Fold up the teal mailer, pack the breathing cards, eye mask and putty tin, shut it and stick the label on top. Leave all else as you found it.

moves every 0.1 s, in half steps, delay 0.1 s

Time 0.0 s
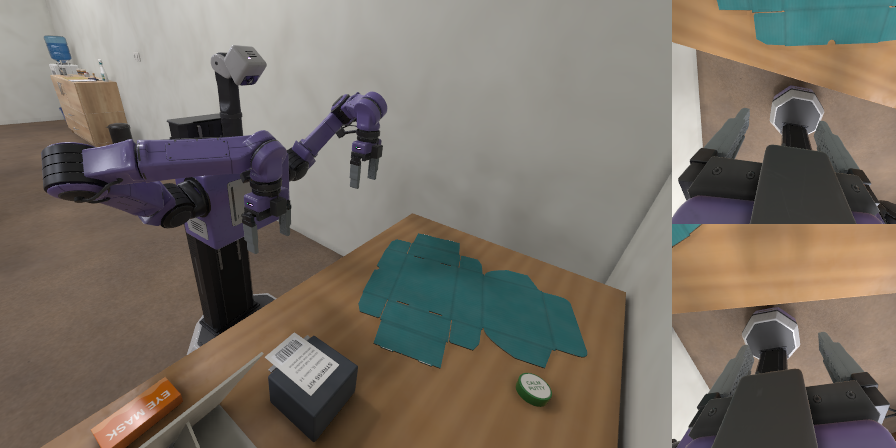C528 R464603411500600500442500419094e385553385 L525588481500600500442500419094e510546562

hold
R500496500 L500498500
R500490500e500490500 L500490500e500490500
R500478500e500478500 L500478500e500478500
R500466500e500464500 L500464500e500464500
R500452500e500454500 L500452500e500454500
R500442500e499446503 L500442500e497446499
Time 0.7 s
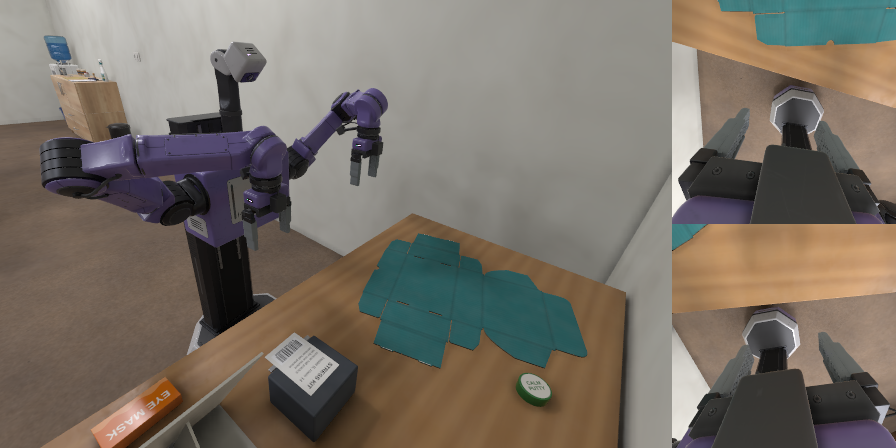C528 R464598411500600500442500419094e385548385 L525583481500600500442500419094e510541562

R500436500e499442503 L500436500e497444499
R500438500e499442503 L500438500e497442499
R500442500e500444500 L500440500e500444500
R500444500e500444500 L500444500e500444500
R500444500e500444500 L500444500e500444500
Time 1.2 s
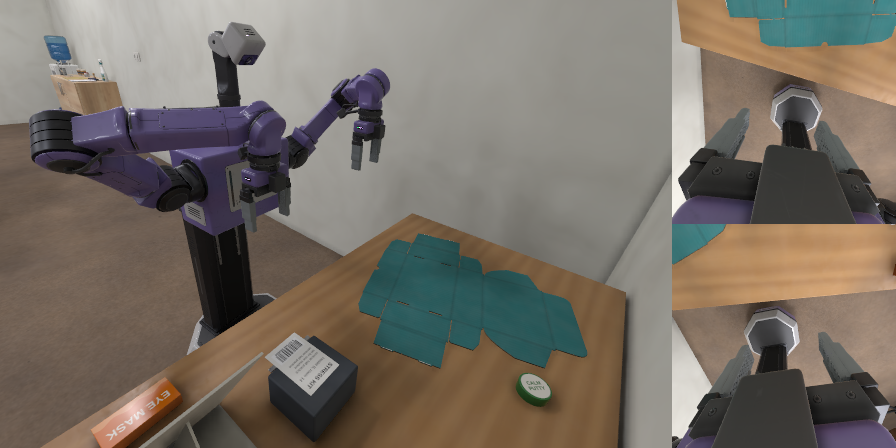C528 R464586411500600500442500419094e385536385 L525571481500600500442500419094e510529562

R498444501e500444500 L498444501e500444500
R498442501e500444500 L498444501e500444500
R498446501e500446500 L498446501e500444500
R500446500e500446500 L500446500e500446500
R500448500e500446500 L500448500e500446500
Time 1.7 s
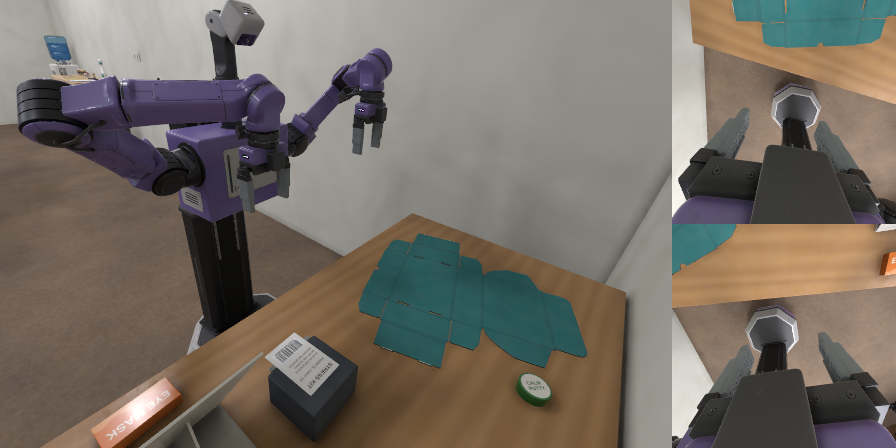C528 R464574411500600500442500419094e384525385 L525560481500600500442500419094e510518562

R500446500e500446500 L500446500e500446500
R500446500e500446500 L500446500e500446500
R500446500e500446500 L500446500e500446500
R500446500e500446500 L500444500e500446500
R500448500e500446500 L500448500e500446500
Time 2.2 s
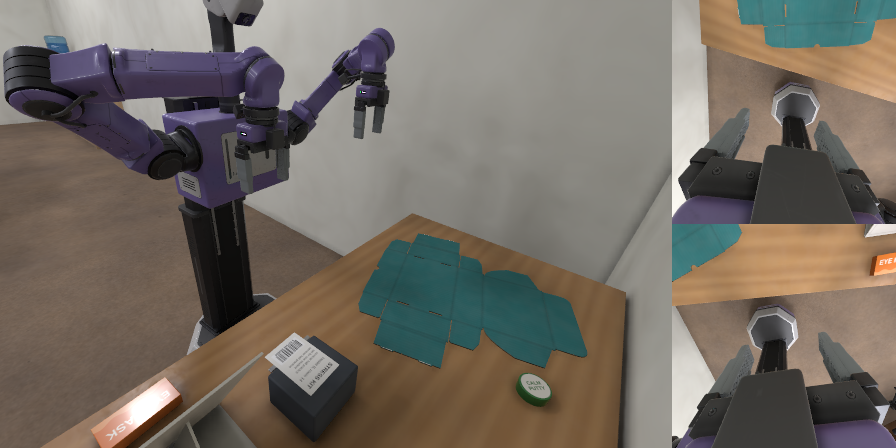C528 R464562411500600500442500419094e385513385 L525547481500600500442500419094e510507562

R500446500e500446500 L500446500e500446500
R500446500e500446500 L500448500e500446500
R500446500e500446500 L500446500e500446500
R500450500e501448497 L500450500e503448501
R500460500e502452495 L500458500e505450502
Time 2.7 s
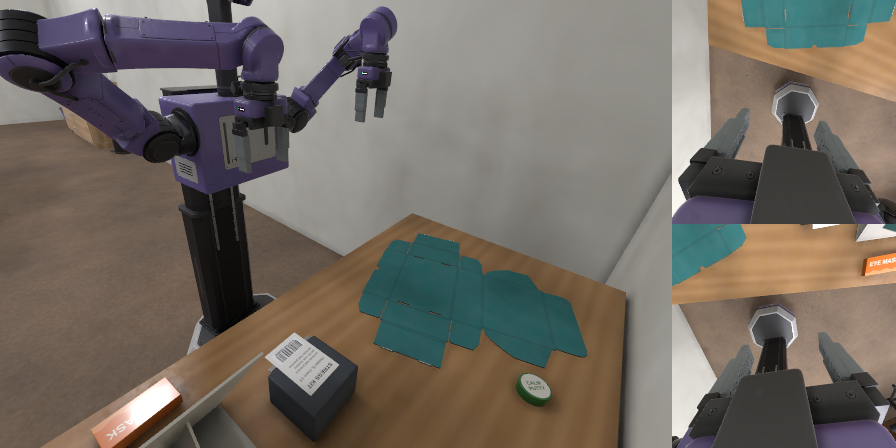C528 R464551411500600500442500419094e385502385 L525536481500600500442500419094e510496562

R500472500e500464496 L500472500e503464503
R500484500
L500494500
hold
hold
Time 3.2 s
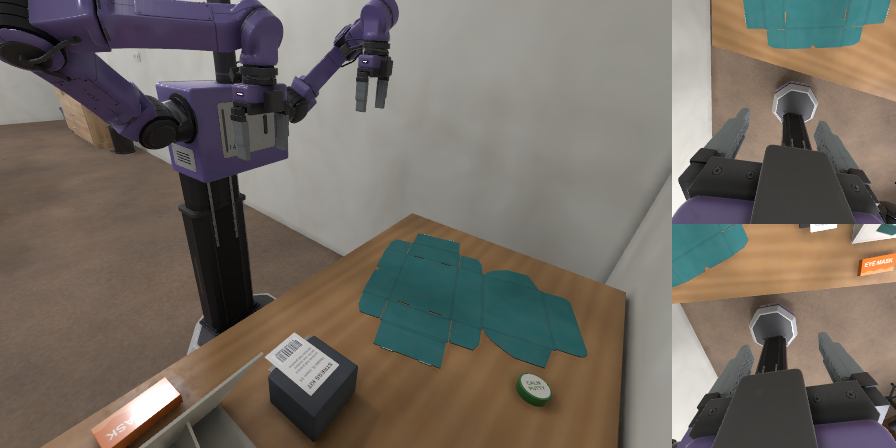C528 R464548411500600500442500419094e385498385 L525533481500600500442500419094e510491562

hold
hold
E493508
E476526
E458546
E452553
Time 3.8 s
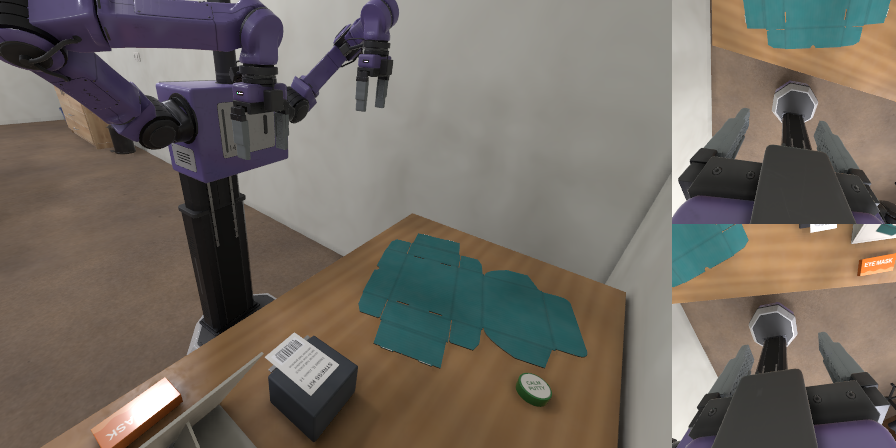C528 R464547411500600500442500419094e385498385 L525533481500600500442500419094e510491562

E464540
hold
hold
hold
hold
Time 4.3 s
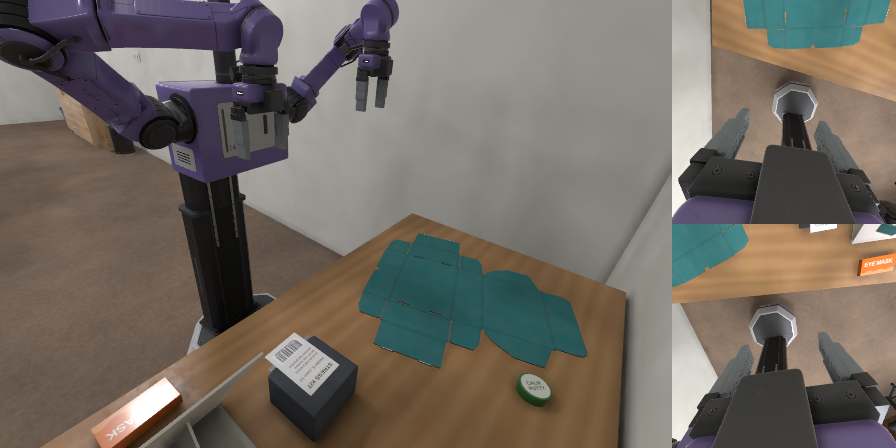C528 R464547411500600500442500419094e385498385 L525533481500600500442500419094e510491562

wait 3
L504502499
L512508496498496497500
L525516489495492494500
L540526483492486489500
L554536475487482485500e524526502
L569546469481478481500e531536505
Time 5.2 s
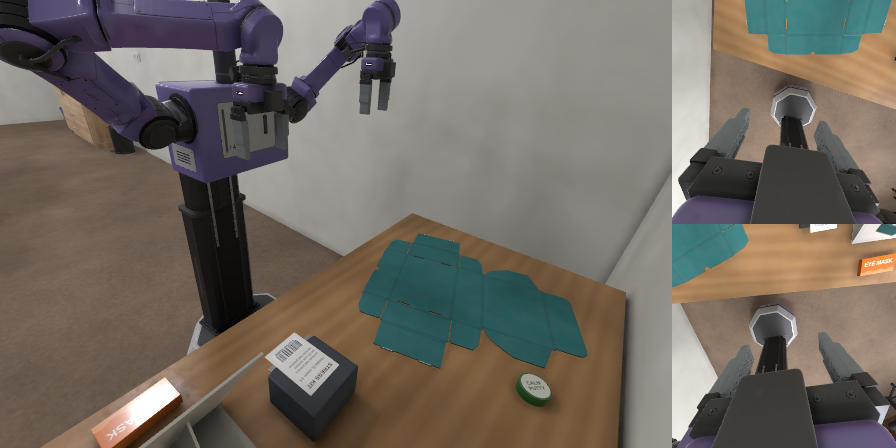C528 R464547411500600500442500419094e385498385 L530536479504600497446500416094e512493562

L580554464475474479500e538544507
L590560457469470478500e539550509
L598564451463466477500e540556510
L601568446456462477500e538564512
L601570441447460479500e537570517
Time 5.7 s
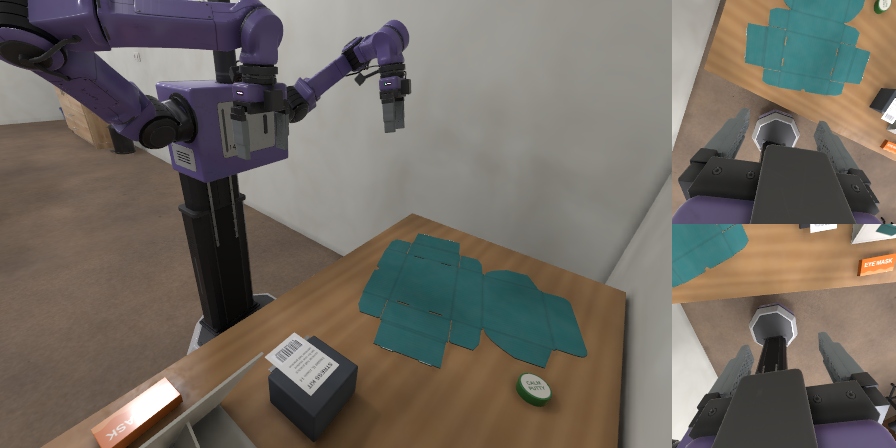C528 R464547411500600500442500419094e385497385 L547548471521596481464490407094e520503563

L598570441440460482500e534576522
L591566441433462487500e532582526
L581564445427464492500e525586531
L567560449422468498500e519588536
L550554453420474502500e511584539
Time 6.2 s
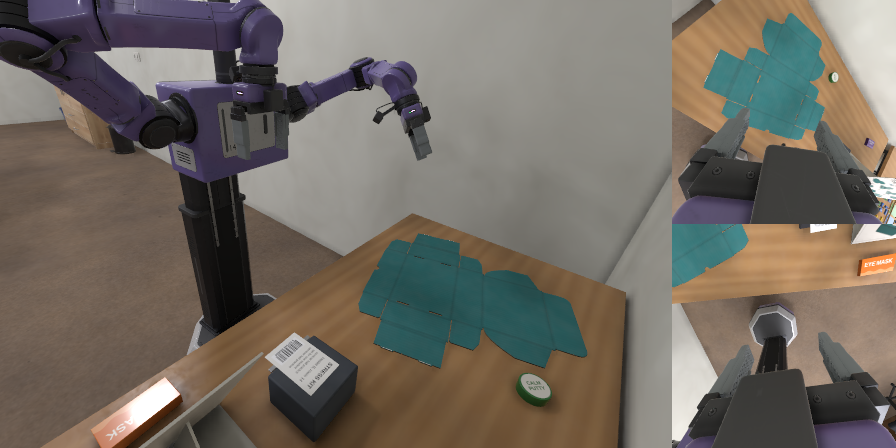C528 R464547411500600500442500419094e385498385 L568563458541575448489448415094e526519568

L533538451419484505500e506572532
L512520442424498504500e506556518
L486508433429514505500e506540505
L458500422439530505500e511528487
L428496409452548503500e514504465
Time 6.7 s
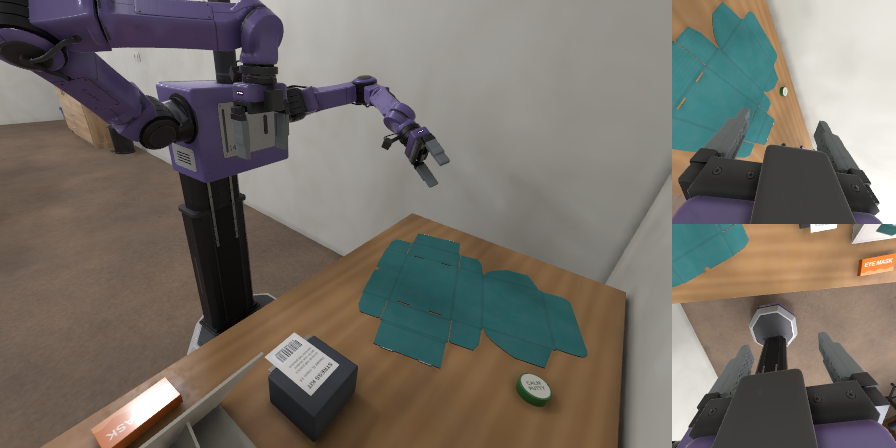C528 R464547411500600500442500419094e385498385 L572568447542544420493414449094e528530570

L401498402472566498500
L380516407492578496500e515458419
L372540430514582495500e511450413
L380570464536580496500e504446410
L398596503555572494500e496442414
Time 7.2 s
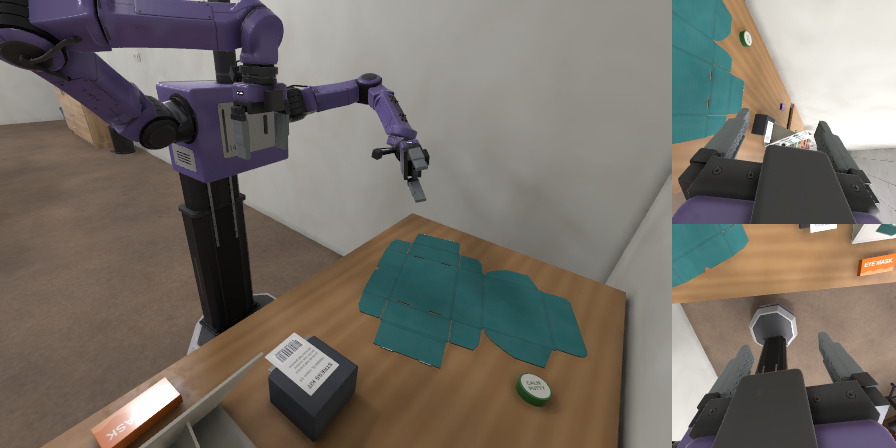C528 R464547411500600500442500419094e385498385 L551571429499533406474409468094e531524555

L430610539573562491500e490442418
L464612566581548485500e485444422
L499604587587536481500e481448427
L529588600588524475500e478450432
L552566605585512470500e475454439
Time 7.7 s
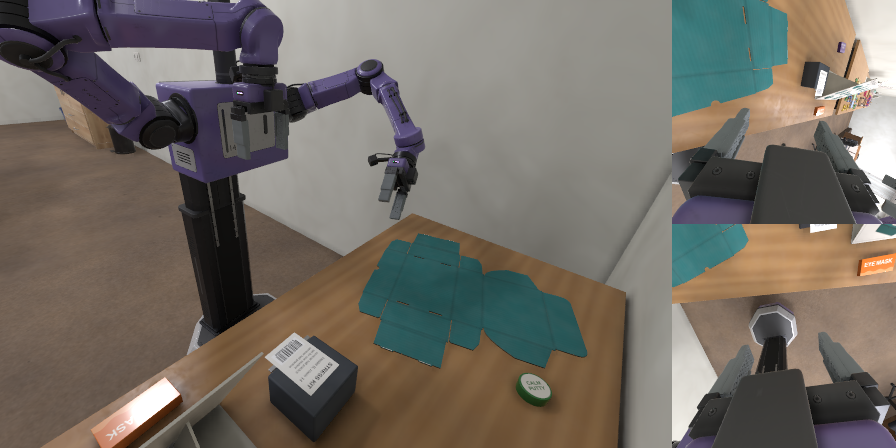C528 R464547411500600500442500419094e385498385 L540594441472579446449440438094e529513540

L568544604578504465500e475460446
L575524596570500464500e476466453
L574506584560496466500e479470461
L565496569548494470500e481476467
L552490551536494474500e486482473
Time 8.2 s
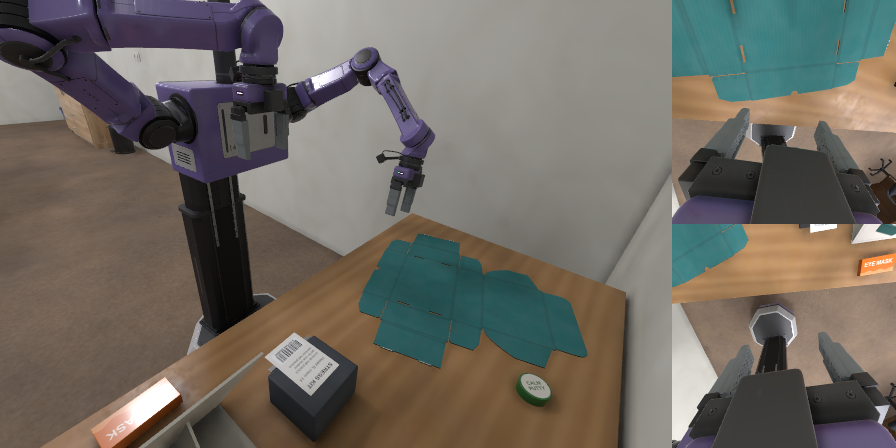C528 R464547411500600500442500419094e385497385 L553600458490599486441483421094e525506532

L536492536524496482500
L521492519
hold
hold
hold
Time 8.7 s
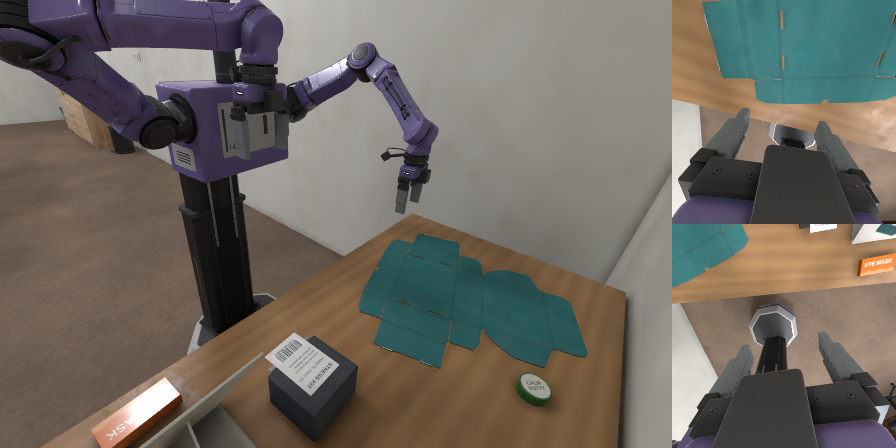C528 R464547411500600500442500419094e385498385 L559599464500600500442500419094e523505530

L500500500
B500500507
B500500521
R501500502 L501500502 B500500535
R503500505 L503500505500500500500 B500500537
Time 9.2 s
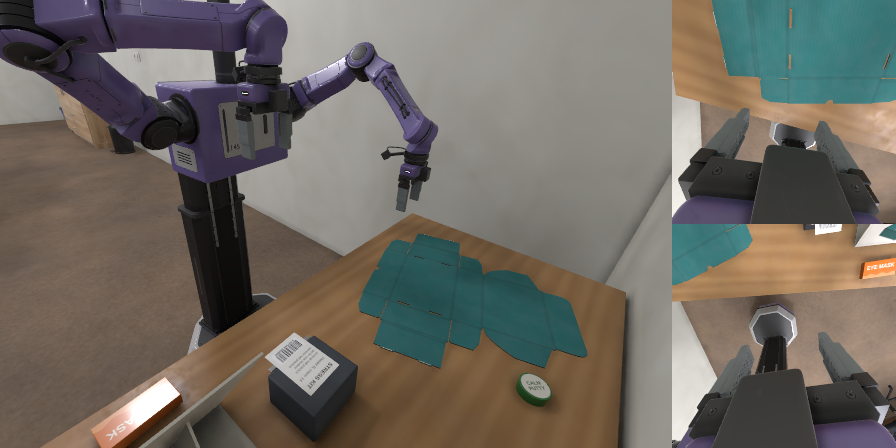C528 R469547414500600501446501416094e391498384 L560599472500600500446500416094e522505535

B500500526
L498500501 B503500510
R495500496 B512500500
L498500492 B525500498
B538500499
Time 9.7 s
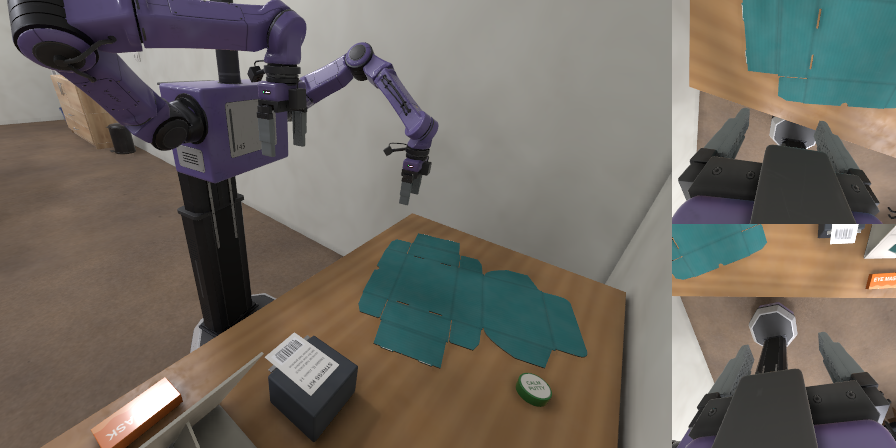C528 R478547414501600500450500413094e401497380 L567598476501600500450500413094e524505538

B549500499
B557500500
B562500500
B564500500
B564500500
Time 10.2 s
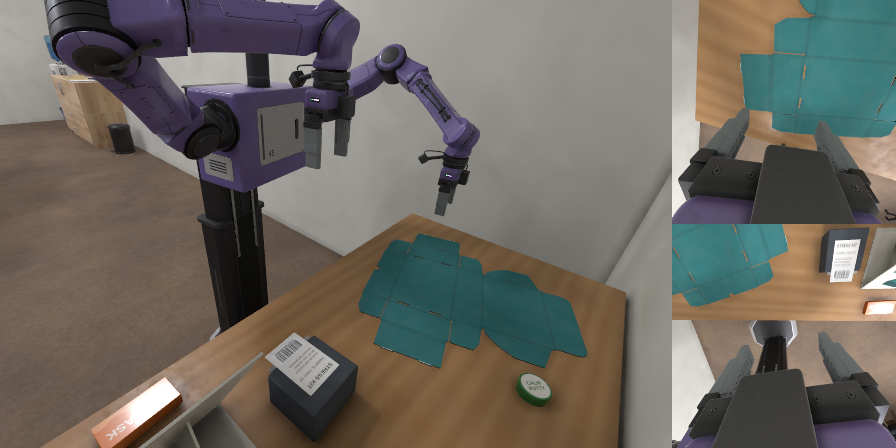C528 R504547399500600500450500413094e427498365 L592599461500600500450500413094e550505523

B560500500
B552500500
B542500500
B531500500
B518500500
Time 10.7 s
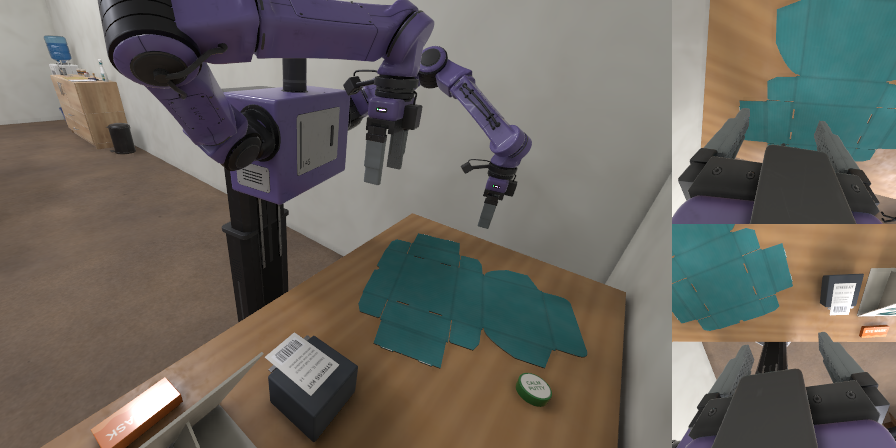C528 R527548386499600501450500413094e449498353 L615600448499600500450500413094e573505510

B506500504
B500500517
B499500533
R502498503 L500500504 B499500542
L505502504 B499500538
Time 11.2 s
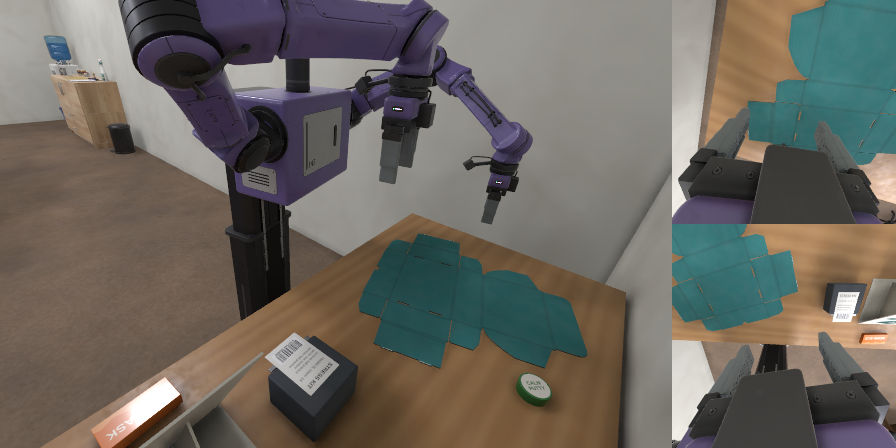C528 R533547391500600500457500410094e460498351 L617599460500600500457500410094e571505518

B500500522
hold
L495498493
R496500495
hold
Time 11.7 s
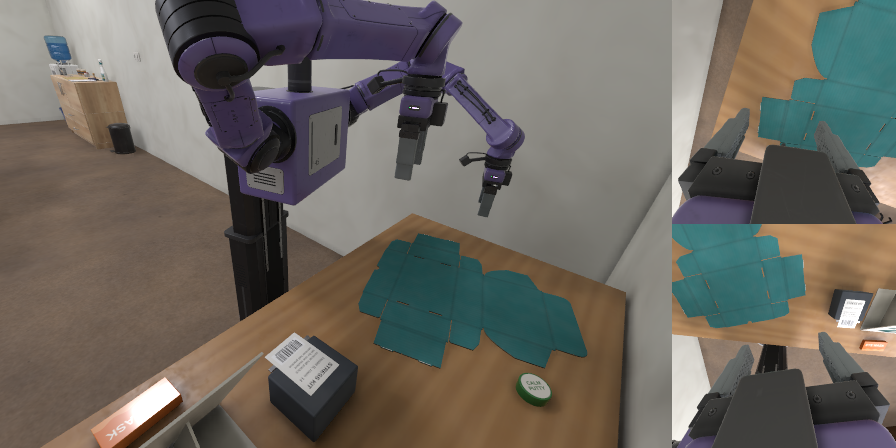C528 R536547393500600500461500408094e465497351 L617599466500600500461500408094e569505522

hold
hold
L500498500
hold
hold
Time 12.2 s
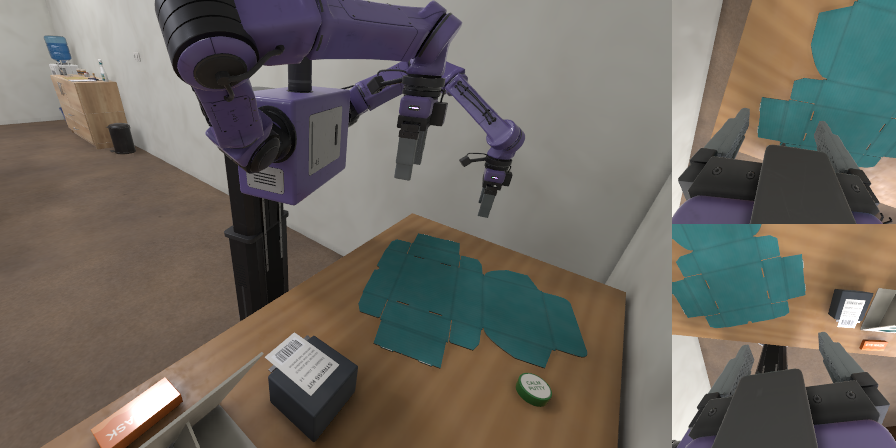C528 R537547393500600500461500408094e464497351 L617599466500600500461500408094e569505522

hold
hold
R519540487500500500460 L500540500500500500460
R536580473500500500460 L500582500500500500460
R551612462500500500460e542544477 L500616500500500500460
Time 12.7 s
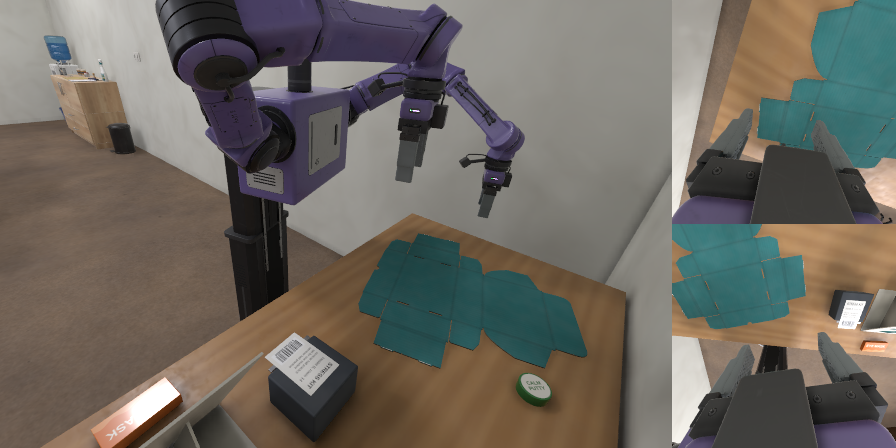C528 R540555391500600500461500408052e466499350 L617606466500600500461500408054e570507520

R558622457500500500460e547548477 L504626498500500500460
R558624459500500500460e549552478 L503626501500500500460
R555624461499500498477e549550483 L500624500499500498482
R553624461e551552486 L497614499
R554624459e552554490 L496602495
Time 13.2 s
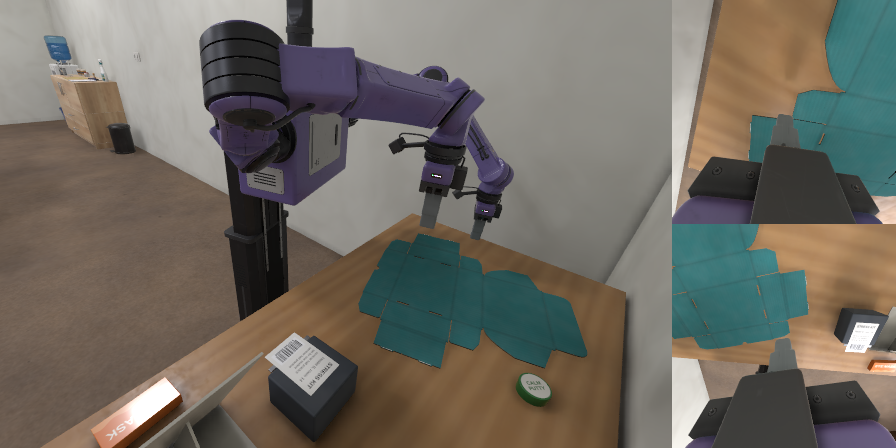C528 R551578384499600500461500408000e477509346 L618630466500600500461500408000e575521514

R556624458e554554494 L498576496
R558624457e556556497 L499550498
R557624460e558558503 L500530500
R555624461e557562505 L498520501
R554624459e556568508 L500514500
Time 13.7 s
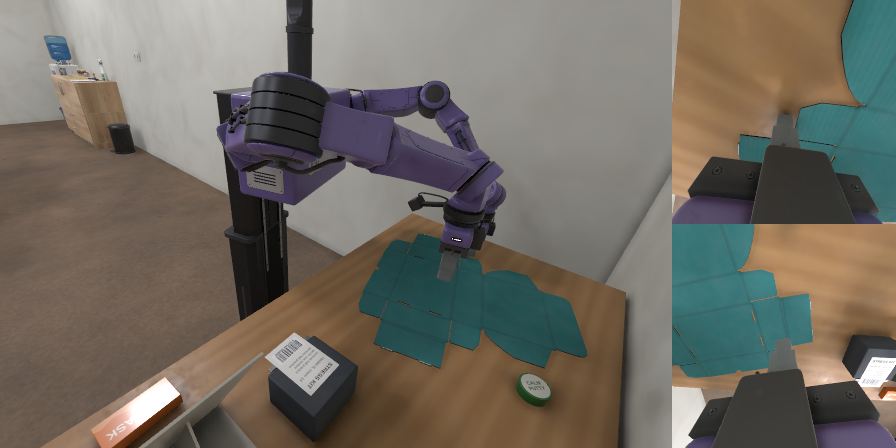C528 R562603376499600500461500408000e489521346 L617641465500600500461500408000e577529511

R556624458499500498500
R558626457
R557626460
R544620472e551572526
R530610484e538568522
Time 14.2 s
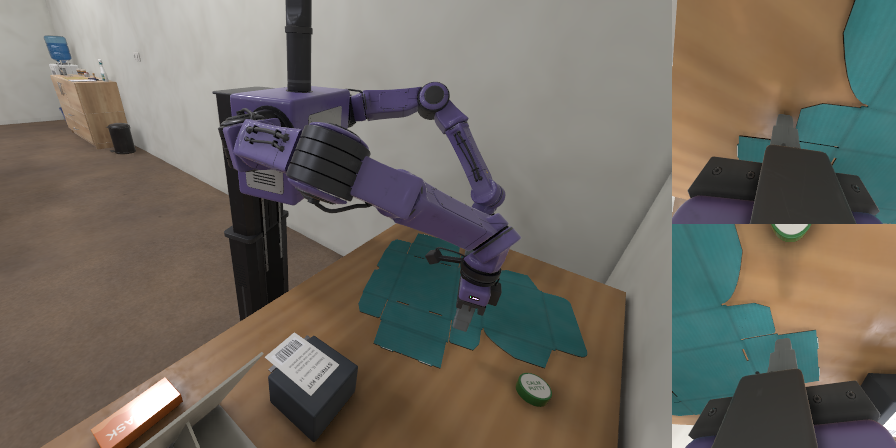C528 R574631368499600500460500408000e502535351 L617641465500600500461500408000e577529511

R517584495e524552516
R508556499e513538510
R504534500e507518506
R502524499e503516503
Re503506503
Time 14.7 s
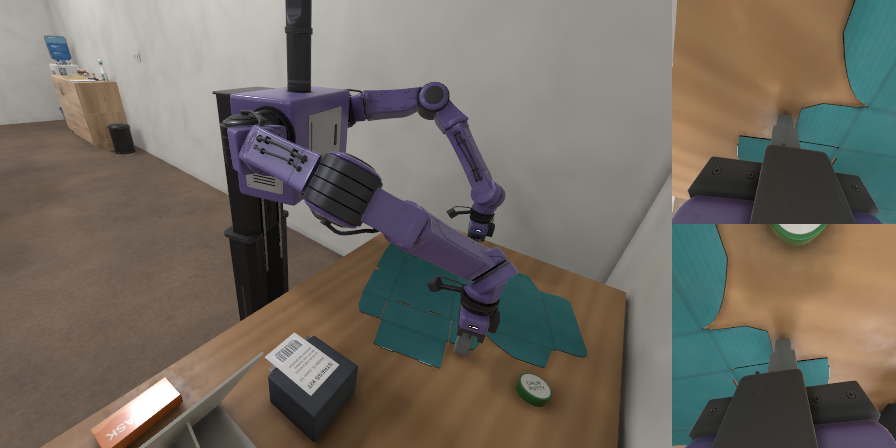C528 R575641367500600500461500408000e505543353 L617641465500600500461500408000e577529511

R502508499
hold
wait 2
R505504507 L499504492
R507502512 L496504486
R510502517 L494502481
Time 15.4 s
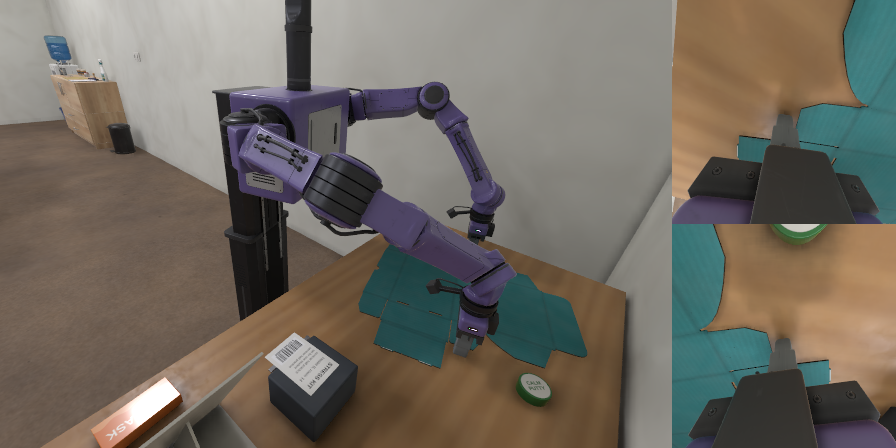C528 R575641367500600500460500408000e505543354 L617641465500600500461500408000e577529510

R508502518 L494502481
R506496513 L494496485
R503490507 L496490491
R502484505 L497484493498500501500
R503478507 L496478491
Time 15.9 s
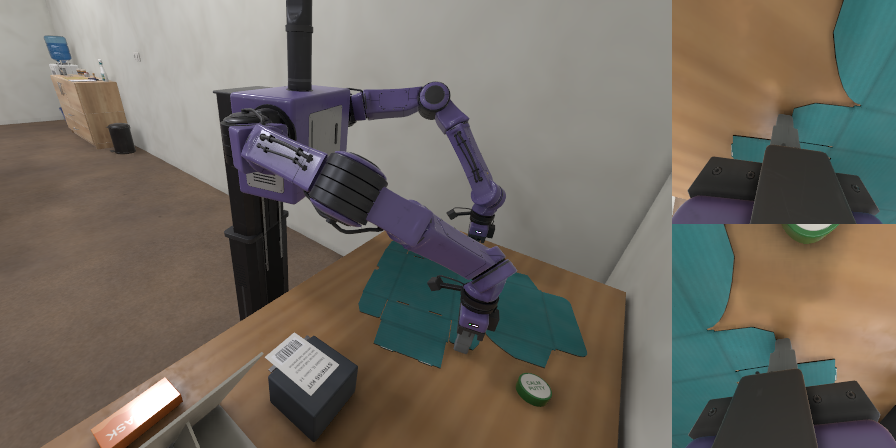C528 R576641369499600499461499408000e506542355 L617641463500600501461501408000e576528509

R505470511 L495470489e498486510
R506464515 L494464485
R509458520 L491458480
R512452527 L488452473
R517452538505500498500 L482452460495500502500
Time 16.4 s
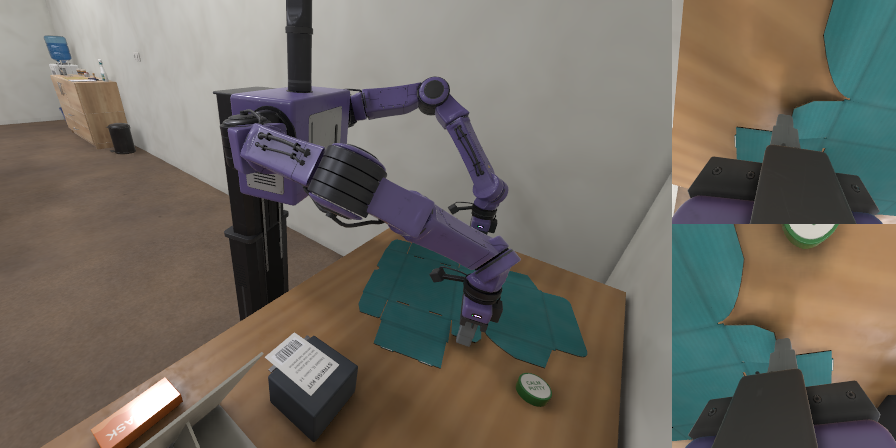C528 R577633371499600499460499408000e506538354 L616633461500600501461501408000e575523510

R523456551507500497500e505486507 L477454449493502503500
R527466562511500495500 L472464436489502505500
R532478573513500494500 L468478427487500506500
R535494574513498494500 L466494423485500506500
R536498572513500494500 L466504423485500506500
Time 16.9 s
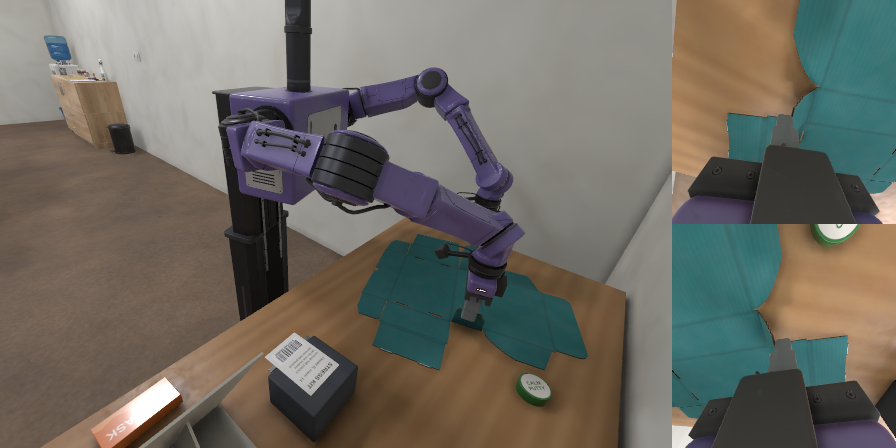C528 R582626382502600504460504408000e509536357 L611625451498600496461495408000e574520507

R531510570513500494500 L468510427487500506500e501524478
R528520569513500494500 L467522431487500506500
R525536561511500495500 L472536440489500505500
R523546553509500496500e524538524 L477546449491500504500
R520552539 L482550460
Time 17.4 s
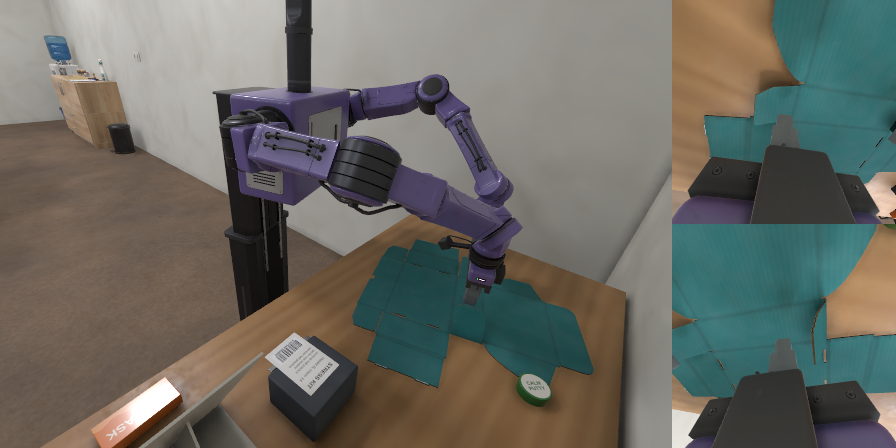C528 R588630396505599512461513409000e514540363 L605629436494599487461486409000e574526501

R513548529 L487548471
R509538520501500497500 L491538480
R503528512 L493530490
R501518506
hold
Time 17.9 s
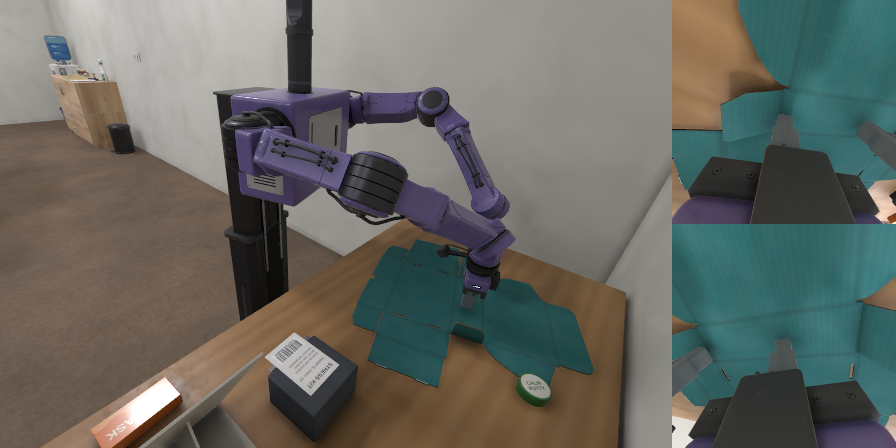C528 R590638401506599514461515409000e517545367 L603638431494599486461484409000e574533497

hold
hold
hold
R490464476 L510464524
R477432449498500501500e463458455 L522432549502500499500
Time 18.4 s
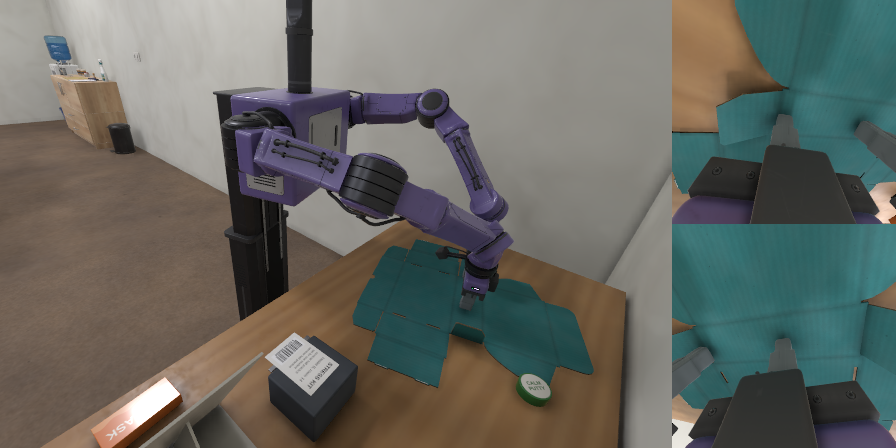C528 R590638401506599514461516409000e517545366 L603638432494599486461484409000e574532497

R462418418493500503500e450446441 L534420581507500497500
R445432406485500506500e447448445 L532434602515500494500
R422460417484500507500e443454446 L510462616516500493500
R400484437484500509500e435458446 L480484618515500495500e491438559
R381502469490500507500e429464448 L444504610512500497500e487440554
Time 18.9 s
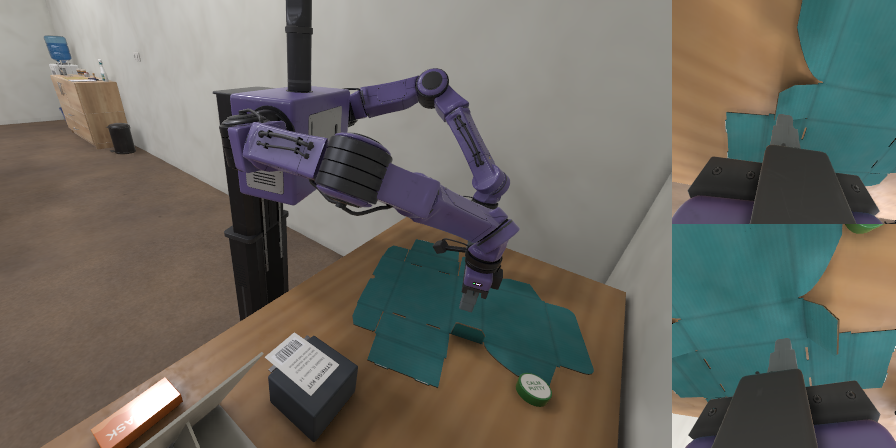C528 R575626383503600505460506408000e505534354 L606626454498600494461493408000e573517510

R369514495493500505500e428472451 L415514601510500498500e482442543
R363520512495500504500e428480455 L399520593
R361522518e430486461 L395522590
R364524519497500503500e429492463 L395524588504500500500
R365524520497500503500e428494466 L395524588504500500500
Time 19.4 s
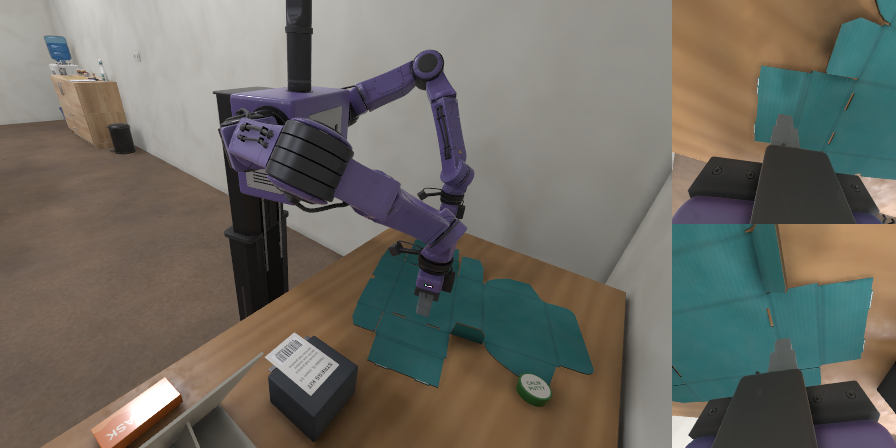C528 R551630384501600502460502408000e490530345 L588630471499600497461497408000e569506516

R365528520496500502500e433502473 L396526587505500498500
R372530522496500502500e442506478 L400530581
R401542519e465516485 L422542561
R437550517e490526493 L446550537
R470548511 L472546517
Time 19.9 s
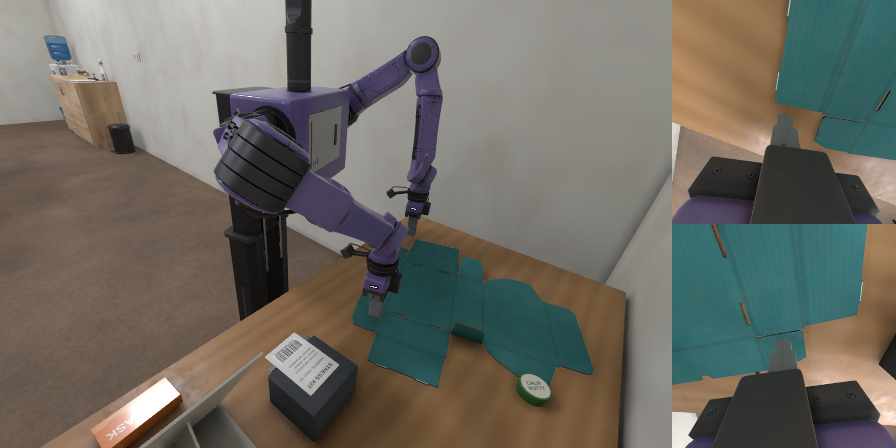C528 R527637388501600500460500408000e480532340 L569637485501600499461500408000e562500501

R491536509 L488534503
R500518511 L493518494
R504508514 L493508490
R505508515 L493504488
R506508515 L494502485
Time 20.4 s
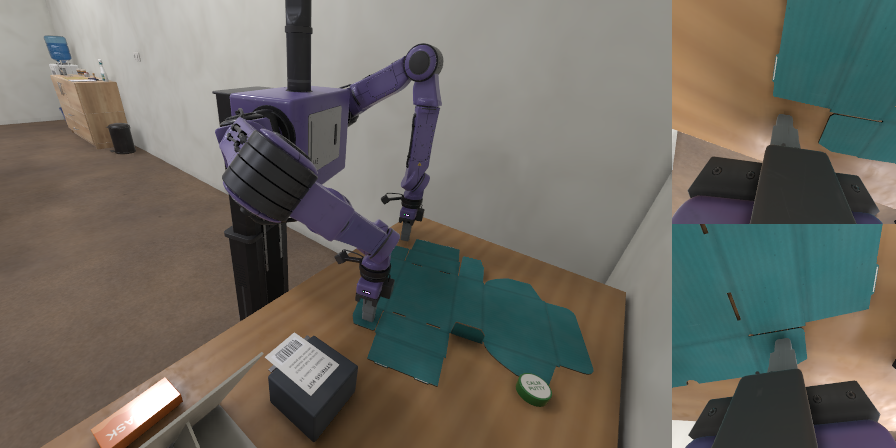C528 R526640390500600499460500408000e483534341 L567641485501600500461500408000e560503493

R506504513 L497496488
R504496509 L499490492
R502490505 L500484496
R502482504 L499478498
R502472505 L498472496
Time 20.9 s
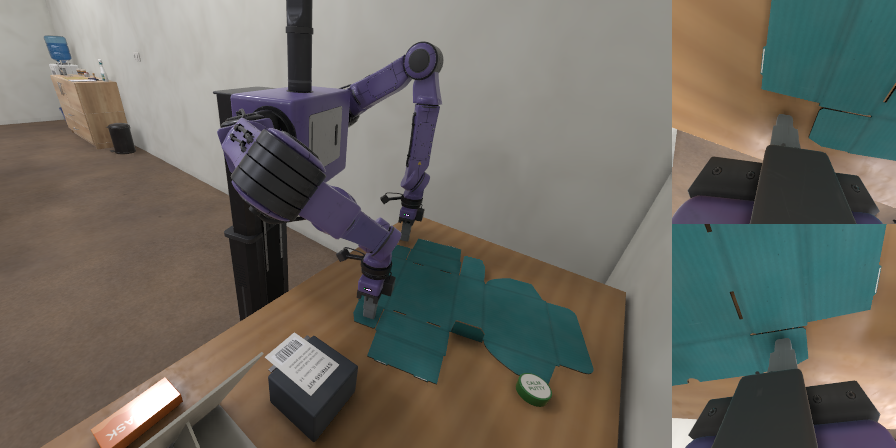C528 R527639392500600500460500408000e484533341 L566639483500600500461500408000e560501495

R503464507 L497466493
R506458515 L494460485
R512454521e502478504 L491454480
R515452533502500499500 L486452469499500503500
R519454542505500498500 L480454459495502504500
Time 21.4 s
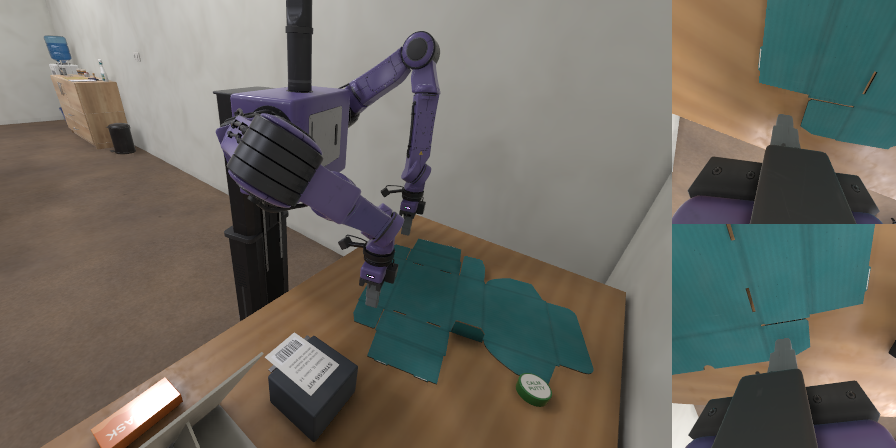C528 R529631395500600500460500408000e484529342 L565631480500600499461500408000e558495503

R524462555507500497500 L474462446492502506500
R530472563509500496500 L472472436489500505500
R531486570512500497500e544500520 L469486430489500505500
R531498571514500496500e546510521 L469498429489500505500
R531512570513500494500e546520519 L469512429487500506500
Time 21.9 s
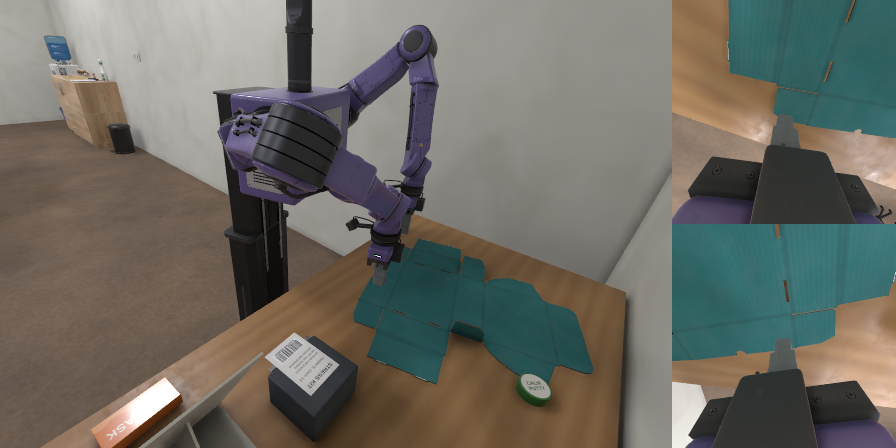C528 R534626408502600507460507408000e491526346 L560625467497600493460492408000e558493504

R529524566513500494500 L470524432487500506500
R527536560511500495500 L473536440489500505500
R523546553509500496500 L476546450491500504500
R518550540 L482550460
R513550529 L486548469
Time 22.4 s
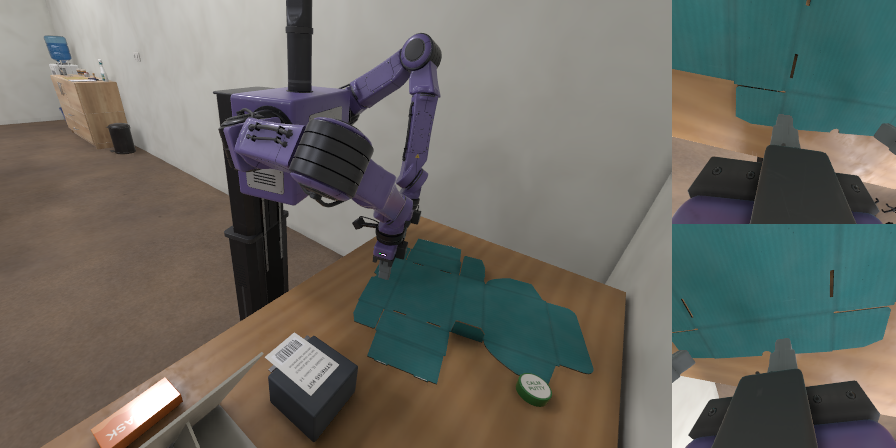C528 R539633420505599513461514409000e502532352 L554633455494599486461485409000e558500493

R508540518e520532511 L491538480
R505530511e511524504 L493528490
R502516505 L497516497
L499508498
hold
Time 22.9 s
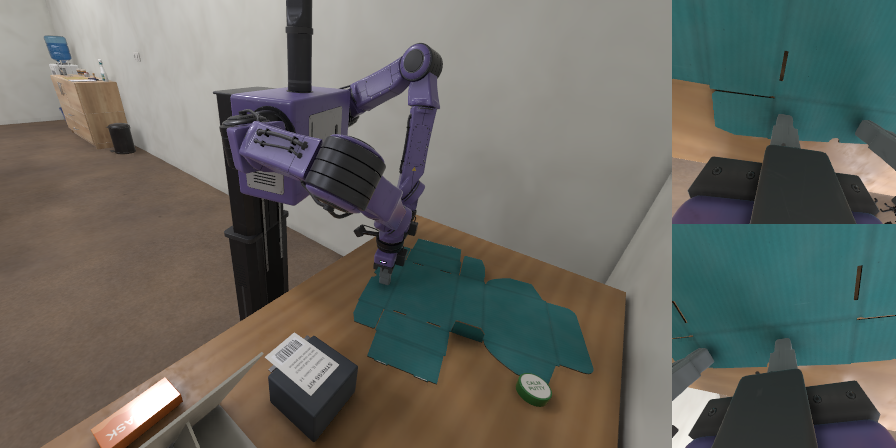C528 R540639422506599514461515409000e505537354 L553639453494599486461484409000e557504486

hold
hold
R512474468 L528478485498500501500
R524452435498500501500 L559460470496500502500e557510591
R533448402495500502500 L589462454495500502500e577532610
R534462384491500504500 L605478450491502504500e574558598
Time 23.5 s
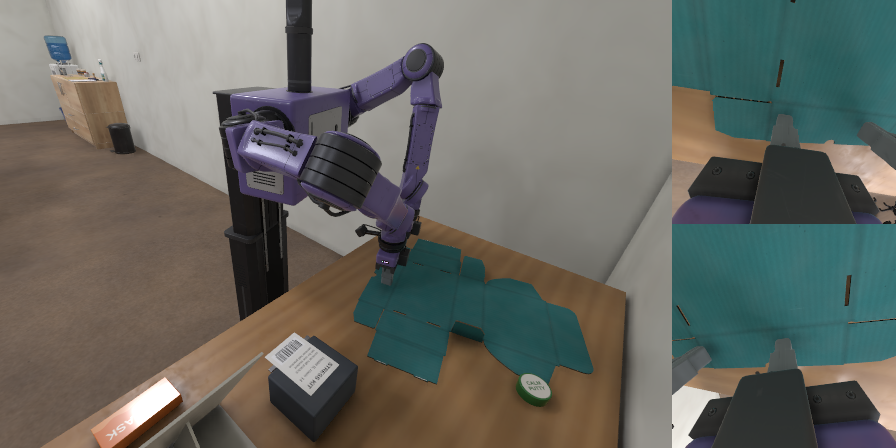C528 R543634416506599513461515409000e500533350 L558635449493599484461483410000e564506497

R534476374489502505500 L612492446489502505500e563572579
R533484367489502505500 L615498445489502505500e553582560
R531486368489502505500 L615500443489500505500e540582541
R532486370487502506500 L613500444489500505500e532584527
R536486373487502506500 L614502445489500505500
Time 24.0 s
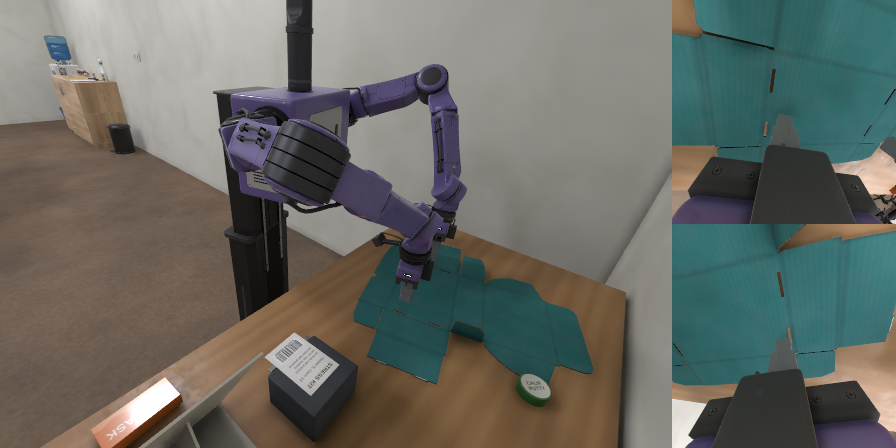C528 R550629390503600507460507409000e490531344 L582633438490597478461475411000e575522509

R544486376487502506500e494504496 L610506447489500505500
R567490394e518512507 L592522455
R590494417495500502500e544520520 L568536466494500501500
R605498451 L539540479
R604498483 L517536490
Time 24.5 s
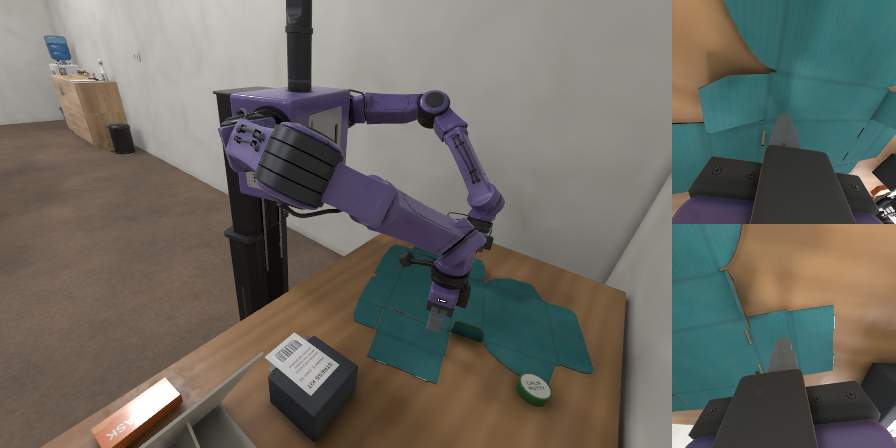C528 R565627367500600500459500409000e494533346 L602638429487595472461469413000e577538506

R581498510 L505522496
R552496529
R531492541505500496500
R525488548512500493500
R529490555515500494500e510510507
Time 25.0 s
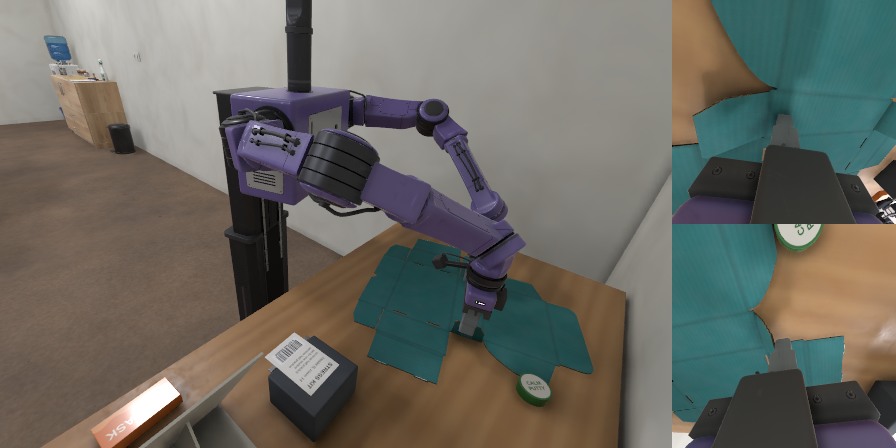C528 R577626371500600501459501409000e504534353 L602640428487595471461469413000e577540505

R530498563515500494500
R532512567513500494500
R532526567513500494500
R529538561511500495500
R525546552509500496500
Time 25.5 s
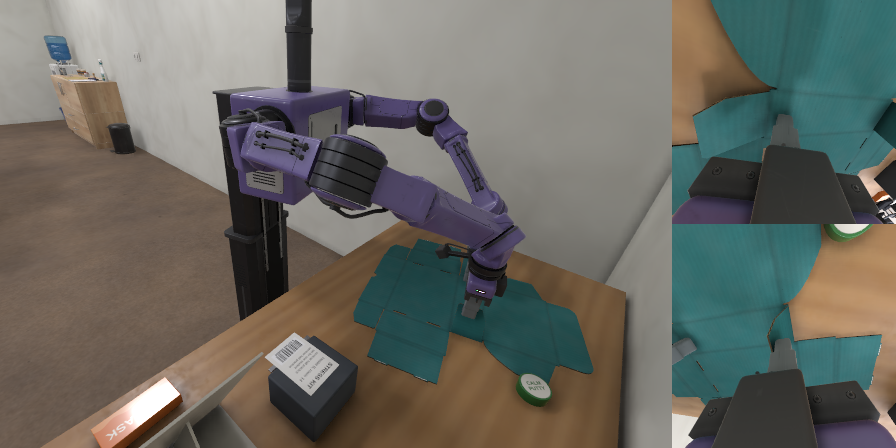C528 R583628384505599511459512410000e508538356 L602640428487595471461469413000e577540505

R520550539
R513550529e517536519
R509540520
R505530511
R502518505
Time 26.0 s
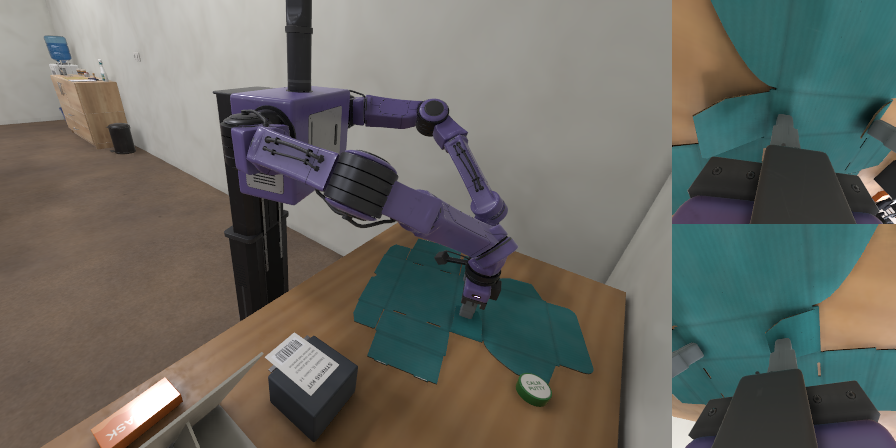C528 R586638392506599514459515410000e512544360 L602640428487595471461469413000e577540505

R503508503
R508504514496500502500
R515502528491500504500
R520502541487500506500
R521504548487500506500 L499500503502500499500
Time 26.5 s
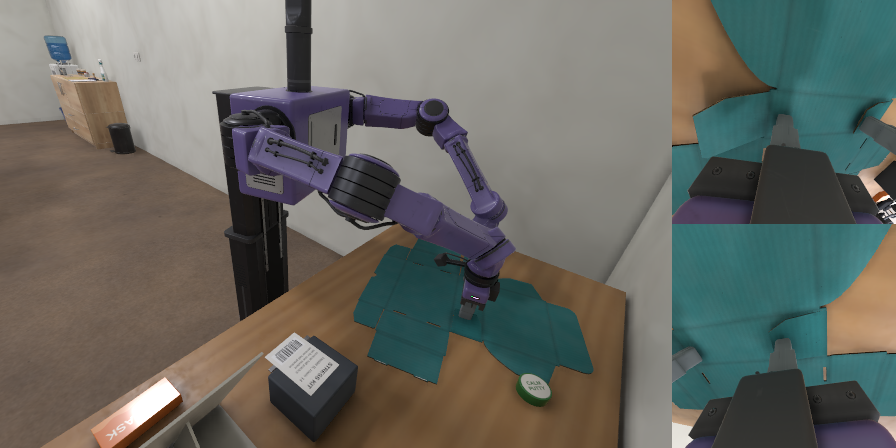C528 R587638394505599511459512410000e515544365 L603640428488595472461469413000e577540505

R516506537 L508470518511500495500
R509508520 L518438540520500491500
R494506485502500499500 L534420572529500487500
R480504459505500498500e473502464 L545428598533500485500e493422529
R471502439507500497500e458504444 L554458616535500485500
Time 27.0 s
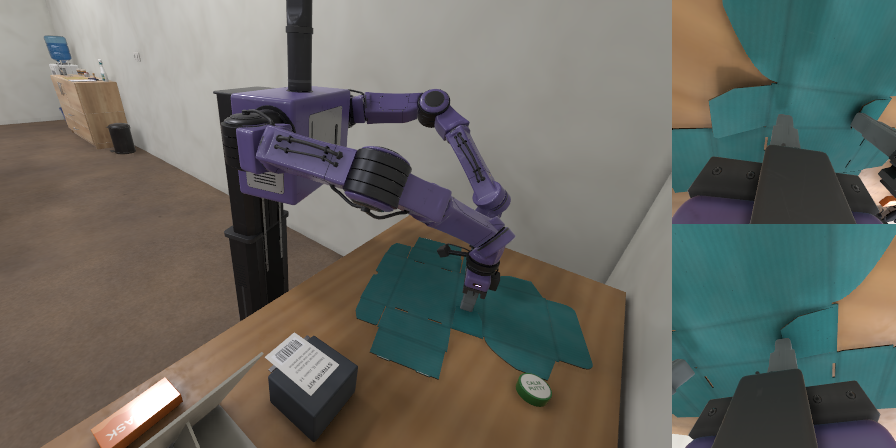C528 R589638398503600507459508409000e517544367 L606631436493598482460481411000e576528507

R469502435507500497500e459502446 L555490616533500485500
R479510452e469506464 L540526585525500491500
R488520473 L521548548
R496520491 L501546506
R498516496 L488526479
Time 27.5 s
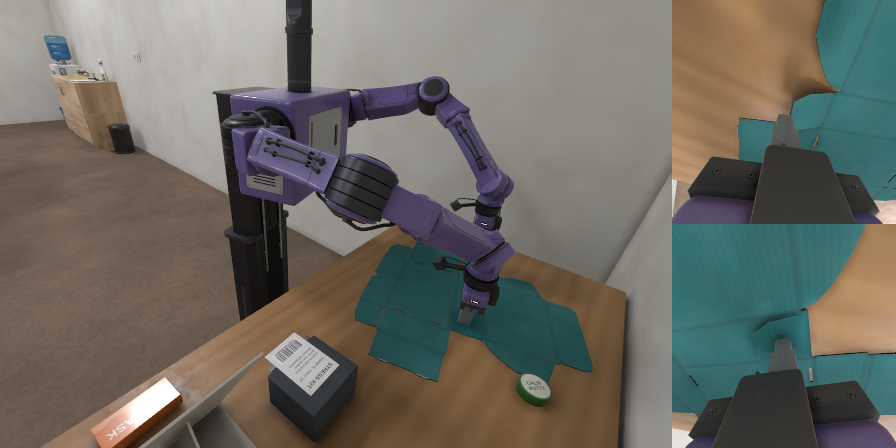C528 R585639388505599511459512409000e512545360 L614632454500600499459499409000e576527509

L485498465
L486478463
L482470455
L480468450
L473470438491500504500
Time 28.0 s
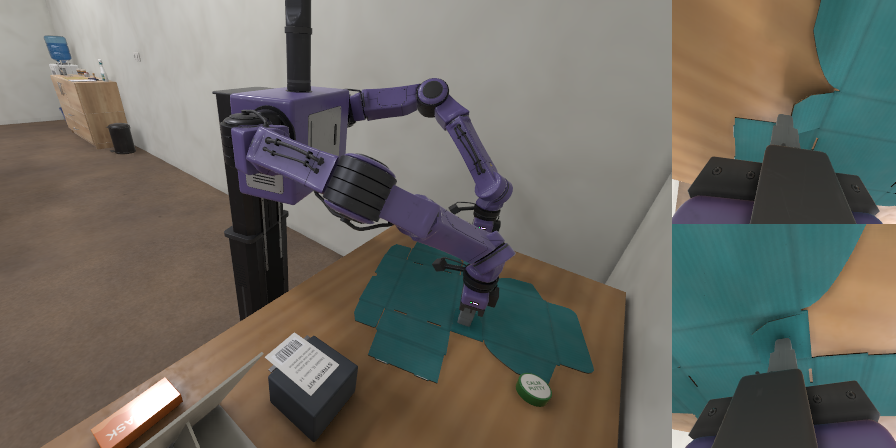C528 R584639388505599510459511409000e512545360 L611628449500600501459501409000e575525505

L467476425485500506500
L464492418482502508500e498508486
L464510418484502509500e499524478
L467530425486502508500e501536473
L473534429487500506500e498536470
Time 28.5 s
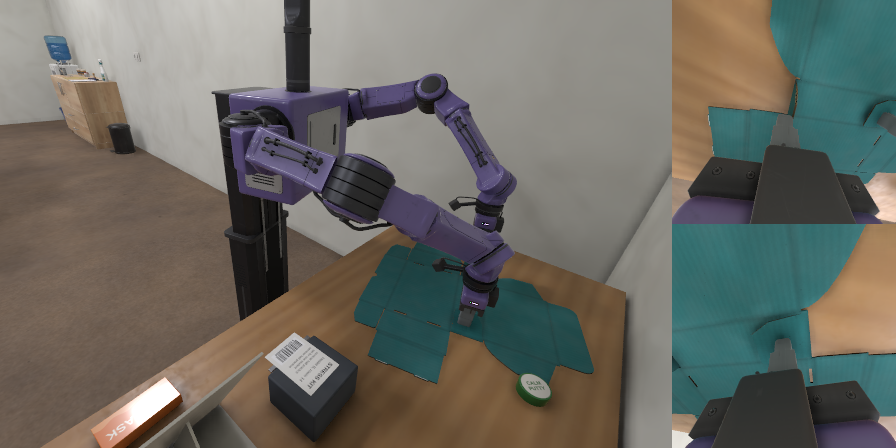C528 R584639388505599511459512409000e511545360 L605625435496600492459492409000e574526501

L475536439489500505500
L477546447491500504500
R501516502 L484550459
L487550466
L493540479
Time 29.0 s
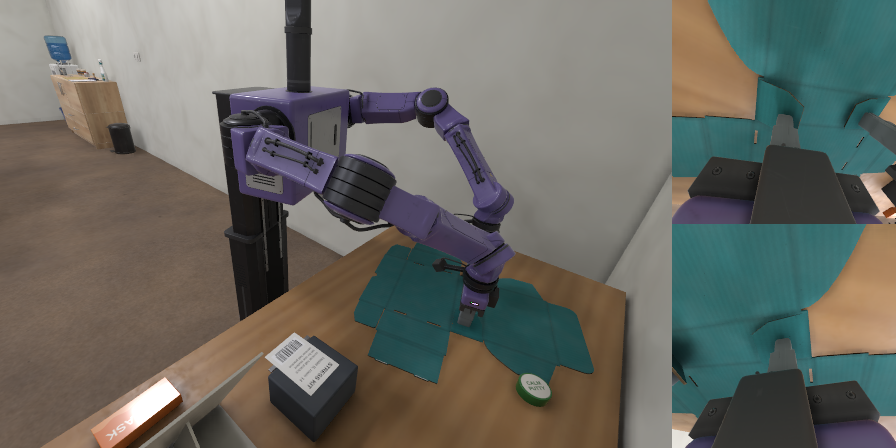C528 R584639388505599511459512409000e512545360 L600633424493599486459485410000e573535494

L496532486
hold
hold
hold
hold
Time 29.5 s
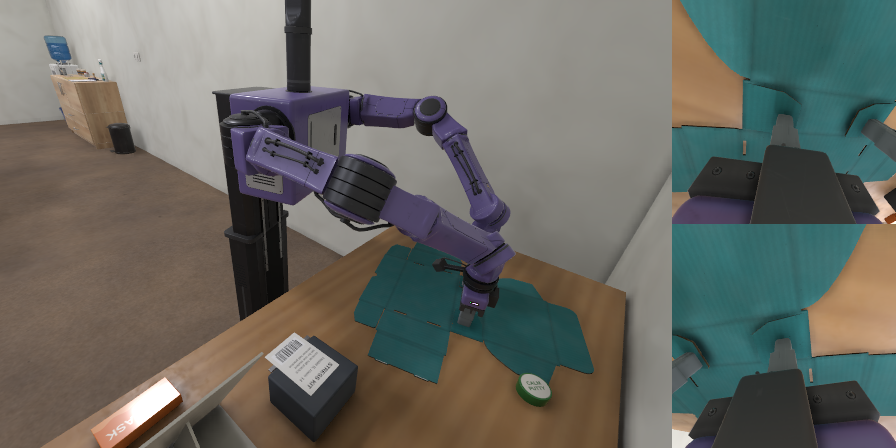C528 R584639388505599511459512409000e512545360 L599638422494599486459484410000e572537492

hold
L504504500
L506506499
hold
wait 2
R499474492 L516468521
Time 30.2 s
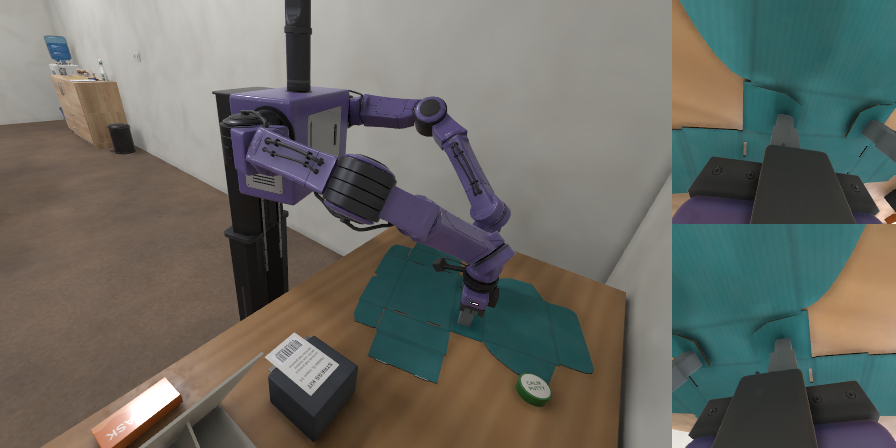C528 R584639388505599511459512409000e512545360 L599638422493599486459484410000e572538492

R492436477 L530438548502500499500
R478414446496500502500e461444460 L544424581507500497500e515430568
R456420430491500504500e448448455 L539432603515500494500e512434567
R428448440e436458449 L514458616516500493500
R406474469e427462449 L484480617516500493500
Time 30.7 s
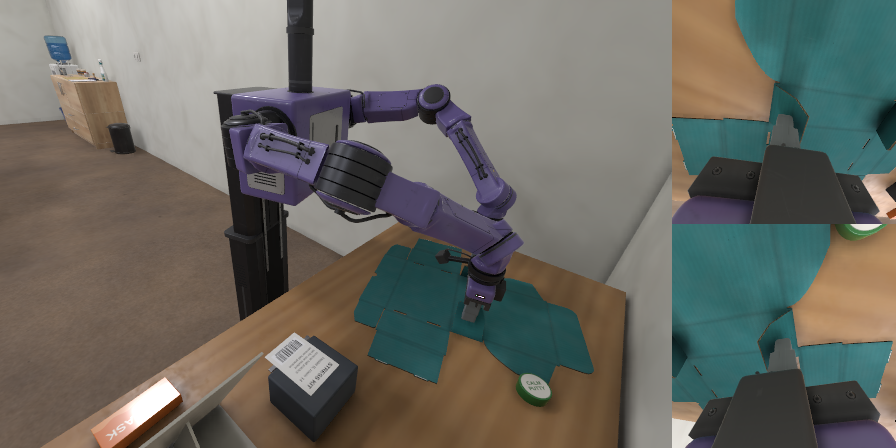C528 R580628380504600508459509409000e504536353 L605627435496599490459489409000e575526504

R394496512503502501500e426474452 L446502611
R390508548506502499500e435484461 L420514601507500497500
R396516576507500497500e451488473 L403520597505500498500
R403522593507500497500e466496482 L397522594
R412526598507500497500e483500492 L396524592504500500500
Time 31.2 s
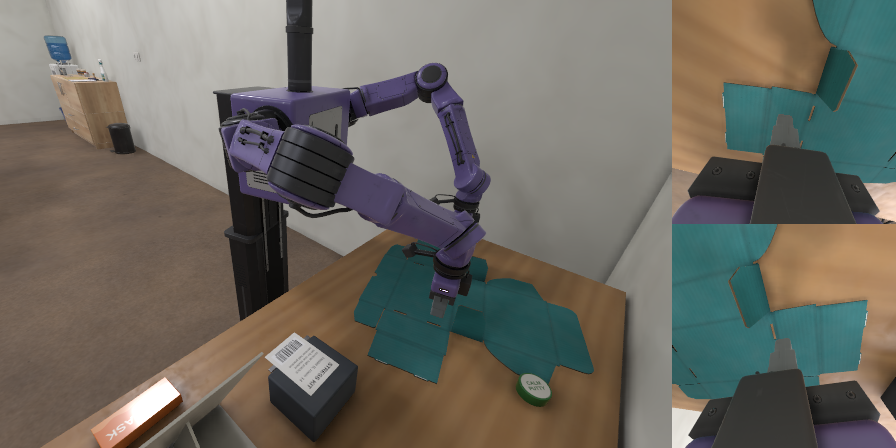C528 R557628387505599510459511410000e491532345 L591629458500600497459497409000e572513514

R415528601508500499500e494504496 L395524590504500500500
R416528603508500499500e502506499 L397528589504500500500
R417530600508500499500e511512504 L402530585504500500500
R430538583 L422542565504500500500
R448546560 L445550539
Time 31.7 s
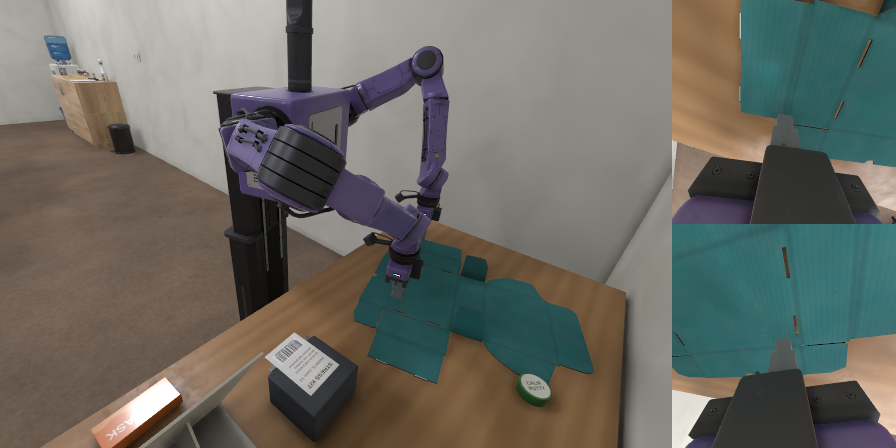C528 R542633405507599514459516410000e492533345 L572634474500600499459499409000e567504510

R471546533 L472546517
R487538515 L486534502
R495524504 L492520492
L493508490
L492504486
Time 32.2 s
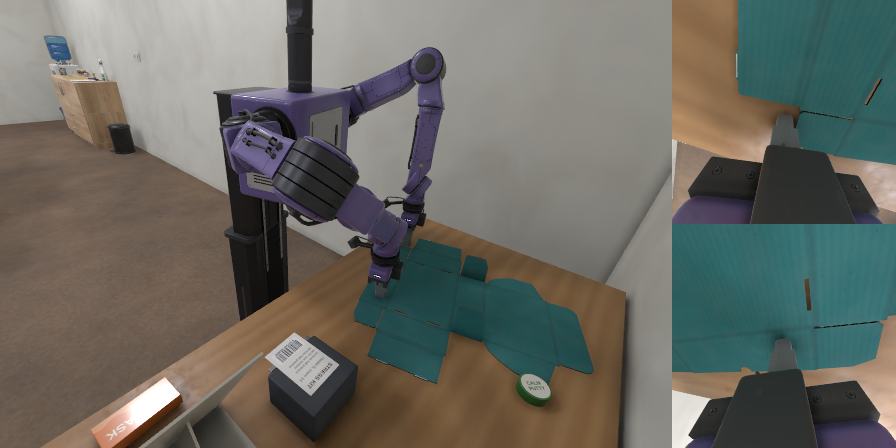C528 R536640411507599515459517410000e495536346 L566641477500600500459500409000e566506501

L493504484
L493498484
L494492487
L499488494
L499480494
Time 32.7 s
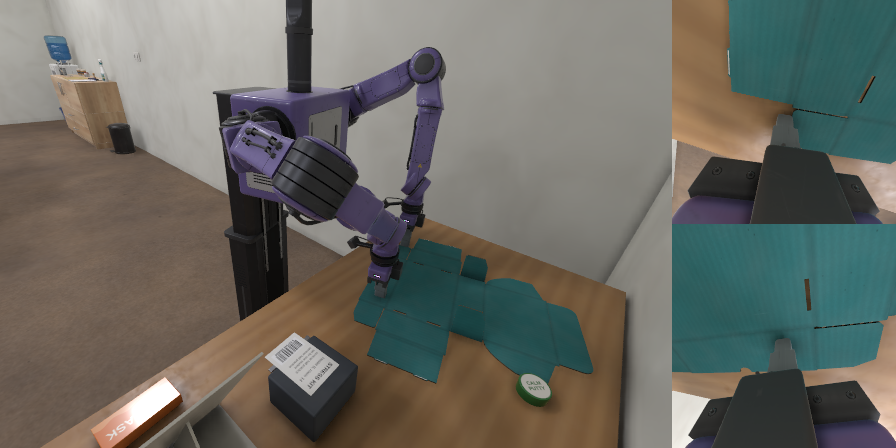C528 R536640411507599515459517410000e495536346 L565641475500600501459501409000e565505500

L498472490
L497464488
L494456481
L489452474
R500506500502498499500 L483452462495500502500
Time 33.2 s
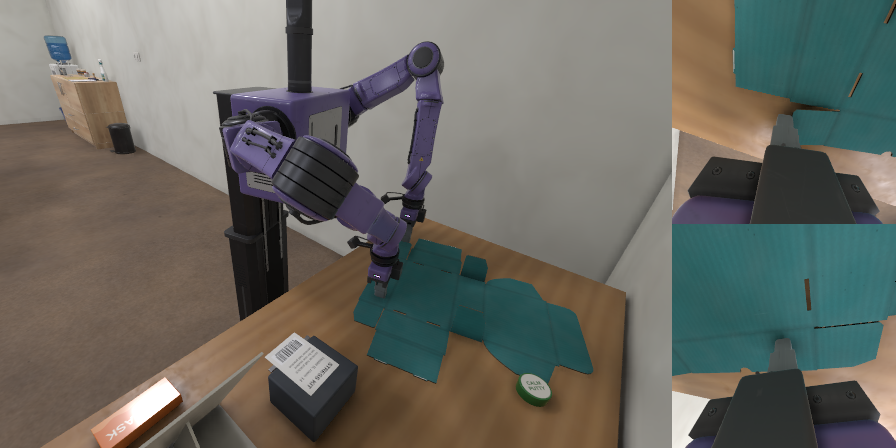C528 R536640411507599515458516411000e495536346 L565633474500600501459501409000e564501505

L478454451493500503500
R500506500 L473462438489500505500e497490512
L468474427487500506500e500498500
L467490421485500506500
L469498424487500506500
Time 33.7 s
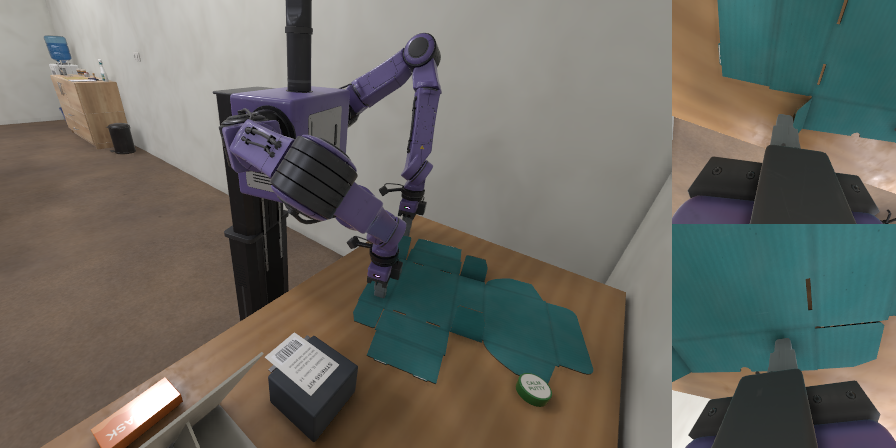C528 R536640411507599515459517410000e495536346 L560626463498600496459495409000e562498507

L468512429487500506500
L468524433487500506500
L471536440489500505500
L475546448491500504500e502538445
L482550460e501538447
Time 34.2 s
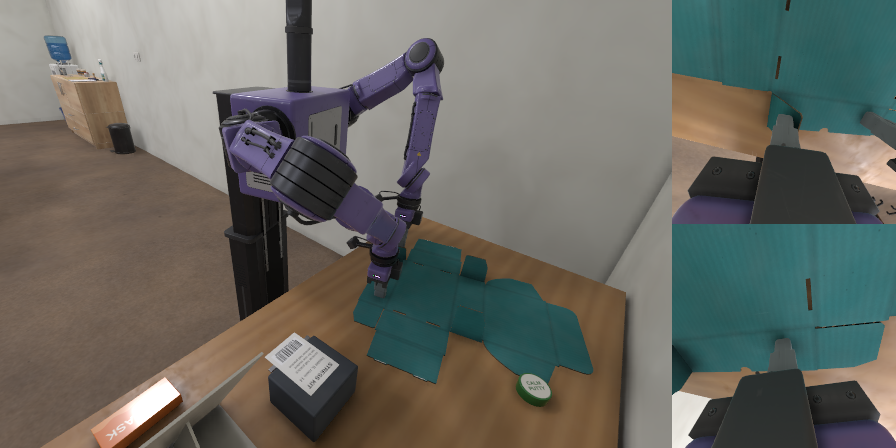C528 R536640411507599516459517410000e495536346 L553631448494599487459486410000e562503496

L486548469
L492540482
L495530489
hold
hold
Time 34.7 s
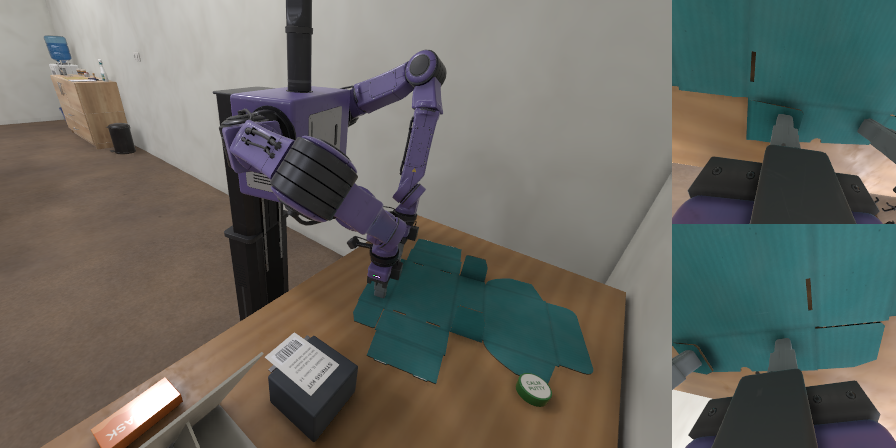C528 R536640411507599516459517410000e495536346 L551639444494599486459485410000e562509488

hold
R484488470495500502500e475490487 L500508500
R467474440490502507500e447480475 L498512501
R453472407486502508500 L498514501
R450482395484500509500
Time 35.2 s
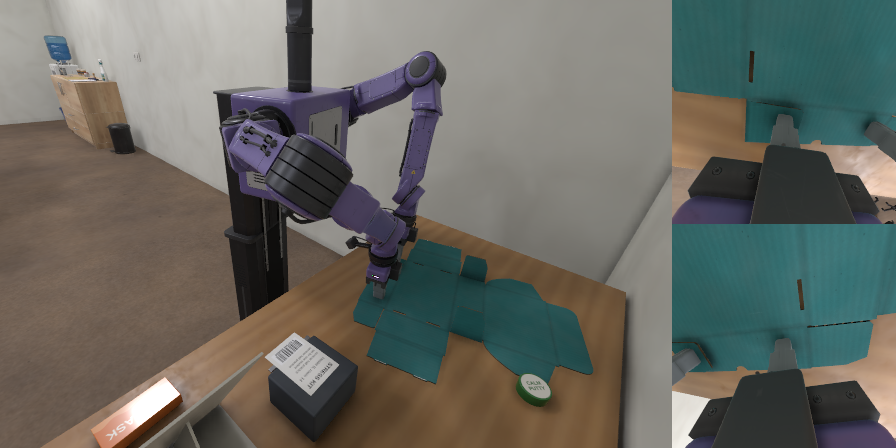C528 R533638406506599512459513410000e488534343 L551639444494599485459484410000e561509488

R449492389484500507500
R450500391484500507500e409494472
R457512407486500508500e430506481
R466526428490500507500
R481530458
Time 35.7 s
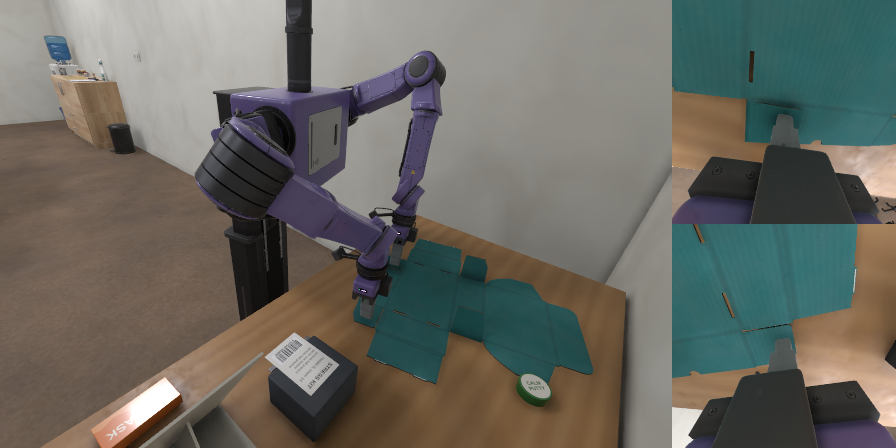C528 R523637385501600502458502409000e472533338 L551639444494599485459484410000e561509488

R494526481
R503516501
R506508508
R507502512
R508502514
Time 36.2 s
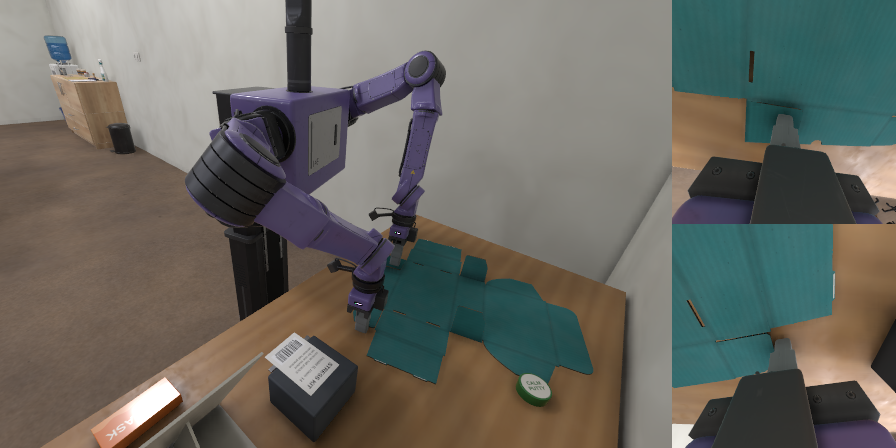C528 R522641382500600500458500409000e474534338 L551639444494599485459484410000e561509488

R509496509
R505490507
R505484507
R505478507
R507472510
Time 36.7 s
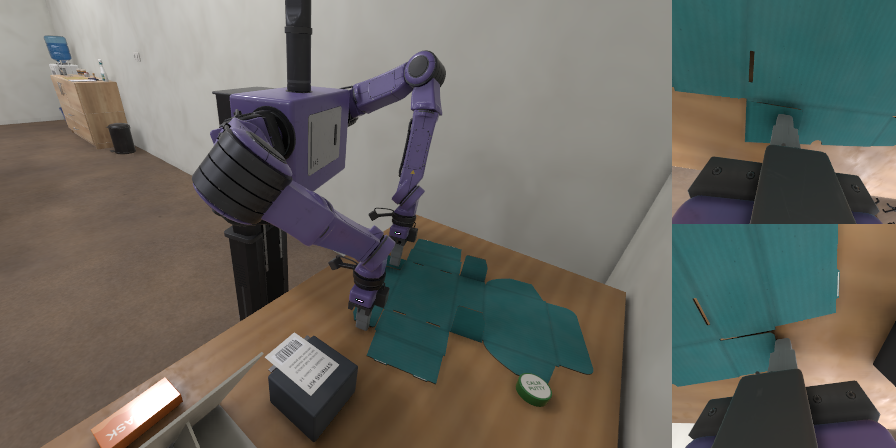C528 R522640383499600499458499409000e474533338 L551639444494599486459485410000e561509488

R510466513
R513458519
R516452526e499482503
R521452539505500496500
R526456550507500495500
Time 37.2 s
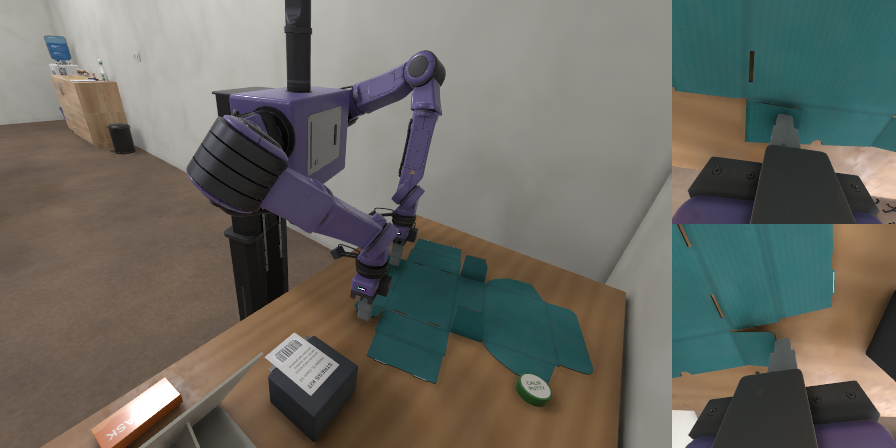C528 R523632385499600499458499409000e474529339 L551639444494599486459485410000e561509488

R532464562510500493500
R536476572513500494500
R538490575513500494500e548500514
R536498572513500494500
R534512568515500494500
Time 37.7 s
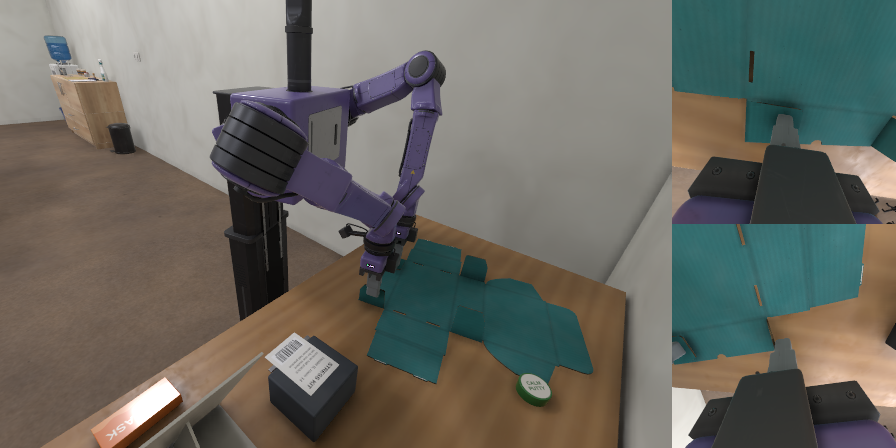C528 R530626398502600505458506409000e483526342 L551639444494599485459484410000e561509488

R533524564513500494500
R530536559513500494500
R525546552 L498512501
R520550541e544536516 L497508499
R514550531504500498500e538538516 L497502499
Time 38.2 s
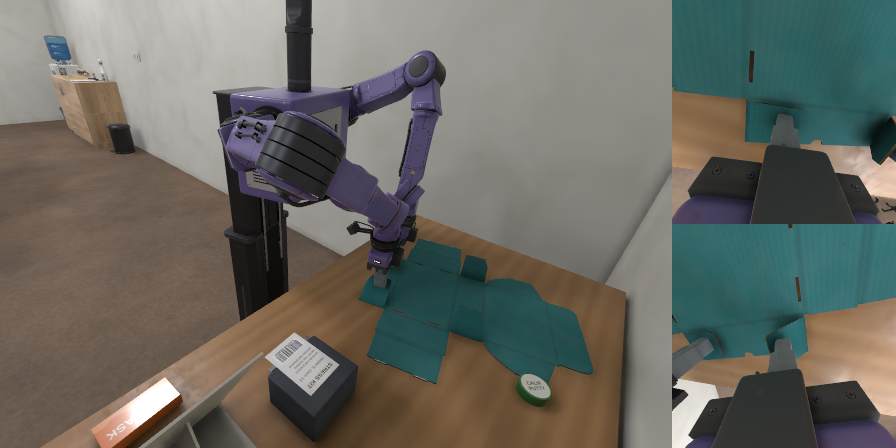C528 R536633411505599513458514410000e494531347 L551639444494599486459484410000e561509488

R508540518
R505528511
R502516504
L497502499
hold
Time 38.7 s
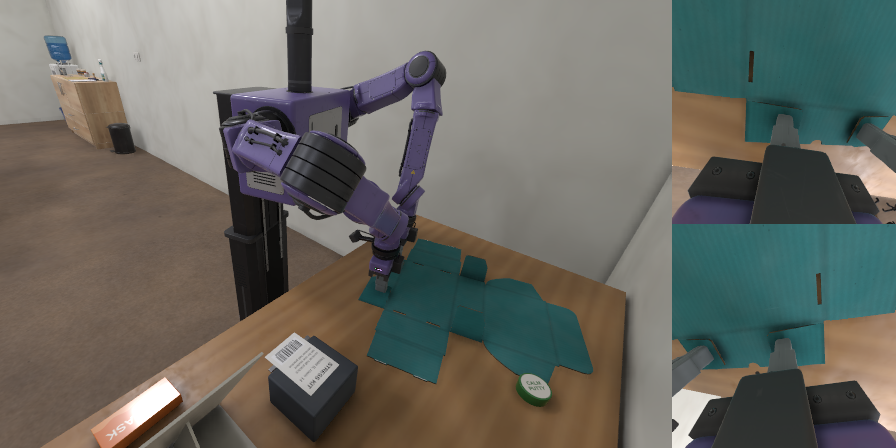C528 R537638414506599514458515410000e498535348 L551639444494599486459485410000e561509488

hold
hold
hold
R492468482499488498500 L506472515
R484432463498476496500 L513442529500500500540
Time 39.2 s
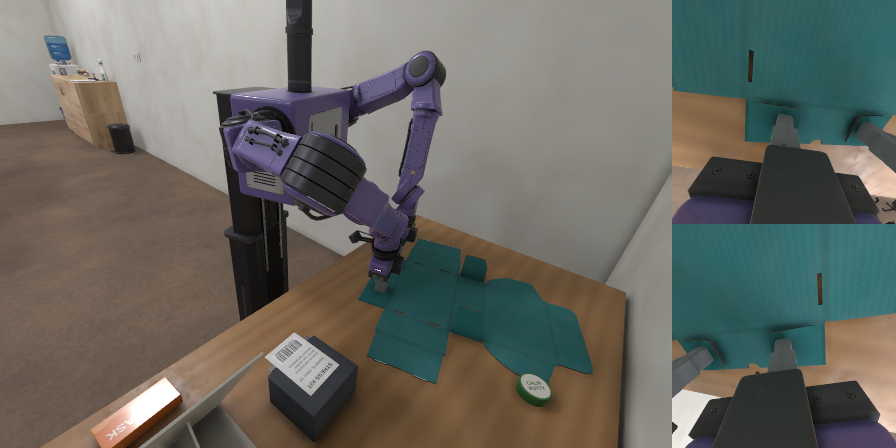C528 R537638413506599514460515410000e497534348 L551638444494599486459485410000e561508489

R476404450498466495500e411448463 L521416543505502498540
R473400449498462495540e401456463 L523410547513502494540
R475408459498460495540e408468471 L526410550520502491500
R483424471496458495540e430476481 L526420545524500489500
R491448491496458495540 L521472532520500491500
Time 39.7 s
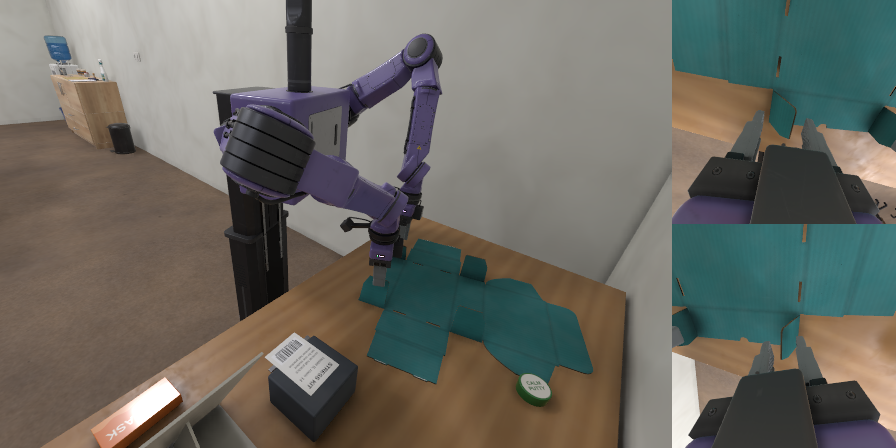C528 R532617404507599514488515402058e479526341 L556619454499600496458496409055e560496504

R500470509496458495500 L512530517
R509488525498458495500 L505578507e511542441
R513496534498458495500 L503594501502500499485
R514502537498458495500 L501592502
R513502540497458493500 L501580502500500500500
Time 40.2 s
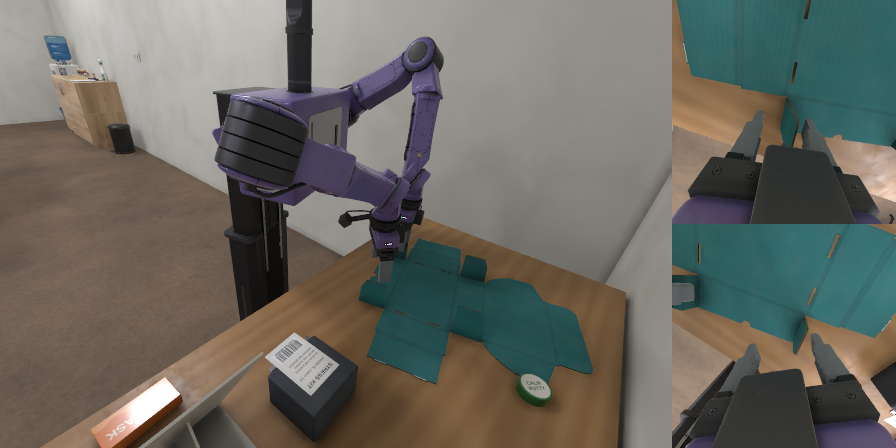C528 R534615409507599514519513403074e482524342 L557634456500600500458500409040e561503495

R511502541497458493500 L498558501
R511500541497458493500e540504515 L500538500500500500460
R511500541499458494500 L500520500
R511502541499458494500 L500508500501500502500
R513502540499458494500 L500504500506500513500
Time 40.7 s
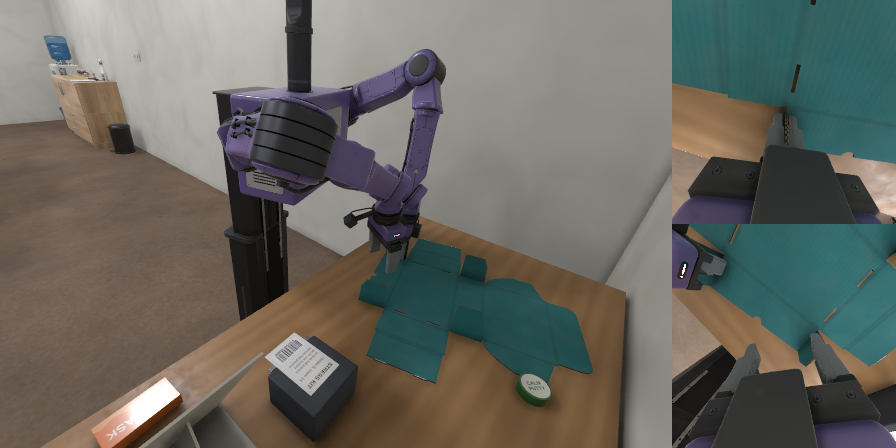C528 R536615417507599515545510411074e490524346 L557640456500600500458500409006e562508489

R515502539497458493500 L502502499512500527500
R515502539497458493500 L502498499517500538500
R515506539497458493500e535512520 L504498500519500544500e562582571
R514514537499458494500 L504496500521500548500
R513526534499458494500 L504496498521500548500
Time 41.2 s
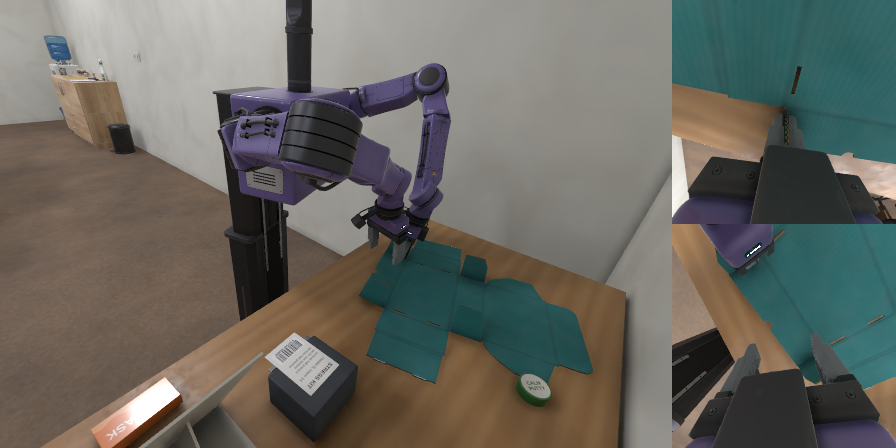C528 R538616425507599515570506429074e498526350 L558638456477597511458500409006e572520502

R511550526498460495500 L504498498521500548500
R510576522497460493500e539550520 L504498498521500548500
R508594518497460493500e536566517 L504498498520500546500
R508598514498460495500 L505498498520500546500
R510576507498472496500 L505498496522500545500
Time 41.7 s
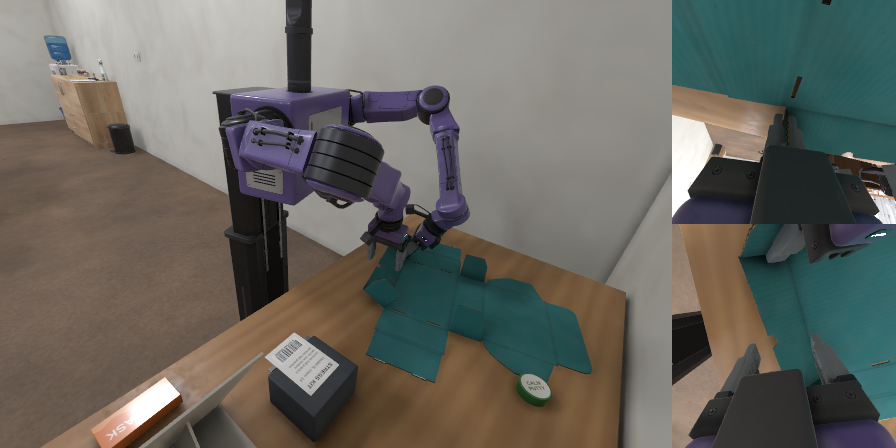C528 R540633430507599515589501455074e506536355 L559636455445579526458500409006e575534501

R511550500499484498486 L505498496519500544500
R515526494501496497500 L503500497514500531500
R516514491
R514508492
hold
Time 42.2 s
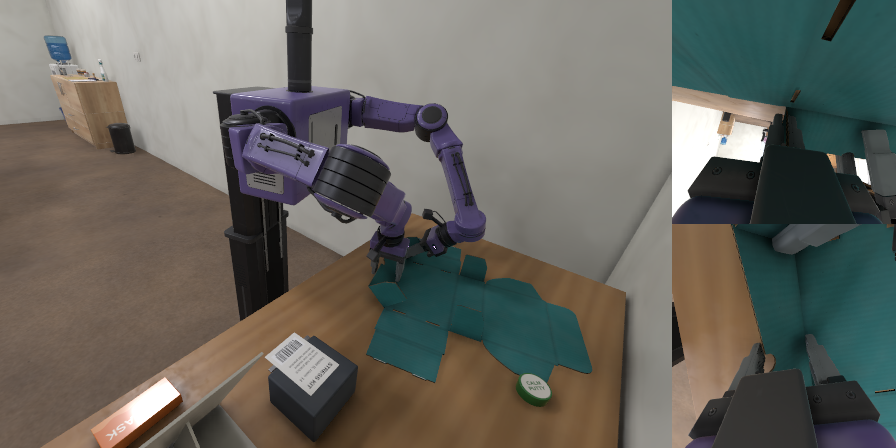C528 R543638429507598516591500458060e508540356 L560636455433567531458500409006e574543496

hold
R502500499500500500483
hold
hold
hold
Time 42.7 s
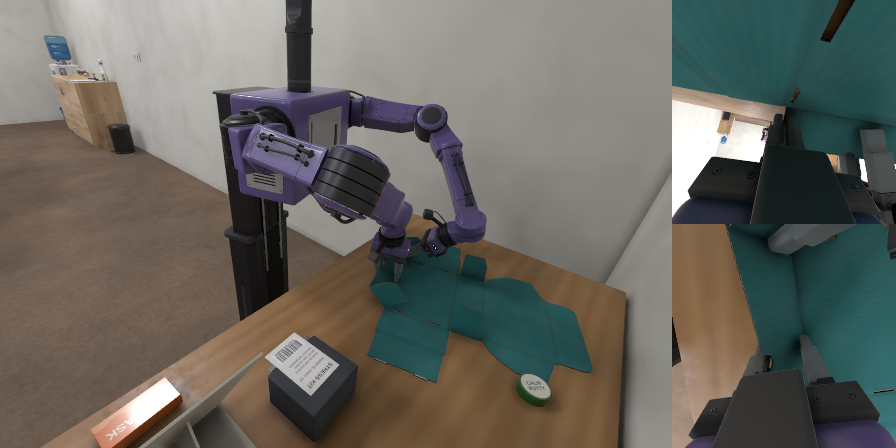C528 R543638429508598516591499458044e508540356 L560635455433567531458501409006e574543496

R502500499501500502495 L500504500498500501534
R504496498 L502502499
R505492498501500502490 L511492495
R509488496 L538462481
R511490495502500504490 L565436469499500498500e494486487
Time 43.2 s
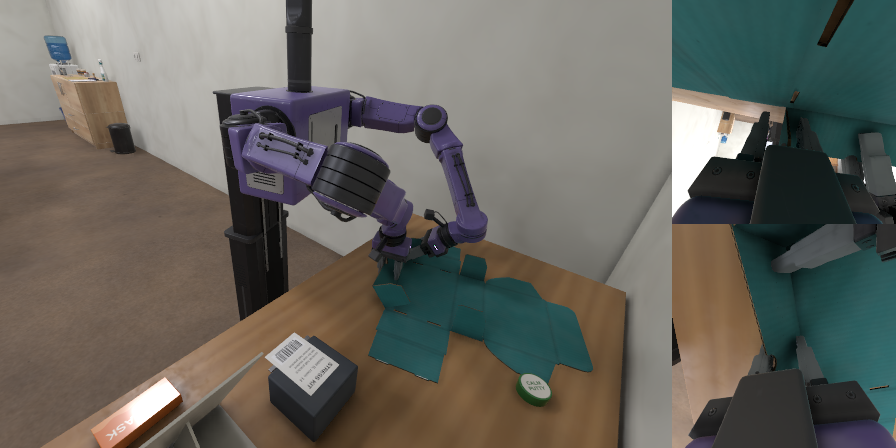C528 R544636428509598515591498458035e507539356 L561634454432567531458500409040e574543496

R518490492502500504490 L580418463496500491500e496470491
R522494490502500504490 L578416463493500484500e497456497
R527496488501500502490 L566422471487500471500e501432513
R526498489501498502491 L559430474484500463510
R520500491501500502491 L561442471483502457500
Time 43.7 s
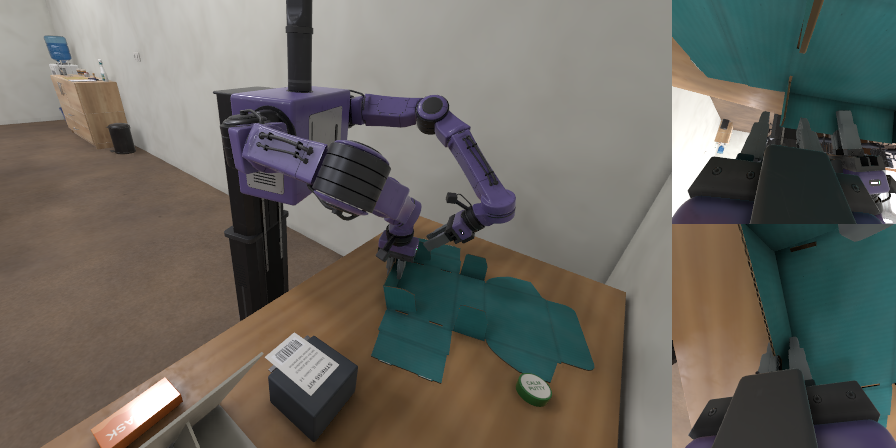C528 R549635426508598516591499458010e507539356 L576618447442577526459500409049e574533496

R511500495501500502495 L572458464485502456500
R504504498 L592482451490502457500
R501506497 L608504437495502459500
R499508498 L620518430497502460500
L618524430501502462500
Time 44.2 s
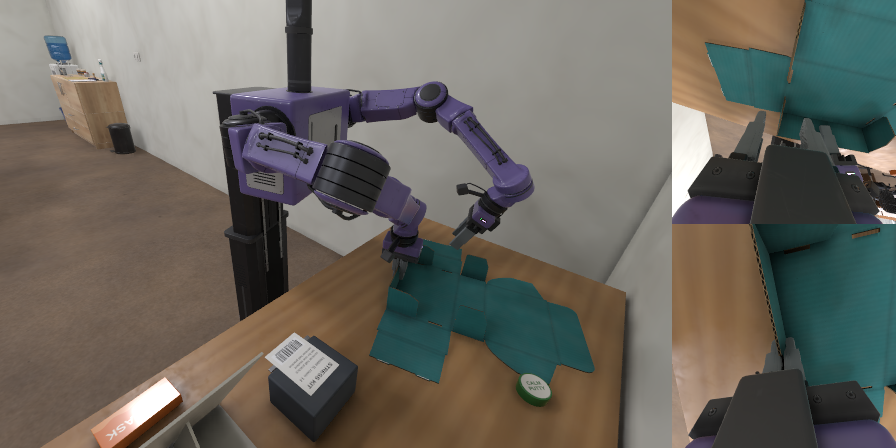C528 R550635426508598516591500458007e508539356 L596614437468592522458507409050e570530489

L585518449501502473500
L544512472500502485500
hold
hold
hold
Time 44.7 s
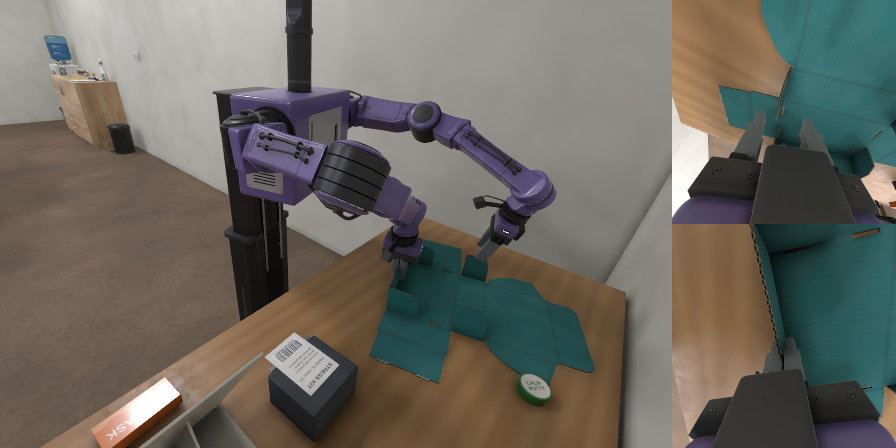C528 R550635426508598516591499458007e508539356 L606616431479595522458512410050e566540480

hold
hold
hold
L499498498
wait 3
L518512507487498506500
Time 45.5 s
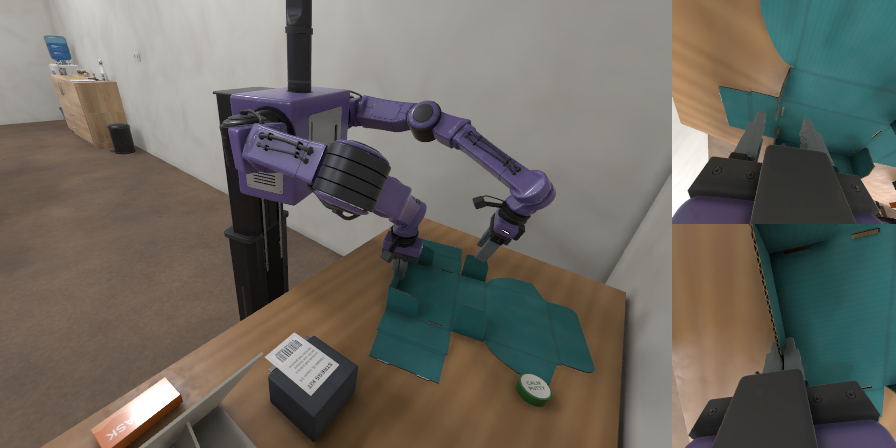C528 R550635426508598516591499458007e508539356 L606616431480595522458512410050e566539480

L532526514478496510500
L527550517478496510500
L508568514
L491580509495500502500
L483580505
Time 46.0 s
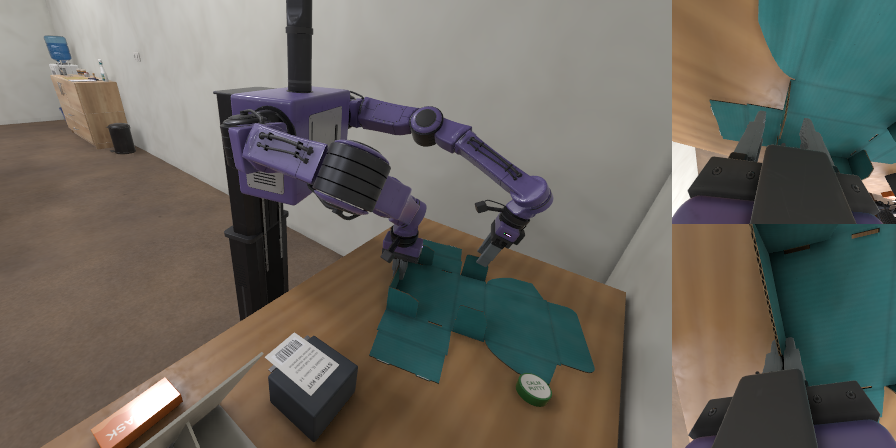C528 R550635426508598516591499458007e508539356 L609626434475596511460500409050e568545484

L486560502
hold
L497512499
L500502500500500500460
L500500500500500500460
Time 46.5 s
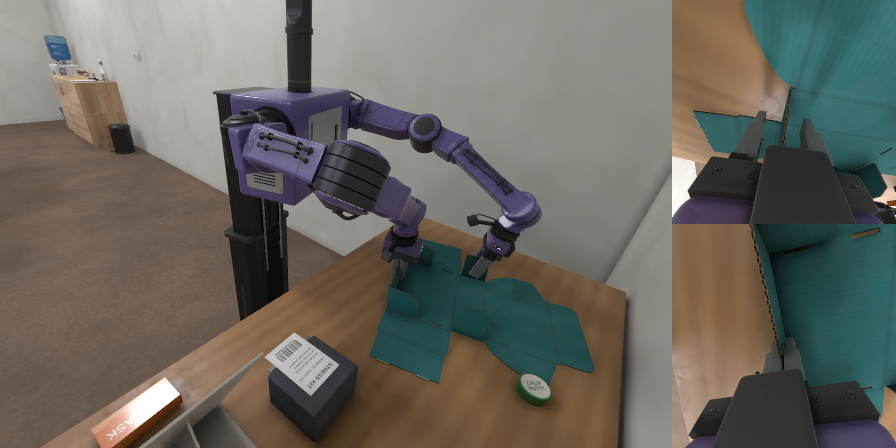C528 R550635426508598516591499458007e508539356 L607634434475596511459500409049e568548484

L500500500500500500460
L502500499500500500482
hold
hold
Le501504506
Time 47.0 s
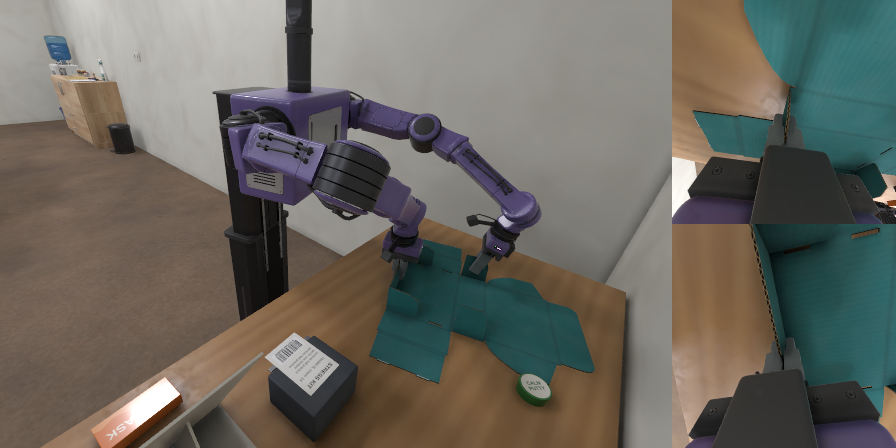C528 R550635426508598516591499458007e508539356 L607634434475596511459500409006e568548484

Le504510509
L500500500e507514516
Le507518516
Le507520516
Le505522515
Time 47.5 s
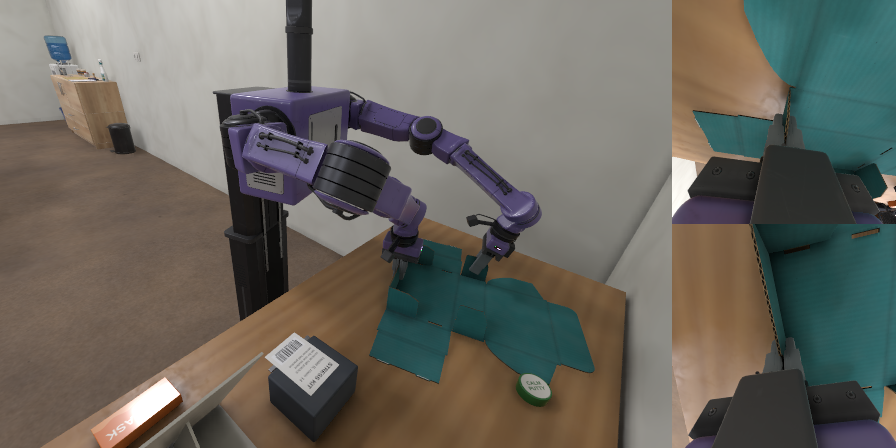C528 R550635426508598516591499458007e508539356 L607634434475596511459500409006e569551487

L500500500498500495500
L497496503492500482500e535470559
L495492504487500471500
L490490507483500462500
L488488507480500459500
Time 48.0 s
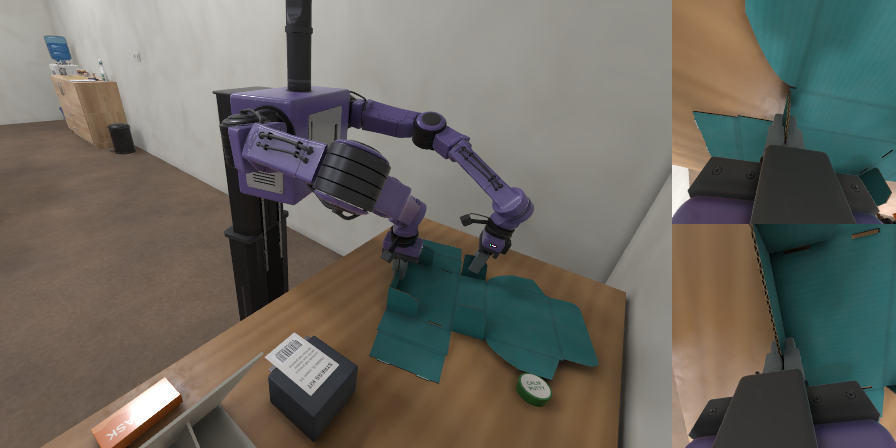C528 R550635426508598516591499459007e508539356 L606632434492600504460501409007e575545498

L484488509479500457500e521434572
L484490507479500457500
L482492508479502457500
R499506498498502501500 L480492509481502456500
L478494510481502458500e496450521
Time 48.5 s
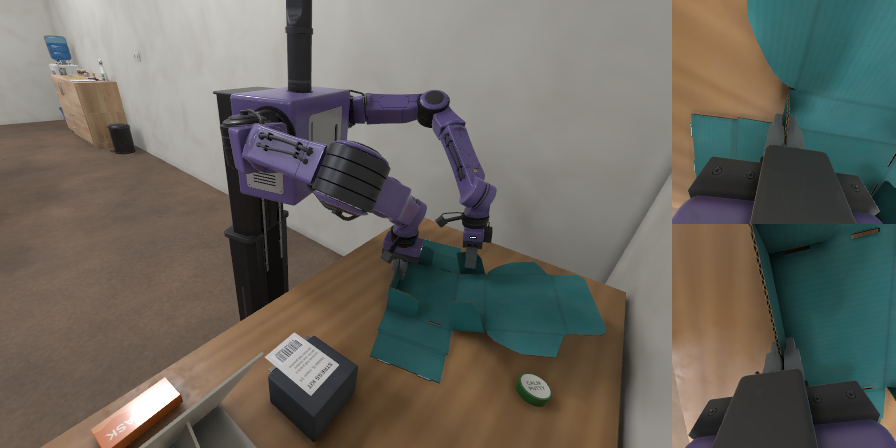C528 R550635426508598516591500459007e507539356 L604630436525596490460500408006e577532510

L478496510481502458500e496464511
L478500510480502459500e498480510
L476500510480502459500e500492509
L476502510481502458500e502508505
R502506499 L478502510483502462534
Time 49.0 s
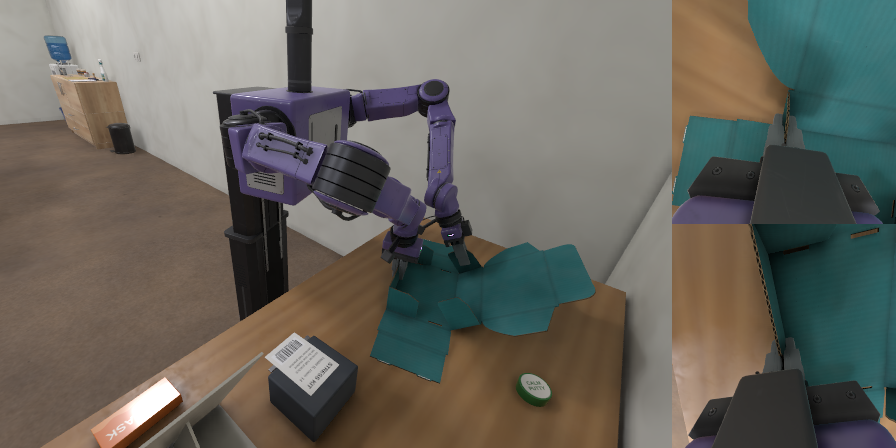C528 R550635426507598516591500459007e507539356 L600629438554581477460500408006e577527512

L479500507489502474500
L481486506496502491500
L481450506504502509500
L479418507512502521500
L485412505518510525500
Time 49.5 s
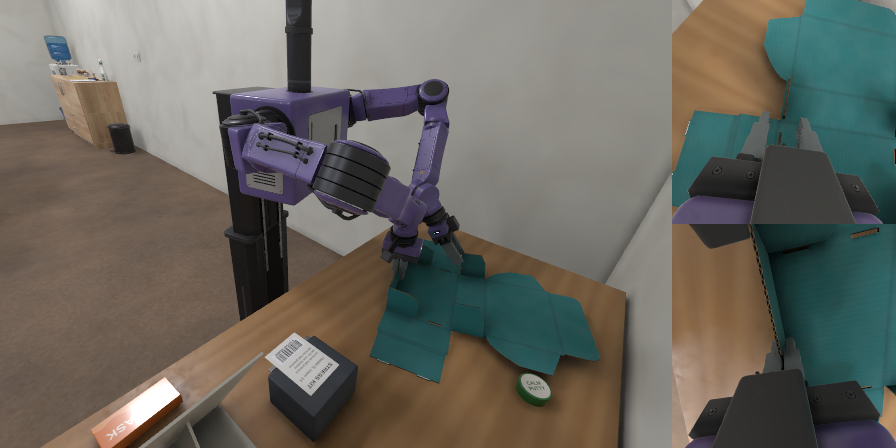C528 R550635426508598516591499459007e508539356 L595621439554580476459500409040e576523514

L490430502519518524500
L497458499522528521500e488464518
L505478496522534516500
L507490497524538514500
L510494498525540511500
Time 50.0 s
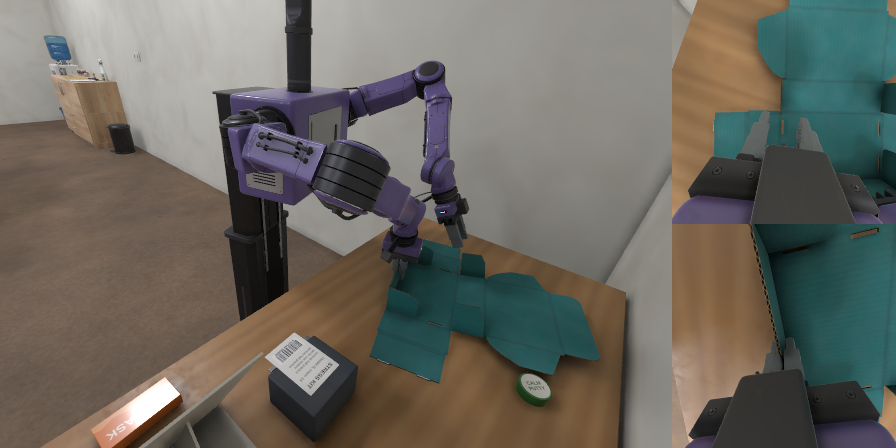C528 R550635426508598516591499459007e508539356 L595613439540589479443507418040e573514518

L510496498524540509500
L512498497524540509500
L512500497522540510500
L512500497523540512540e507520497
L512500497523540512540e508524494
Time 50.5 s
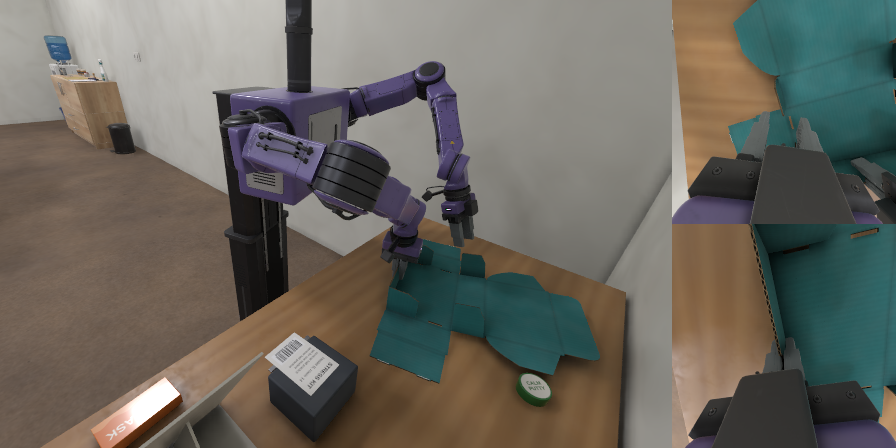C528 R550635426508598516591499459007e508539356 L597613438528595485421514440055e574516517

L511500495522542510539e509526490
L512502497519544509500e508526494
L510502498516544511500
L512500497513544510500
L510502498511544510500
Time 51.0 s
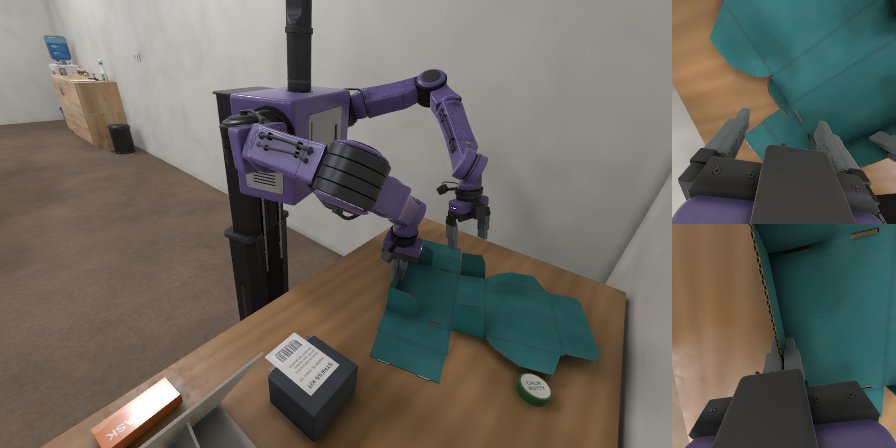C528 R550635426508598516591499459007e508539356 L599613438517598491406514469094e576521516

L511502495509546511500
L509504496509546511500
L511504495511544510500e506530493
L509504496511544510500
L508504494511544510500
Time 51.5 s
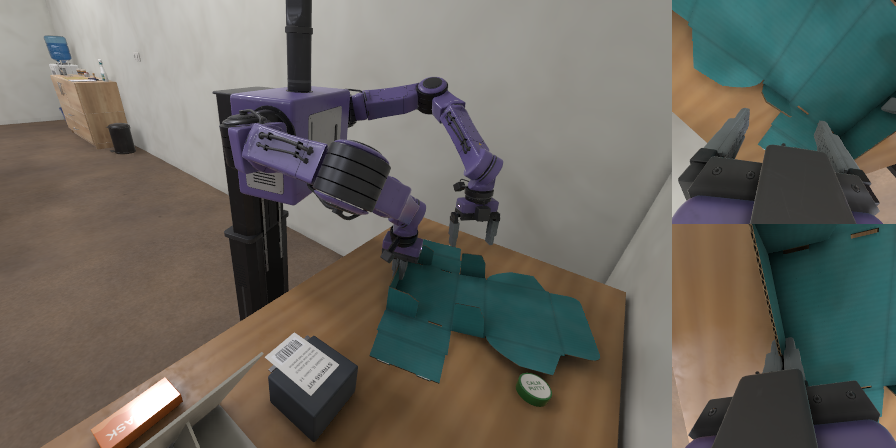C528 R550635426508598516591499459007e508539356 L601613437506600495400506505094e577527515

L507510497511544510500
L507526497510544509500
L507544497507540506500
L504572498504538505500
L496582502501532502500e503552488
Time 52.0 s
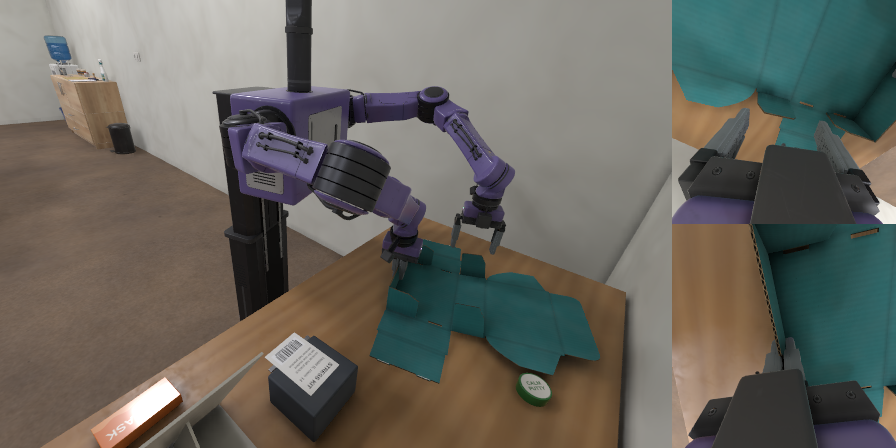C528 R550635426508598516591499459007e508539356 L602621436500600500406500534094e577534510

L474550511e504526514
L455506522499510498492e505494531
L445482524
L444484527503502503491
L450490524
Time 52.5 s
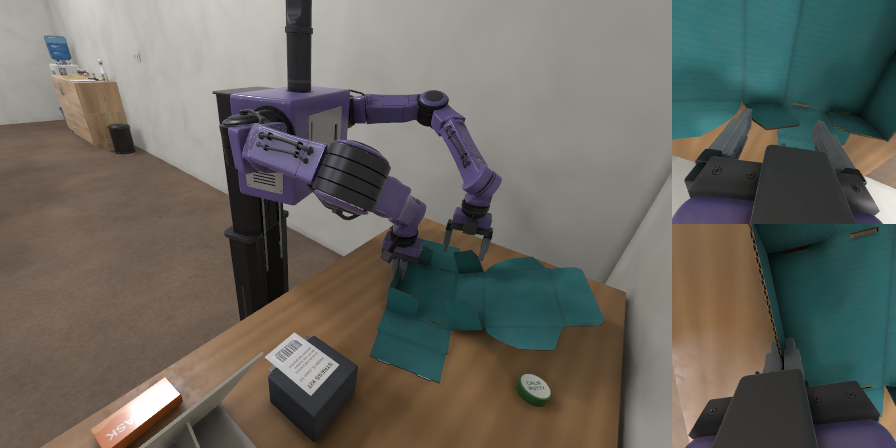C528 R550635426508598516591499459007e508539356 L596622439503600499409503541079e578533515

L451498524502500505491
L455506522
L457512521
L461518520
L464520518e501506508
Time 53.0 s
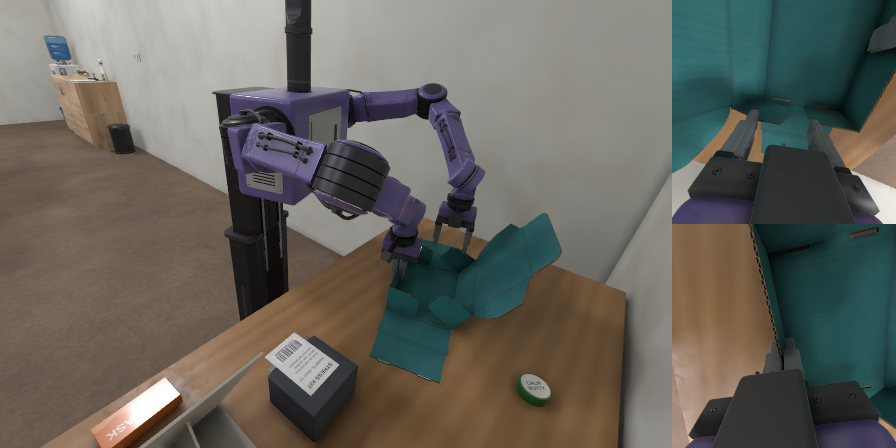C528 R550635426508598516591499459007e508539356 L586621443502600499409503541070e578530519

L470522516e502510510
L477522512
L487524510
L493524505
hold
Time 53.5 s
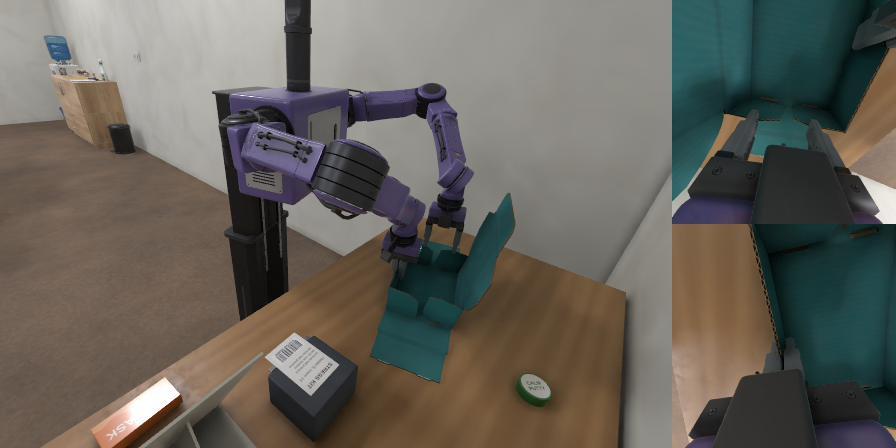C528 R550635426508598515591499459007e508539356 L582623445502600499409502541069e578530520

L502522504
L503520503
hold
hold
R504506498501502502518
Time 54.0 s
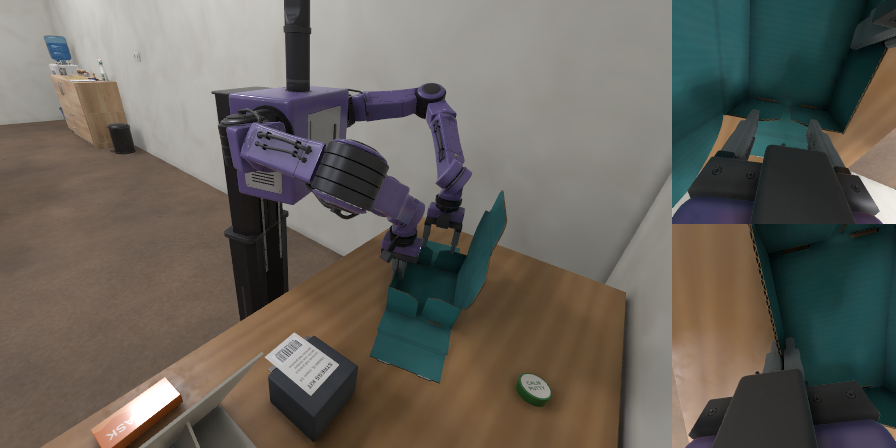C528 R550635426508598515591499459007e508539356 L582623445502600499409503541069e578530520

hold
hold
hold
R504490498
R505450496e487472490
R508410492500502500531e475452483
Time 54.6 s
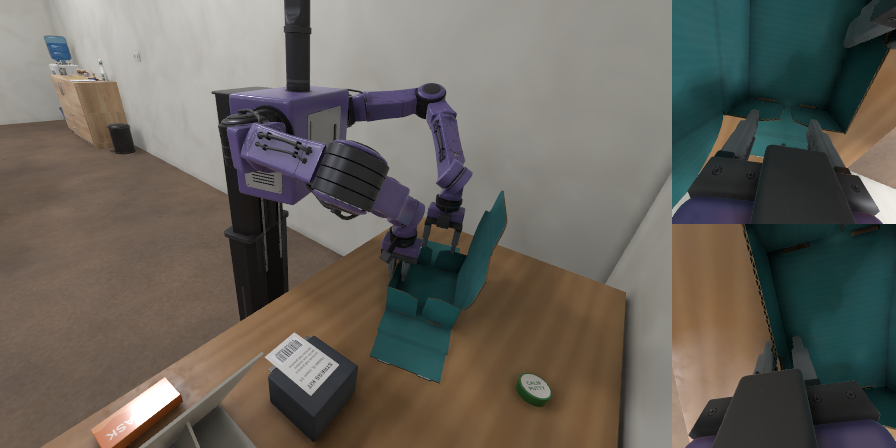C528 R550635426508598516591499458025e507538356 L582623445502600499409502541069e578530520

R510398483500510500500e466444478
R510414474501520497500
R511446467500532496500
R514472461501540493500
R515492459501546493500
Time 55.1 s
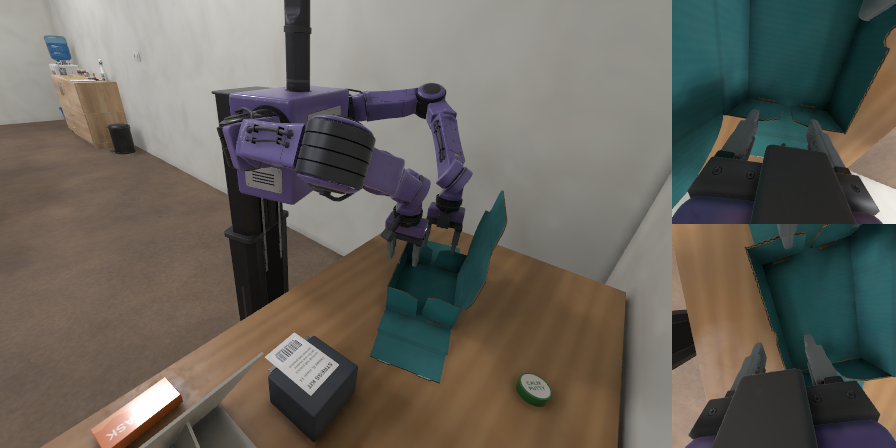C528 R551618422512598514585497447056e500528351 L582623445502600499409502541069e578530520

R514500457501548493500e473492483
R513502455500550491500e473496483
R513502455500550491500
R512502453500550491500
R515502454500548491500
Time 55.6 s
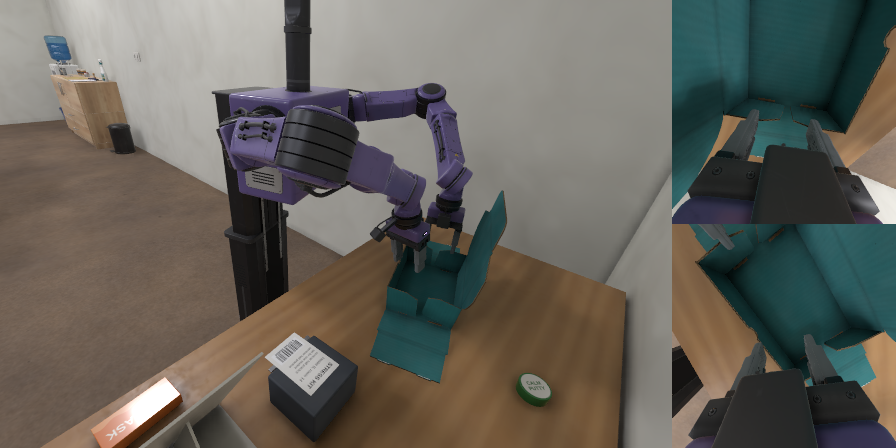C528 R553617412524597508558493419056e495526348 L582623445502600499409502541069e578530520

R513502455500548491500
R515500454500548491500e483502492
R515502454500550491500
R515502454500550491500
R513502455500550491500
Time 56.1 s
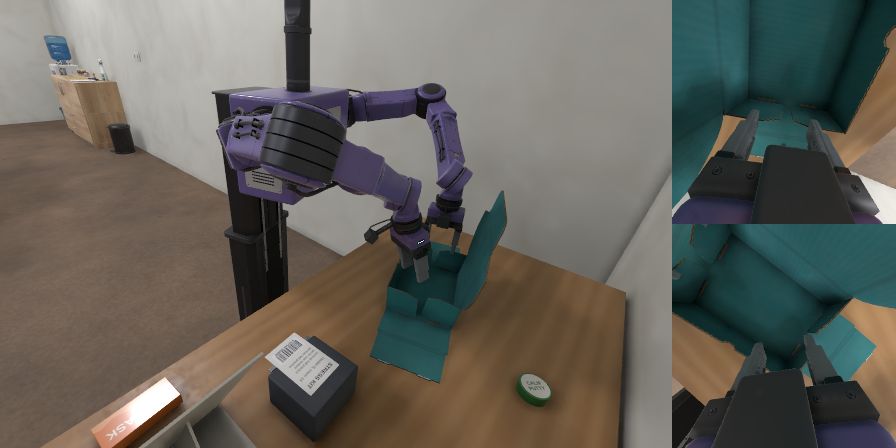C528 R555617404531595500529490405056e491526346 L582623445502600499409502541069e578530520

R513502455500548491500
R513502455500548491500
R514504457500548491500e493504494
R515510459501548488500
R516518462502546486500
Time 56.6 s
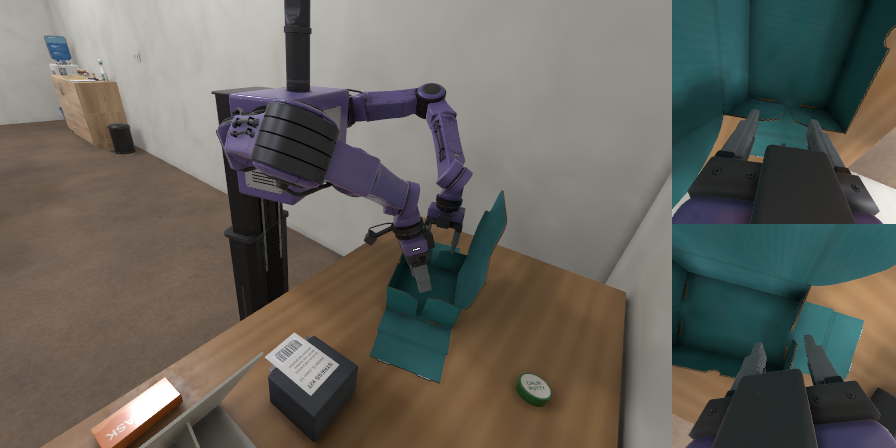C528 R557617395535593489494490401056e490526345 L582623445502600499409502541069e578530520

R517528469505544481500
R517540475507540475500
R518554481506534473500
R519568483505528476500
R521584488503516481500
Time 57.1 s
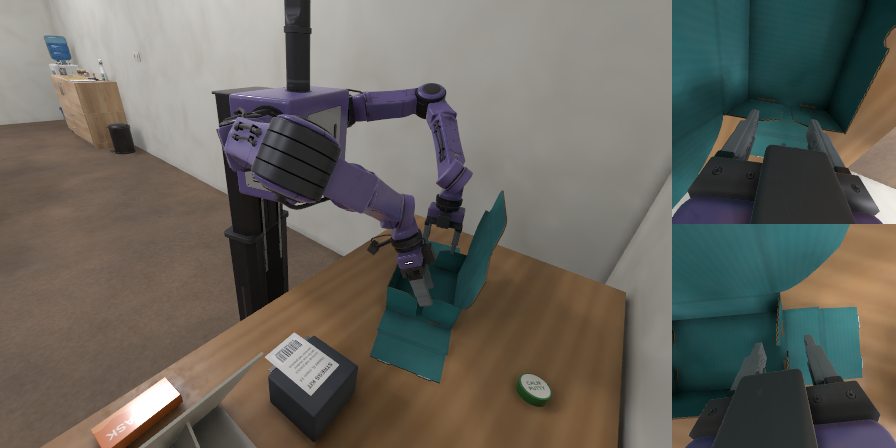C528 R560625389546587479462498407056e491533345 L582623445502600499409502541069e578530520

R520588491499508487500
R515568495
hold
hold
R504504498500498500460
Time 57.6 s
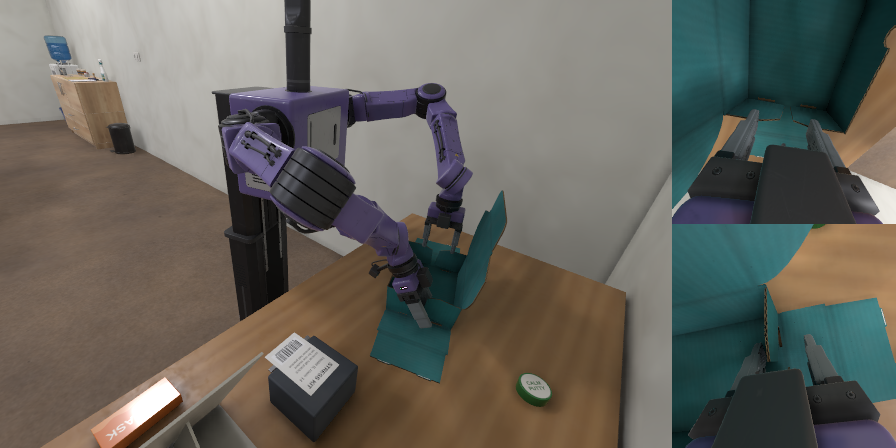C528 R562637388550584477459500409056e495540346 L582623445502600499409502541069e578530520

R504504498501498502460
R504504498501500502460
R504504500500500500484
Re497506497
hold
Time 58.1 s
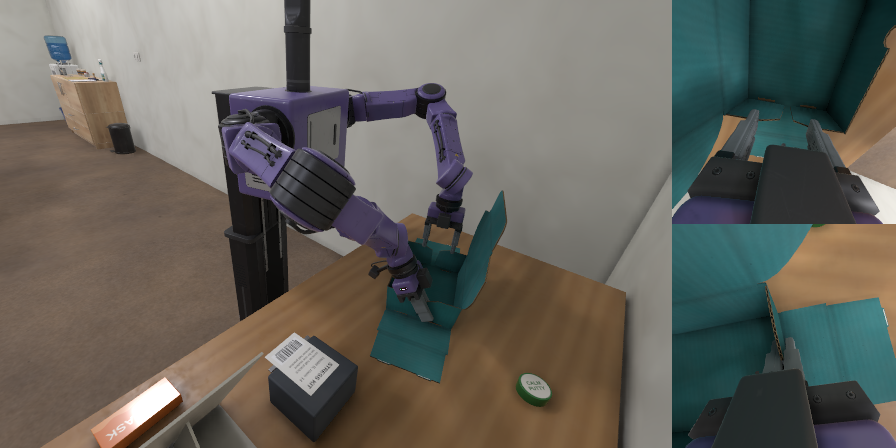C528 R562637388550584478459500409007e495540346 L582623445502600499409502541069e578530520

hold
R503514497
R504522498 L506512504503496503500
L509486511503492503500
L513462520502484504500
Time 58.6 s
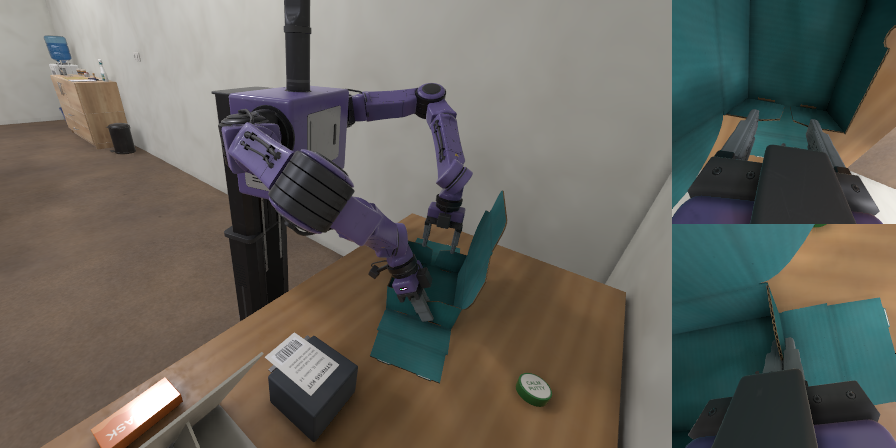C528 R562637388550584478460500408007e495541346 L582623445502600499409502541070e578530520

L517456529502472504500
L518466536501462502500e494476542
L520482541501456502500
L521490543501454502500
L522494545501452502500
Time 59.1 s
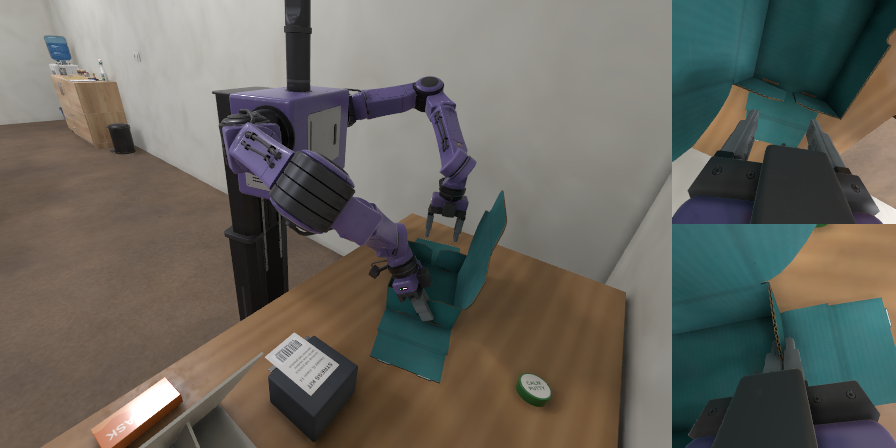C528 R562637388550584478460500408007e495541346 L585616453500600499401500516070e576525528

L520494546501452502500
R501522493 L522494545500452500500
L521496543503452501500e491490539
L523498542503454501500
L522502540501452502460
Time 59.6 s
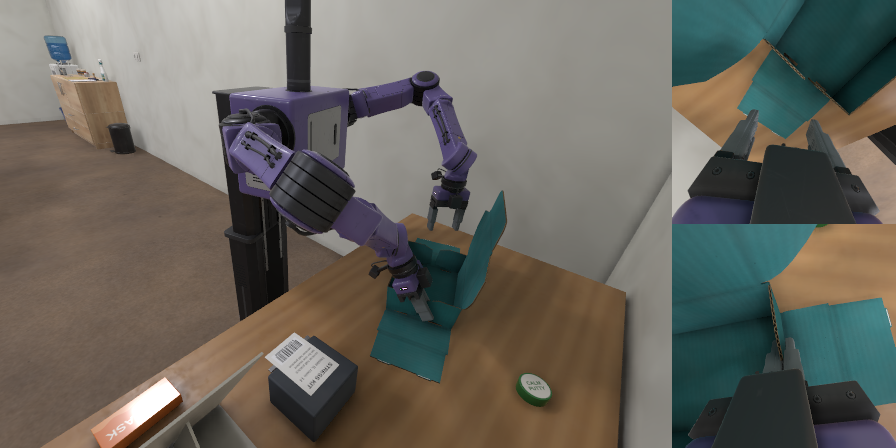C528 R562637388550584478460500408007e495541346 L589614463500600500402500481070e574522536

L524510540500454500460
L524520540500452500460
L525530537502452499463
L526538534503452501500e498510516
L525544533501452502500e501518513
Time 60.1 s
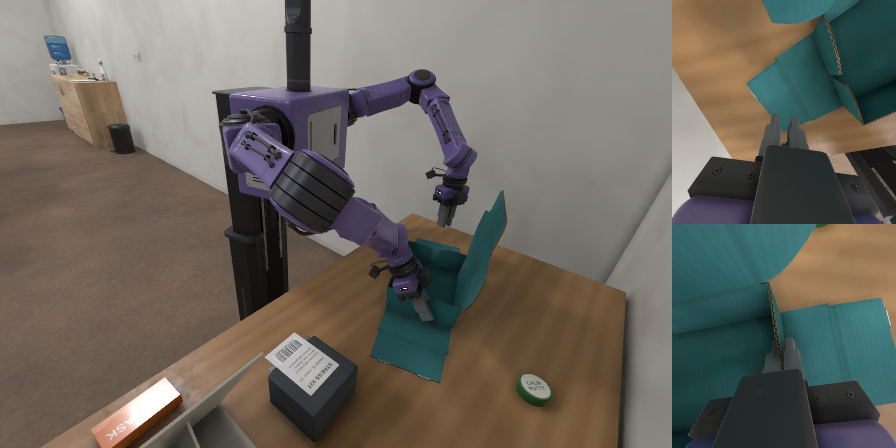C528 R562637388550584478460500408007e495541346 L593617471500600500412500452000e573522541

L525548533501454502500e501520513
L525548533500454500500e500514511
L525548533500454500500e501516508
L525548533500452500500e501516508
L525548533500452500500e502518505
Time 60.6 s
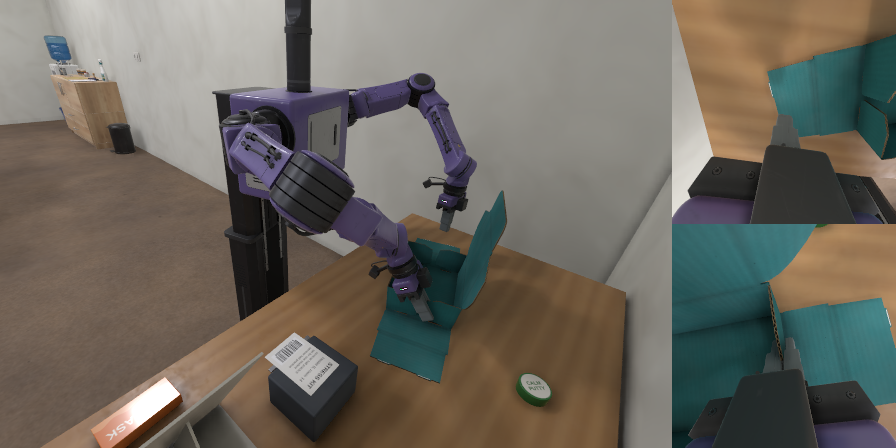C528 R562637388550583478460500408007e495541346 L598628479500600500436500423000e573525543

L525548533502452499500e502518505
L524546529500456500500
L518532521500468500500
hold
hold
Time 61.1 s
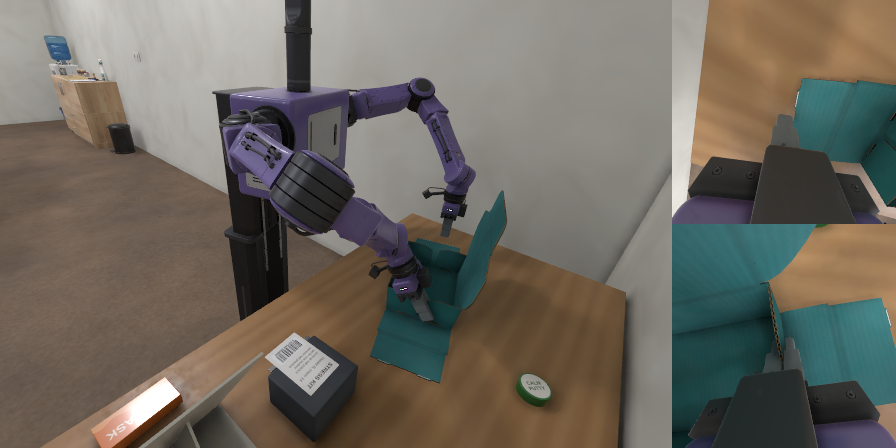C528 R562637388550583478460500408007e495541346 L601635485500600500458500409000e574528544

L504504498
hold
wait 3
L505502496
hold
L505504496
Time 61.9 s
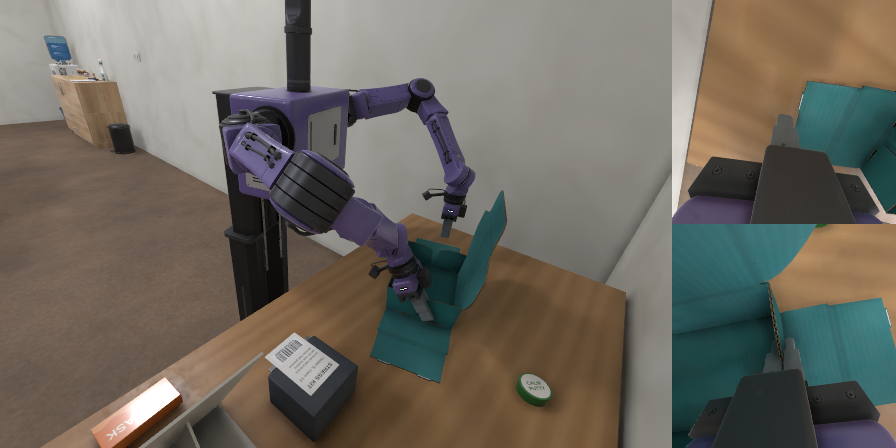C528 R562637388550583478460500408007e495541346 L602636485500600500460500409000e574529544

hold
hold
hold
L497518497
L490532498
L490538498
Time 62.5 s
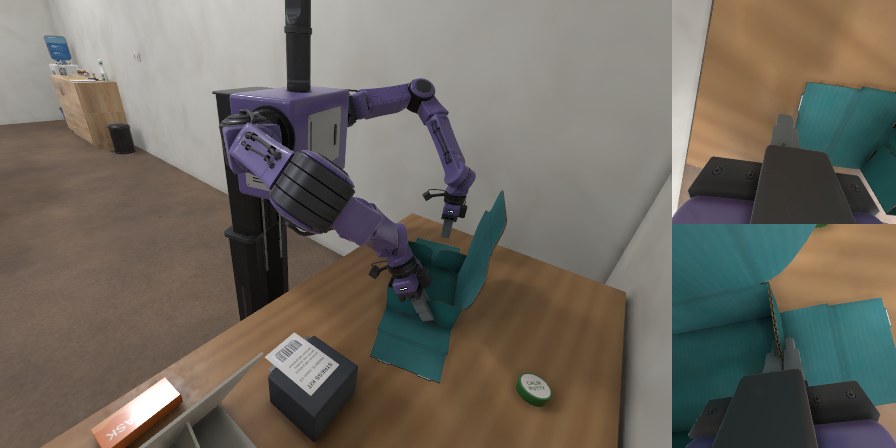C528 R562637388550583478460500408007e495541346 L601637485500600500459500409000e574529543

L494530496
L498518490
L497508484
L496504482
L496504482
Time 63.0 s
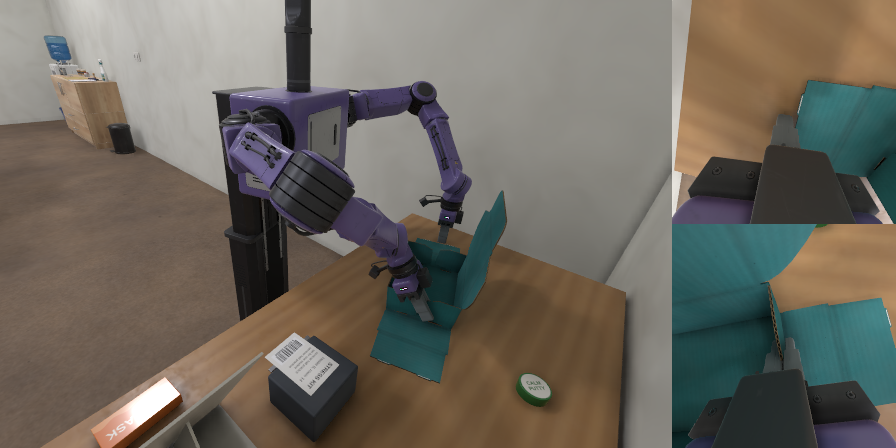C528 R562637388550583478460500408007e495541346 L599641484500600500459500409000e575531541

L498500486
L500494491
L501486493500498500500
L501480493
L500474489e496490511
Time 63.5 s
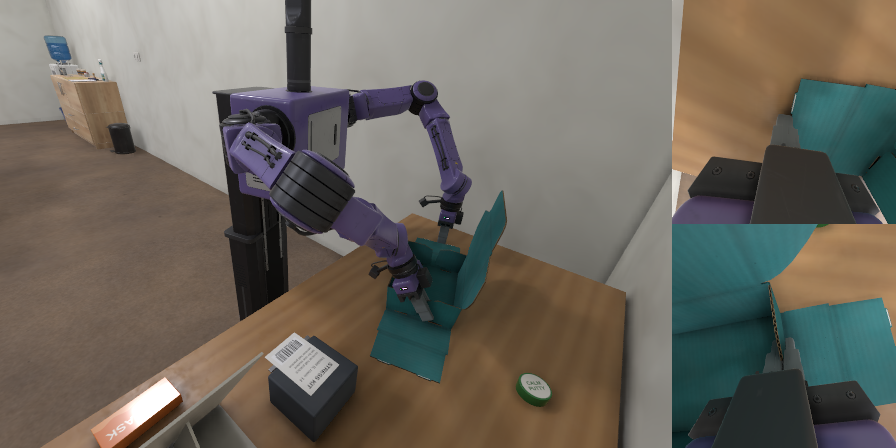C528 R563637388550583478460500408007e495541346 L599640482501600500460500408000e575529540

L498470486496500502500
L495464478487500506500
L492462471476500510500
L486468458468500516500
L482478449461500520500
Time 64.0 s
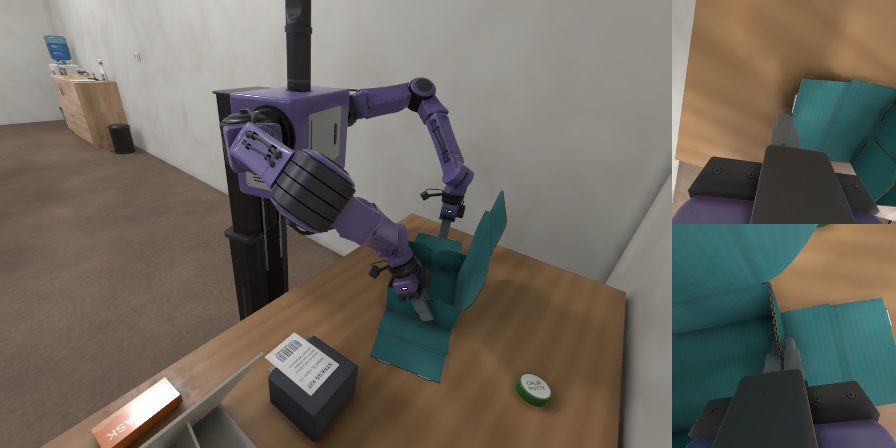C528 R563637388551583478460500408007e495541346 L598633480498600493461493408000e573528546

L476492441457500521500
L474502435453500523500
L473494438452500521500
L481476447452500521500
L483458453454500520500e482542543
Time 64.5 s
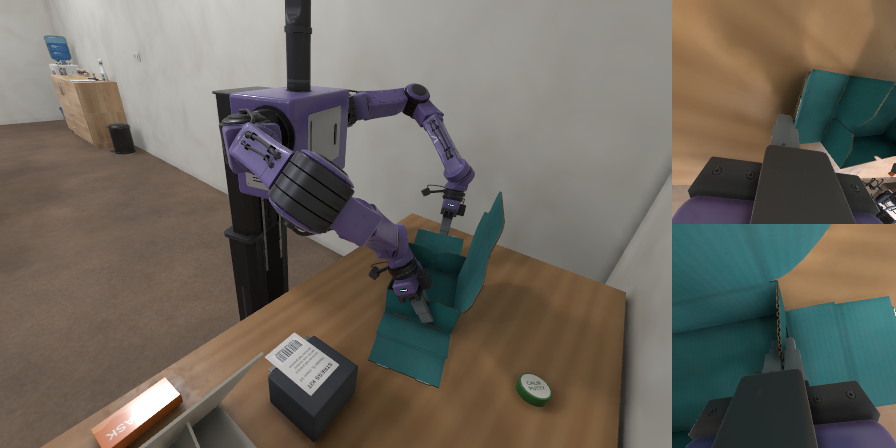C528 R562637388550584478460500408008e494541346 L593630469484592464463461416000e571536554

L483452451454500520500
L482460449458500519500
L483470451463500516522
L482486455474500511500
L483498457485500506540
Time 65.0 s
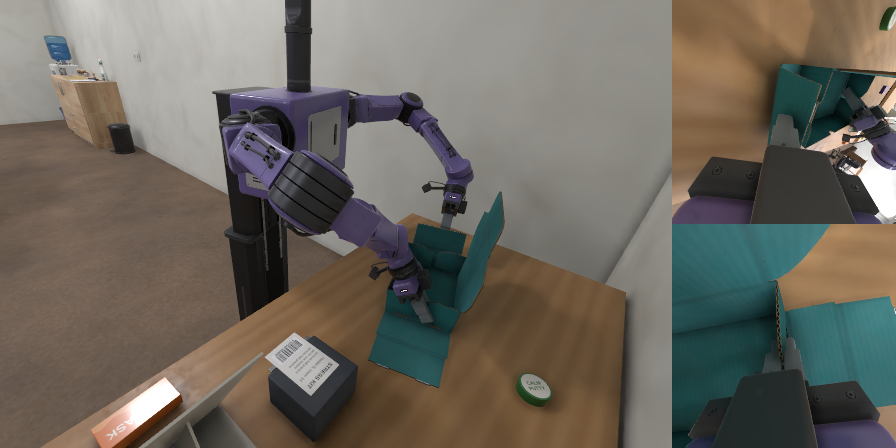C528 R562637388550584479460500408008e494541346 L589621459473574438470433432022e569542558

L482508455495500502526
L481512452500500500525
L479512448509500496500
L479510448517500495500
L486508463
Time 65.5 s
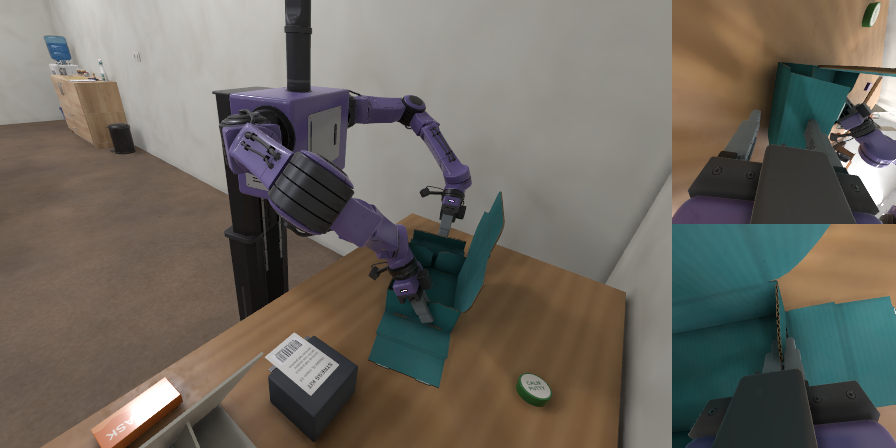C528 R562637388550584479460500408008e494541346 L585622450474574438471432432065e572541551

L493506479
L499504494504500498500
R503518501498502501500 L502504499
hold
hold
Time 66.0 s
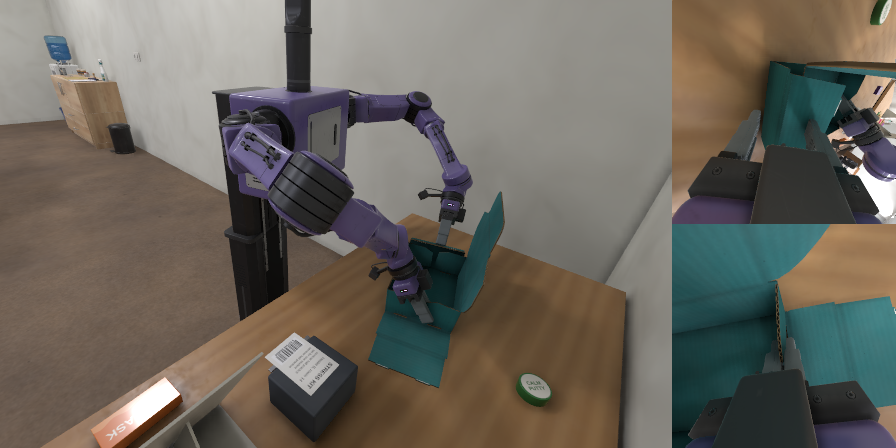C528 R562637388550584479460500408008e495541346 L584623447475577441469436429065e574539548

hold
R503516501498502501505 L491504474516502493495e513474455
L482506453530502489500
R502516499 L482508453540502482500
R501514497499500498505 L490512472546500480496
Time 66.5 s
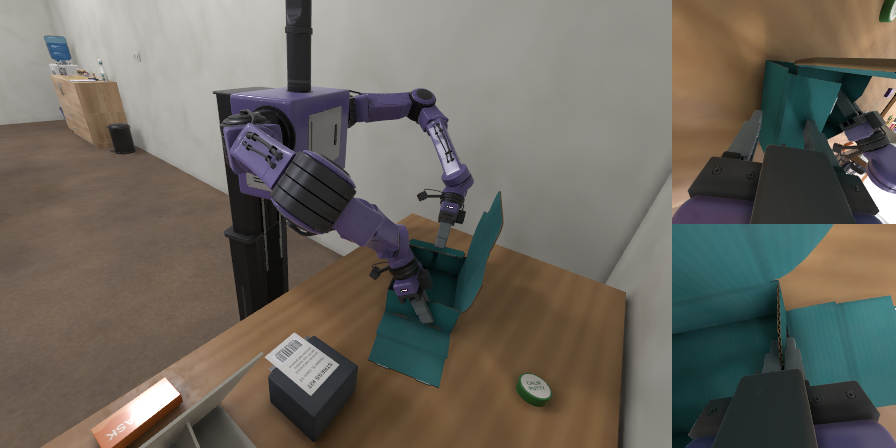C528 R563638388549584478459500409009e495541346 L581623440480587454465450421056e576533537

L497512488546500480500
L501514497546500480500
L504514498545500478500e482444390
L504514498543498474500e477452392
L504512498535498476500e474462407
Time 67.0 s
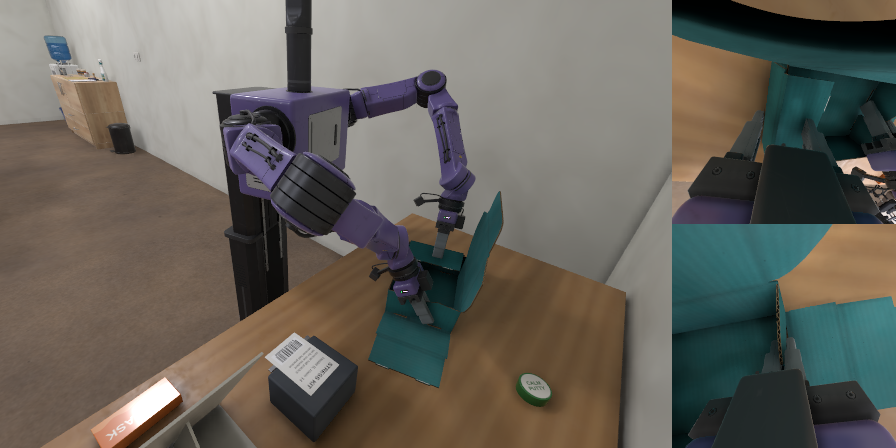C528 R563638388550584478460500408009e495542346 L581625440492598481461480410056e575519515

L502510499528500479500
L502508499522500481500
L502508499520500480500
L500508500518500472500
L500508500514502463500
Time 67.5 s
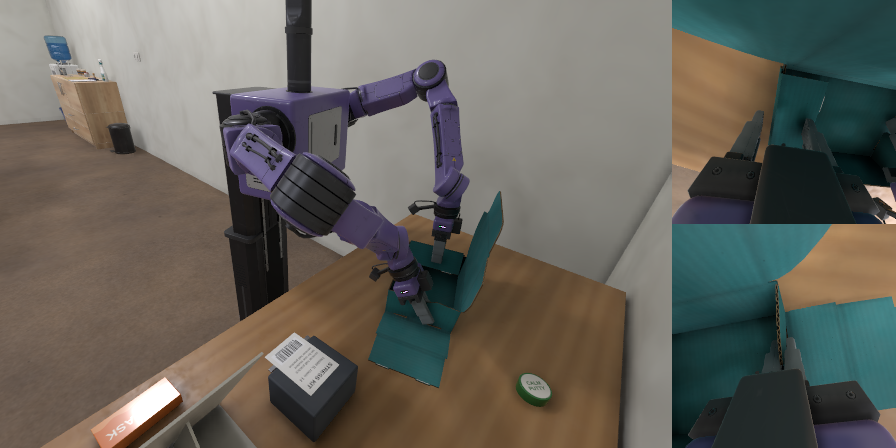C528 R563638387550584478460500408009e495542346 L581627439508600498460501408056e569513499

L500508500506502458500e437454416
L503506503496504456500e428454420
L512504508488504457500e436460439
L519504513482504460500e454474459
L520512520478504466500e486496484
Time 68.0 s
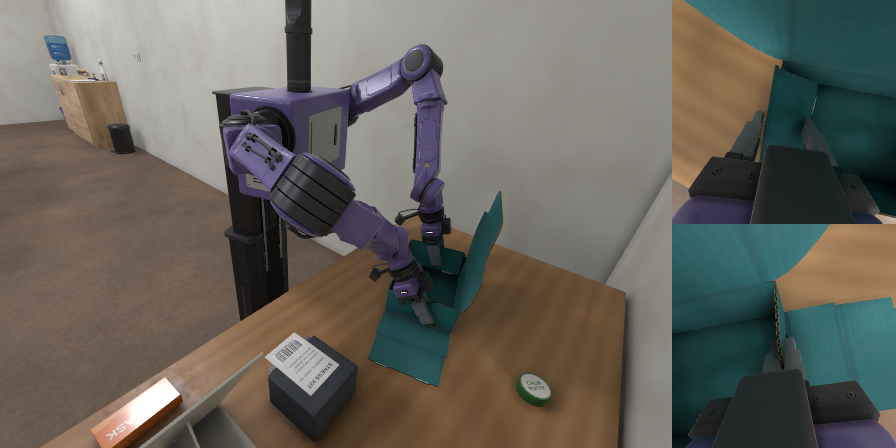C528 R562638387550584478460500409008e495542346 L582628440538592495461512409057e556504485

R503510501500500500505 L516522521476504471495e518520507
L513530520478504475500e535536515
L509534516482502479500
L514530507489502485500
L518526501496500491500
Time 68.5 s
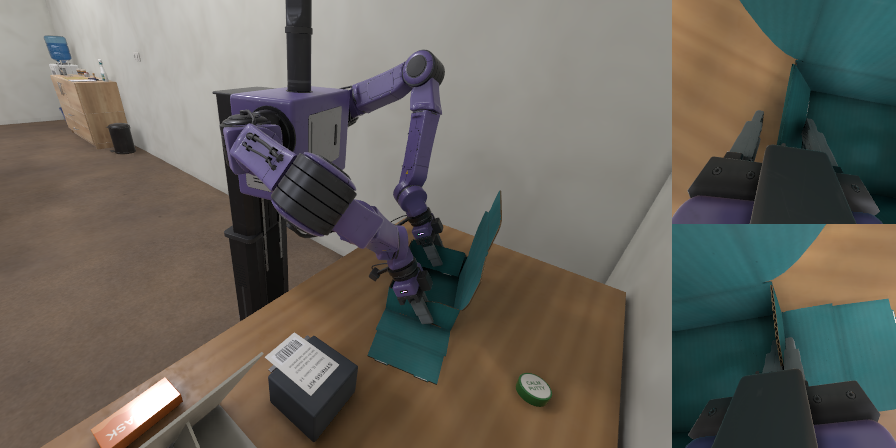C528 R562638388549584478460500409007e495542346 L584632443553583482460506408057e561510486

L520520500
hold
L510508502504500498495
L508504503
R502508499499500498500 L506502504502500499495
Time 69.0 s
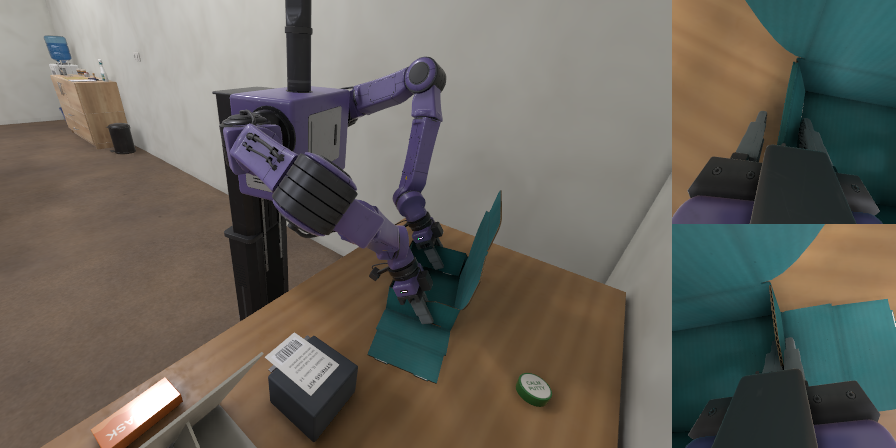C528 R563638388549584478459500409007e495542346 L586634443555582481460506409044e562512485

L505502502
L505502502502498499495
hold
L505500502502498499495
L505500502
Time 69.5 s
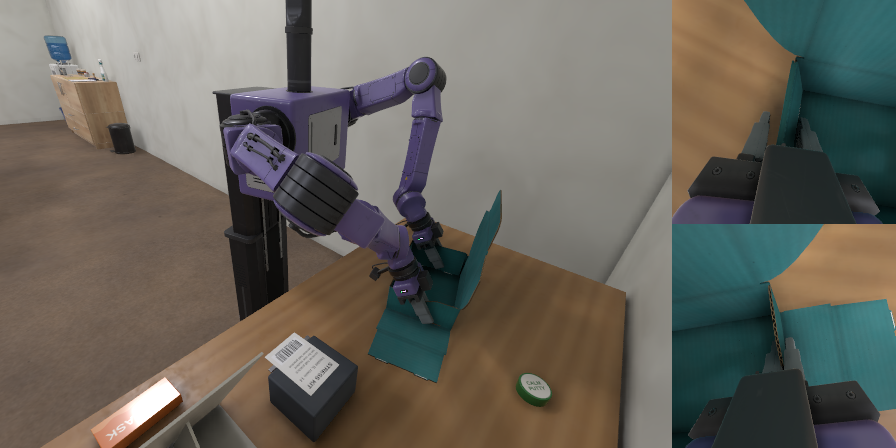C528 R563639388549584478459500409007e496542347 L586634443555582482460506409035e562512485

L506502504502500499495
hold
L506502504502500499495
hold
L506500504502498499495
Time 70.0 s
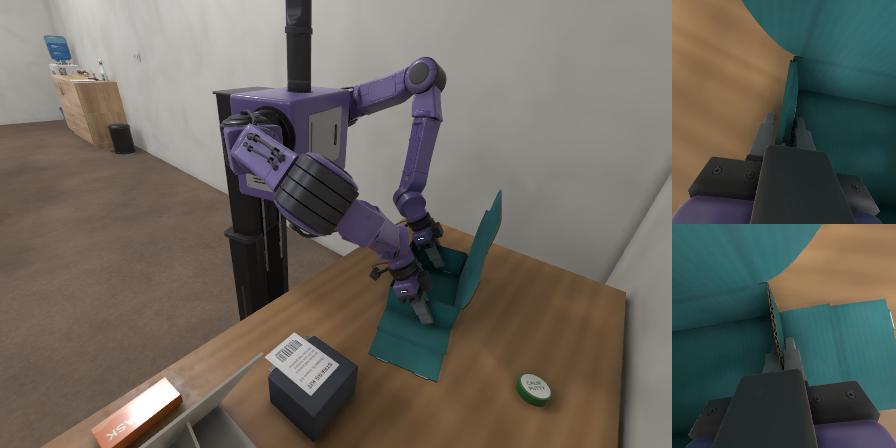C528 R563639388549584478459500409007e496542347 L586635443554582482459506409027e562512485

hold
L505500502501498497495
hold
L505502502501498497495
hold
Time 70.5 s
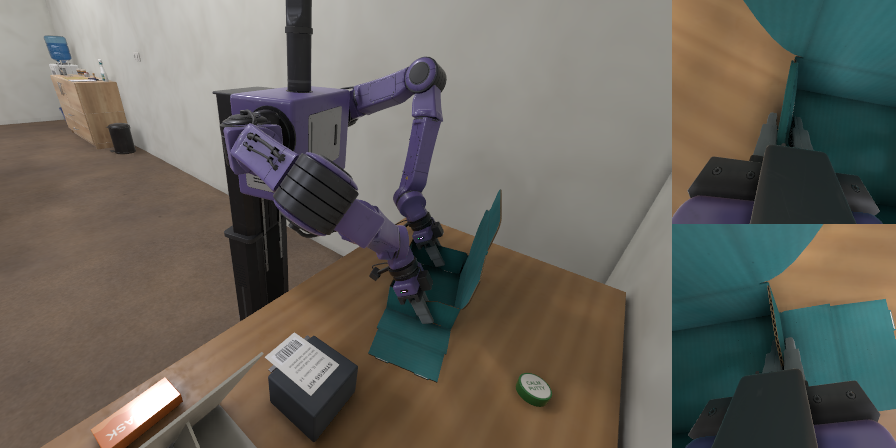C528 R563639388549584478459500409007e496542346 L586634443554582481459506409020e562512486

hold
R501508497499500498513 L504502500504498498495
L503510501
L502520499
L502528499504498498495
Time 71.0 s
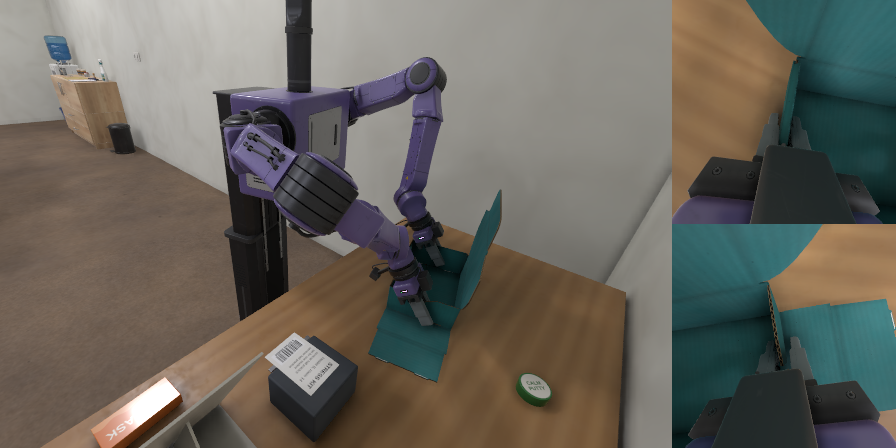C528 R563639388549584478459499409020e496542347 L587635444554582481459506409018e563513486

L502534499e513534494
L501534497
L501532497
L501528497500498496495
L503526497500500496510
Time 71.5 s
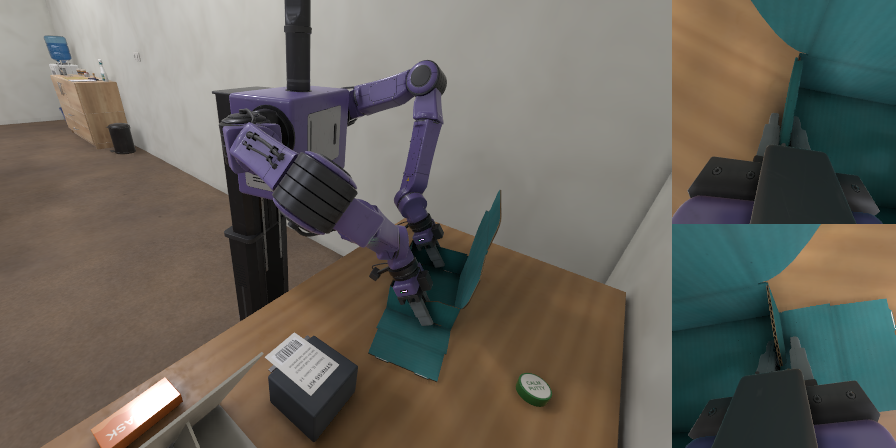C528 R563639388549584478459500409020e496542347 L586636444553583483460506408016e564514487

L502526495499500494504
hold
L505522496499498492495
hold
hold
L505522498500498491500
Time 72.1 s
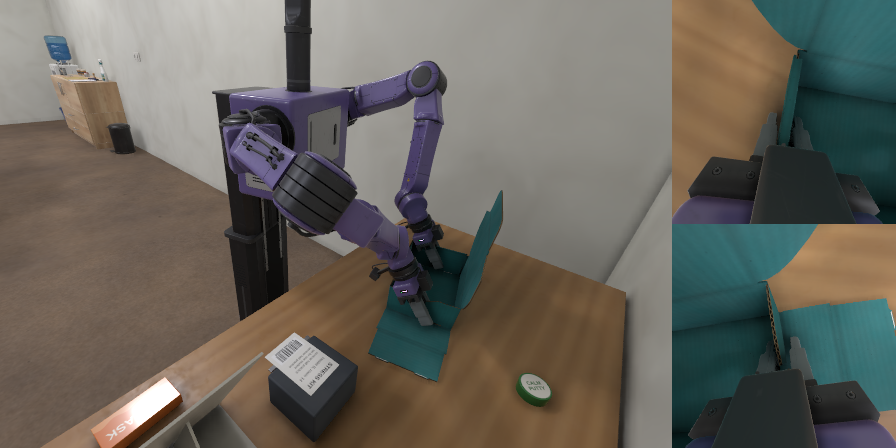C528 R563639388549584478459500409020e496542347 L586637444552584482459505409022e564515487

hold
hold
hold
R501508497499500498515 L505506498499498492478
R499500498 L505496498
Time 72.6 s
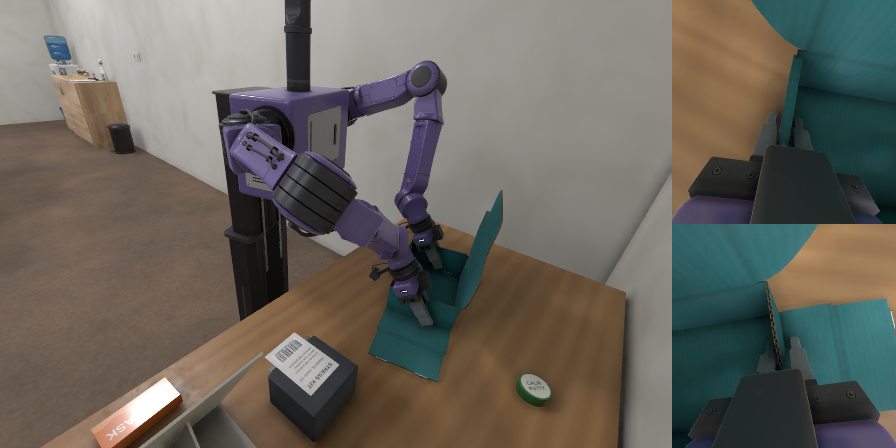C528 R562639388549584478459500409035e496542347 L586637444551584482459505409016e564514487

R490466502 L505494498
R481426506
R472388510 L504496500
R466380506501500502500e441436476
R460404478506500513500e419448470 L502510504
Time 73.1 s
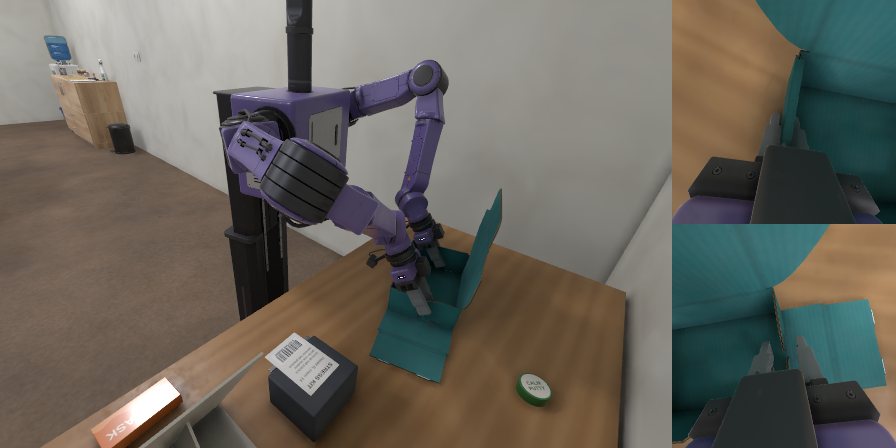C528 R558624389550584478459500409035e489534343 L586636443553583480459504409014e565514489

R456436441511500524500e401464469 L503520503
R453466409515500533500e390480470 L503520501
R451486393517498538465e393494475
R453508388520498541500e414506483
R456528390520498541500e443514490 L503514503
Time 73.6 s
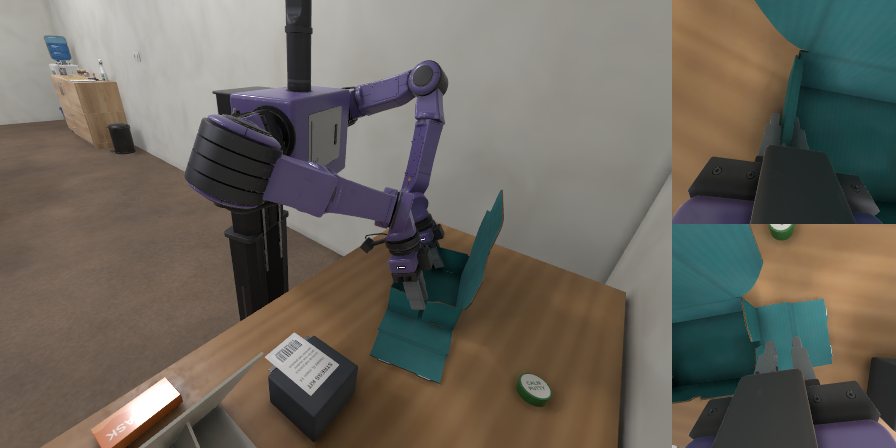C528 R548616370528595488460500408000e469529338 L586637443551584480459503409014e565514489

R464556398519500538500e481518495
R472580407516500537500e510522498
R477596414515500535500
R481596421514500531500
R486570443510500522500
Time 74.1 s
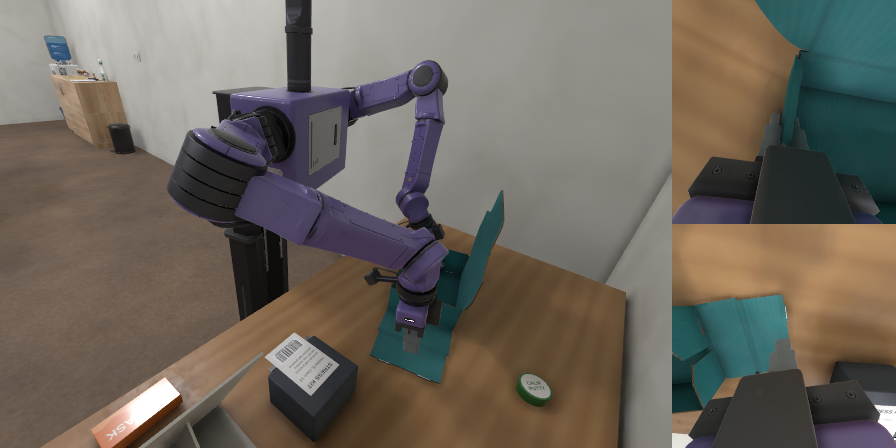C528 R542633352503600499461500408000e470534337 L586637443550584480459503409014e565514489

hold
hold
hold
hold
hold
hold
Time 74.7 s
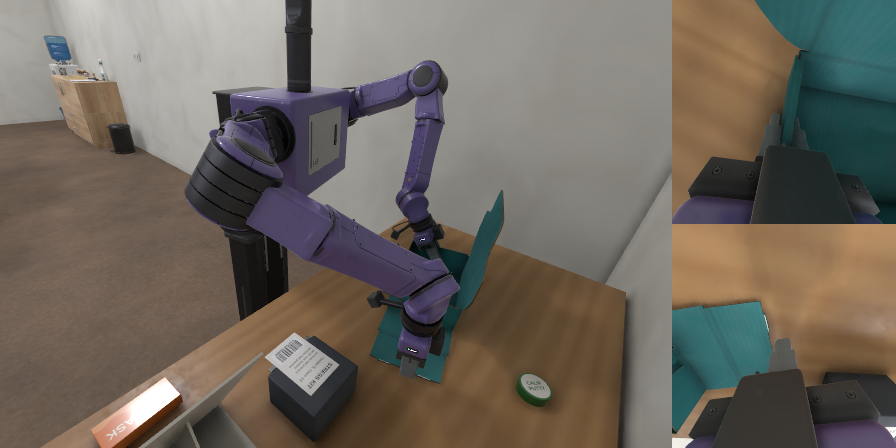C528 R542636349500600500461500408000e472535337 L586637443551584480459503409014e565514489

R502502499
hold
R504502498
hold
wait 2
R505518502
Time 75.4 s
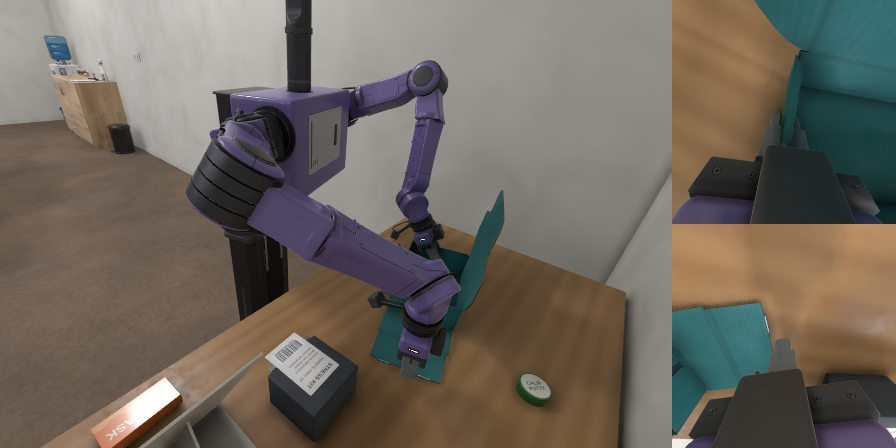C528 R542636349500600500461500408000e472535337 L586637443551584480459503409014e565514489

R508532503
R509538505
R506530504
R506516508
R506508513
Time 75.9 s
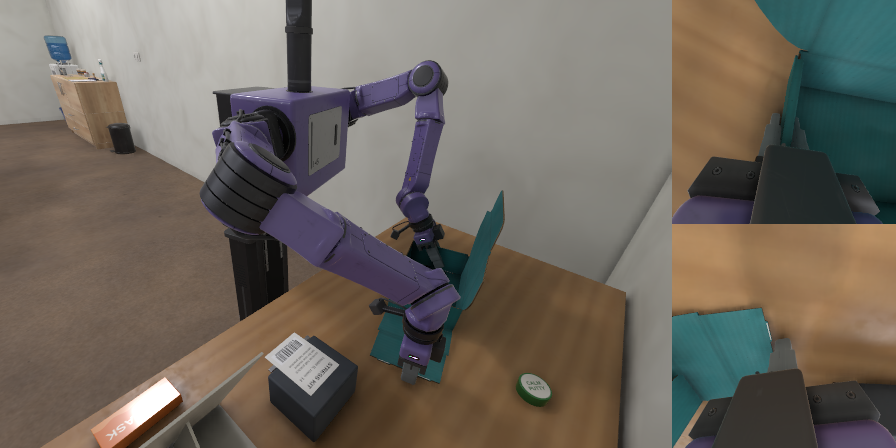C528 R543641350500600500460500408000e476537338 L586637443550584480459503409014e565514489

R508504514
R509502516
R507498510500502500500e500502500
R505492507500504500500
R505484507
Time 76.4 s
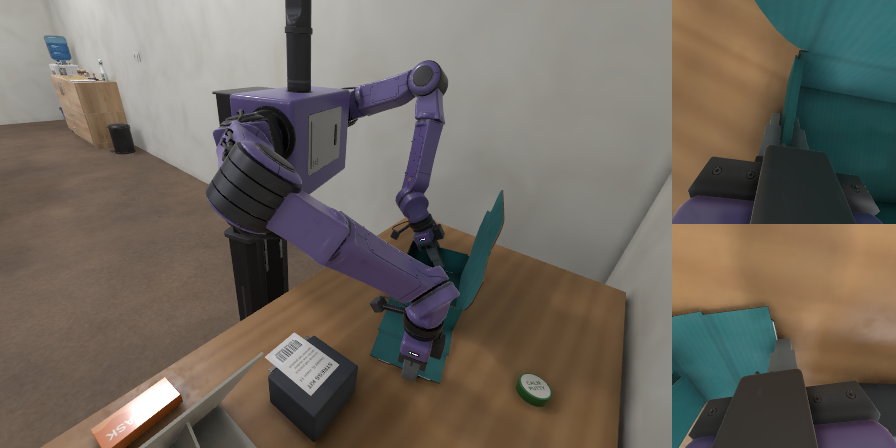C528 R544641352499600499460499409000e477537339 L586637443550584480459503409014e565514489

R505478507
R507472510
R507468512504500498500
R511464519513500494500
R512462527524500489500
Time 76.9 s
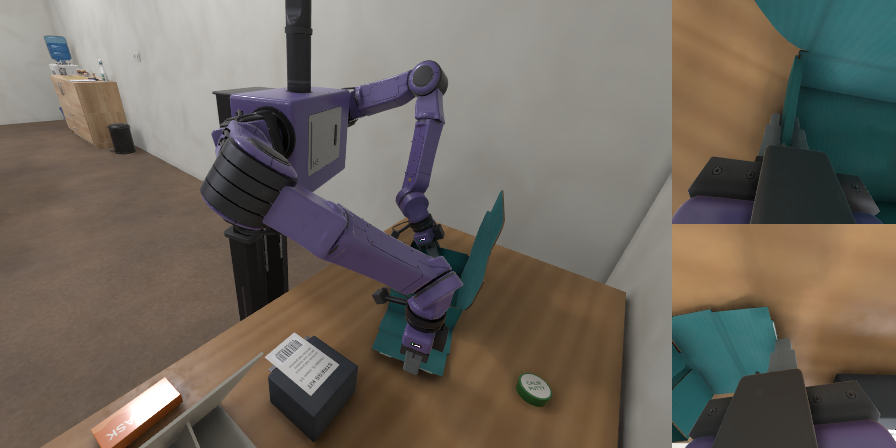C528 R545635353501600502459502409000e476535338 L586637443550584480459503409014e565514489

R517468538535500485500
R521476548539500480500
R526492559545500478500
R529504566548500479500
R530496557546500480500
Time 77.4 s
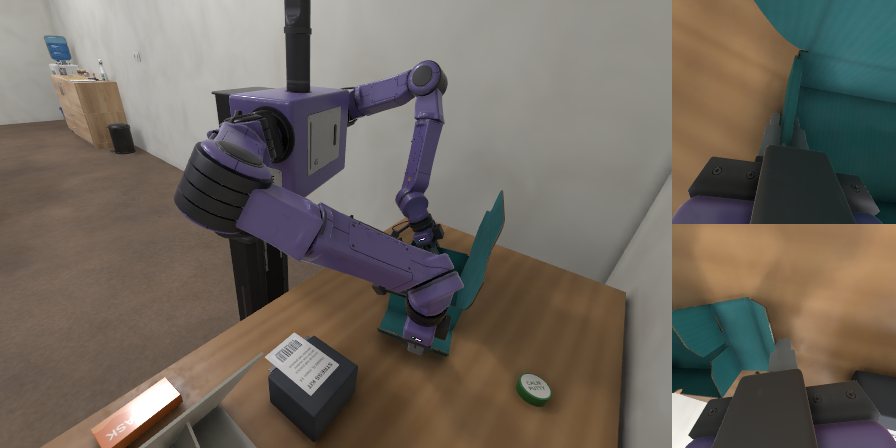C528 R548631362512596527461529413000e469538337 L586637444550584480459503409013e565514489

R524474544545500478500
R523456542545502478500
R526450550545502478500
R526458550541500480500
R525470546536500482522
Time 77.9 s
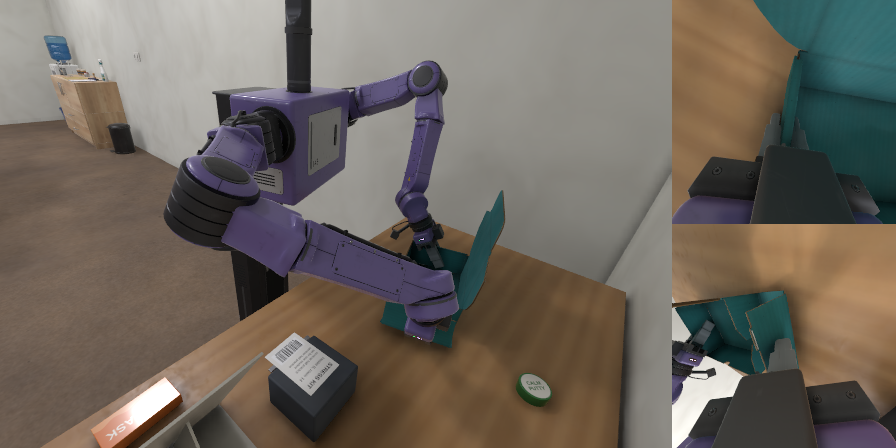C528 R553623372525580554467560427000e465542336 L586637444551584480459503409013e565515489

R523486542526500489500e501524502
R522498540515500494540e512520501
R523506542507500497526e523512503
R524512544500500500525
R525512548491500504500
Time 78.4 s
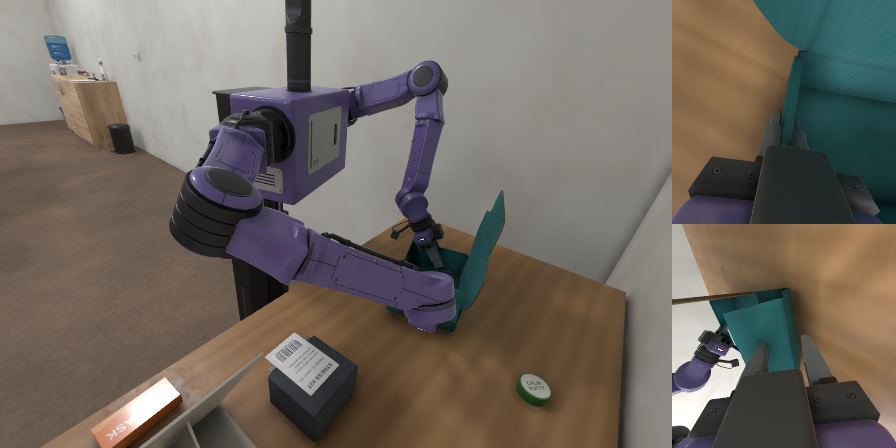C528 R557622381529572563470569434065e467545336 L586637444551584480459503409013e565515489

R524510549484500509500
R518508536485500506500
hold
R504504505496500502500
hold
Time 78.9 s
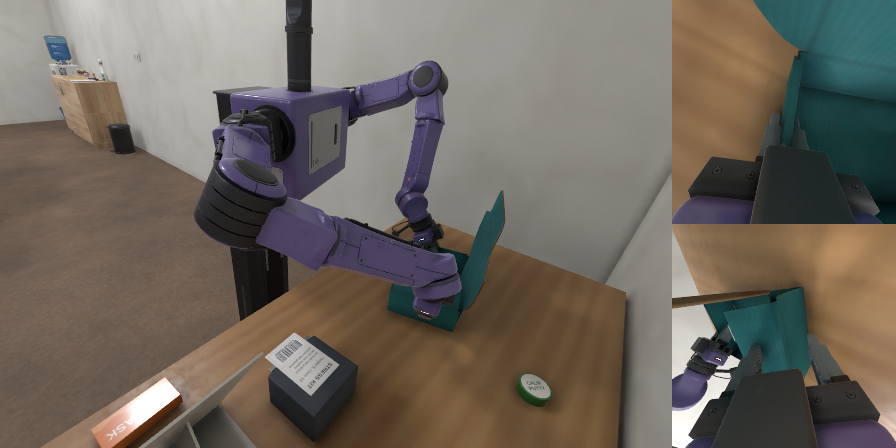C528 R560623388527577558468563430065e473542337 L586637444551584480459503409013e565515489

hold
hold
R512504523486500508495 L504514498506498489505
R524504544472500515500
R524506544461500520495e588442531
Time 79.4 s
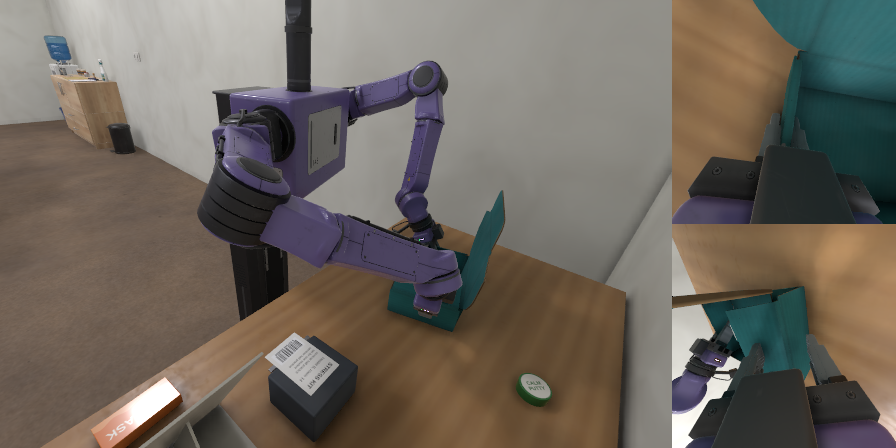C528 R561623391524581553466558426060e478539339 L586637444551584480459504409014e565515489

R516510526454500520500e584438537
R508512508454500520500
R505514502454500520500 L504514498503496492505
R504514500456500519500
R504514498455500518500
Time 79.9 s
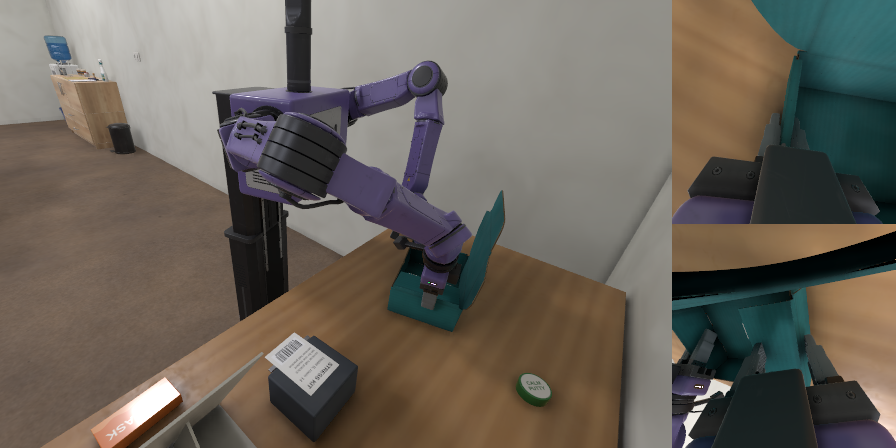C528 R563625395510597521460523412057e495527348 L586637444552583480459504409014e565515488

R504512498459502511500
R504510498466502506500
R503508497471500504500e538474542
R503508497472500501500e535480539
R503508497470500496500
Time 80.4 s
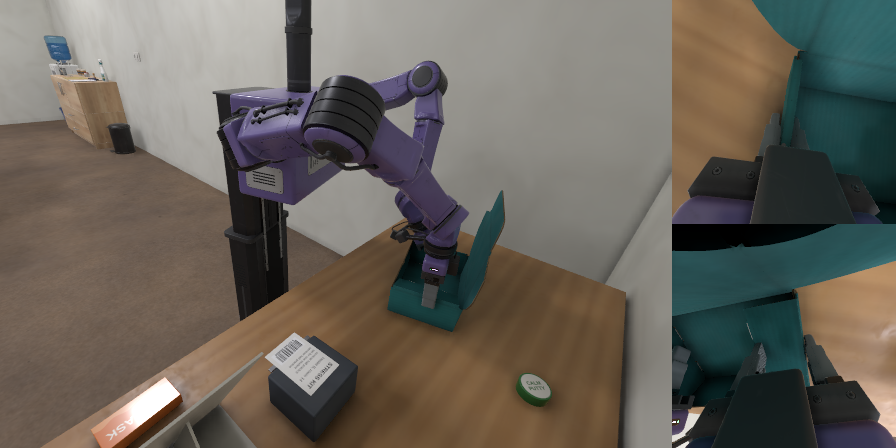C528 R563627394506600497459500409057e505519359 L586637444552583480459504409014e565515488

R502510499464500488500
R502508499465498476500
R501506497468496468500
R504504489477496462500e509468535
R505506481485496461500e499484512
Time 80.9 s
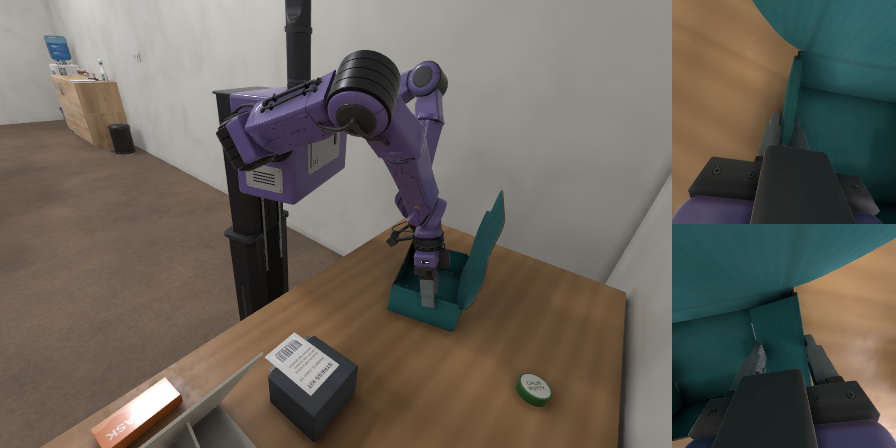C528 R563627394523594476459487410057e511511370 L586637444552583480459504409014e565515488

R499516474490496463500e495506489
R496528476495496463495
R495536478496496467500
R493534479496498471495
R501530482
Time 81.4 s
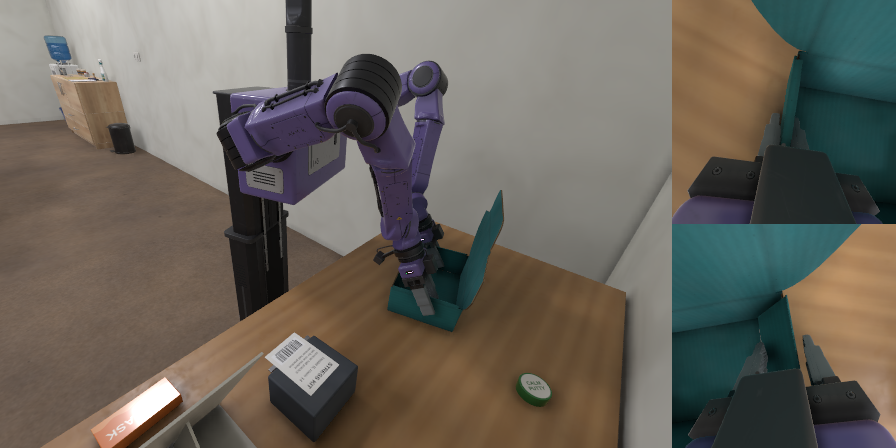C528 R563632389548583472458494409048e511515366 L586637444552583481459504409014e565515488

R510526483497500493495
R513522485
R510514487496500502495
hold
R502506490498500501495
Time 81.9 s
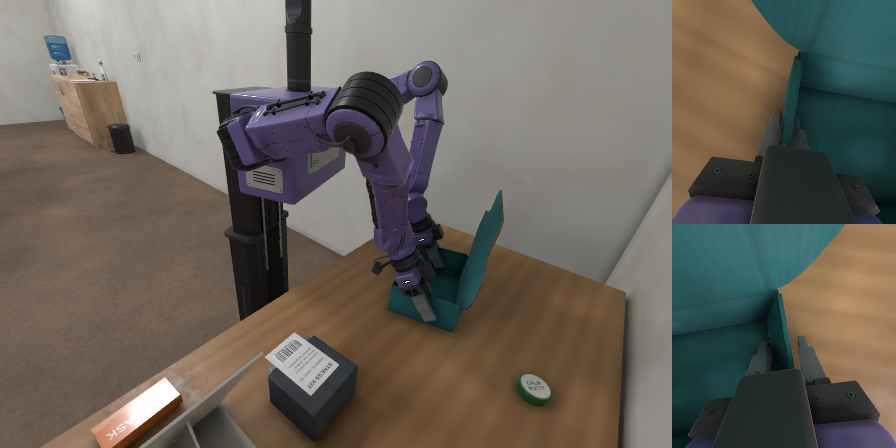C528 R564634388550582471459493409039e511519365 L586637444552583481459504409014e565515488

hold
R502504490498502501495
R503504492
R503504492498502501495
hold
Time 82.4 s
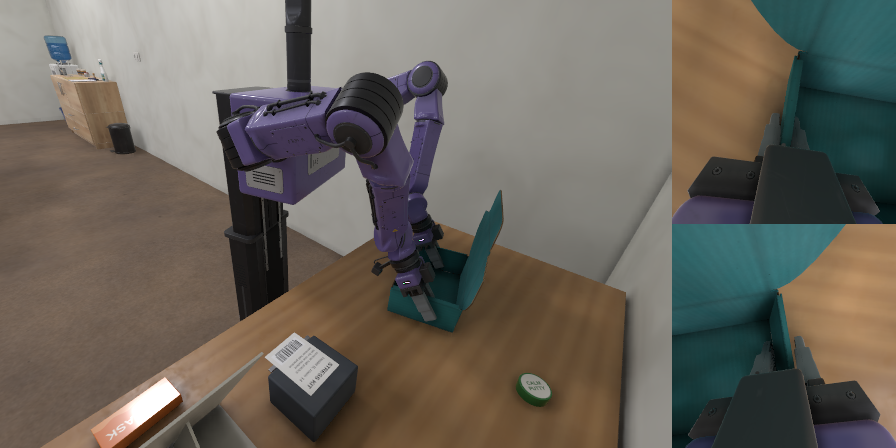C528 R564634388550582472459494409028e511519365 L586637443552583481460504409014e564515488

R501504493498500501495
hold
R502504495498502501495 L505514502503498492510
R502512495 L505514502503500492506
R502520495
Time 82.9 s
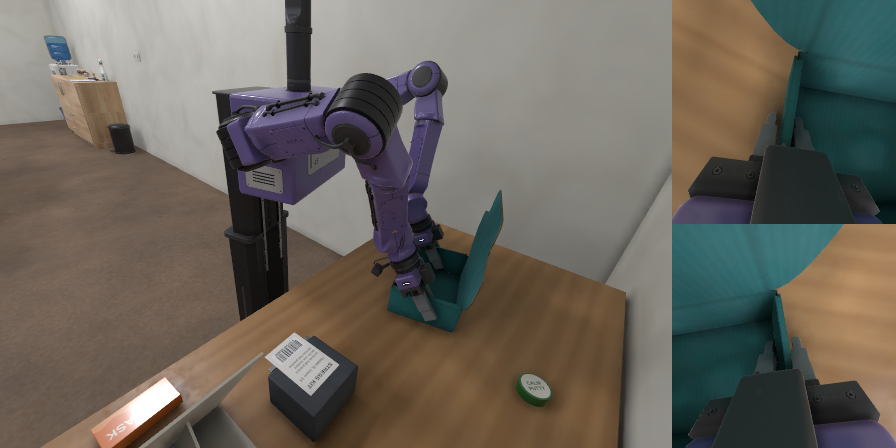C528 R564634388550582472459495409023e511519364 L586637443552583482460505409020e564515487

R503530497496502502495
R503538497
R502534499497502503495
hold
hold
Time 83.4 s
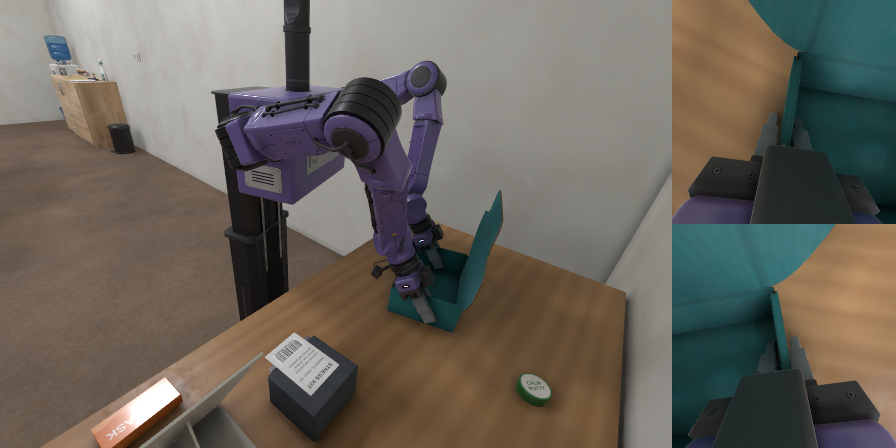C528 R564636387549583472459494409020e512521364 L586637444553583482460506409020e564515487

hold
hold
R506526499497500497510
hold
R506522499494500496495 L506512499499500494495
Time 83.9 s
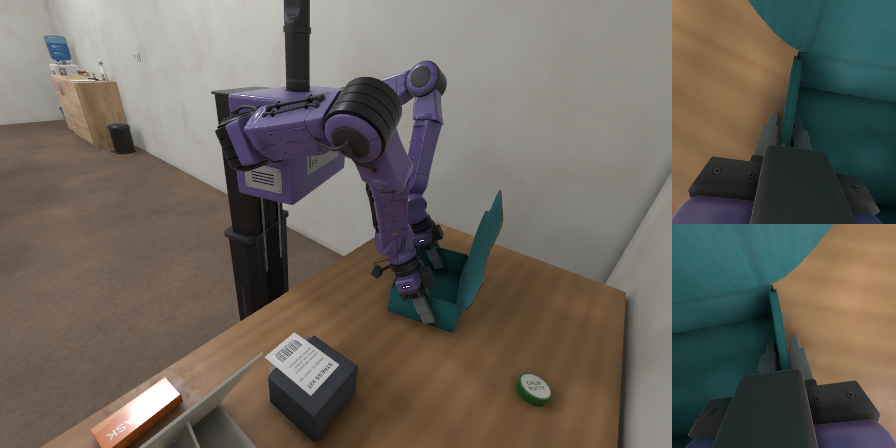C528 R563637388548584473459494409029e512521365 L586637444553583482460506409020e564515487

R507506497494500496495 L515504495
R507494495 L523496492498502495500
R507492495495502493495 L525494493498502495495
hold
hold
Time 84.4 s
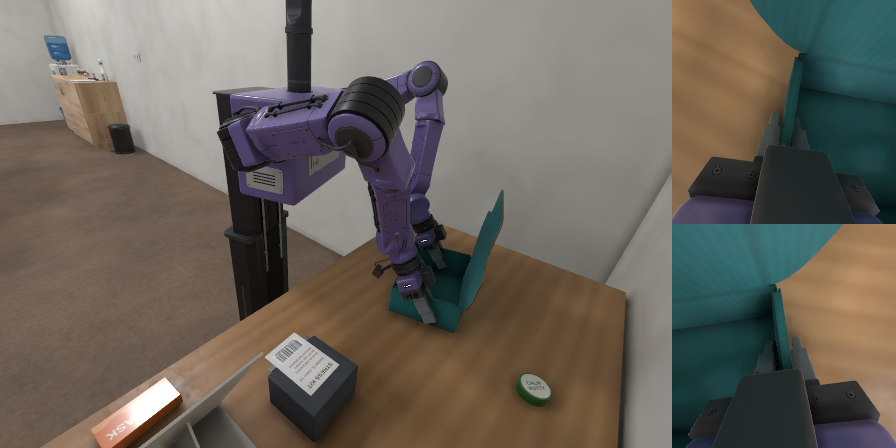C528 R564636387548583472458493409020e512520365 L589636443553582480458505409015e564514488

R498500501497500497495
L502500499503500497495
R499504503497498499495 L502502499
R501510502 L502510499
R501518502497498499495 L500516500504498498500
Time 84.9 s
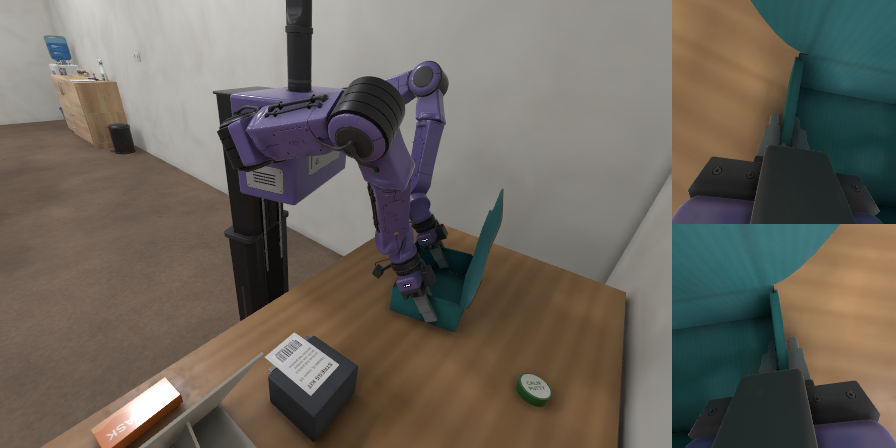C528 R564636387549582472458494409015e512520365 L589636443553582480457505410015e565515488

R498526501 L500522500
R498530501 L500528500
R496530502
R496530502496500500510 L500528500502498495510
hold
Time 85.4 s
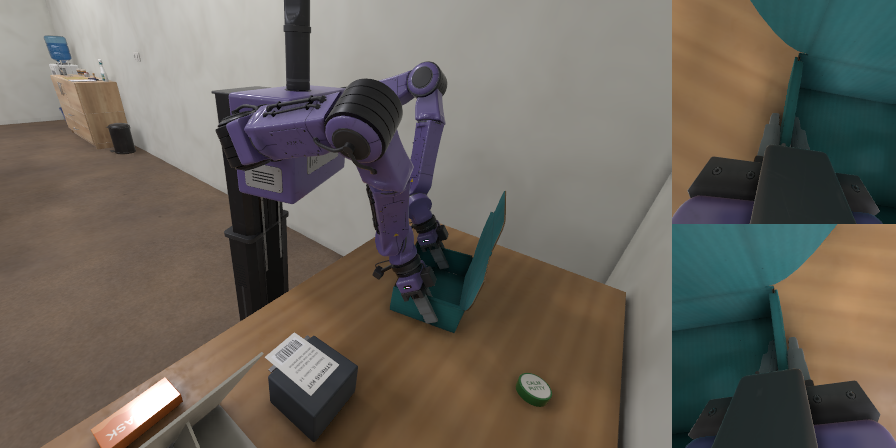C528 R564637387549582472458494409025e512521365 L589637443552583480457505410025e565515488

hold
hold
hold
R501520497496500495495 L502522499499498492495
hold
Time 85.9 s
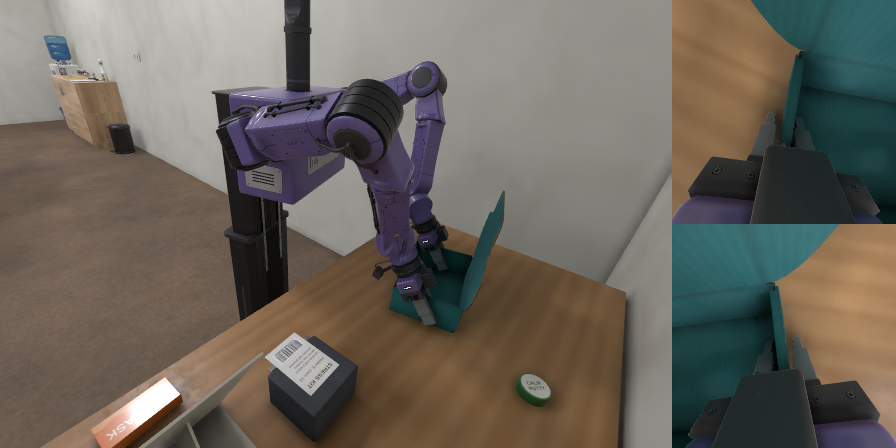C528 R564637388548584473459494409020e512521365 L589637443551584481457506410020e565515488

R501520497
hold
hold
hold
R501520497494502496515 L502522499499498492515
hold
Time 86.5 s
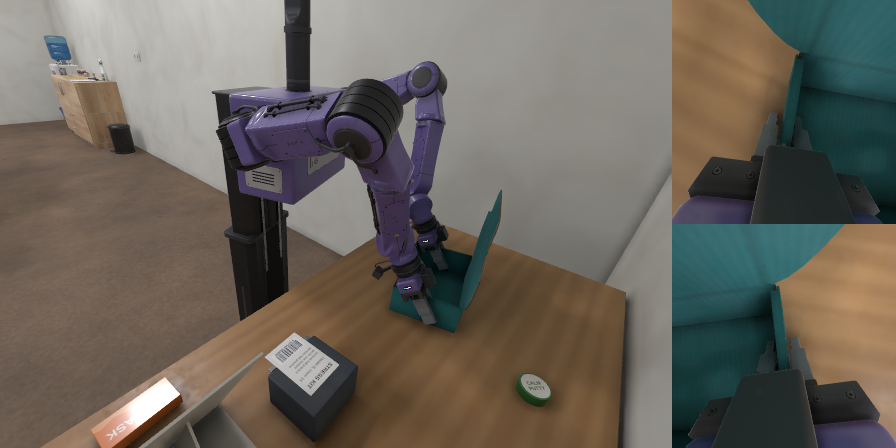C528 R564637388548584473459494409028e512521365 L589637443551584481457506410022e565515488

hold
R501520497495502493500
R497506499497502493500 L497508499497498493500
R491482504500502491500 L492484501493498494500
R485456506505502491500 L485456505491498495500
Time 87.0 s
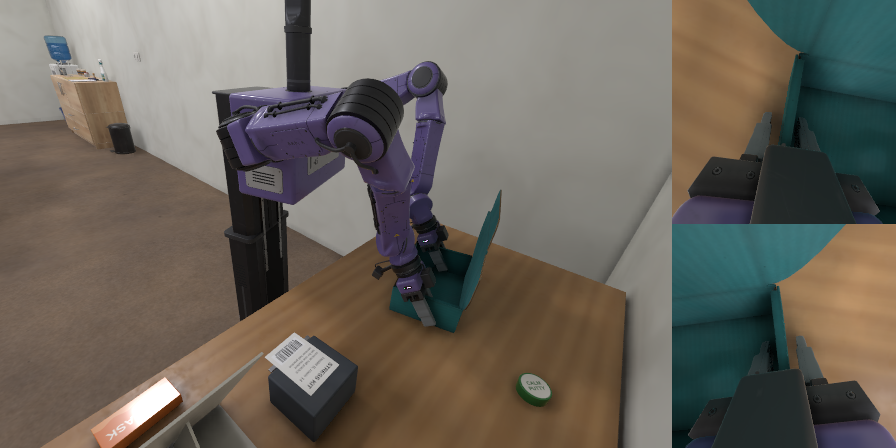C528 R564637388548584473459495409035e511521364 L589637443551584481457505410035e565514489

R482430508506502489500 L483432505487498495500
R482432508 L483432505
R488456507504500494500 L487456506493498499500
hold
hold
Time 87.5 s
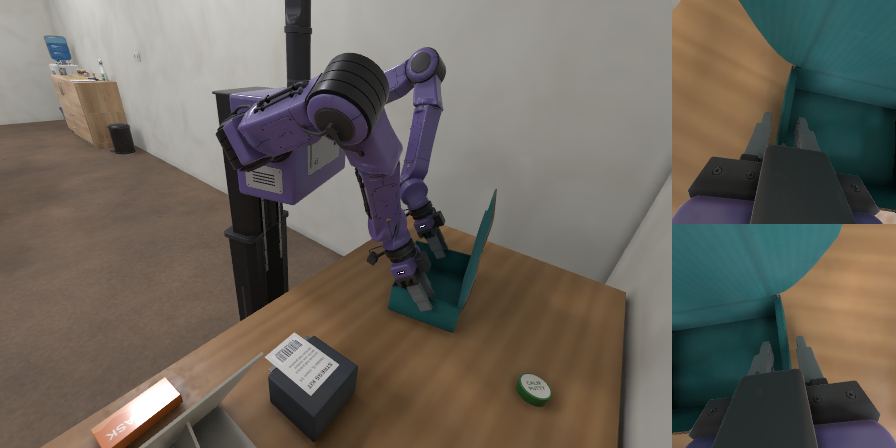C528 R561626389552582476458500409035e505513361 L586626444552582476459500409035e563506494

L504502498500500500500
hold
hold
hold
L499500503
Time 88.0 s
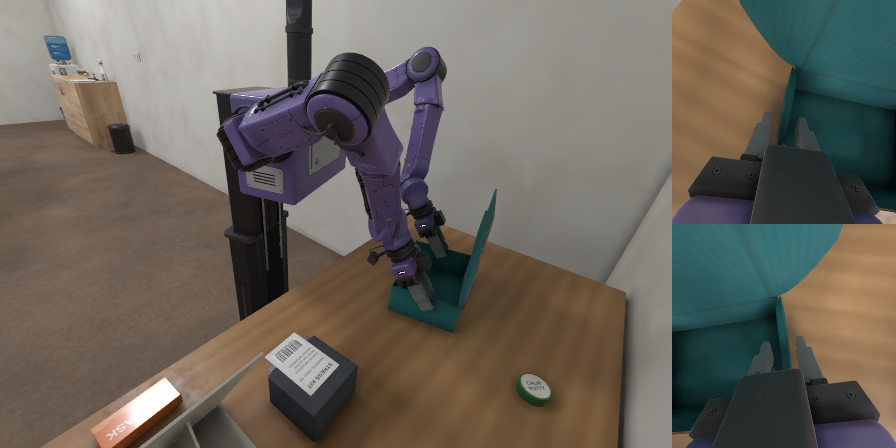C528 R561626389552582476458500409035e505513361 L586626444552582476458500409035e564506494

R498502501 L497500503
hold
hold
hold
hold
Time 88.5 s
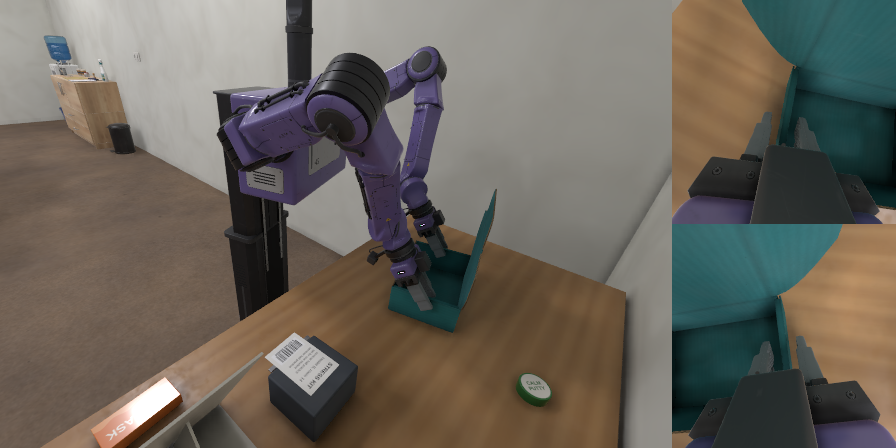C528 R561626389552582476458500409035e505513361 L586626444552582476458500409035e564506495

R498494501 L500494500
R490460502 L495460504e478462510
R480424504501500502500 L489424509501500502500e458428523
R472414501502500510500 L478414519505500511500
R468426497507500521500 L468426527511500519500
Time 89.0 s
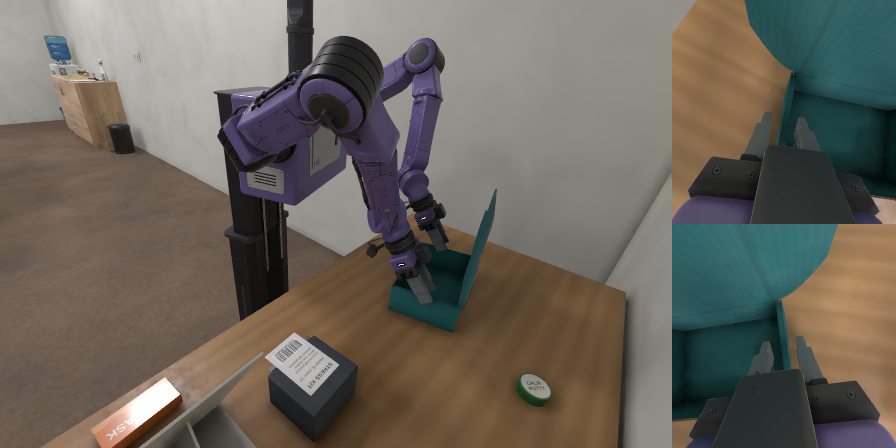C528 R557615389550583477459500409035e499505361 L584615446550584477459500409035e558497498

R471448489512500532500 L464450533516498530500
R476464486516500537500 L463466536516498537500
R479472483520498539500 L461474535517498538500
R478476484520498539500 L459476536516498541500
R478476484520498539500 L455478537516498541500
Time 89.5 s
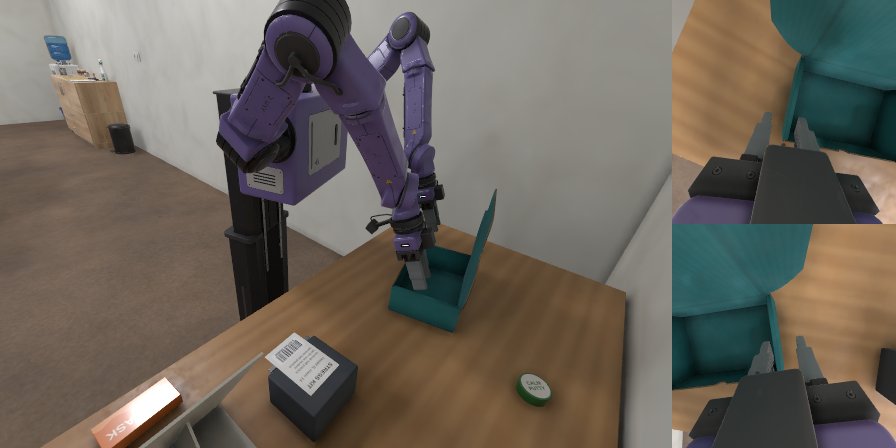C528 R552608386527595487460499409035e490494364 L576608454528595488460500408035e549486504

R476478485520498541500 L455480542517498543500
R475478483520498541500 L453480543519500544500
R473480483520498541500 L456480539519500542500
R479486487516498530500 L466486528514500531500
hold
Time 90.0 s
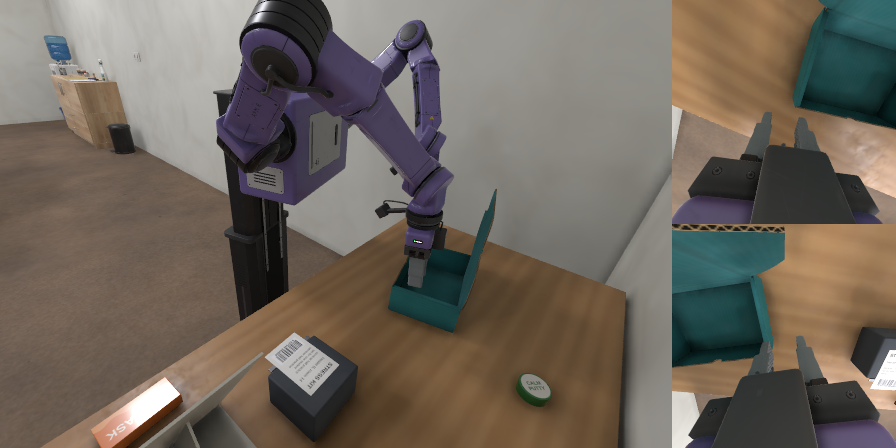C528 R548604383503600499461500408035e485498357 L568604461503600498461500408035e558490521

hold
hold
R500500500
hold
B500500498
B500500492
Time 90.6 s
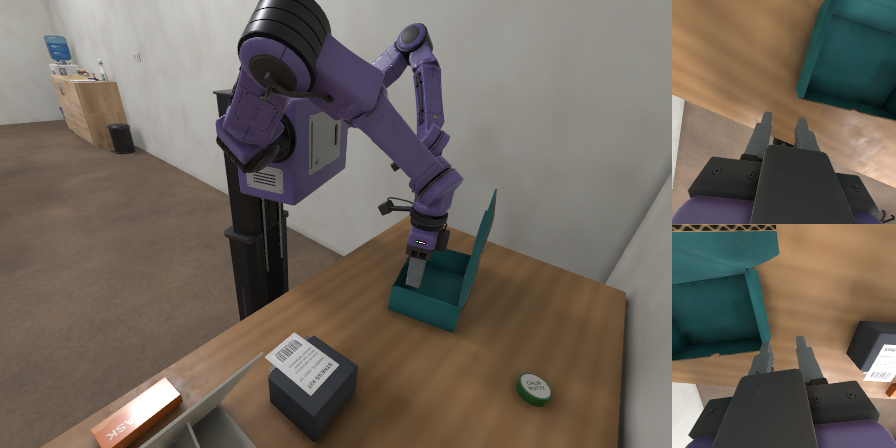C528 R547604383500600500461500408035e485499357 L567604461500600500461500408035e558491522

B500500483
B500500473
B500500464
R496500497500502500500 B500500456
L499500498 B500500449
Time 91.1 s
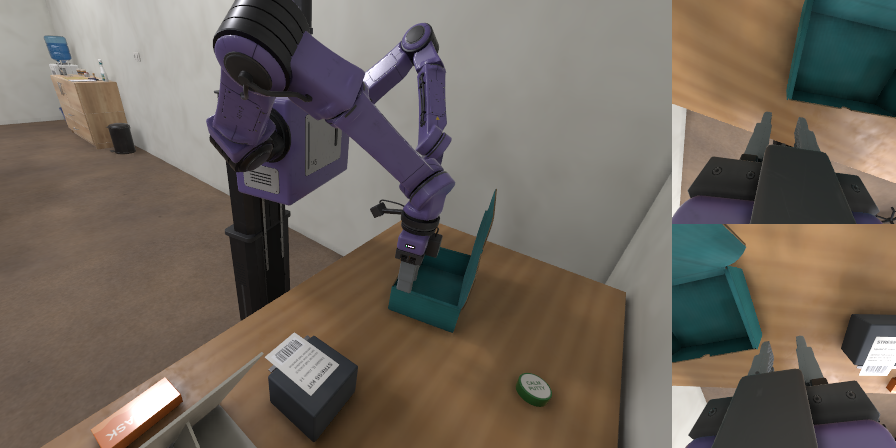C528 R539604376500600500453500412035e473499355 L566604453500600500453500412035e563491512

B500500442
L499498498 B500500435
B500500429
R499500498 B500500425
L499500498 B500500422
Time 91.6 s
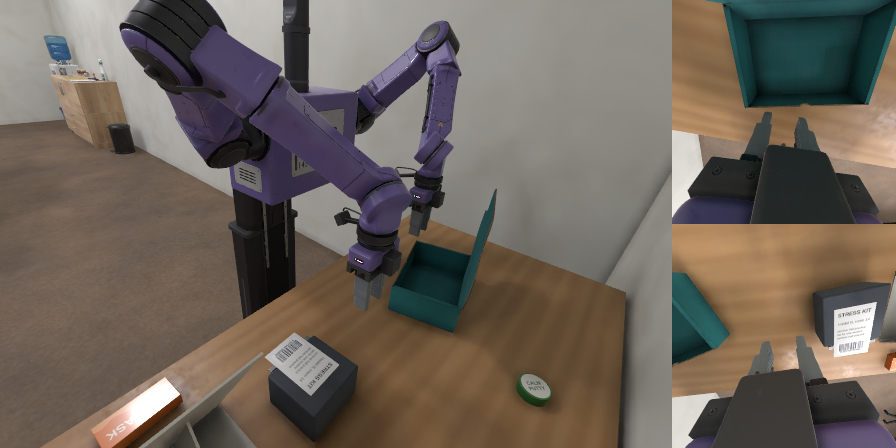C528 R514604361500600500433500426035e444498357 L558604430500600500433500425035e570491487

B500500419
B500500417
B500500416
B500500417
B500500418
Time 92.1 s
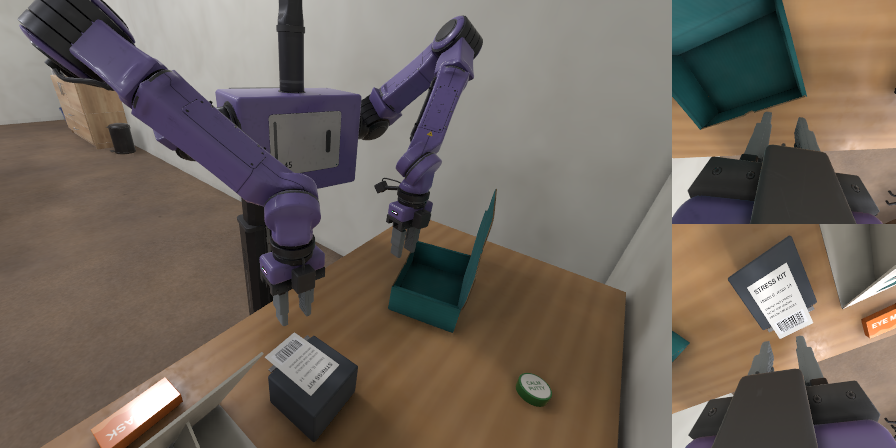C528 R475604351500600500412500452035e410498369 L539604401500600500413500451035e570491454

B500500421
B500500424
B500500429
B500500434
B500500440
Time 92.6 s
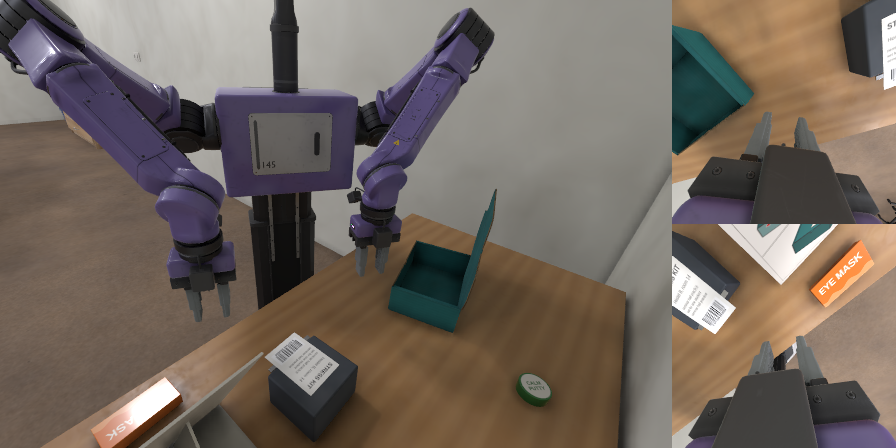C528 R445604353500600500403500475035e384498388 L519604385500600500403500475035e561491427

B500500447
L502500502 B500500455
R502500500 B500500463
B500500471
L502500500 B500500480
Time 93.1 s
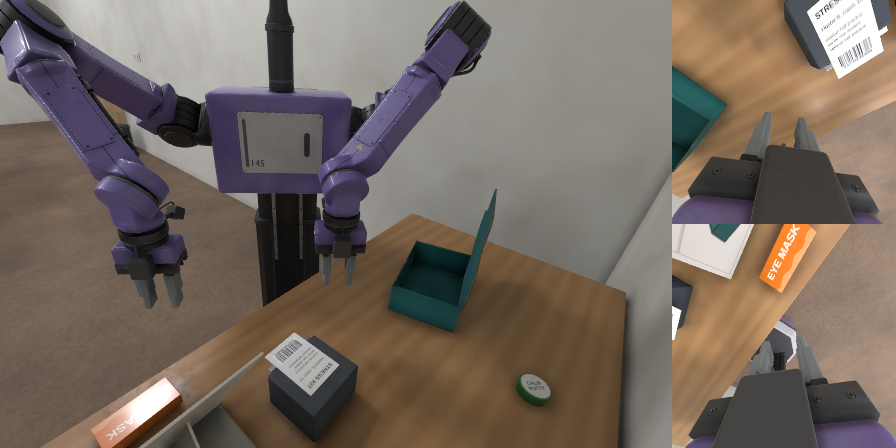C528 R424604358500600500400500492035e372498402 L503604377500600500400500492035e553491412

R502500500 B500500490
R504500500 L502500500
hold
hold
hold
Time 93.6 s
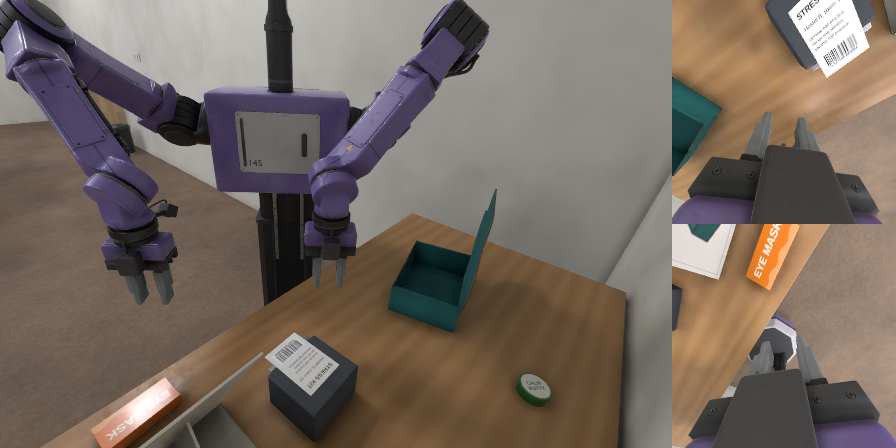C528 R422604359500600500400500495035e371498403 L501604376500600500400500495035e552491411

hold
L541486488500496500540
L583472474500492500540
L618460463500488500540e590506556
L628458461500488500500e592512560
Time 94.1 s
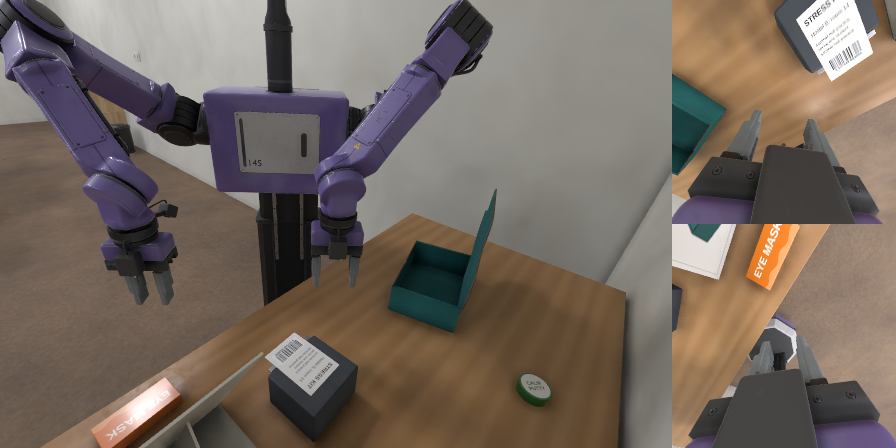C528 R422604359500600500400500495035e371498403 L509601374500600500400500492086e560491416

L630456460500488500500e586516560
L628456459500488498500e574516557
L628456460500488498500
L630456460502488498500
L632456460502488498500e544520544
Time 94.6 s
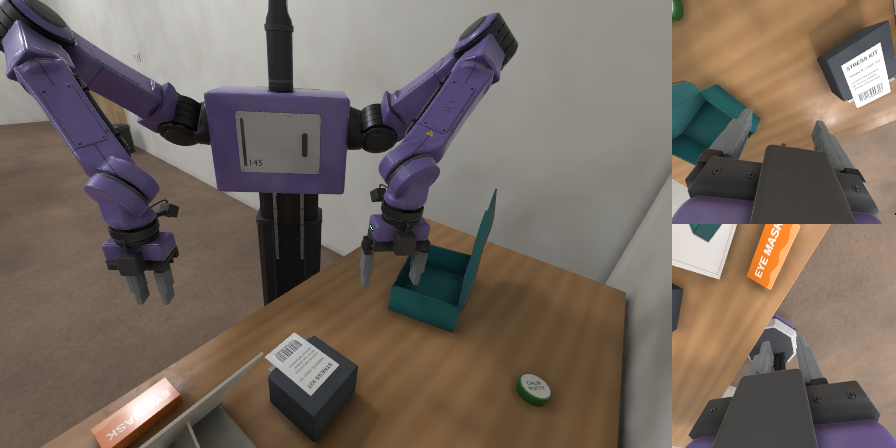C528 R422604359500600500400500495035e371498403 L538591365499600499402499483086e575495428

L632456460500486498500e539520536
L630456460500486498500e533522527
L630456458500486498500e525518519
L630456458500488498500e520518509
L632454458500488498500e514516501
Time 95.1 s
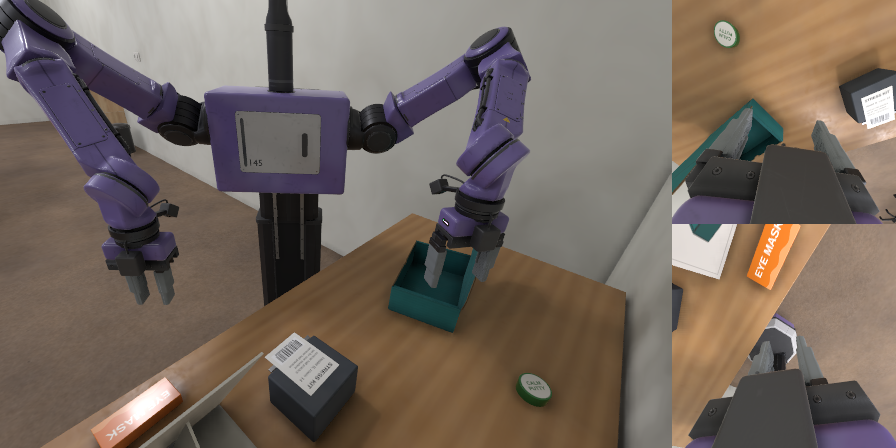C528 R422604359500600500400500495035e371498403 L562583358499600500403499474086e582499434

L632454460500488498500e508516492
L632456460500486498500e505518482
L632462460500486498500e501520472
L628474457500486498500e498526462
L614516463500484498500
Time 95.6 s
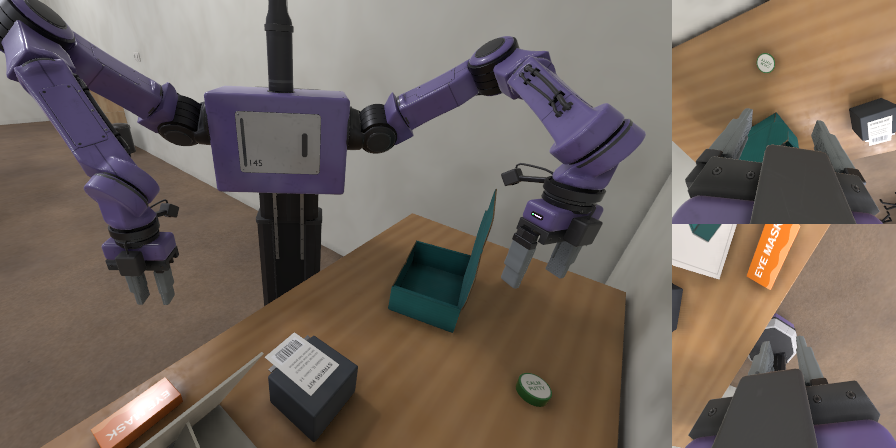C528 R422604359500600500400500495035e371498403 L589574349499600500406499466086e584503431

L591560470500484498500
L557602480500484498500
L530626489500486498500
L510638496498486498500e509548472
L504642500498486498500e509552472
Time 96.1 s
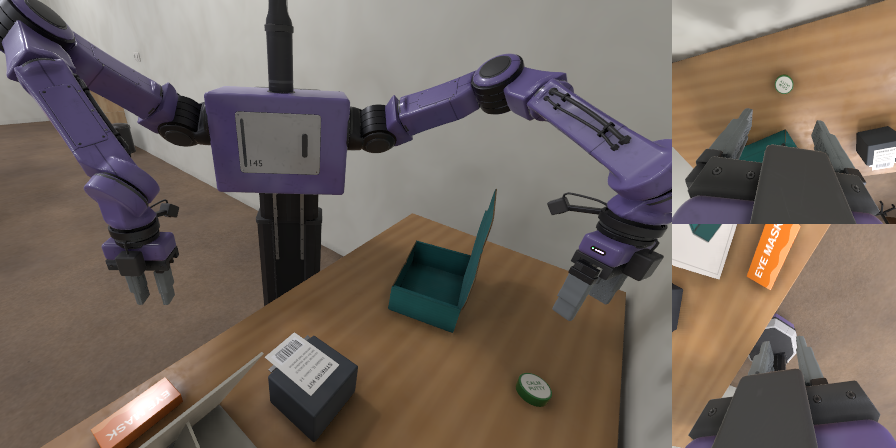C528 R422604359500600500400500495035e371498403 L604590345500600501410500456086e584512422

L500642500498488498500e505556470
L500644500498488500500
L500644500498488500500
L500636500498488500500
L498598500
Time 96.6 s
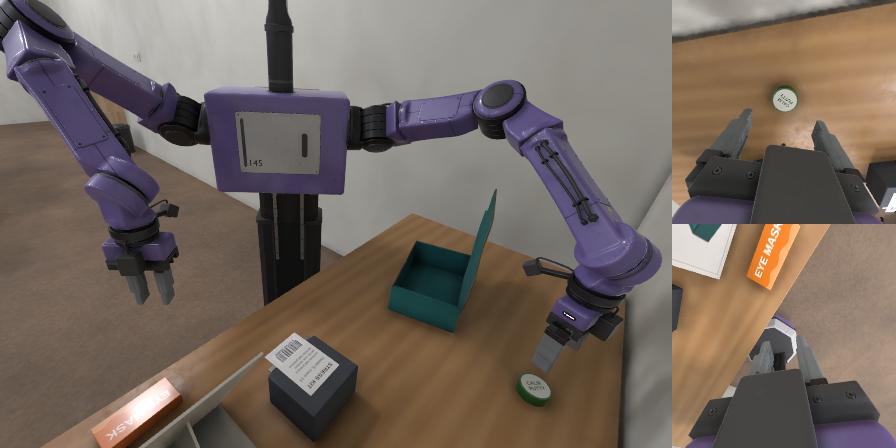C528 R422604359500600500400500495035e371498403 L604622345500600501415500447086e584525414

hold
hold
hold
hold
hold
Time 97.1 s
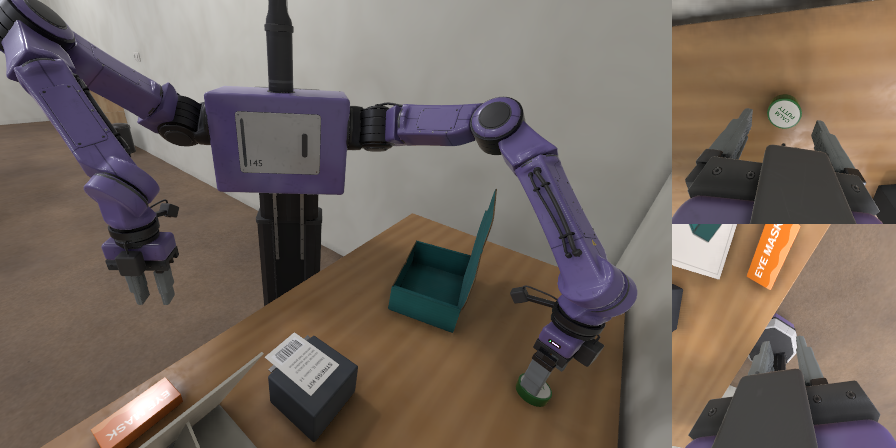C528 R422604359500600500400500495035e371498403 L604628345500600500416500446086e583528412

hold
hold
L498500498
hold
hold
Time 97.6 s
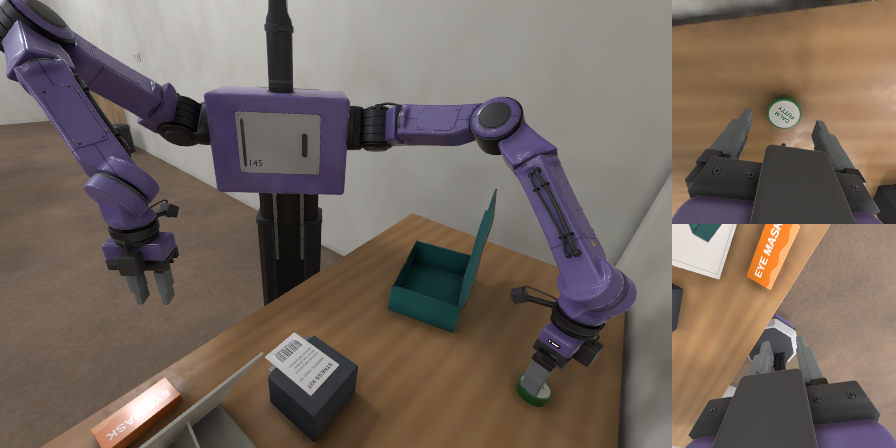C528 R422604359500600500400500495035e371498403 L604629344500600500416500446086e583528412

hold
hold
L498522502
L496546504
L496562504
L498560502
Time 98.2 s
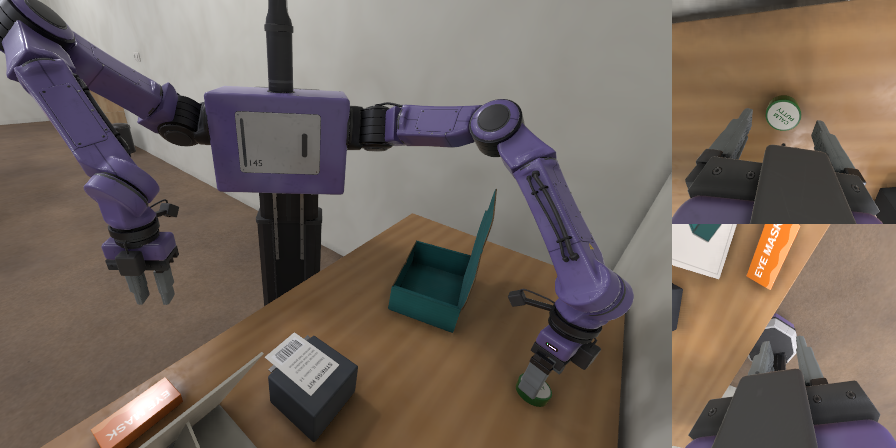C528 R422604360500600500400500495035e371498403 L603633345500600500416500446086e582531410

L498542500
hold
hold
hold
hold
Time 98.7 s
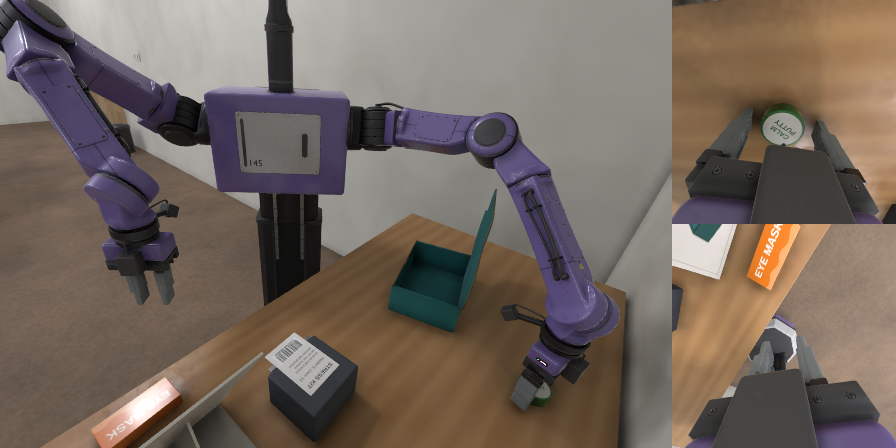C528 R422604359500600500400500495035e371498403 L603640345500600500416500446086e582535409

L500500500500500500460
L500500500500498500460
L500500500500498500460
L500500500500500500490
L500478500500500500490
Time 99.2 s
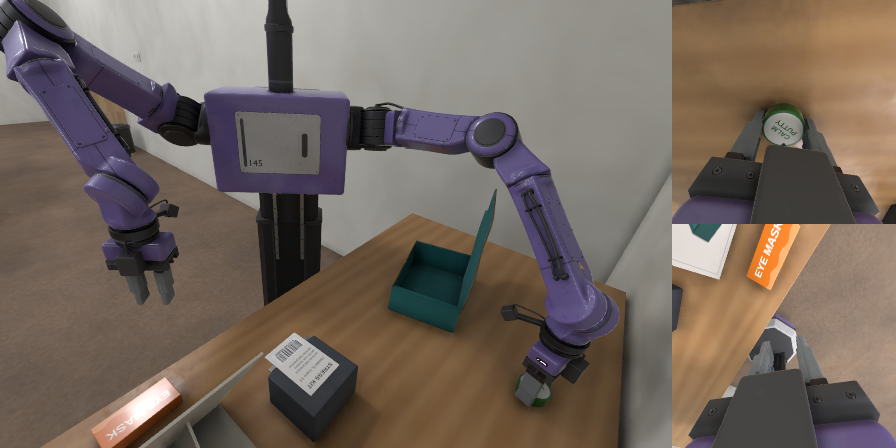C528 R422604359500600500400500495035e371498403 L603640345500600500416500445056e582535409

L500438500500500500490e511460520
L500398500e519440535
L498376502
L500392502
L500430502
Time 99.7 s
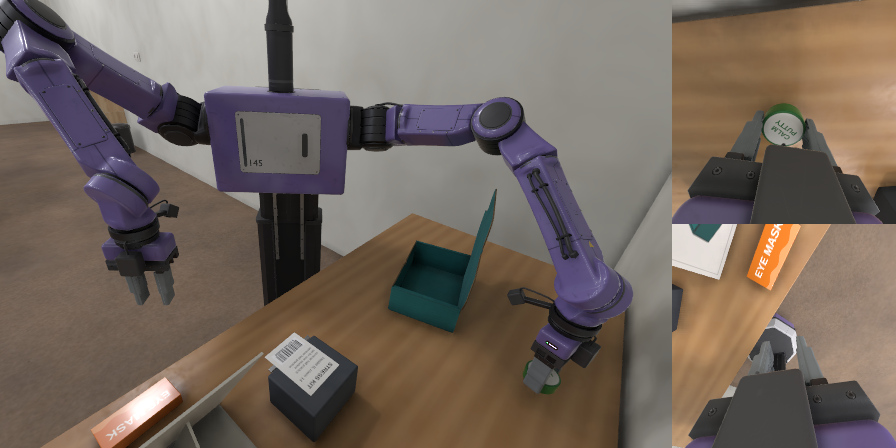C528 R422604359500600500400500495035e371498403 L603624345500600499416500445056e584524415

hold
hold
hold
hold
hold
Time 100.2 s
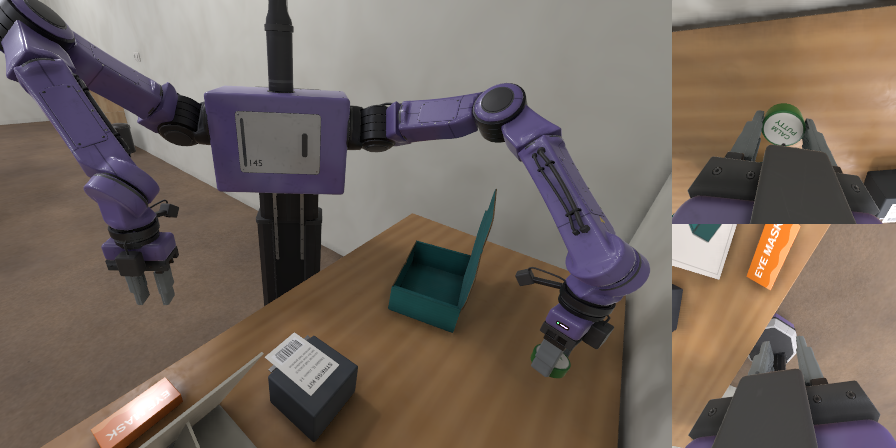C528 R422604359500600500400500495035e371498403 L603618345500600500416500445056e584522416

hold
hold
hold
hold
R501508474500516500540 L498498502
R502518448500530500540
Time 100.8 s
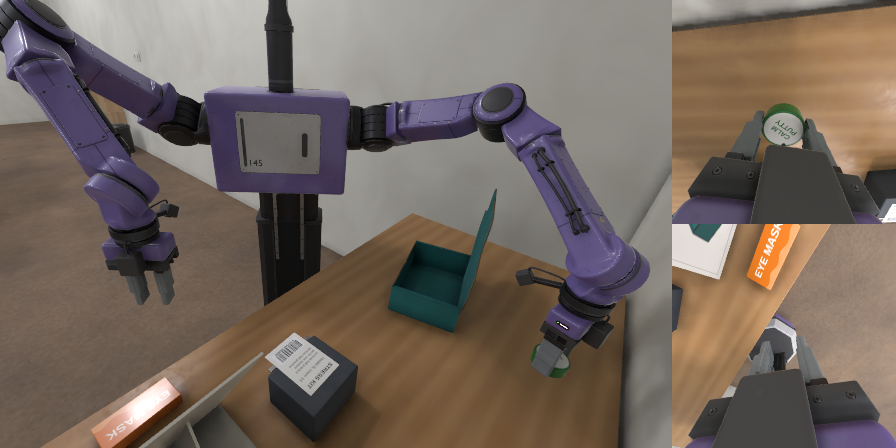C528 R422604359500600500400500497053e372498403 L603618345500600500416500445056e584522416

R503526428500542500534
R503528422500546500500e540526458
R503528420498548500500e540530458
R503528420498548500500e540534458
R503528420498548500500e542536460 L500498500
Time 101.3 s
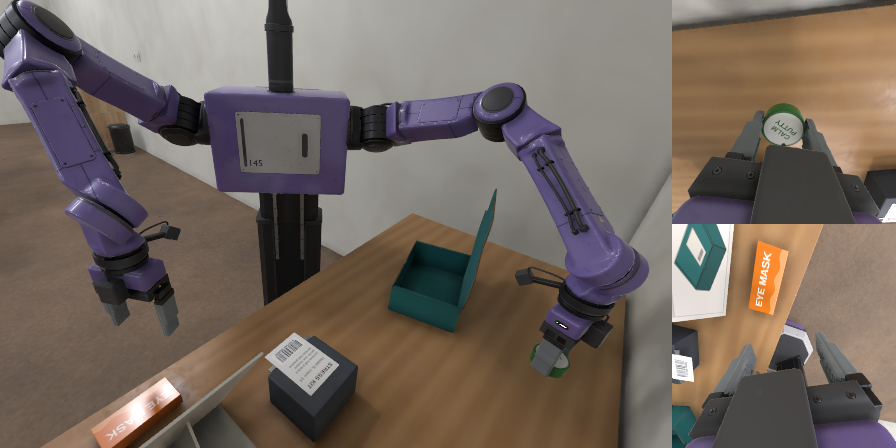C528 R423610343500600501404499529087e380504394 L603618345500600500416500445056e584522416

R505528420498548500500e542540460
R505528420498548500500
R505526424498546500500
R502520446498534498500
hold
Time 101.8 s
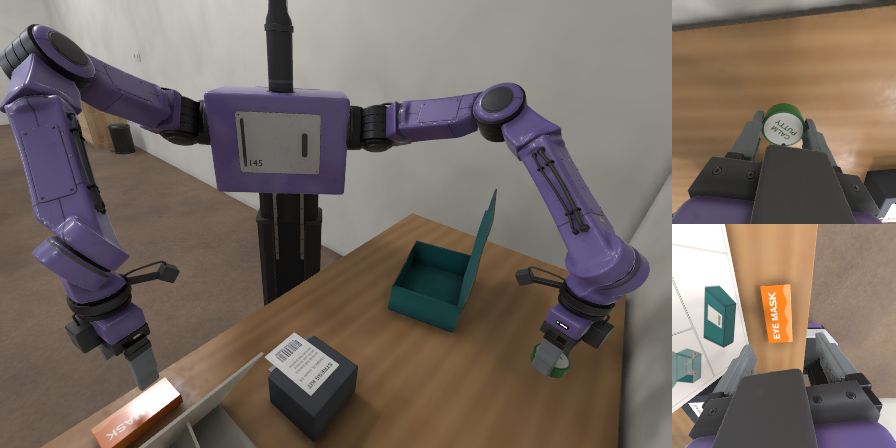C528 R424615328500600501417499556087e389512386 L603618345500600500416500445056e584522416

hold
hold
hold
hold
hold
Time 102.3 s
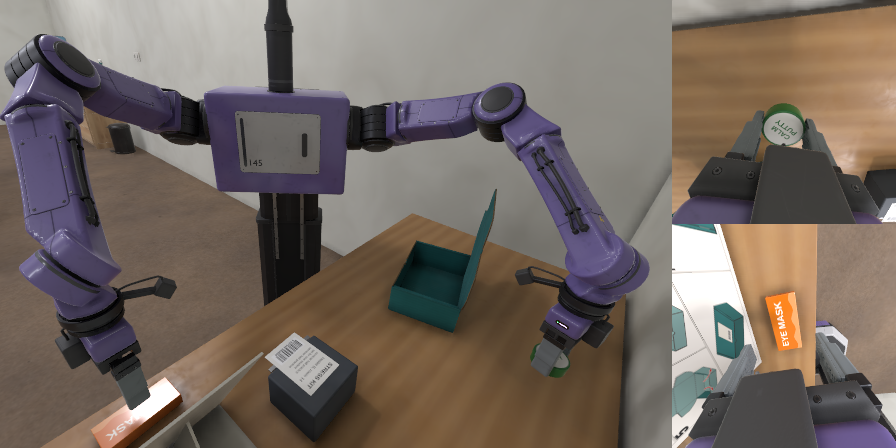C528 R424616326500600500420500560087e389513386 L603618345500600500416500445056e584522416

hold
R498498500
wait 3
R498534502
R498566504
R498592506
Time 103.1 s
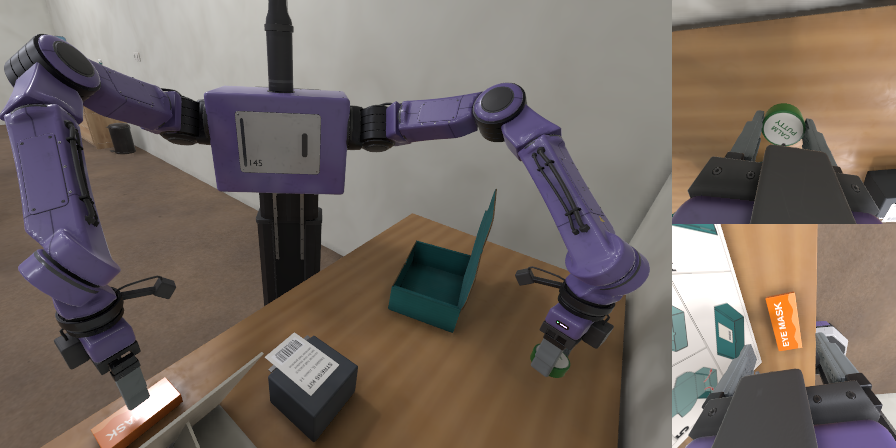C528 R424618326500600500420500560087e390515385 L603618345500600500416500445056e584522416

R498594502
R498594500e513562479
R500588502e511560482
R500562502
hold
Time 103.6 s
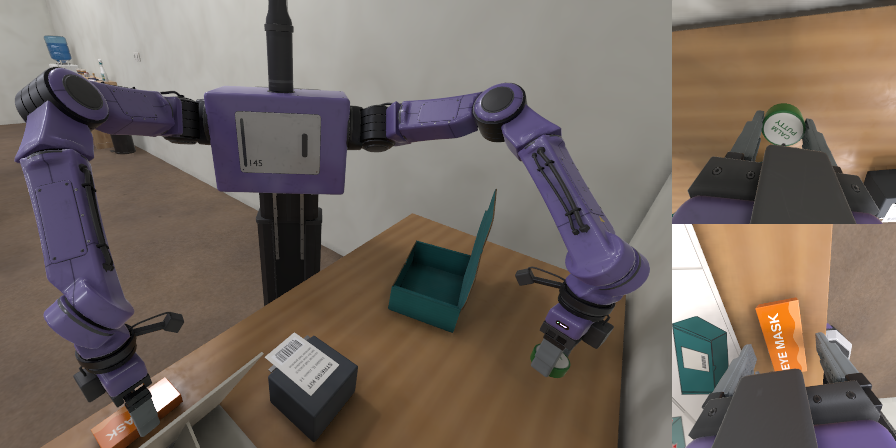C528 R423639327500600500420500560087e393527381 L603618345500600500416500445056e584522416

R500510500
hold
hold
R500500500500502500460
R500500500500502500460
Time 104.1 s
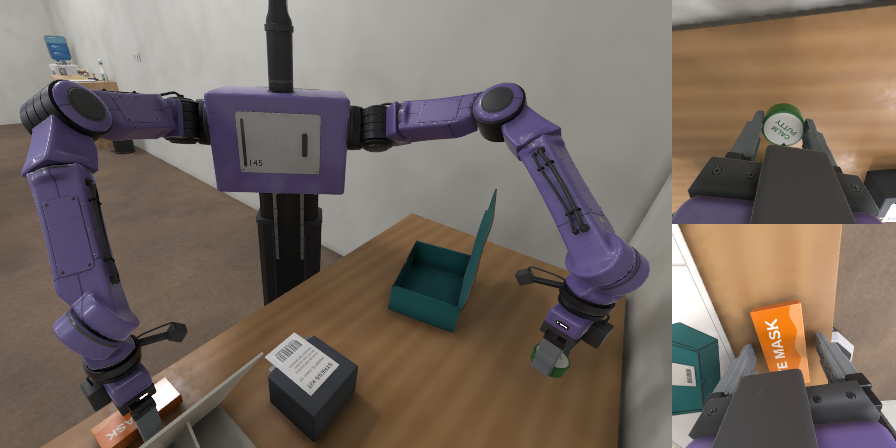C528 R423640327500600500420500560078e393528381 L603618345500600500416500445056e584522416

R500500500500500500460
R500500500500500500460
R500492500500500500490
R500452500500500500490
R498406500500500500490
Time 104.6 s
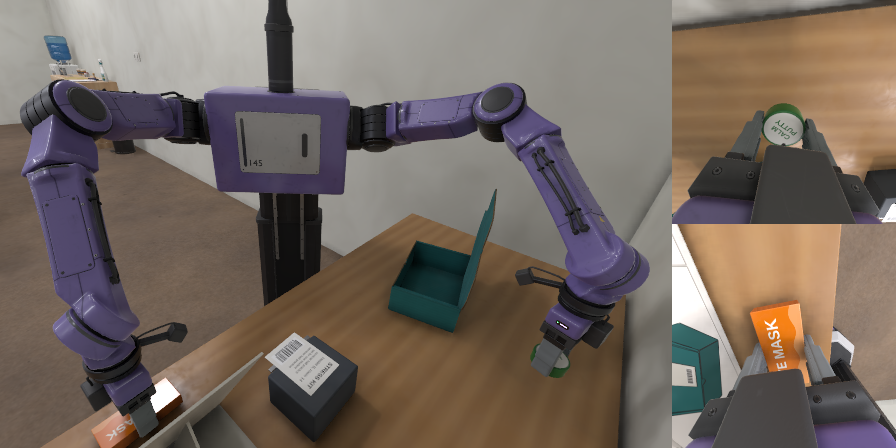C528 R424638327500600500421500561053e393526381 L603618345500600500416500445056e584522416

R498370500e475416531
R500364504e474418535
R500400504e483444525
R500444502e491470514
Re498492504
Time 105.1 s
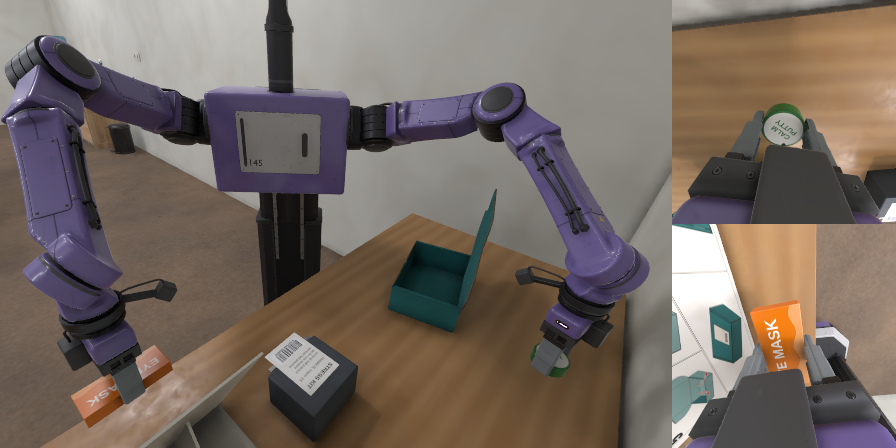C528 R423616327500600500421500561053e389512386 L603618345500600500416500445056e584522416

hold
hold
hold
hold
R515458515500488500500
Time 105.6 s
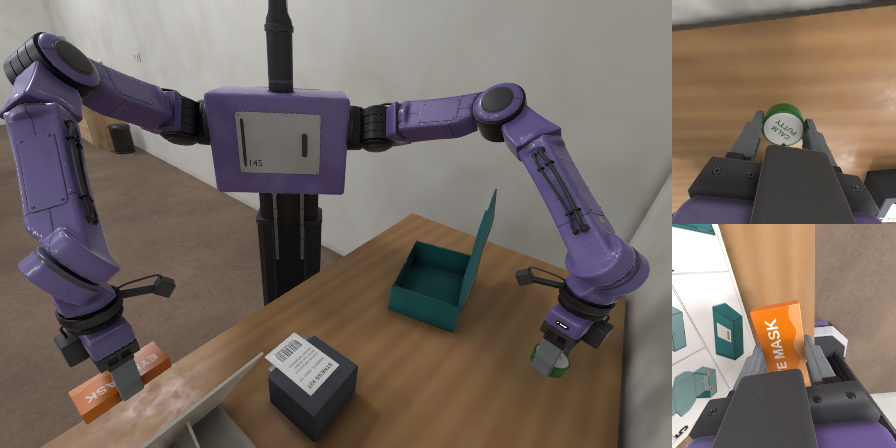C528 R423615327500600500420500561053e389512386 L603618345500600500416500445056e584522416

R531418527500476500500
R544384540500466500500e490432540
R548372546500462502500e490434544
R550370546500462500500e490438546
R550370544502462500500e494444546
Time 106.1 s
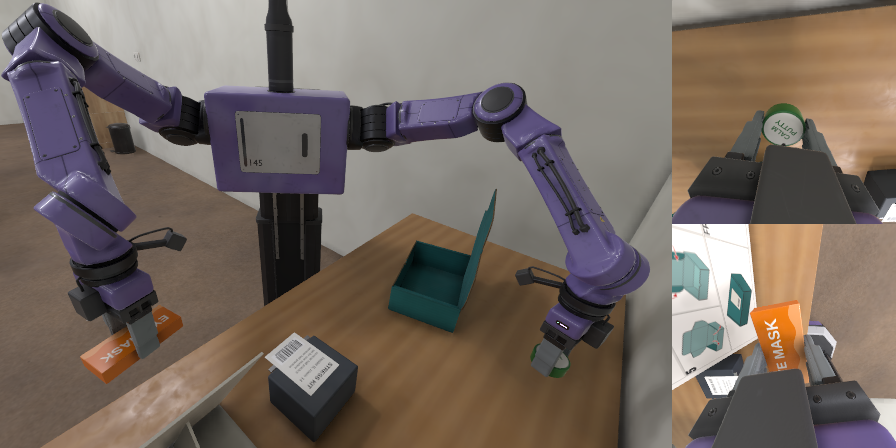C528 R432592335500600499408501540053e387500394 L603618345500600500416500445056e584522416

R550372544502462500500e496448544
R550372546502462500500e498454542
R550370546502462500500e502456540
R550370546502462500500e506460538
R550370544502462500500e510464536
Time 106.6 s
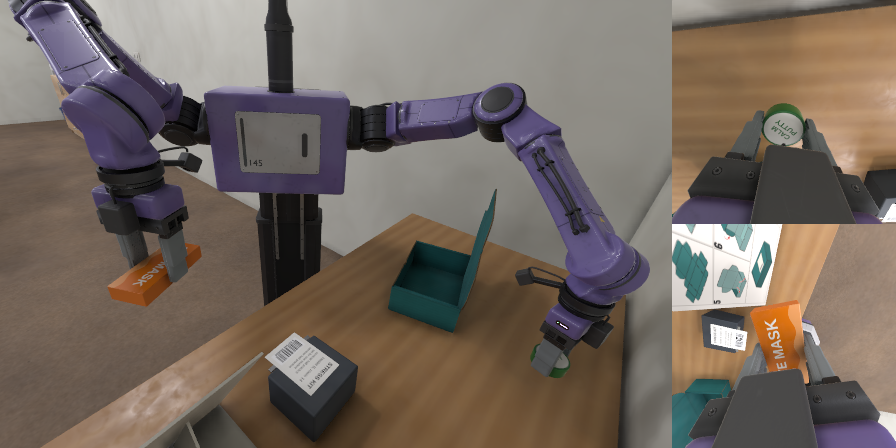C528 R442568343501600500401501517053e387490403 L603618345500600500416500445056e584522416

R546376542500462502500e513468533
R533412531
R519452519500484500500
R508484506502494500500
hold
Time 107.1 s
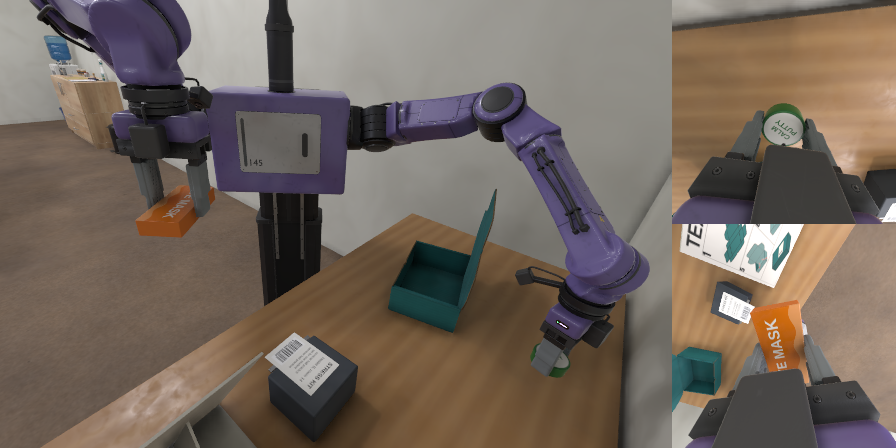C528 R448551349500600500400500499053e388486407 L603618345500600500416500445056e584522416

hold
hold
R500498502 B500500502
B500500508
B500500517
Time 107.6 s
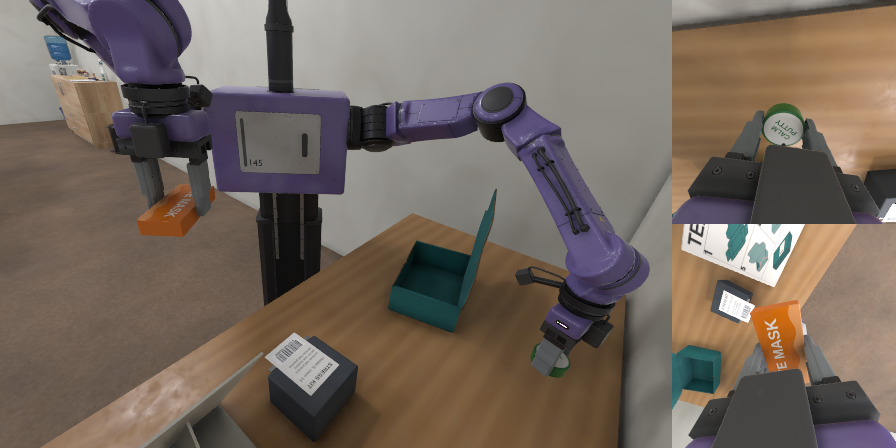C528 R449551349500600500400500499053e389486407 L604618346500600500417500444056e585522417

B500500527
L502500502 B500500536
L504500504 B500500544
R504500502 B500500552
B500500559
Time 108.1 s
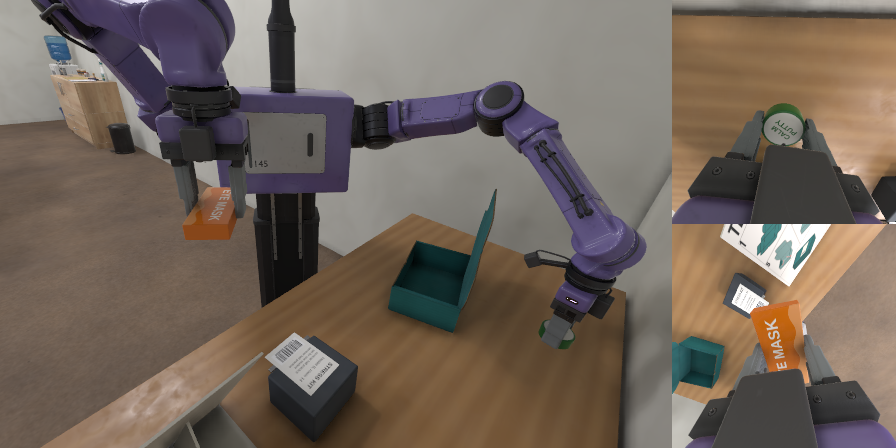C528 R469551348500600500402500482053e399486397 L623618370500600500427500432056e591522434

B500500565
B500500570
L501498502 B500500575
R500498500 B500500579
B500500581
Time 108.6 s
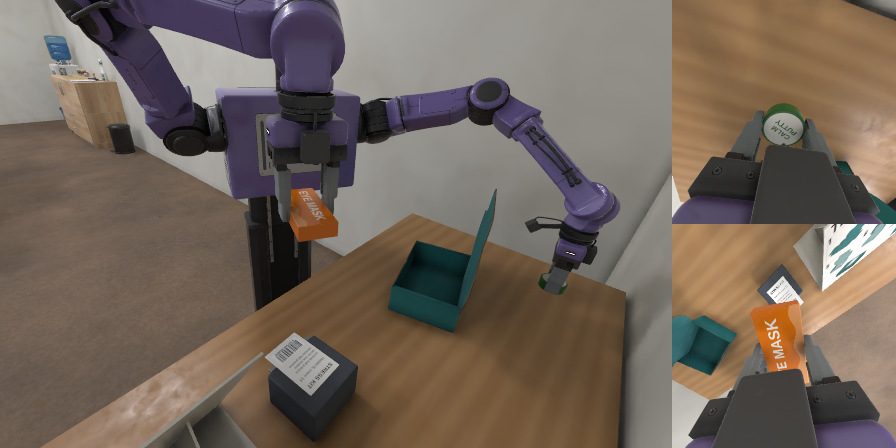C528 R499551352500600500409500459053e421486382 L643618411500600500446500416056e597522469

B500500583
B500500584
R499500502 B500500584
B500500582
B500500579
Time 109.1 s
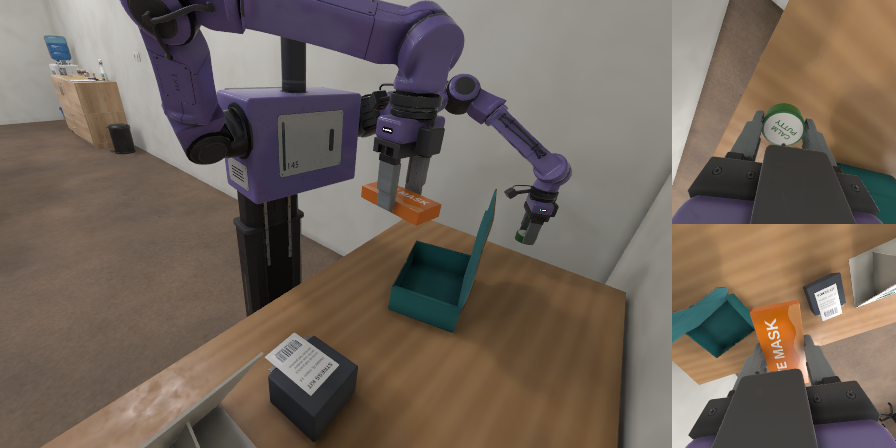C528 R534551368500600500425500433053e451486373 L653618468500600500474500404056e592522509

B500500576
B500500571
B500500566
B500500559
L499500498 B500500553
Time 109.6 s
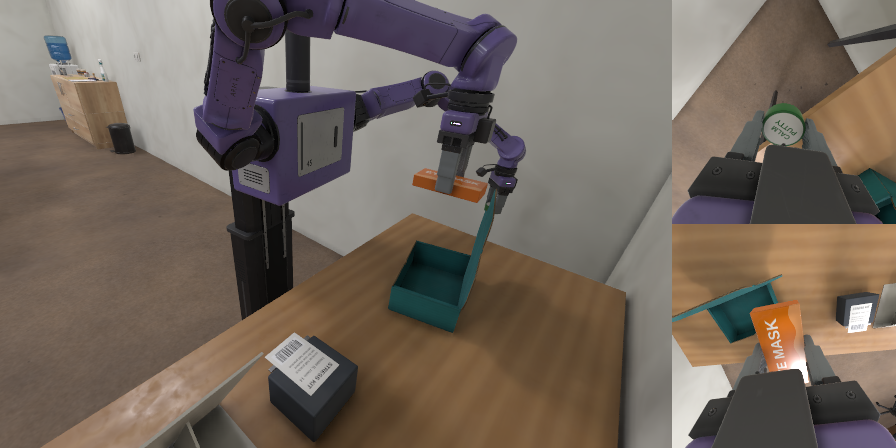C528 R558551389500600500445500417053e477486372 L647618516500600500499500400056e578522540

B500500545
R498498497 B500500537
L500498496 B500500528
B500500519
R498500496 B500500509
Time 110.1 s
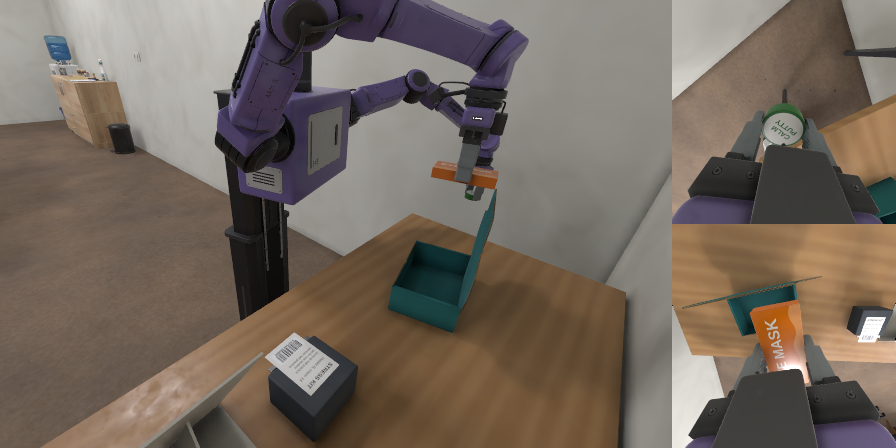C528 R568551402500600500456500410053e489486374 L640618539500600500512500401056e569522553

L500498496
hold
hold
hold
hold
hold
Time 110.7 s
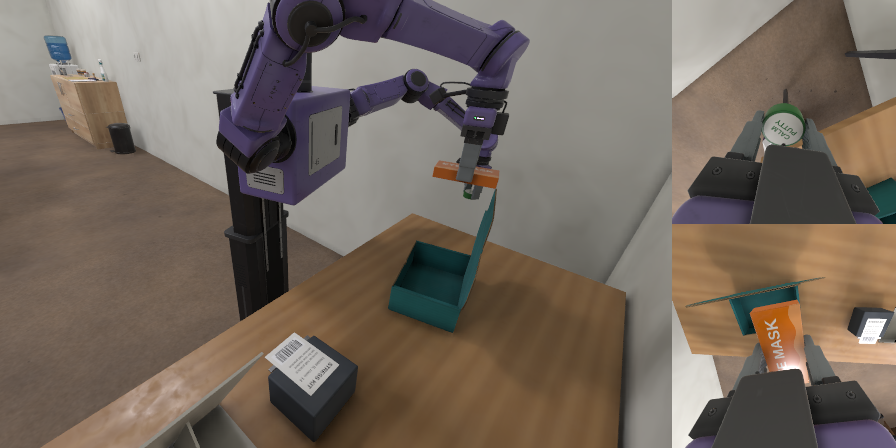C528 R568551401500600500456500410053e489486374 L640618538500600500512500401056e568522553

Le498508510
Le496512515
R496504495 L495498493500498500500e495512518
R480528478 L475498463500490500500e492490508
R461556456 L450496426500482500500
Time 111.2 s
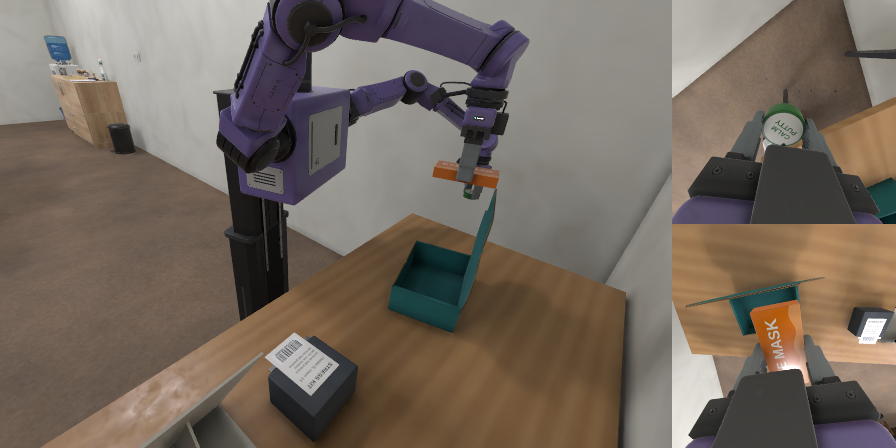C528 R568552401500600500456500410053e489486373 L640618538500600500513500401056e568523556

R445578439 L430492396500476500500
R436586430 L420488383500474500500
R436590430e453530438 L417490381500472500500e496444462
R437590432e453534438 L419492385500472500500e497448453
R439590435e454538441 L419494387499472503500e499452444
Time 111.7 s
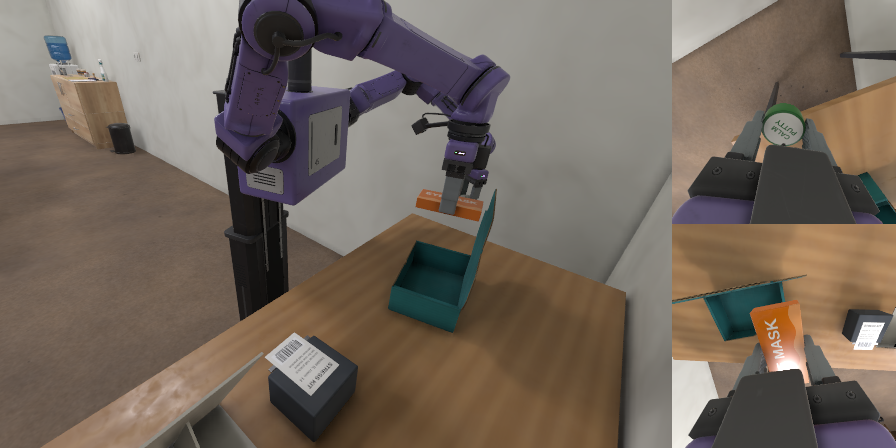C528 R556570387500600500456500410053e479491361 L624617514501600500532500405056e566512549

R439590435e452540447 L420492384499472503500e499452435
R438590434e453542449 L418492383499472503500e498454426
R437588432e452546451 L418492383500472500500e497456418
R437588432e451548454 L418494383500472500500e494460413
R438588433e450550456 L420494384498472501500
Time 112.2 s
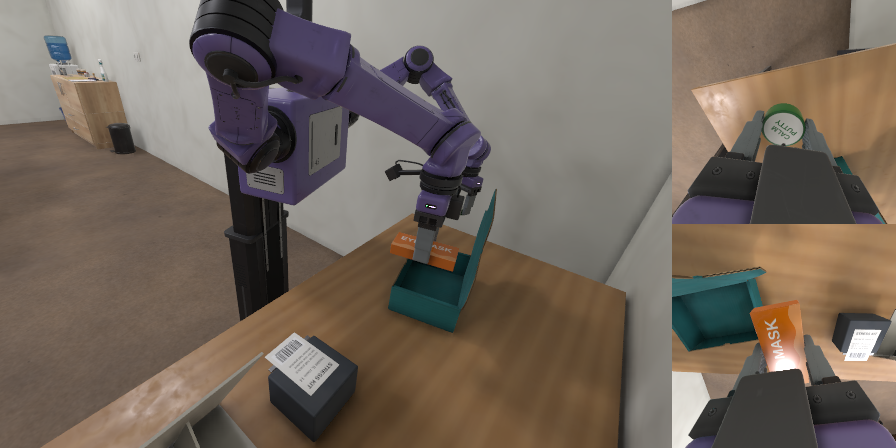C528 R544587374500600500456500410053e469500350 L610615492500600500549500413056e566502534

R438590434e449554459 L420492384498470501500
R440584439e452554465 L420492384498470501500
R456560456 L419492385500472500500
R476532476 L418492383500472500500
L420494384498472501500
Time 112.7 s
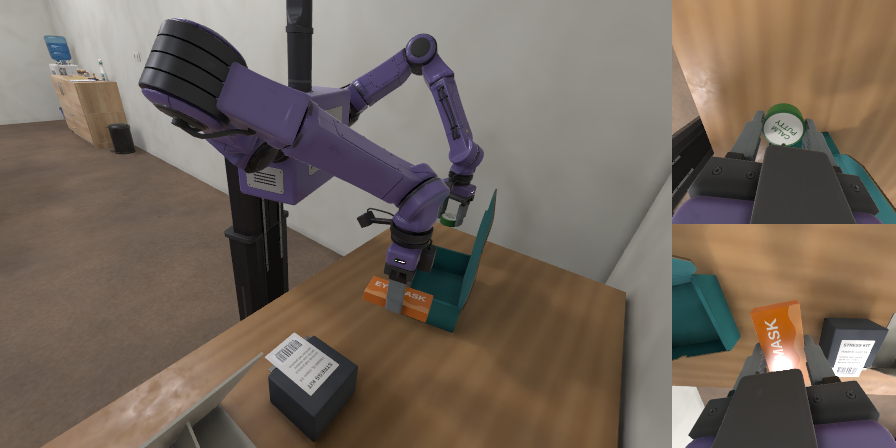C528 R533604362500600500456500410053e461509343 L592614465500600501567500426056e562496513

L421494386498472501500e464492404
L421494386498472501500e462496410
L419494385498472501500e459500411
L418492383500472500500e454504411
L418492383500472500500
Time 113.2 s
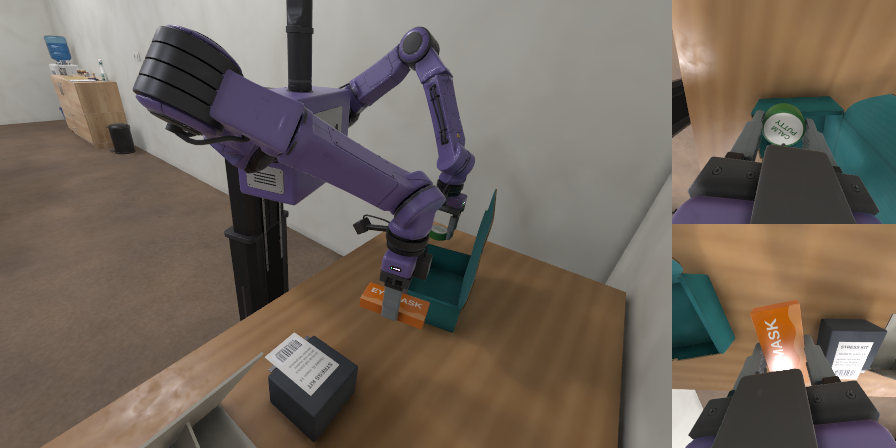C528 R533604361500600500456500410053e461509343 L577613444500600500580500440056e554495493

L420492382498472501500e454516420
L423494390498474501500e458520429
L445496421498482501500
L471498458
L490498487
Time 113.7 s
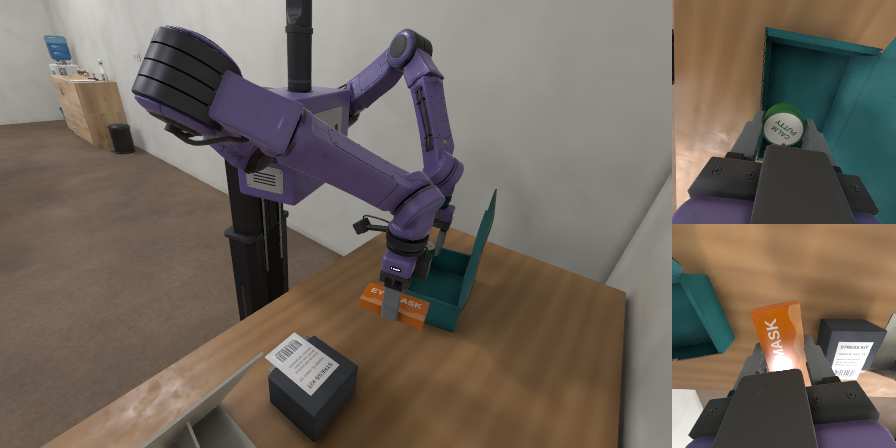C528 R532604361500600500456500410053e461509343 L562611421500600500589500455056e546498479

hold
hold
hold
hold
hold
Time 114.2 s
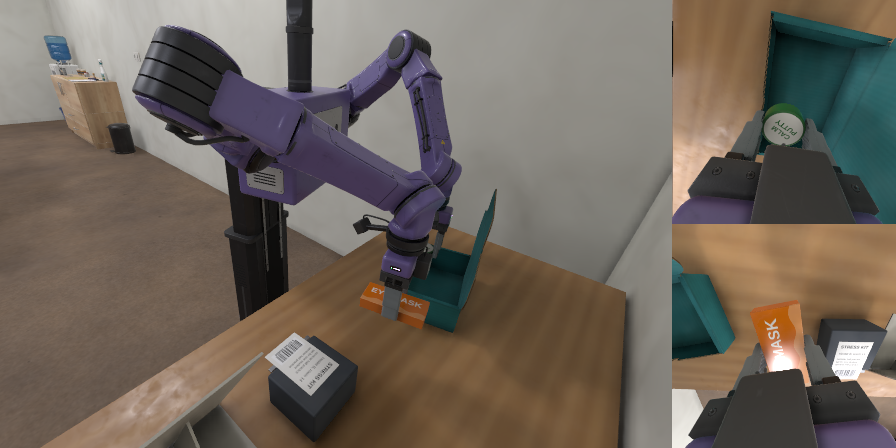C528 R533604361500600500456500410053e461509343 L562611421500600500590500455056e546498479

L503500503
hold
hold
hold
hold
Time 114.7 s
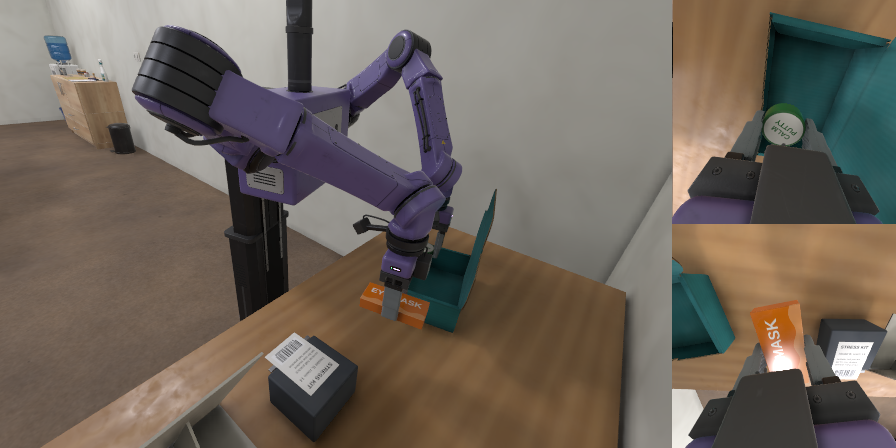C528 R533604361500600500456500410053e461509343 L562611421500600500589500455056e546498479

L512542497
L523586492
L523624492
L515632494e524594455
L505614498e524582470
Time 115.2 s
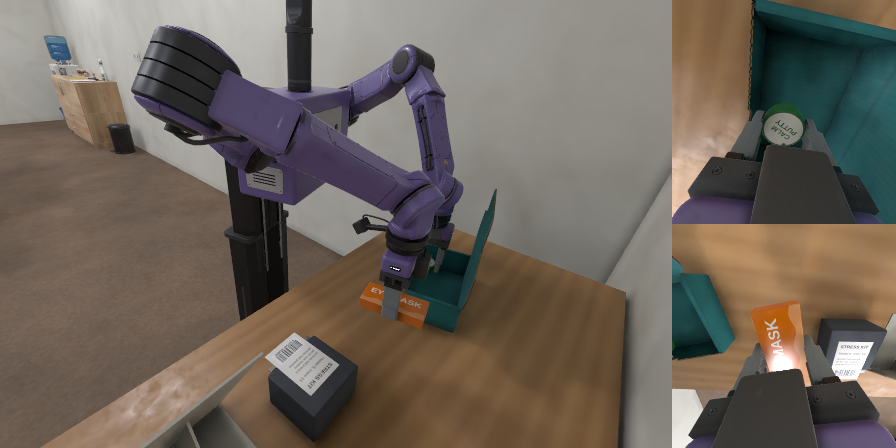C528 R533604361500600500456500410053e461509343 L566628420499600501590501455056e550510473

L500584500e523566483
L498548501e515538494
L498522501499500498512
L500508500
L500502500
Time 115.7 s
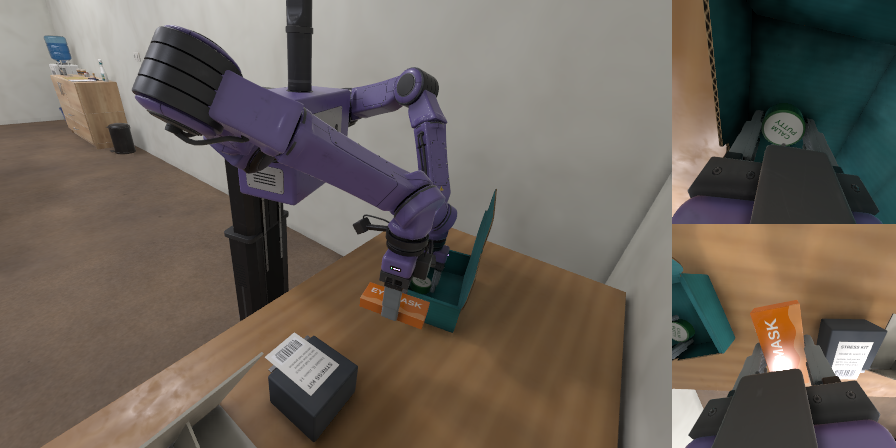C528 R533604361500600500456500410053e461509343 L566639420500600500589500455068e553518471

hold
hold
hold
L500454500
R502500505 L501408502
R522504534 L504374509e494410551
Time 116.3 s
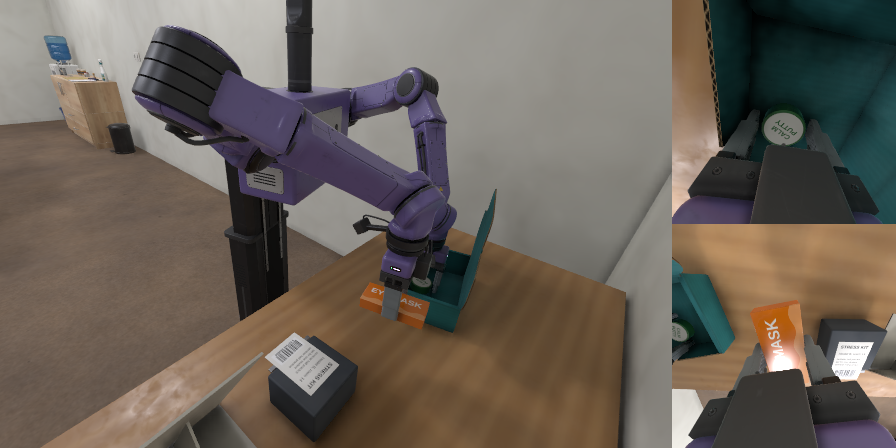C528 R533604361500600500456500410053e461509343 L566633420500600500590500455068e552514472

R544510566 L507370525
R563514592 L519388557
R572516604e614480541 L533414588501500502500
R573518610e614488546 L539446614
R572518608e610496550 L541466628
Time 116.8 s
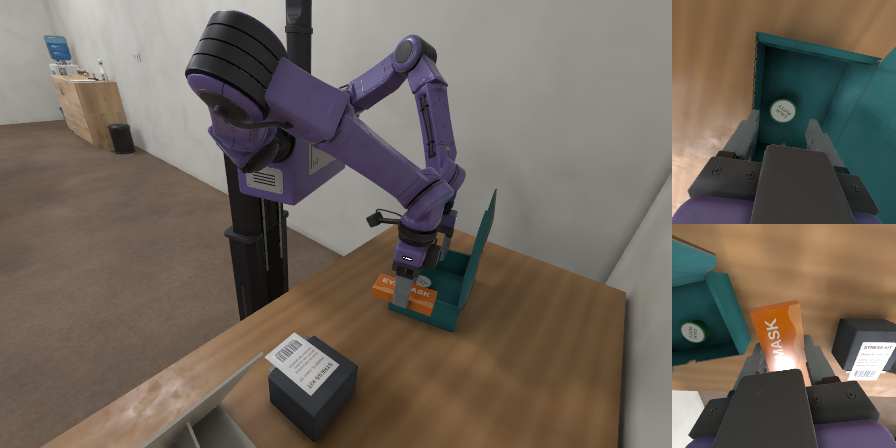C528 R544607378499600499456499410053e481505350 L570612433501600499590499455068e552496488

R571518606e606500556 L541478633
R571518606501502497500e602506562 L543484636
R572518608e597510566 L545486636
R568516603e586514567 L546486637
R548510575 L545486636
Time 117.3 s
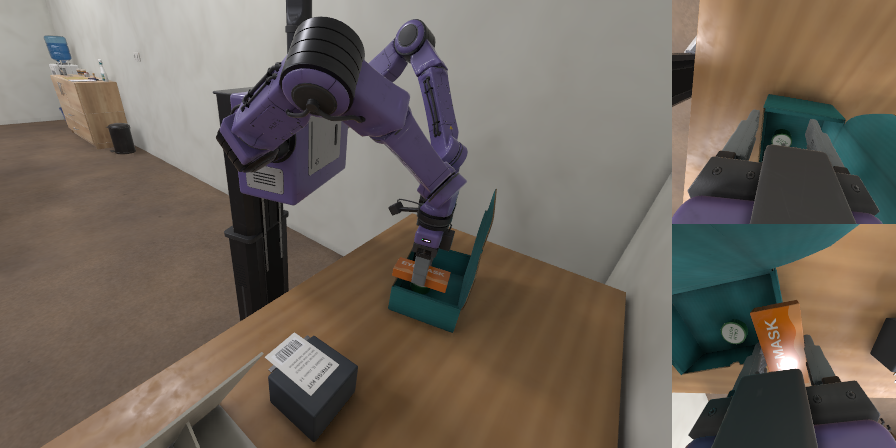C528 R558611400499600499455499411053e502506363 L579608460500600499589499455068e555489509

R527506541 L545486636
L542486634e496492609
R501500502502500499500 L542486634e493498612
L542486635e488502610
L542488630e483504599
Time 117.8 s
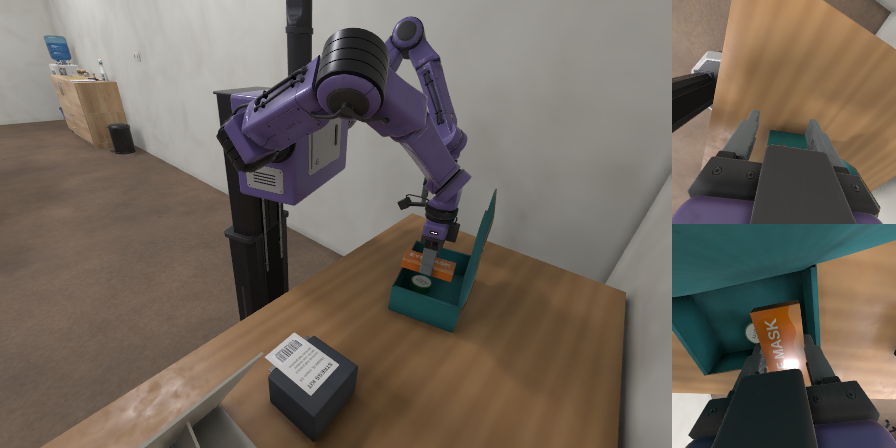C528 R561611405500600500455500411053e506507367 L587605485500600499589500455068e553487532

L531492594
hold
hold
L502500504
hold
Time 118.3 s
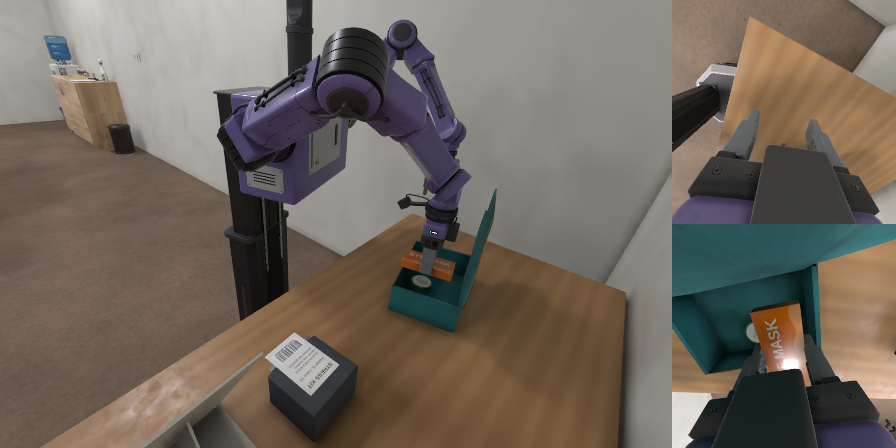C528 R561611405500600500455500411053e506507367 L592604499500600500589500455068e551488540

hold
L499500503
hold
R501498502
hold
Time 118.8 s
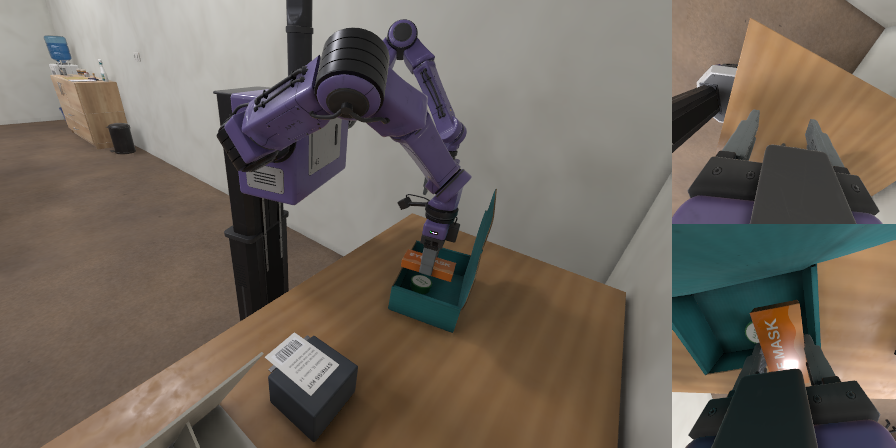C528 R561611405500600500455500411053e506506367 L592604500500600500589500455068e551488540

hold
hold
R519540489
R535582480
R534622478e552580510
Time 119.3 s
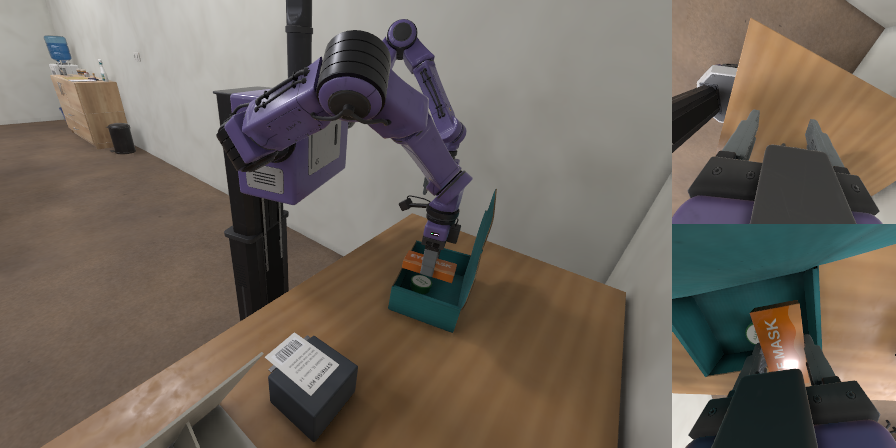C528 R565619404499600500455500411053e509510368 L591604500500600500590500455068e551488540

R520634487e551588510
R507618495e540576511
R500588500e526554508
R498550501
R498524501499500498512
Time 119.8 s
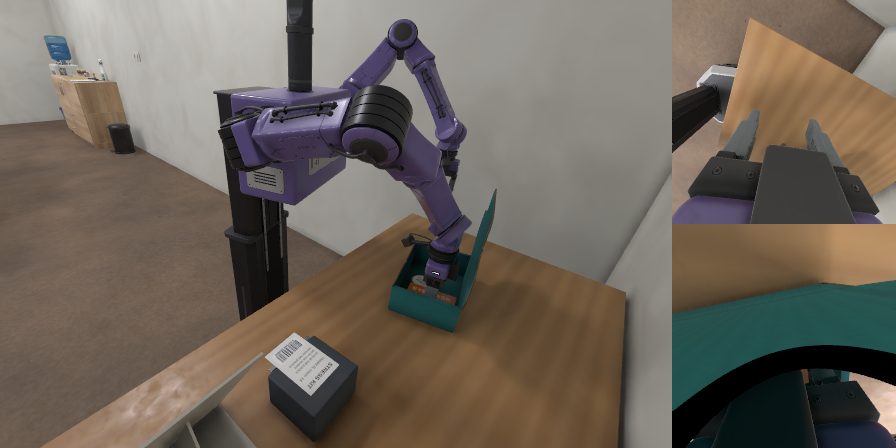C528 R566638403500600500455500411053e517524370 L592604499500600500589500455068e551488540

hold
hold
R500500500
hold
hold
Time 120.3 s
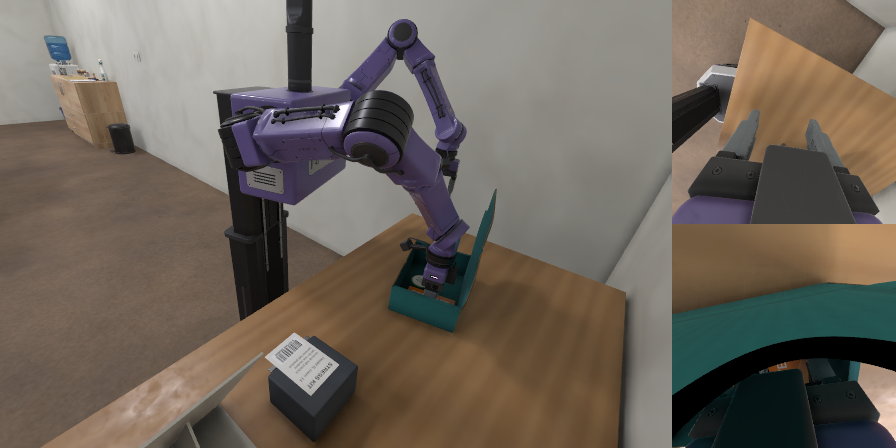C528 R567639403500600500455500411065e517524370 L592604499500600500589500455068e551488540

hold
hold
R495456502
R489410505e468440486
R482374508e453416482
R469366509e443414479
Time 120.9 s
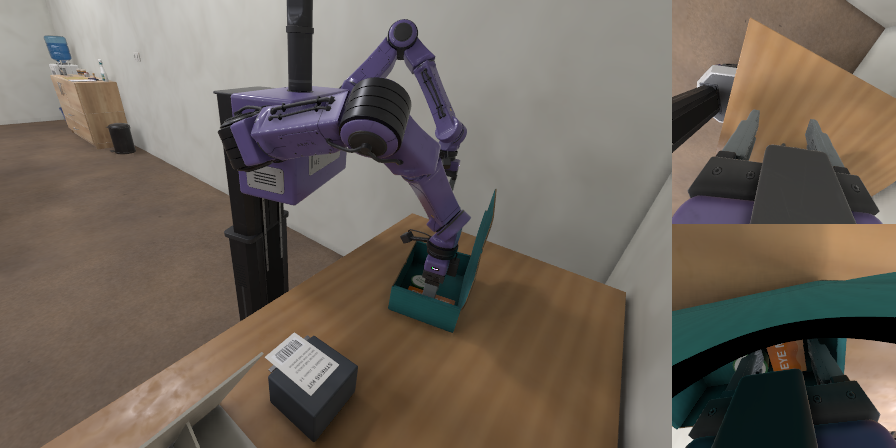C528 R565625403501600500455500411065e513517368 L592604499500600500590500455068e551488540

R446376511501496502500
R422394512501494502500
R397414515501492502500
R388432514501490502500e415438476
R413456510e437462482
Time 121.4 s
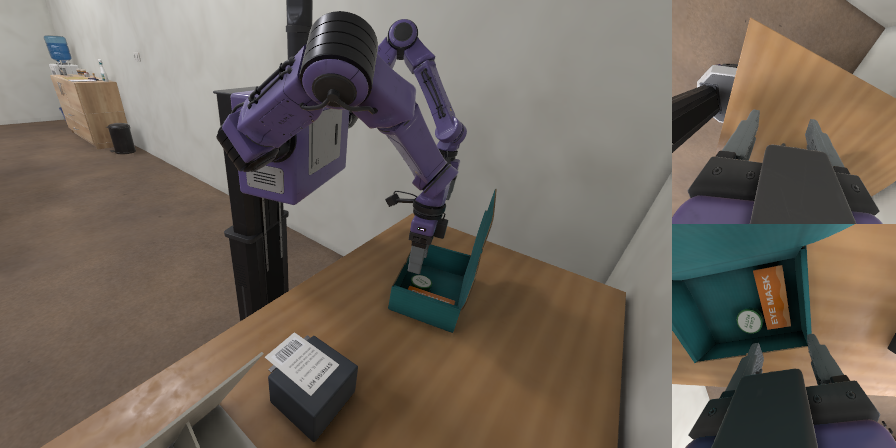C528 R550606405501600500459500409065e497500364 L592604499500600500589500455068e551488540

Re465484489
R481494502
hold
hold
hold
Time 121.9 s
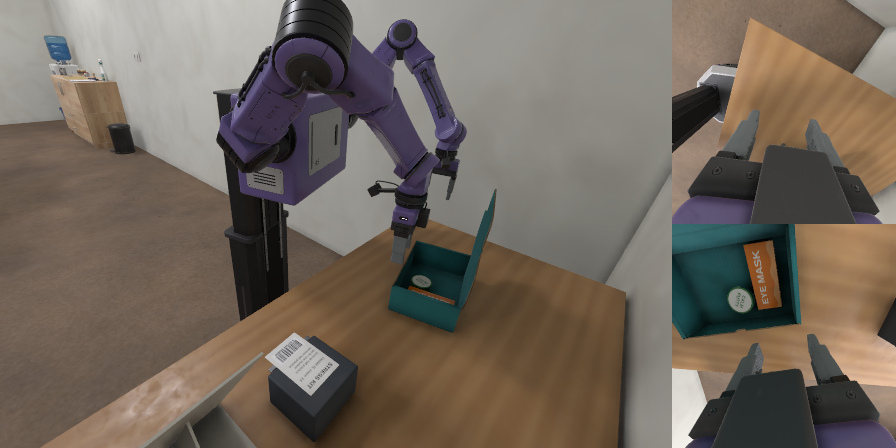C528 R544604406500600500460500408065e493498362 L592604499500600500590500455068e551488540

hold
hold
hold
R499500498
hold
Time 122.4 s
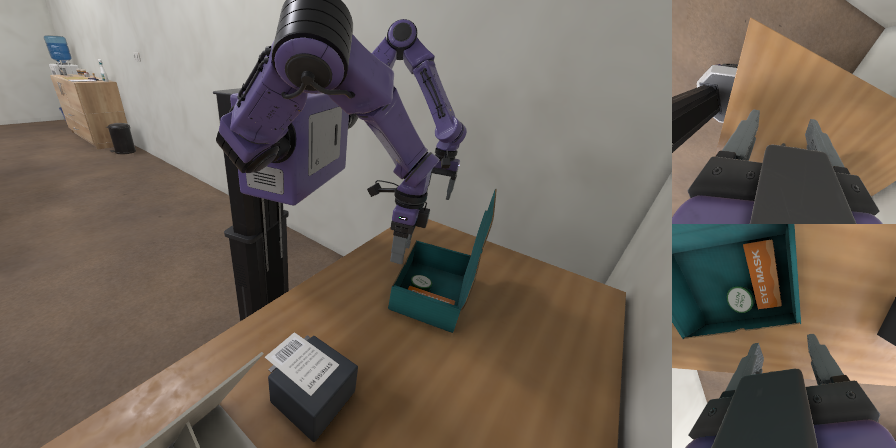C528 R543604406500600500460500408065e493498362 L592604499500600500589500455068e551488540

hold
hold
R500500500
hold
B500500502
B500500507
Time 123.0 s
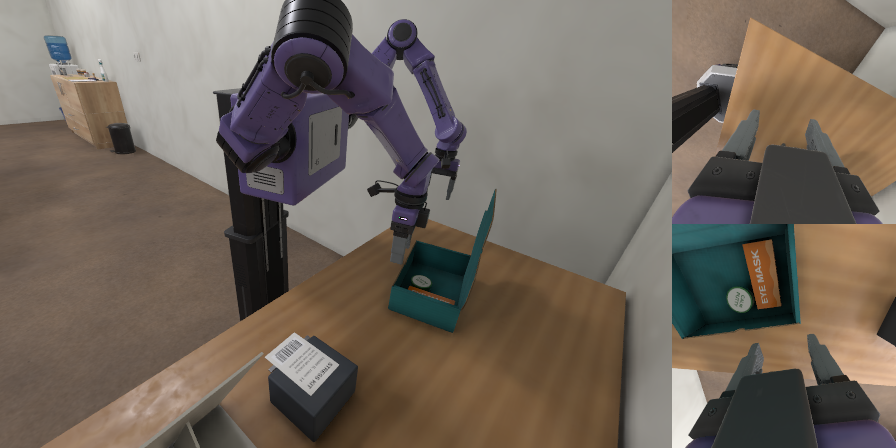C528 R543604406500600500461500408065e493498362 L592604500500600500590500456068e551488540

B500500516
B500500524
L502500504 B500500532
R501500504 B500500539
B500500547
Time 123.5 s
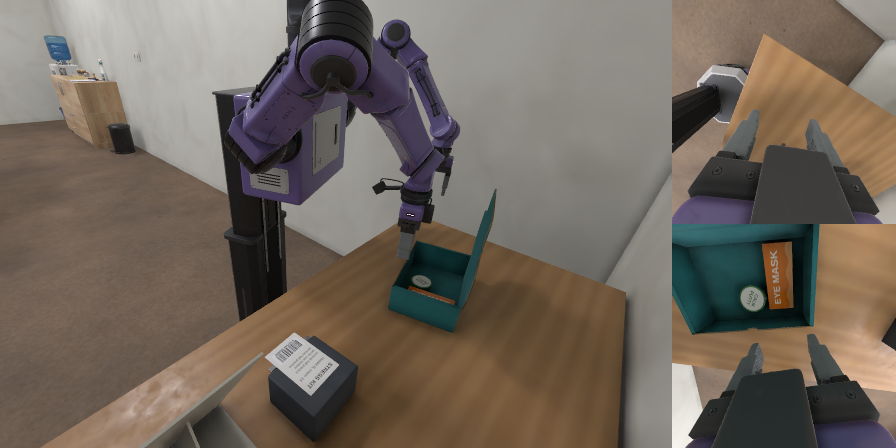C528 R549604414500600500469500405065e503498366 L589604512500600500593500464068e544488548

B500500553
L499500502 B500500559
B500500565
B500500570
B500500574
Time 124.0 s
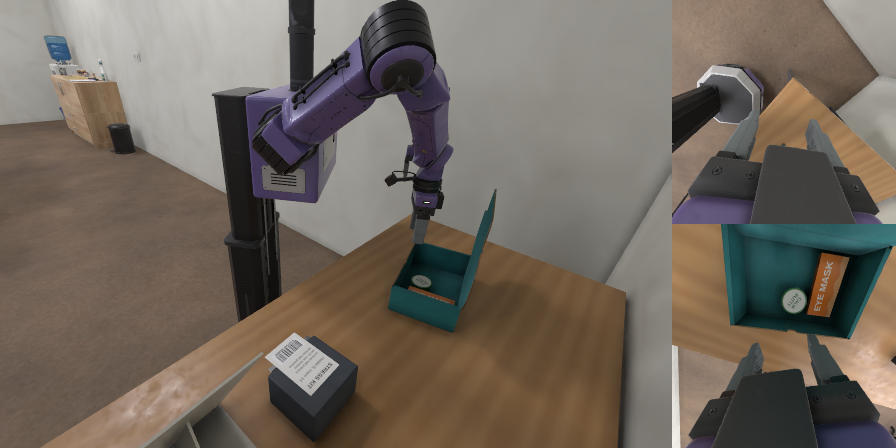C528 R561604437500600500494500400065e526498377 L575604541500600500599500489068e525488564

B500500578
B500500581
B500500583
R500498502 B500500584
B500500585
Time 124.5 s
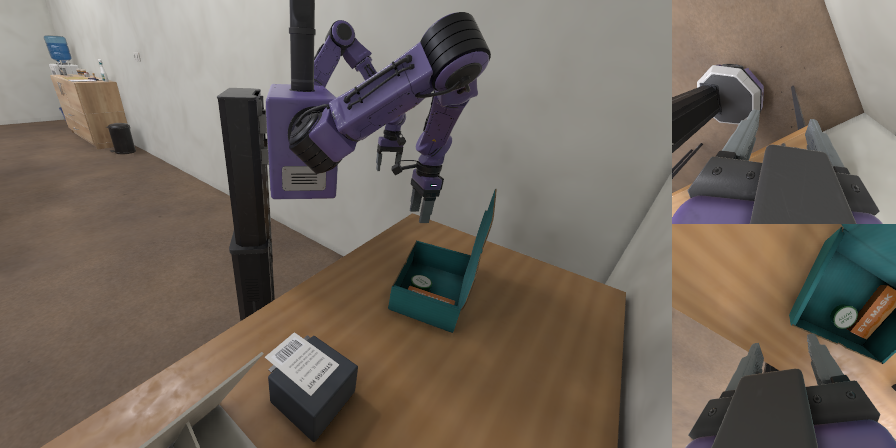C528 R567604464500600500521500402065e552498399 L552604568500600500599500516068e495488577

L498498500 B500500585
R500500500 B500500584
B500500582
B500500579
B500500576
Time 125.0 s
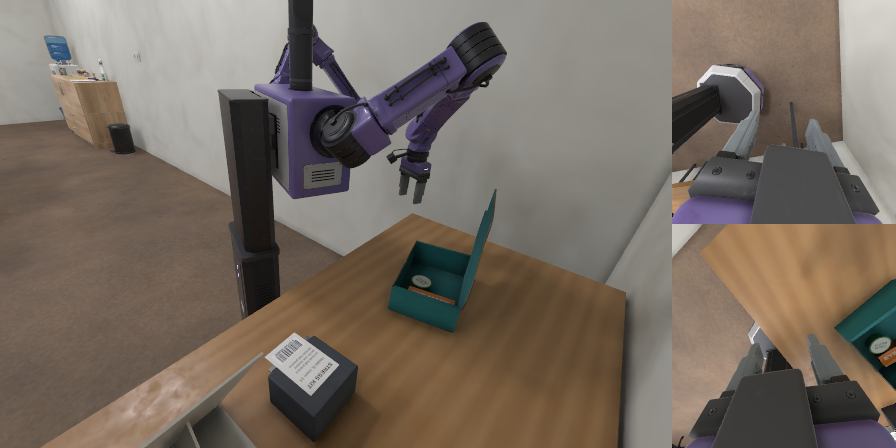C528 R565604496500600500550500413065e570498429 L518604590500600500589500545068e461488581

B500500571
B500500566
B500500561
R500500497 L501500498 B500500556
B500500549
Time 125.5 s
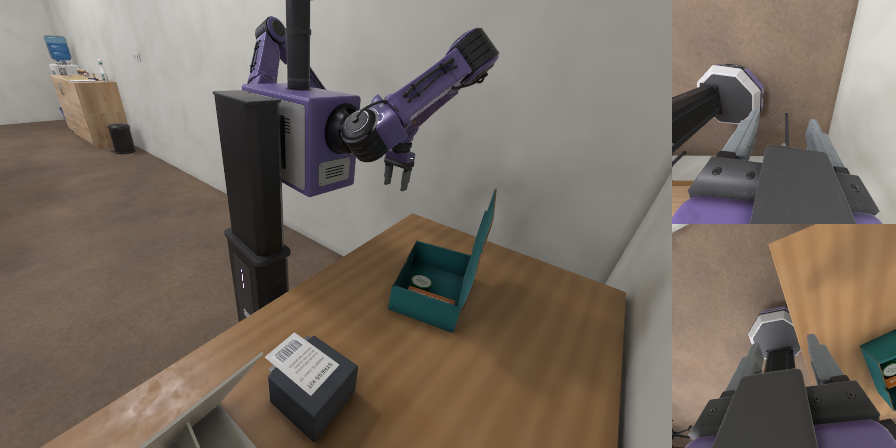C528 R556604518500600500569500428065e577498455 L488604599500600500576500565068e435488577

B500500541
R501500499 B500500534
B500500526
L503500500 B500500518
R503500497 L504500499 B500500510
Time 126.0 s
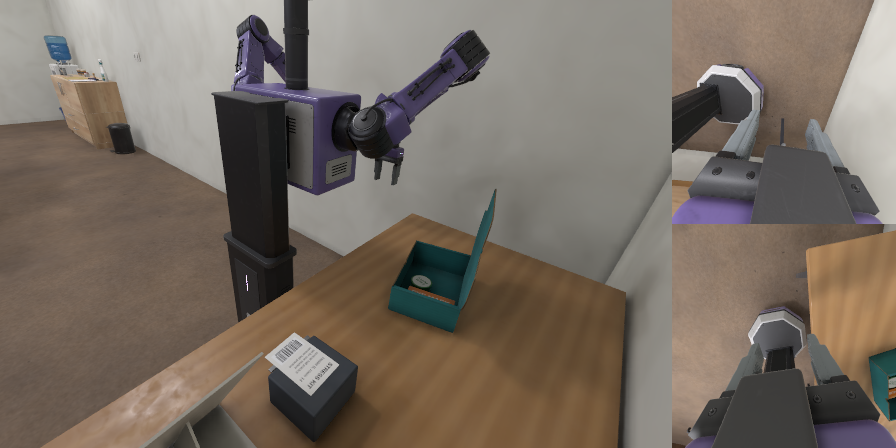C528 R550604529500600500577500437065e578498468 L474604601500600500568500574068e423488573

B498500504
B491500500
B481500499
B471500499
B461500499
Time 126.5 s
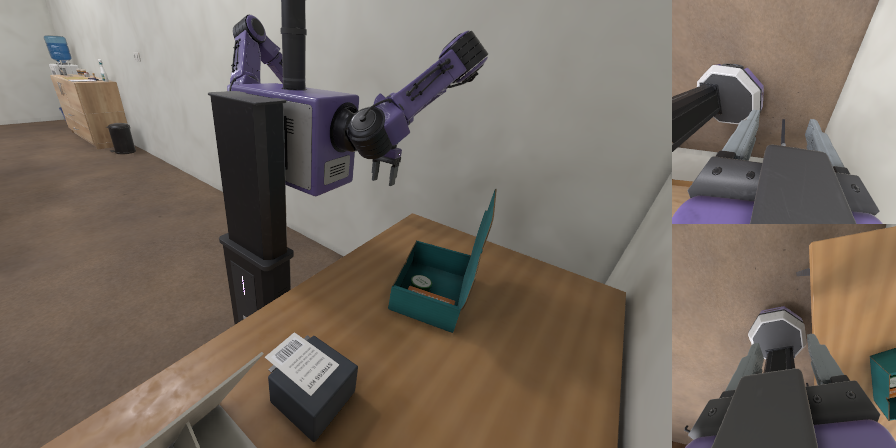C528 R545604522499600500578500437065e574498463 L468604594500600500567500574068e419488567

B452500500
B444500500
B439500500
B435500500
B432500500
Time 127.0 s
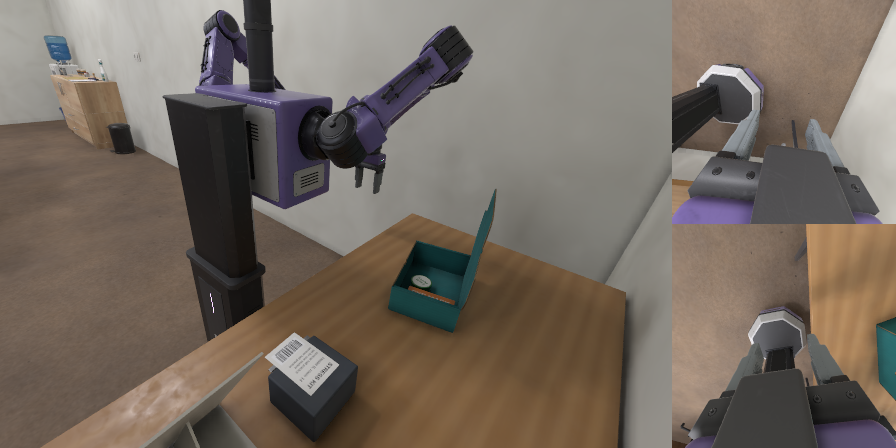C528 R527604500500600500578500437065e555498439 L450604572500600500567500574068e400488544

B431500499
B432500499
B435500500
B439500500
B445500500
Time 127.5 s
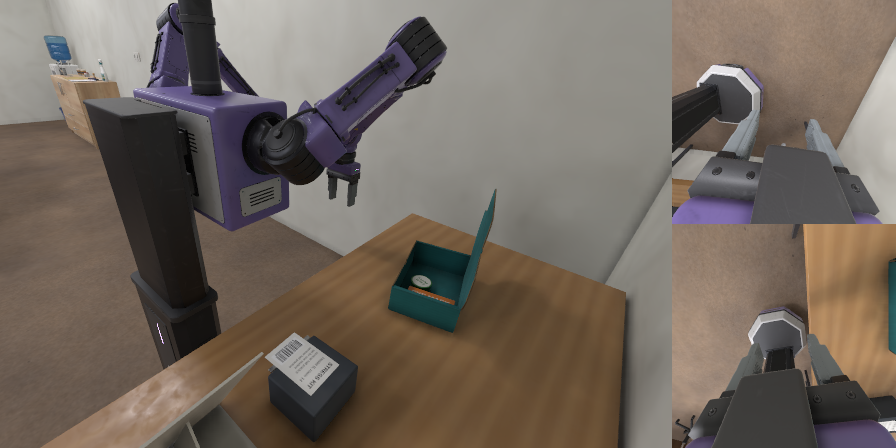C528 R505604472500600500578500437065e533498412 L428604544500600500567500574068e378488516

B453500500
B462500500
B472500500
B482500500
hold
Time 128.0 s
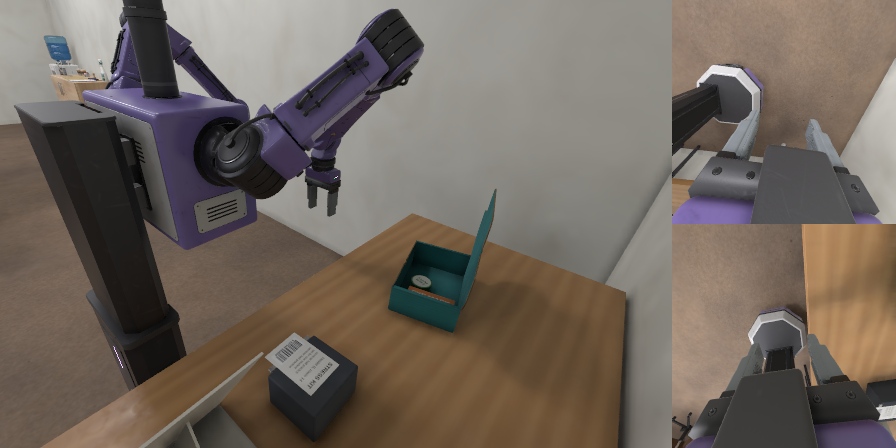C528 R492603457500600500578500437065e521498398 L416604529500600500567500574068e366488502

B499500496
B501500488
B500500479
B500500471
R499498496 B500500463
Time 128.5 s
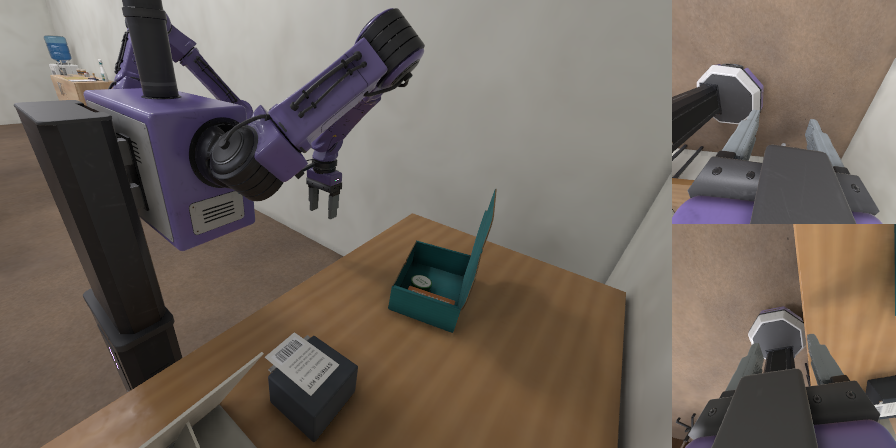C528 R496604452500600500573500432065e521498391 L425604529500600500572500569068e371488504

L501498499 B500500456
R501500499 B500500449
B500500442
L501500498 B500500436
B500500431
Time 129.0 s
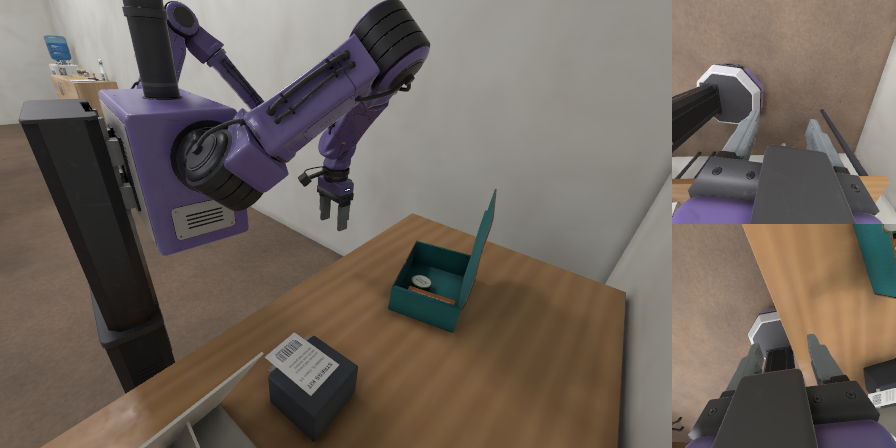C528 R504604435500600500559500420065e516498369 L448604524500600500584500555068e392488509

B500500426
B500500422
B500500419
B500500418
L501498498 B500500416
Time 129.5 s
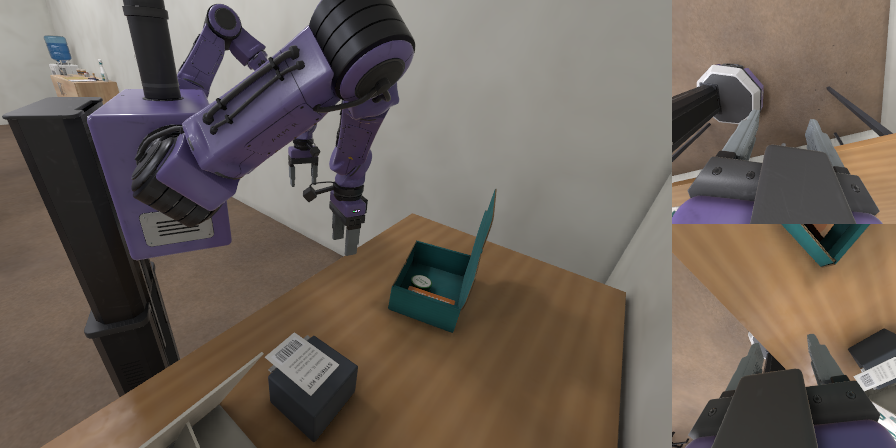C528 R510604403500600500531500405065e503498339 L485604505500600500597500526068e424488509

B500500415
B500500415
R500500498 L500500500 B500500417
B500500419
B500500422
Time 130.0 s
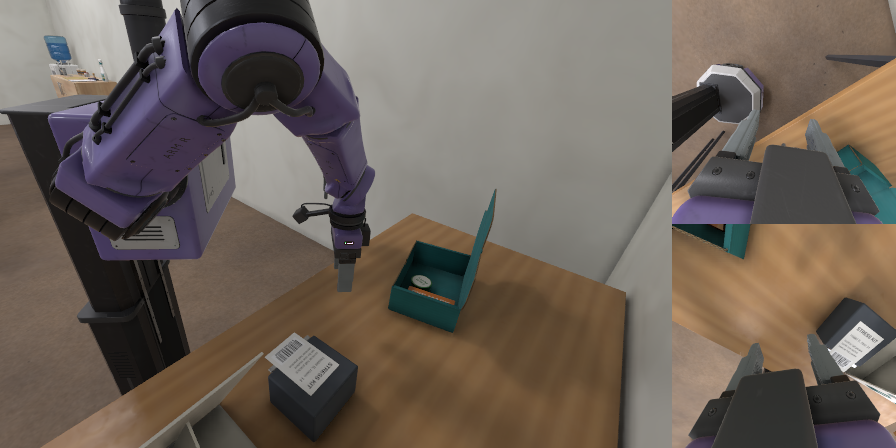C528 R507604374500600500504500400065e479498313 L511604479500600500600500498068e457488499

B500500426
B500500430
B500500435
B500500441
R500500502 B500500448
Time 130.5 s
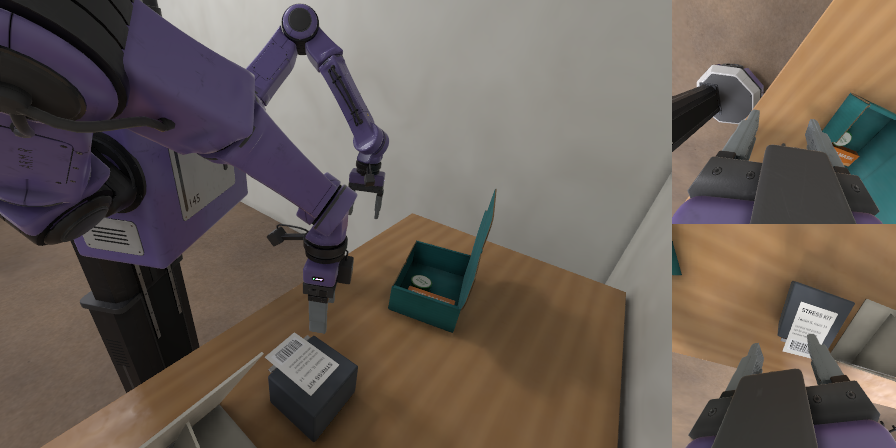C528 R496604349500600500476500403065e455498298 L528604449500600500596500471068e480488484

L499500502 B500500455
B500500463
B500500471
B500500479
R501498502 L501500502 B500500487
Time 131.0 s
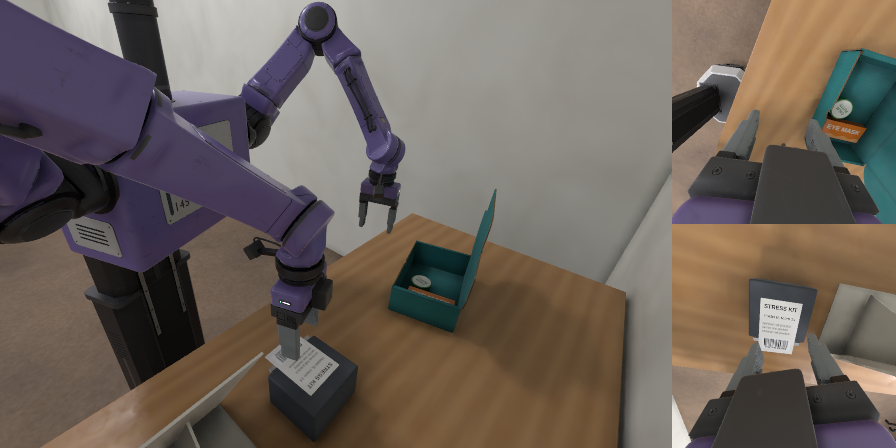C528 R489604339500600500465500406065e442498293 L533604435500600500592500460068e490488474

L499500503 B500500494
hold
R501500502
hold
hold
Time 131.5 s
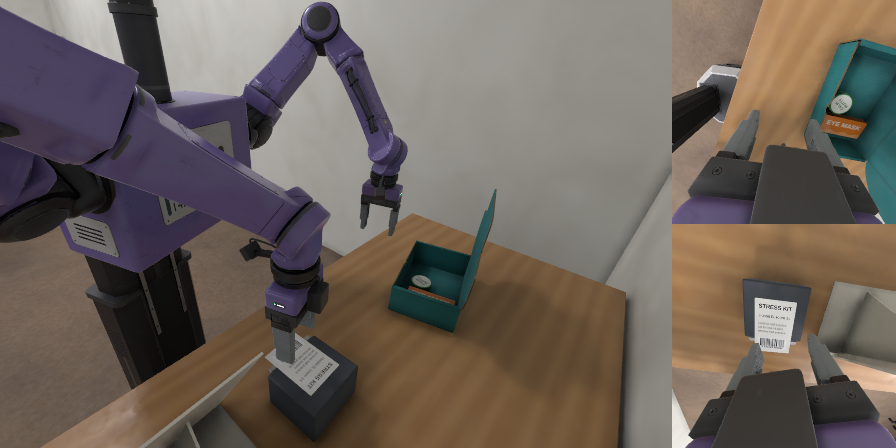C528 R489604339500600500465500406065e441498293 L533604435500600500592500460068e490488473

R500492500500498500500
R500452500500490500500
R500406500500480500500e450476487
R498372501500472500500e435472482
R498358501500468500500e432474485
R497354499500468500500e437474492
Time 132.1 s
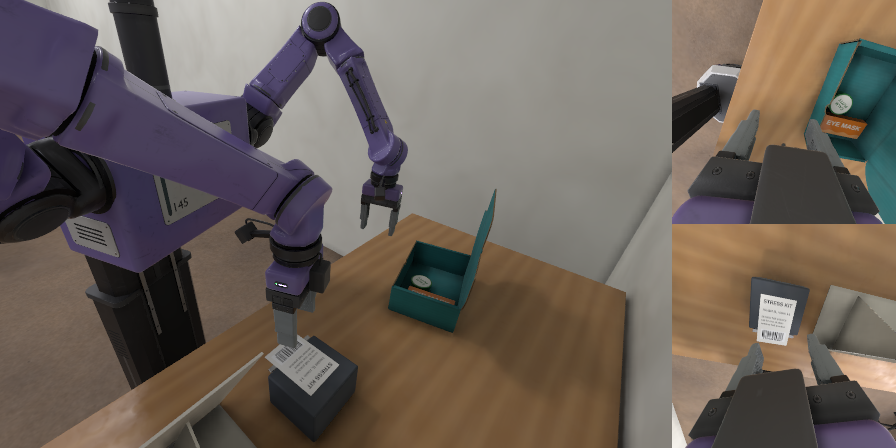C528 R489589339500600500476500403065e431493291 L533604435500600500592500460068e490488473

R500356494501466502522e444478494
R500372468499462503500e446492482
R500396438499458503500e447510469
R499442402500458500500e449536451
R499488376500460500500e451554440
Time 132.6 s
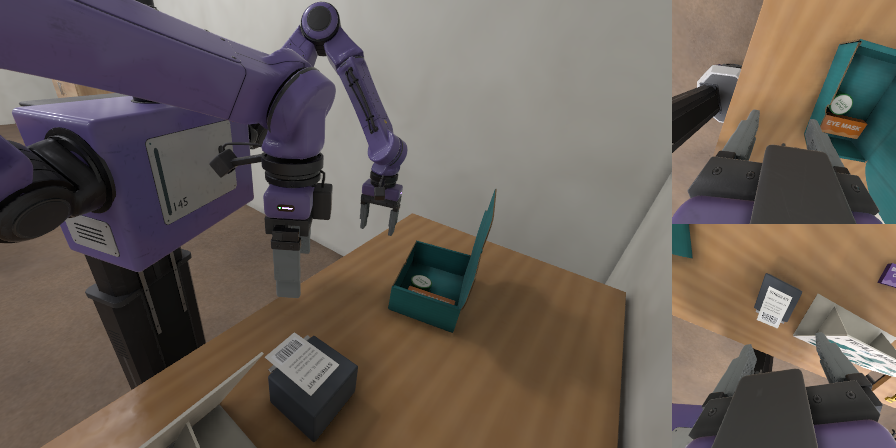C528 R489562333500600500502500400087e419493286 L533604435500600500592500460068e490488473

R498522361500464500500e456568436
R499540357499466503500e460572440
R499546359499468503500e463574448
R499546359498468501500e464572456
R497546360498468501500e466568462
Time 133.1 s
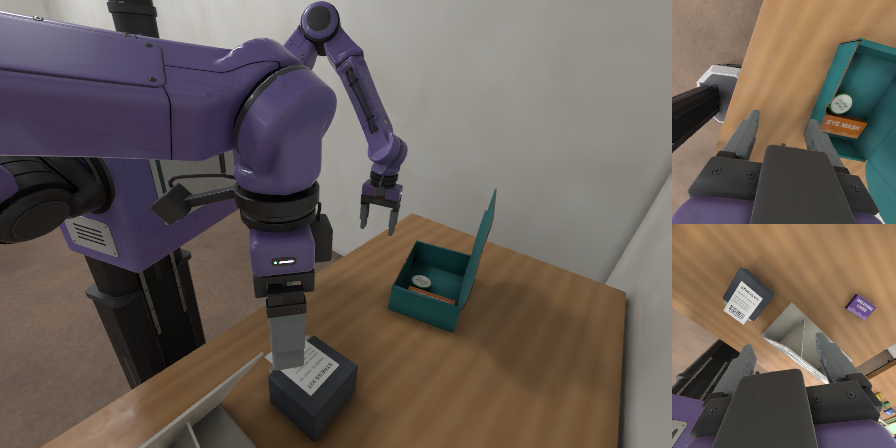C528 R490567305500600501527501404087e411508273 L533604435500600500592500460068e490488473

R497546358498468501500e471564468
R497548358498468501500
R498550357498468501500
R498548357498468501500
R497548358497470499500
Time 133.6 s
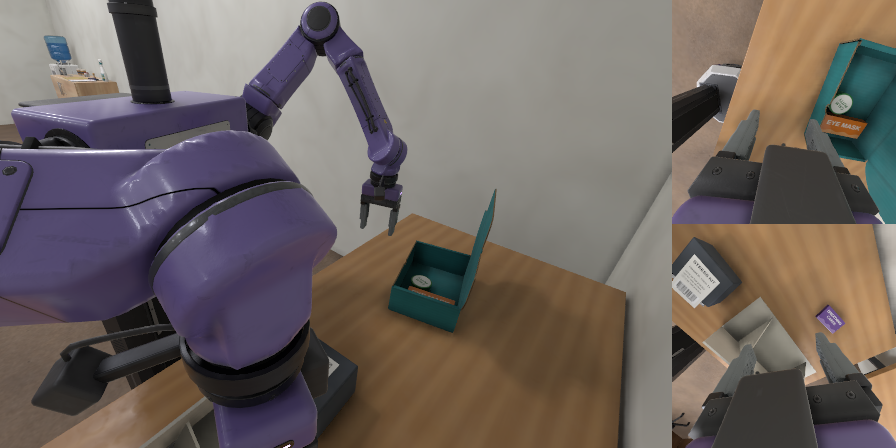C528 R490576276500600501549501413087e406519268 L533604435500600500592500460068e490488473

R497546358497468499500
R497550360497468499500
R498562368498466501500e523532493
R499580380498464501500
R499604408498464501500
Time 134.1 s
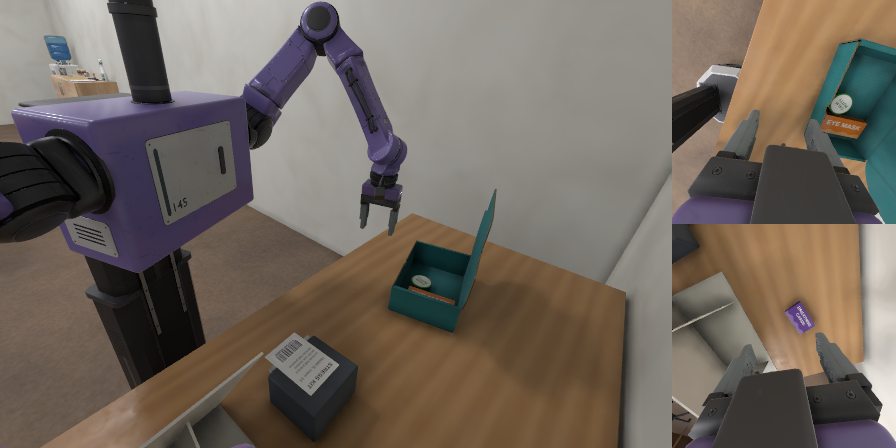C528 R490589246500600501570501429087e409525267 L533604435500600500592500460068e490488473

R500624438497464499500
R498638467497466499500
R498646484497466499500
R498648494497466499500
R499642498499468498500e529548502
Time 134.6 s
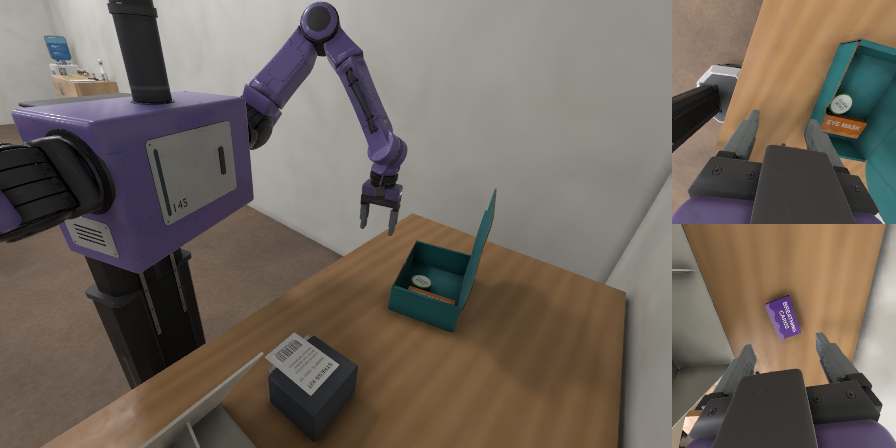C528 R490613238499600501584501446087e416533266 L533604435500600500592500460068e490488473

R500602500499478498500e520542501
R499556498e511526500
hold
R498504501
hold
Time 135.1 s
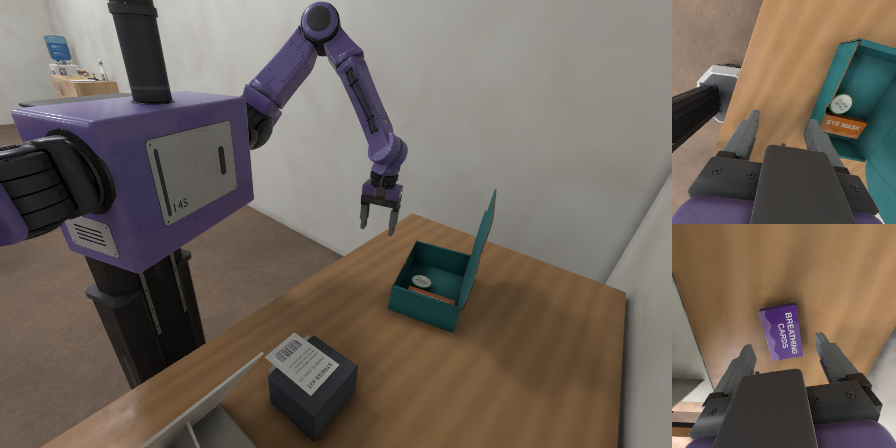C528 R490629238500600500590500456087e419538266 L533604435500600500592500460068e490488473

hold
R500526500
R499548498
R497564499
R500560500
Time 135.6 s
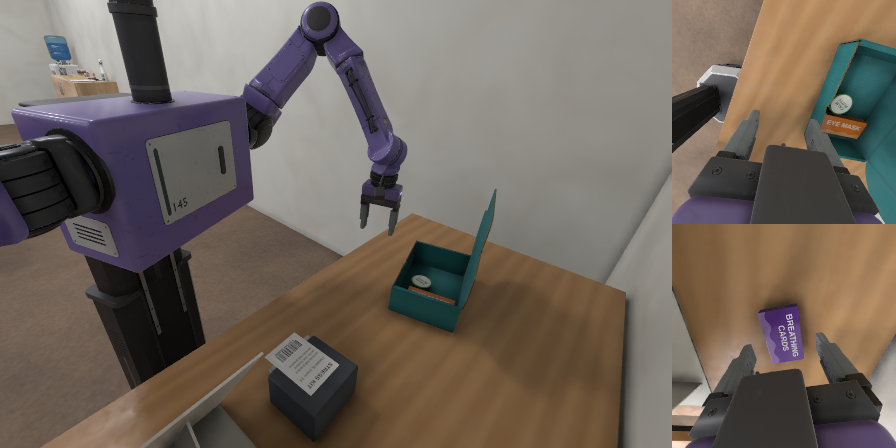C528 R490635238500600500590500456087e421541267 L533604435500600500592500460068e490488473

R500542500
hold
hold
hold
hold
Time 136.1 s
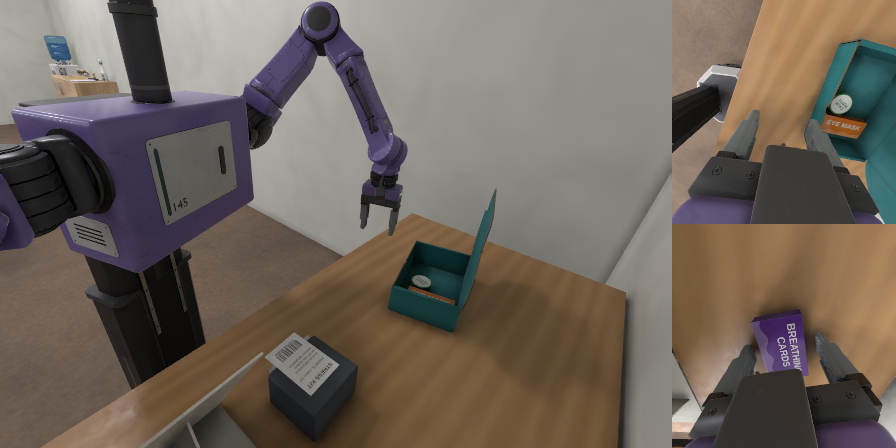C528 R490640238500600500590500456087e423543267 L533604435500600500592500460068e490488473

R500500500500500500460
R500500500500500500460
R500498500500500500460
R500498500500500500460
R500498500499500498490
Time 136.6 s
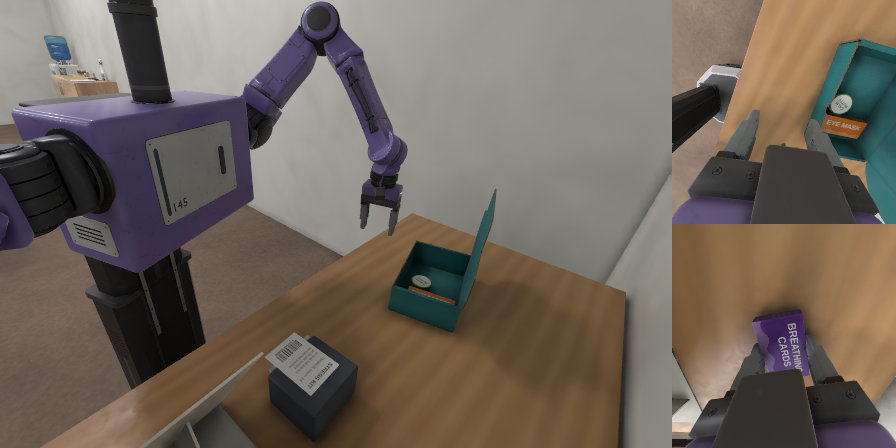C528 R490640238500600500590500456057e423543267 L533604435500600500592500460068e490488473

R500500500500500500490
R498478501500500500490
R498438501
R500398500
R500376500e457458493
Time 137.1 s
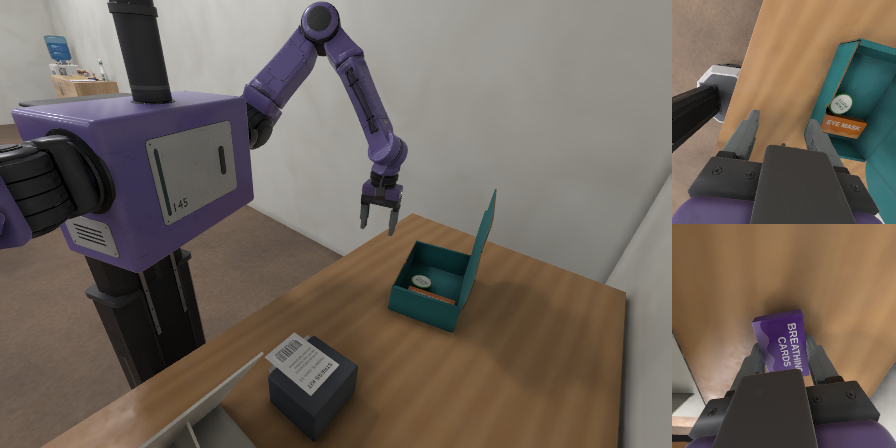C528 R490632238500600500590500456057e420539266 L533604434500600500592500460068e490488473

R498392501
R498430501
hold
hold
hold
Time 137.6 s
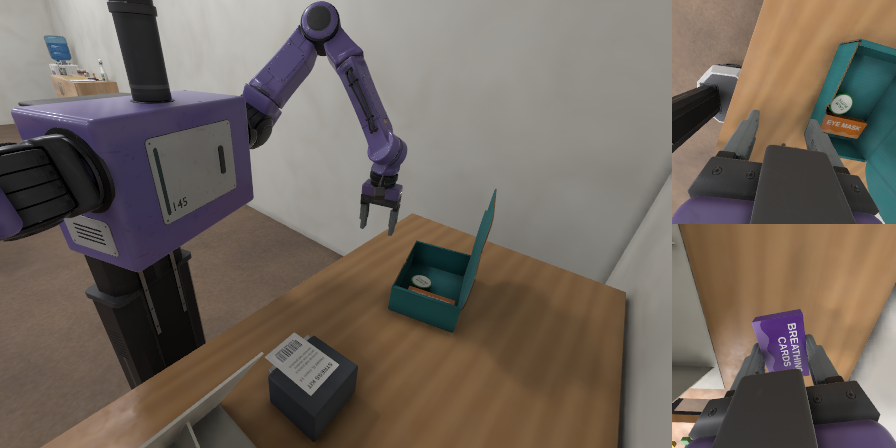C528 R489618238500600500590500456057e416535266 L533604435500600500592500460068e490487473

hold
R513478538500514500500
R525458576500526500500
R535442607500536500500
R536438615500540500500
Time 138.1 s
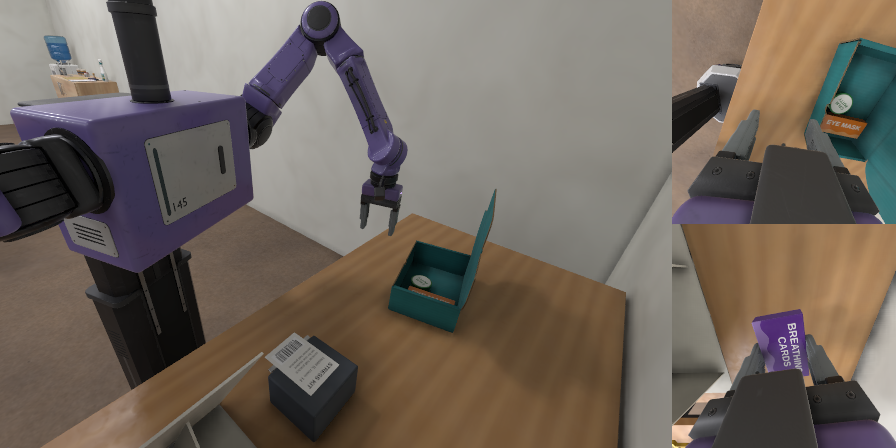C528 R493613247500600500584500446057e415532266 L533604434500600500592500460068e490487473

R537438619500540500500e512466508
R536438617500540500500e517464511
R536438617501540502500e527458515
R536436617501540502500e535454519
R537436619503542501500
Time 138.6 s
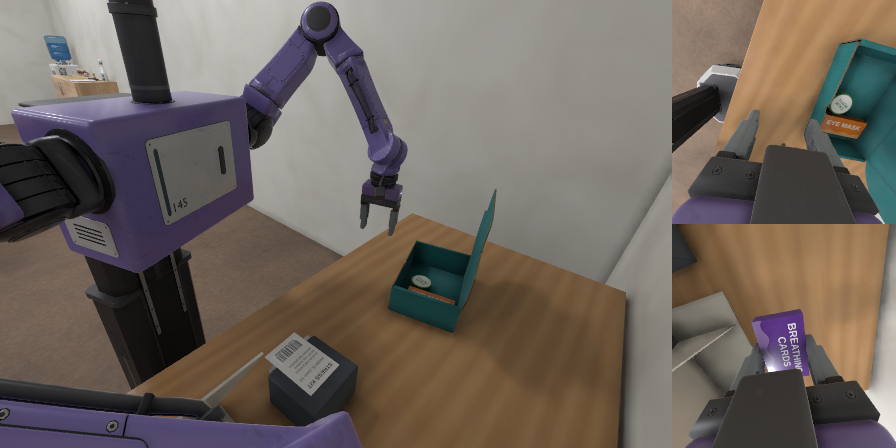C528 R501599274500600499563500423057e419523269 L533604434500600500592500460068e490488473

R537436619502540499500
R535438619502540499500
R535438617500540500500
R536438617500540500500e551444544
R536438617500540500500e552446551
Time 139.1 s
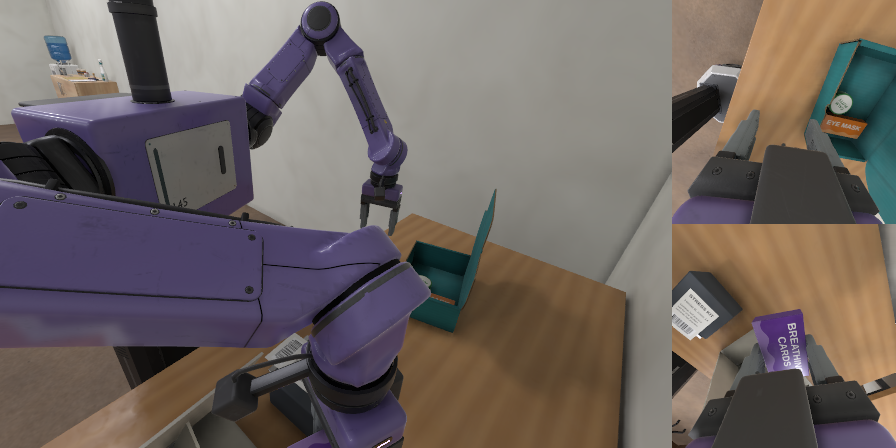C528 R508586298500600499538499408057e428511276 L533604435500600500592500460068e490487473

R536438617502540499500e551448555
R536438617502542499500e552446563
R536436617502542499500e550446569
R536438617500540500500e550448575
R536438617500540500500e548452580
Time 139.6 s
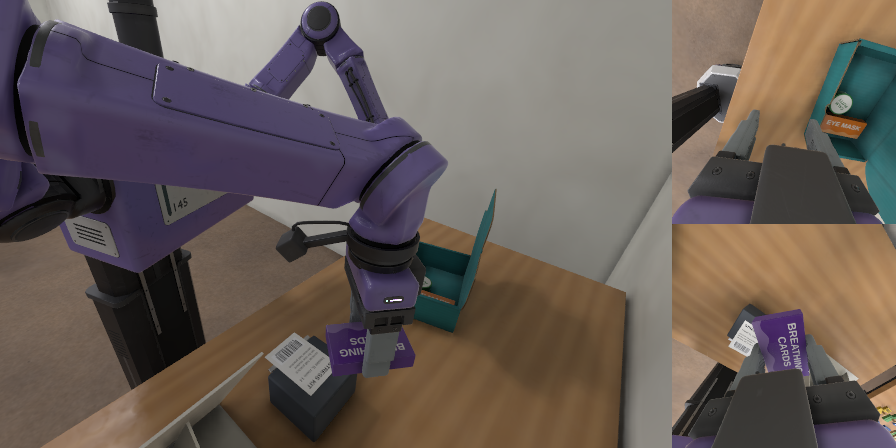C528 R516573322500600499509499400057e439500289 L533604435500600500592500460068e490487473

R536438617500540500500e546456585
R537436619502540499500e541462589
R536438617502540499500e538466593
R536438617501540497500e537472595
R536438617501540497500e536478600
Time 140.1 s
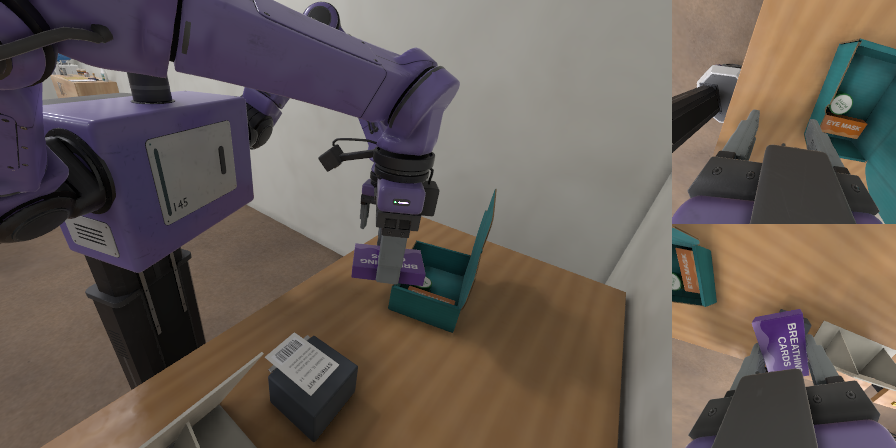C528 R523560346500600500480500402057e448492308 L533604435500600500592500460068e490488473

R536438617500540500500e535486602
R534442611500538500500
R525458581500526500500
R513478544501514497500
hold
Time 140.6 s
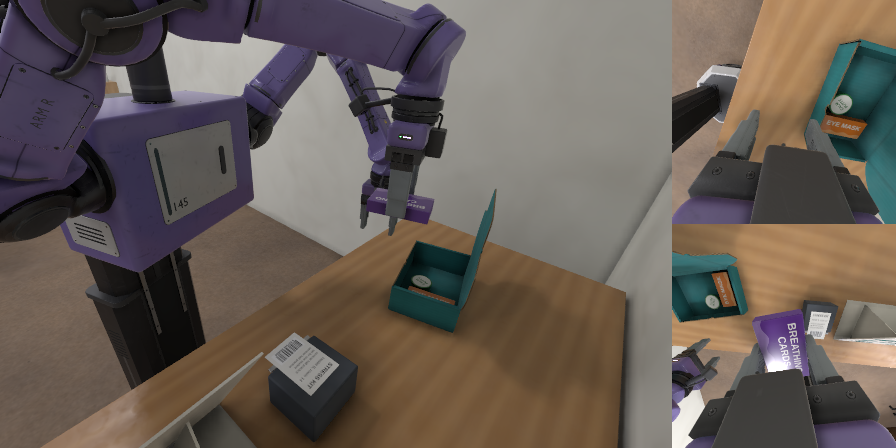C528 R528552364500600499461499408057e454490326 L533604435500600500592500460068e490487473

hold
hold
hold
hold
hold
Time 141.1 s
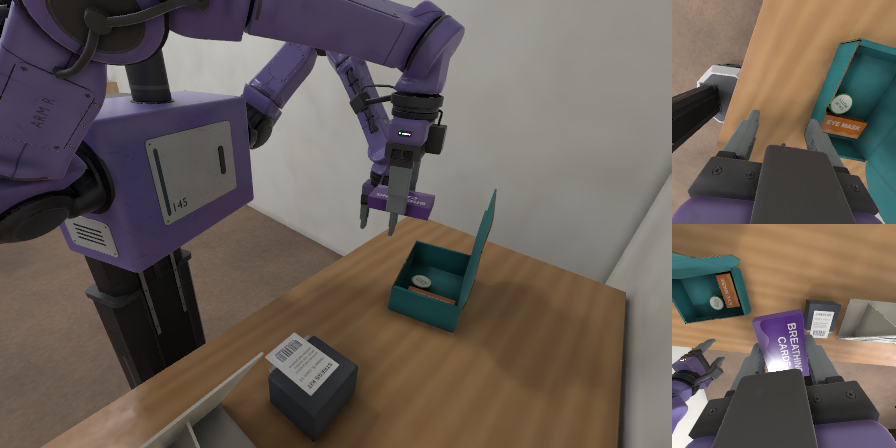C528 R528551364500600500460500408057e453490326 L533604435500600500592500460068e490488473

hold
R501500497
hold
hold
hold
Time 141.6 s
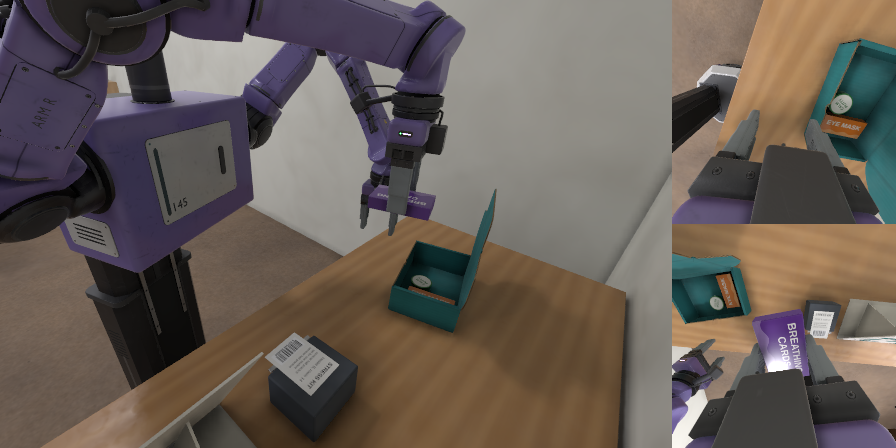C528 R529551364500600500460500408057e454490326 L533604435500600500592500460068e490488473

hold
B500500504
B500500511
B500500520
B500500529
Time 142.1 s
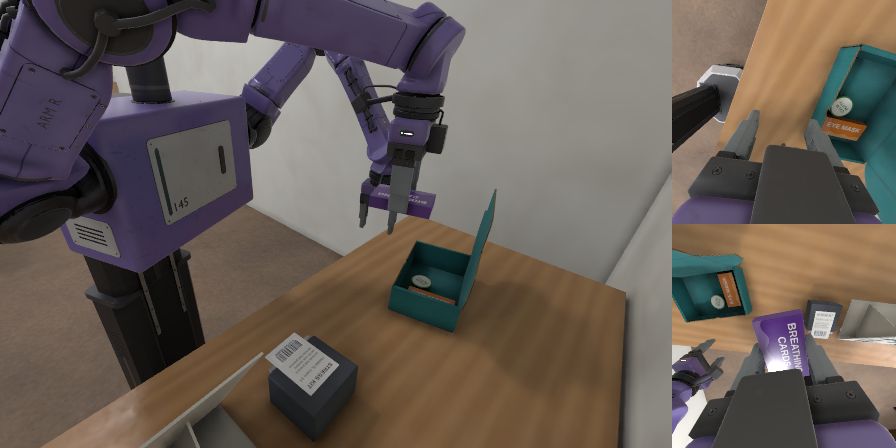C528 R530552367500600500463500407057e456490327 L532604438500600500593500462068e488488475

R499498504 L499500504 B500500537
B500500544
B500500551
B500500558
B500500564
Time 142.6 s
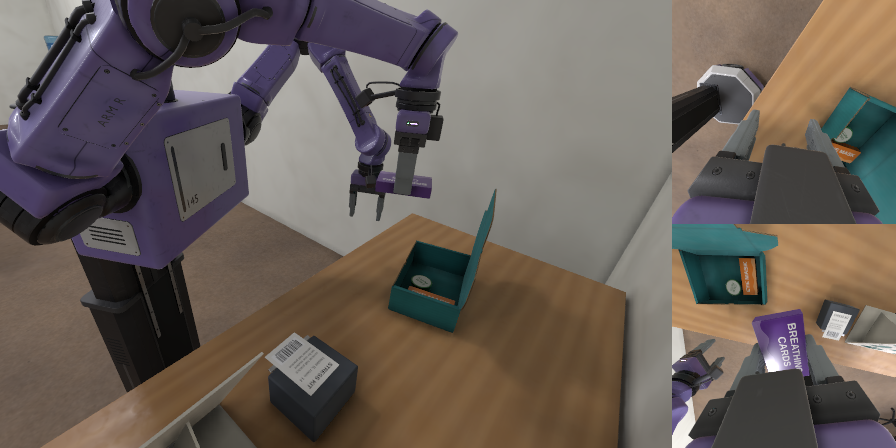C528 R534551392500600500482500402057e467490337 L522604462500600500598500481068e474487488

L498500502 B500500569
R498500502 B500500573
B500500577
R498498502 B500500580
B500500583
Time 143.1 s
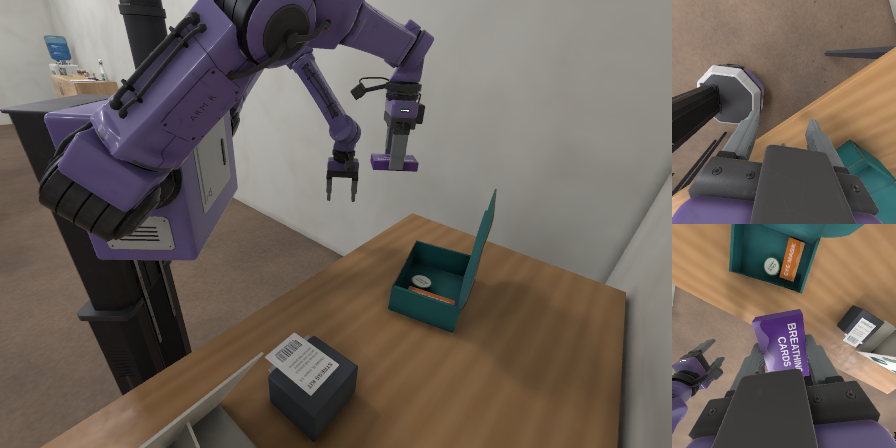C528 R532552423500600500507500400057e483490355 L503604488500600500600500506068e448487503

B500500584
B500500585
B500500585
R500500500 B500500584
B500500581
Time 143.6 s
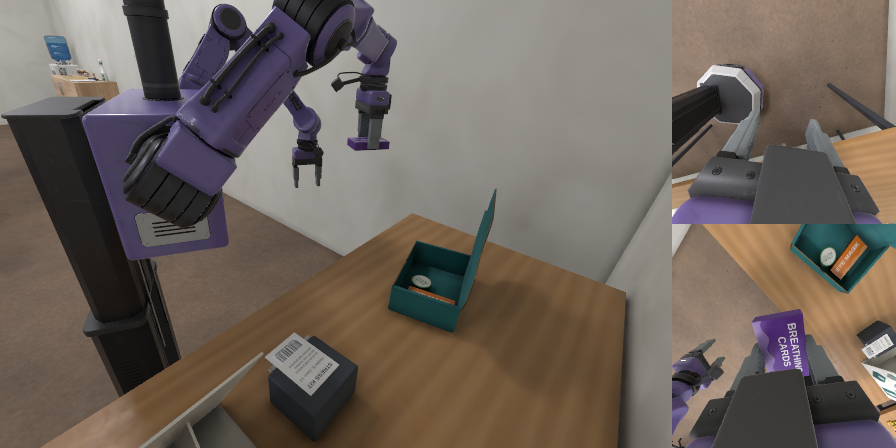C528 R517551464500600500540500408057e493490381 L468604515500600500592500540068e414487510

B500500578
B500500574
B500500570
R499498497 B500500565
B500500559
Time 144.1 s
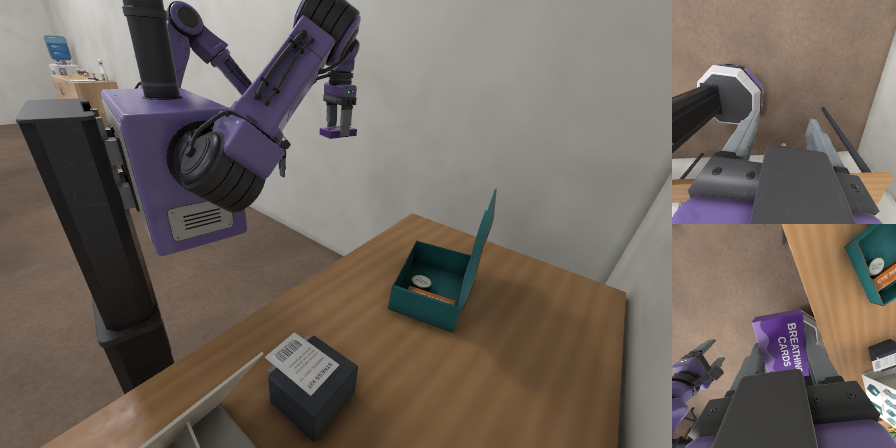C528 R499552488500600500561500421057e495490404 L439604526500600500580500560068e385487508

B500500553
B500500546
R503500497 B500500538
L501500499 B500500530
B500500522
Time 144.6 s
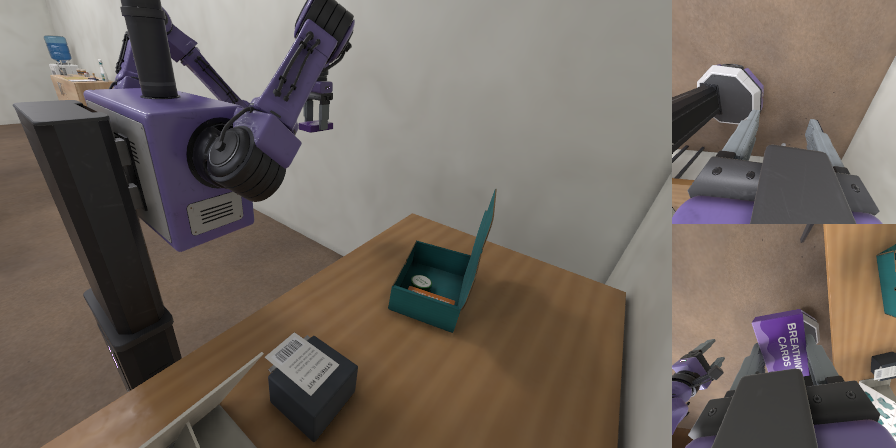C528 R483551502500600500573500432057e494490418 L417604530500600500568500573068e368487503

L504500499 B500500514
R503498497 L504498499
B505500501
B515500499
B526500500
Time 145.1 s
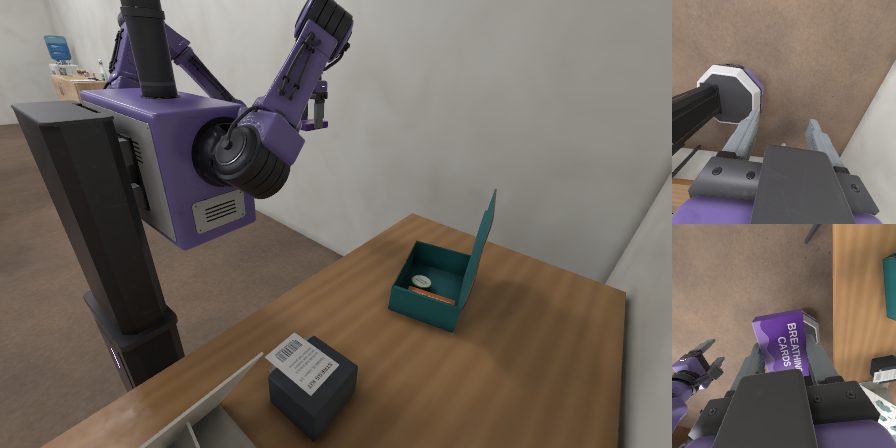C528 R483551504501600501574500433057e495490422 L417603531500600500567499574068e368487504

B536500500
B545500500
B554500499
B560500500
B564500500
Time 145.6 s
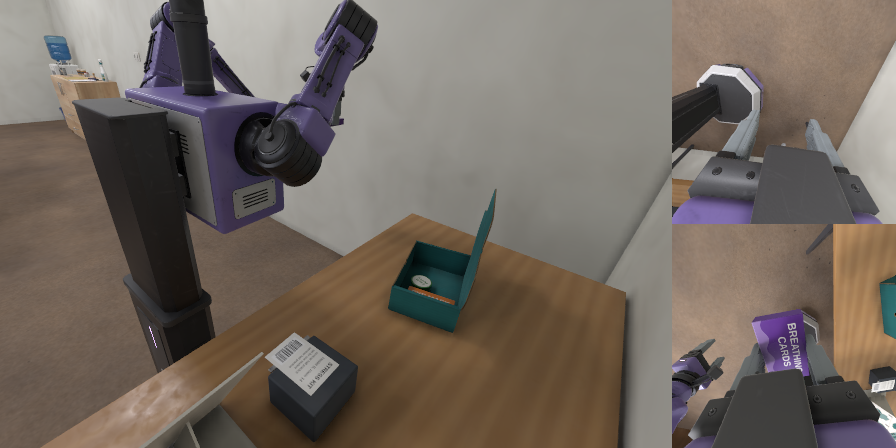C528 R501551527500600501574500433057e511490442 L435604554500600500567500574068e383487523

B567500500
B569500500
B569500500
R500500500 B566500500
B562500500
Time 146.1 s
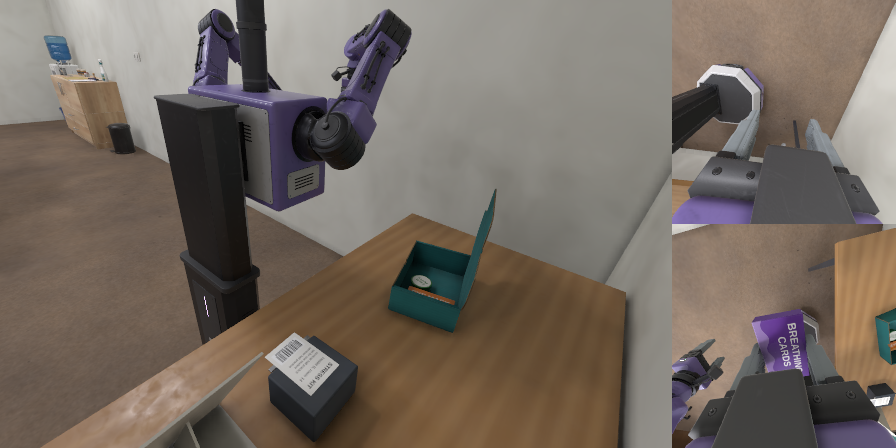C528 R522552553500600500574500433057e533490470 L456604580500600500567500574068e406487551

B556500500
B549500500
B541500500
B531500500
B520500500
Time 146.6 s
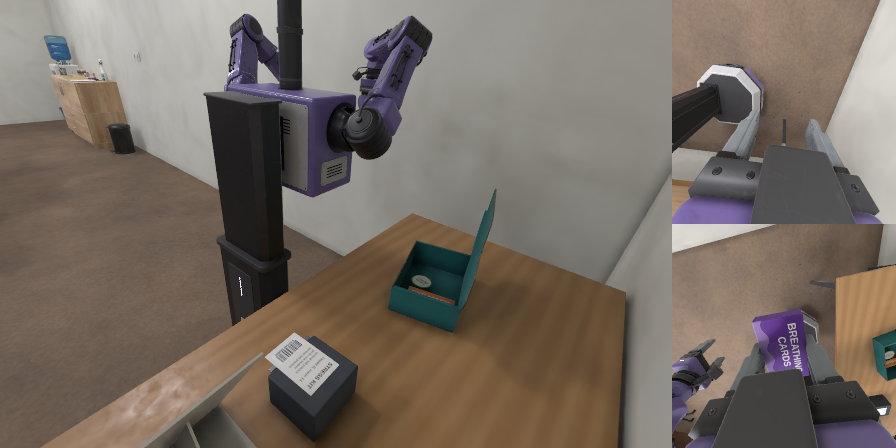C528 R538552573500600500574500433057e549490489 L472604600500600500567500574068e421487570

B509500500
B502500497
B500500491
B500500483
B500500474
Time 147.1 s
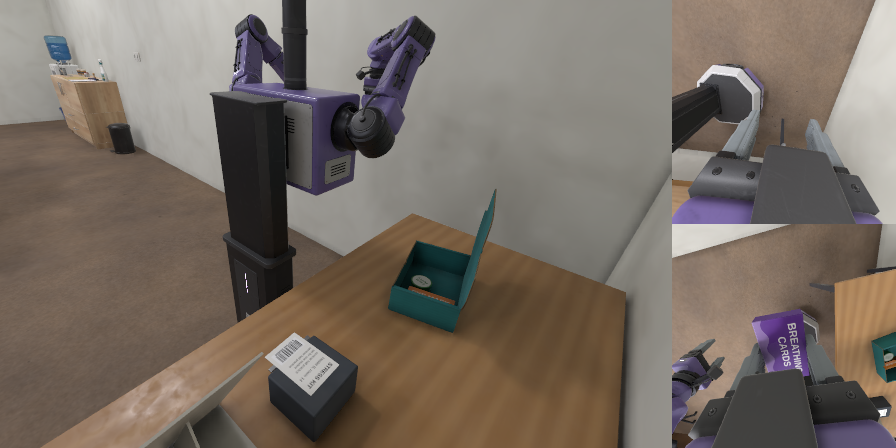C528 R540551572501600501573500431057e551490489 L475604600500600500569500572068e425487573

R506502500 L506502500 B500500466
B500500458
R502498496 B500500452
B500500446
B500500440
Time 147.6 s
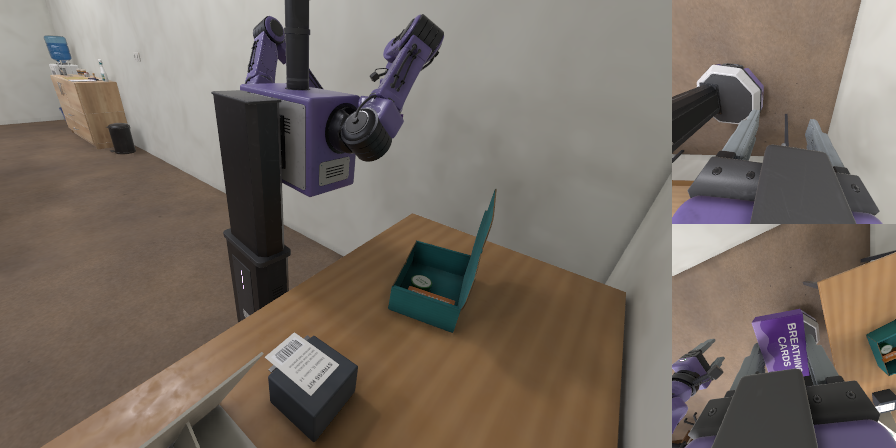C528 R556551558500600500561500421057e553490475 L496604596500600500580500561068e442487578

L503500500 B500500434
B500500429
B500500425
B500500421
R499498497 B500500418
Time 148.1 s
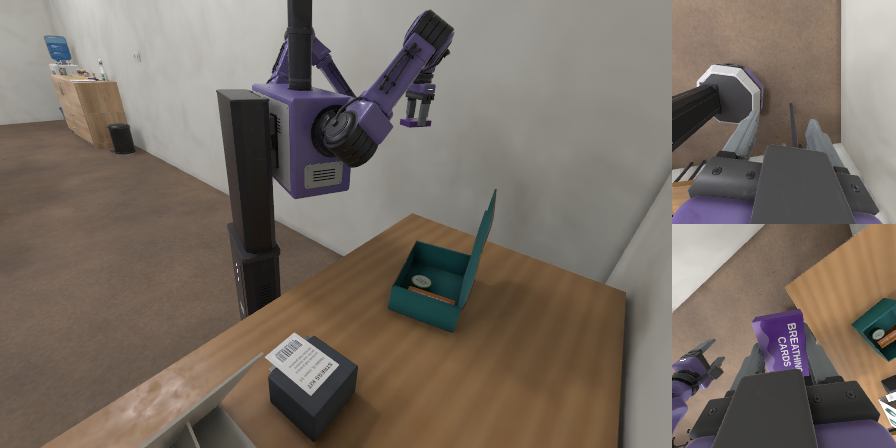C528 R578551528500600500535500406057e550490451 L532604582500600500594500535068e471487580

B500500416
B500500415
B500500415
B500500415
B500500416
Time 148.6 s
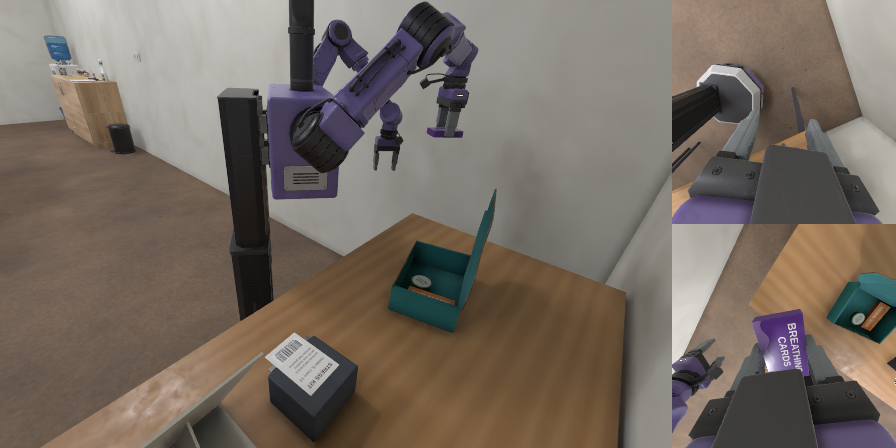C528 R590551490500600500504500400057e540490426 L563604556500600500600500504068e505487573

B500500418
B500500421
B500500424
B500500428
B500500433
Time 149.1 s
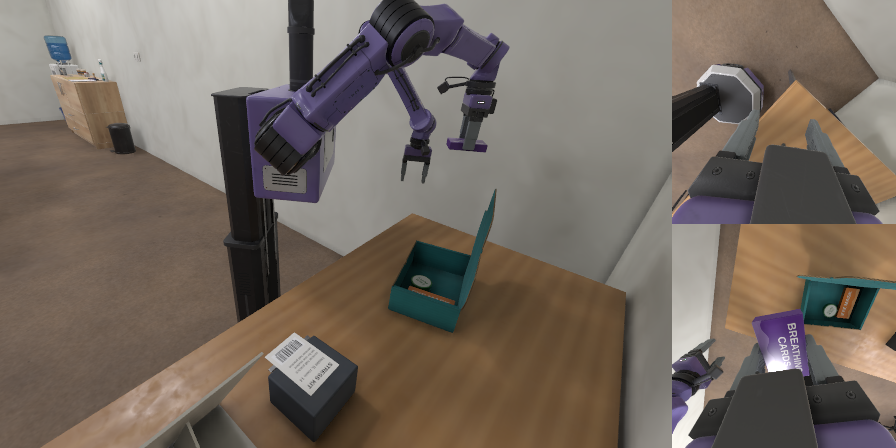C528 R590551457500600500478500402057e524490406 L581604528500600500598500478068e532487557

B500500439
B500500445
B500500451
B500500458
L499500503 B500500466
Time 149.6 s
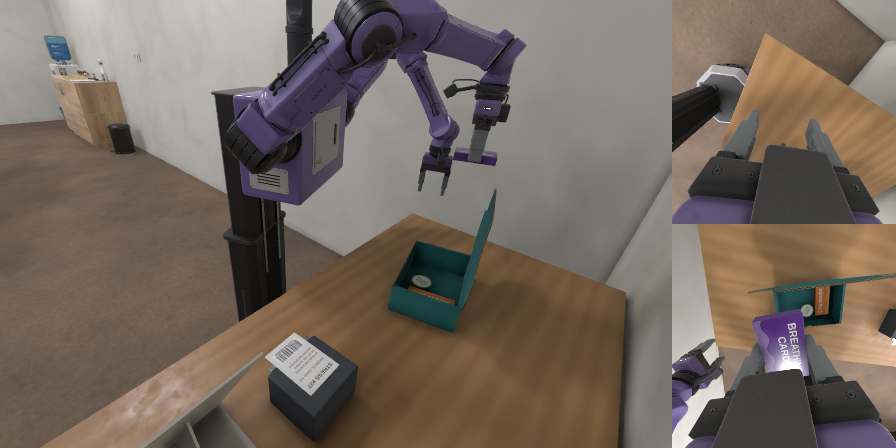C528 R585551431500600500458500409057e510490396 L590604502500600500591500458068e548487542

R499500503 B500500473
B500500481
B500500489
R502498504 L499500503
hold
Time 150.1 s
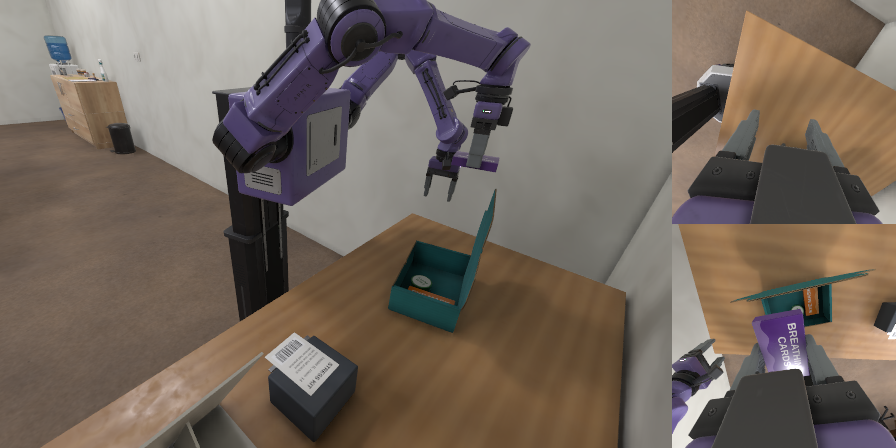C528 R582551426500600500454500411057e505490394 L592604496500600500589500454068e552487537

hold
hold
L500498500
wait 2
L500500500
hold
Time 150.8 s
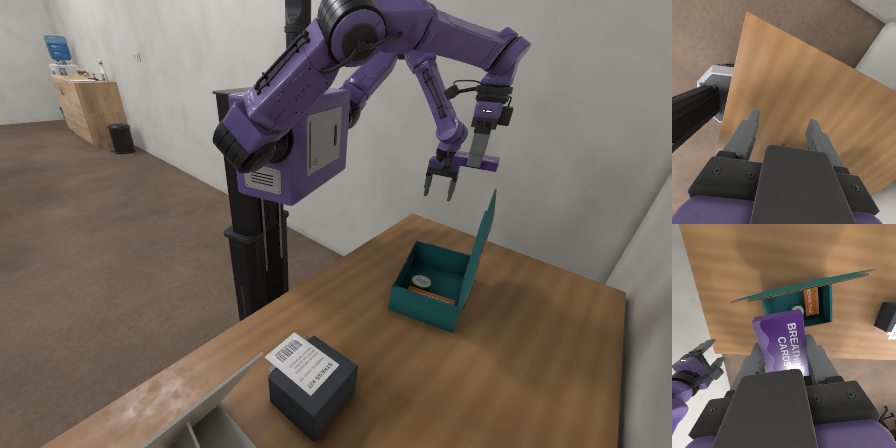C528 R583551426500600500454500411057e505490394 L592604497500600500589500454068e552487538

hold
R494546505
R489592510
R484630514500498500500e516522488
R483640515e524528489
R483642515e528532494
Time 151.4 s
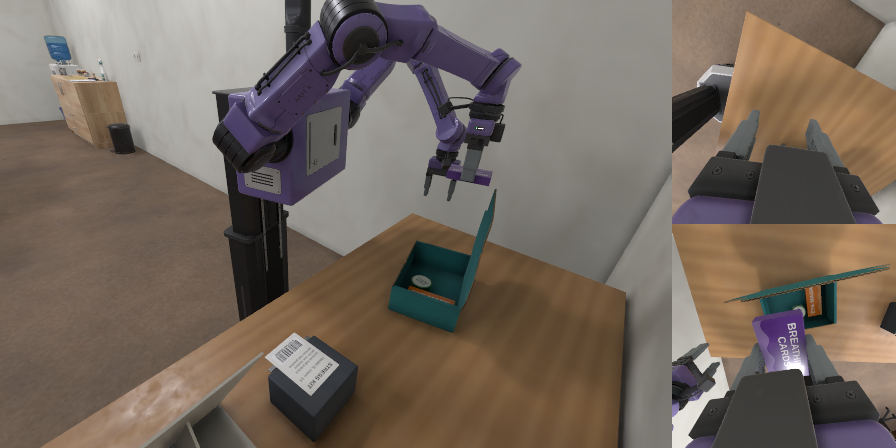C528 R581566428500600500454500411057e508493393 L592604497500600500589500454068e552488538

R481642516500498500500e530536499
R481642516e536542505
R482642517e537546509
R483642517500498500500
R483636517
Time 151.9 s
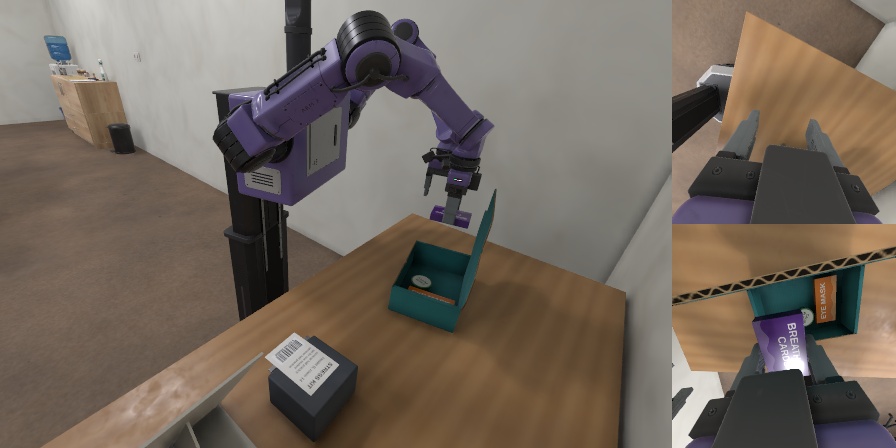C528 R577599431500600500455499411057e515502394 L592604497500600500589500454068e552487538

R487596510
R492552506
hold
hold
hold
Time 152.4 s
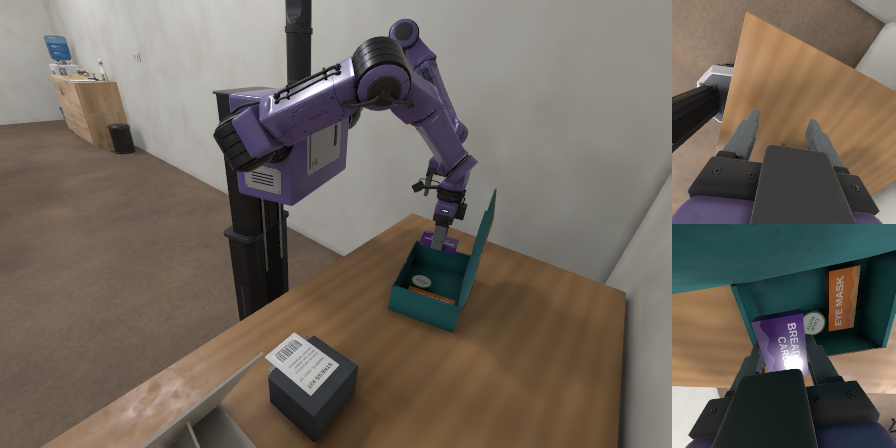C528 R575611433500600500456500410057e519507396 L592604497500600500589500454068e552487538

hold
R525524486
R544550477
R546582476e533576500
R534598482e532582503
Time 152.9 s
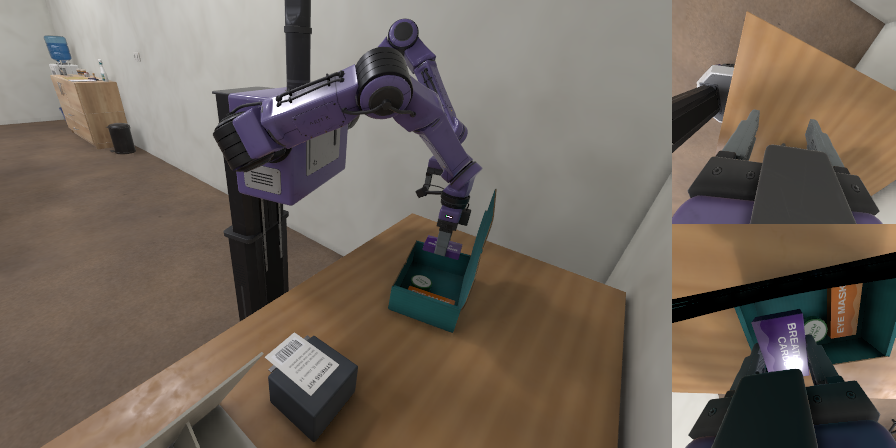C528 R581618430499600500456499410057e522514396 L592604497500600500589500454068e552487538

R518604492
R507600497
R500582500 L498498501
R498562501
R500536500
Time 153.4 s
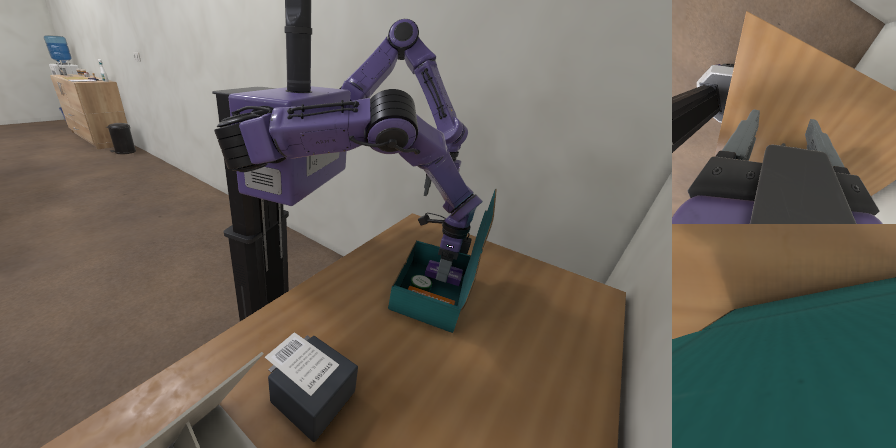C528 R583638429499600500456499410057e527528399 L592604497500600500589500454068e552487538

R500518500502500499511
R500504500
hold
hold
hold
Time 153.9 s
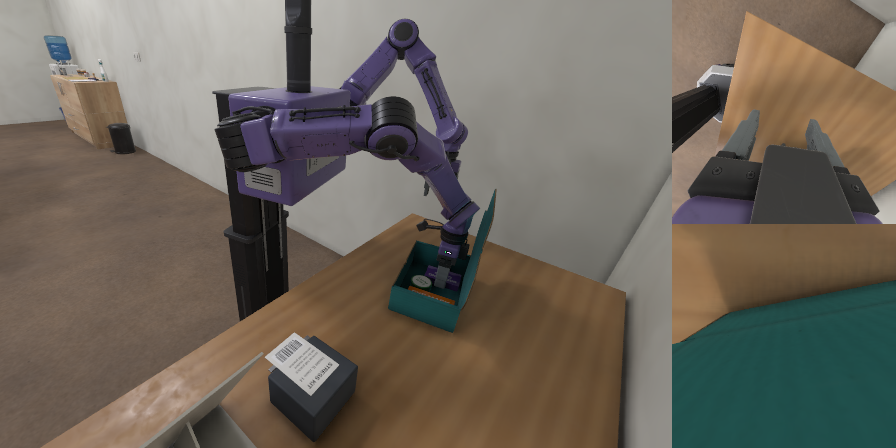C528 R583639429500600500456500410068e527529399 L592604497500600500589500454068e552487538

hold
R491456504 L513496481485500507495
R484412508e482428489 L525494460472500515500
R479376512e471402485 L536492444461500520500
R475368514498498501492e464402484 L538492440457500522500
R481374511499490498500e461412483 L540490439456498523500
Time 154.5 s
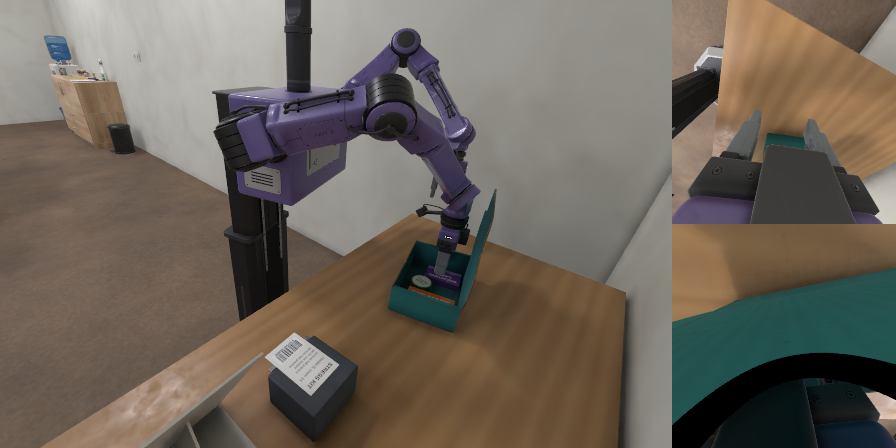C528 R580622431501600500456500410060e523516397 L596603489490598482589500454063e557496546

R484386508500480496500e459426479 L540490439456498523500
R488400503500468491500e461438474 L539490438456498523500
R492410502501460488500 L539490438456498523500
R496414502501456488500 L542490439455498521500
R498416501501454488500 L542490439455498521500
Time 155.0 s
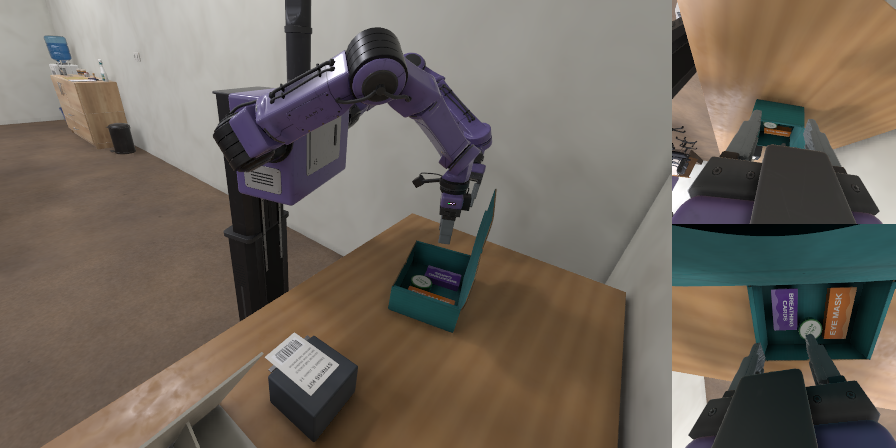C528 R578601432507600501476503403060e515502391 L605601476475585453589501454063e565513552

R498418501501454488500 L539490438455498521500
R500418500501454488500e464476460 L539490438456498523500
R500418500500454487500e465480459 L539490438456498523500
R500418500500454487500e467484458 L540490435456498523500
R500418500500454487500e468486460 L540490435455498521500
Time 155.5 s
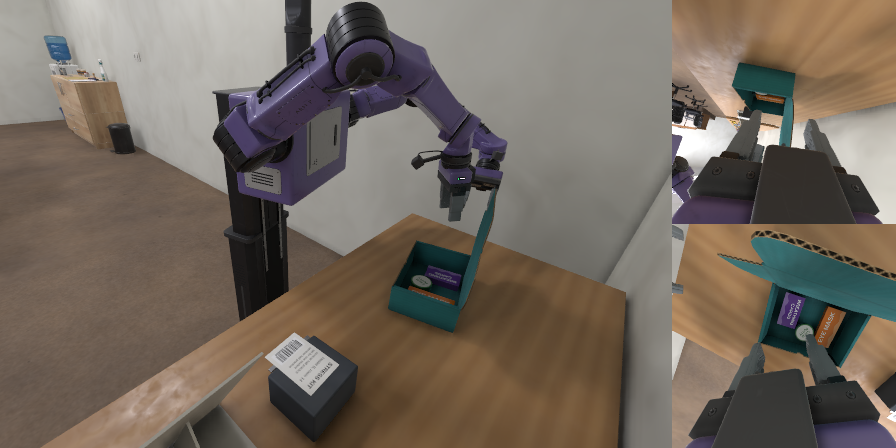C528 R578582432516598507513504401060e507497383 L614598462463559428589501455063e573527547

R500420500501454488500e469490462 L537490438456498520500
R499418498501454488500e469494462 L526494457467498515500
R499418498500454487500e472498463
R502424495500454487500
R505432491500454487500 L498498496
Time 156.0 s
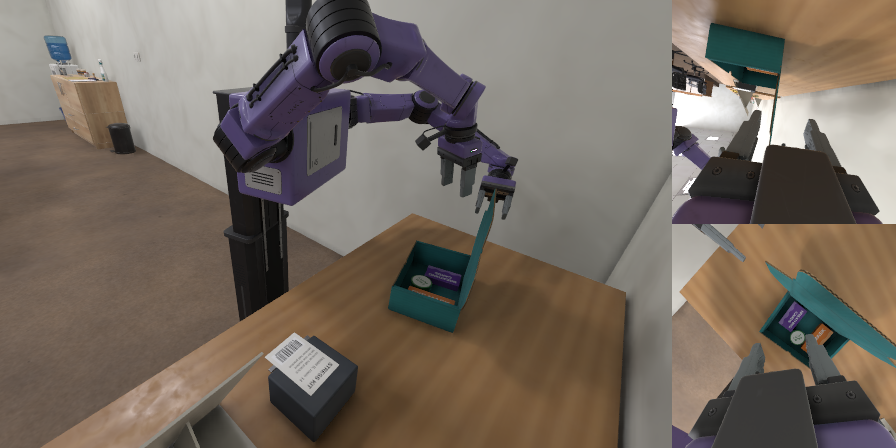C528 R578567431522597513542503409060e501495375 L619598456460542419590500456063e576537540

R512444483503454488500
R519458474504454489500
R526474466507454490500
R531486457509454491500
R537500447509456491500
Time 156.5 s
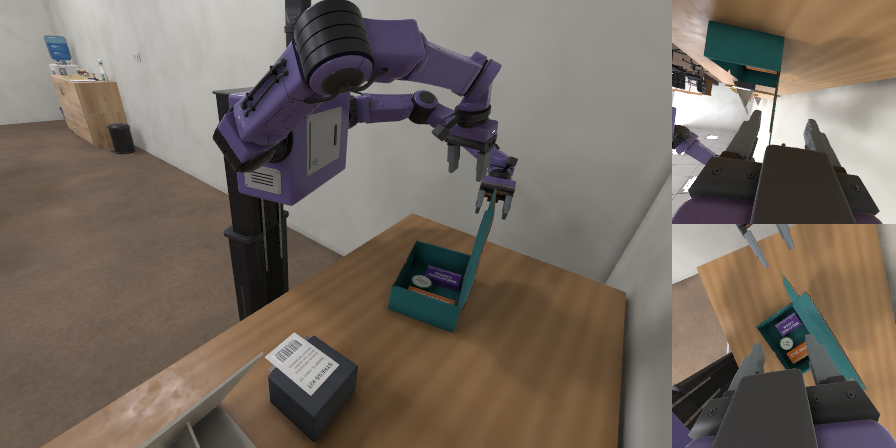C528 R582559426523594524570501429060e500501366 L619597456460542419590500456063e576537540

R540508439509456491500e515566460
R543516436509454491500
R544518438509456491500
R532514454508468494500
hold
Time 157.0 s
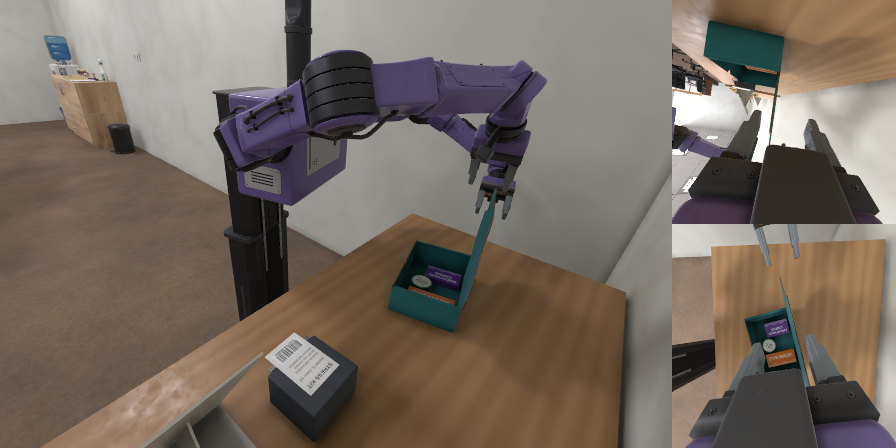C528 R591561413519591538589501455060e503514360 L619598455460542419590500456063e576537540

hold
hold
hold
hold
hold
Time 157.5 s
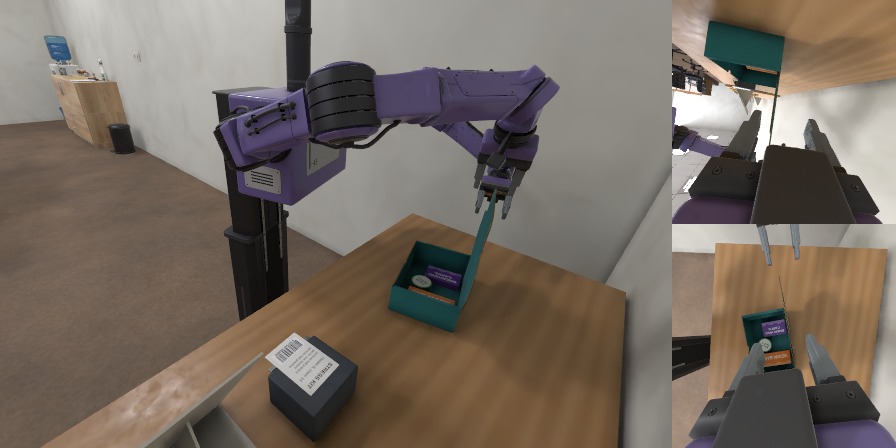C528 R591561413519590538590500456060e503515360 L619597456460542419590500456063e576537540

hold
L499500498
hold
R500500500
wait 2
R507538515 L508504485
R512570525500500500490 L516508473
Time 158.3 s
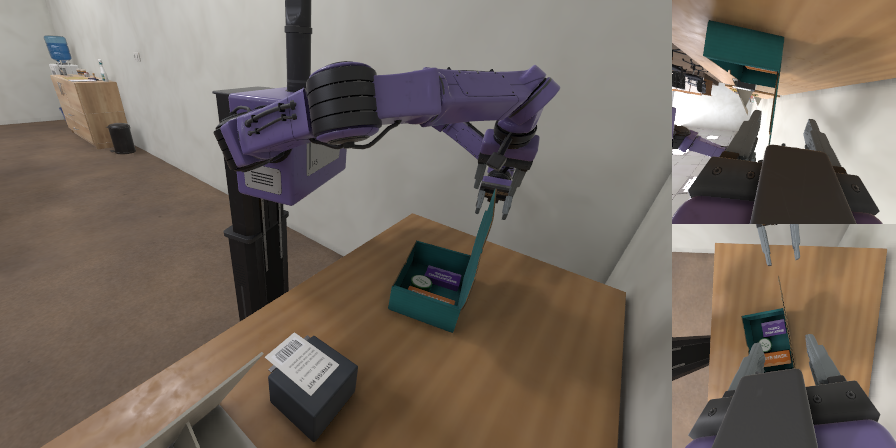C528 R591562413519590538590500456060e504515360 L619598455460542419590500456063e577538539

R511570524 L523510459
R508542512500500500463 L525512453
L513512452
R498504501499500498480 L502512453500500500500
R498500501 L488512455
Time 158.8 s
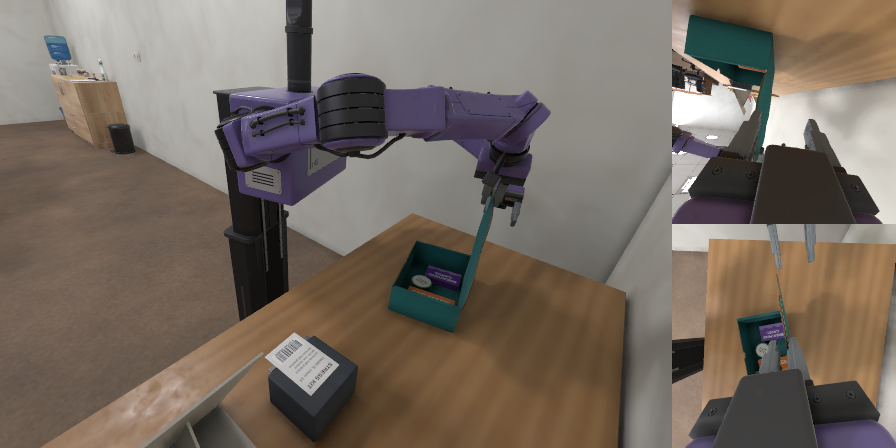C528 R593571417519591538590500456002e506518361 L622600446460542419590500455063e579542529

L482514457
L484510470
hold
hold
hold
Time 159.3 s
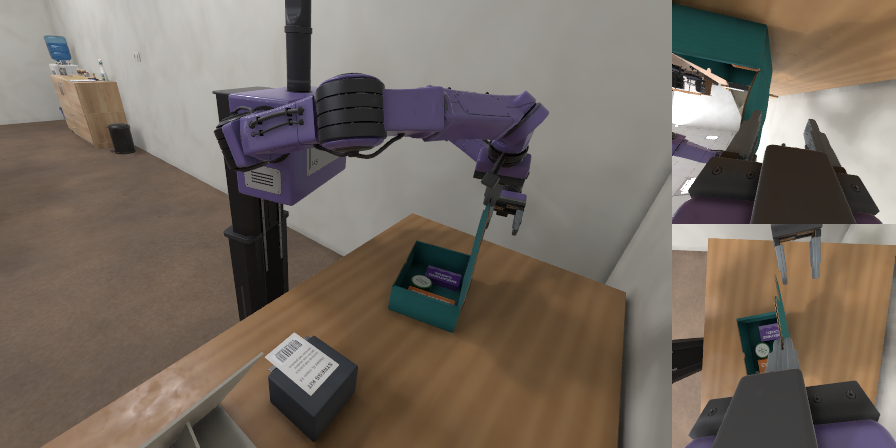C528 R593571417519591538590500456002e506518361 L620602440459542419590500455063e579542526

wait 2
R502502499 L493500503
R505504497 L485500505
L478500510
L475500512
L471500514
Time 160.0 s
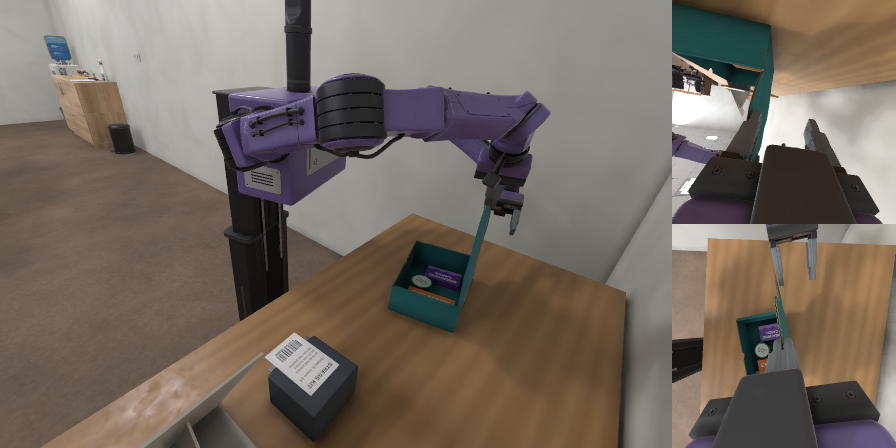C528 R593571416519591538590500456002e506518362 L617602441460542419590500456062e579540530

L463500511
L455500508
L445500501500502500503
L440500490500502500503
L440500480
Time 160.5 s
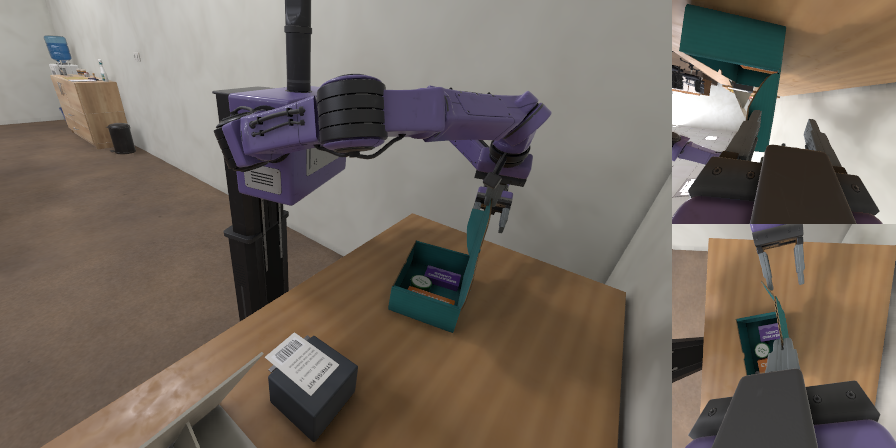C528 R593571416518591538590500456002e507518362 L609602443460542419590500456065e577536537

L445500466
L453500456e500498496
L465500448
L476500443
L480492434500508500500
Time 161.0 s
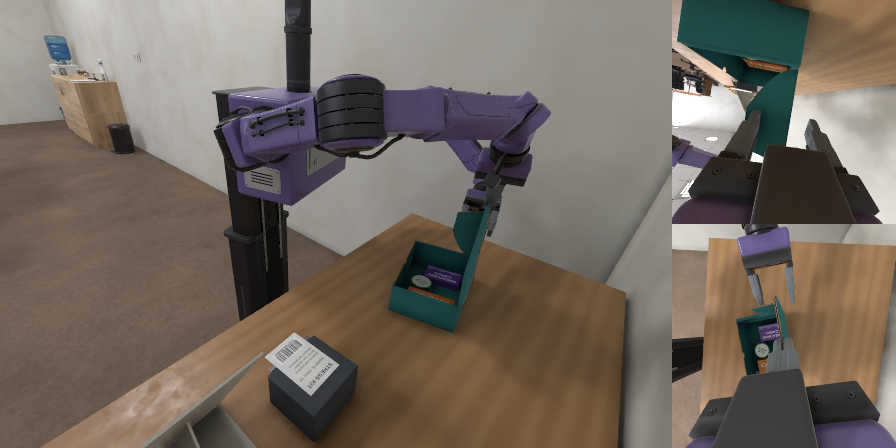C528 R593571416519591538590500456002e507518361 L599602434460542419589500455065e577535535

L484488432500512500500
L491482442
L497482461500506500485
L497486484
L495492498
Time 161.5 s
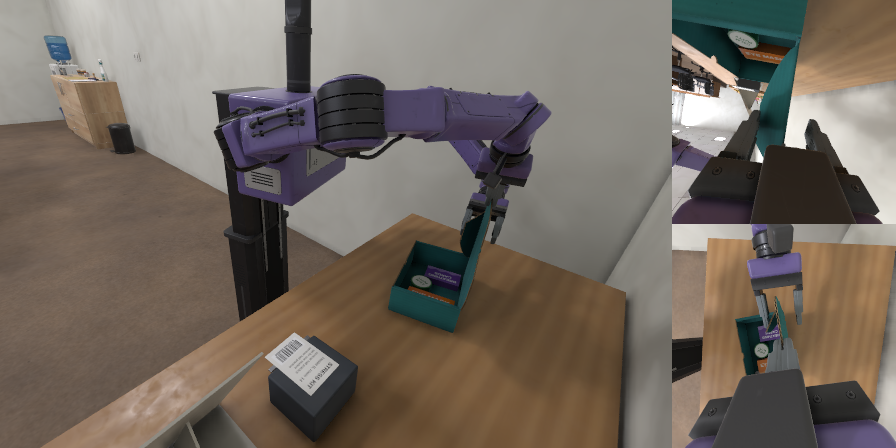C528 R594571416519591538590500456002e506518362 L597599424455543422587500450050e579535526

hold
hold
hold
L500500500500500500465
hold
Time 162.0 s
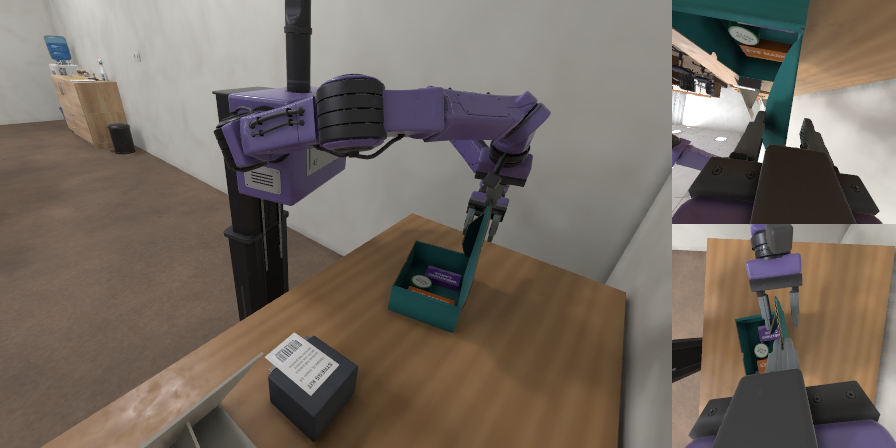C528 R594571416519591538590499456002e506518361 L596599424455543422586500450033e579535527

hold
hold
L502500499500500500484
hold
R502504499500502500540
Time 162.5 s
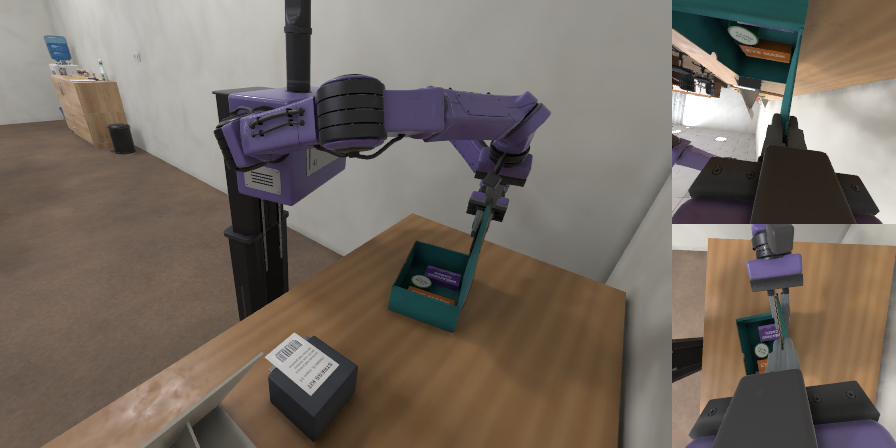C528 R593571416519591538590500456002e506518362 L596599424455543422587500450009e579535527

R502504499500502500540
R500504500500502500535
R500500500
R497498493502500499500
R483498459509500496500e469518462
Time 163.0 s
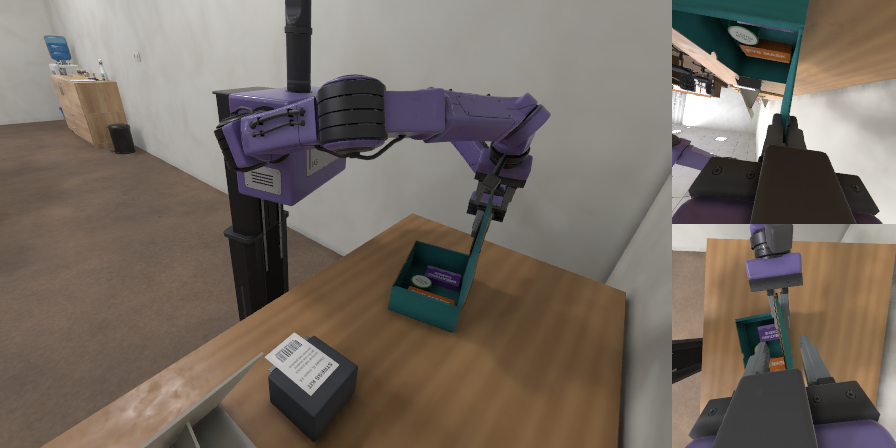C528 R594572416519591538589500455045e506518361 L596599424455543422586500450009e579535527

R469496420518500492500e437532430
R456496386523500487500e413544413
R450496373526500486517
R449500372529500486500
R452506372529500486500
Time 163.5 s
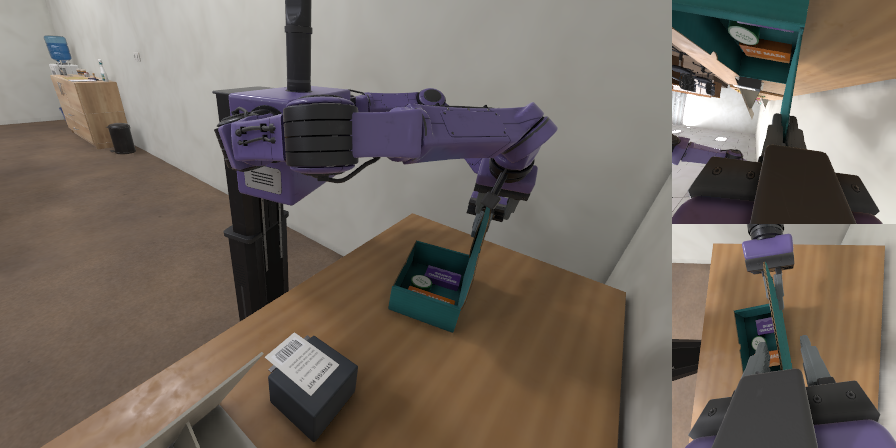C528 R587571398525583550589499455062e490526346 L596599424455543422586500450009e579535527

R454514373531498486500
R460522375532498483500
R479540380534500482500
R502558391534500484500e489568492
R517586419534500484500
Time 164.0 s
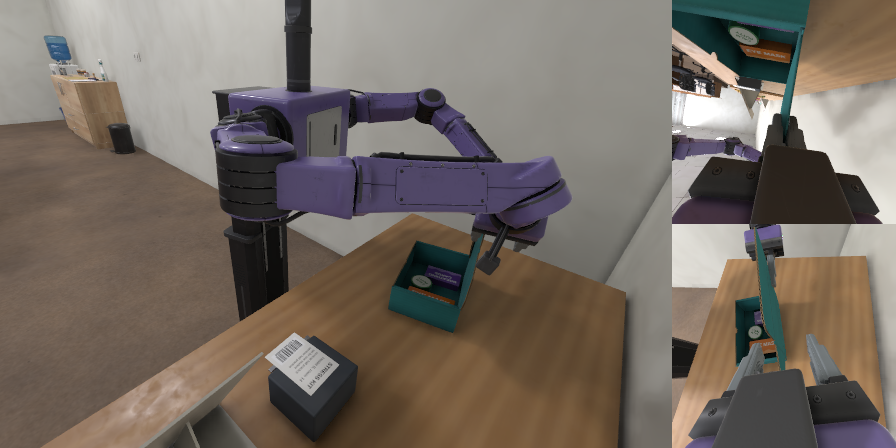C528 R579576372534566567590500455062e477538339 L596599424455543422586500450009e579535527

R522608452533500485500
R516626482532500483500
R507626501528502485503
R495592513521502488500
R486550518
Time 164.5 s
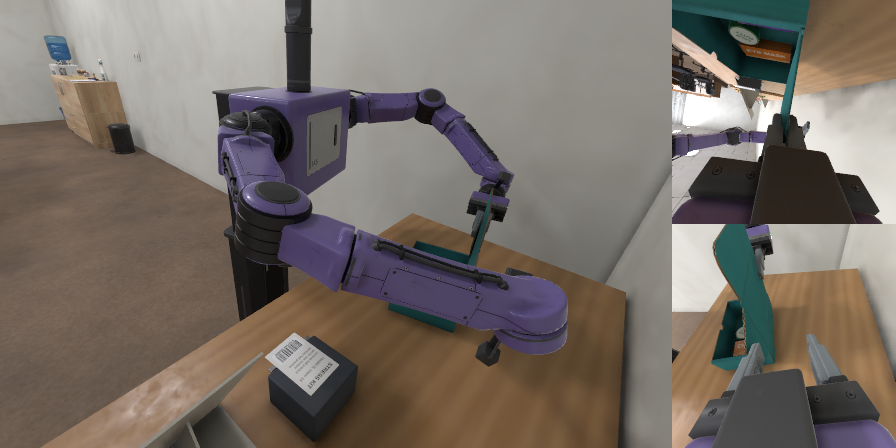C528 R582600364540544581590500456065e482554341 L596599424455543422586500450009e579535527

R479516516
R476504515
R471502518
R469502523
R467500533
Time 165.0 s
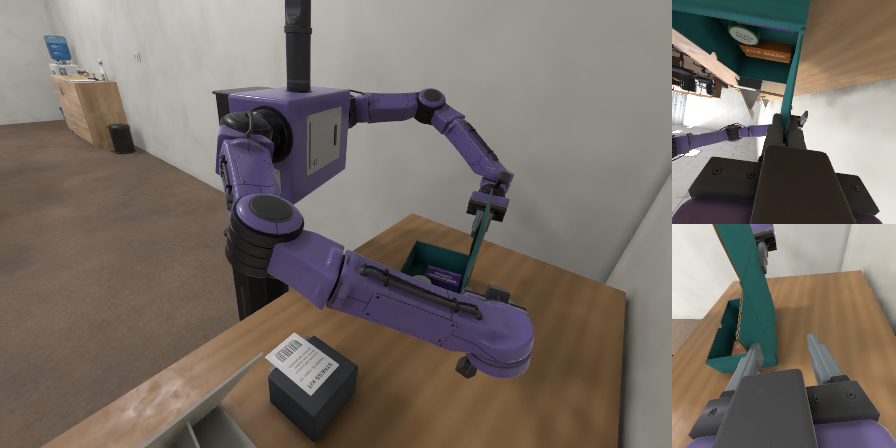C528 R578602367541542581589500455065e476554339 L596599424454543422586500449009e579535527

R467500544
R475500556
R483500563e476504496
R497500565
R510500564
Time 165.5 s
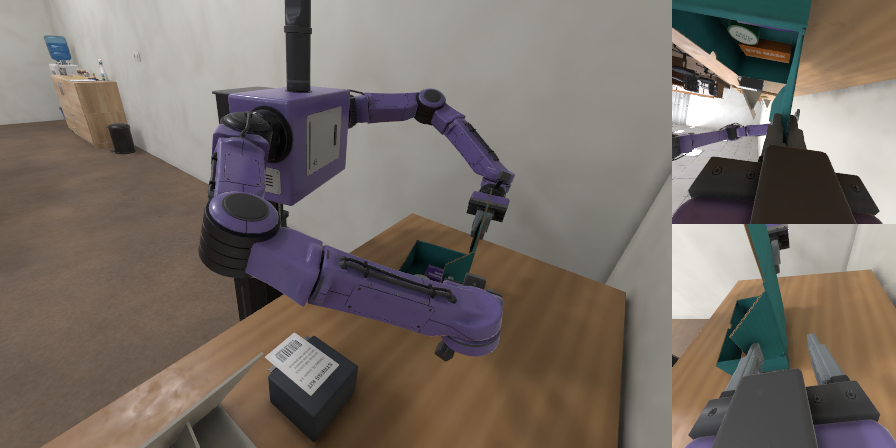C528 R573602377541542581589500455065e470554338 L596599424453543423586500448009e579535527

R523498558
R532498554500498500500
R540492552500494500500
R544486552500488500500
R538482540
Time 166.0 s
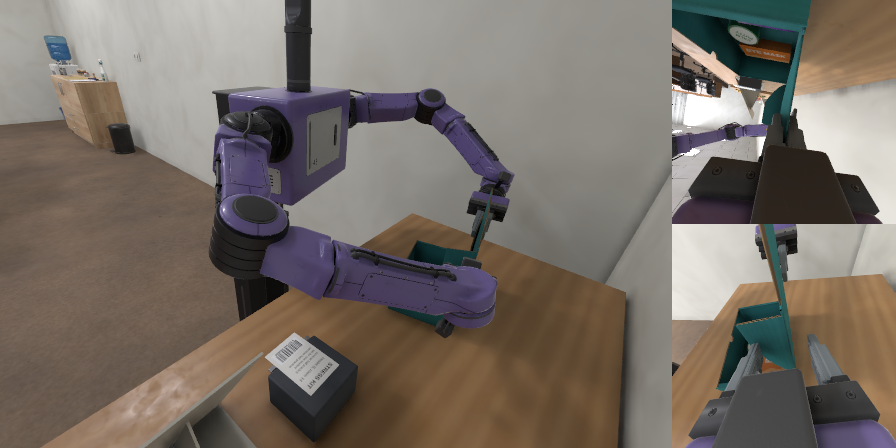C528 R578602389539542582591500457066e478554340 L597599424454543422586500450009e579535527

R527482525500494500485
R512488512
R500492504 L497500499500500500500
R495496503
hold
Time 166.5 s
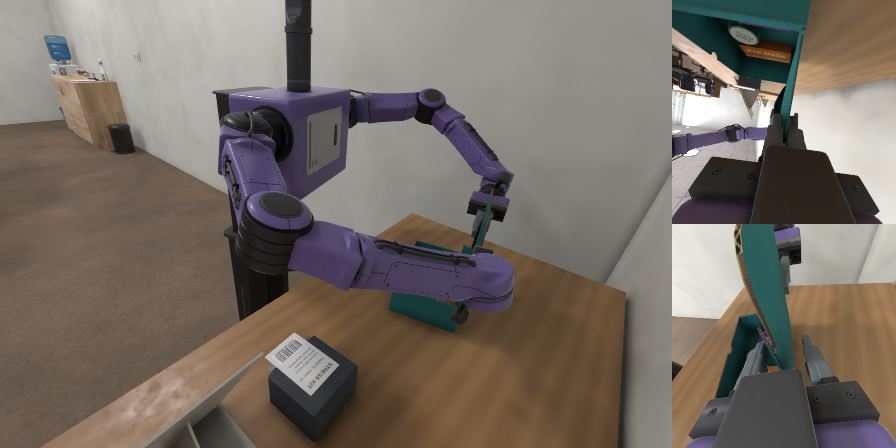C528 R581599393535542583592500461051e481553341 L597599424455543422587500450009e579535527

hold
R500500500500500500465
hold
hold
R500500500500500500497
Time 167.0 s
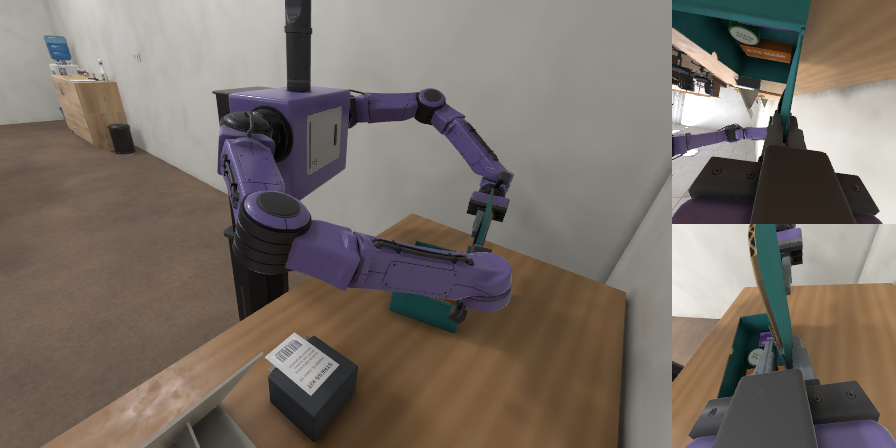C528 R581599393535542584592500461016e481553341 L597599424455543421587500450009e579535527

hold
hold
R498500501500500500493
R498500501500500500493
R500500500500500500495
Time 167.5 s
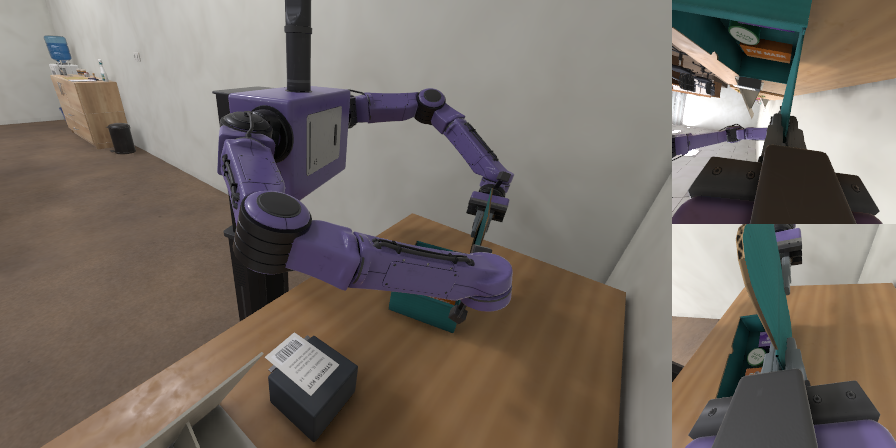C528 R581599393535542584592500461009e481553341 L596599424454543422586500450009e579535527

R500500500500500500495
R500500500500500500495
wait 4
R500500500500502500525
hold
hold
R500500500500500500500 L498500501
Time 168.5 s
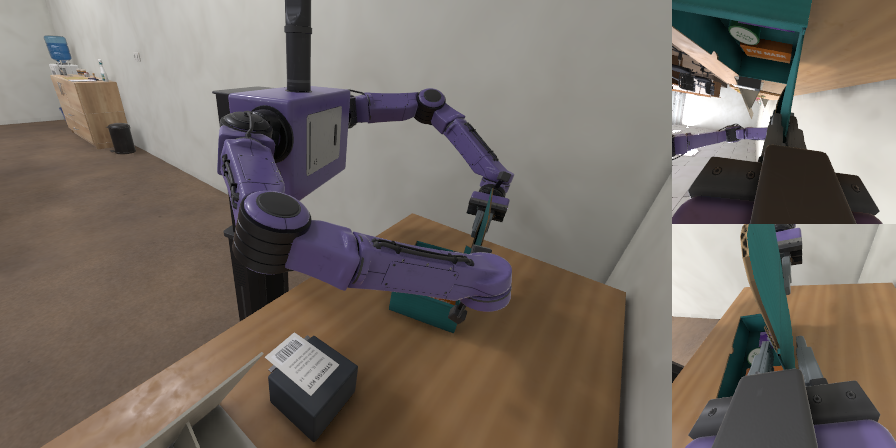C528 R581599393536542583592500461035e481553341 L597599424455543422587500450009e579535527

R493490481
R483470444
R476450414498500501518
R476436401495502503500
R486434414487502506500 L495500503498500496500
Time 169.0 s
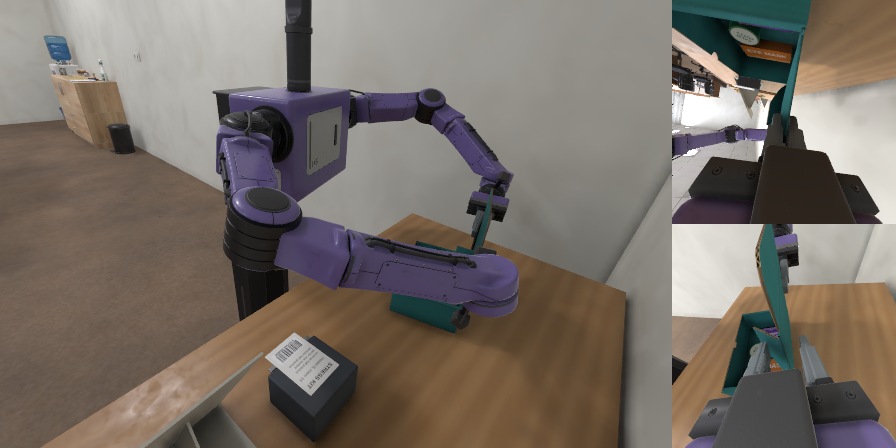C528 R578593382536543583592500461053e477550339 L596599424455543421587500450009e579535527

R501438436475504512500 L490502507492500488500
R514444458466506516500e512452501 L483502510489500481500
R522448476460508519500 L480504514486502475500
R527450496458508519500 L478504515486502474500
R527450520455506517500 L480506514486502474500
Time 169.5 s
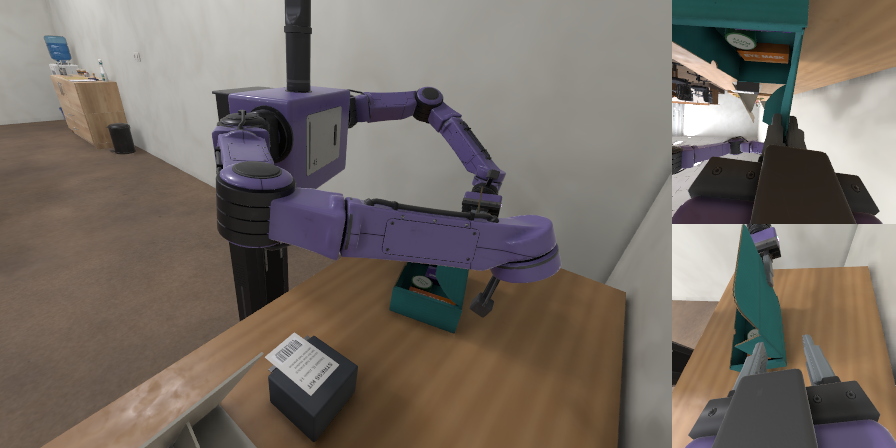C528 R580581373533564570590500457053e479540339 L593599426461543419586485451009e578534533

R524454553454506515500 L480508514486500474500
R520460586455504512500 L480508514486500474500
R516468610456504510500 L484508512488500479500
R515478623461504507500e554436539
R517488627465506505500e557440546 L495504504497502495500
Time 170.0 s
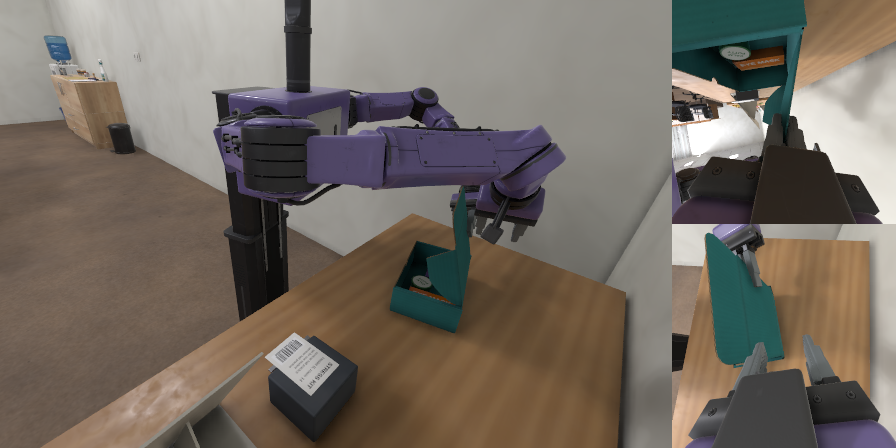C528 R585573393528586543589493455053e487525345 L589600428468542415582466453009e576535540

R518496628470508503500e563446555
R518500628474508501500e567446564
R518502628476510500500e568446574
R509504610478508501500e556452569
R492510577484506499500 L497502504499500498500
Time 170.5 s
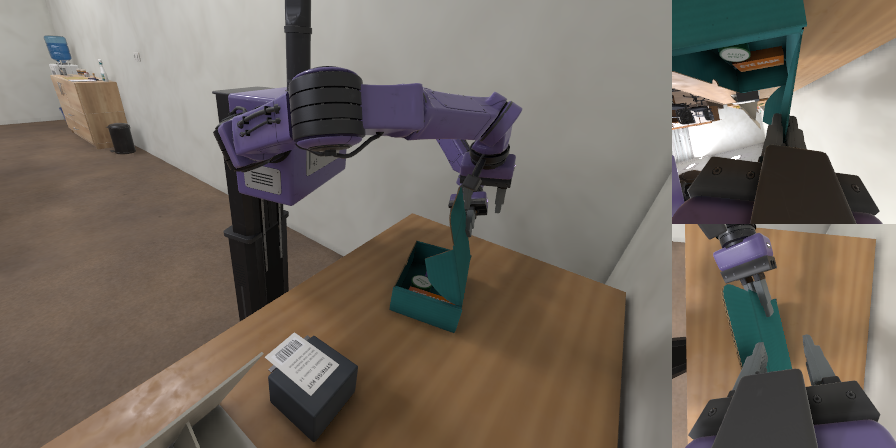C528 R588573416529592526586486452053e501514358 L589600428468542415581466453009e576535541

R475514545486504498500 L495504504497500495500
R460518528486504498500 L491506504495502489500
R450524525482502500500 L489508505493500485500
R445534530478502499500 L489508505490500483500
R445544530474502501500e509468533 L490508507489498481500
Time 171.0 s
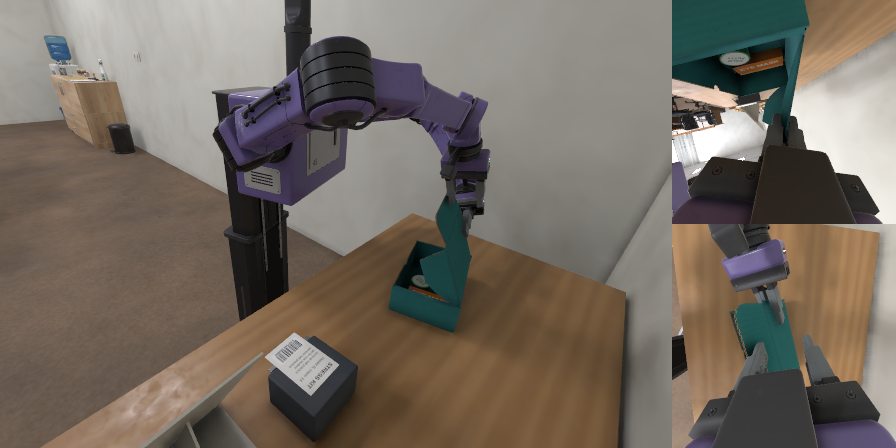C528 R579578424532594511585477452052e501507363 L587602429471541413577456454009e575537544

R447554529470502503500e518472544 L490508507489498481500
R452566525470502503500 L488510508489498481500
R456580523470502501500 L486510509487498477500
R465586519471502498500 L485512509486498474500
R475586514471502494497e543496568 L483514510485498472500
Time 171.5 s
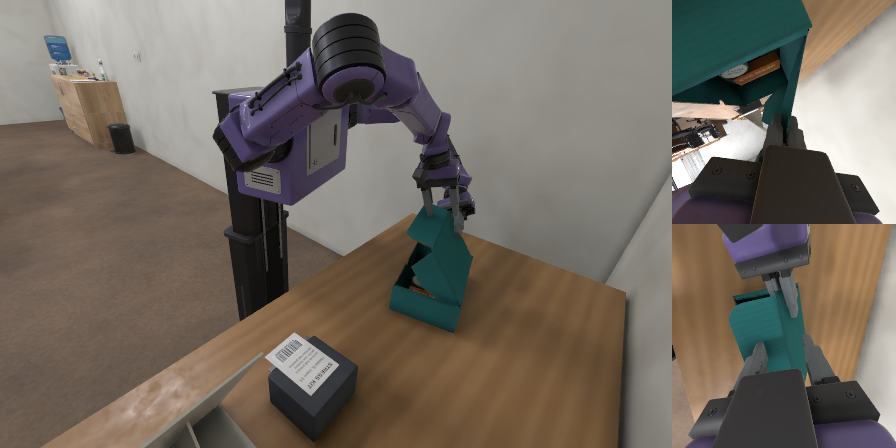C528 R571590429532594492584468456052e506501374 L584604431479538410568440459009e573543550

R485580507474500488496 L480518509482500471500
R491574504480500481500 L477520508481502469500
R496566502485500476500 L476524509480502467500
R498556501487500477500 L476526509480502467500
R496550502488500479500 L477528508479502465500
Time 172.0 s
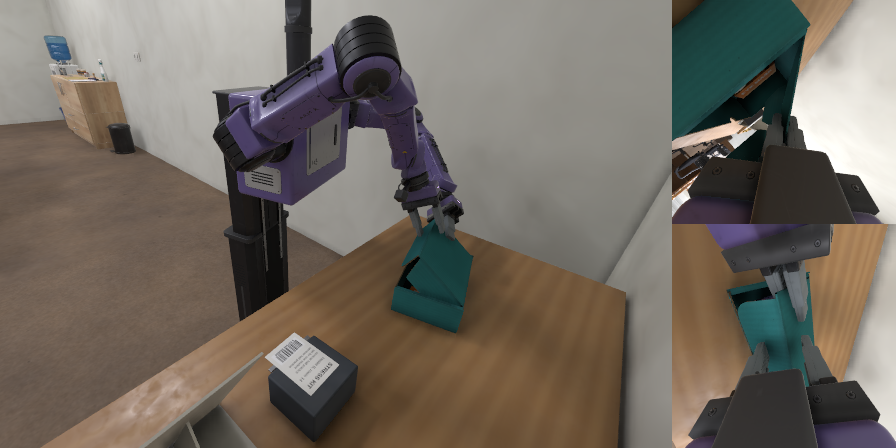C528 R568604430543588479579452461049e513502386 L581609432488530406551420468009e568554557

R495544503489500481500e523514544 L477528508481502465500
R493542503492500484497e521518536 L480530509481502465500
R495540503495500489500e522522527 L482530508482502466500
R491536504500500500508e516522510 L485528507486502474500
R485530507507500515500
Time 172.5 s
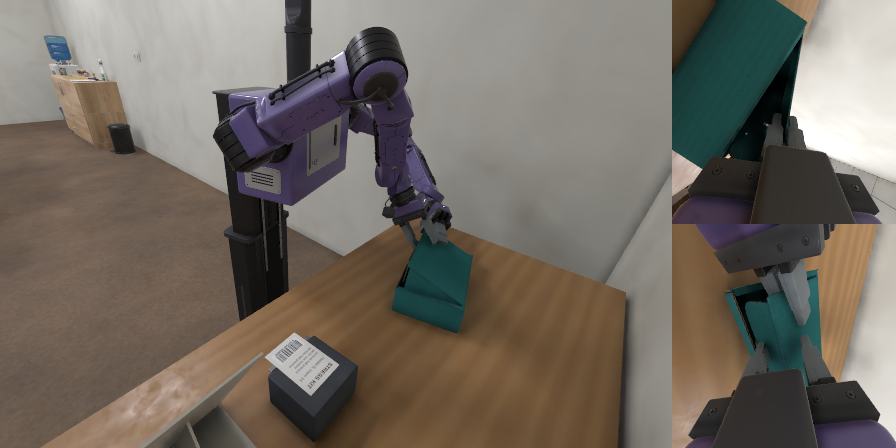C528 R566614432549583476575445463055e517505393 L578615434494520402528406479009e561567561

R482522508513500527507 L492510502495502494500
R482510508519500535500
R487502506518500534500 L497502499500502500513
R493498503
hold
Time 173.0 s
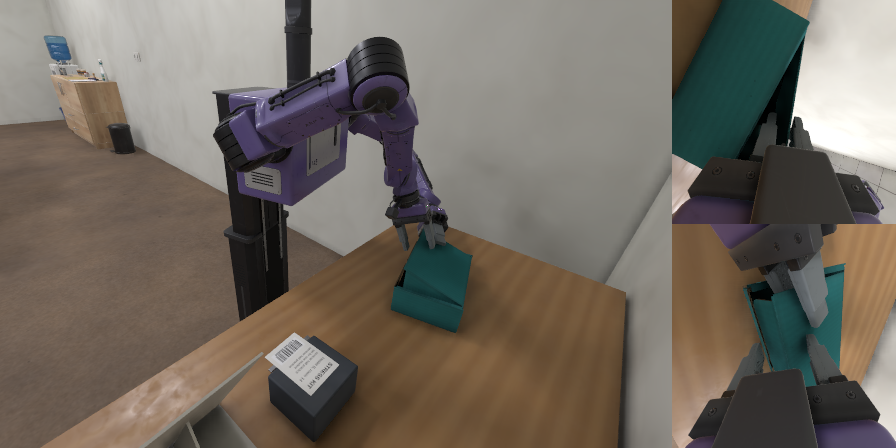C528 R563615433532593484584464459063e516508386 L577616434494520402526406479022e560569561

L500500500
L500496520
L503490554
R498502501501500502500 L507482585
L507478605
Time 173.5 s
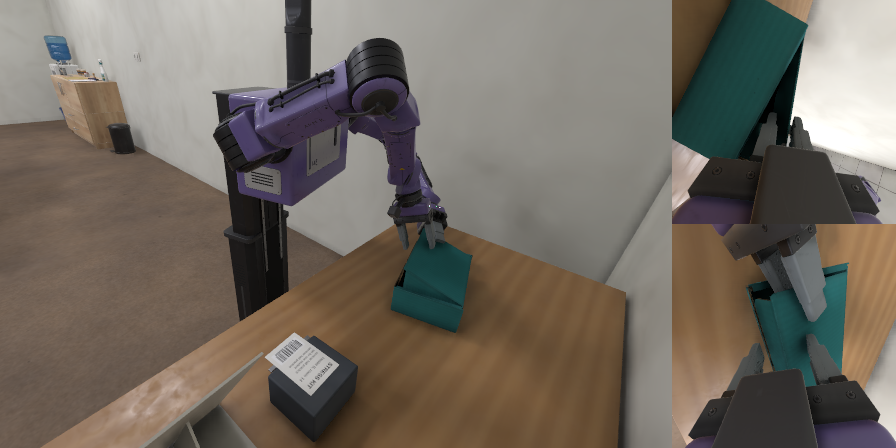C528 R563615433531594485584465459063e516508386 L577615441494520402526406479022e558565566

R491506504503500507508 L507476596501500506500
R481510511509500515500 L504472571506498517500
R477516513514500525500 L502468547509498529500
R478522510516500530500e506542466 L502464532512498536500
R485526507517500532500 L503464530513498538500
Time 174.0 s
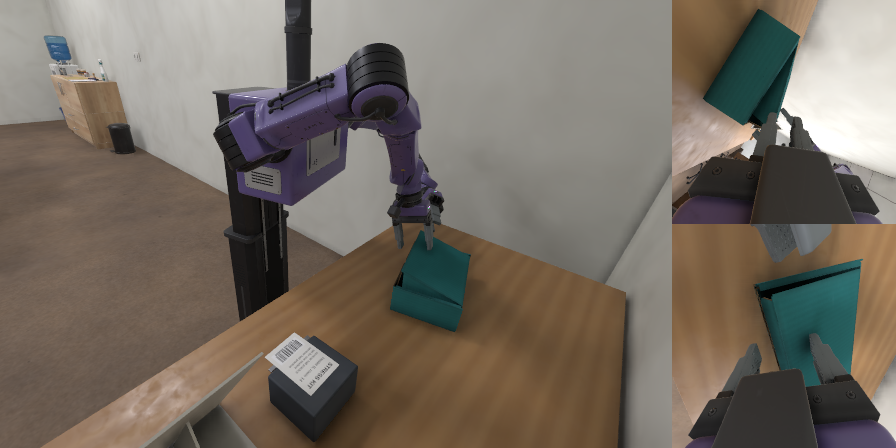C528 R560618435518598491588480457071e517511383 L578608456492524403541412475022e552555575

R491526504516500530500 L503464530513498538500
R495524503514500526500 L503466530515498537500
R498522501511500524500 L500464529513498538500
R498520501508500516500 L502470523512498530500
R500518500 L500482515507498519500
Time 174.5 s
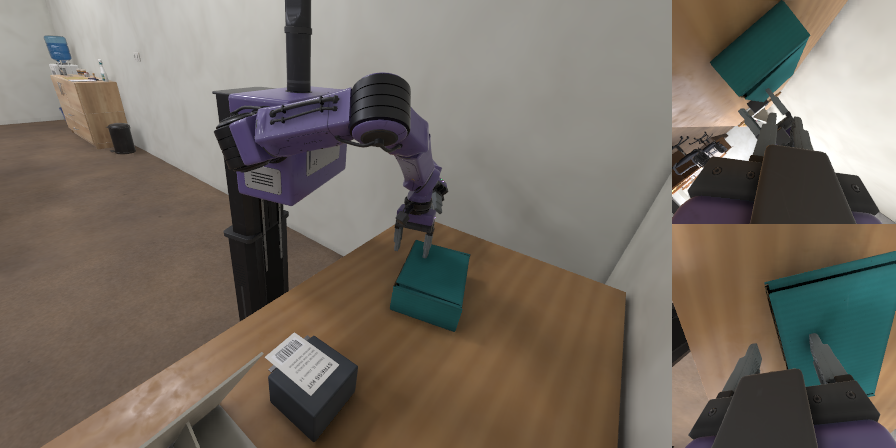C528 R559622435501600499590499456070e518520378 L579601462487530405562428469022e548549579

R500514500502500504500 L501492506
hold
hold
hold
R504462500501502502480
R509426500503504501500e481466487
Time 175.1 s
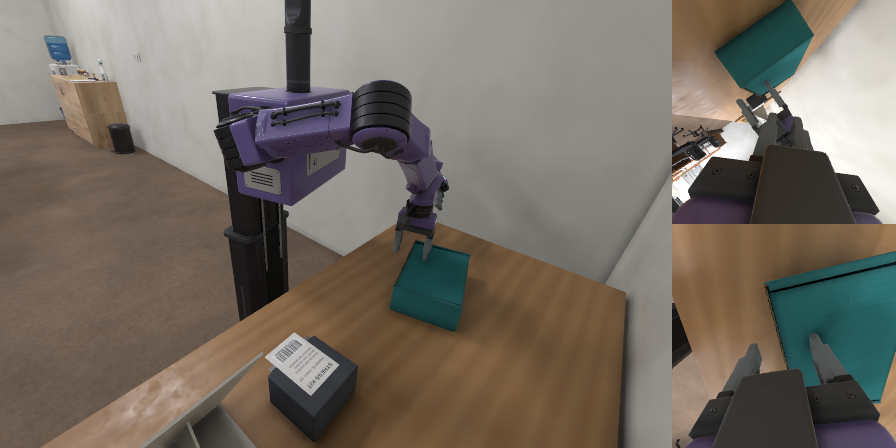C528 R559623435500600500590500456066e519521378 L579600462487530406563429469022e548548580

R512420503512514501500e475468474
R508446503518526500500e476484467
R508472503523536502500e479500464
R510484502527540501500
R512488503527540501500
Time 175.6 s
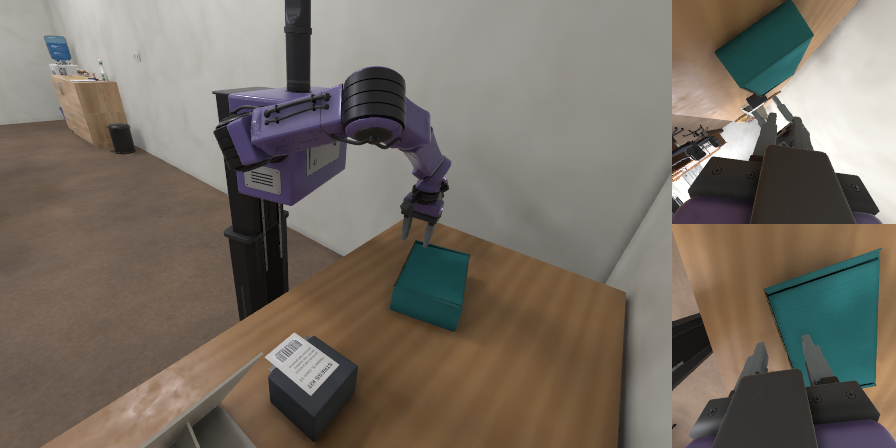C528 R561612436500600510582505443051e514517372 L579600462487530406563429469022e548548580

R511488504527540501500
R511488504527540501500
R511488504528540503500
R513490505528540503500
R515490504527542501500e479518465
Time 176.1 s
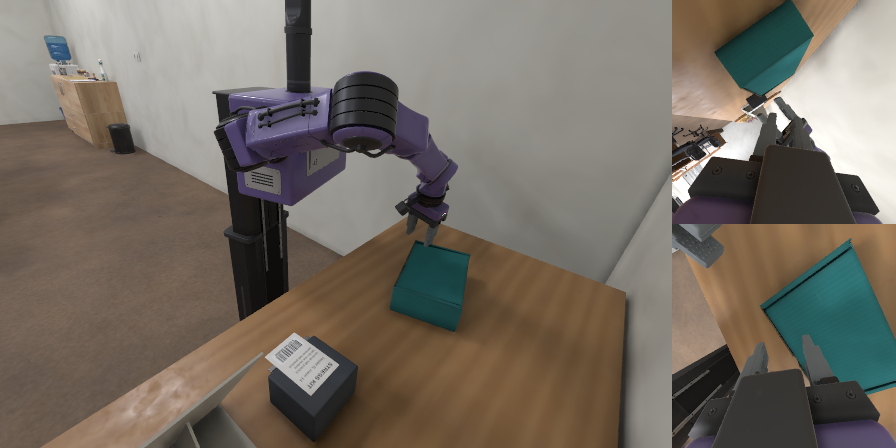C528 R563609437505596528562519424051e510519365 L579600462487530406563429469022e548548580

R515490504527540501500e479514468
R515488504529540500500e477512469
R513488505529540500500e479510474
R513490505527540501500
R513490505527540501500
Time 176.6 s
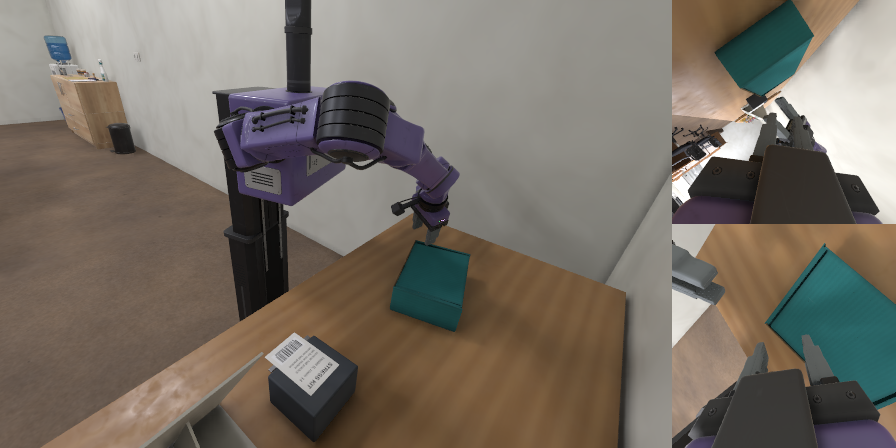C528 R567607438516588545535537414051e505521359 L579600462487530406563429469022e548548580

R513490505527540501500
R515490504527542501500
R515488504527540501500
R512490503527540501500
R513488505529540500500
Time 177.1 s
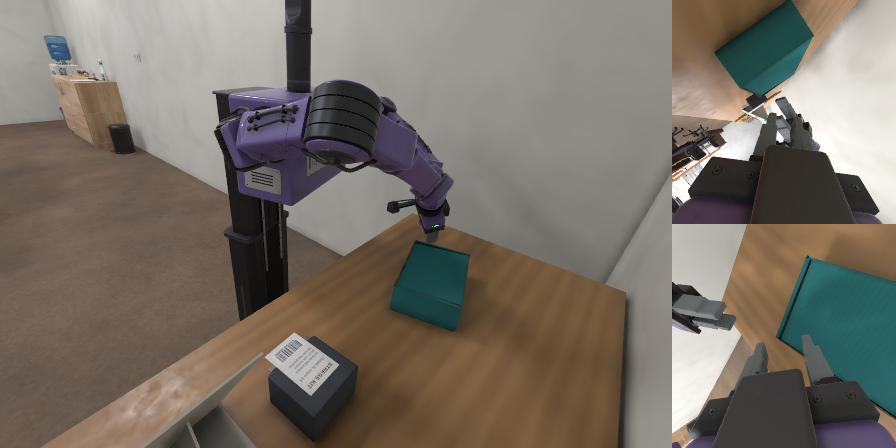C528 R569605439528580553512552416051e502520357 L579600462487530406563429469022e548548580

R513490505527540501500
R513490505527540501500
R513490505527540501500
R513490505527540501500
R513490505527540501500
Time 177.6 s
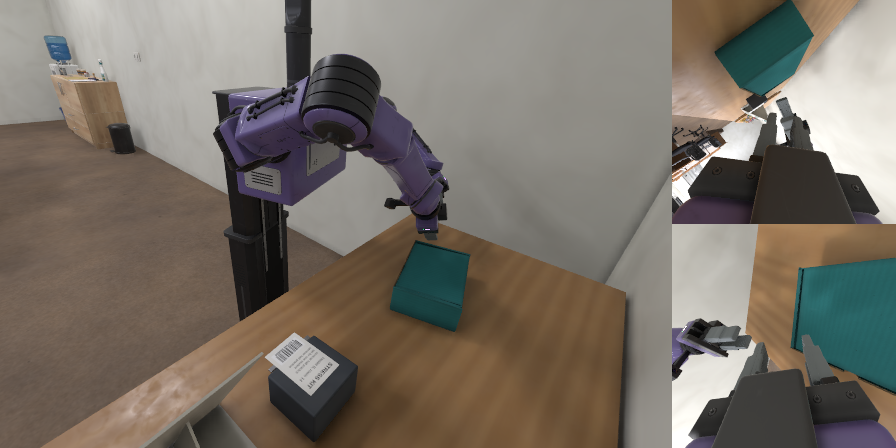C528 R572603440544569558489568427051e503509364 L579600462487530406563429469022e548548580

R514488502527540501500
R516488501527542501500
R516488501527542501500e517466560
R514490502527542501500e517476556
R515490504527542501500
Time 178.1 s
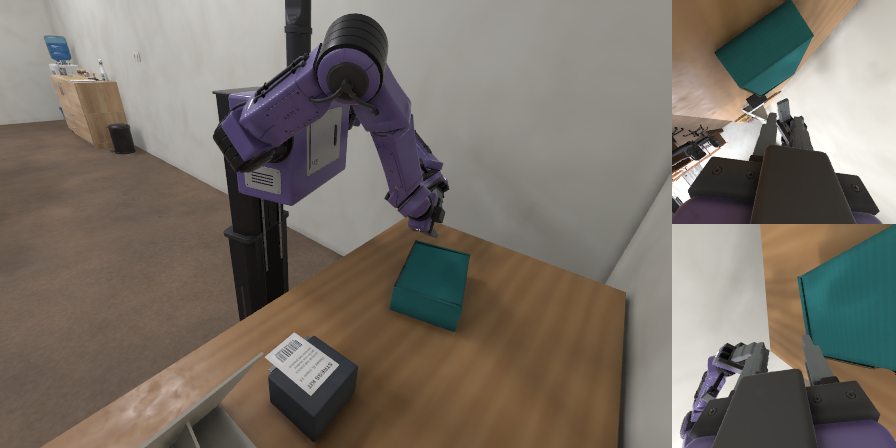C528 R576600441561558554467581451051e507500377 L579600462487530406563429469022e548548580

R515490504527540501500
R514490502524538500500
R510492502517528499500
hold
hold
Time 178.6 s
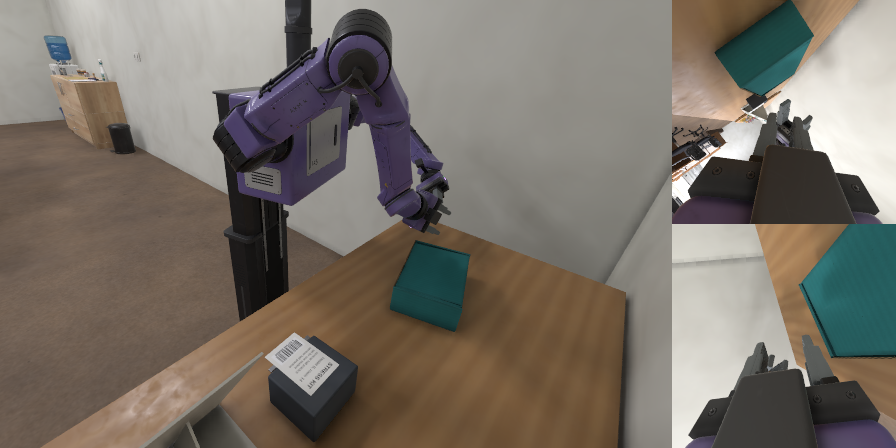C528 R578599441573550546458586473051e509499383 L579600462487530406563429469022e548548580

R500500500
hold
hold
B500500498
B500500493
B500500484
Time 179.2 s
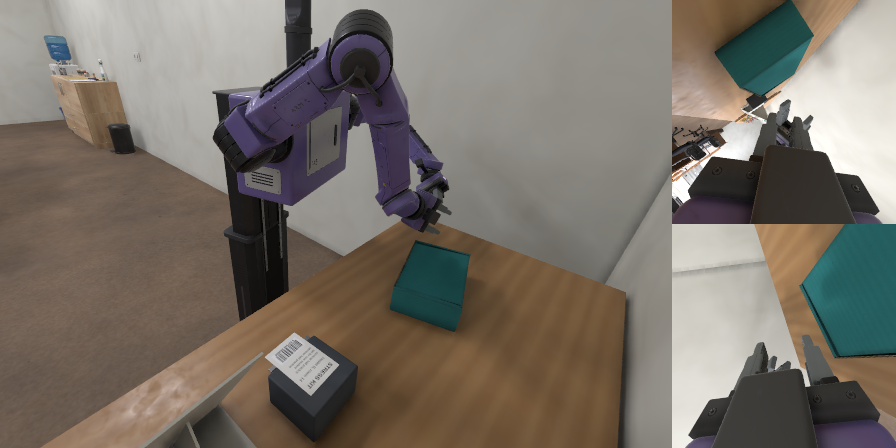C528 R578599441574550546458587473051e509499383 L579600462486530406563429468022e549548579

B500500475
R498500496 B500500466
L498500496 B500500459
B500500451
B500500445
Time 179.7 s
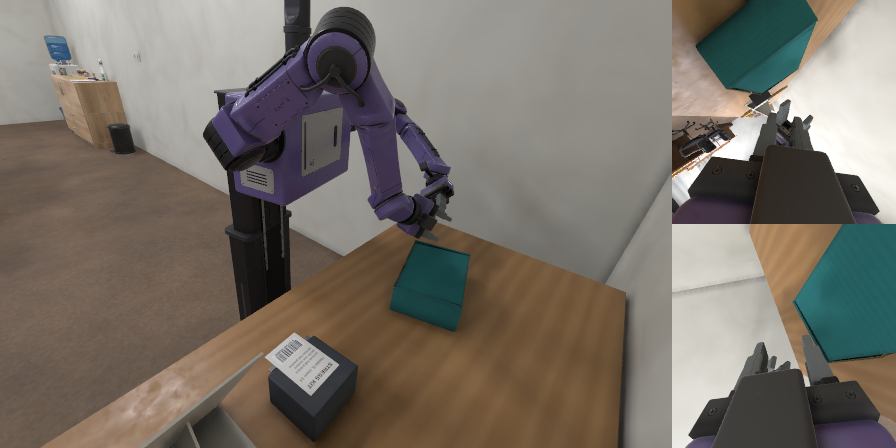C528 R574599428578550537455587478051e497499378 L577600449475530408559429461022e562548567

B500500438
R499500498 B500500433
B500500428
L499500498 B500500424
R499498499 B500500420
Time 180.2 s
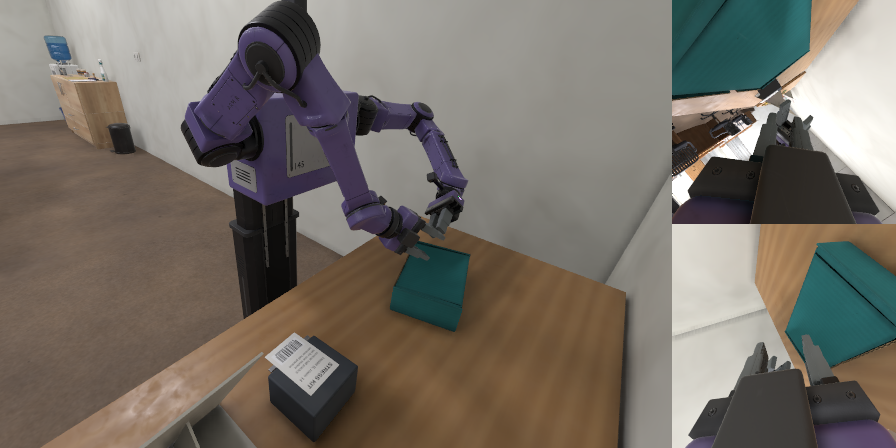C528 R558599400585550514451587491051e472499373 L567600419451530418546429447022e583548540

B500500418
B500500416
L498498499 B500500415
B500500415
B500500417
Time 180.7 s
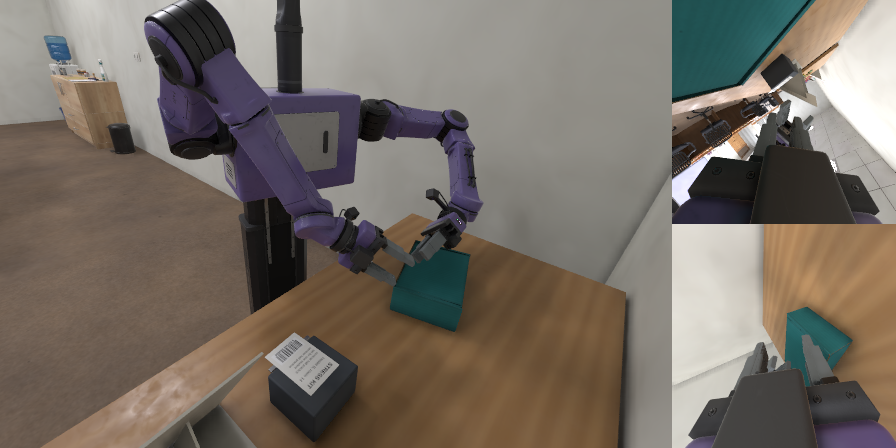C528 R531599375586550488450587507051e441499375 L546600391429530437528429435022e598548500

L500500500 B500500419
R500500500 B500500421
B500500425
B500500429
B500500435
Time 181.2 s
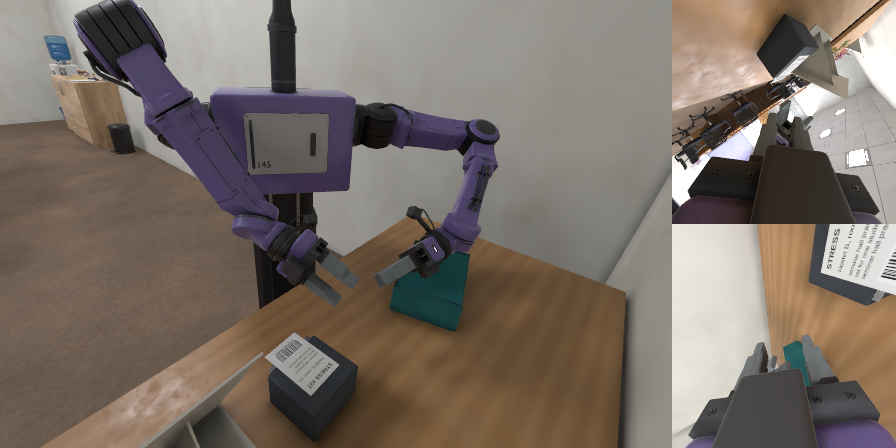C528 R504599361580550466454587519051e415499386 L522600373415530457510429430022e601548461

B500500441
B500500447
L502500502 B500500454
R502500502 B500500462
B500500470
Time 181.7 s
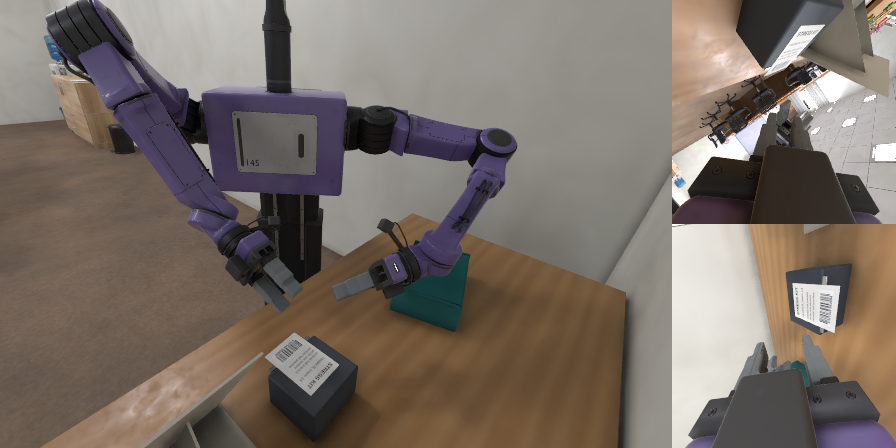C528 R481599356571550451459587528051e400499397 L501600363408530475496429429022e597548436

B500500478
R502500500 B500500487
R502500500 L504498500
hold
hold
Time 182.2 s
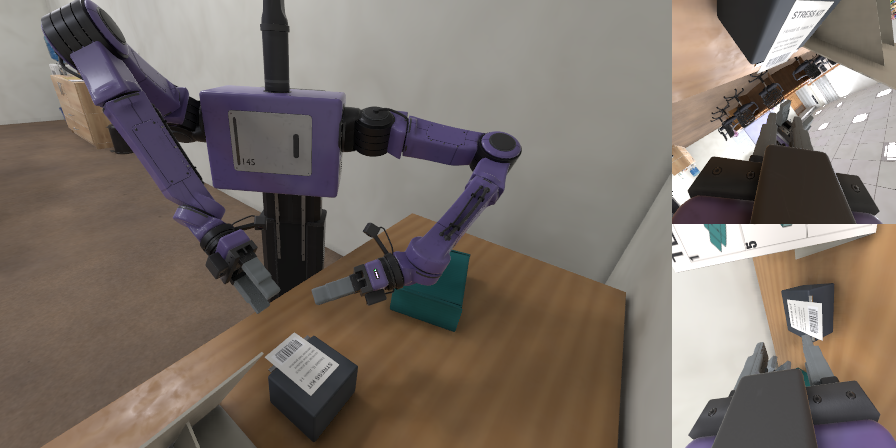C528 R475599355568550447460587530051e397499400 L495600361407530481492429430022e595548430

L500500502
hold
hold
hold
R500504500
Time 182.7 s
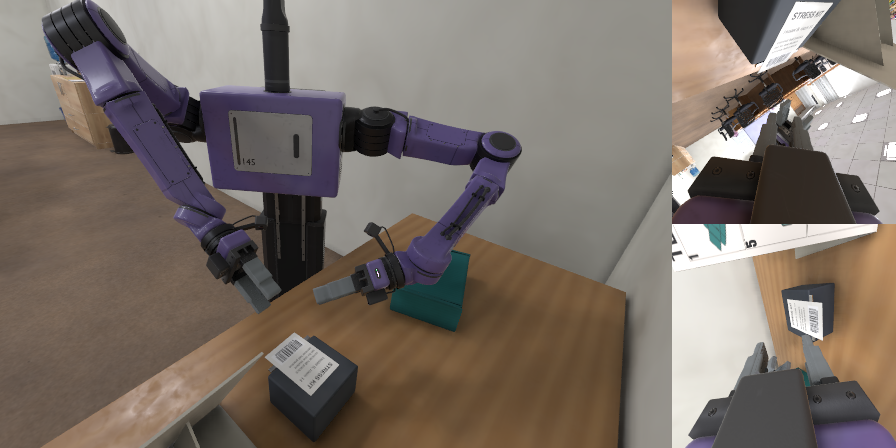C528 R475599355568550447460587530051e397499400 L495600362407530480492429430022e595548431

R500524504
R501548506
R501568510
R501572510
R501552508
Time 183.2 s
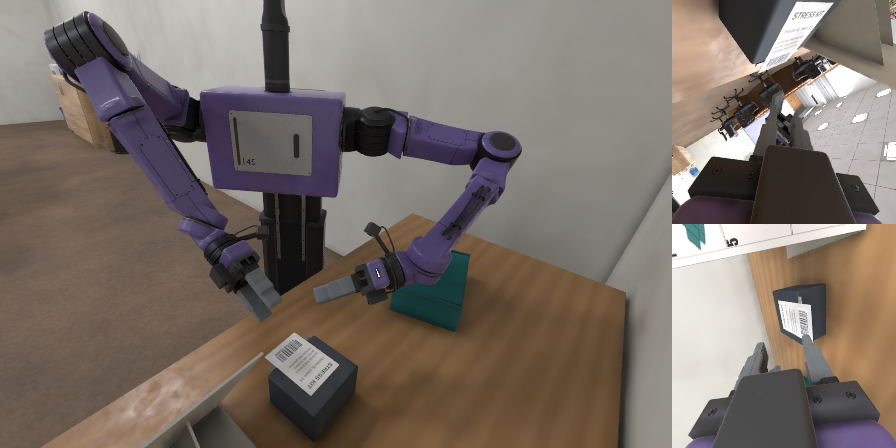C528 R475608356568550447460587530051e399506395 L495600362407530480492429430022e595548431

hold
R500508502
hold
R500500500
hold
R511514489502502500500
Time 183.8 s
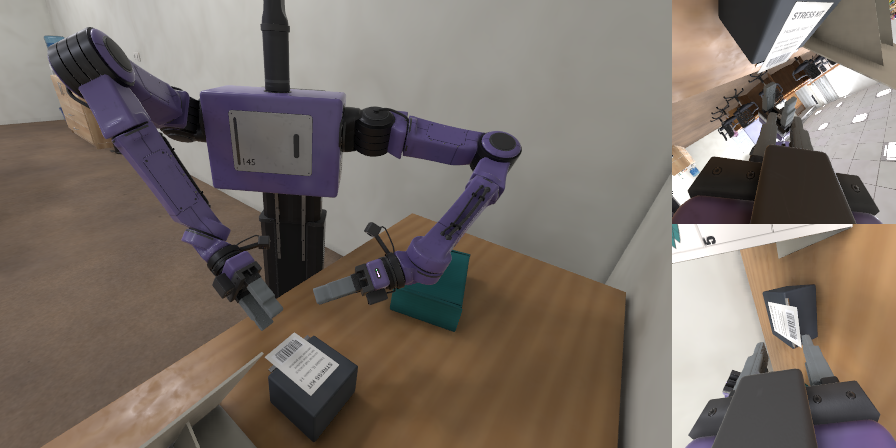C528 R476612357568550447460587530051e400509394 L495600362407530480492429430022e595548431

R530536471
R545552460
R552554455500502500500
R545536462
R528514477
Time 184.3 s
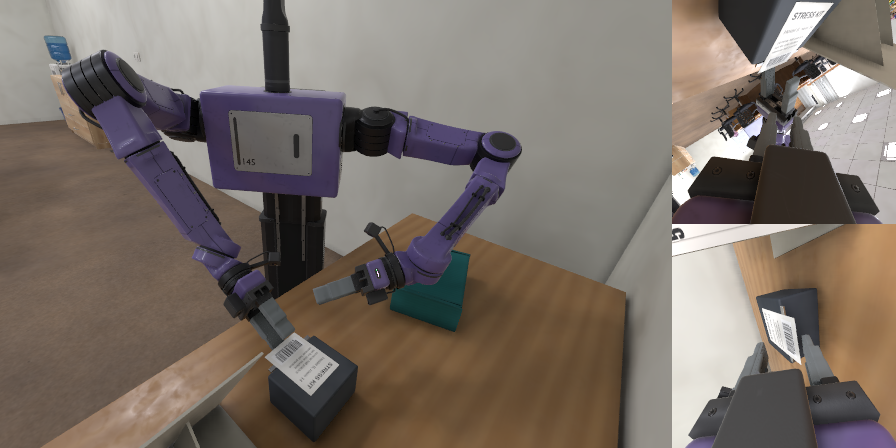C528 R484620349568550446461586531051e407519390 L496600361407530480492429430022e595548431

R513496491
R506488497
R500490500
R493502507
R489508509
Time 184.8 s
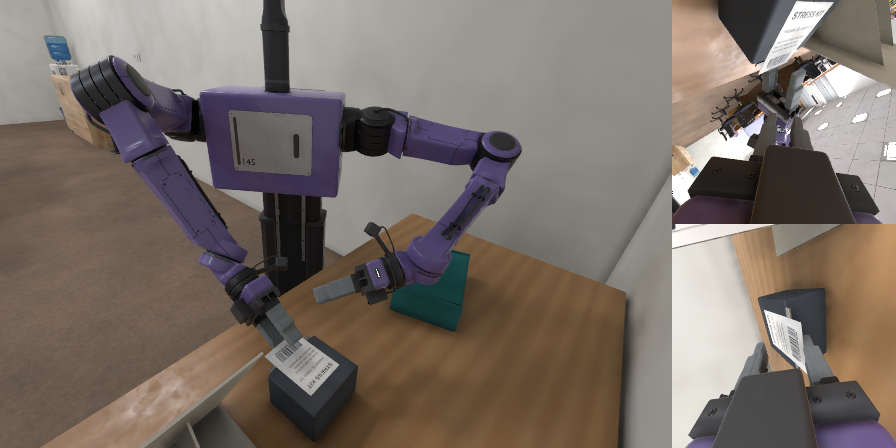C528 R485619349567550446461586531051e408519390 L495600362407530480492429430022e595548431

hold
R494504505
hold
R498500500500500500463
hold
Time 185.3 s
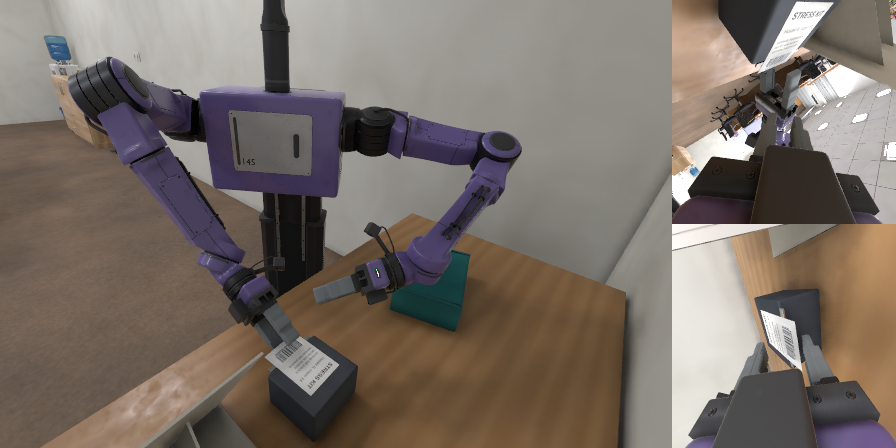C528 R484620350568550446461586531046e407519390 L495600362407530480492429430022e595548431

hold
hold
R500500500500500500487
hold
hold
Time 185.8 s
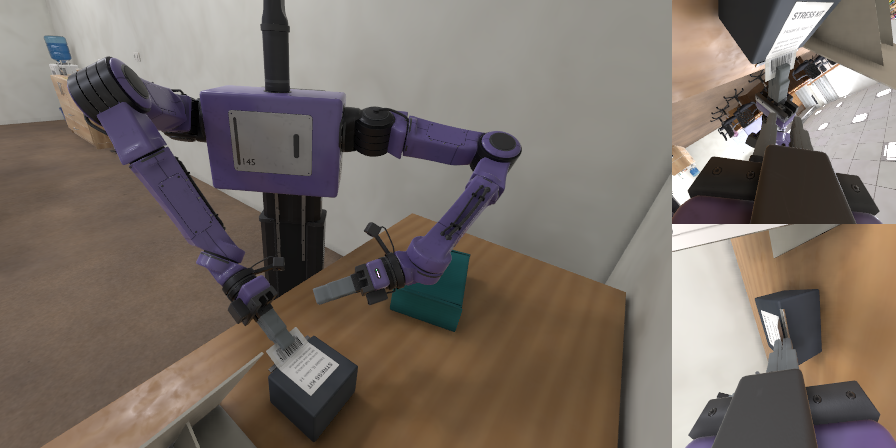C528 R484620349568550446461586531000e407519390 L495600362407530480492429430022e595548431

hold
hold
hold
R506476495e505478508
R509450493e503458516
R515424489e498442522
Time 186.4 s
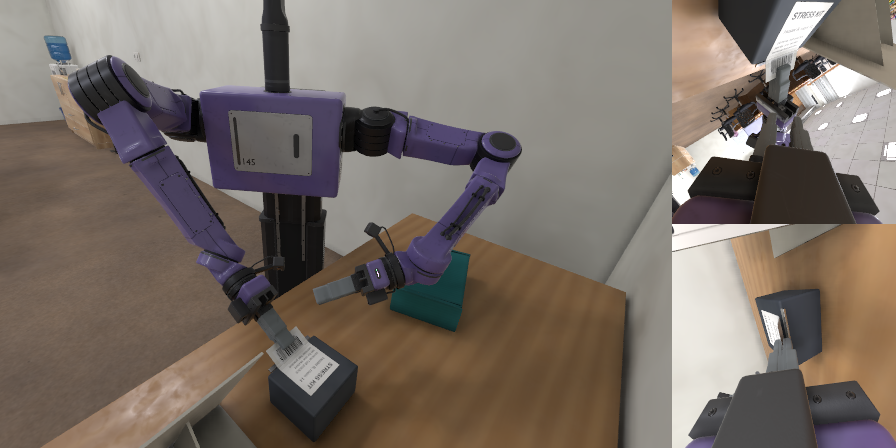C528 R485616349567550446461586531000e408516391 L495600362407530480492429430022e595548431

R517414488e494436529
R515398487e489426537
R515390489e488422543
R509414491e489440535
R506450497
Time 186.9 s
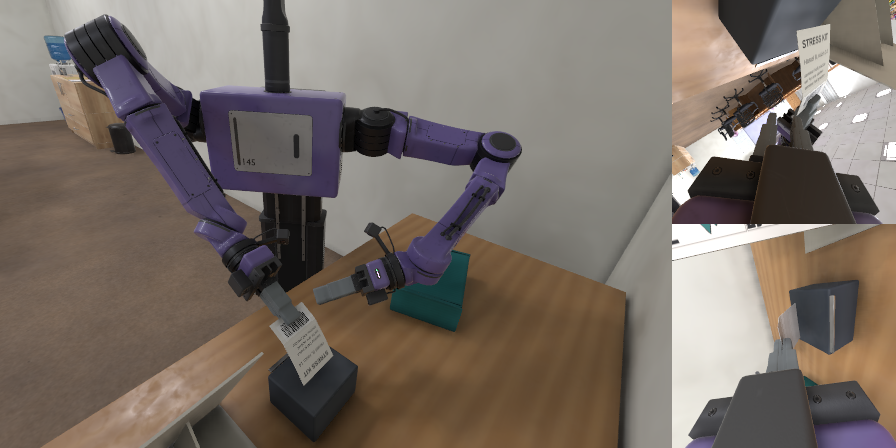C528 R487596347567550446461586531000e406502398 L495600362407530480492429430022e595548431

hold
hold
hold
R500500500
R503486508500508500500
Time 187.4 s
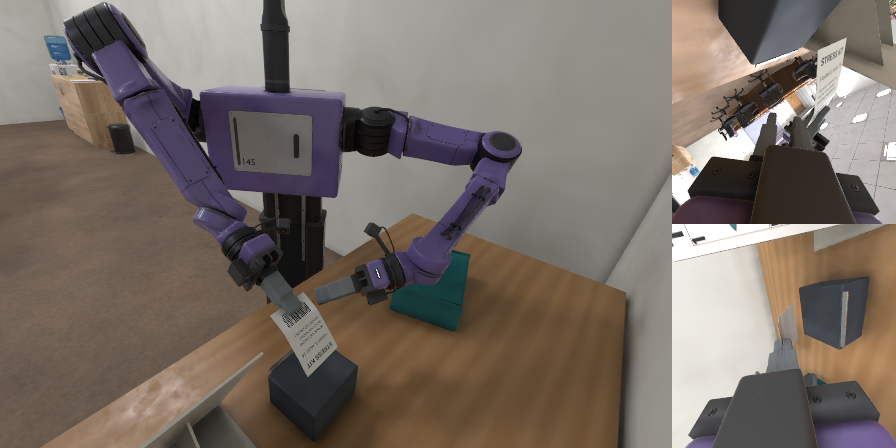C528 R488595346568550446461586531000e405500399 L495600362407530480492429430022e595548431

R506462520500522500500
R507440532500534500500
R505430540498542500500e580418593
R504426542498546500500e565428595
R502426540500546500500e548440592
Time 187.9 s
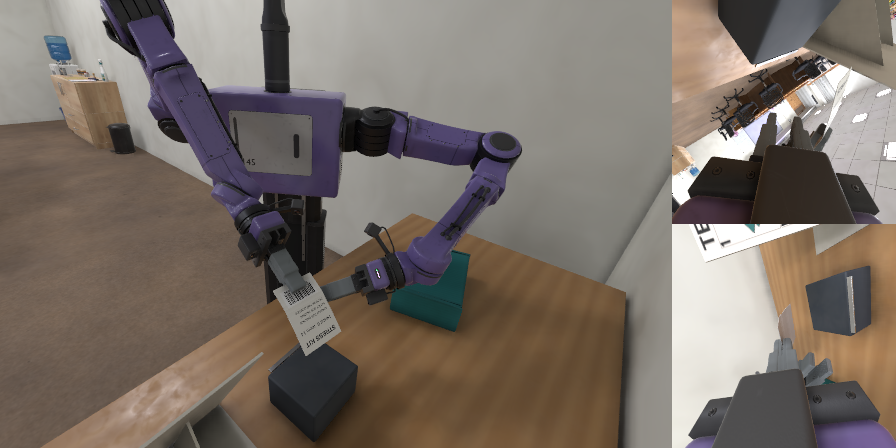C528 R489584352554550432469587539000e418487413 L496600362407530480492429430022e595548431

R502426540500546500500e534450585
R504426540500546500500e523458576
R506426544500546500500e511468561
R506426544500546502500e502476544
R503440538500538502500e496486524
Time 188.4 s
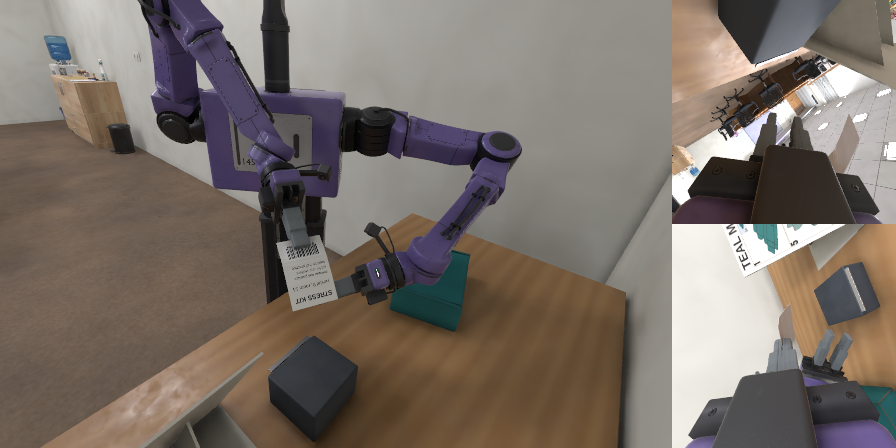C528 R490568360530549418483587546000e421479427 L496600362407530481492429430022e595548431

R500464524502524502500
R499484510
hold
hold
hold
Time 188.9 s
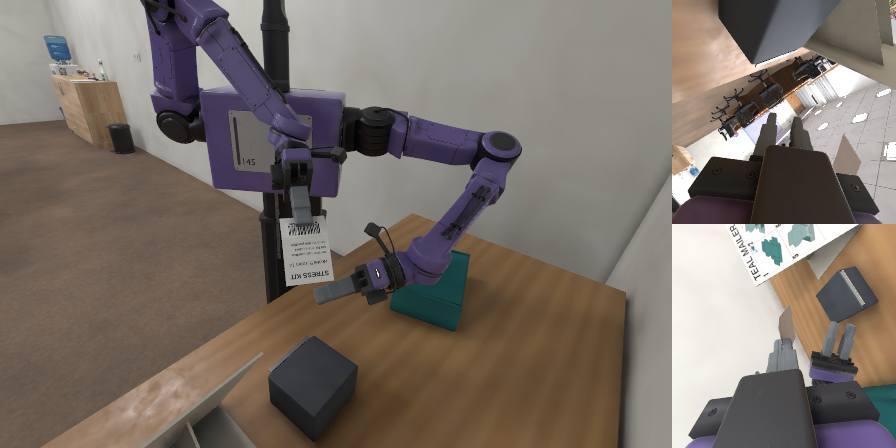C528 R490564363521550416488586549000e421478429 L495600362407530480492429430022e595548431

hold
B500500505
B500500515
B500500527
R504500502 B500500537
L504500502 B500500546
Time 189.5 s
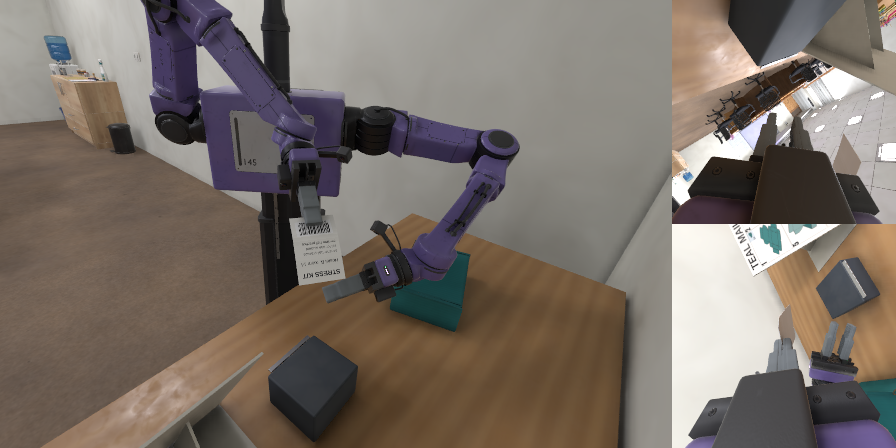C528 R497564365527550418484586548000e424478426 L503600364408530474497429429022e598548440

B500500555
B500500563
B500500570
B500500575
B500500578
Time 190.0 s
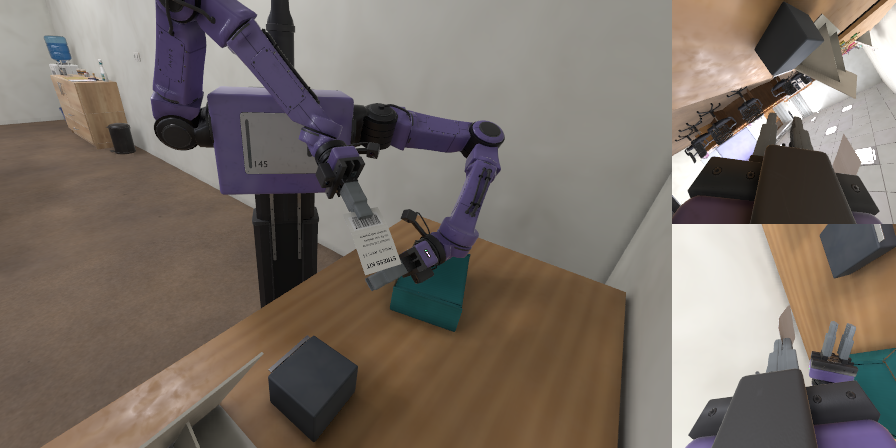C528 R522564376545550426474586543000e436478417 L528600376417530453514429431022e602548472

B500500580
B500500582
L500498500 B500500581
B500500579
B500500575
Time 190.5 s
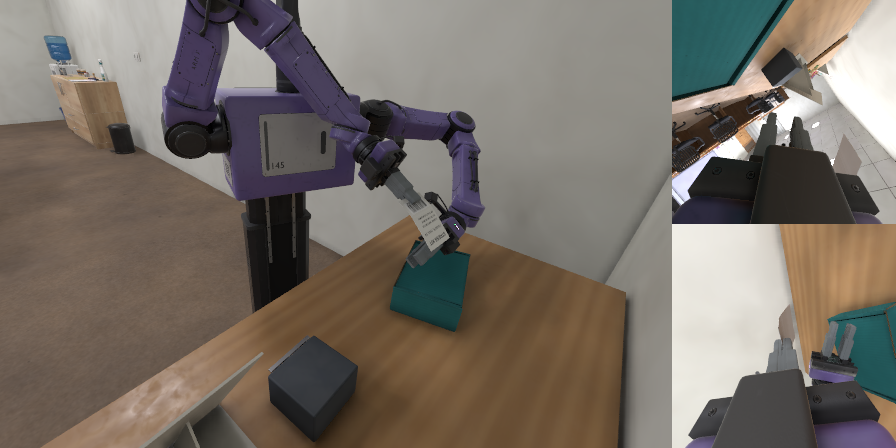C528 R547564397565550443462586533000e453478411 L553600399434530431534429438022e595548512

B500500570
B500500563
B500500555
B500500546
L498500499 B500500537
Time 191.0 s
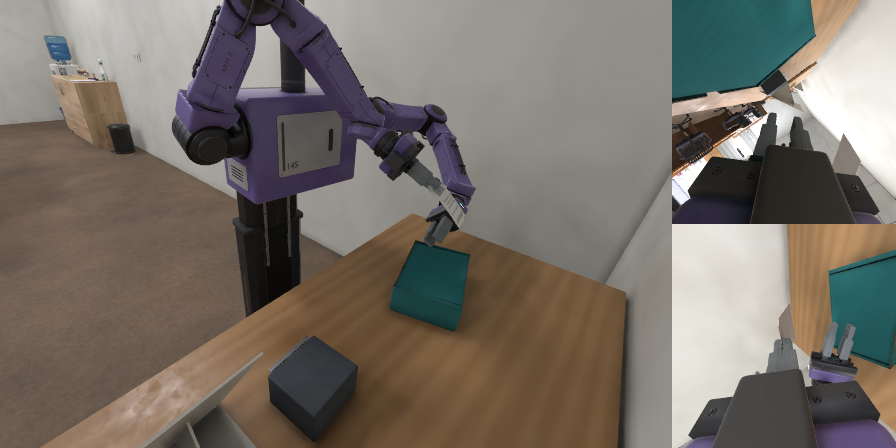C528 R562564417576550459456586524000e467478410 L567600420451530418546429447022e583548540

L497500497 B500500527
B500500516
R499500496 L497500497
hold
hold
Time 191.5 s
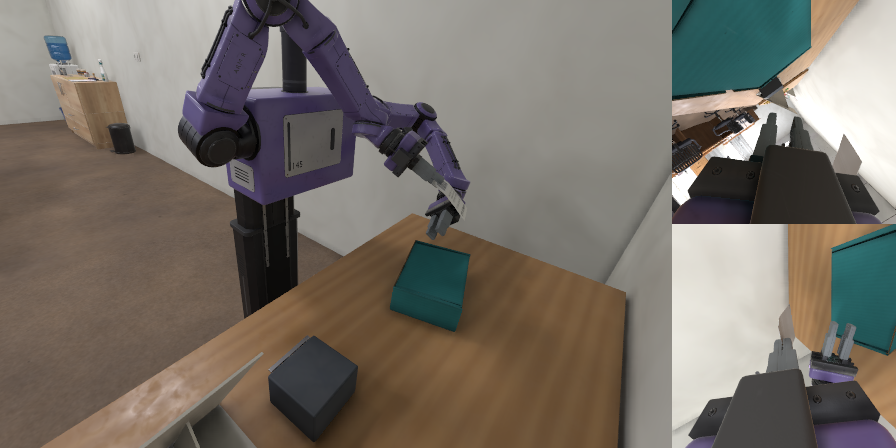C528 R564564422578550463454586521000e470478410 L569600425456530415549429449022e579548547

hold
L500500500
hold
hold
L506500503497510489503
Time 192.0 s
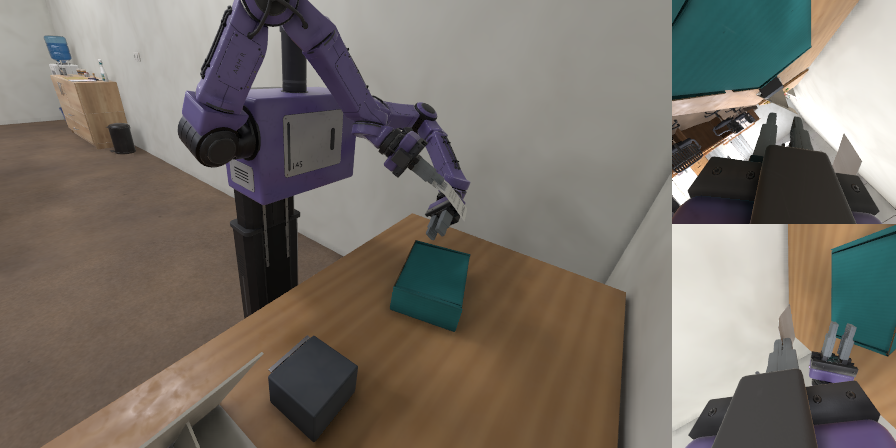C528 R564564422578550463454586521000e470478410 L569600425456530415549429449022e579548546

Re506504486 L508502506495520477500
L514502509493528467500
Re509508475 L515504510492530463500
R500502500 L515504510492530463500
R500504500e510510476 L515504510492530463500
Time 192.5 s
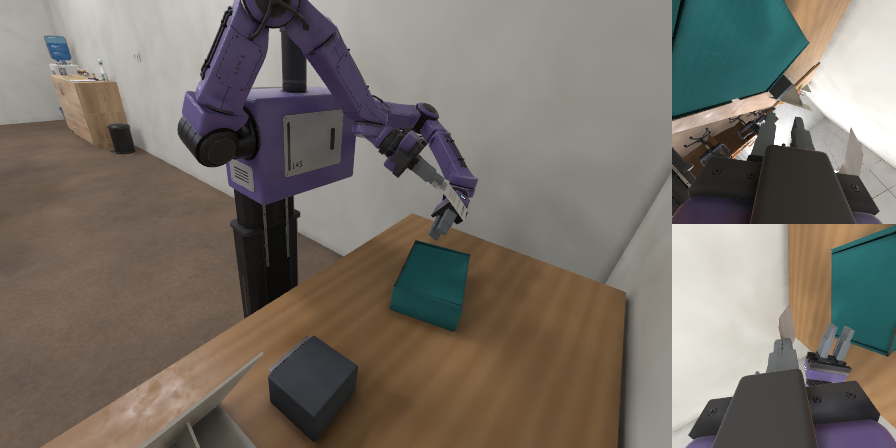C528 R564564422578550463454586521000e471479407 L572601427449536422524419446025e580548544

R500504500e510510476 L514502509492530463500
R500504500e512512475 L515502510493532465500
R501506499e512512477 L515504510493532465500
R501508499e512512480 L515504510493532465500
R501508499e513512482 L514504509492530463500
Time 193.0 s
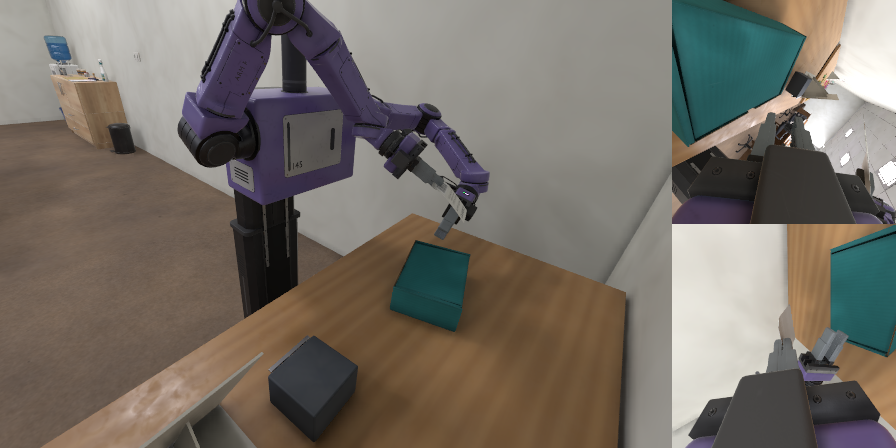C528 R565565422578550463454586521000e474481402 L575602429443547433487414450025e582548542

R500510500e511512483 L514502509492530463500
R500510500e511510489 L514502509492530463500
R500514500 L515502510492530463500
R501516499 L515504510493530465500
R501518499 L514504511492532463500
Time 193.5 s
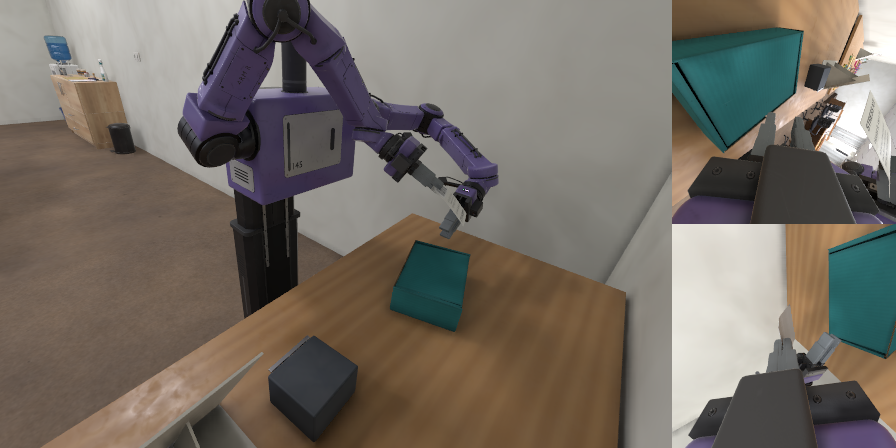C528 R565568422578550463454586521000e476483400 L578602431443558442458419460025e583547540

R501518499 L514504511493532465500
R501520499 L514502511490530465500
R501522499 L514502509490530465500
R501524499 L514502509492530463500
R501526499 L514504509493530465500
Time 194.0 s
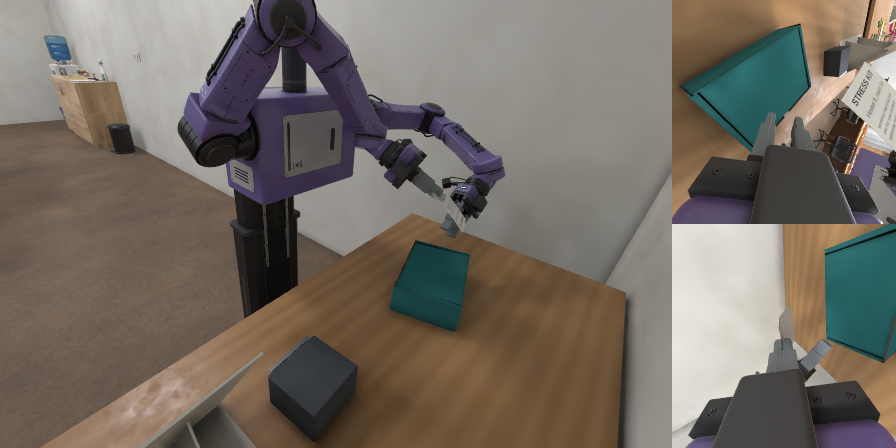C528 R565572421578550463454586521000e479485401 L581603434448570451429433479025e584546539

R503528500 L515502510493530465500
R503530500 L515502510492530463500
R503532500 L515502510492532463500
R503534497e524522496 L515504510492532463500
R503536497e528530483 L515504510492530463500
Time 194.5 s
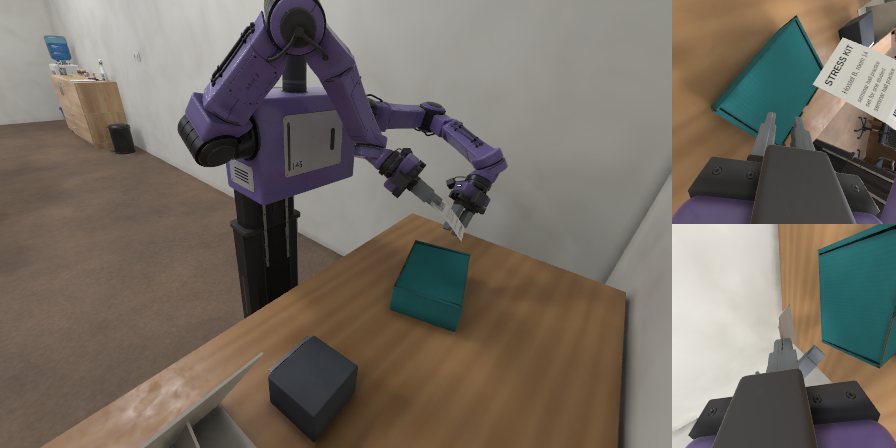C528 R566579421578550463454586521000e483488402 L585604436458580457411453500025e584545538

R503540497e531538472 L514504509493530465500
R503542497e533544468 L514502509493530465500
R503544497e533548468 L515502510493530465500
R506546497e531552469 L514502511492530463500
R504548499e531554472 L514504511492530463500
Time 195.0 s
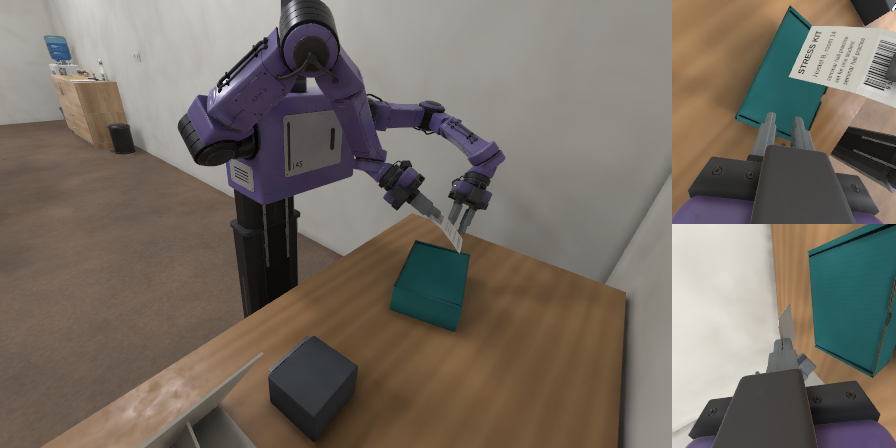C528 R567588421578550463454586522000e490497396 L588604438471587461405478522025e584544540

R504552499e530558473 L513504510492530463500
R504554499e530560473 L514502509492530463500
R506554497e527560476 L514502509492530466500
R503540497e520544483 L511502506493522476500
hold
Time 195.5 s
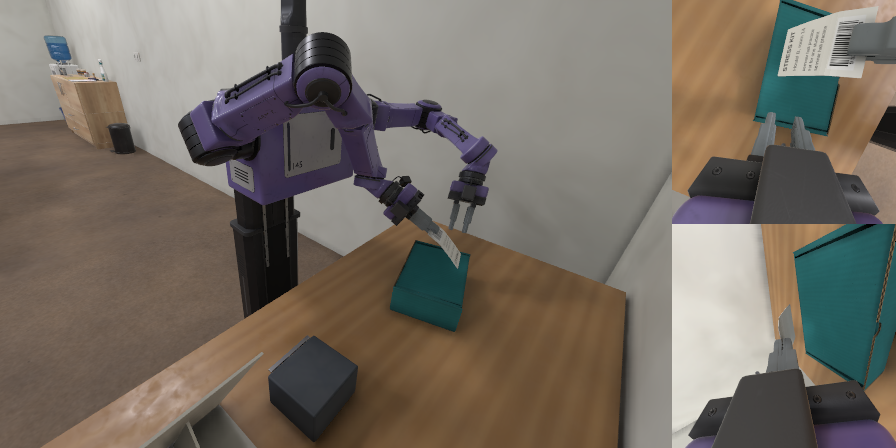C528 R568598420578550463454586521000e496509391 L590605440483590461408501540025e582544543

L501500501
L499500501501500499500
hold
hold
hold
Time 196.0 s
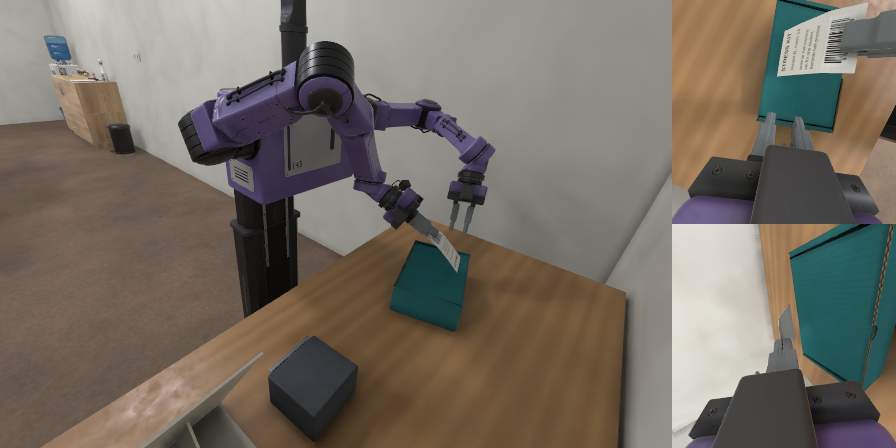C528 R568599420578550463454586521000e496510391 L590605440485591461409503542025e582544543

R499540501e516546487 L481512460
R494580503e526588475 L460524422
R487600504e529606475 L442534389
R483590505e521596482 L439540381e542528389
R482572507e514582486 L442544389e534532394
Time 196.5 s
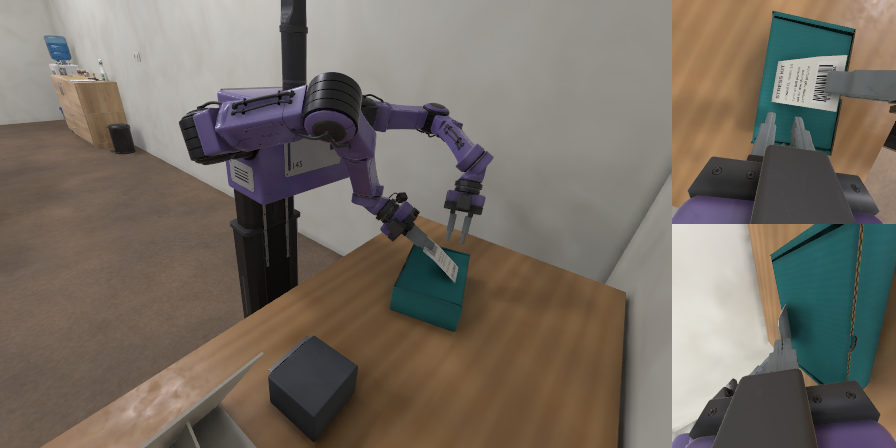C528 R566613421578550463454586522000e500524387 L582611422484591461409502542025e588546529

R482558510e509570489 L449550408
R489538508e503546489 L464556440
L481560469
L494546489
R499502501501500499516
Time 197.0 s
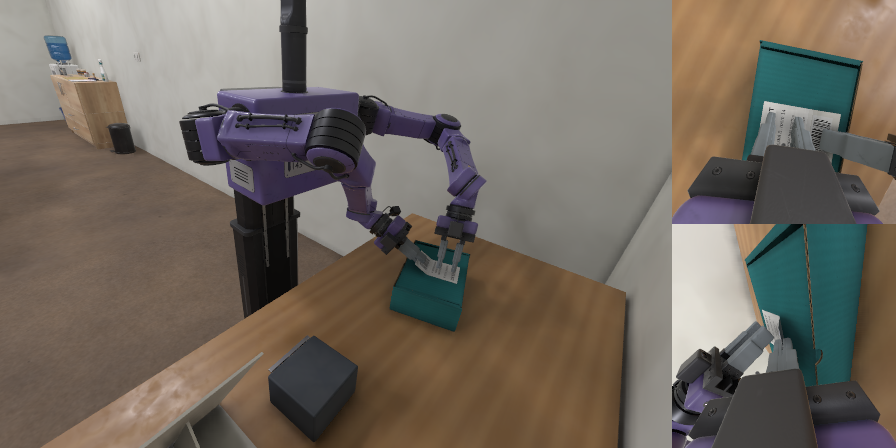C528 R564620422578550463454586521000e501534386 L577621412484591461409502542025e591552516

hold
hold
hold
R496502501
R486502506e499508496
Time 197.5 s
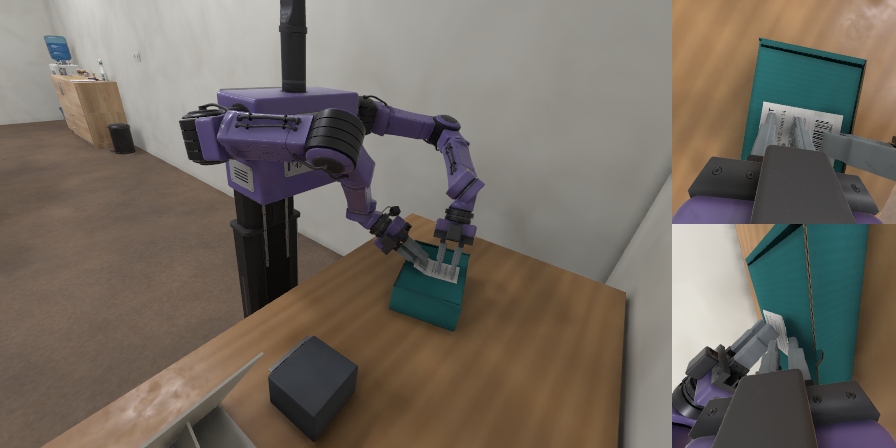C528 R564619422579549463456587522016e501534385 L576621413484591461409502542025e591552516

R473504512e496518487
R464504518e495526483
R459502512501500504500e490522476
R452494477504500510500e470504443
R450486432508500517500e444472415 L500508500
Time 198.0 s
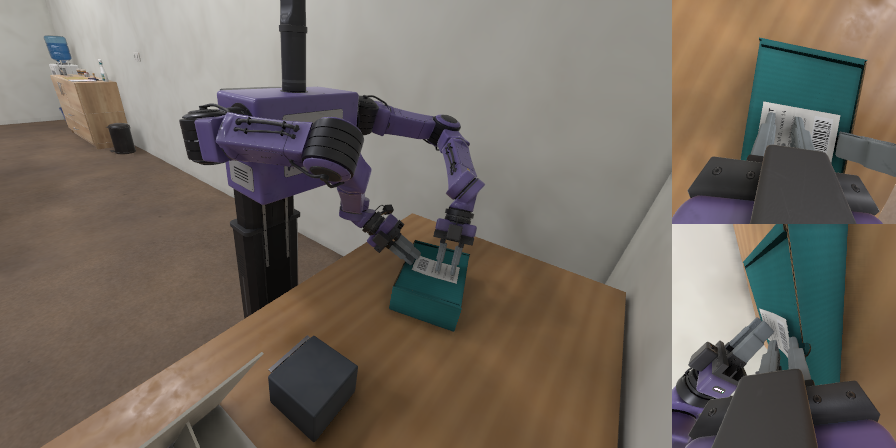C528 R558619423578551463454586522017e500537381 L576621413484590460409502542025e591552516

R461476398514500526500e418452393 L499500501
R474472385515500533500e398450387 L494492503
R491470385518500538500 L477492511
R500468388521500541500 L460492519499500499505
R505468388521500541500 L445498529
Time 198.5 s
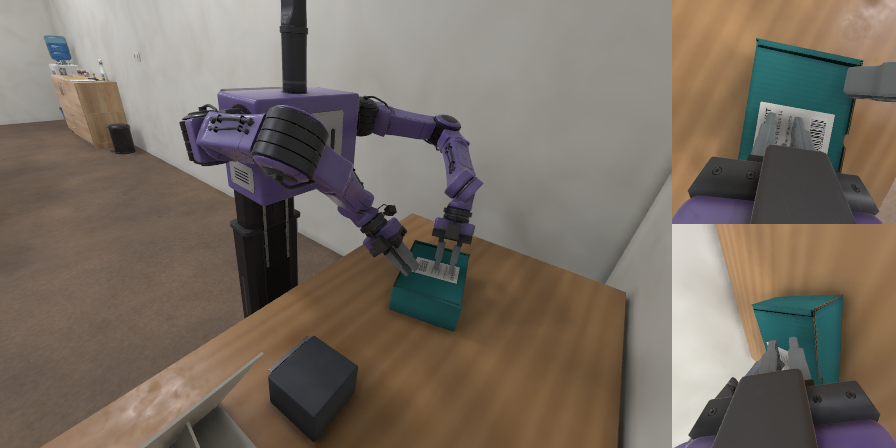C528 R553614401564571469436570530017e480528359 L574620414484591461409502542025e591552517

R510468387522500543500 L442502529497498497500
R511468388522500543500 L456512521
R512470395522500540500 L477516511
R509476427515500527500 L493516504
R505488462510500516500 L497510503500500500500
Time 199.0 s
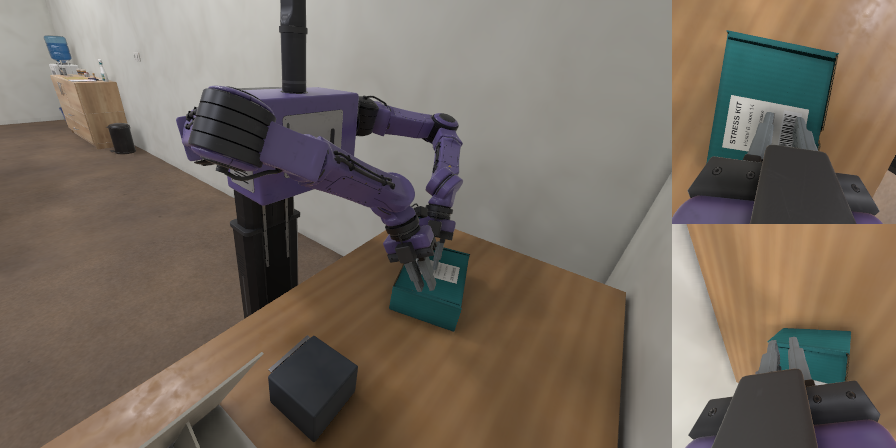C528 R555608379541589481419545538017e467523352 L566621418486590459409504541030e591552520

hold
L499508501
hold
hold
R497488472500500500540 L499484501
R495476443500500500540 L500458506501500499540
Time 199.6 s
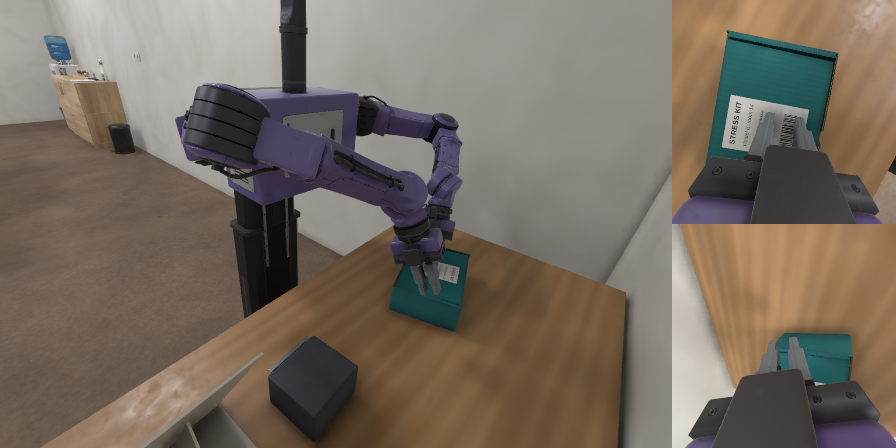C528 R555608378538591482418542539017e466522352 L566621418486590459409505541030e591552520

R491464419500500500540 L517430531
R490464418500500500521 L533416563
R491472442 L551424592
R496486470 L564436608
L572450617
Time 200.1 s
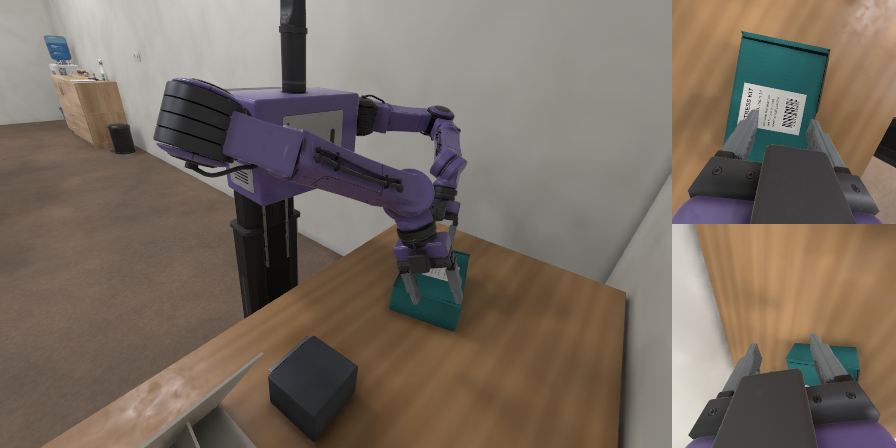C528 R554601363538591483418542539070e458521349 L573607430487590459409505540070e586545536

R501500499 L575454620
L577456618
L575456620e421488594
Re501504499 L575458620e423486578
L572460614
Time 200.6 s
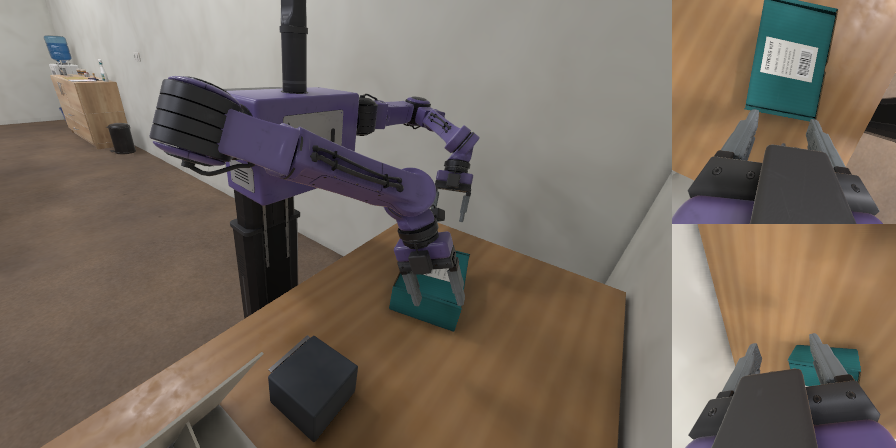C528 R554601363538591482418542539070e459521349 L586598453487590459409505540070e570542557

L553472583
L528484546
hold
hold
hold
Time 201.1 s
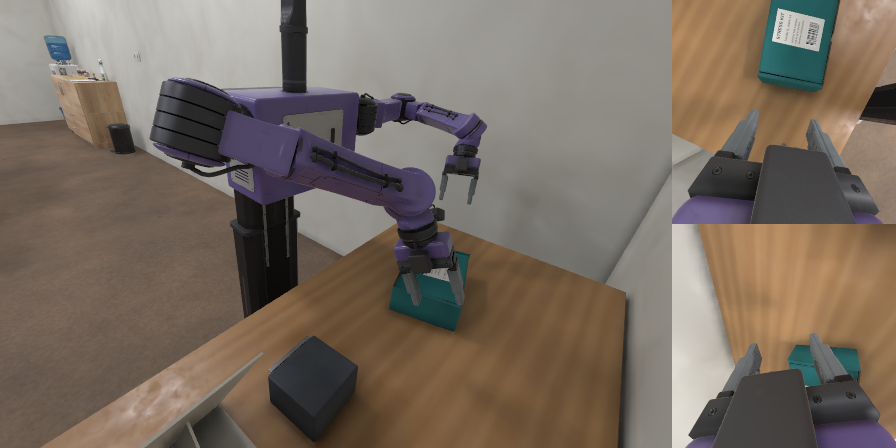C528 R554601363538591482418542539070e458521349 L594594466487590459409505541070e563541563

L501500501
hold
hold
hold
hold
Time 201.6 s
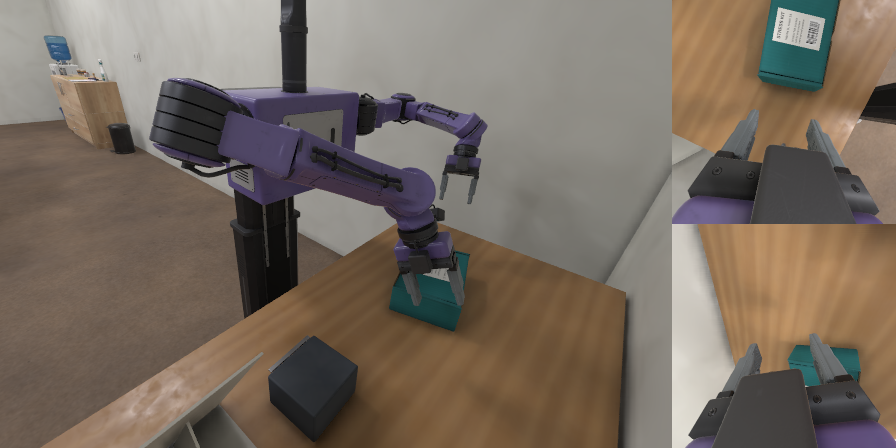C528 R554601363538591482418542539070e458521349 L594594466487590460409505541070e563541563

hold
hold
hold
hold
hold
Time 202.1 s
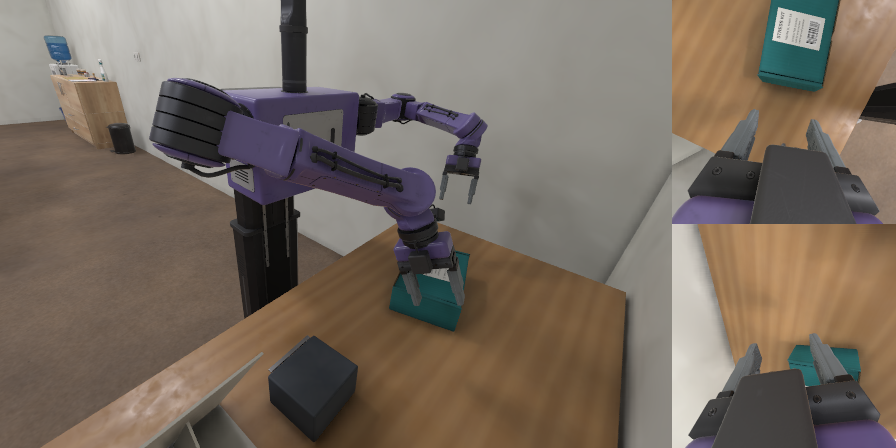C528 R554601363538591482418542539070e458521349 L594594466487591460409505541070e563541563

hold
hold
hold
hold
hold
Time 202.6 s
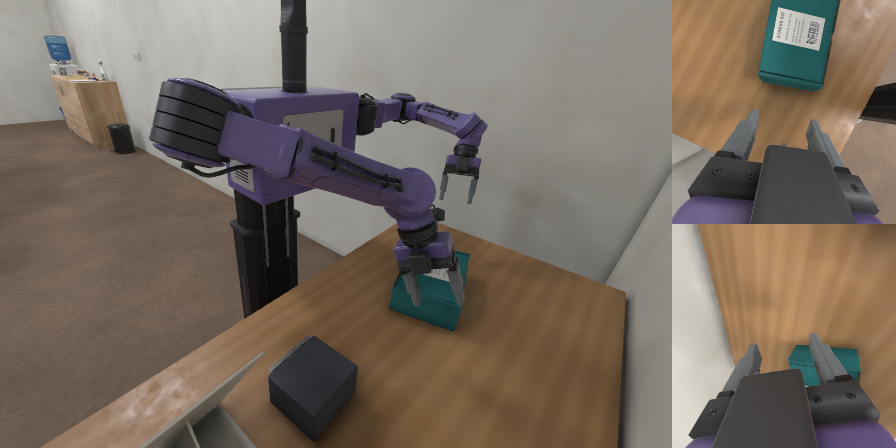C528 R554601363538591482418542539070e458521349 L594594466487591460409505541070e563541563

done
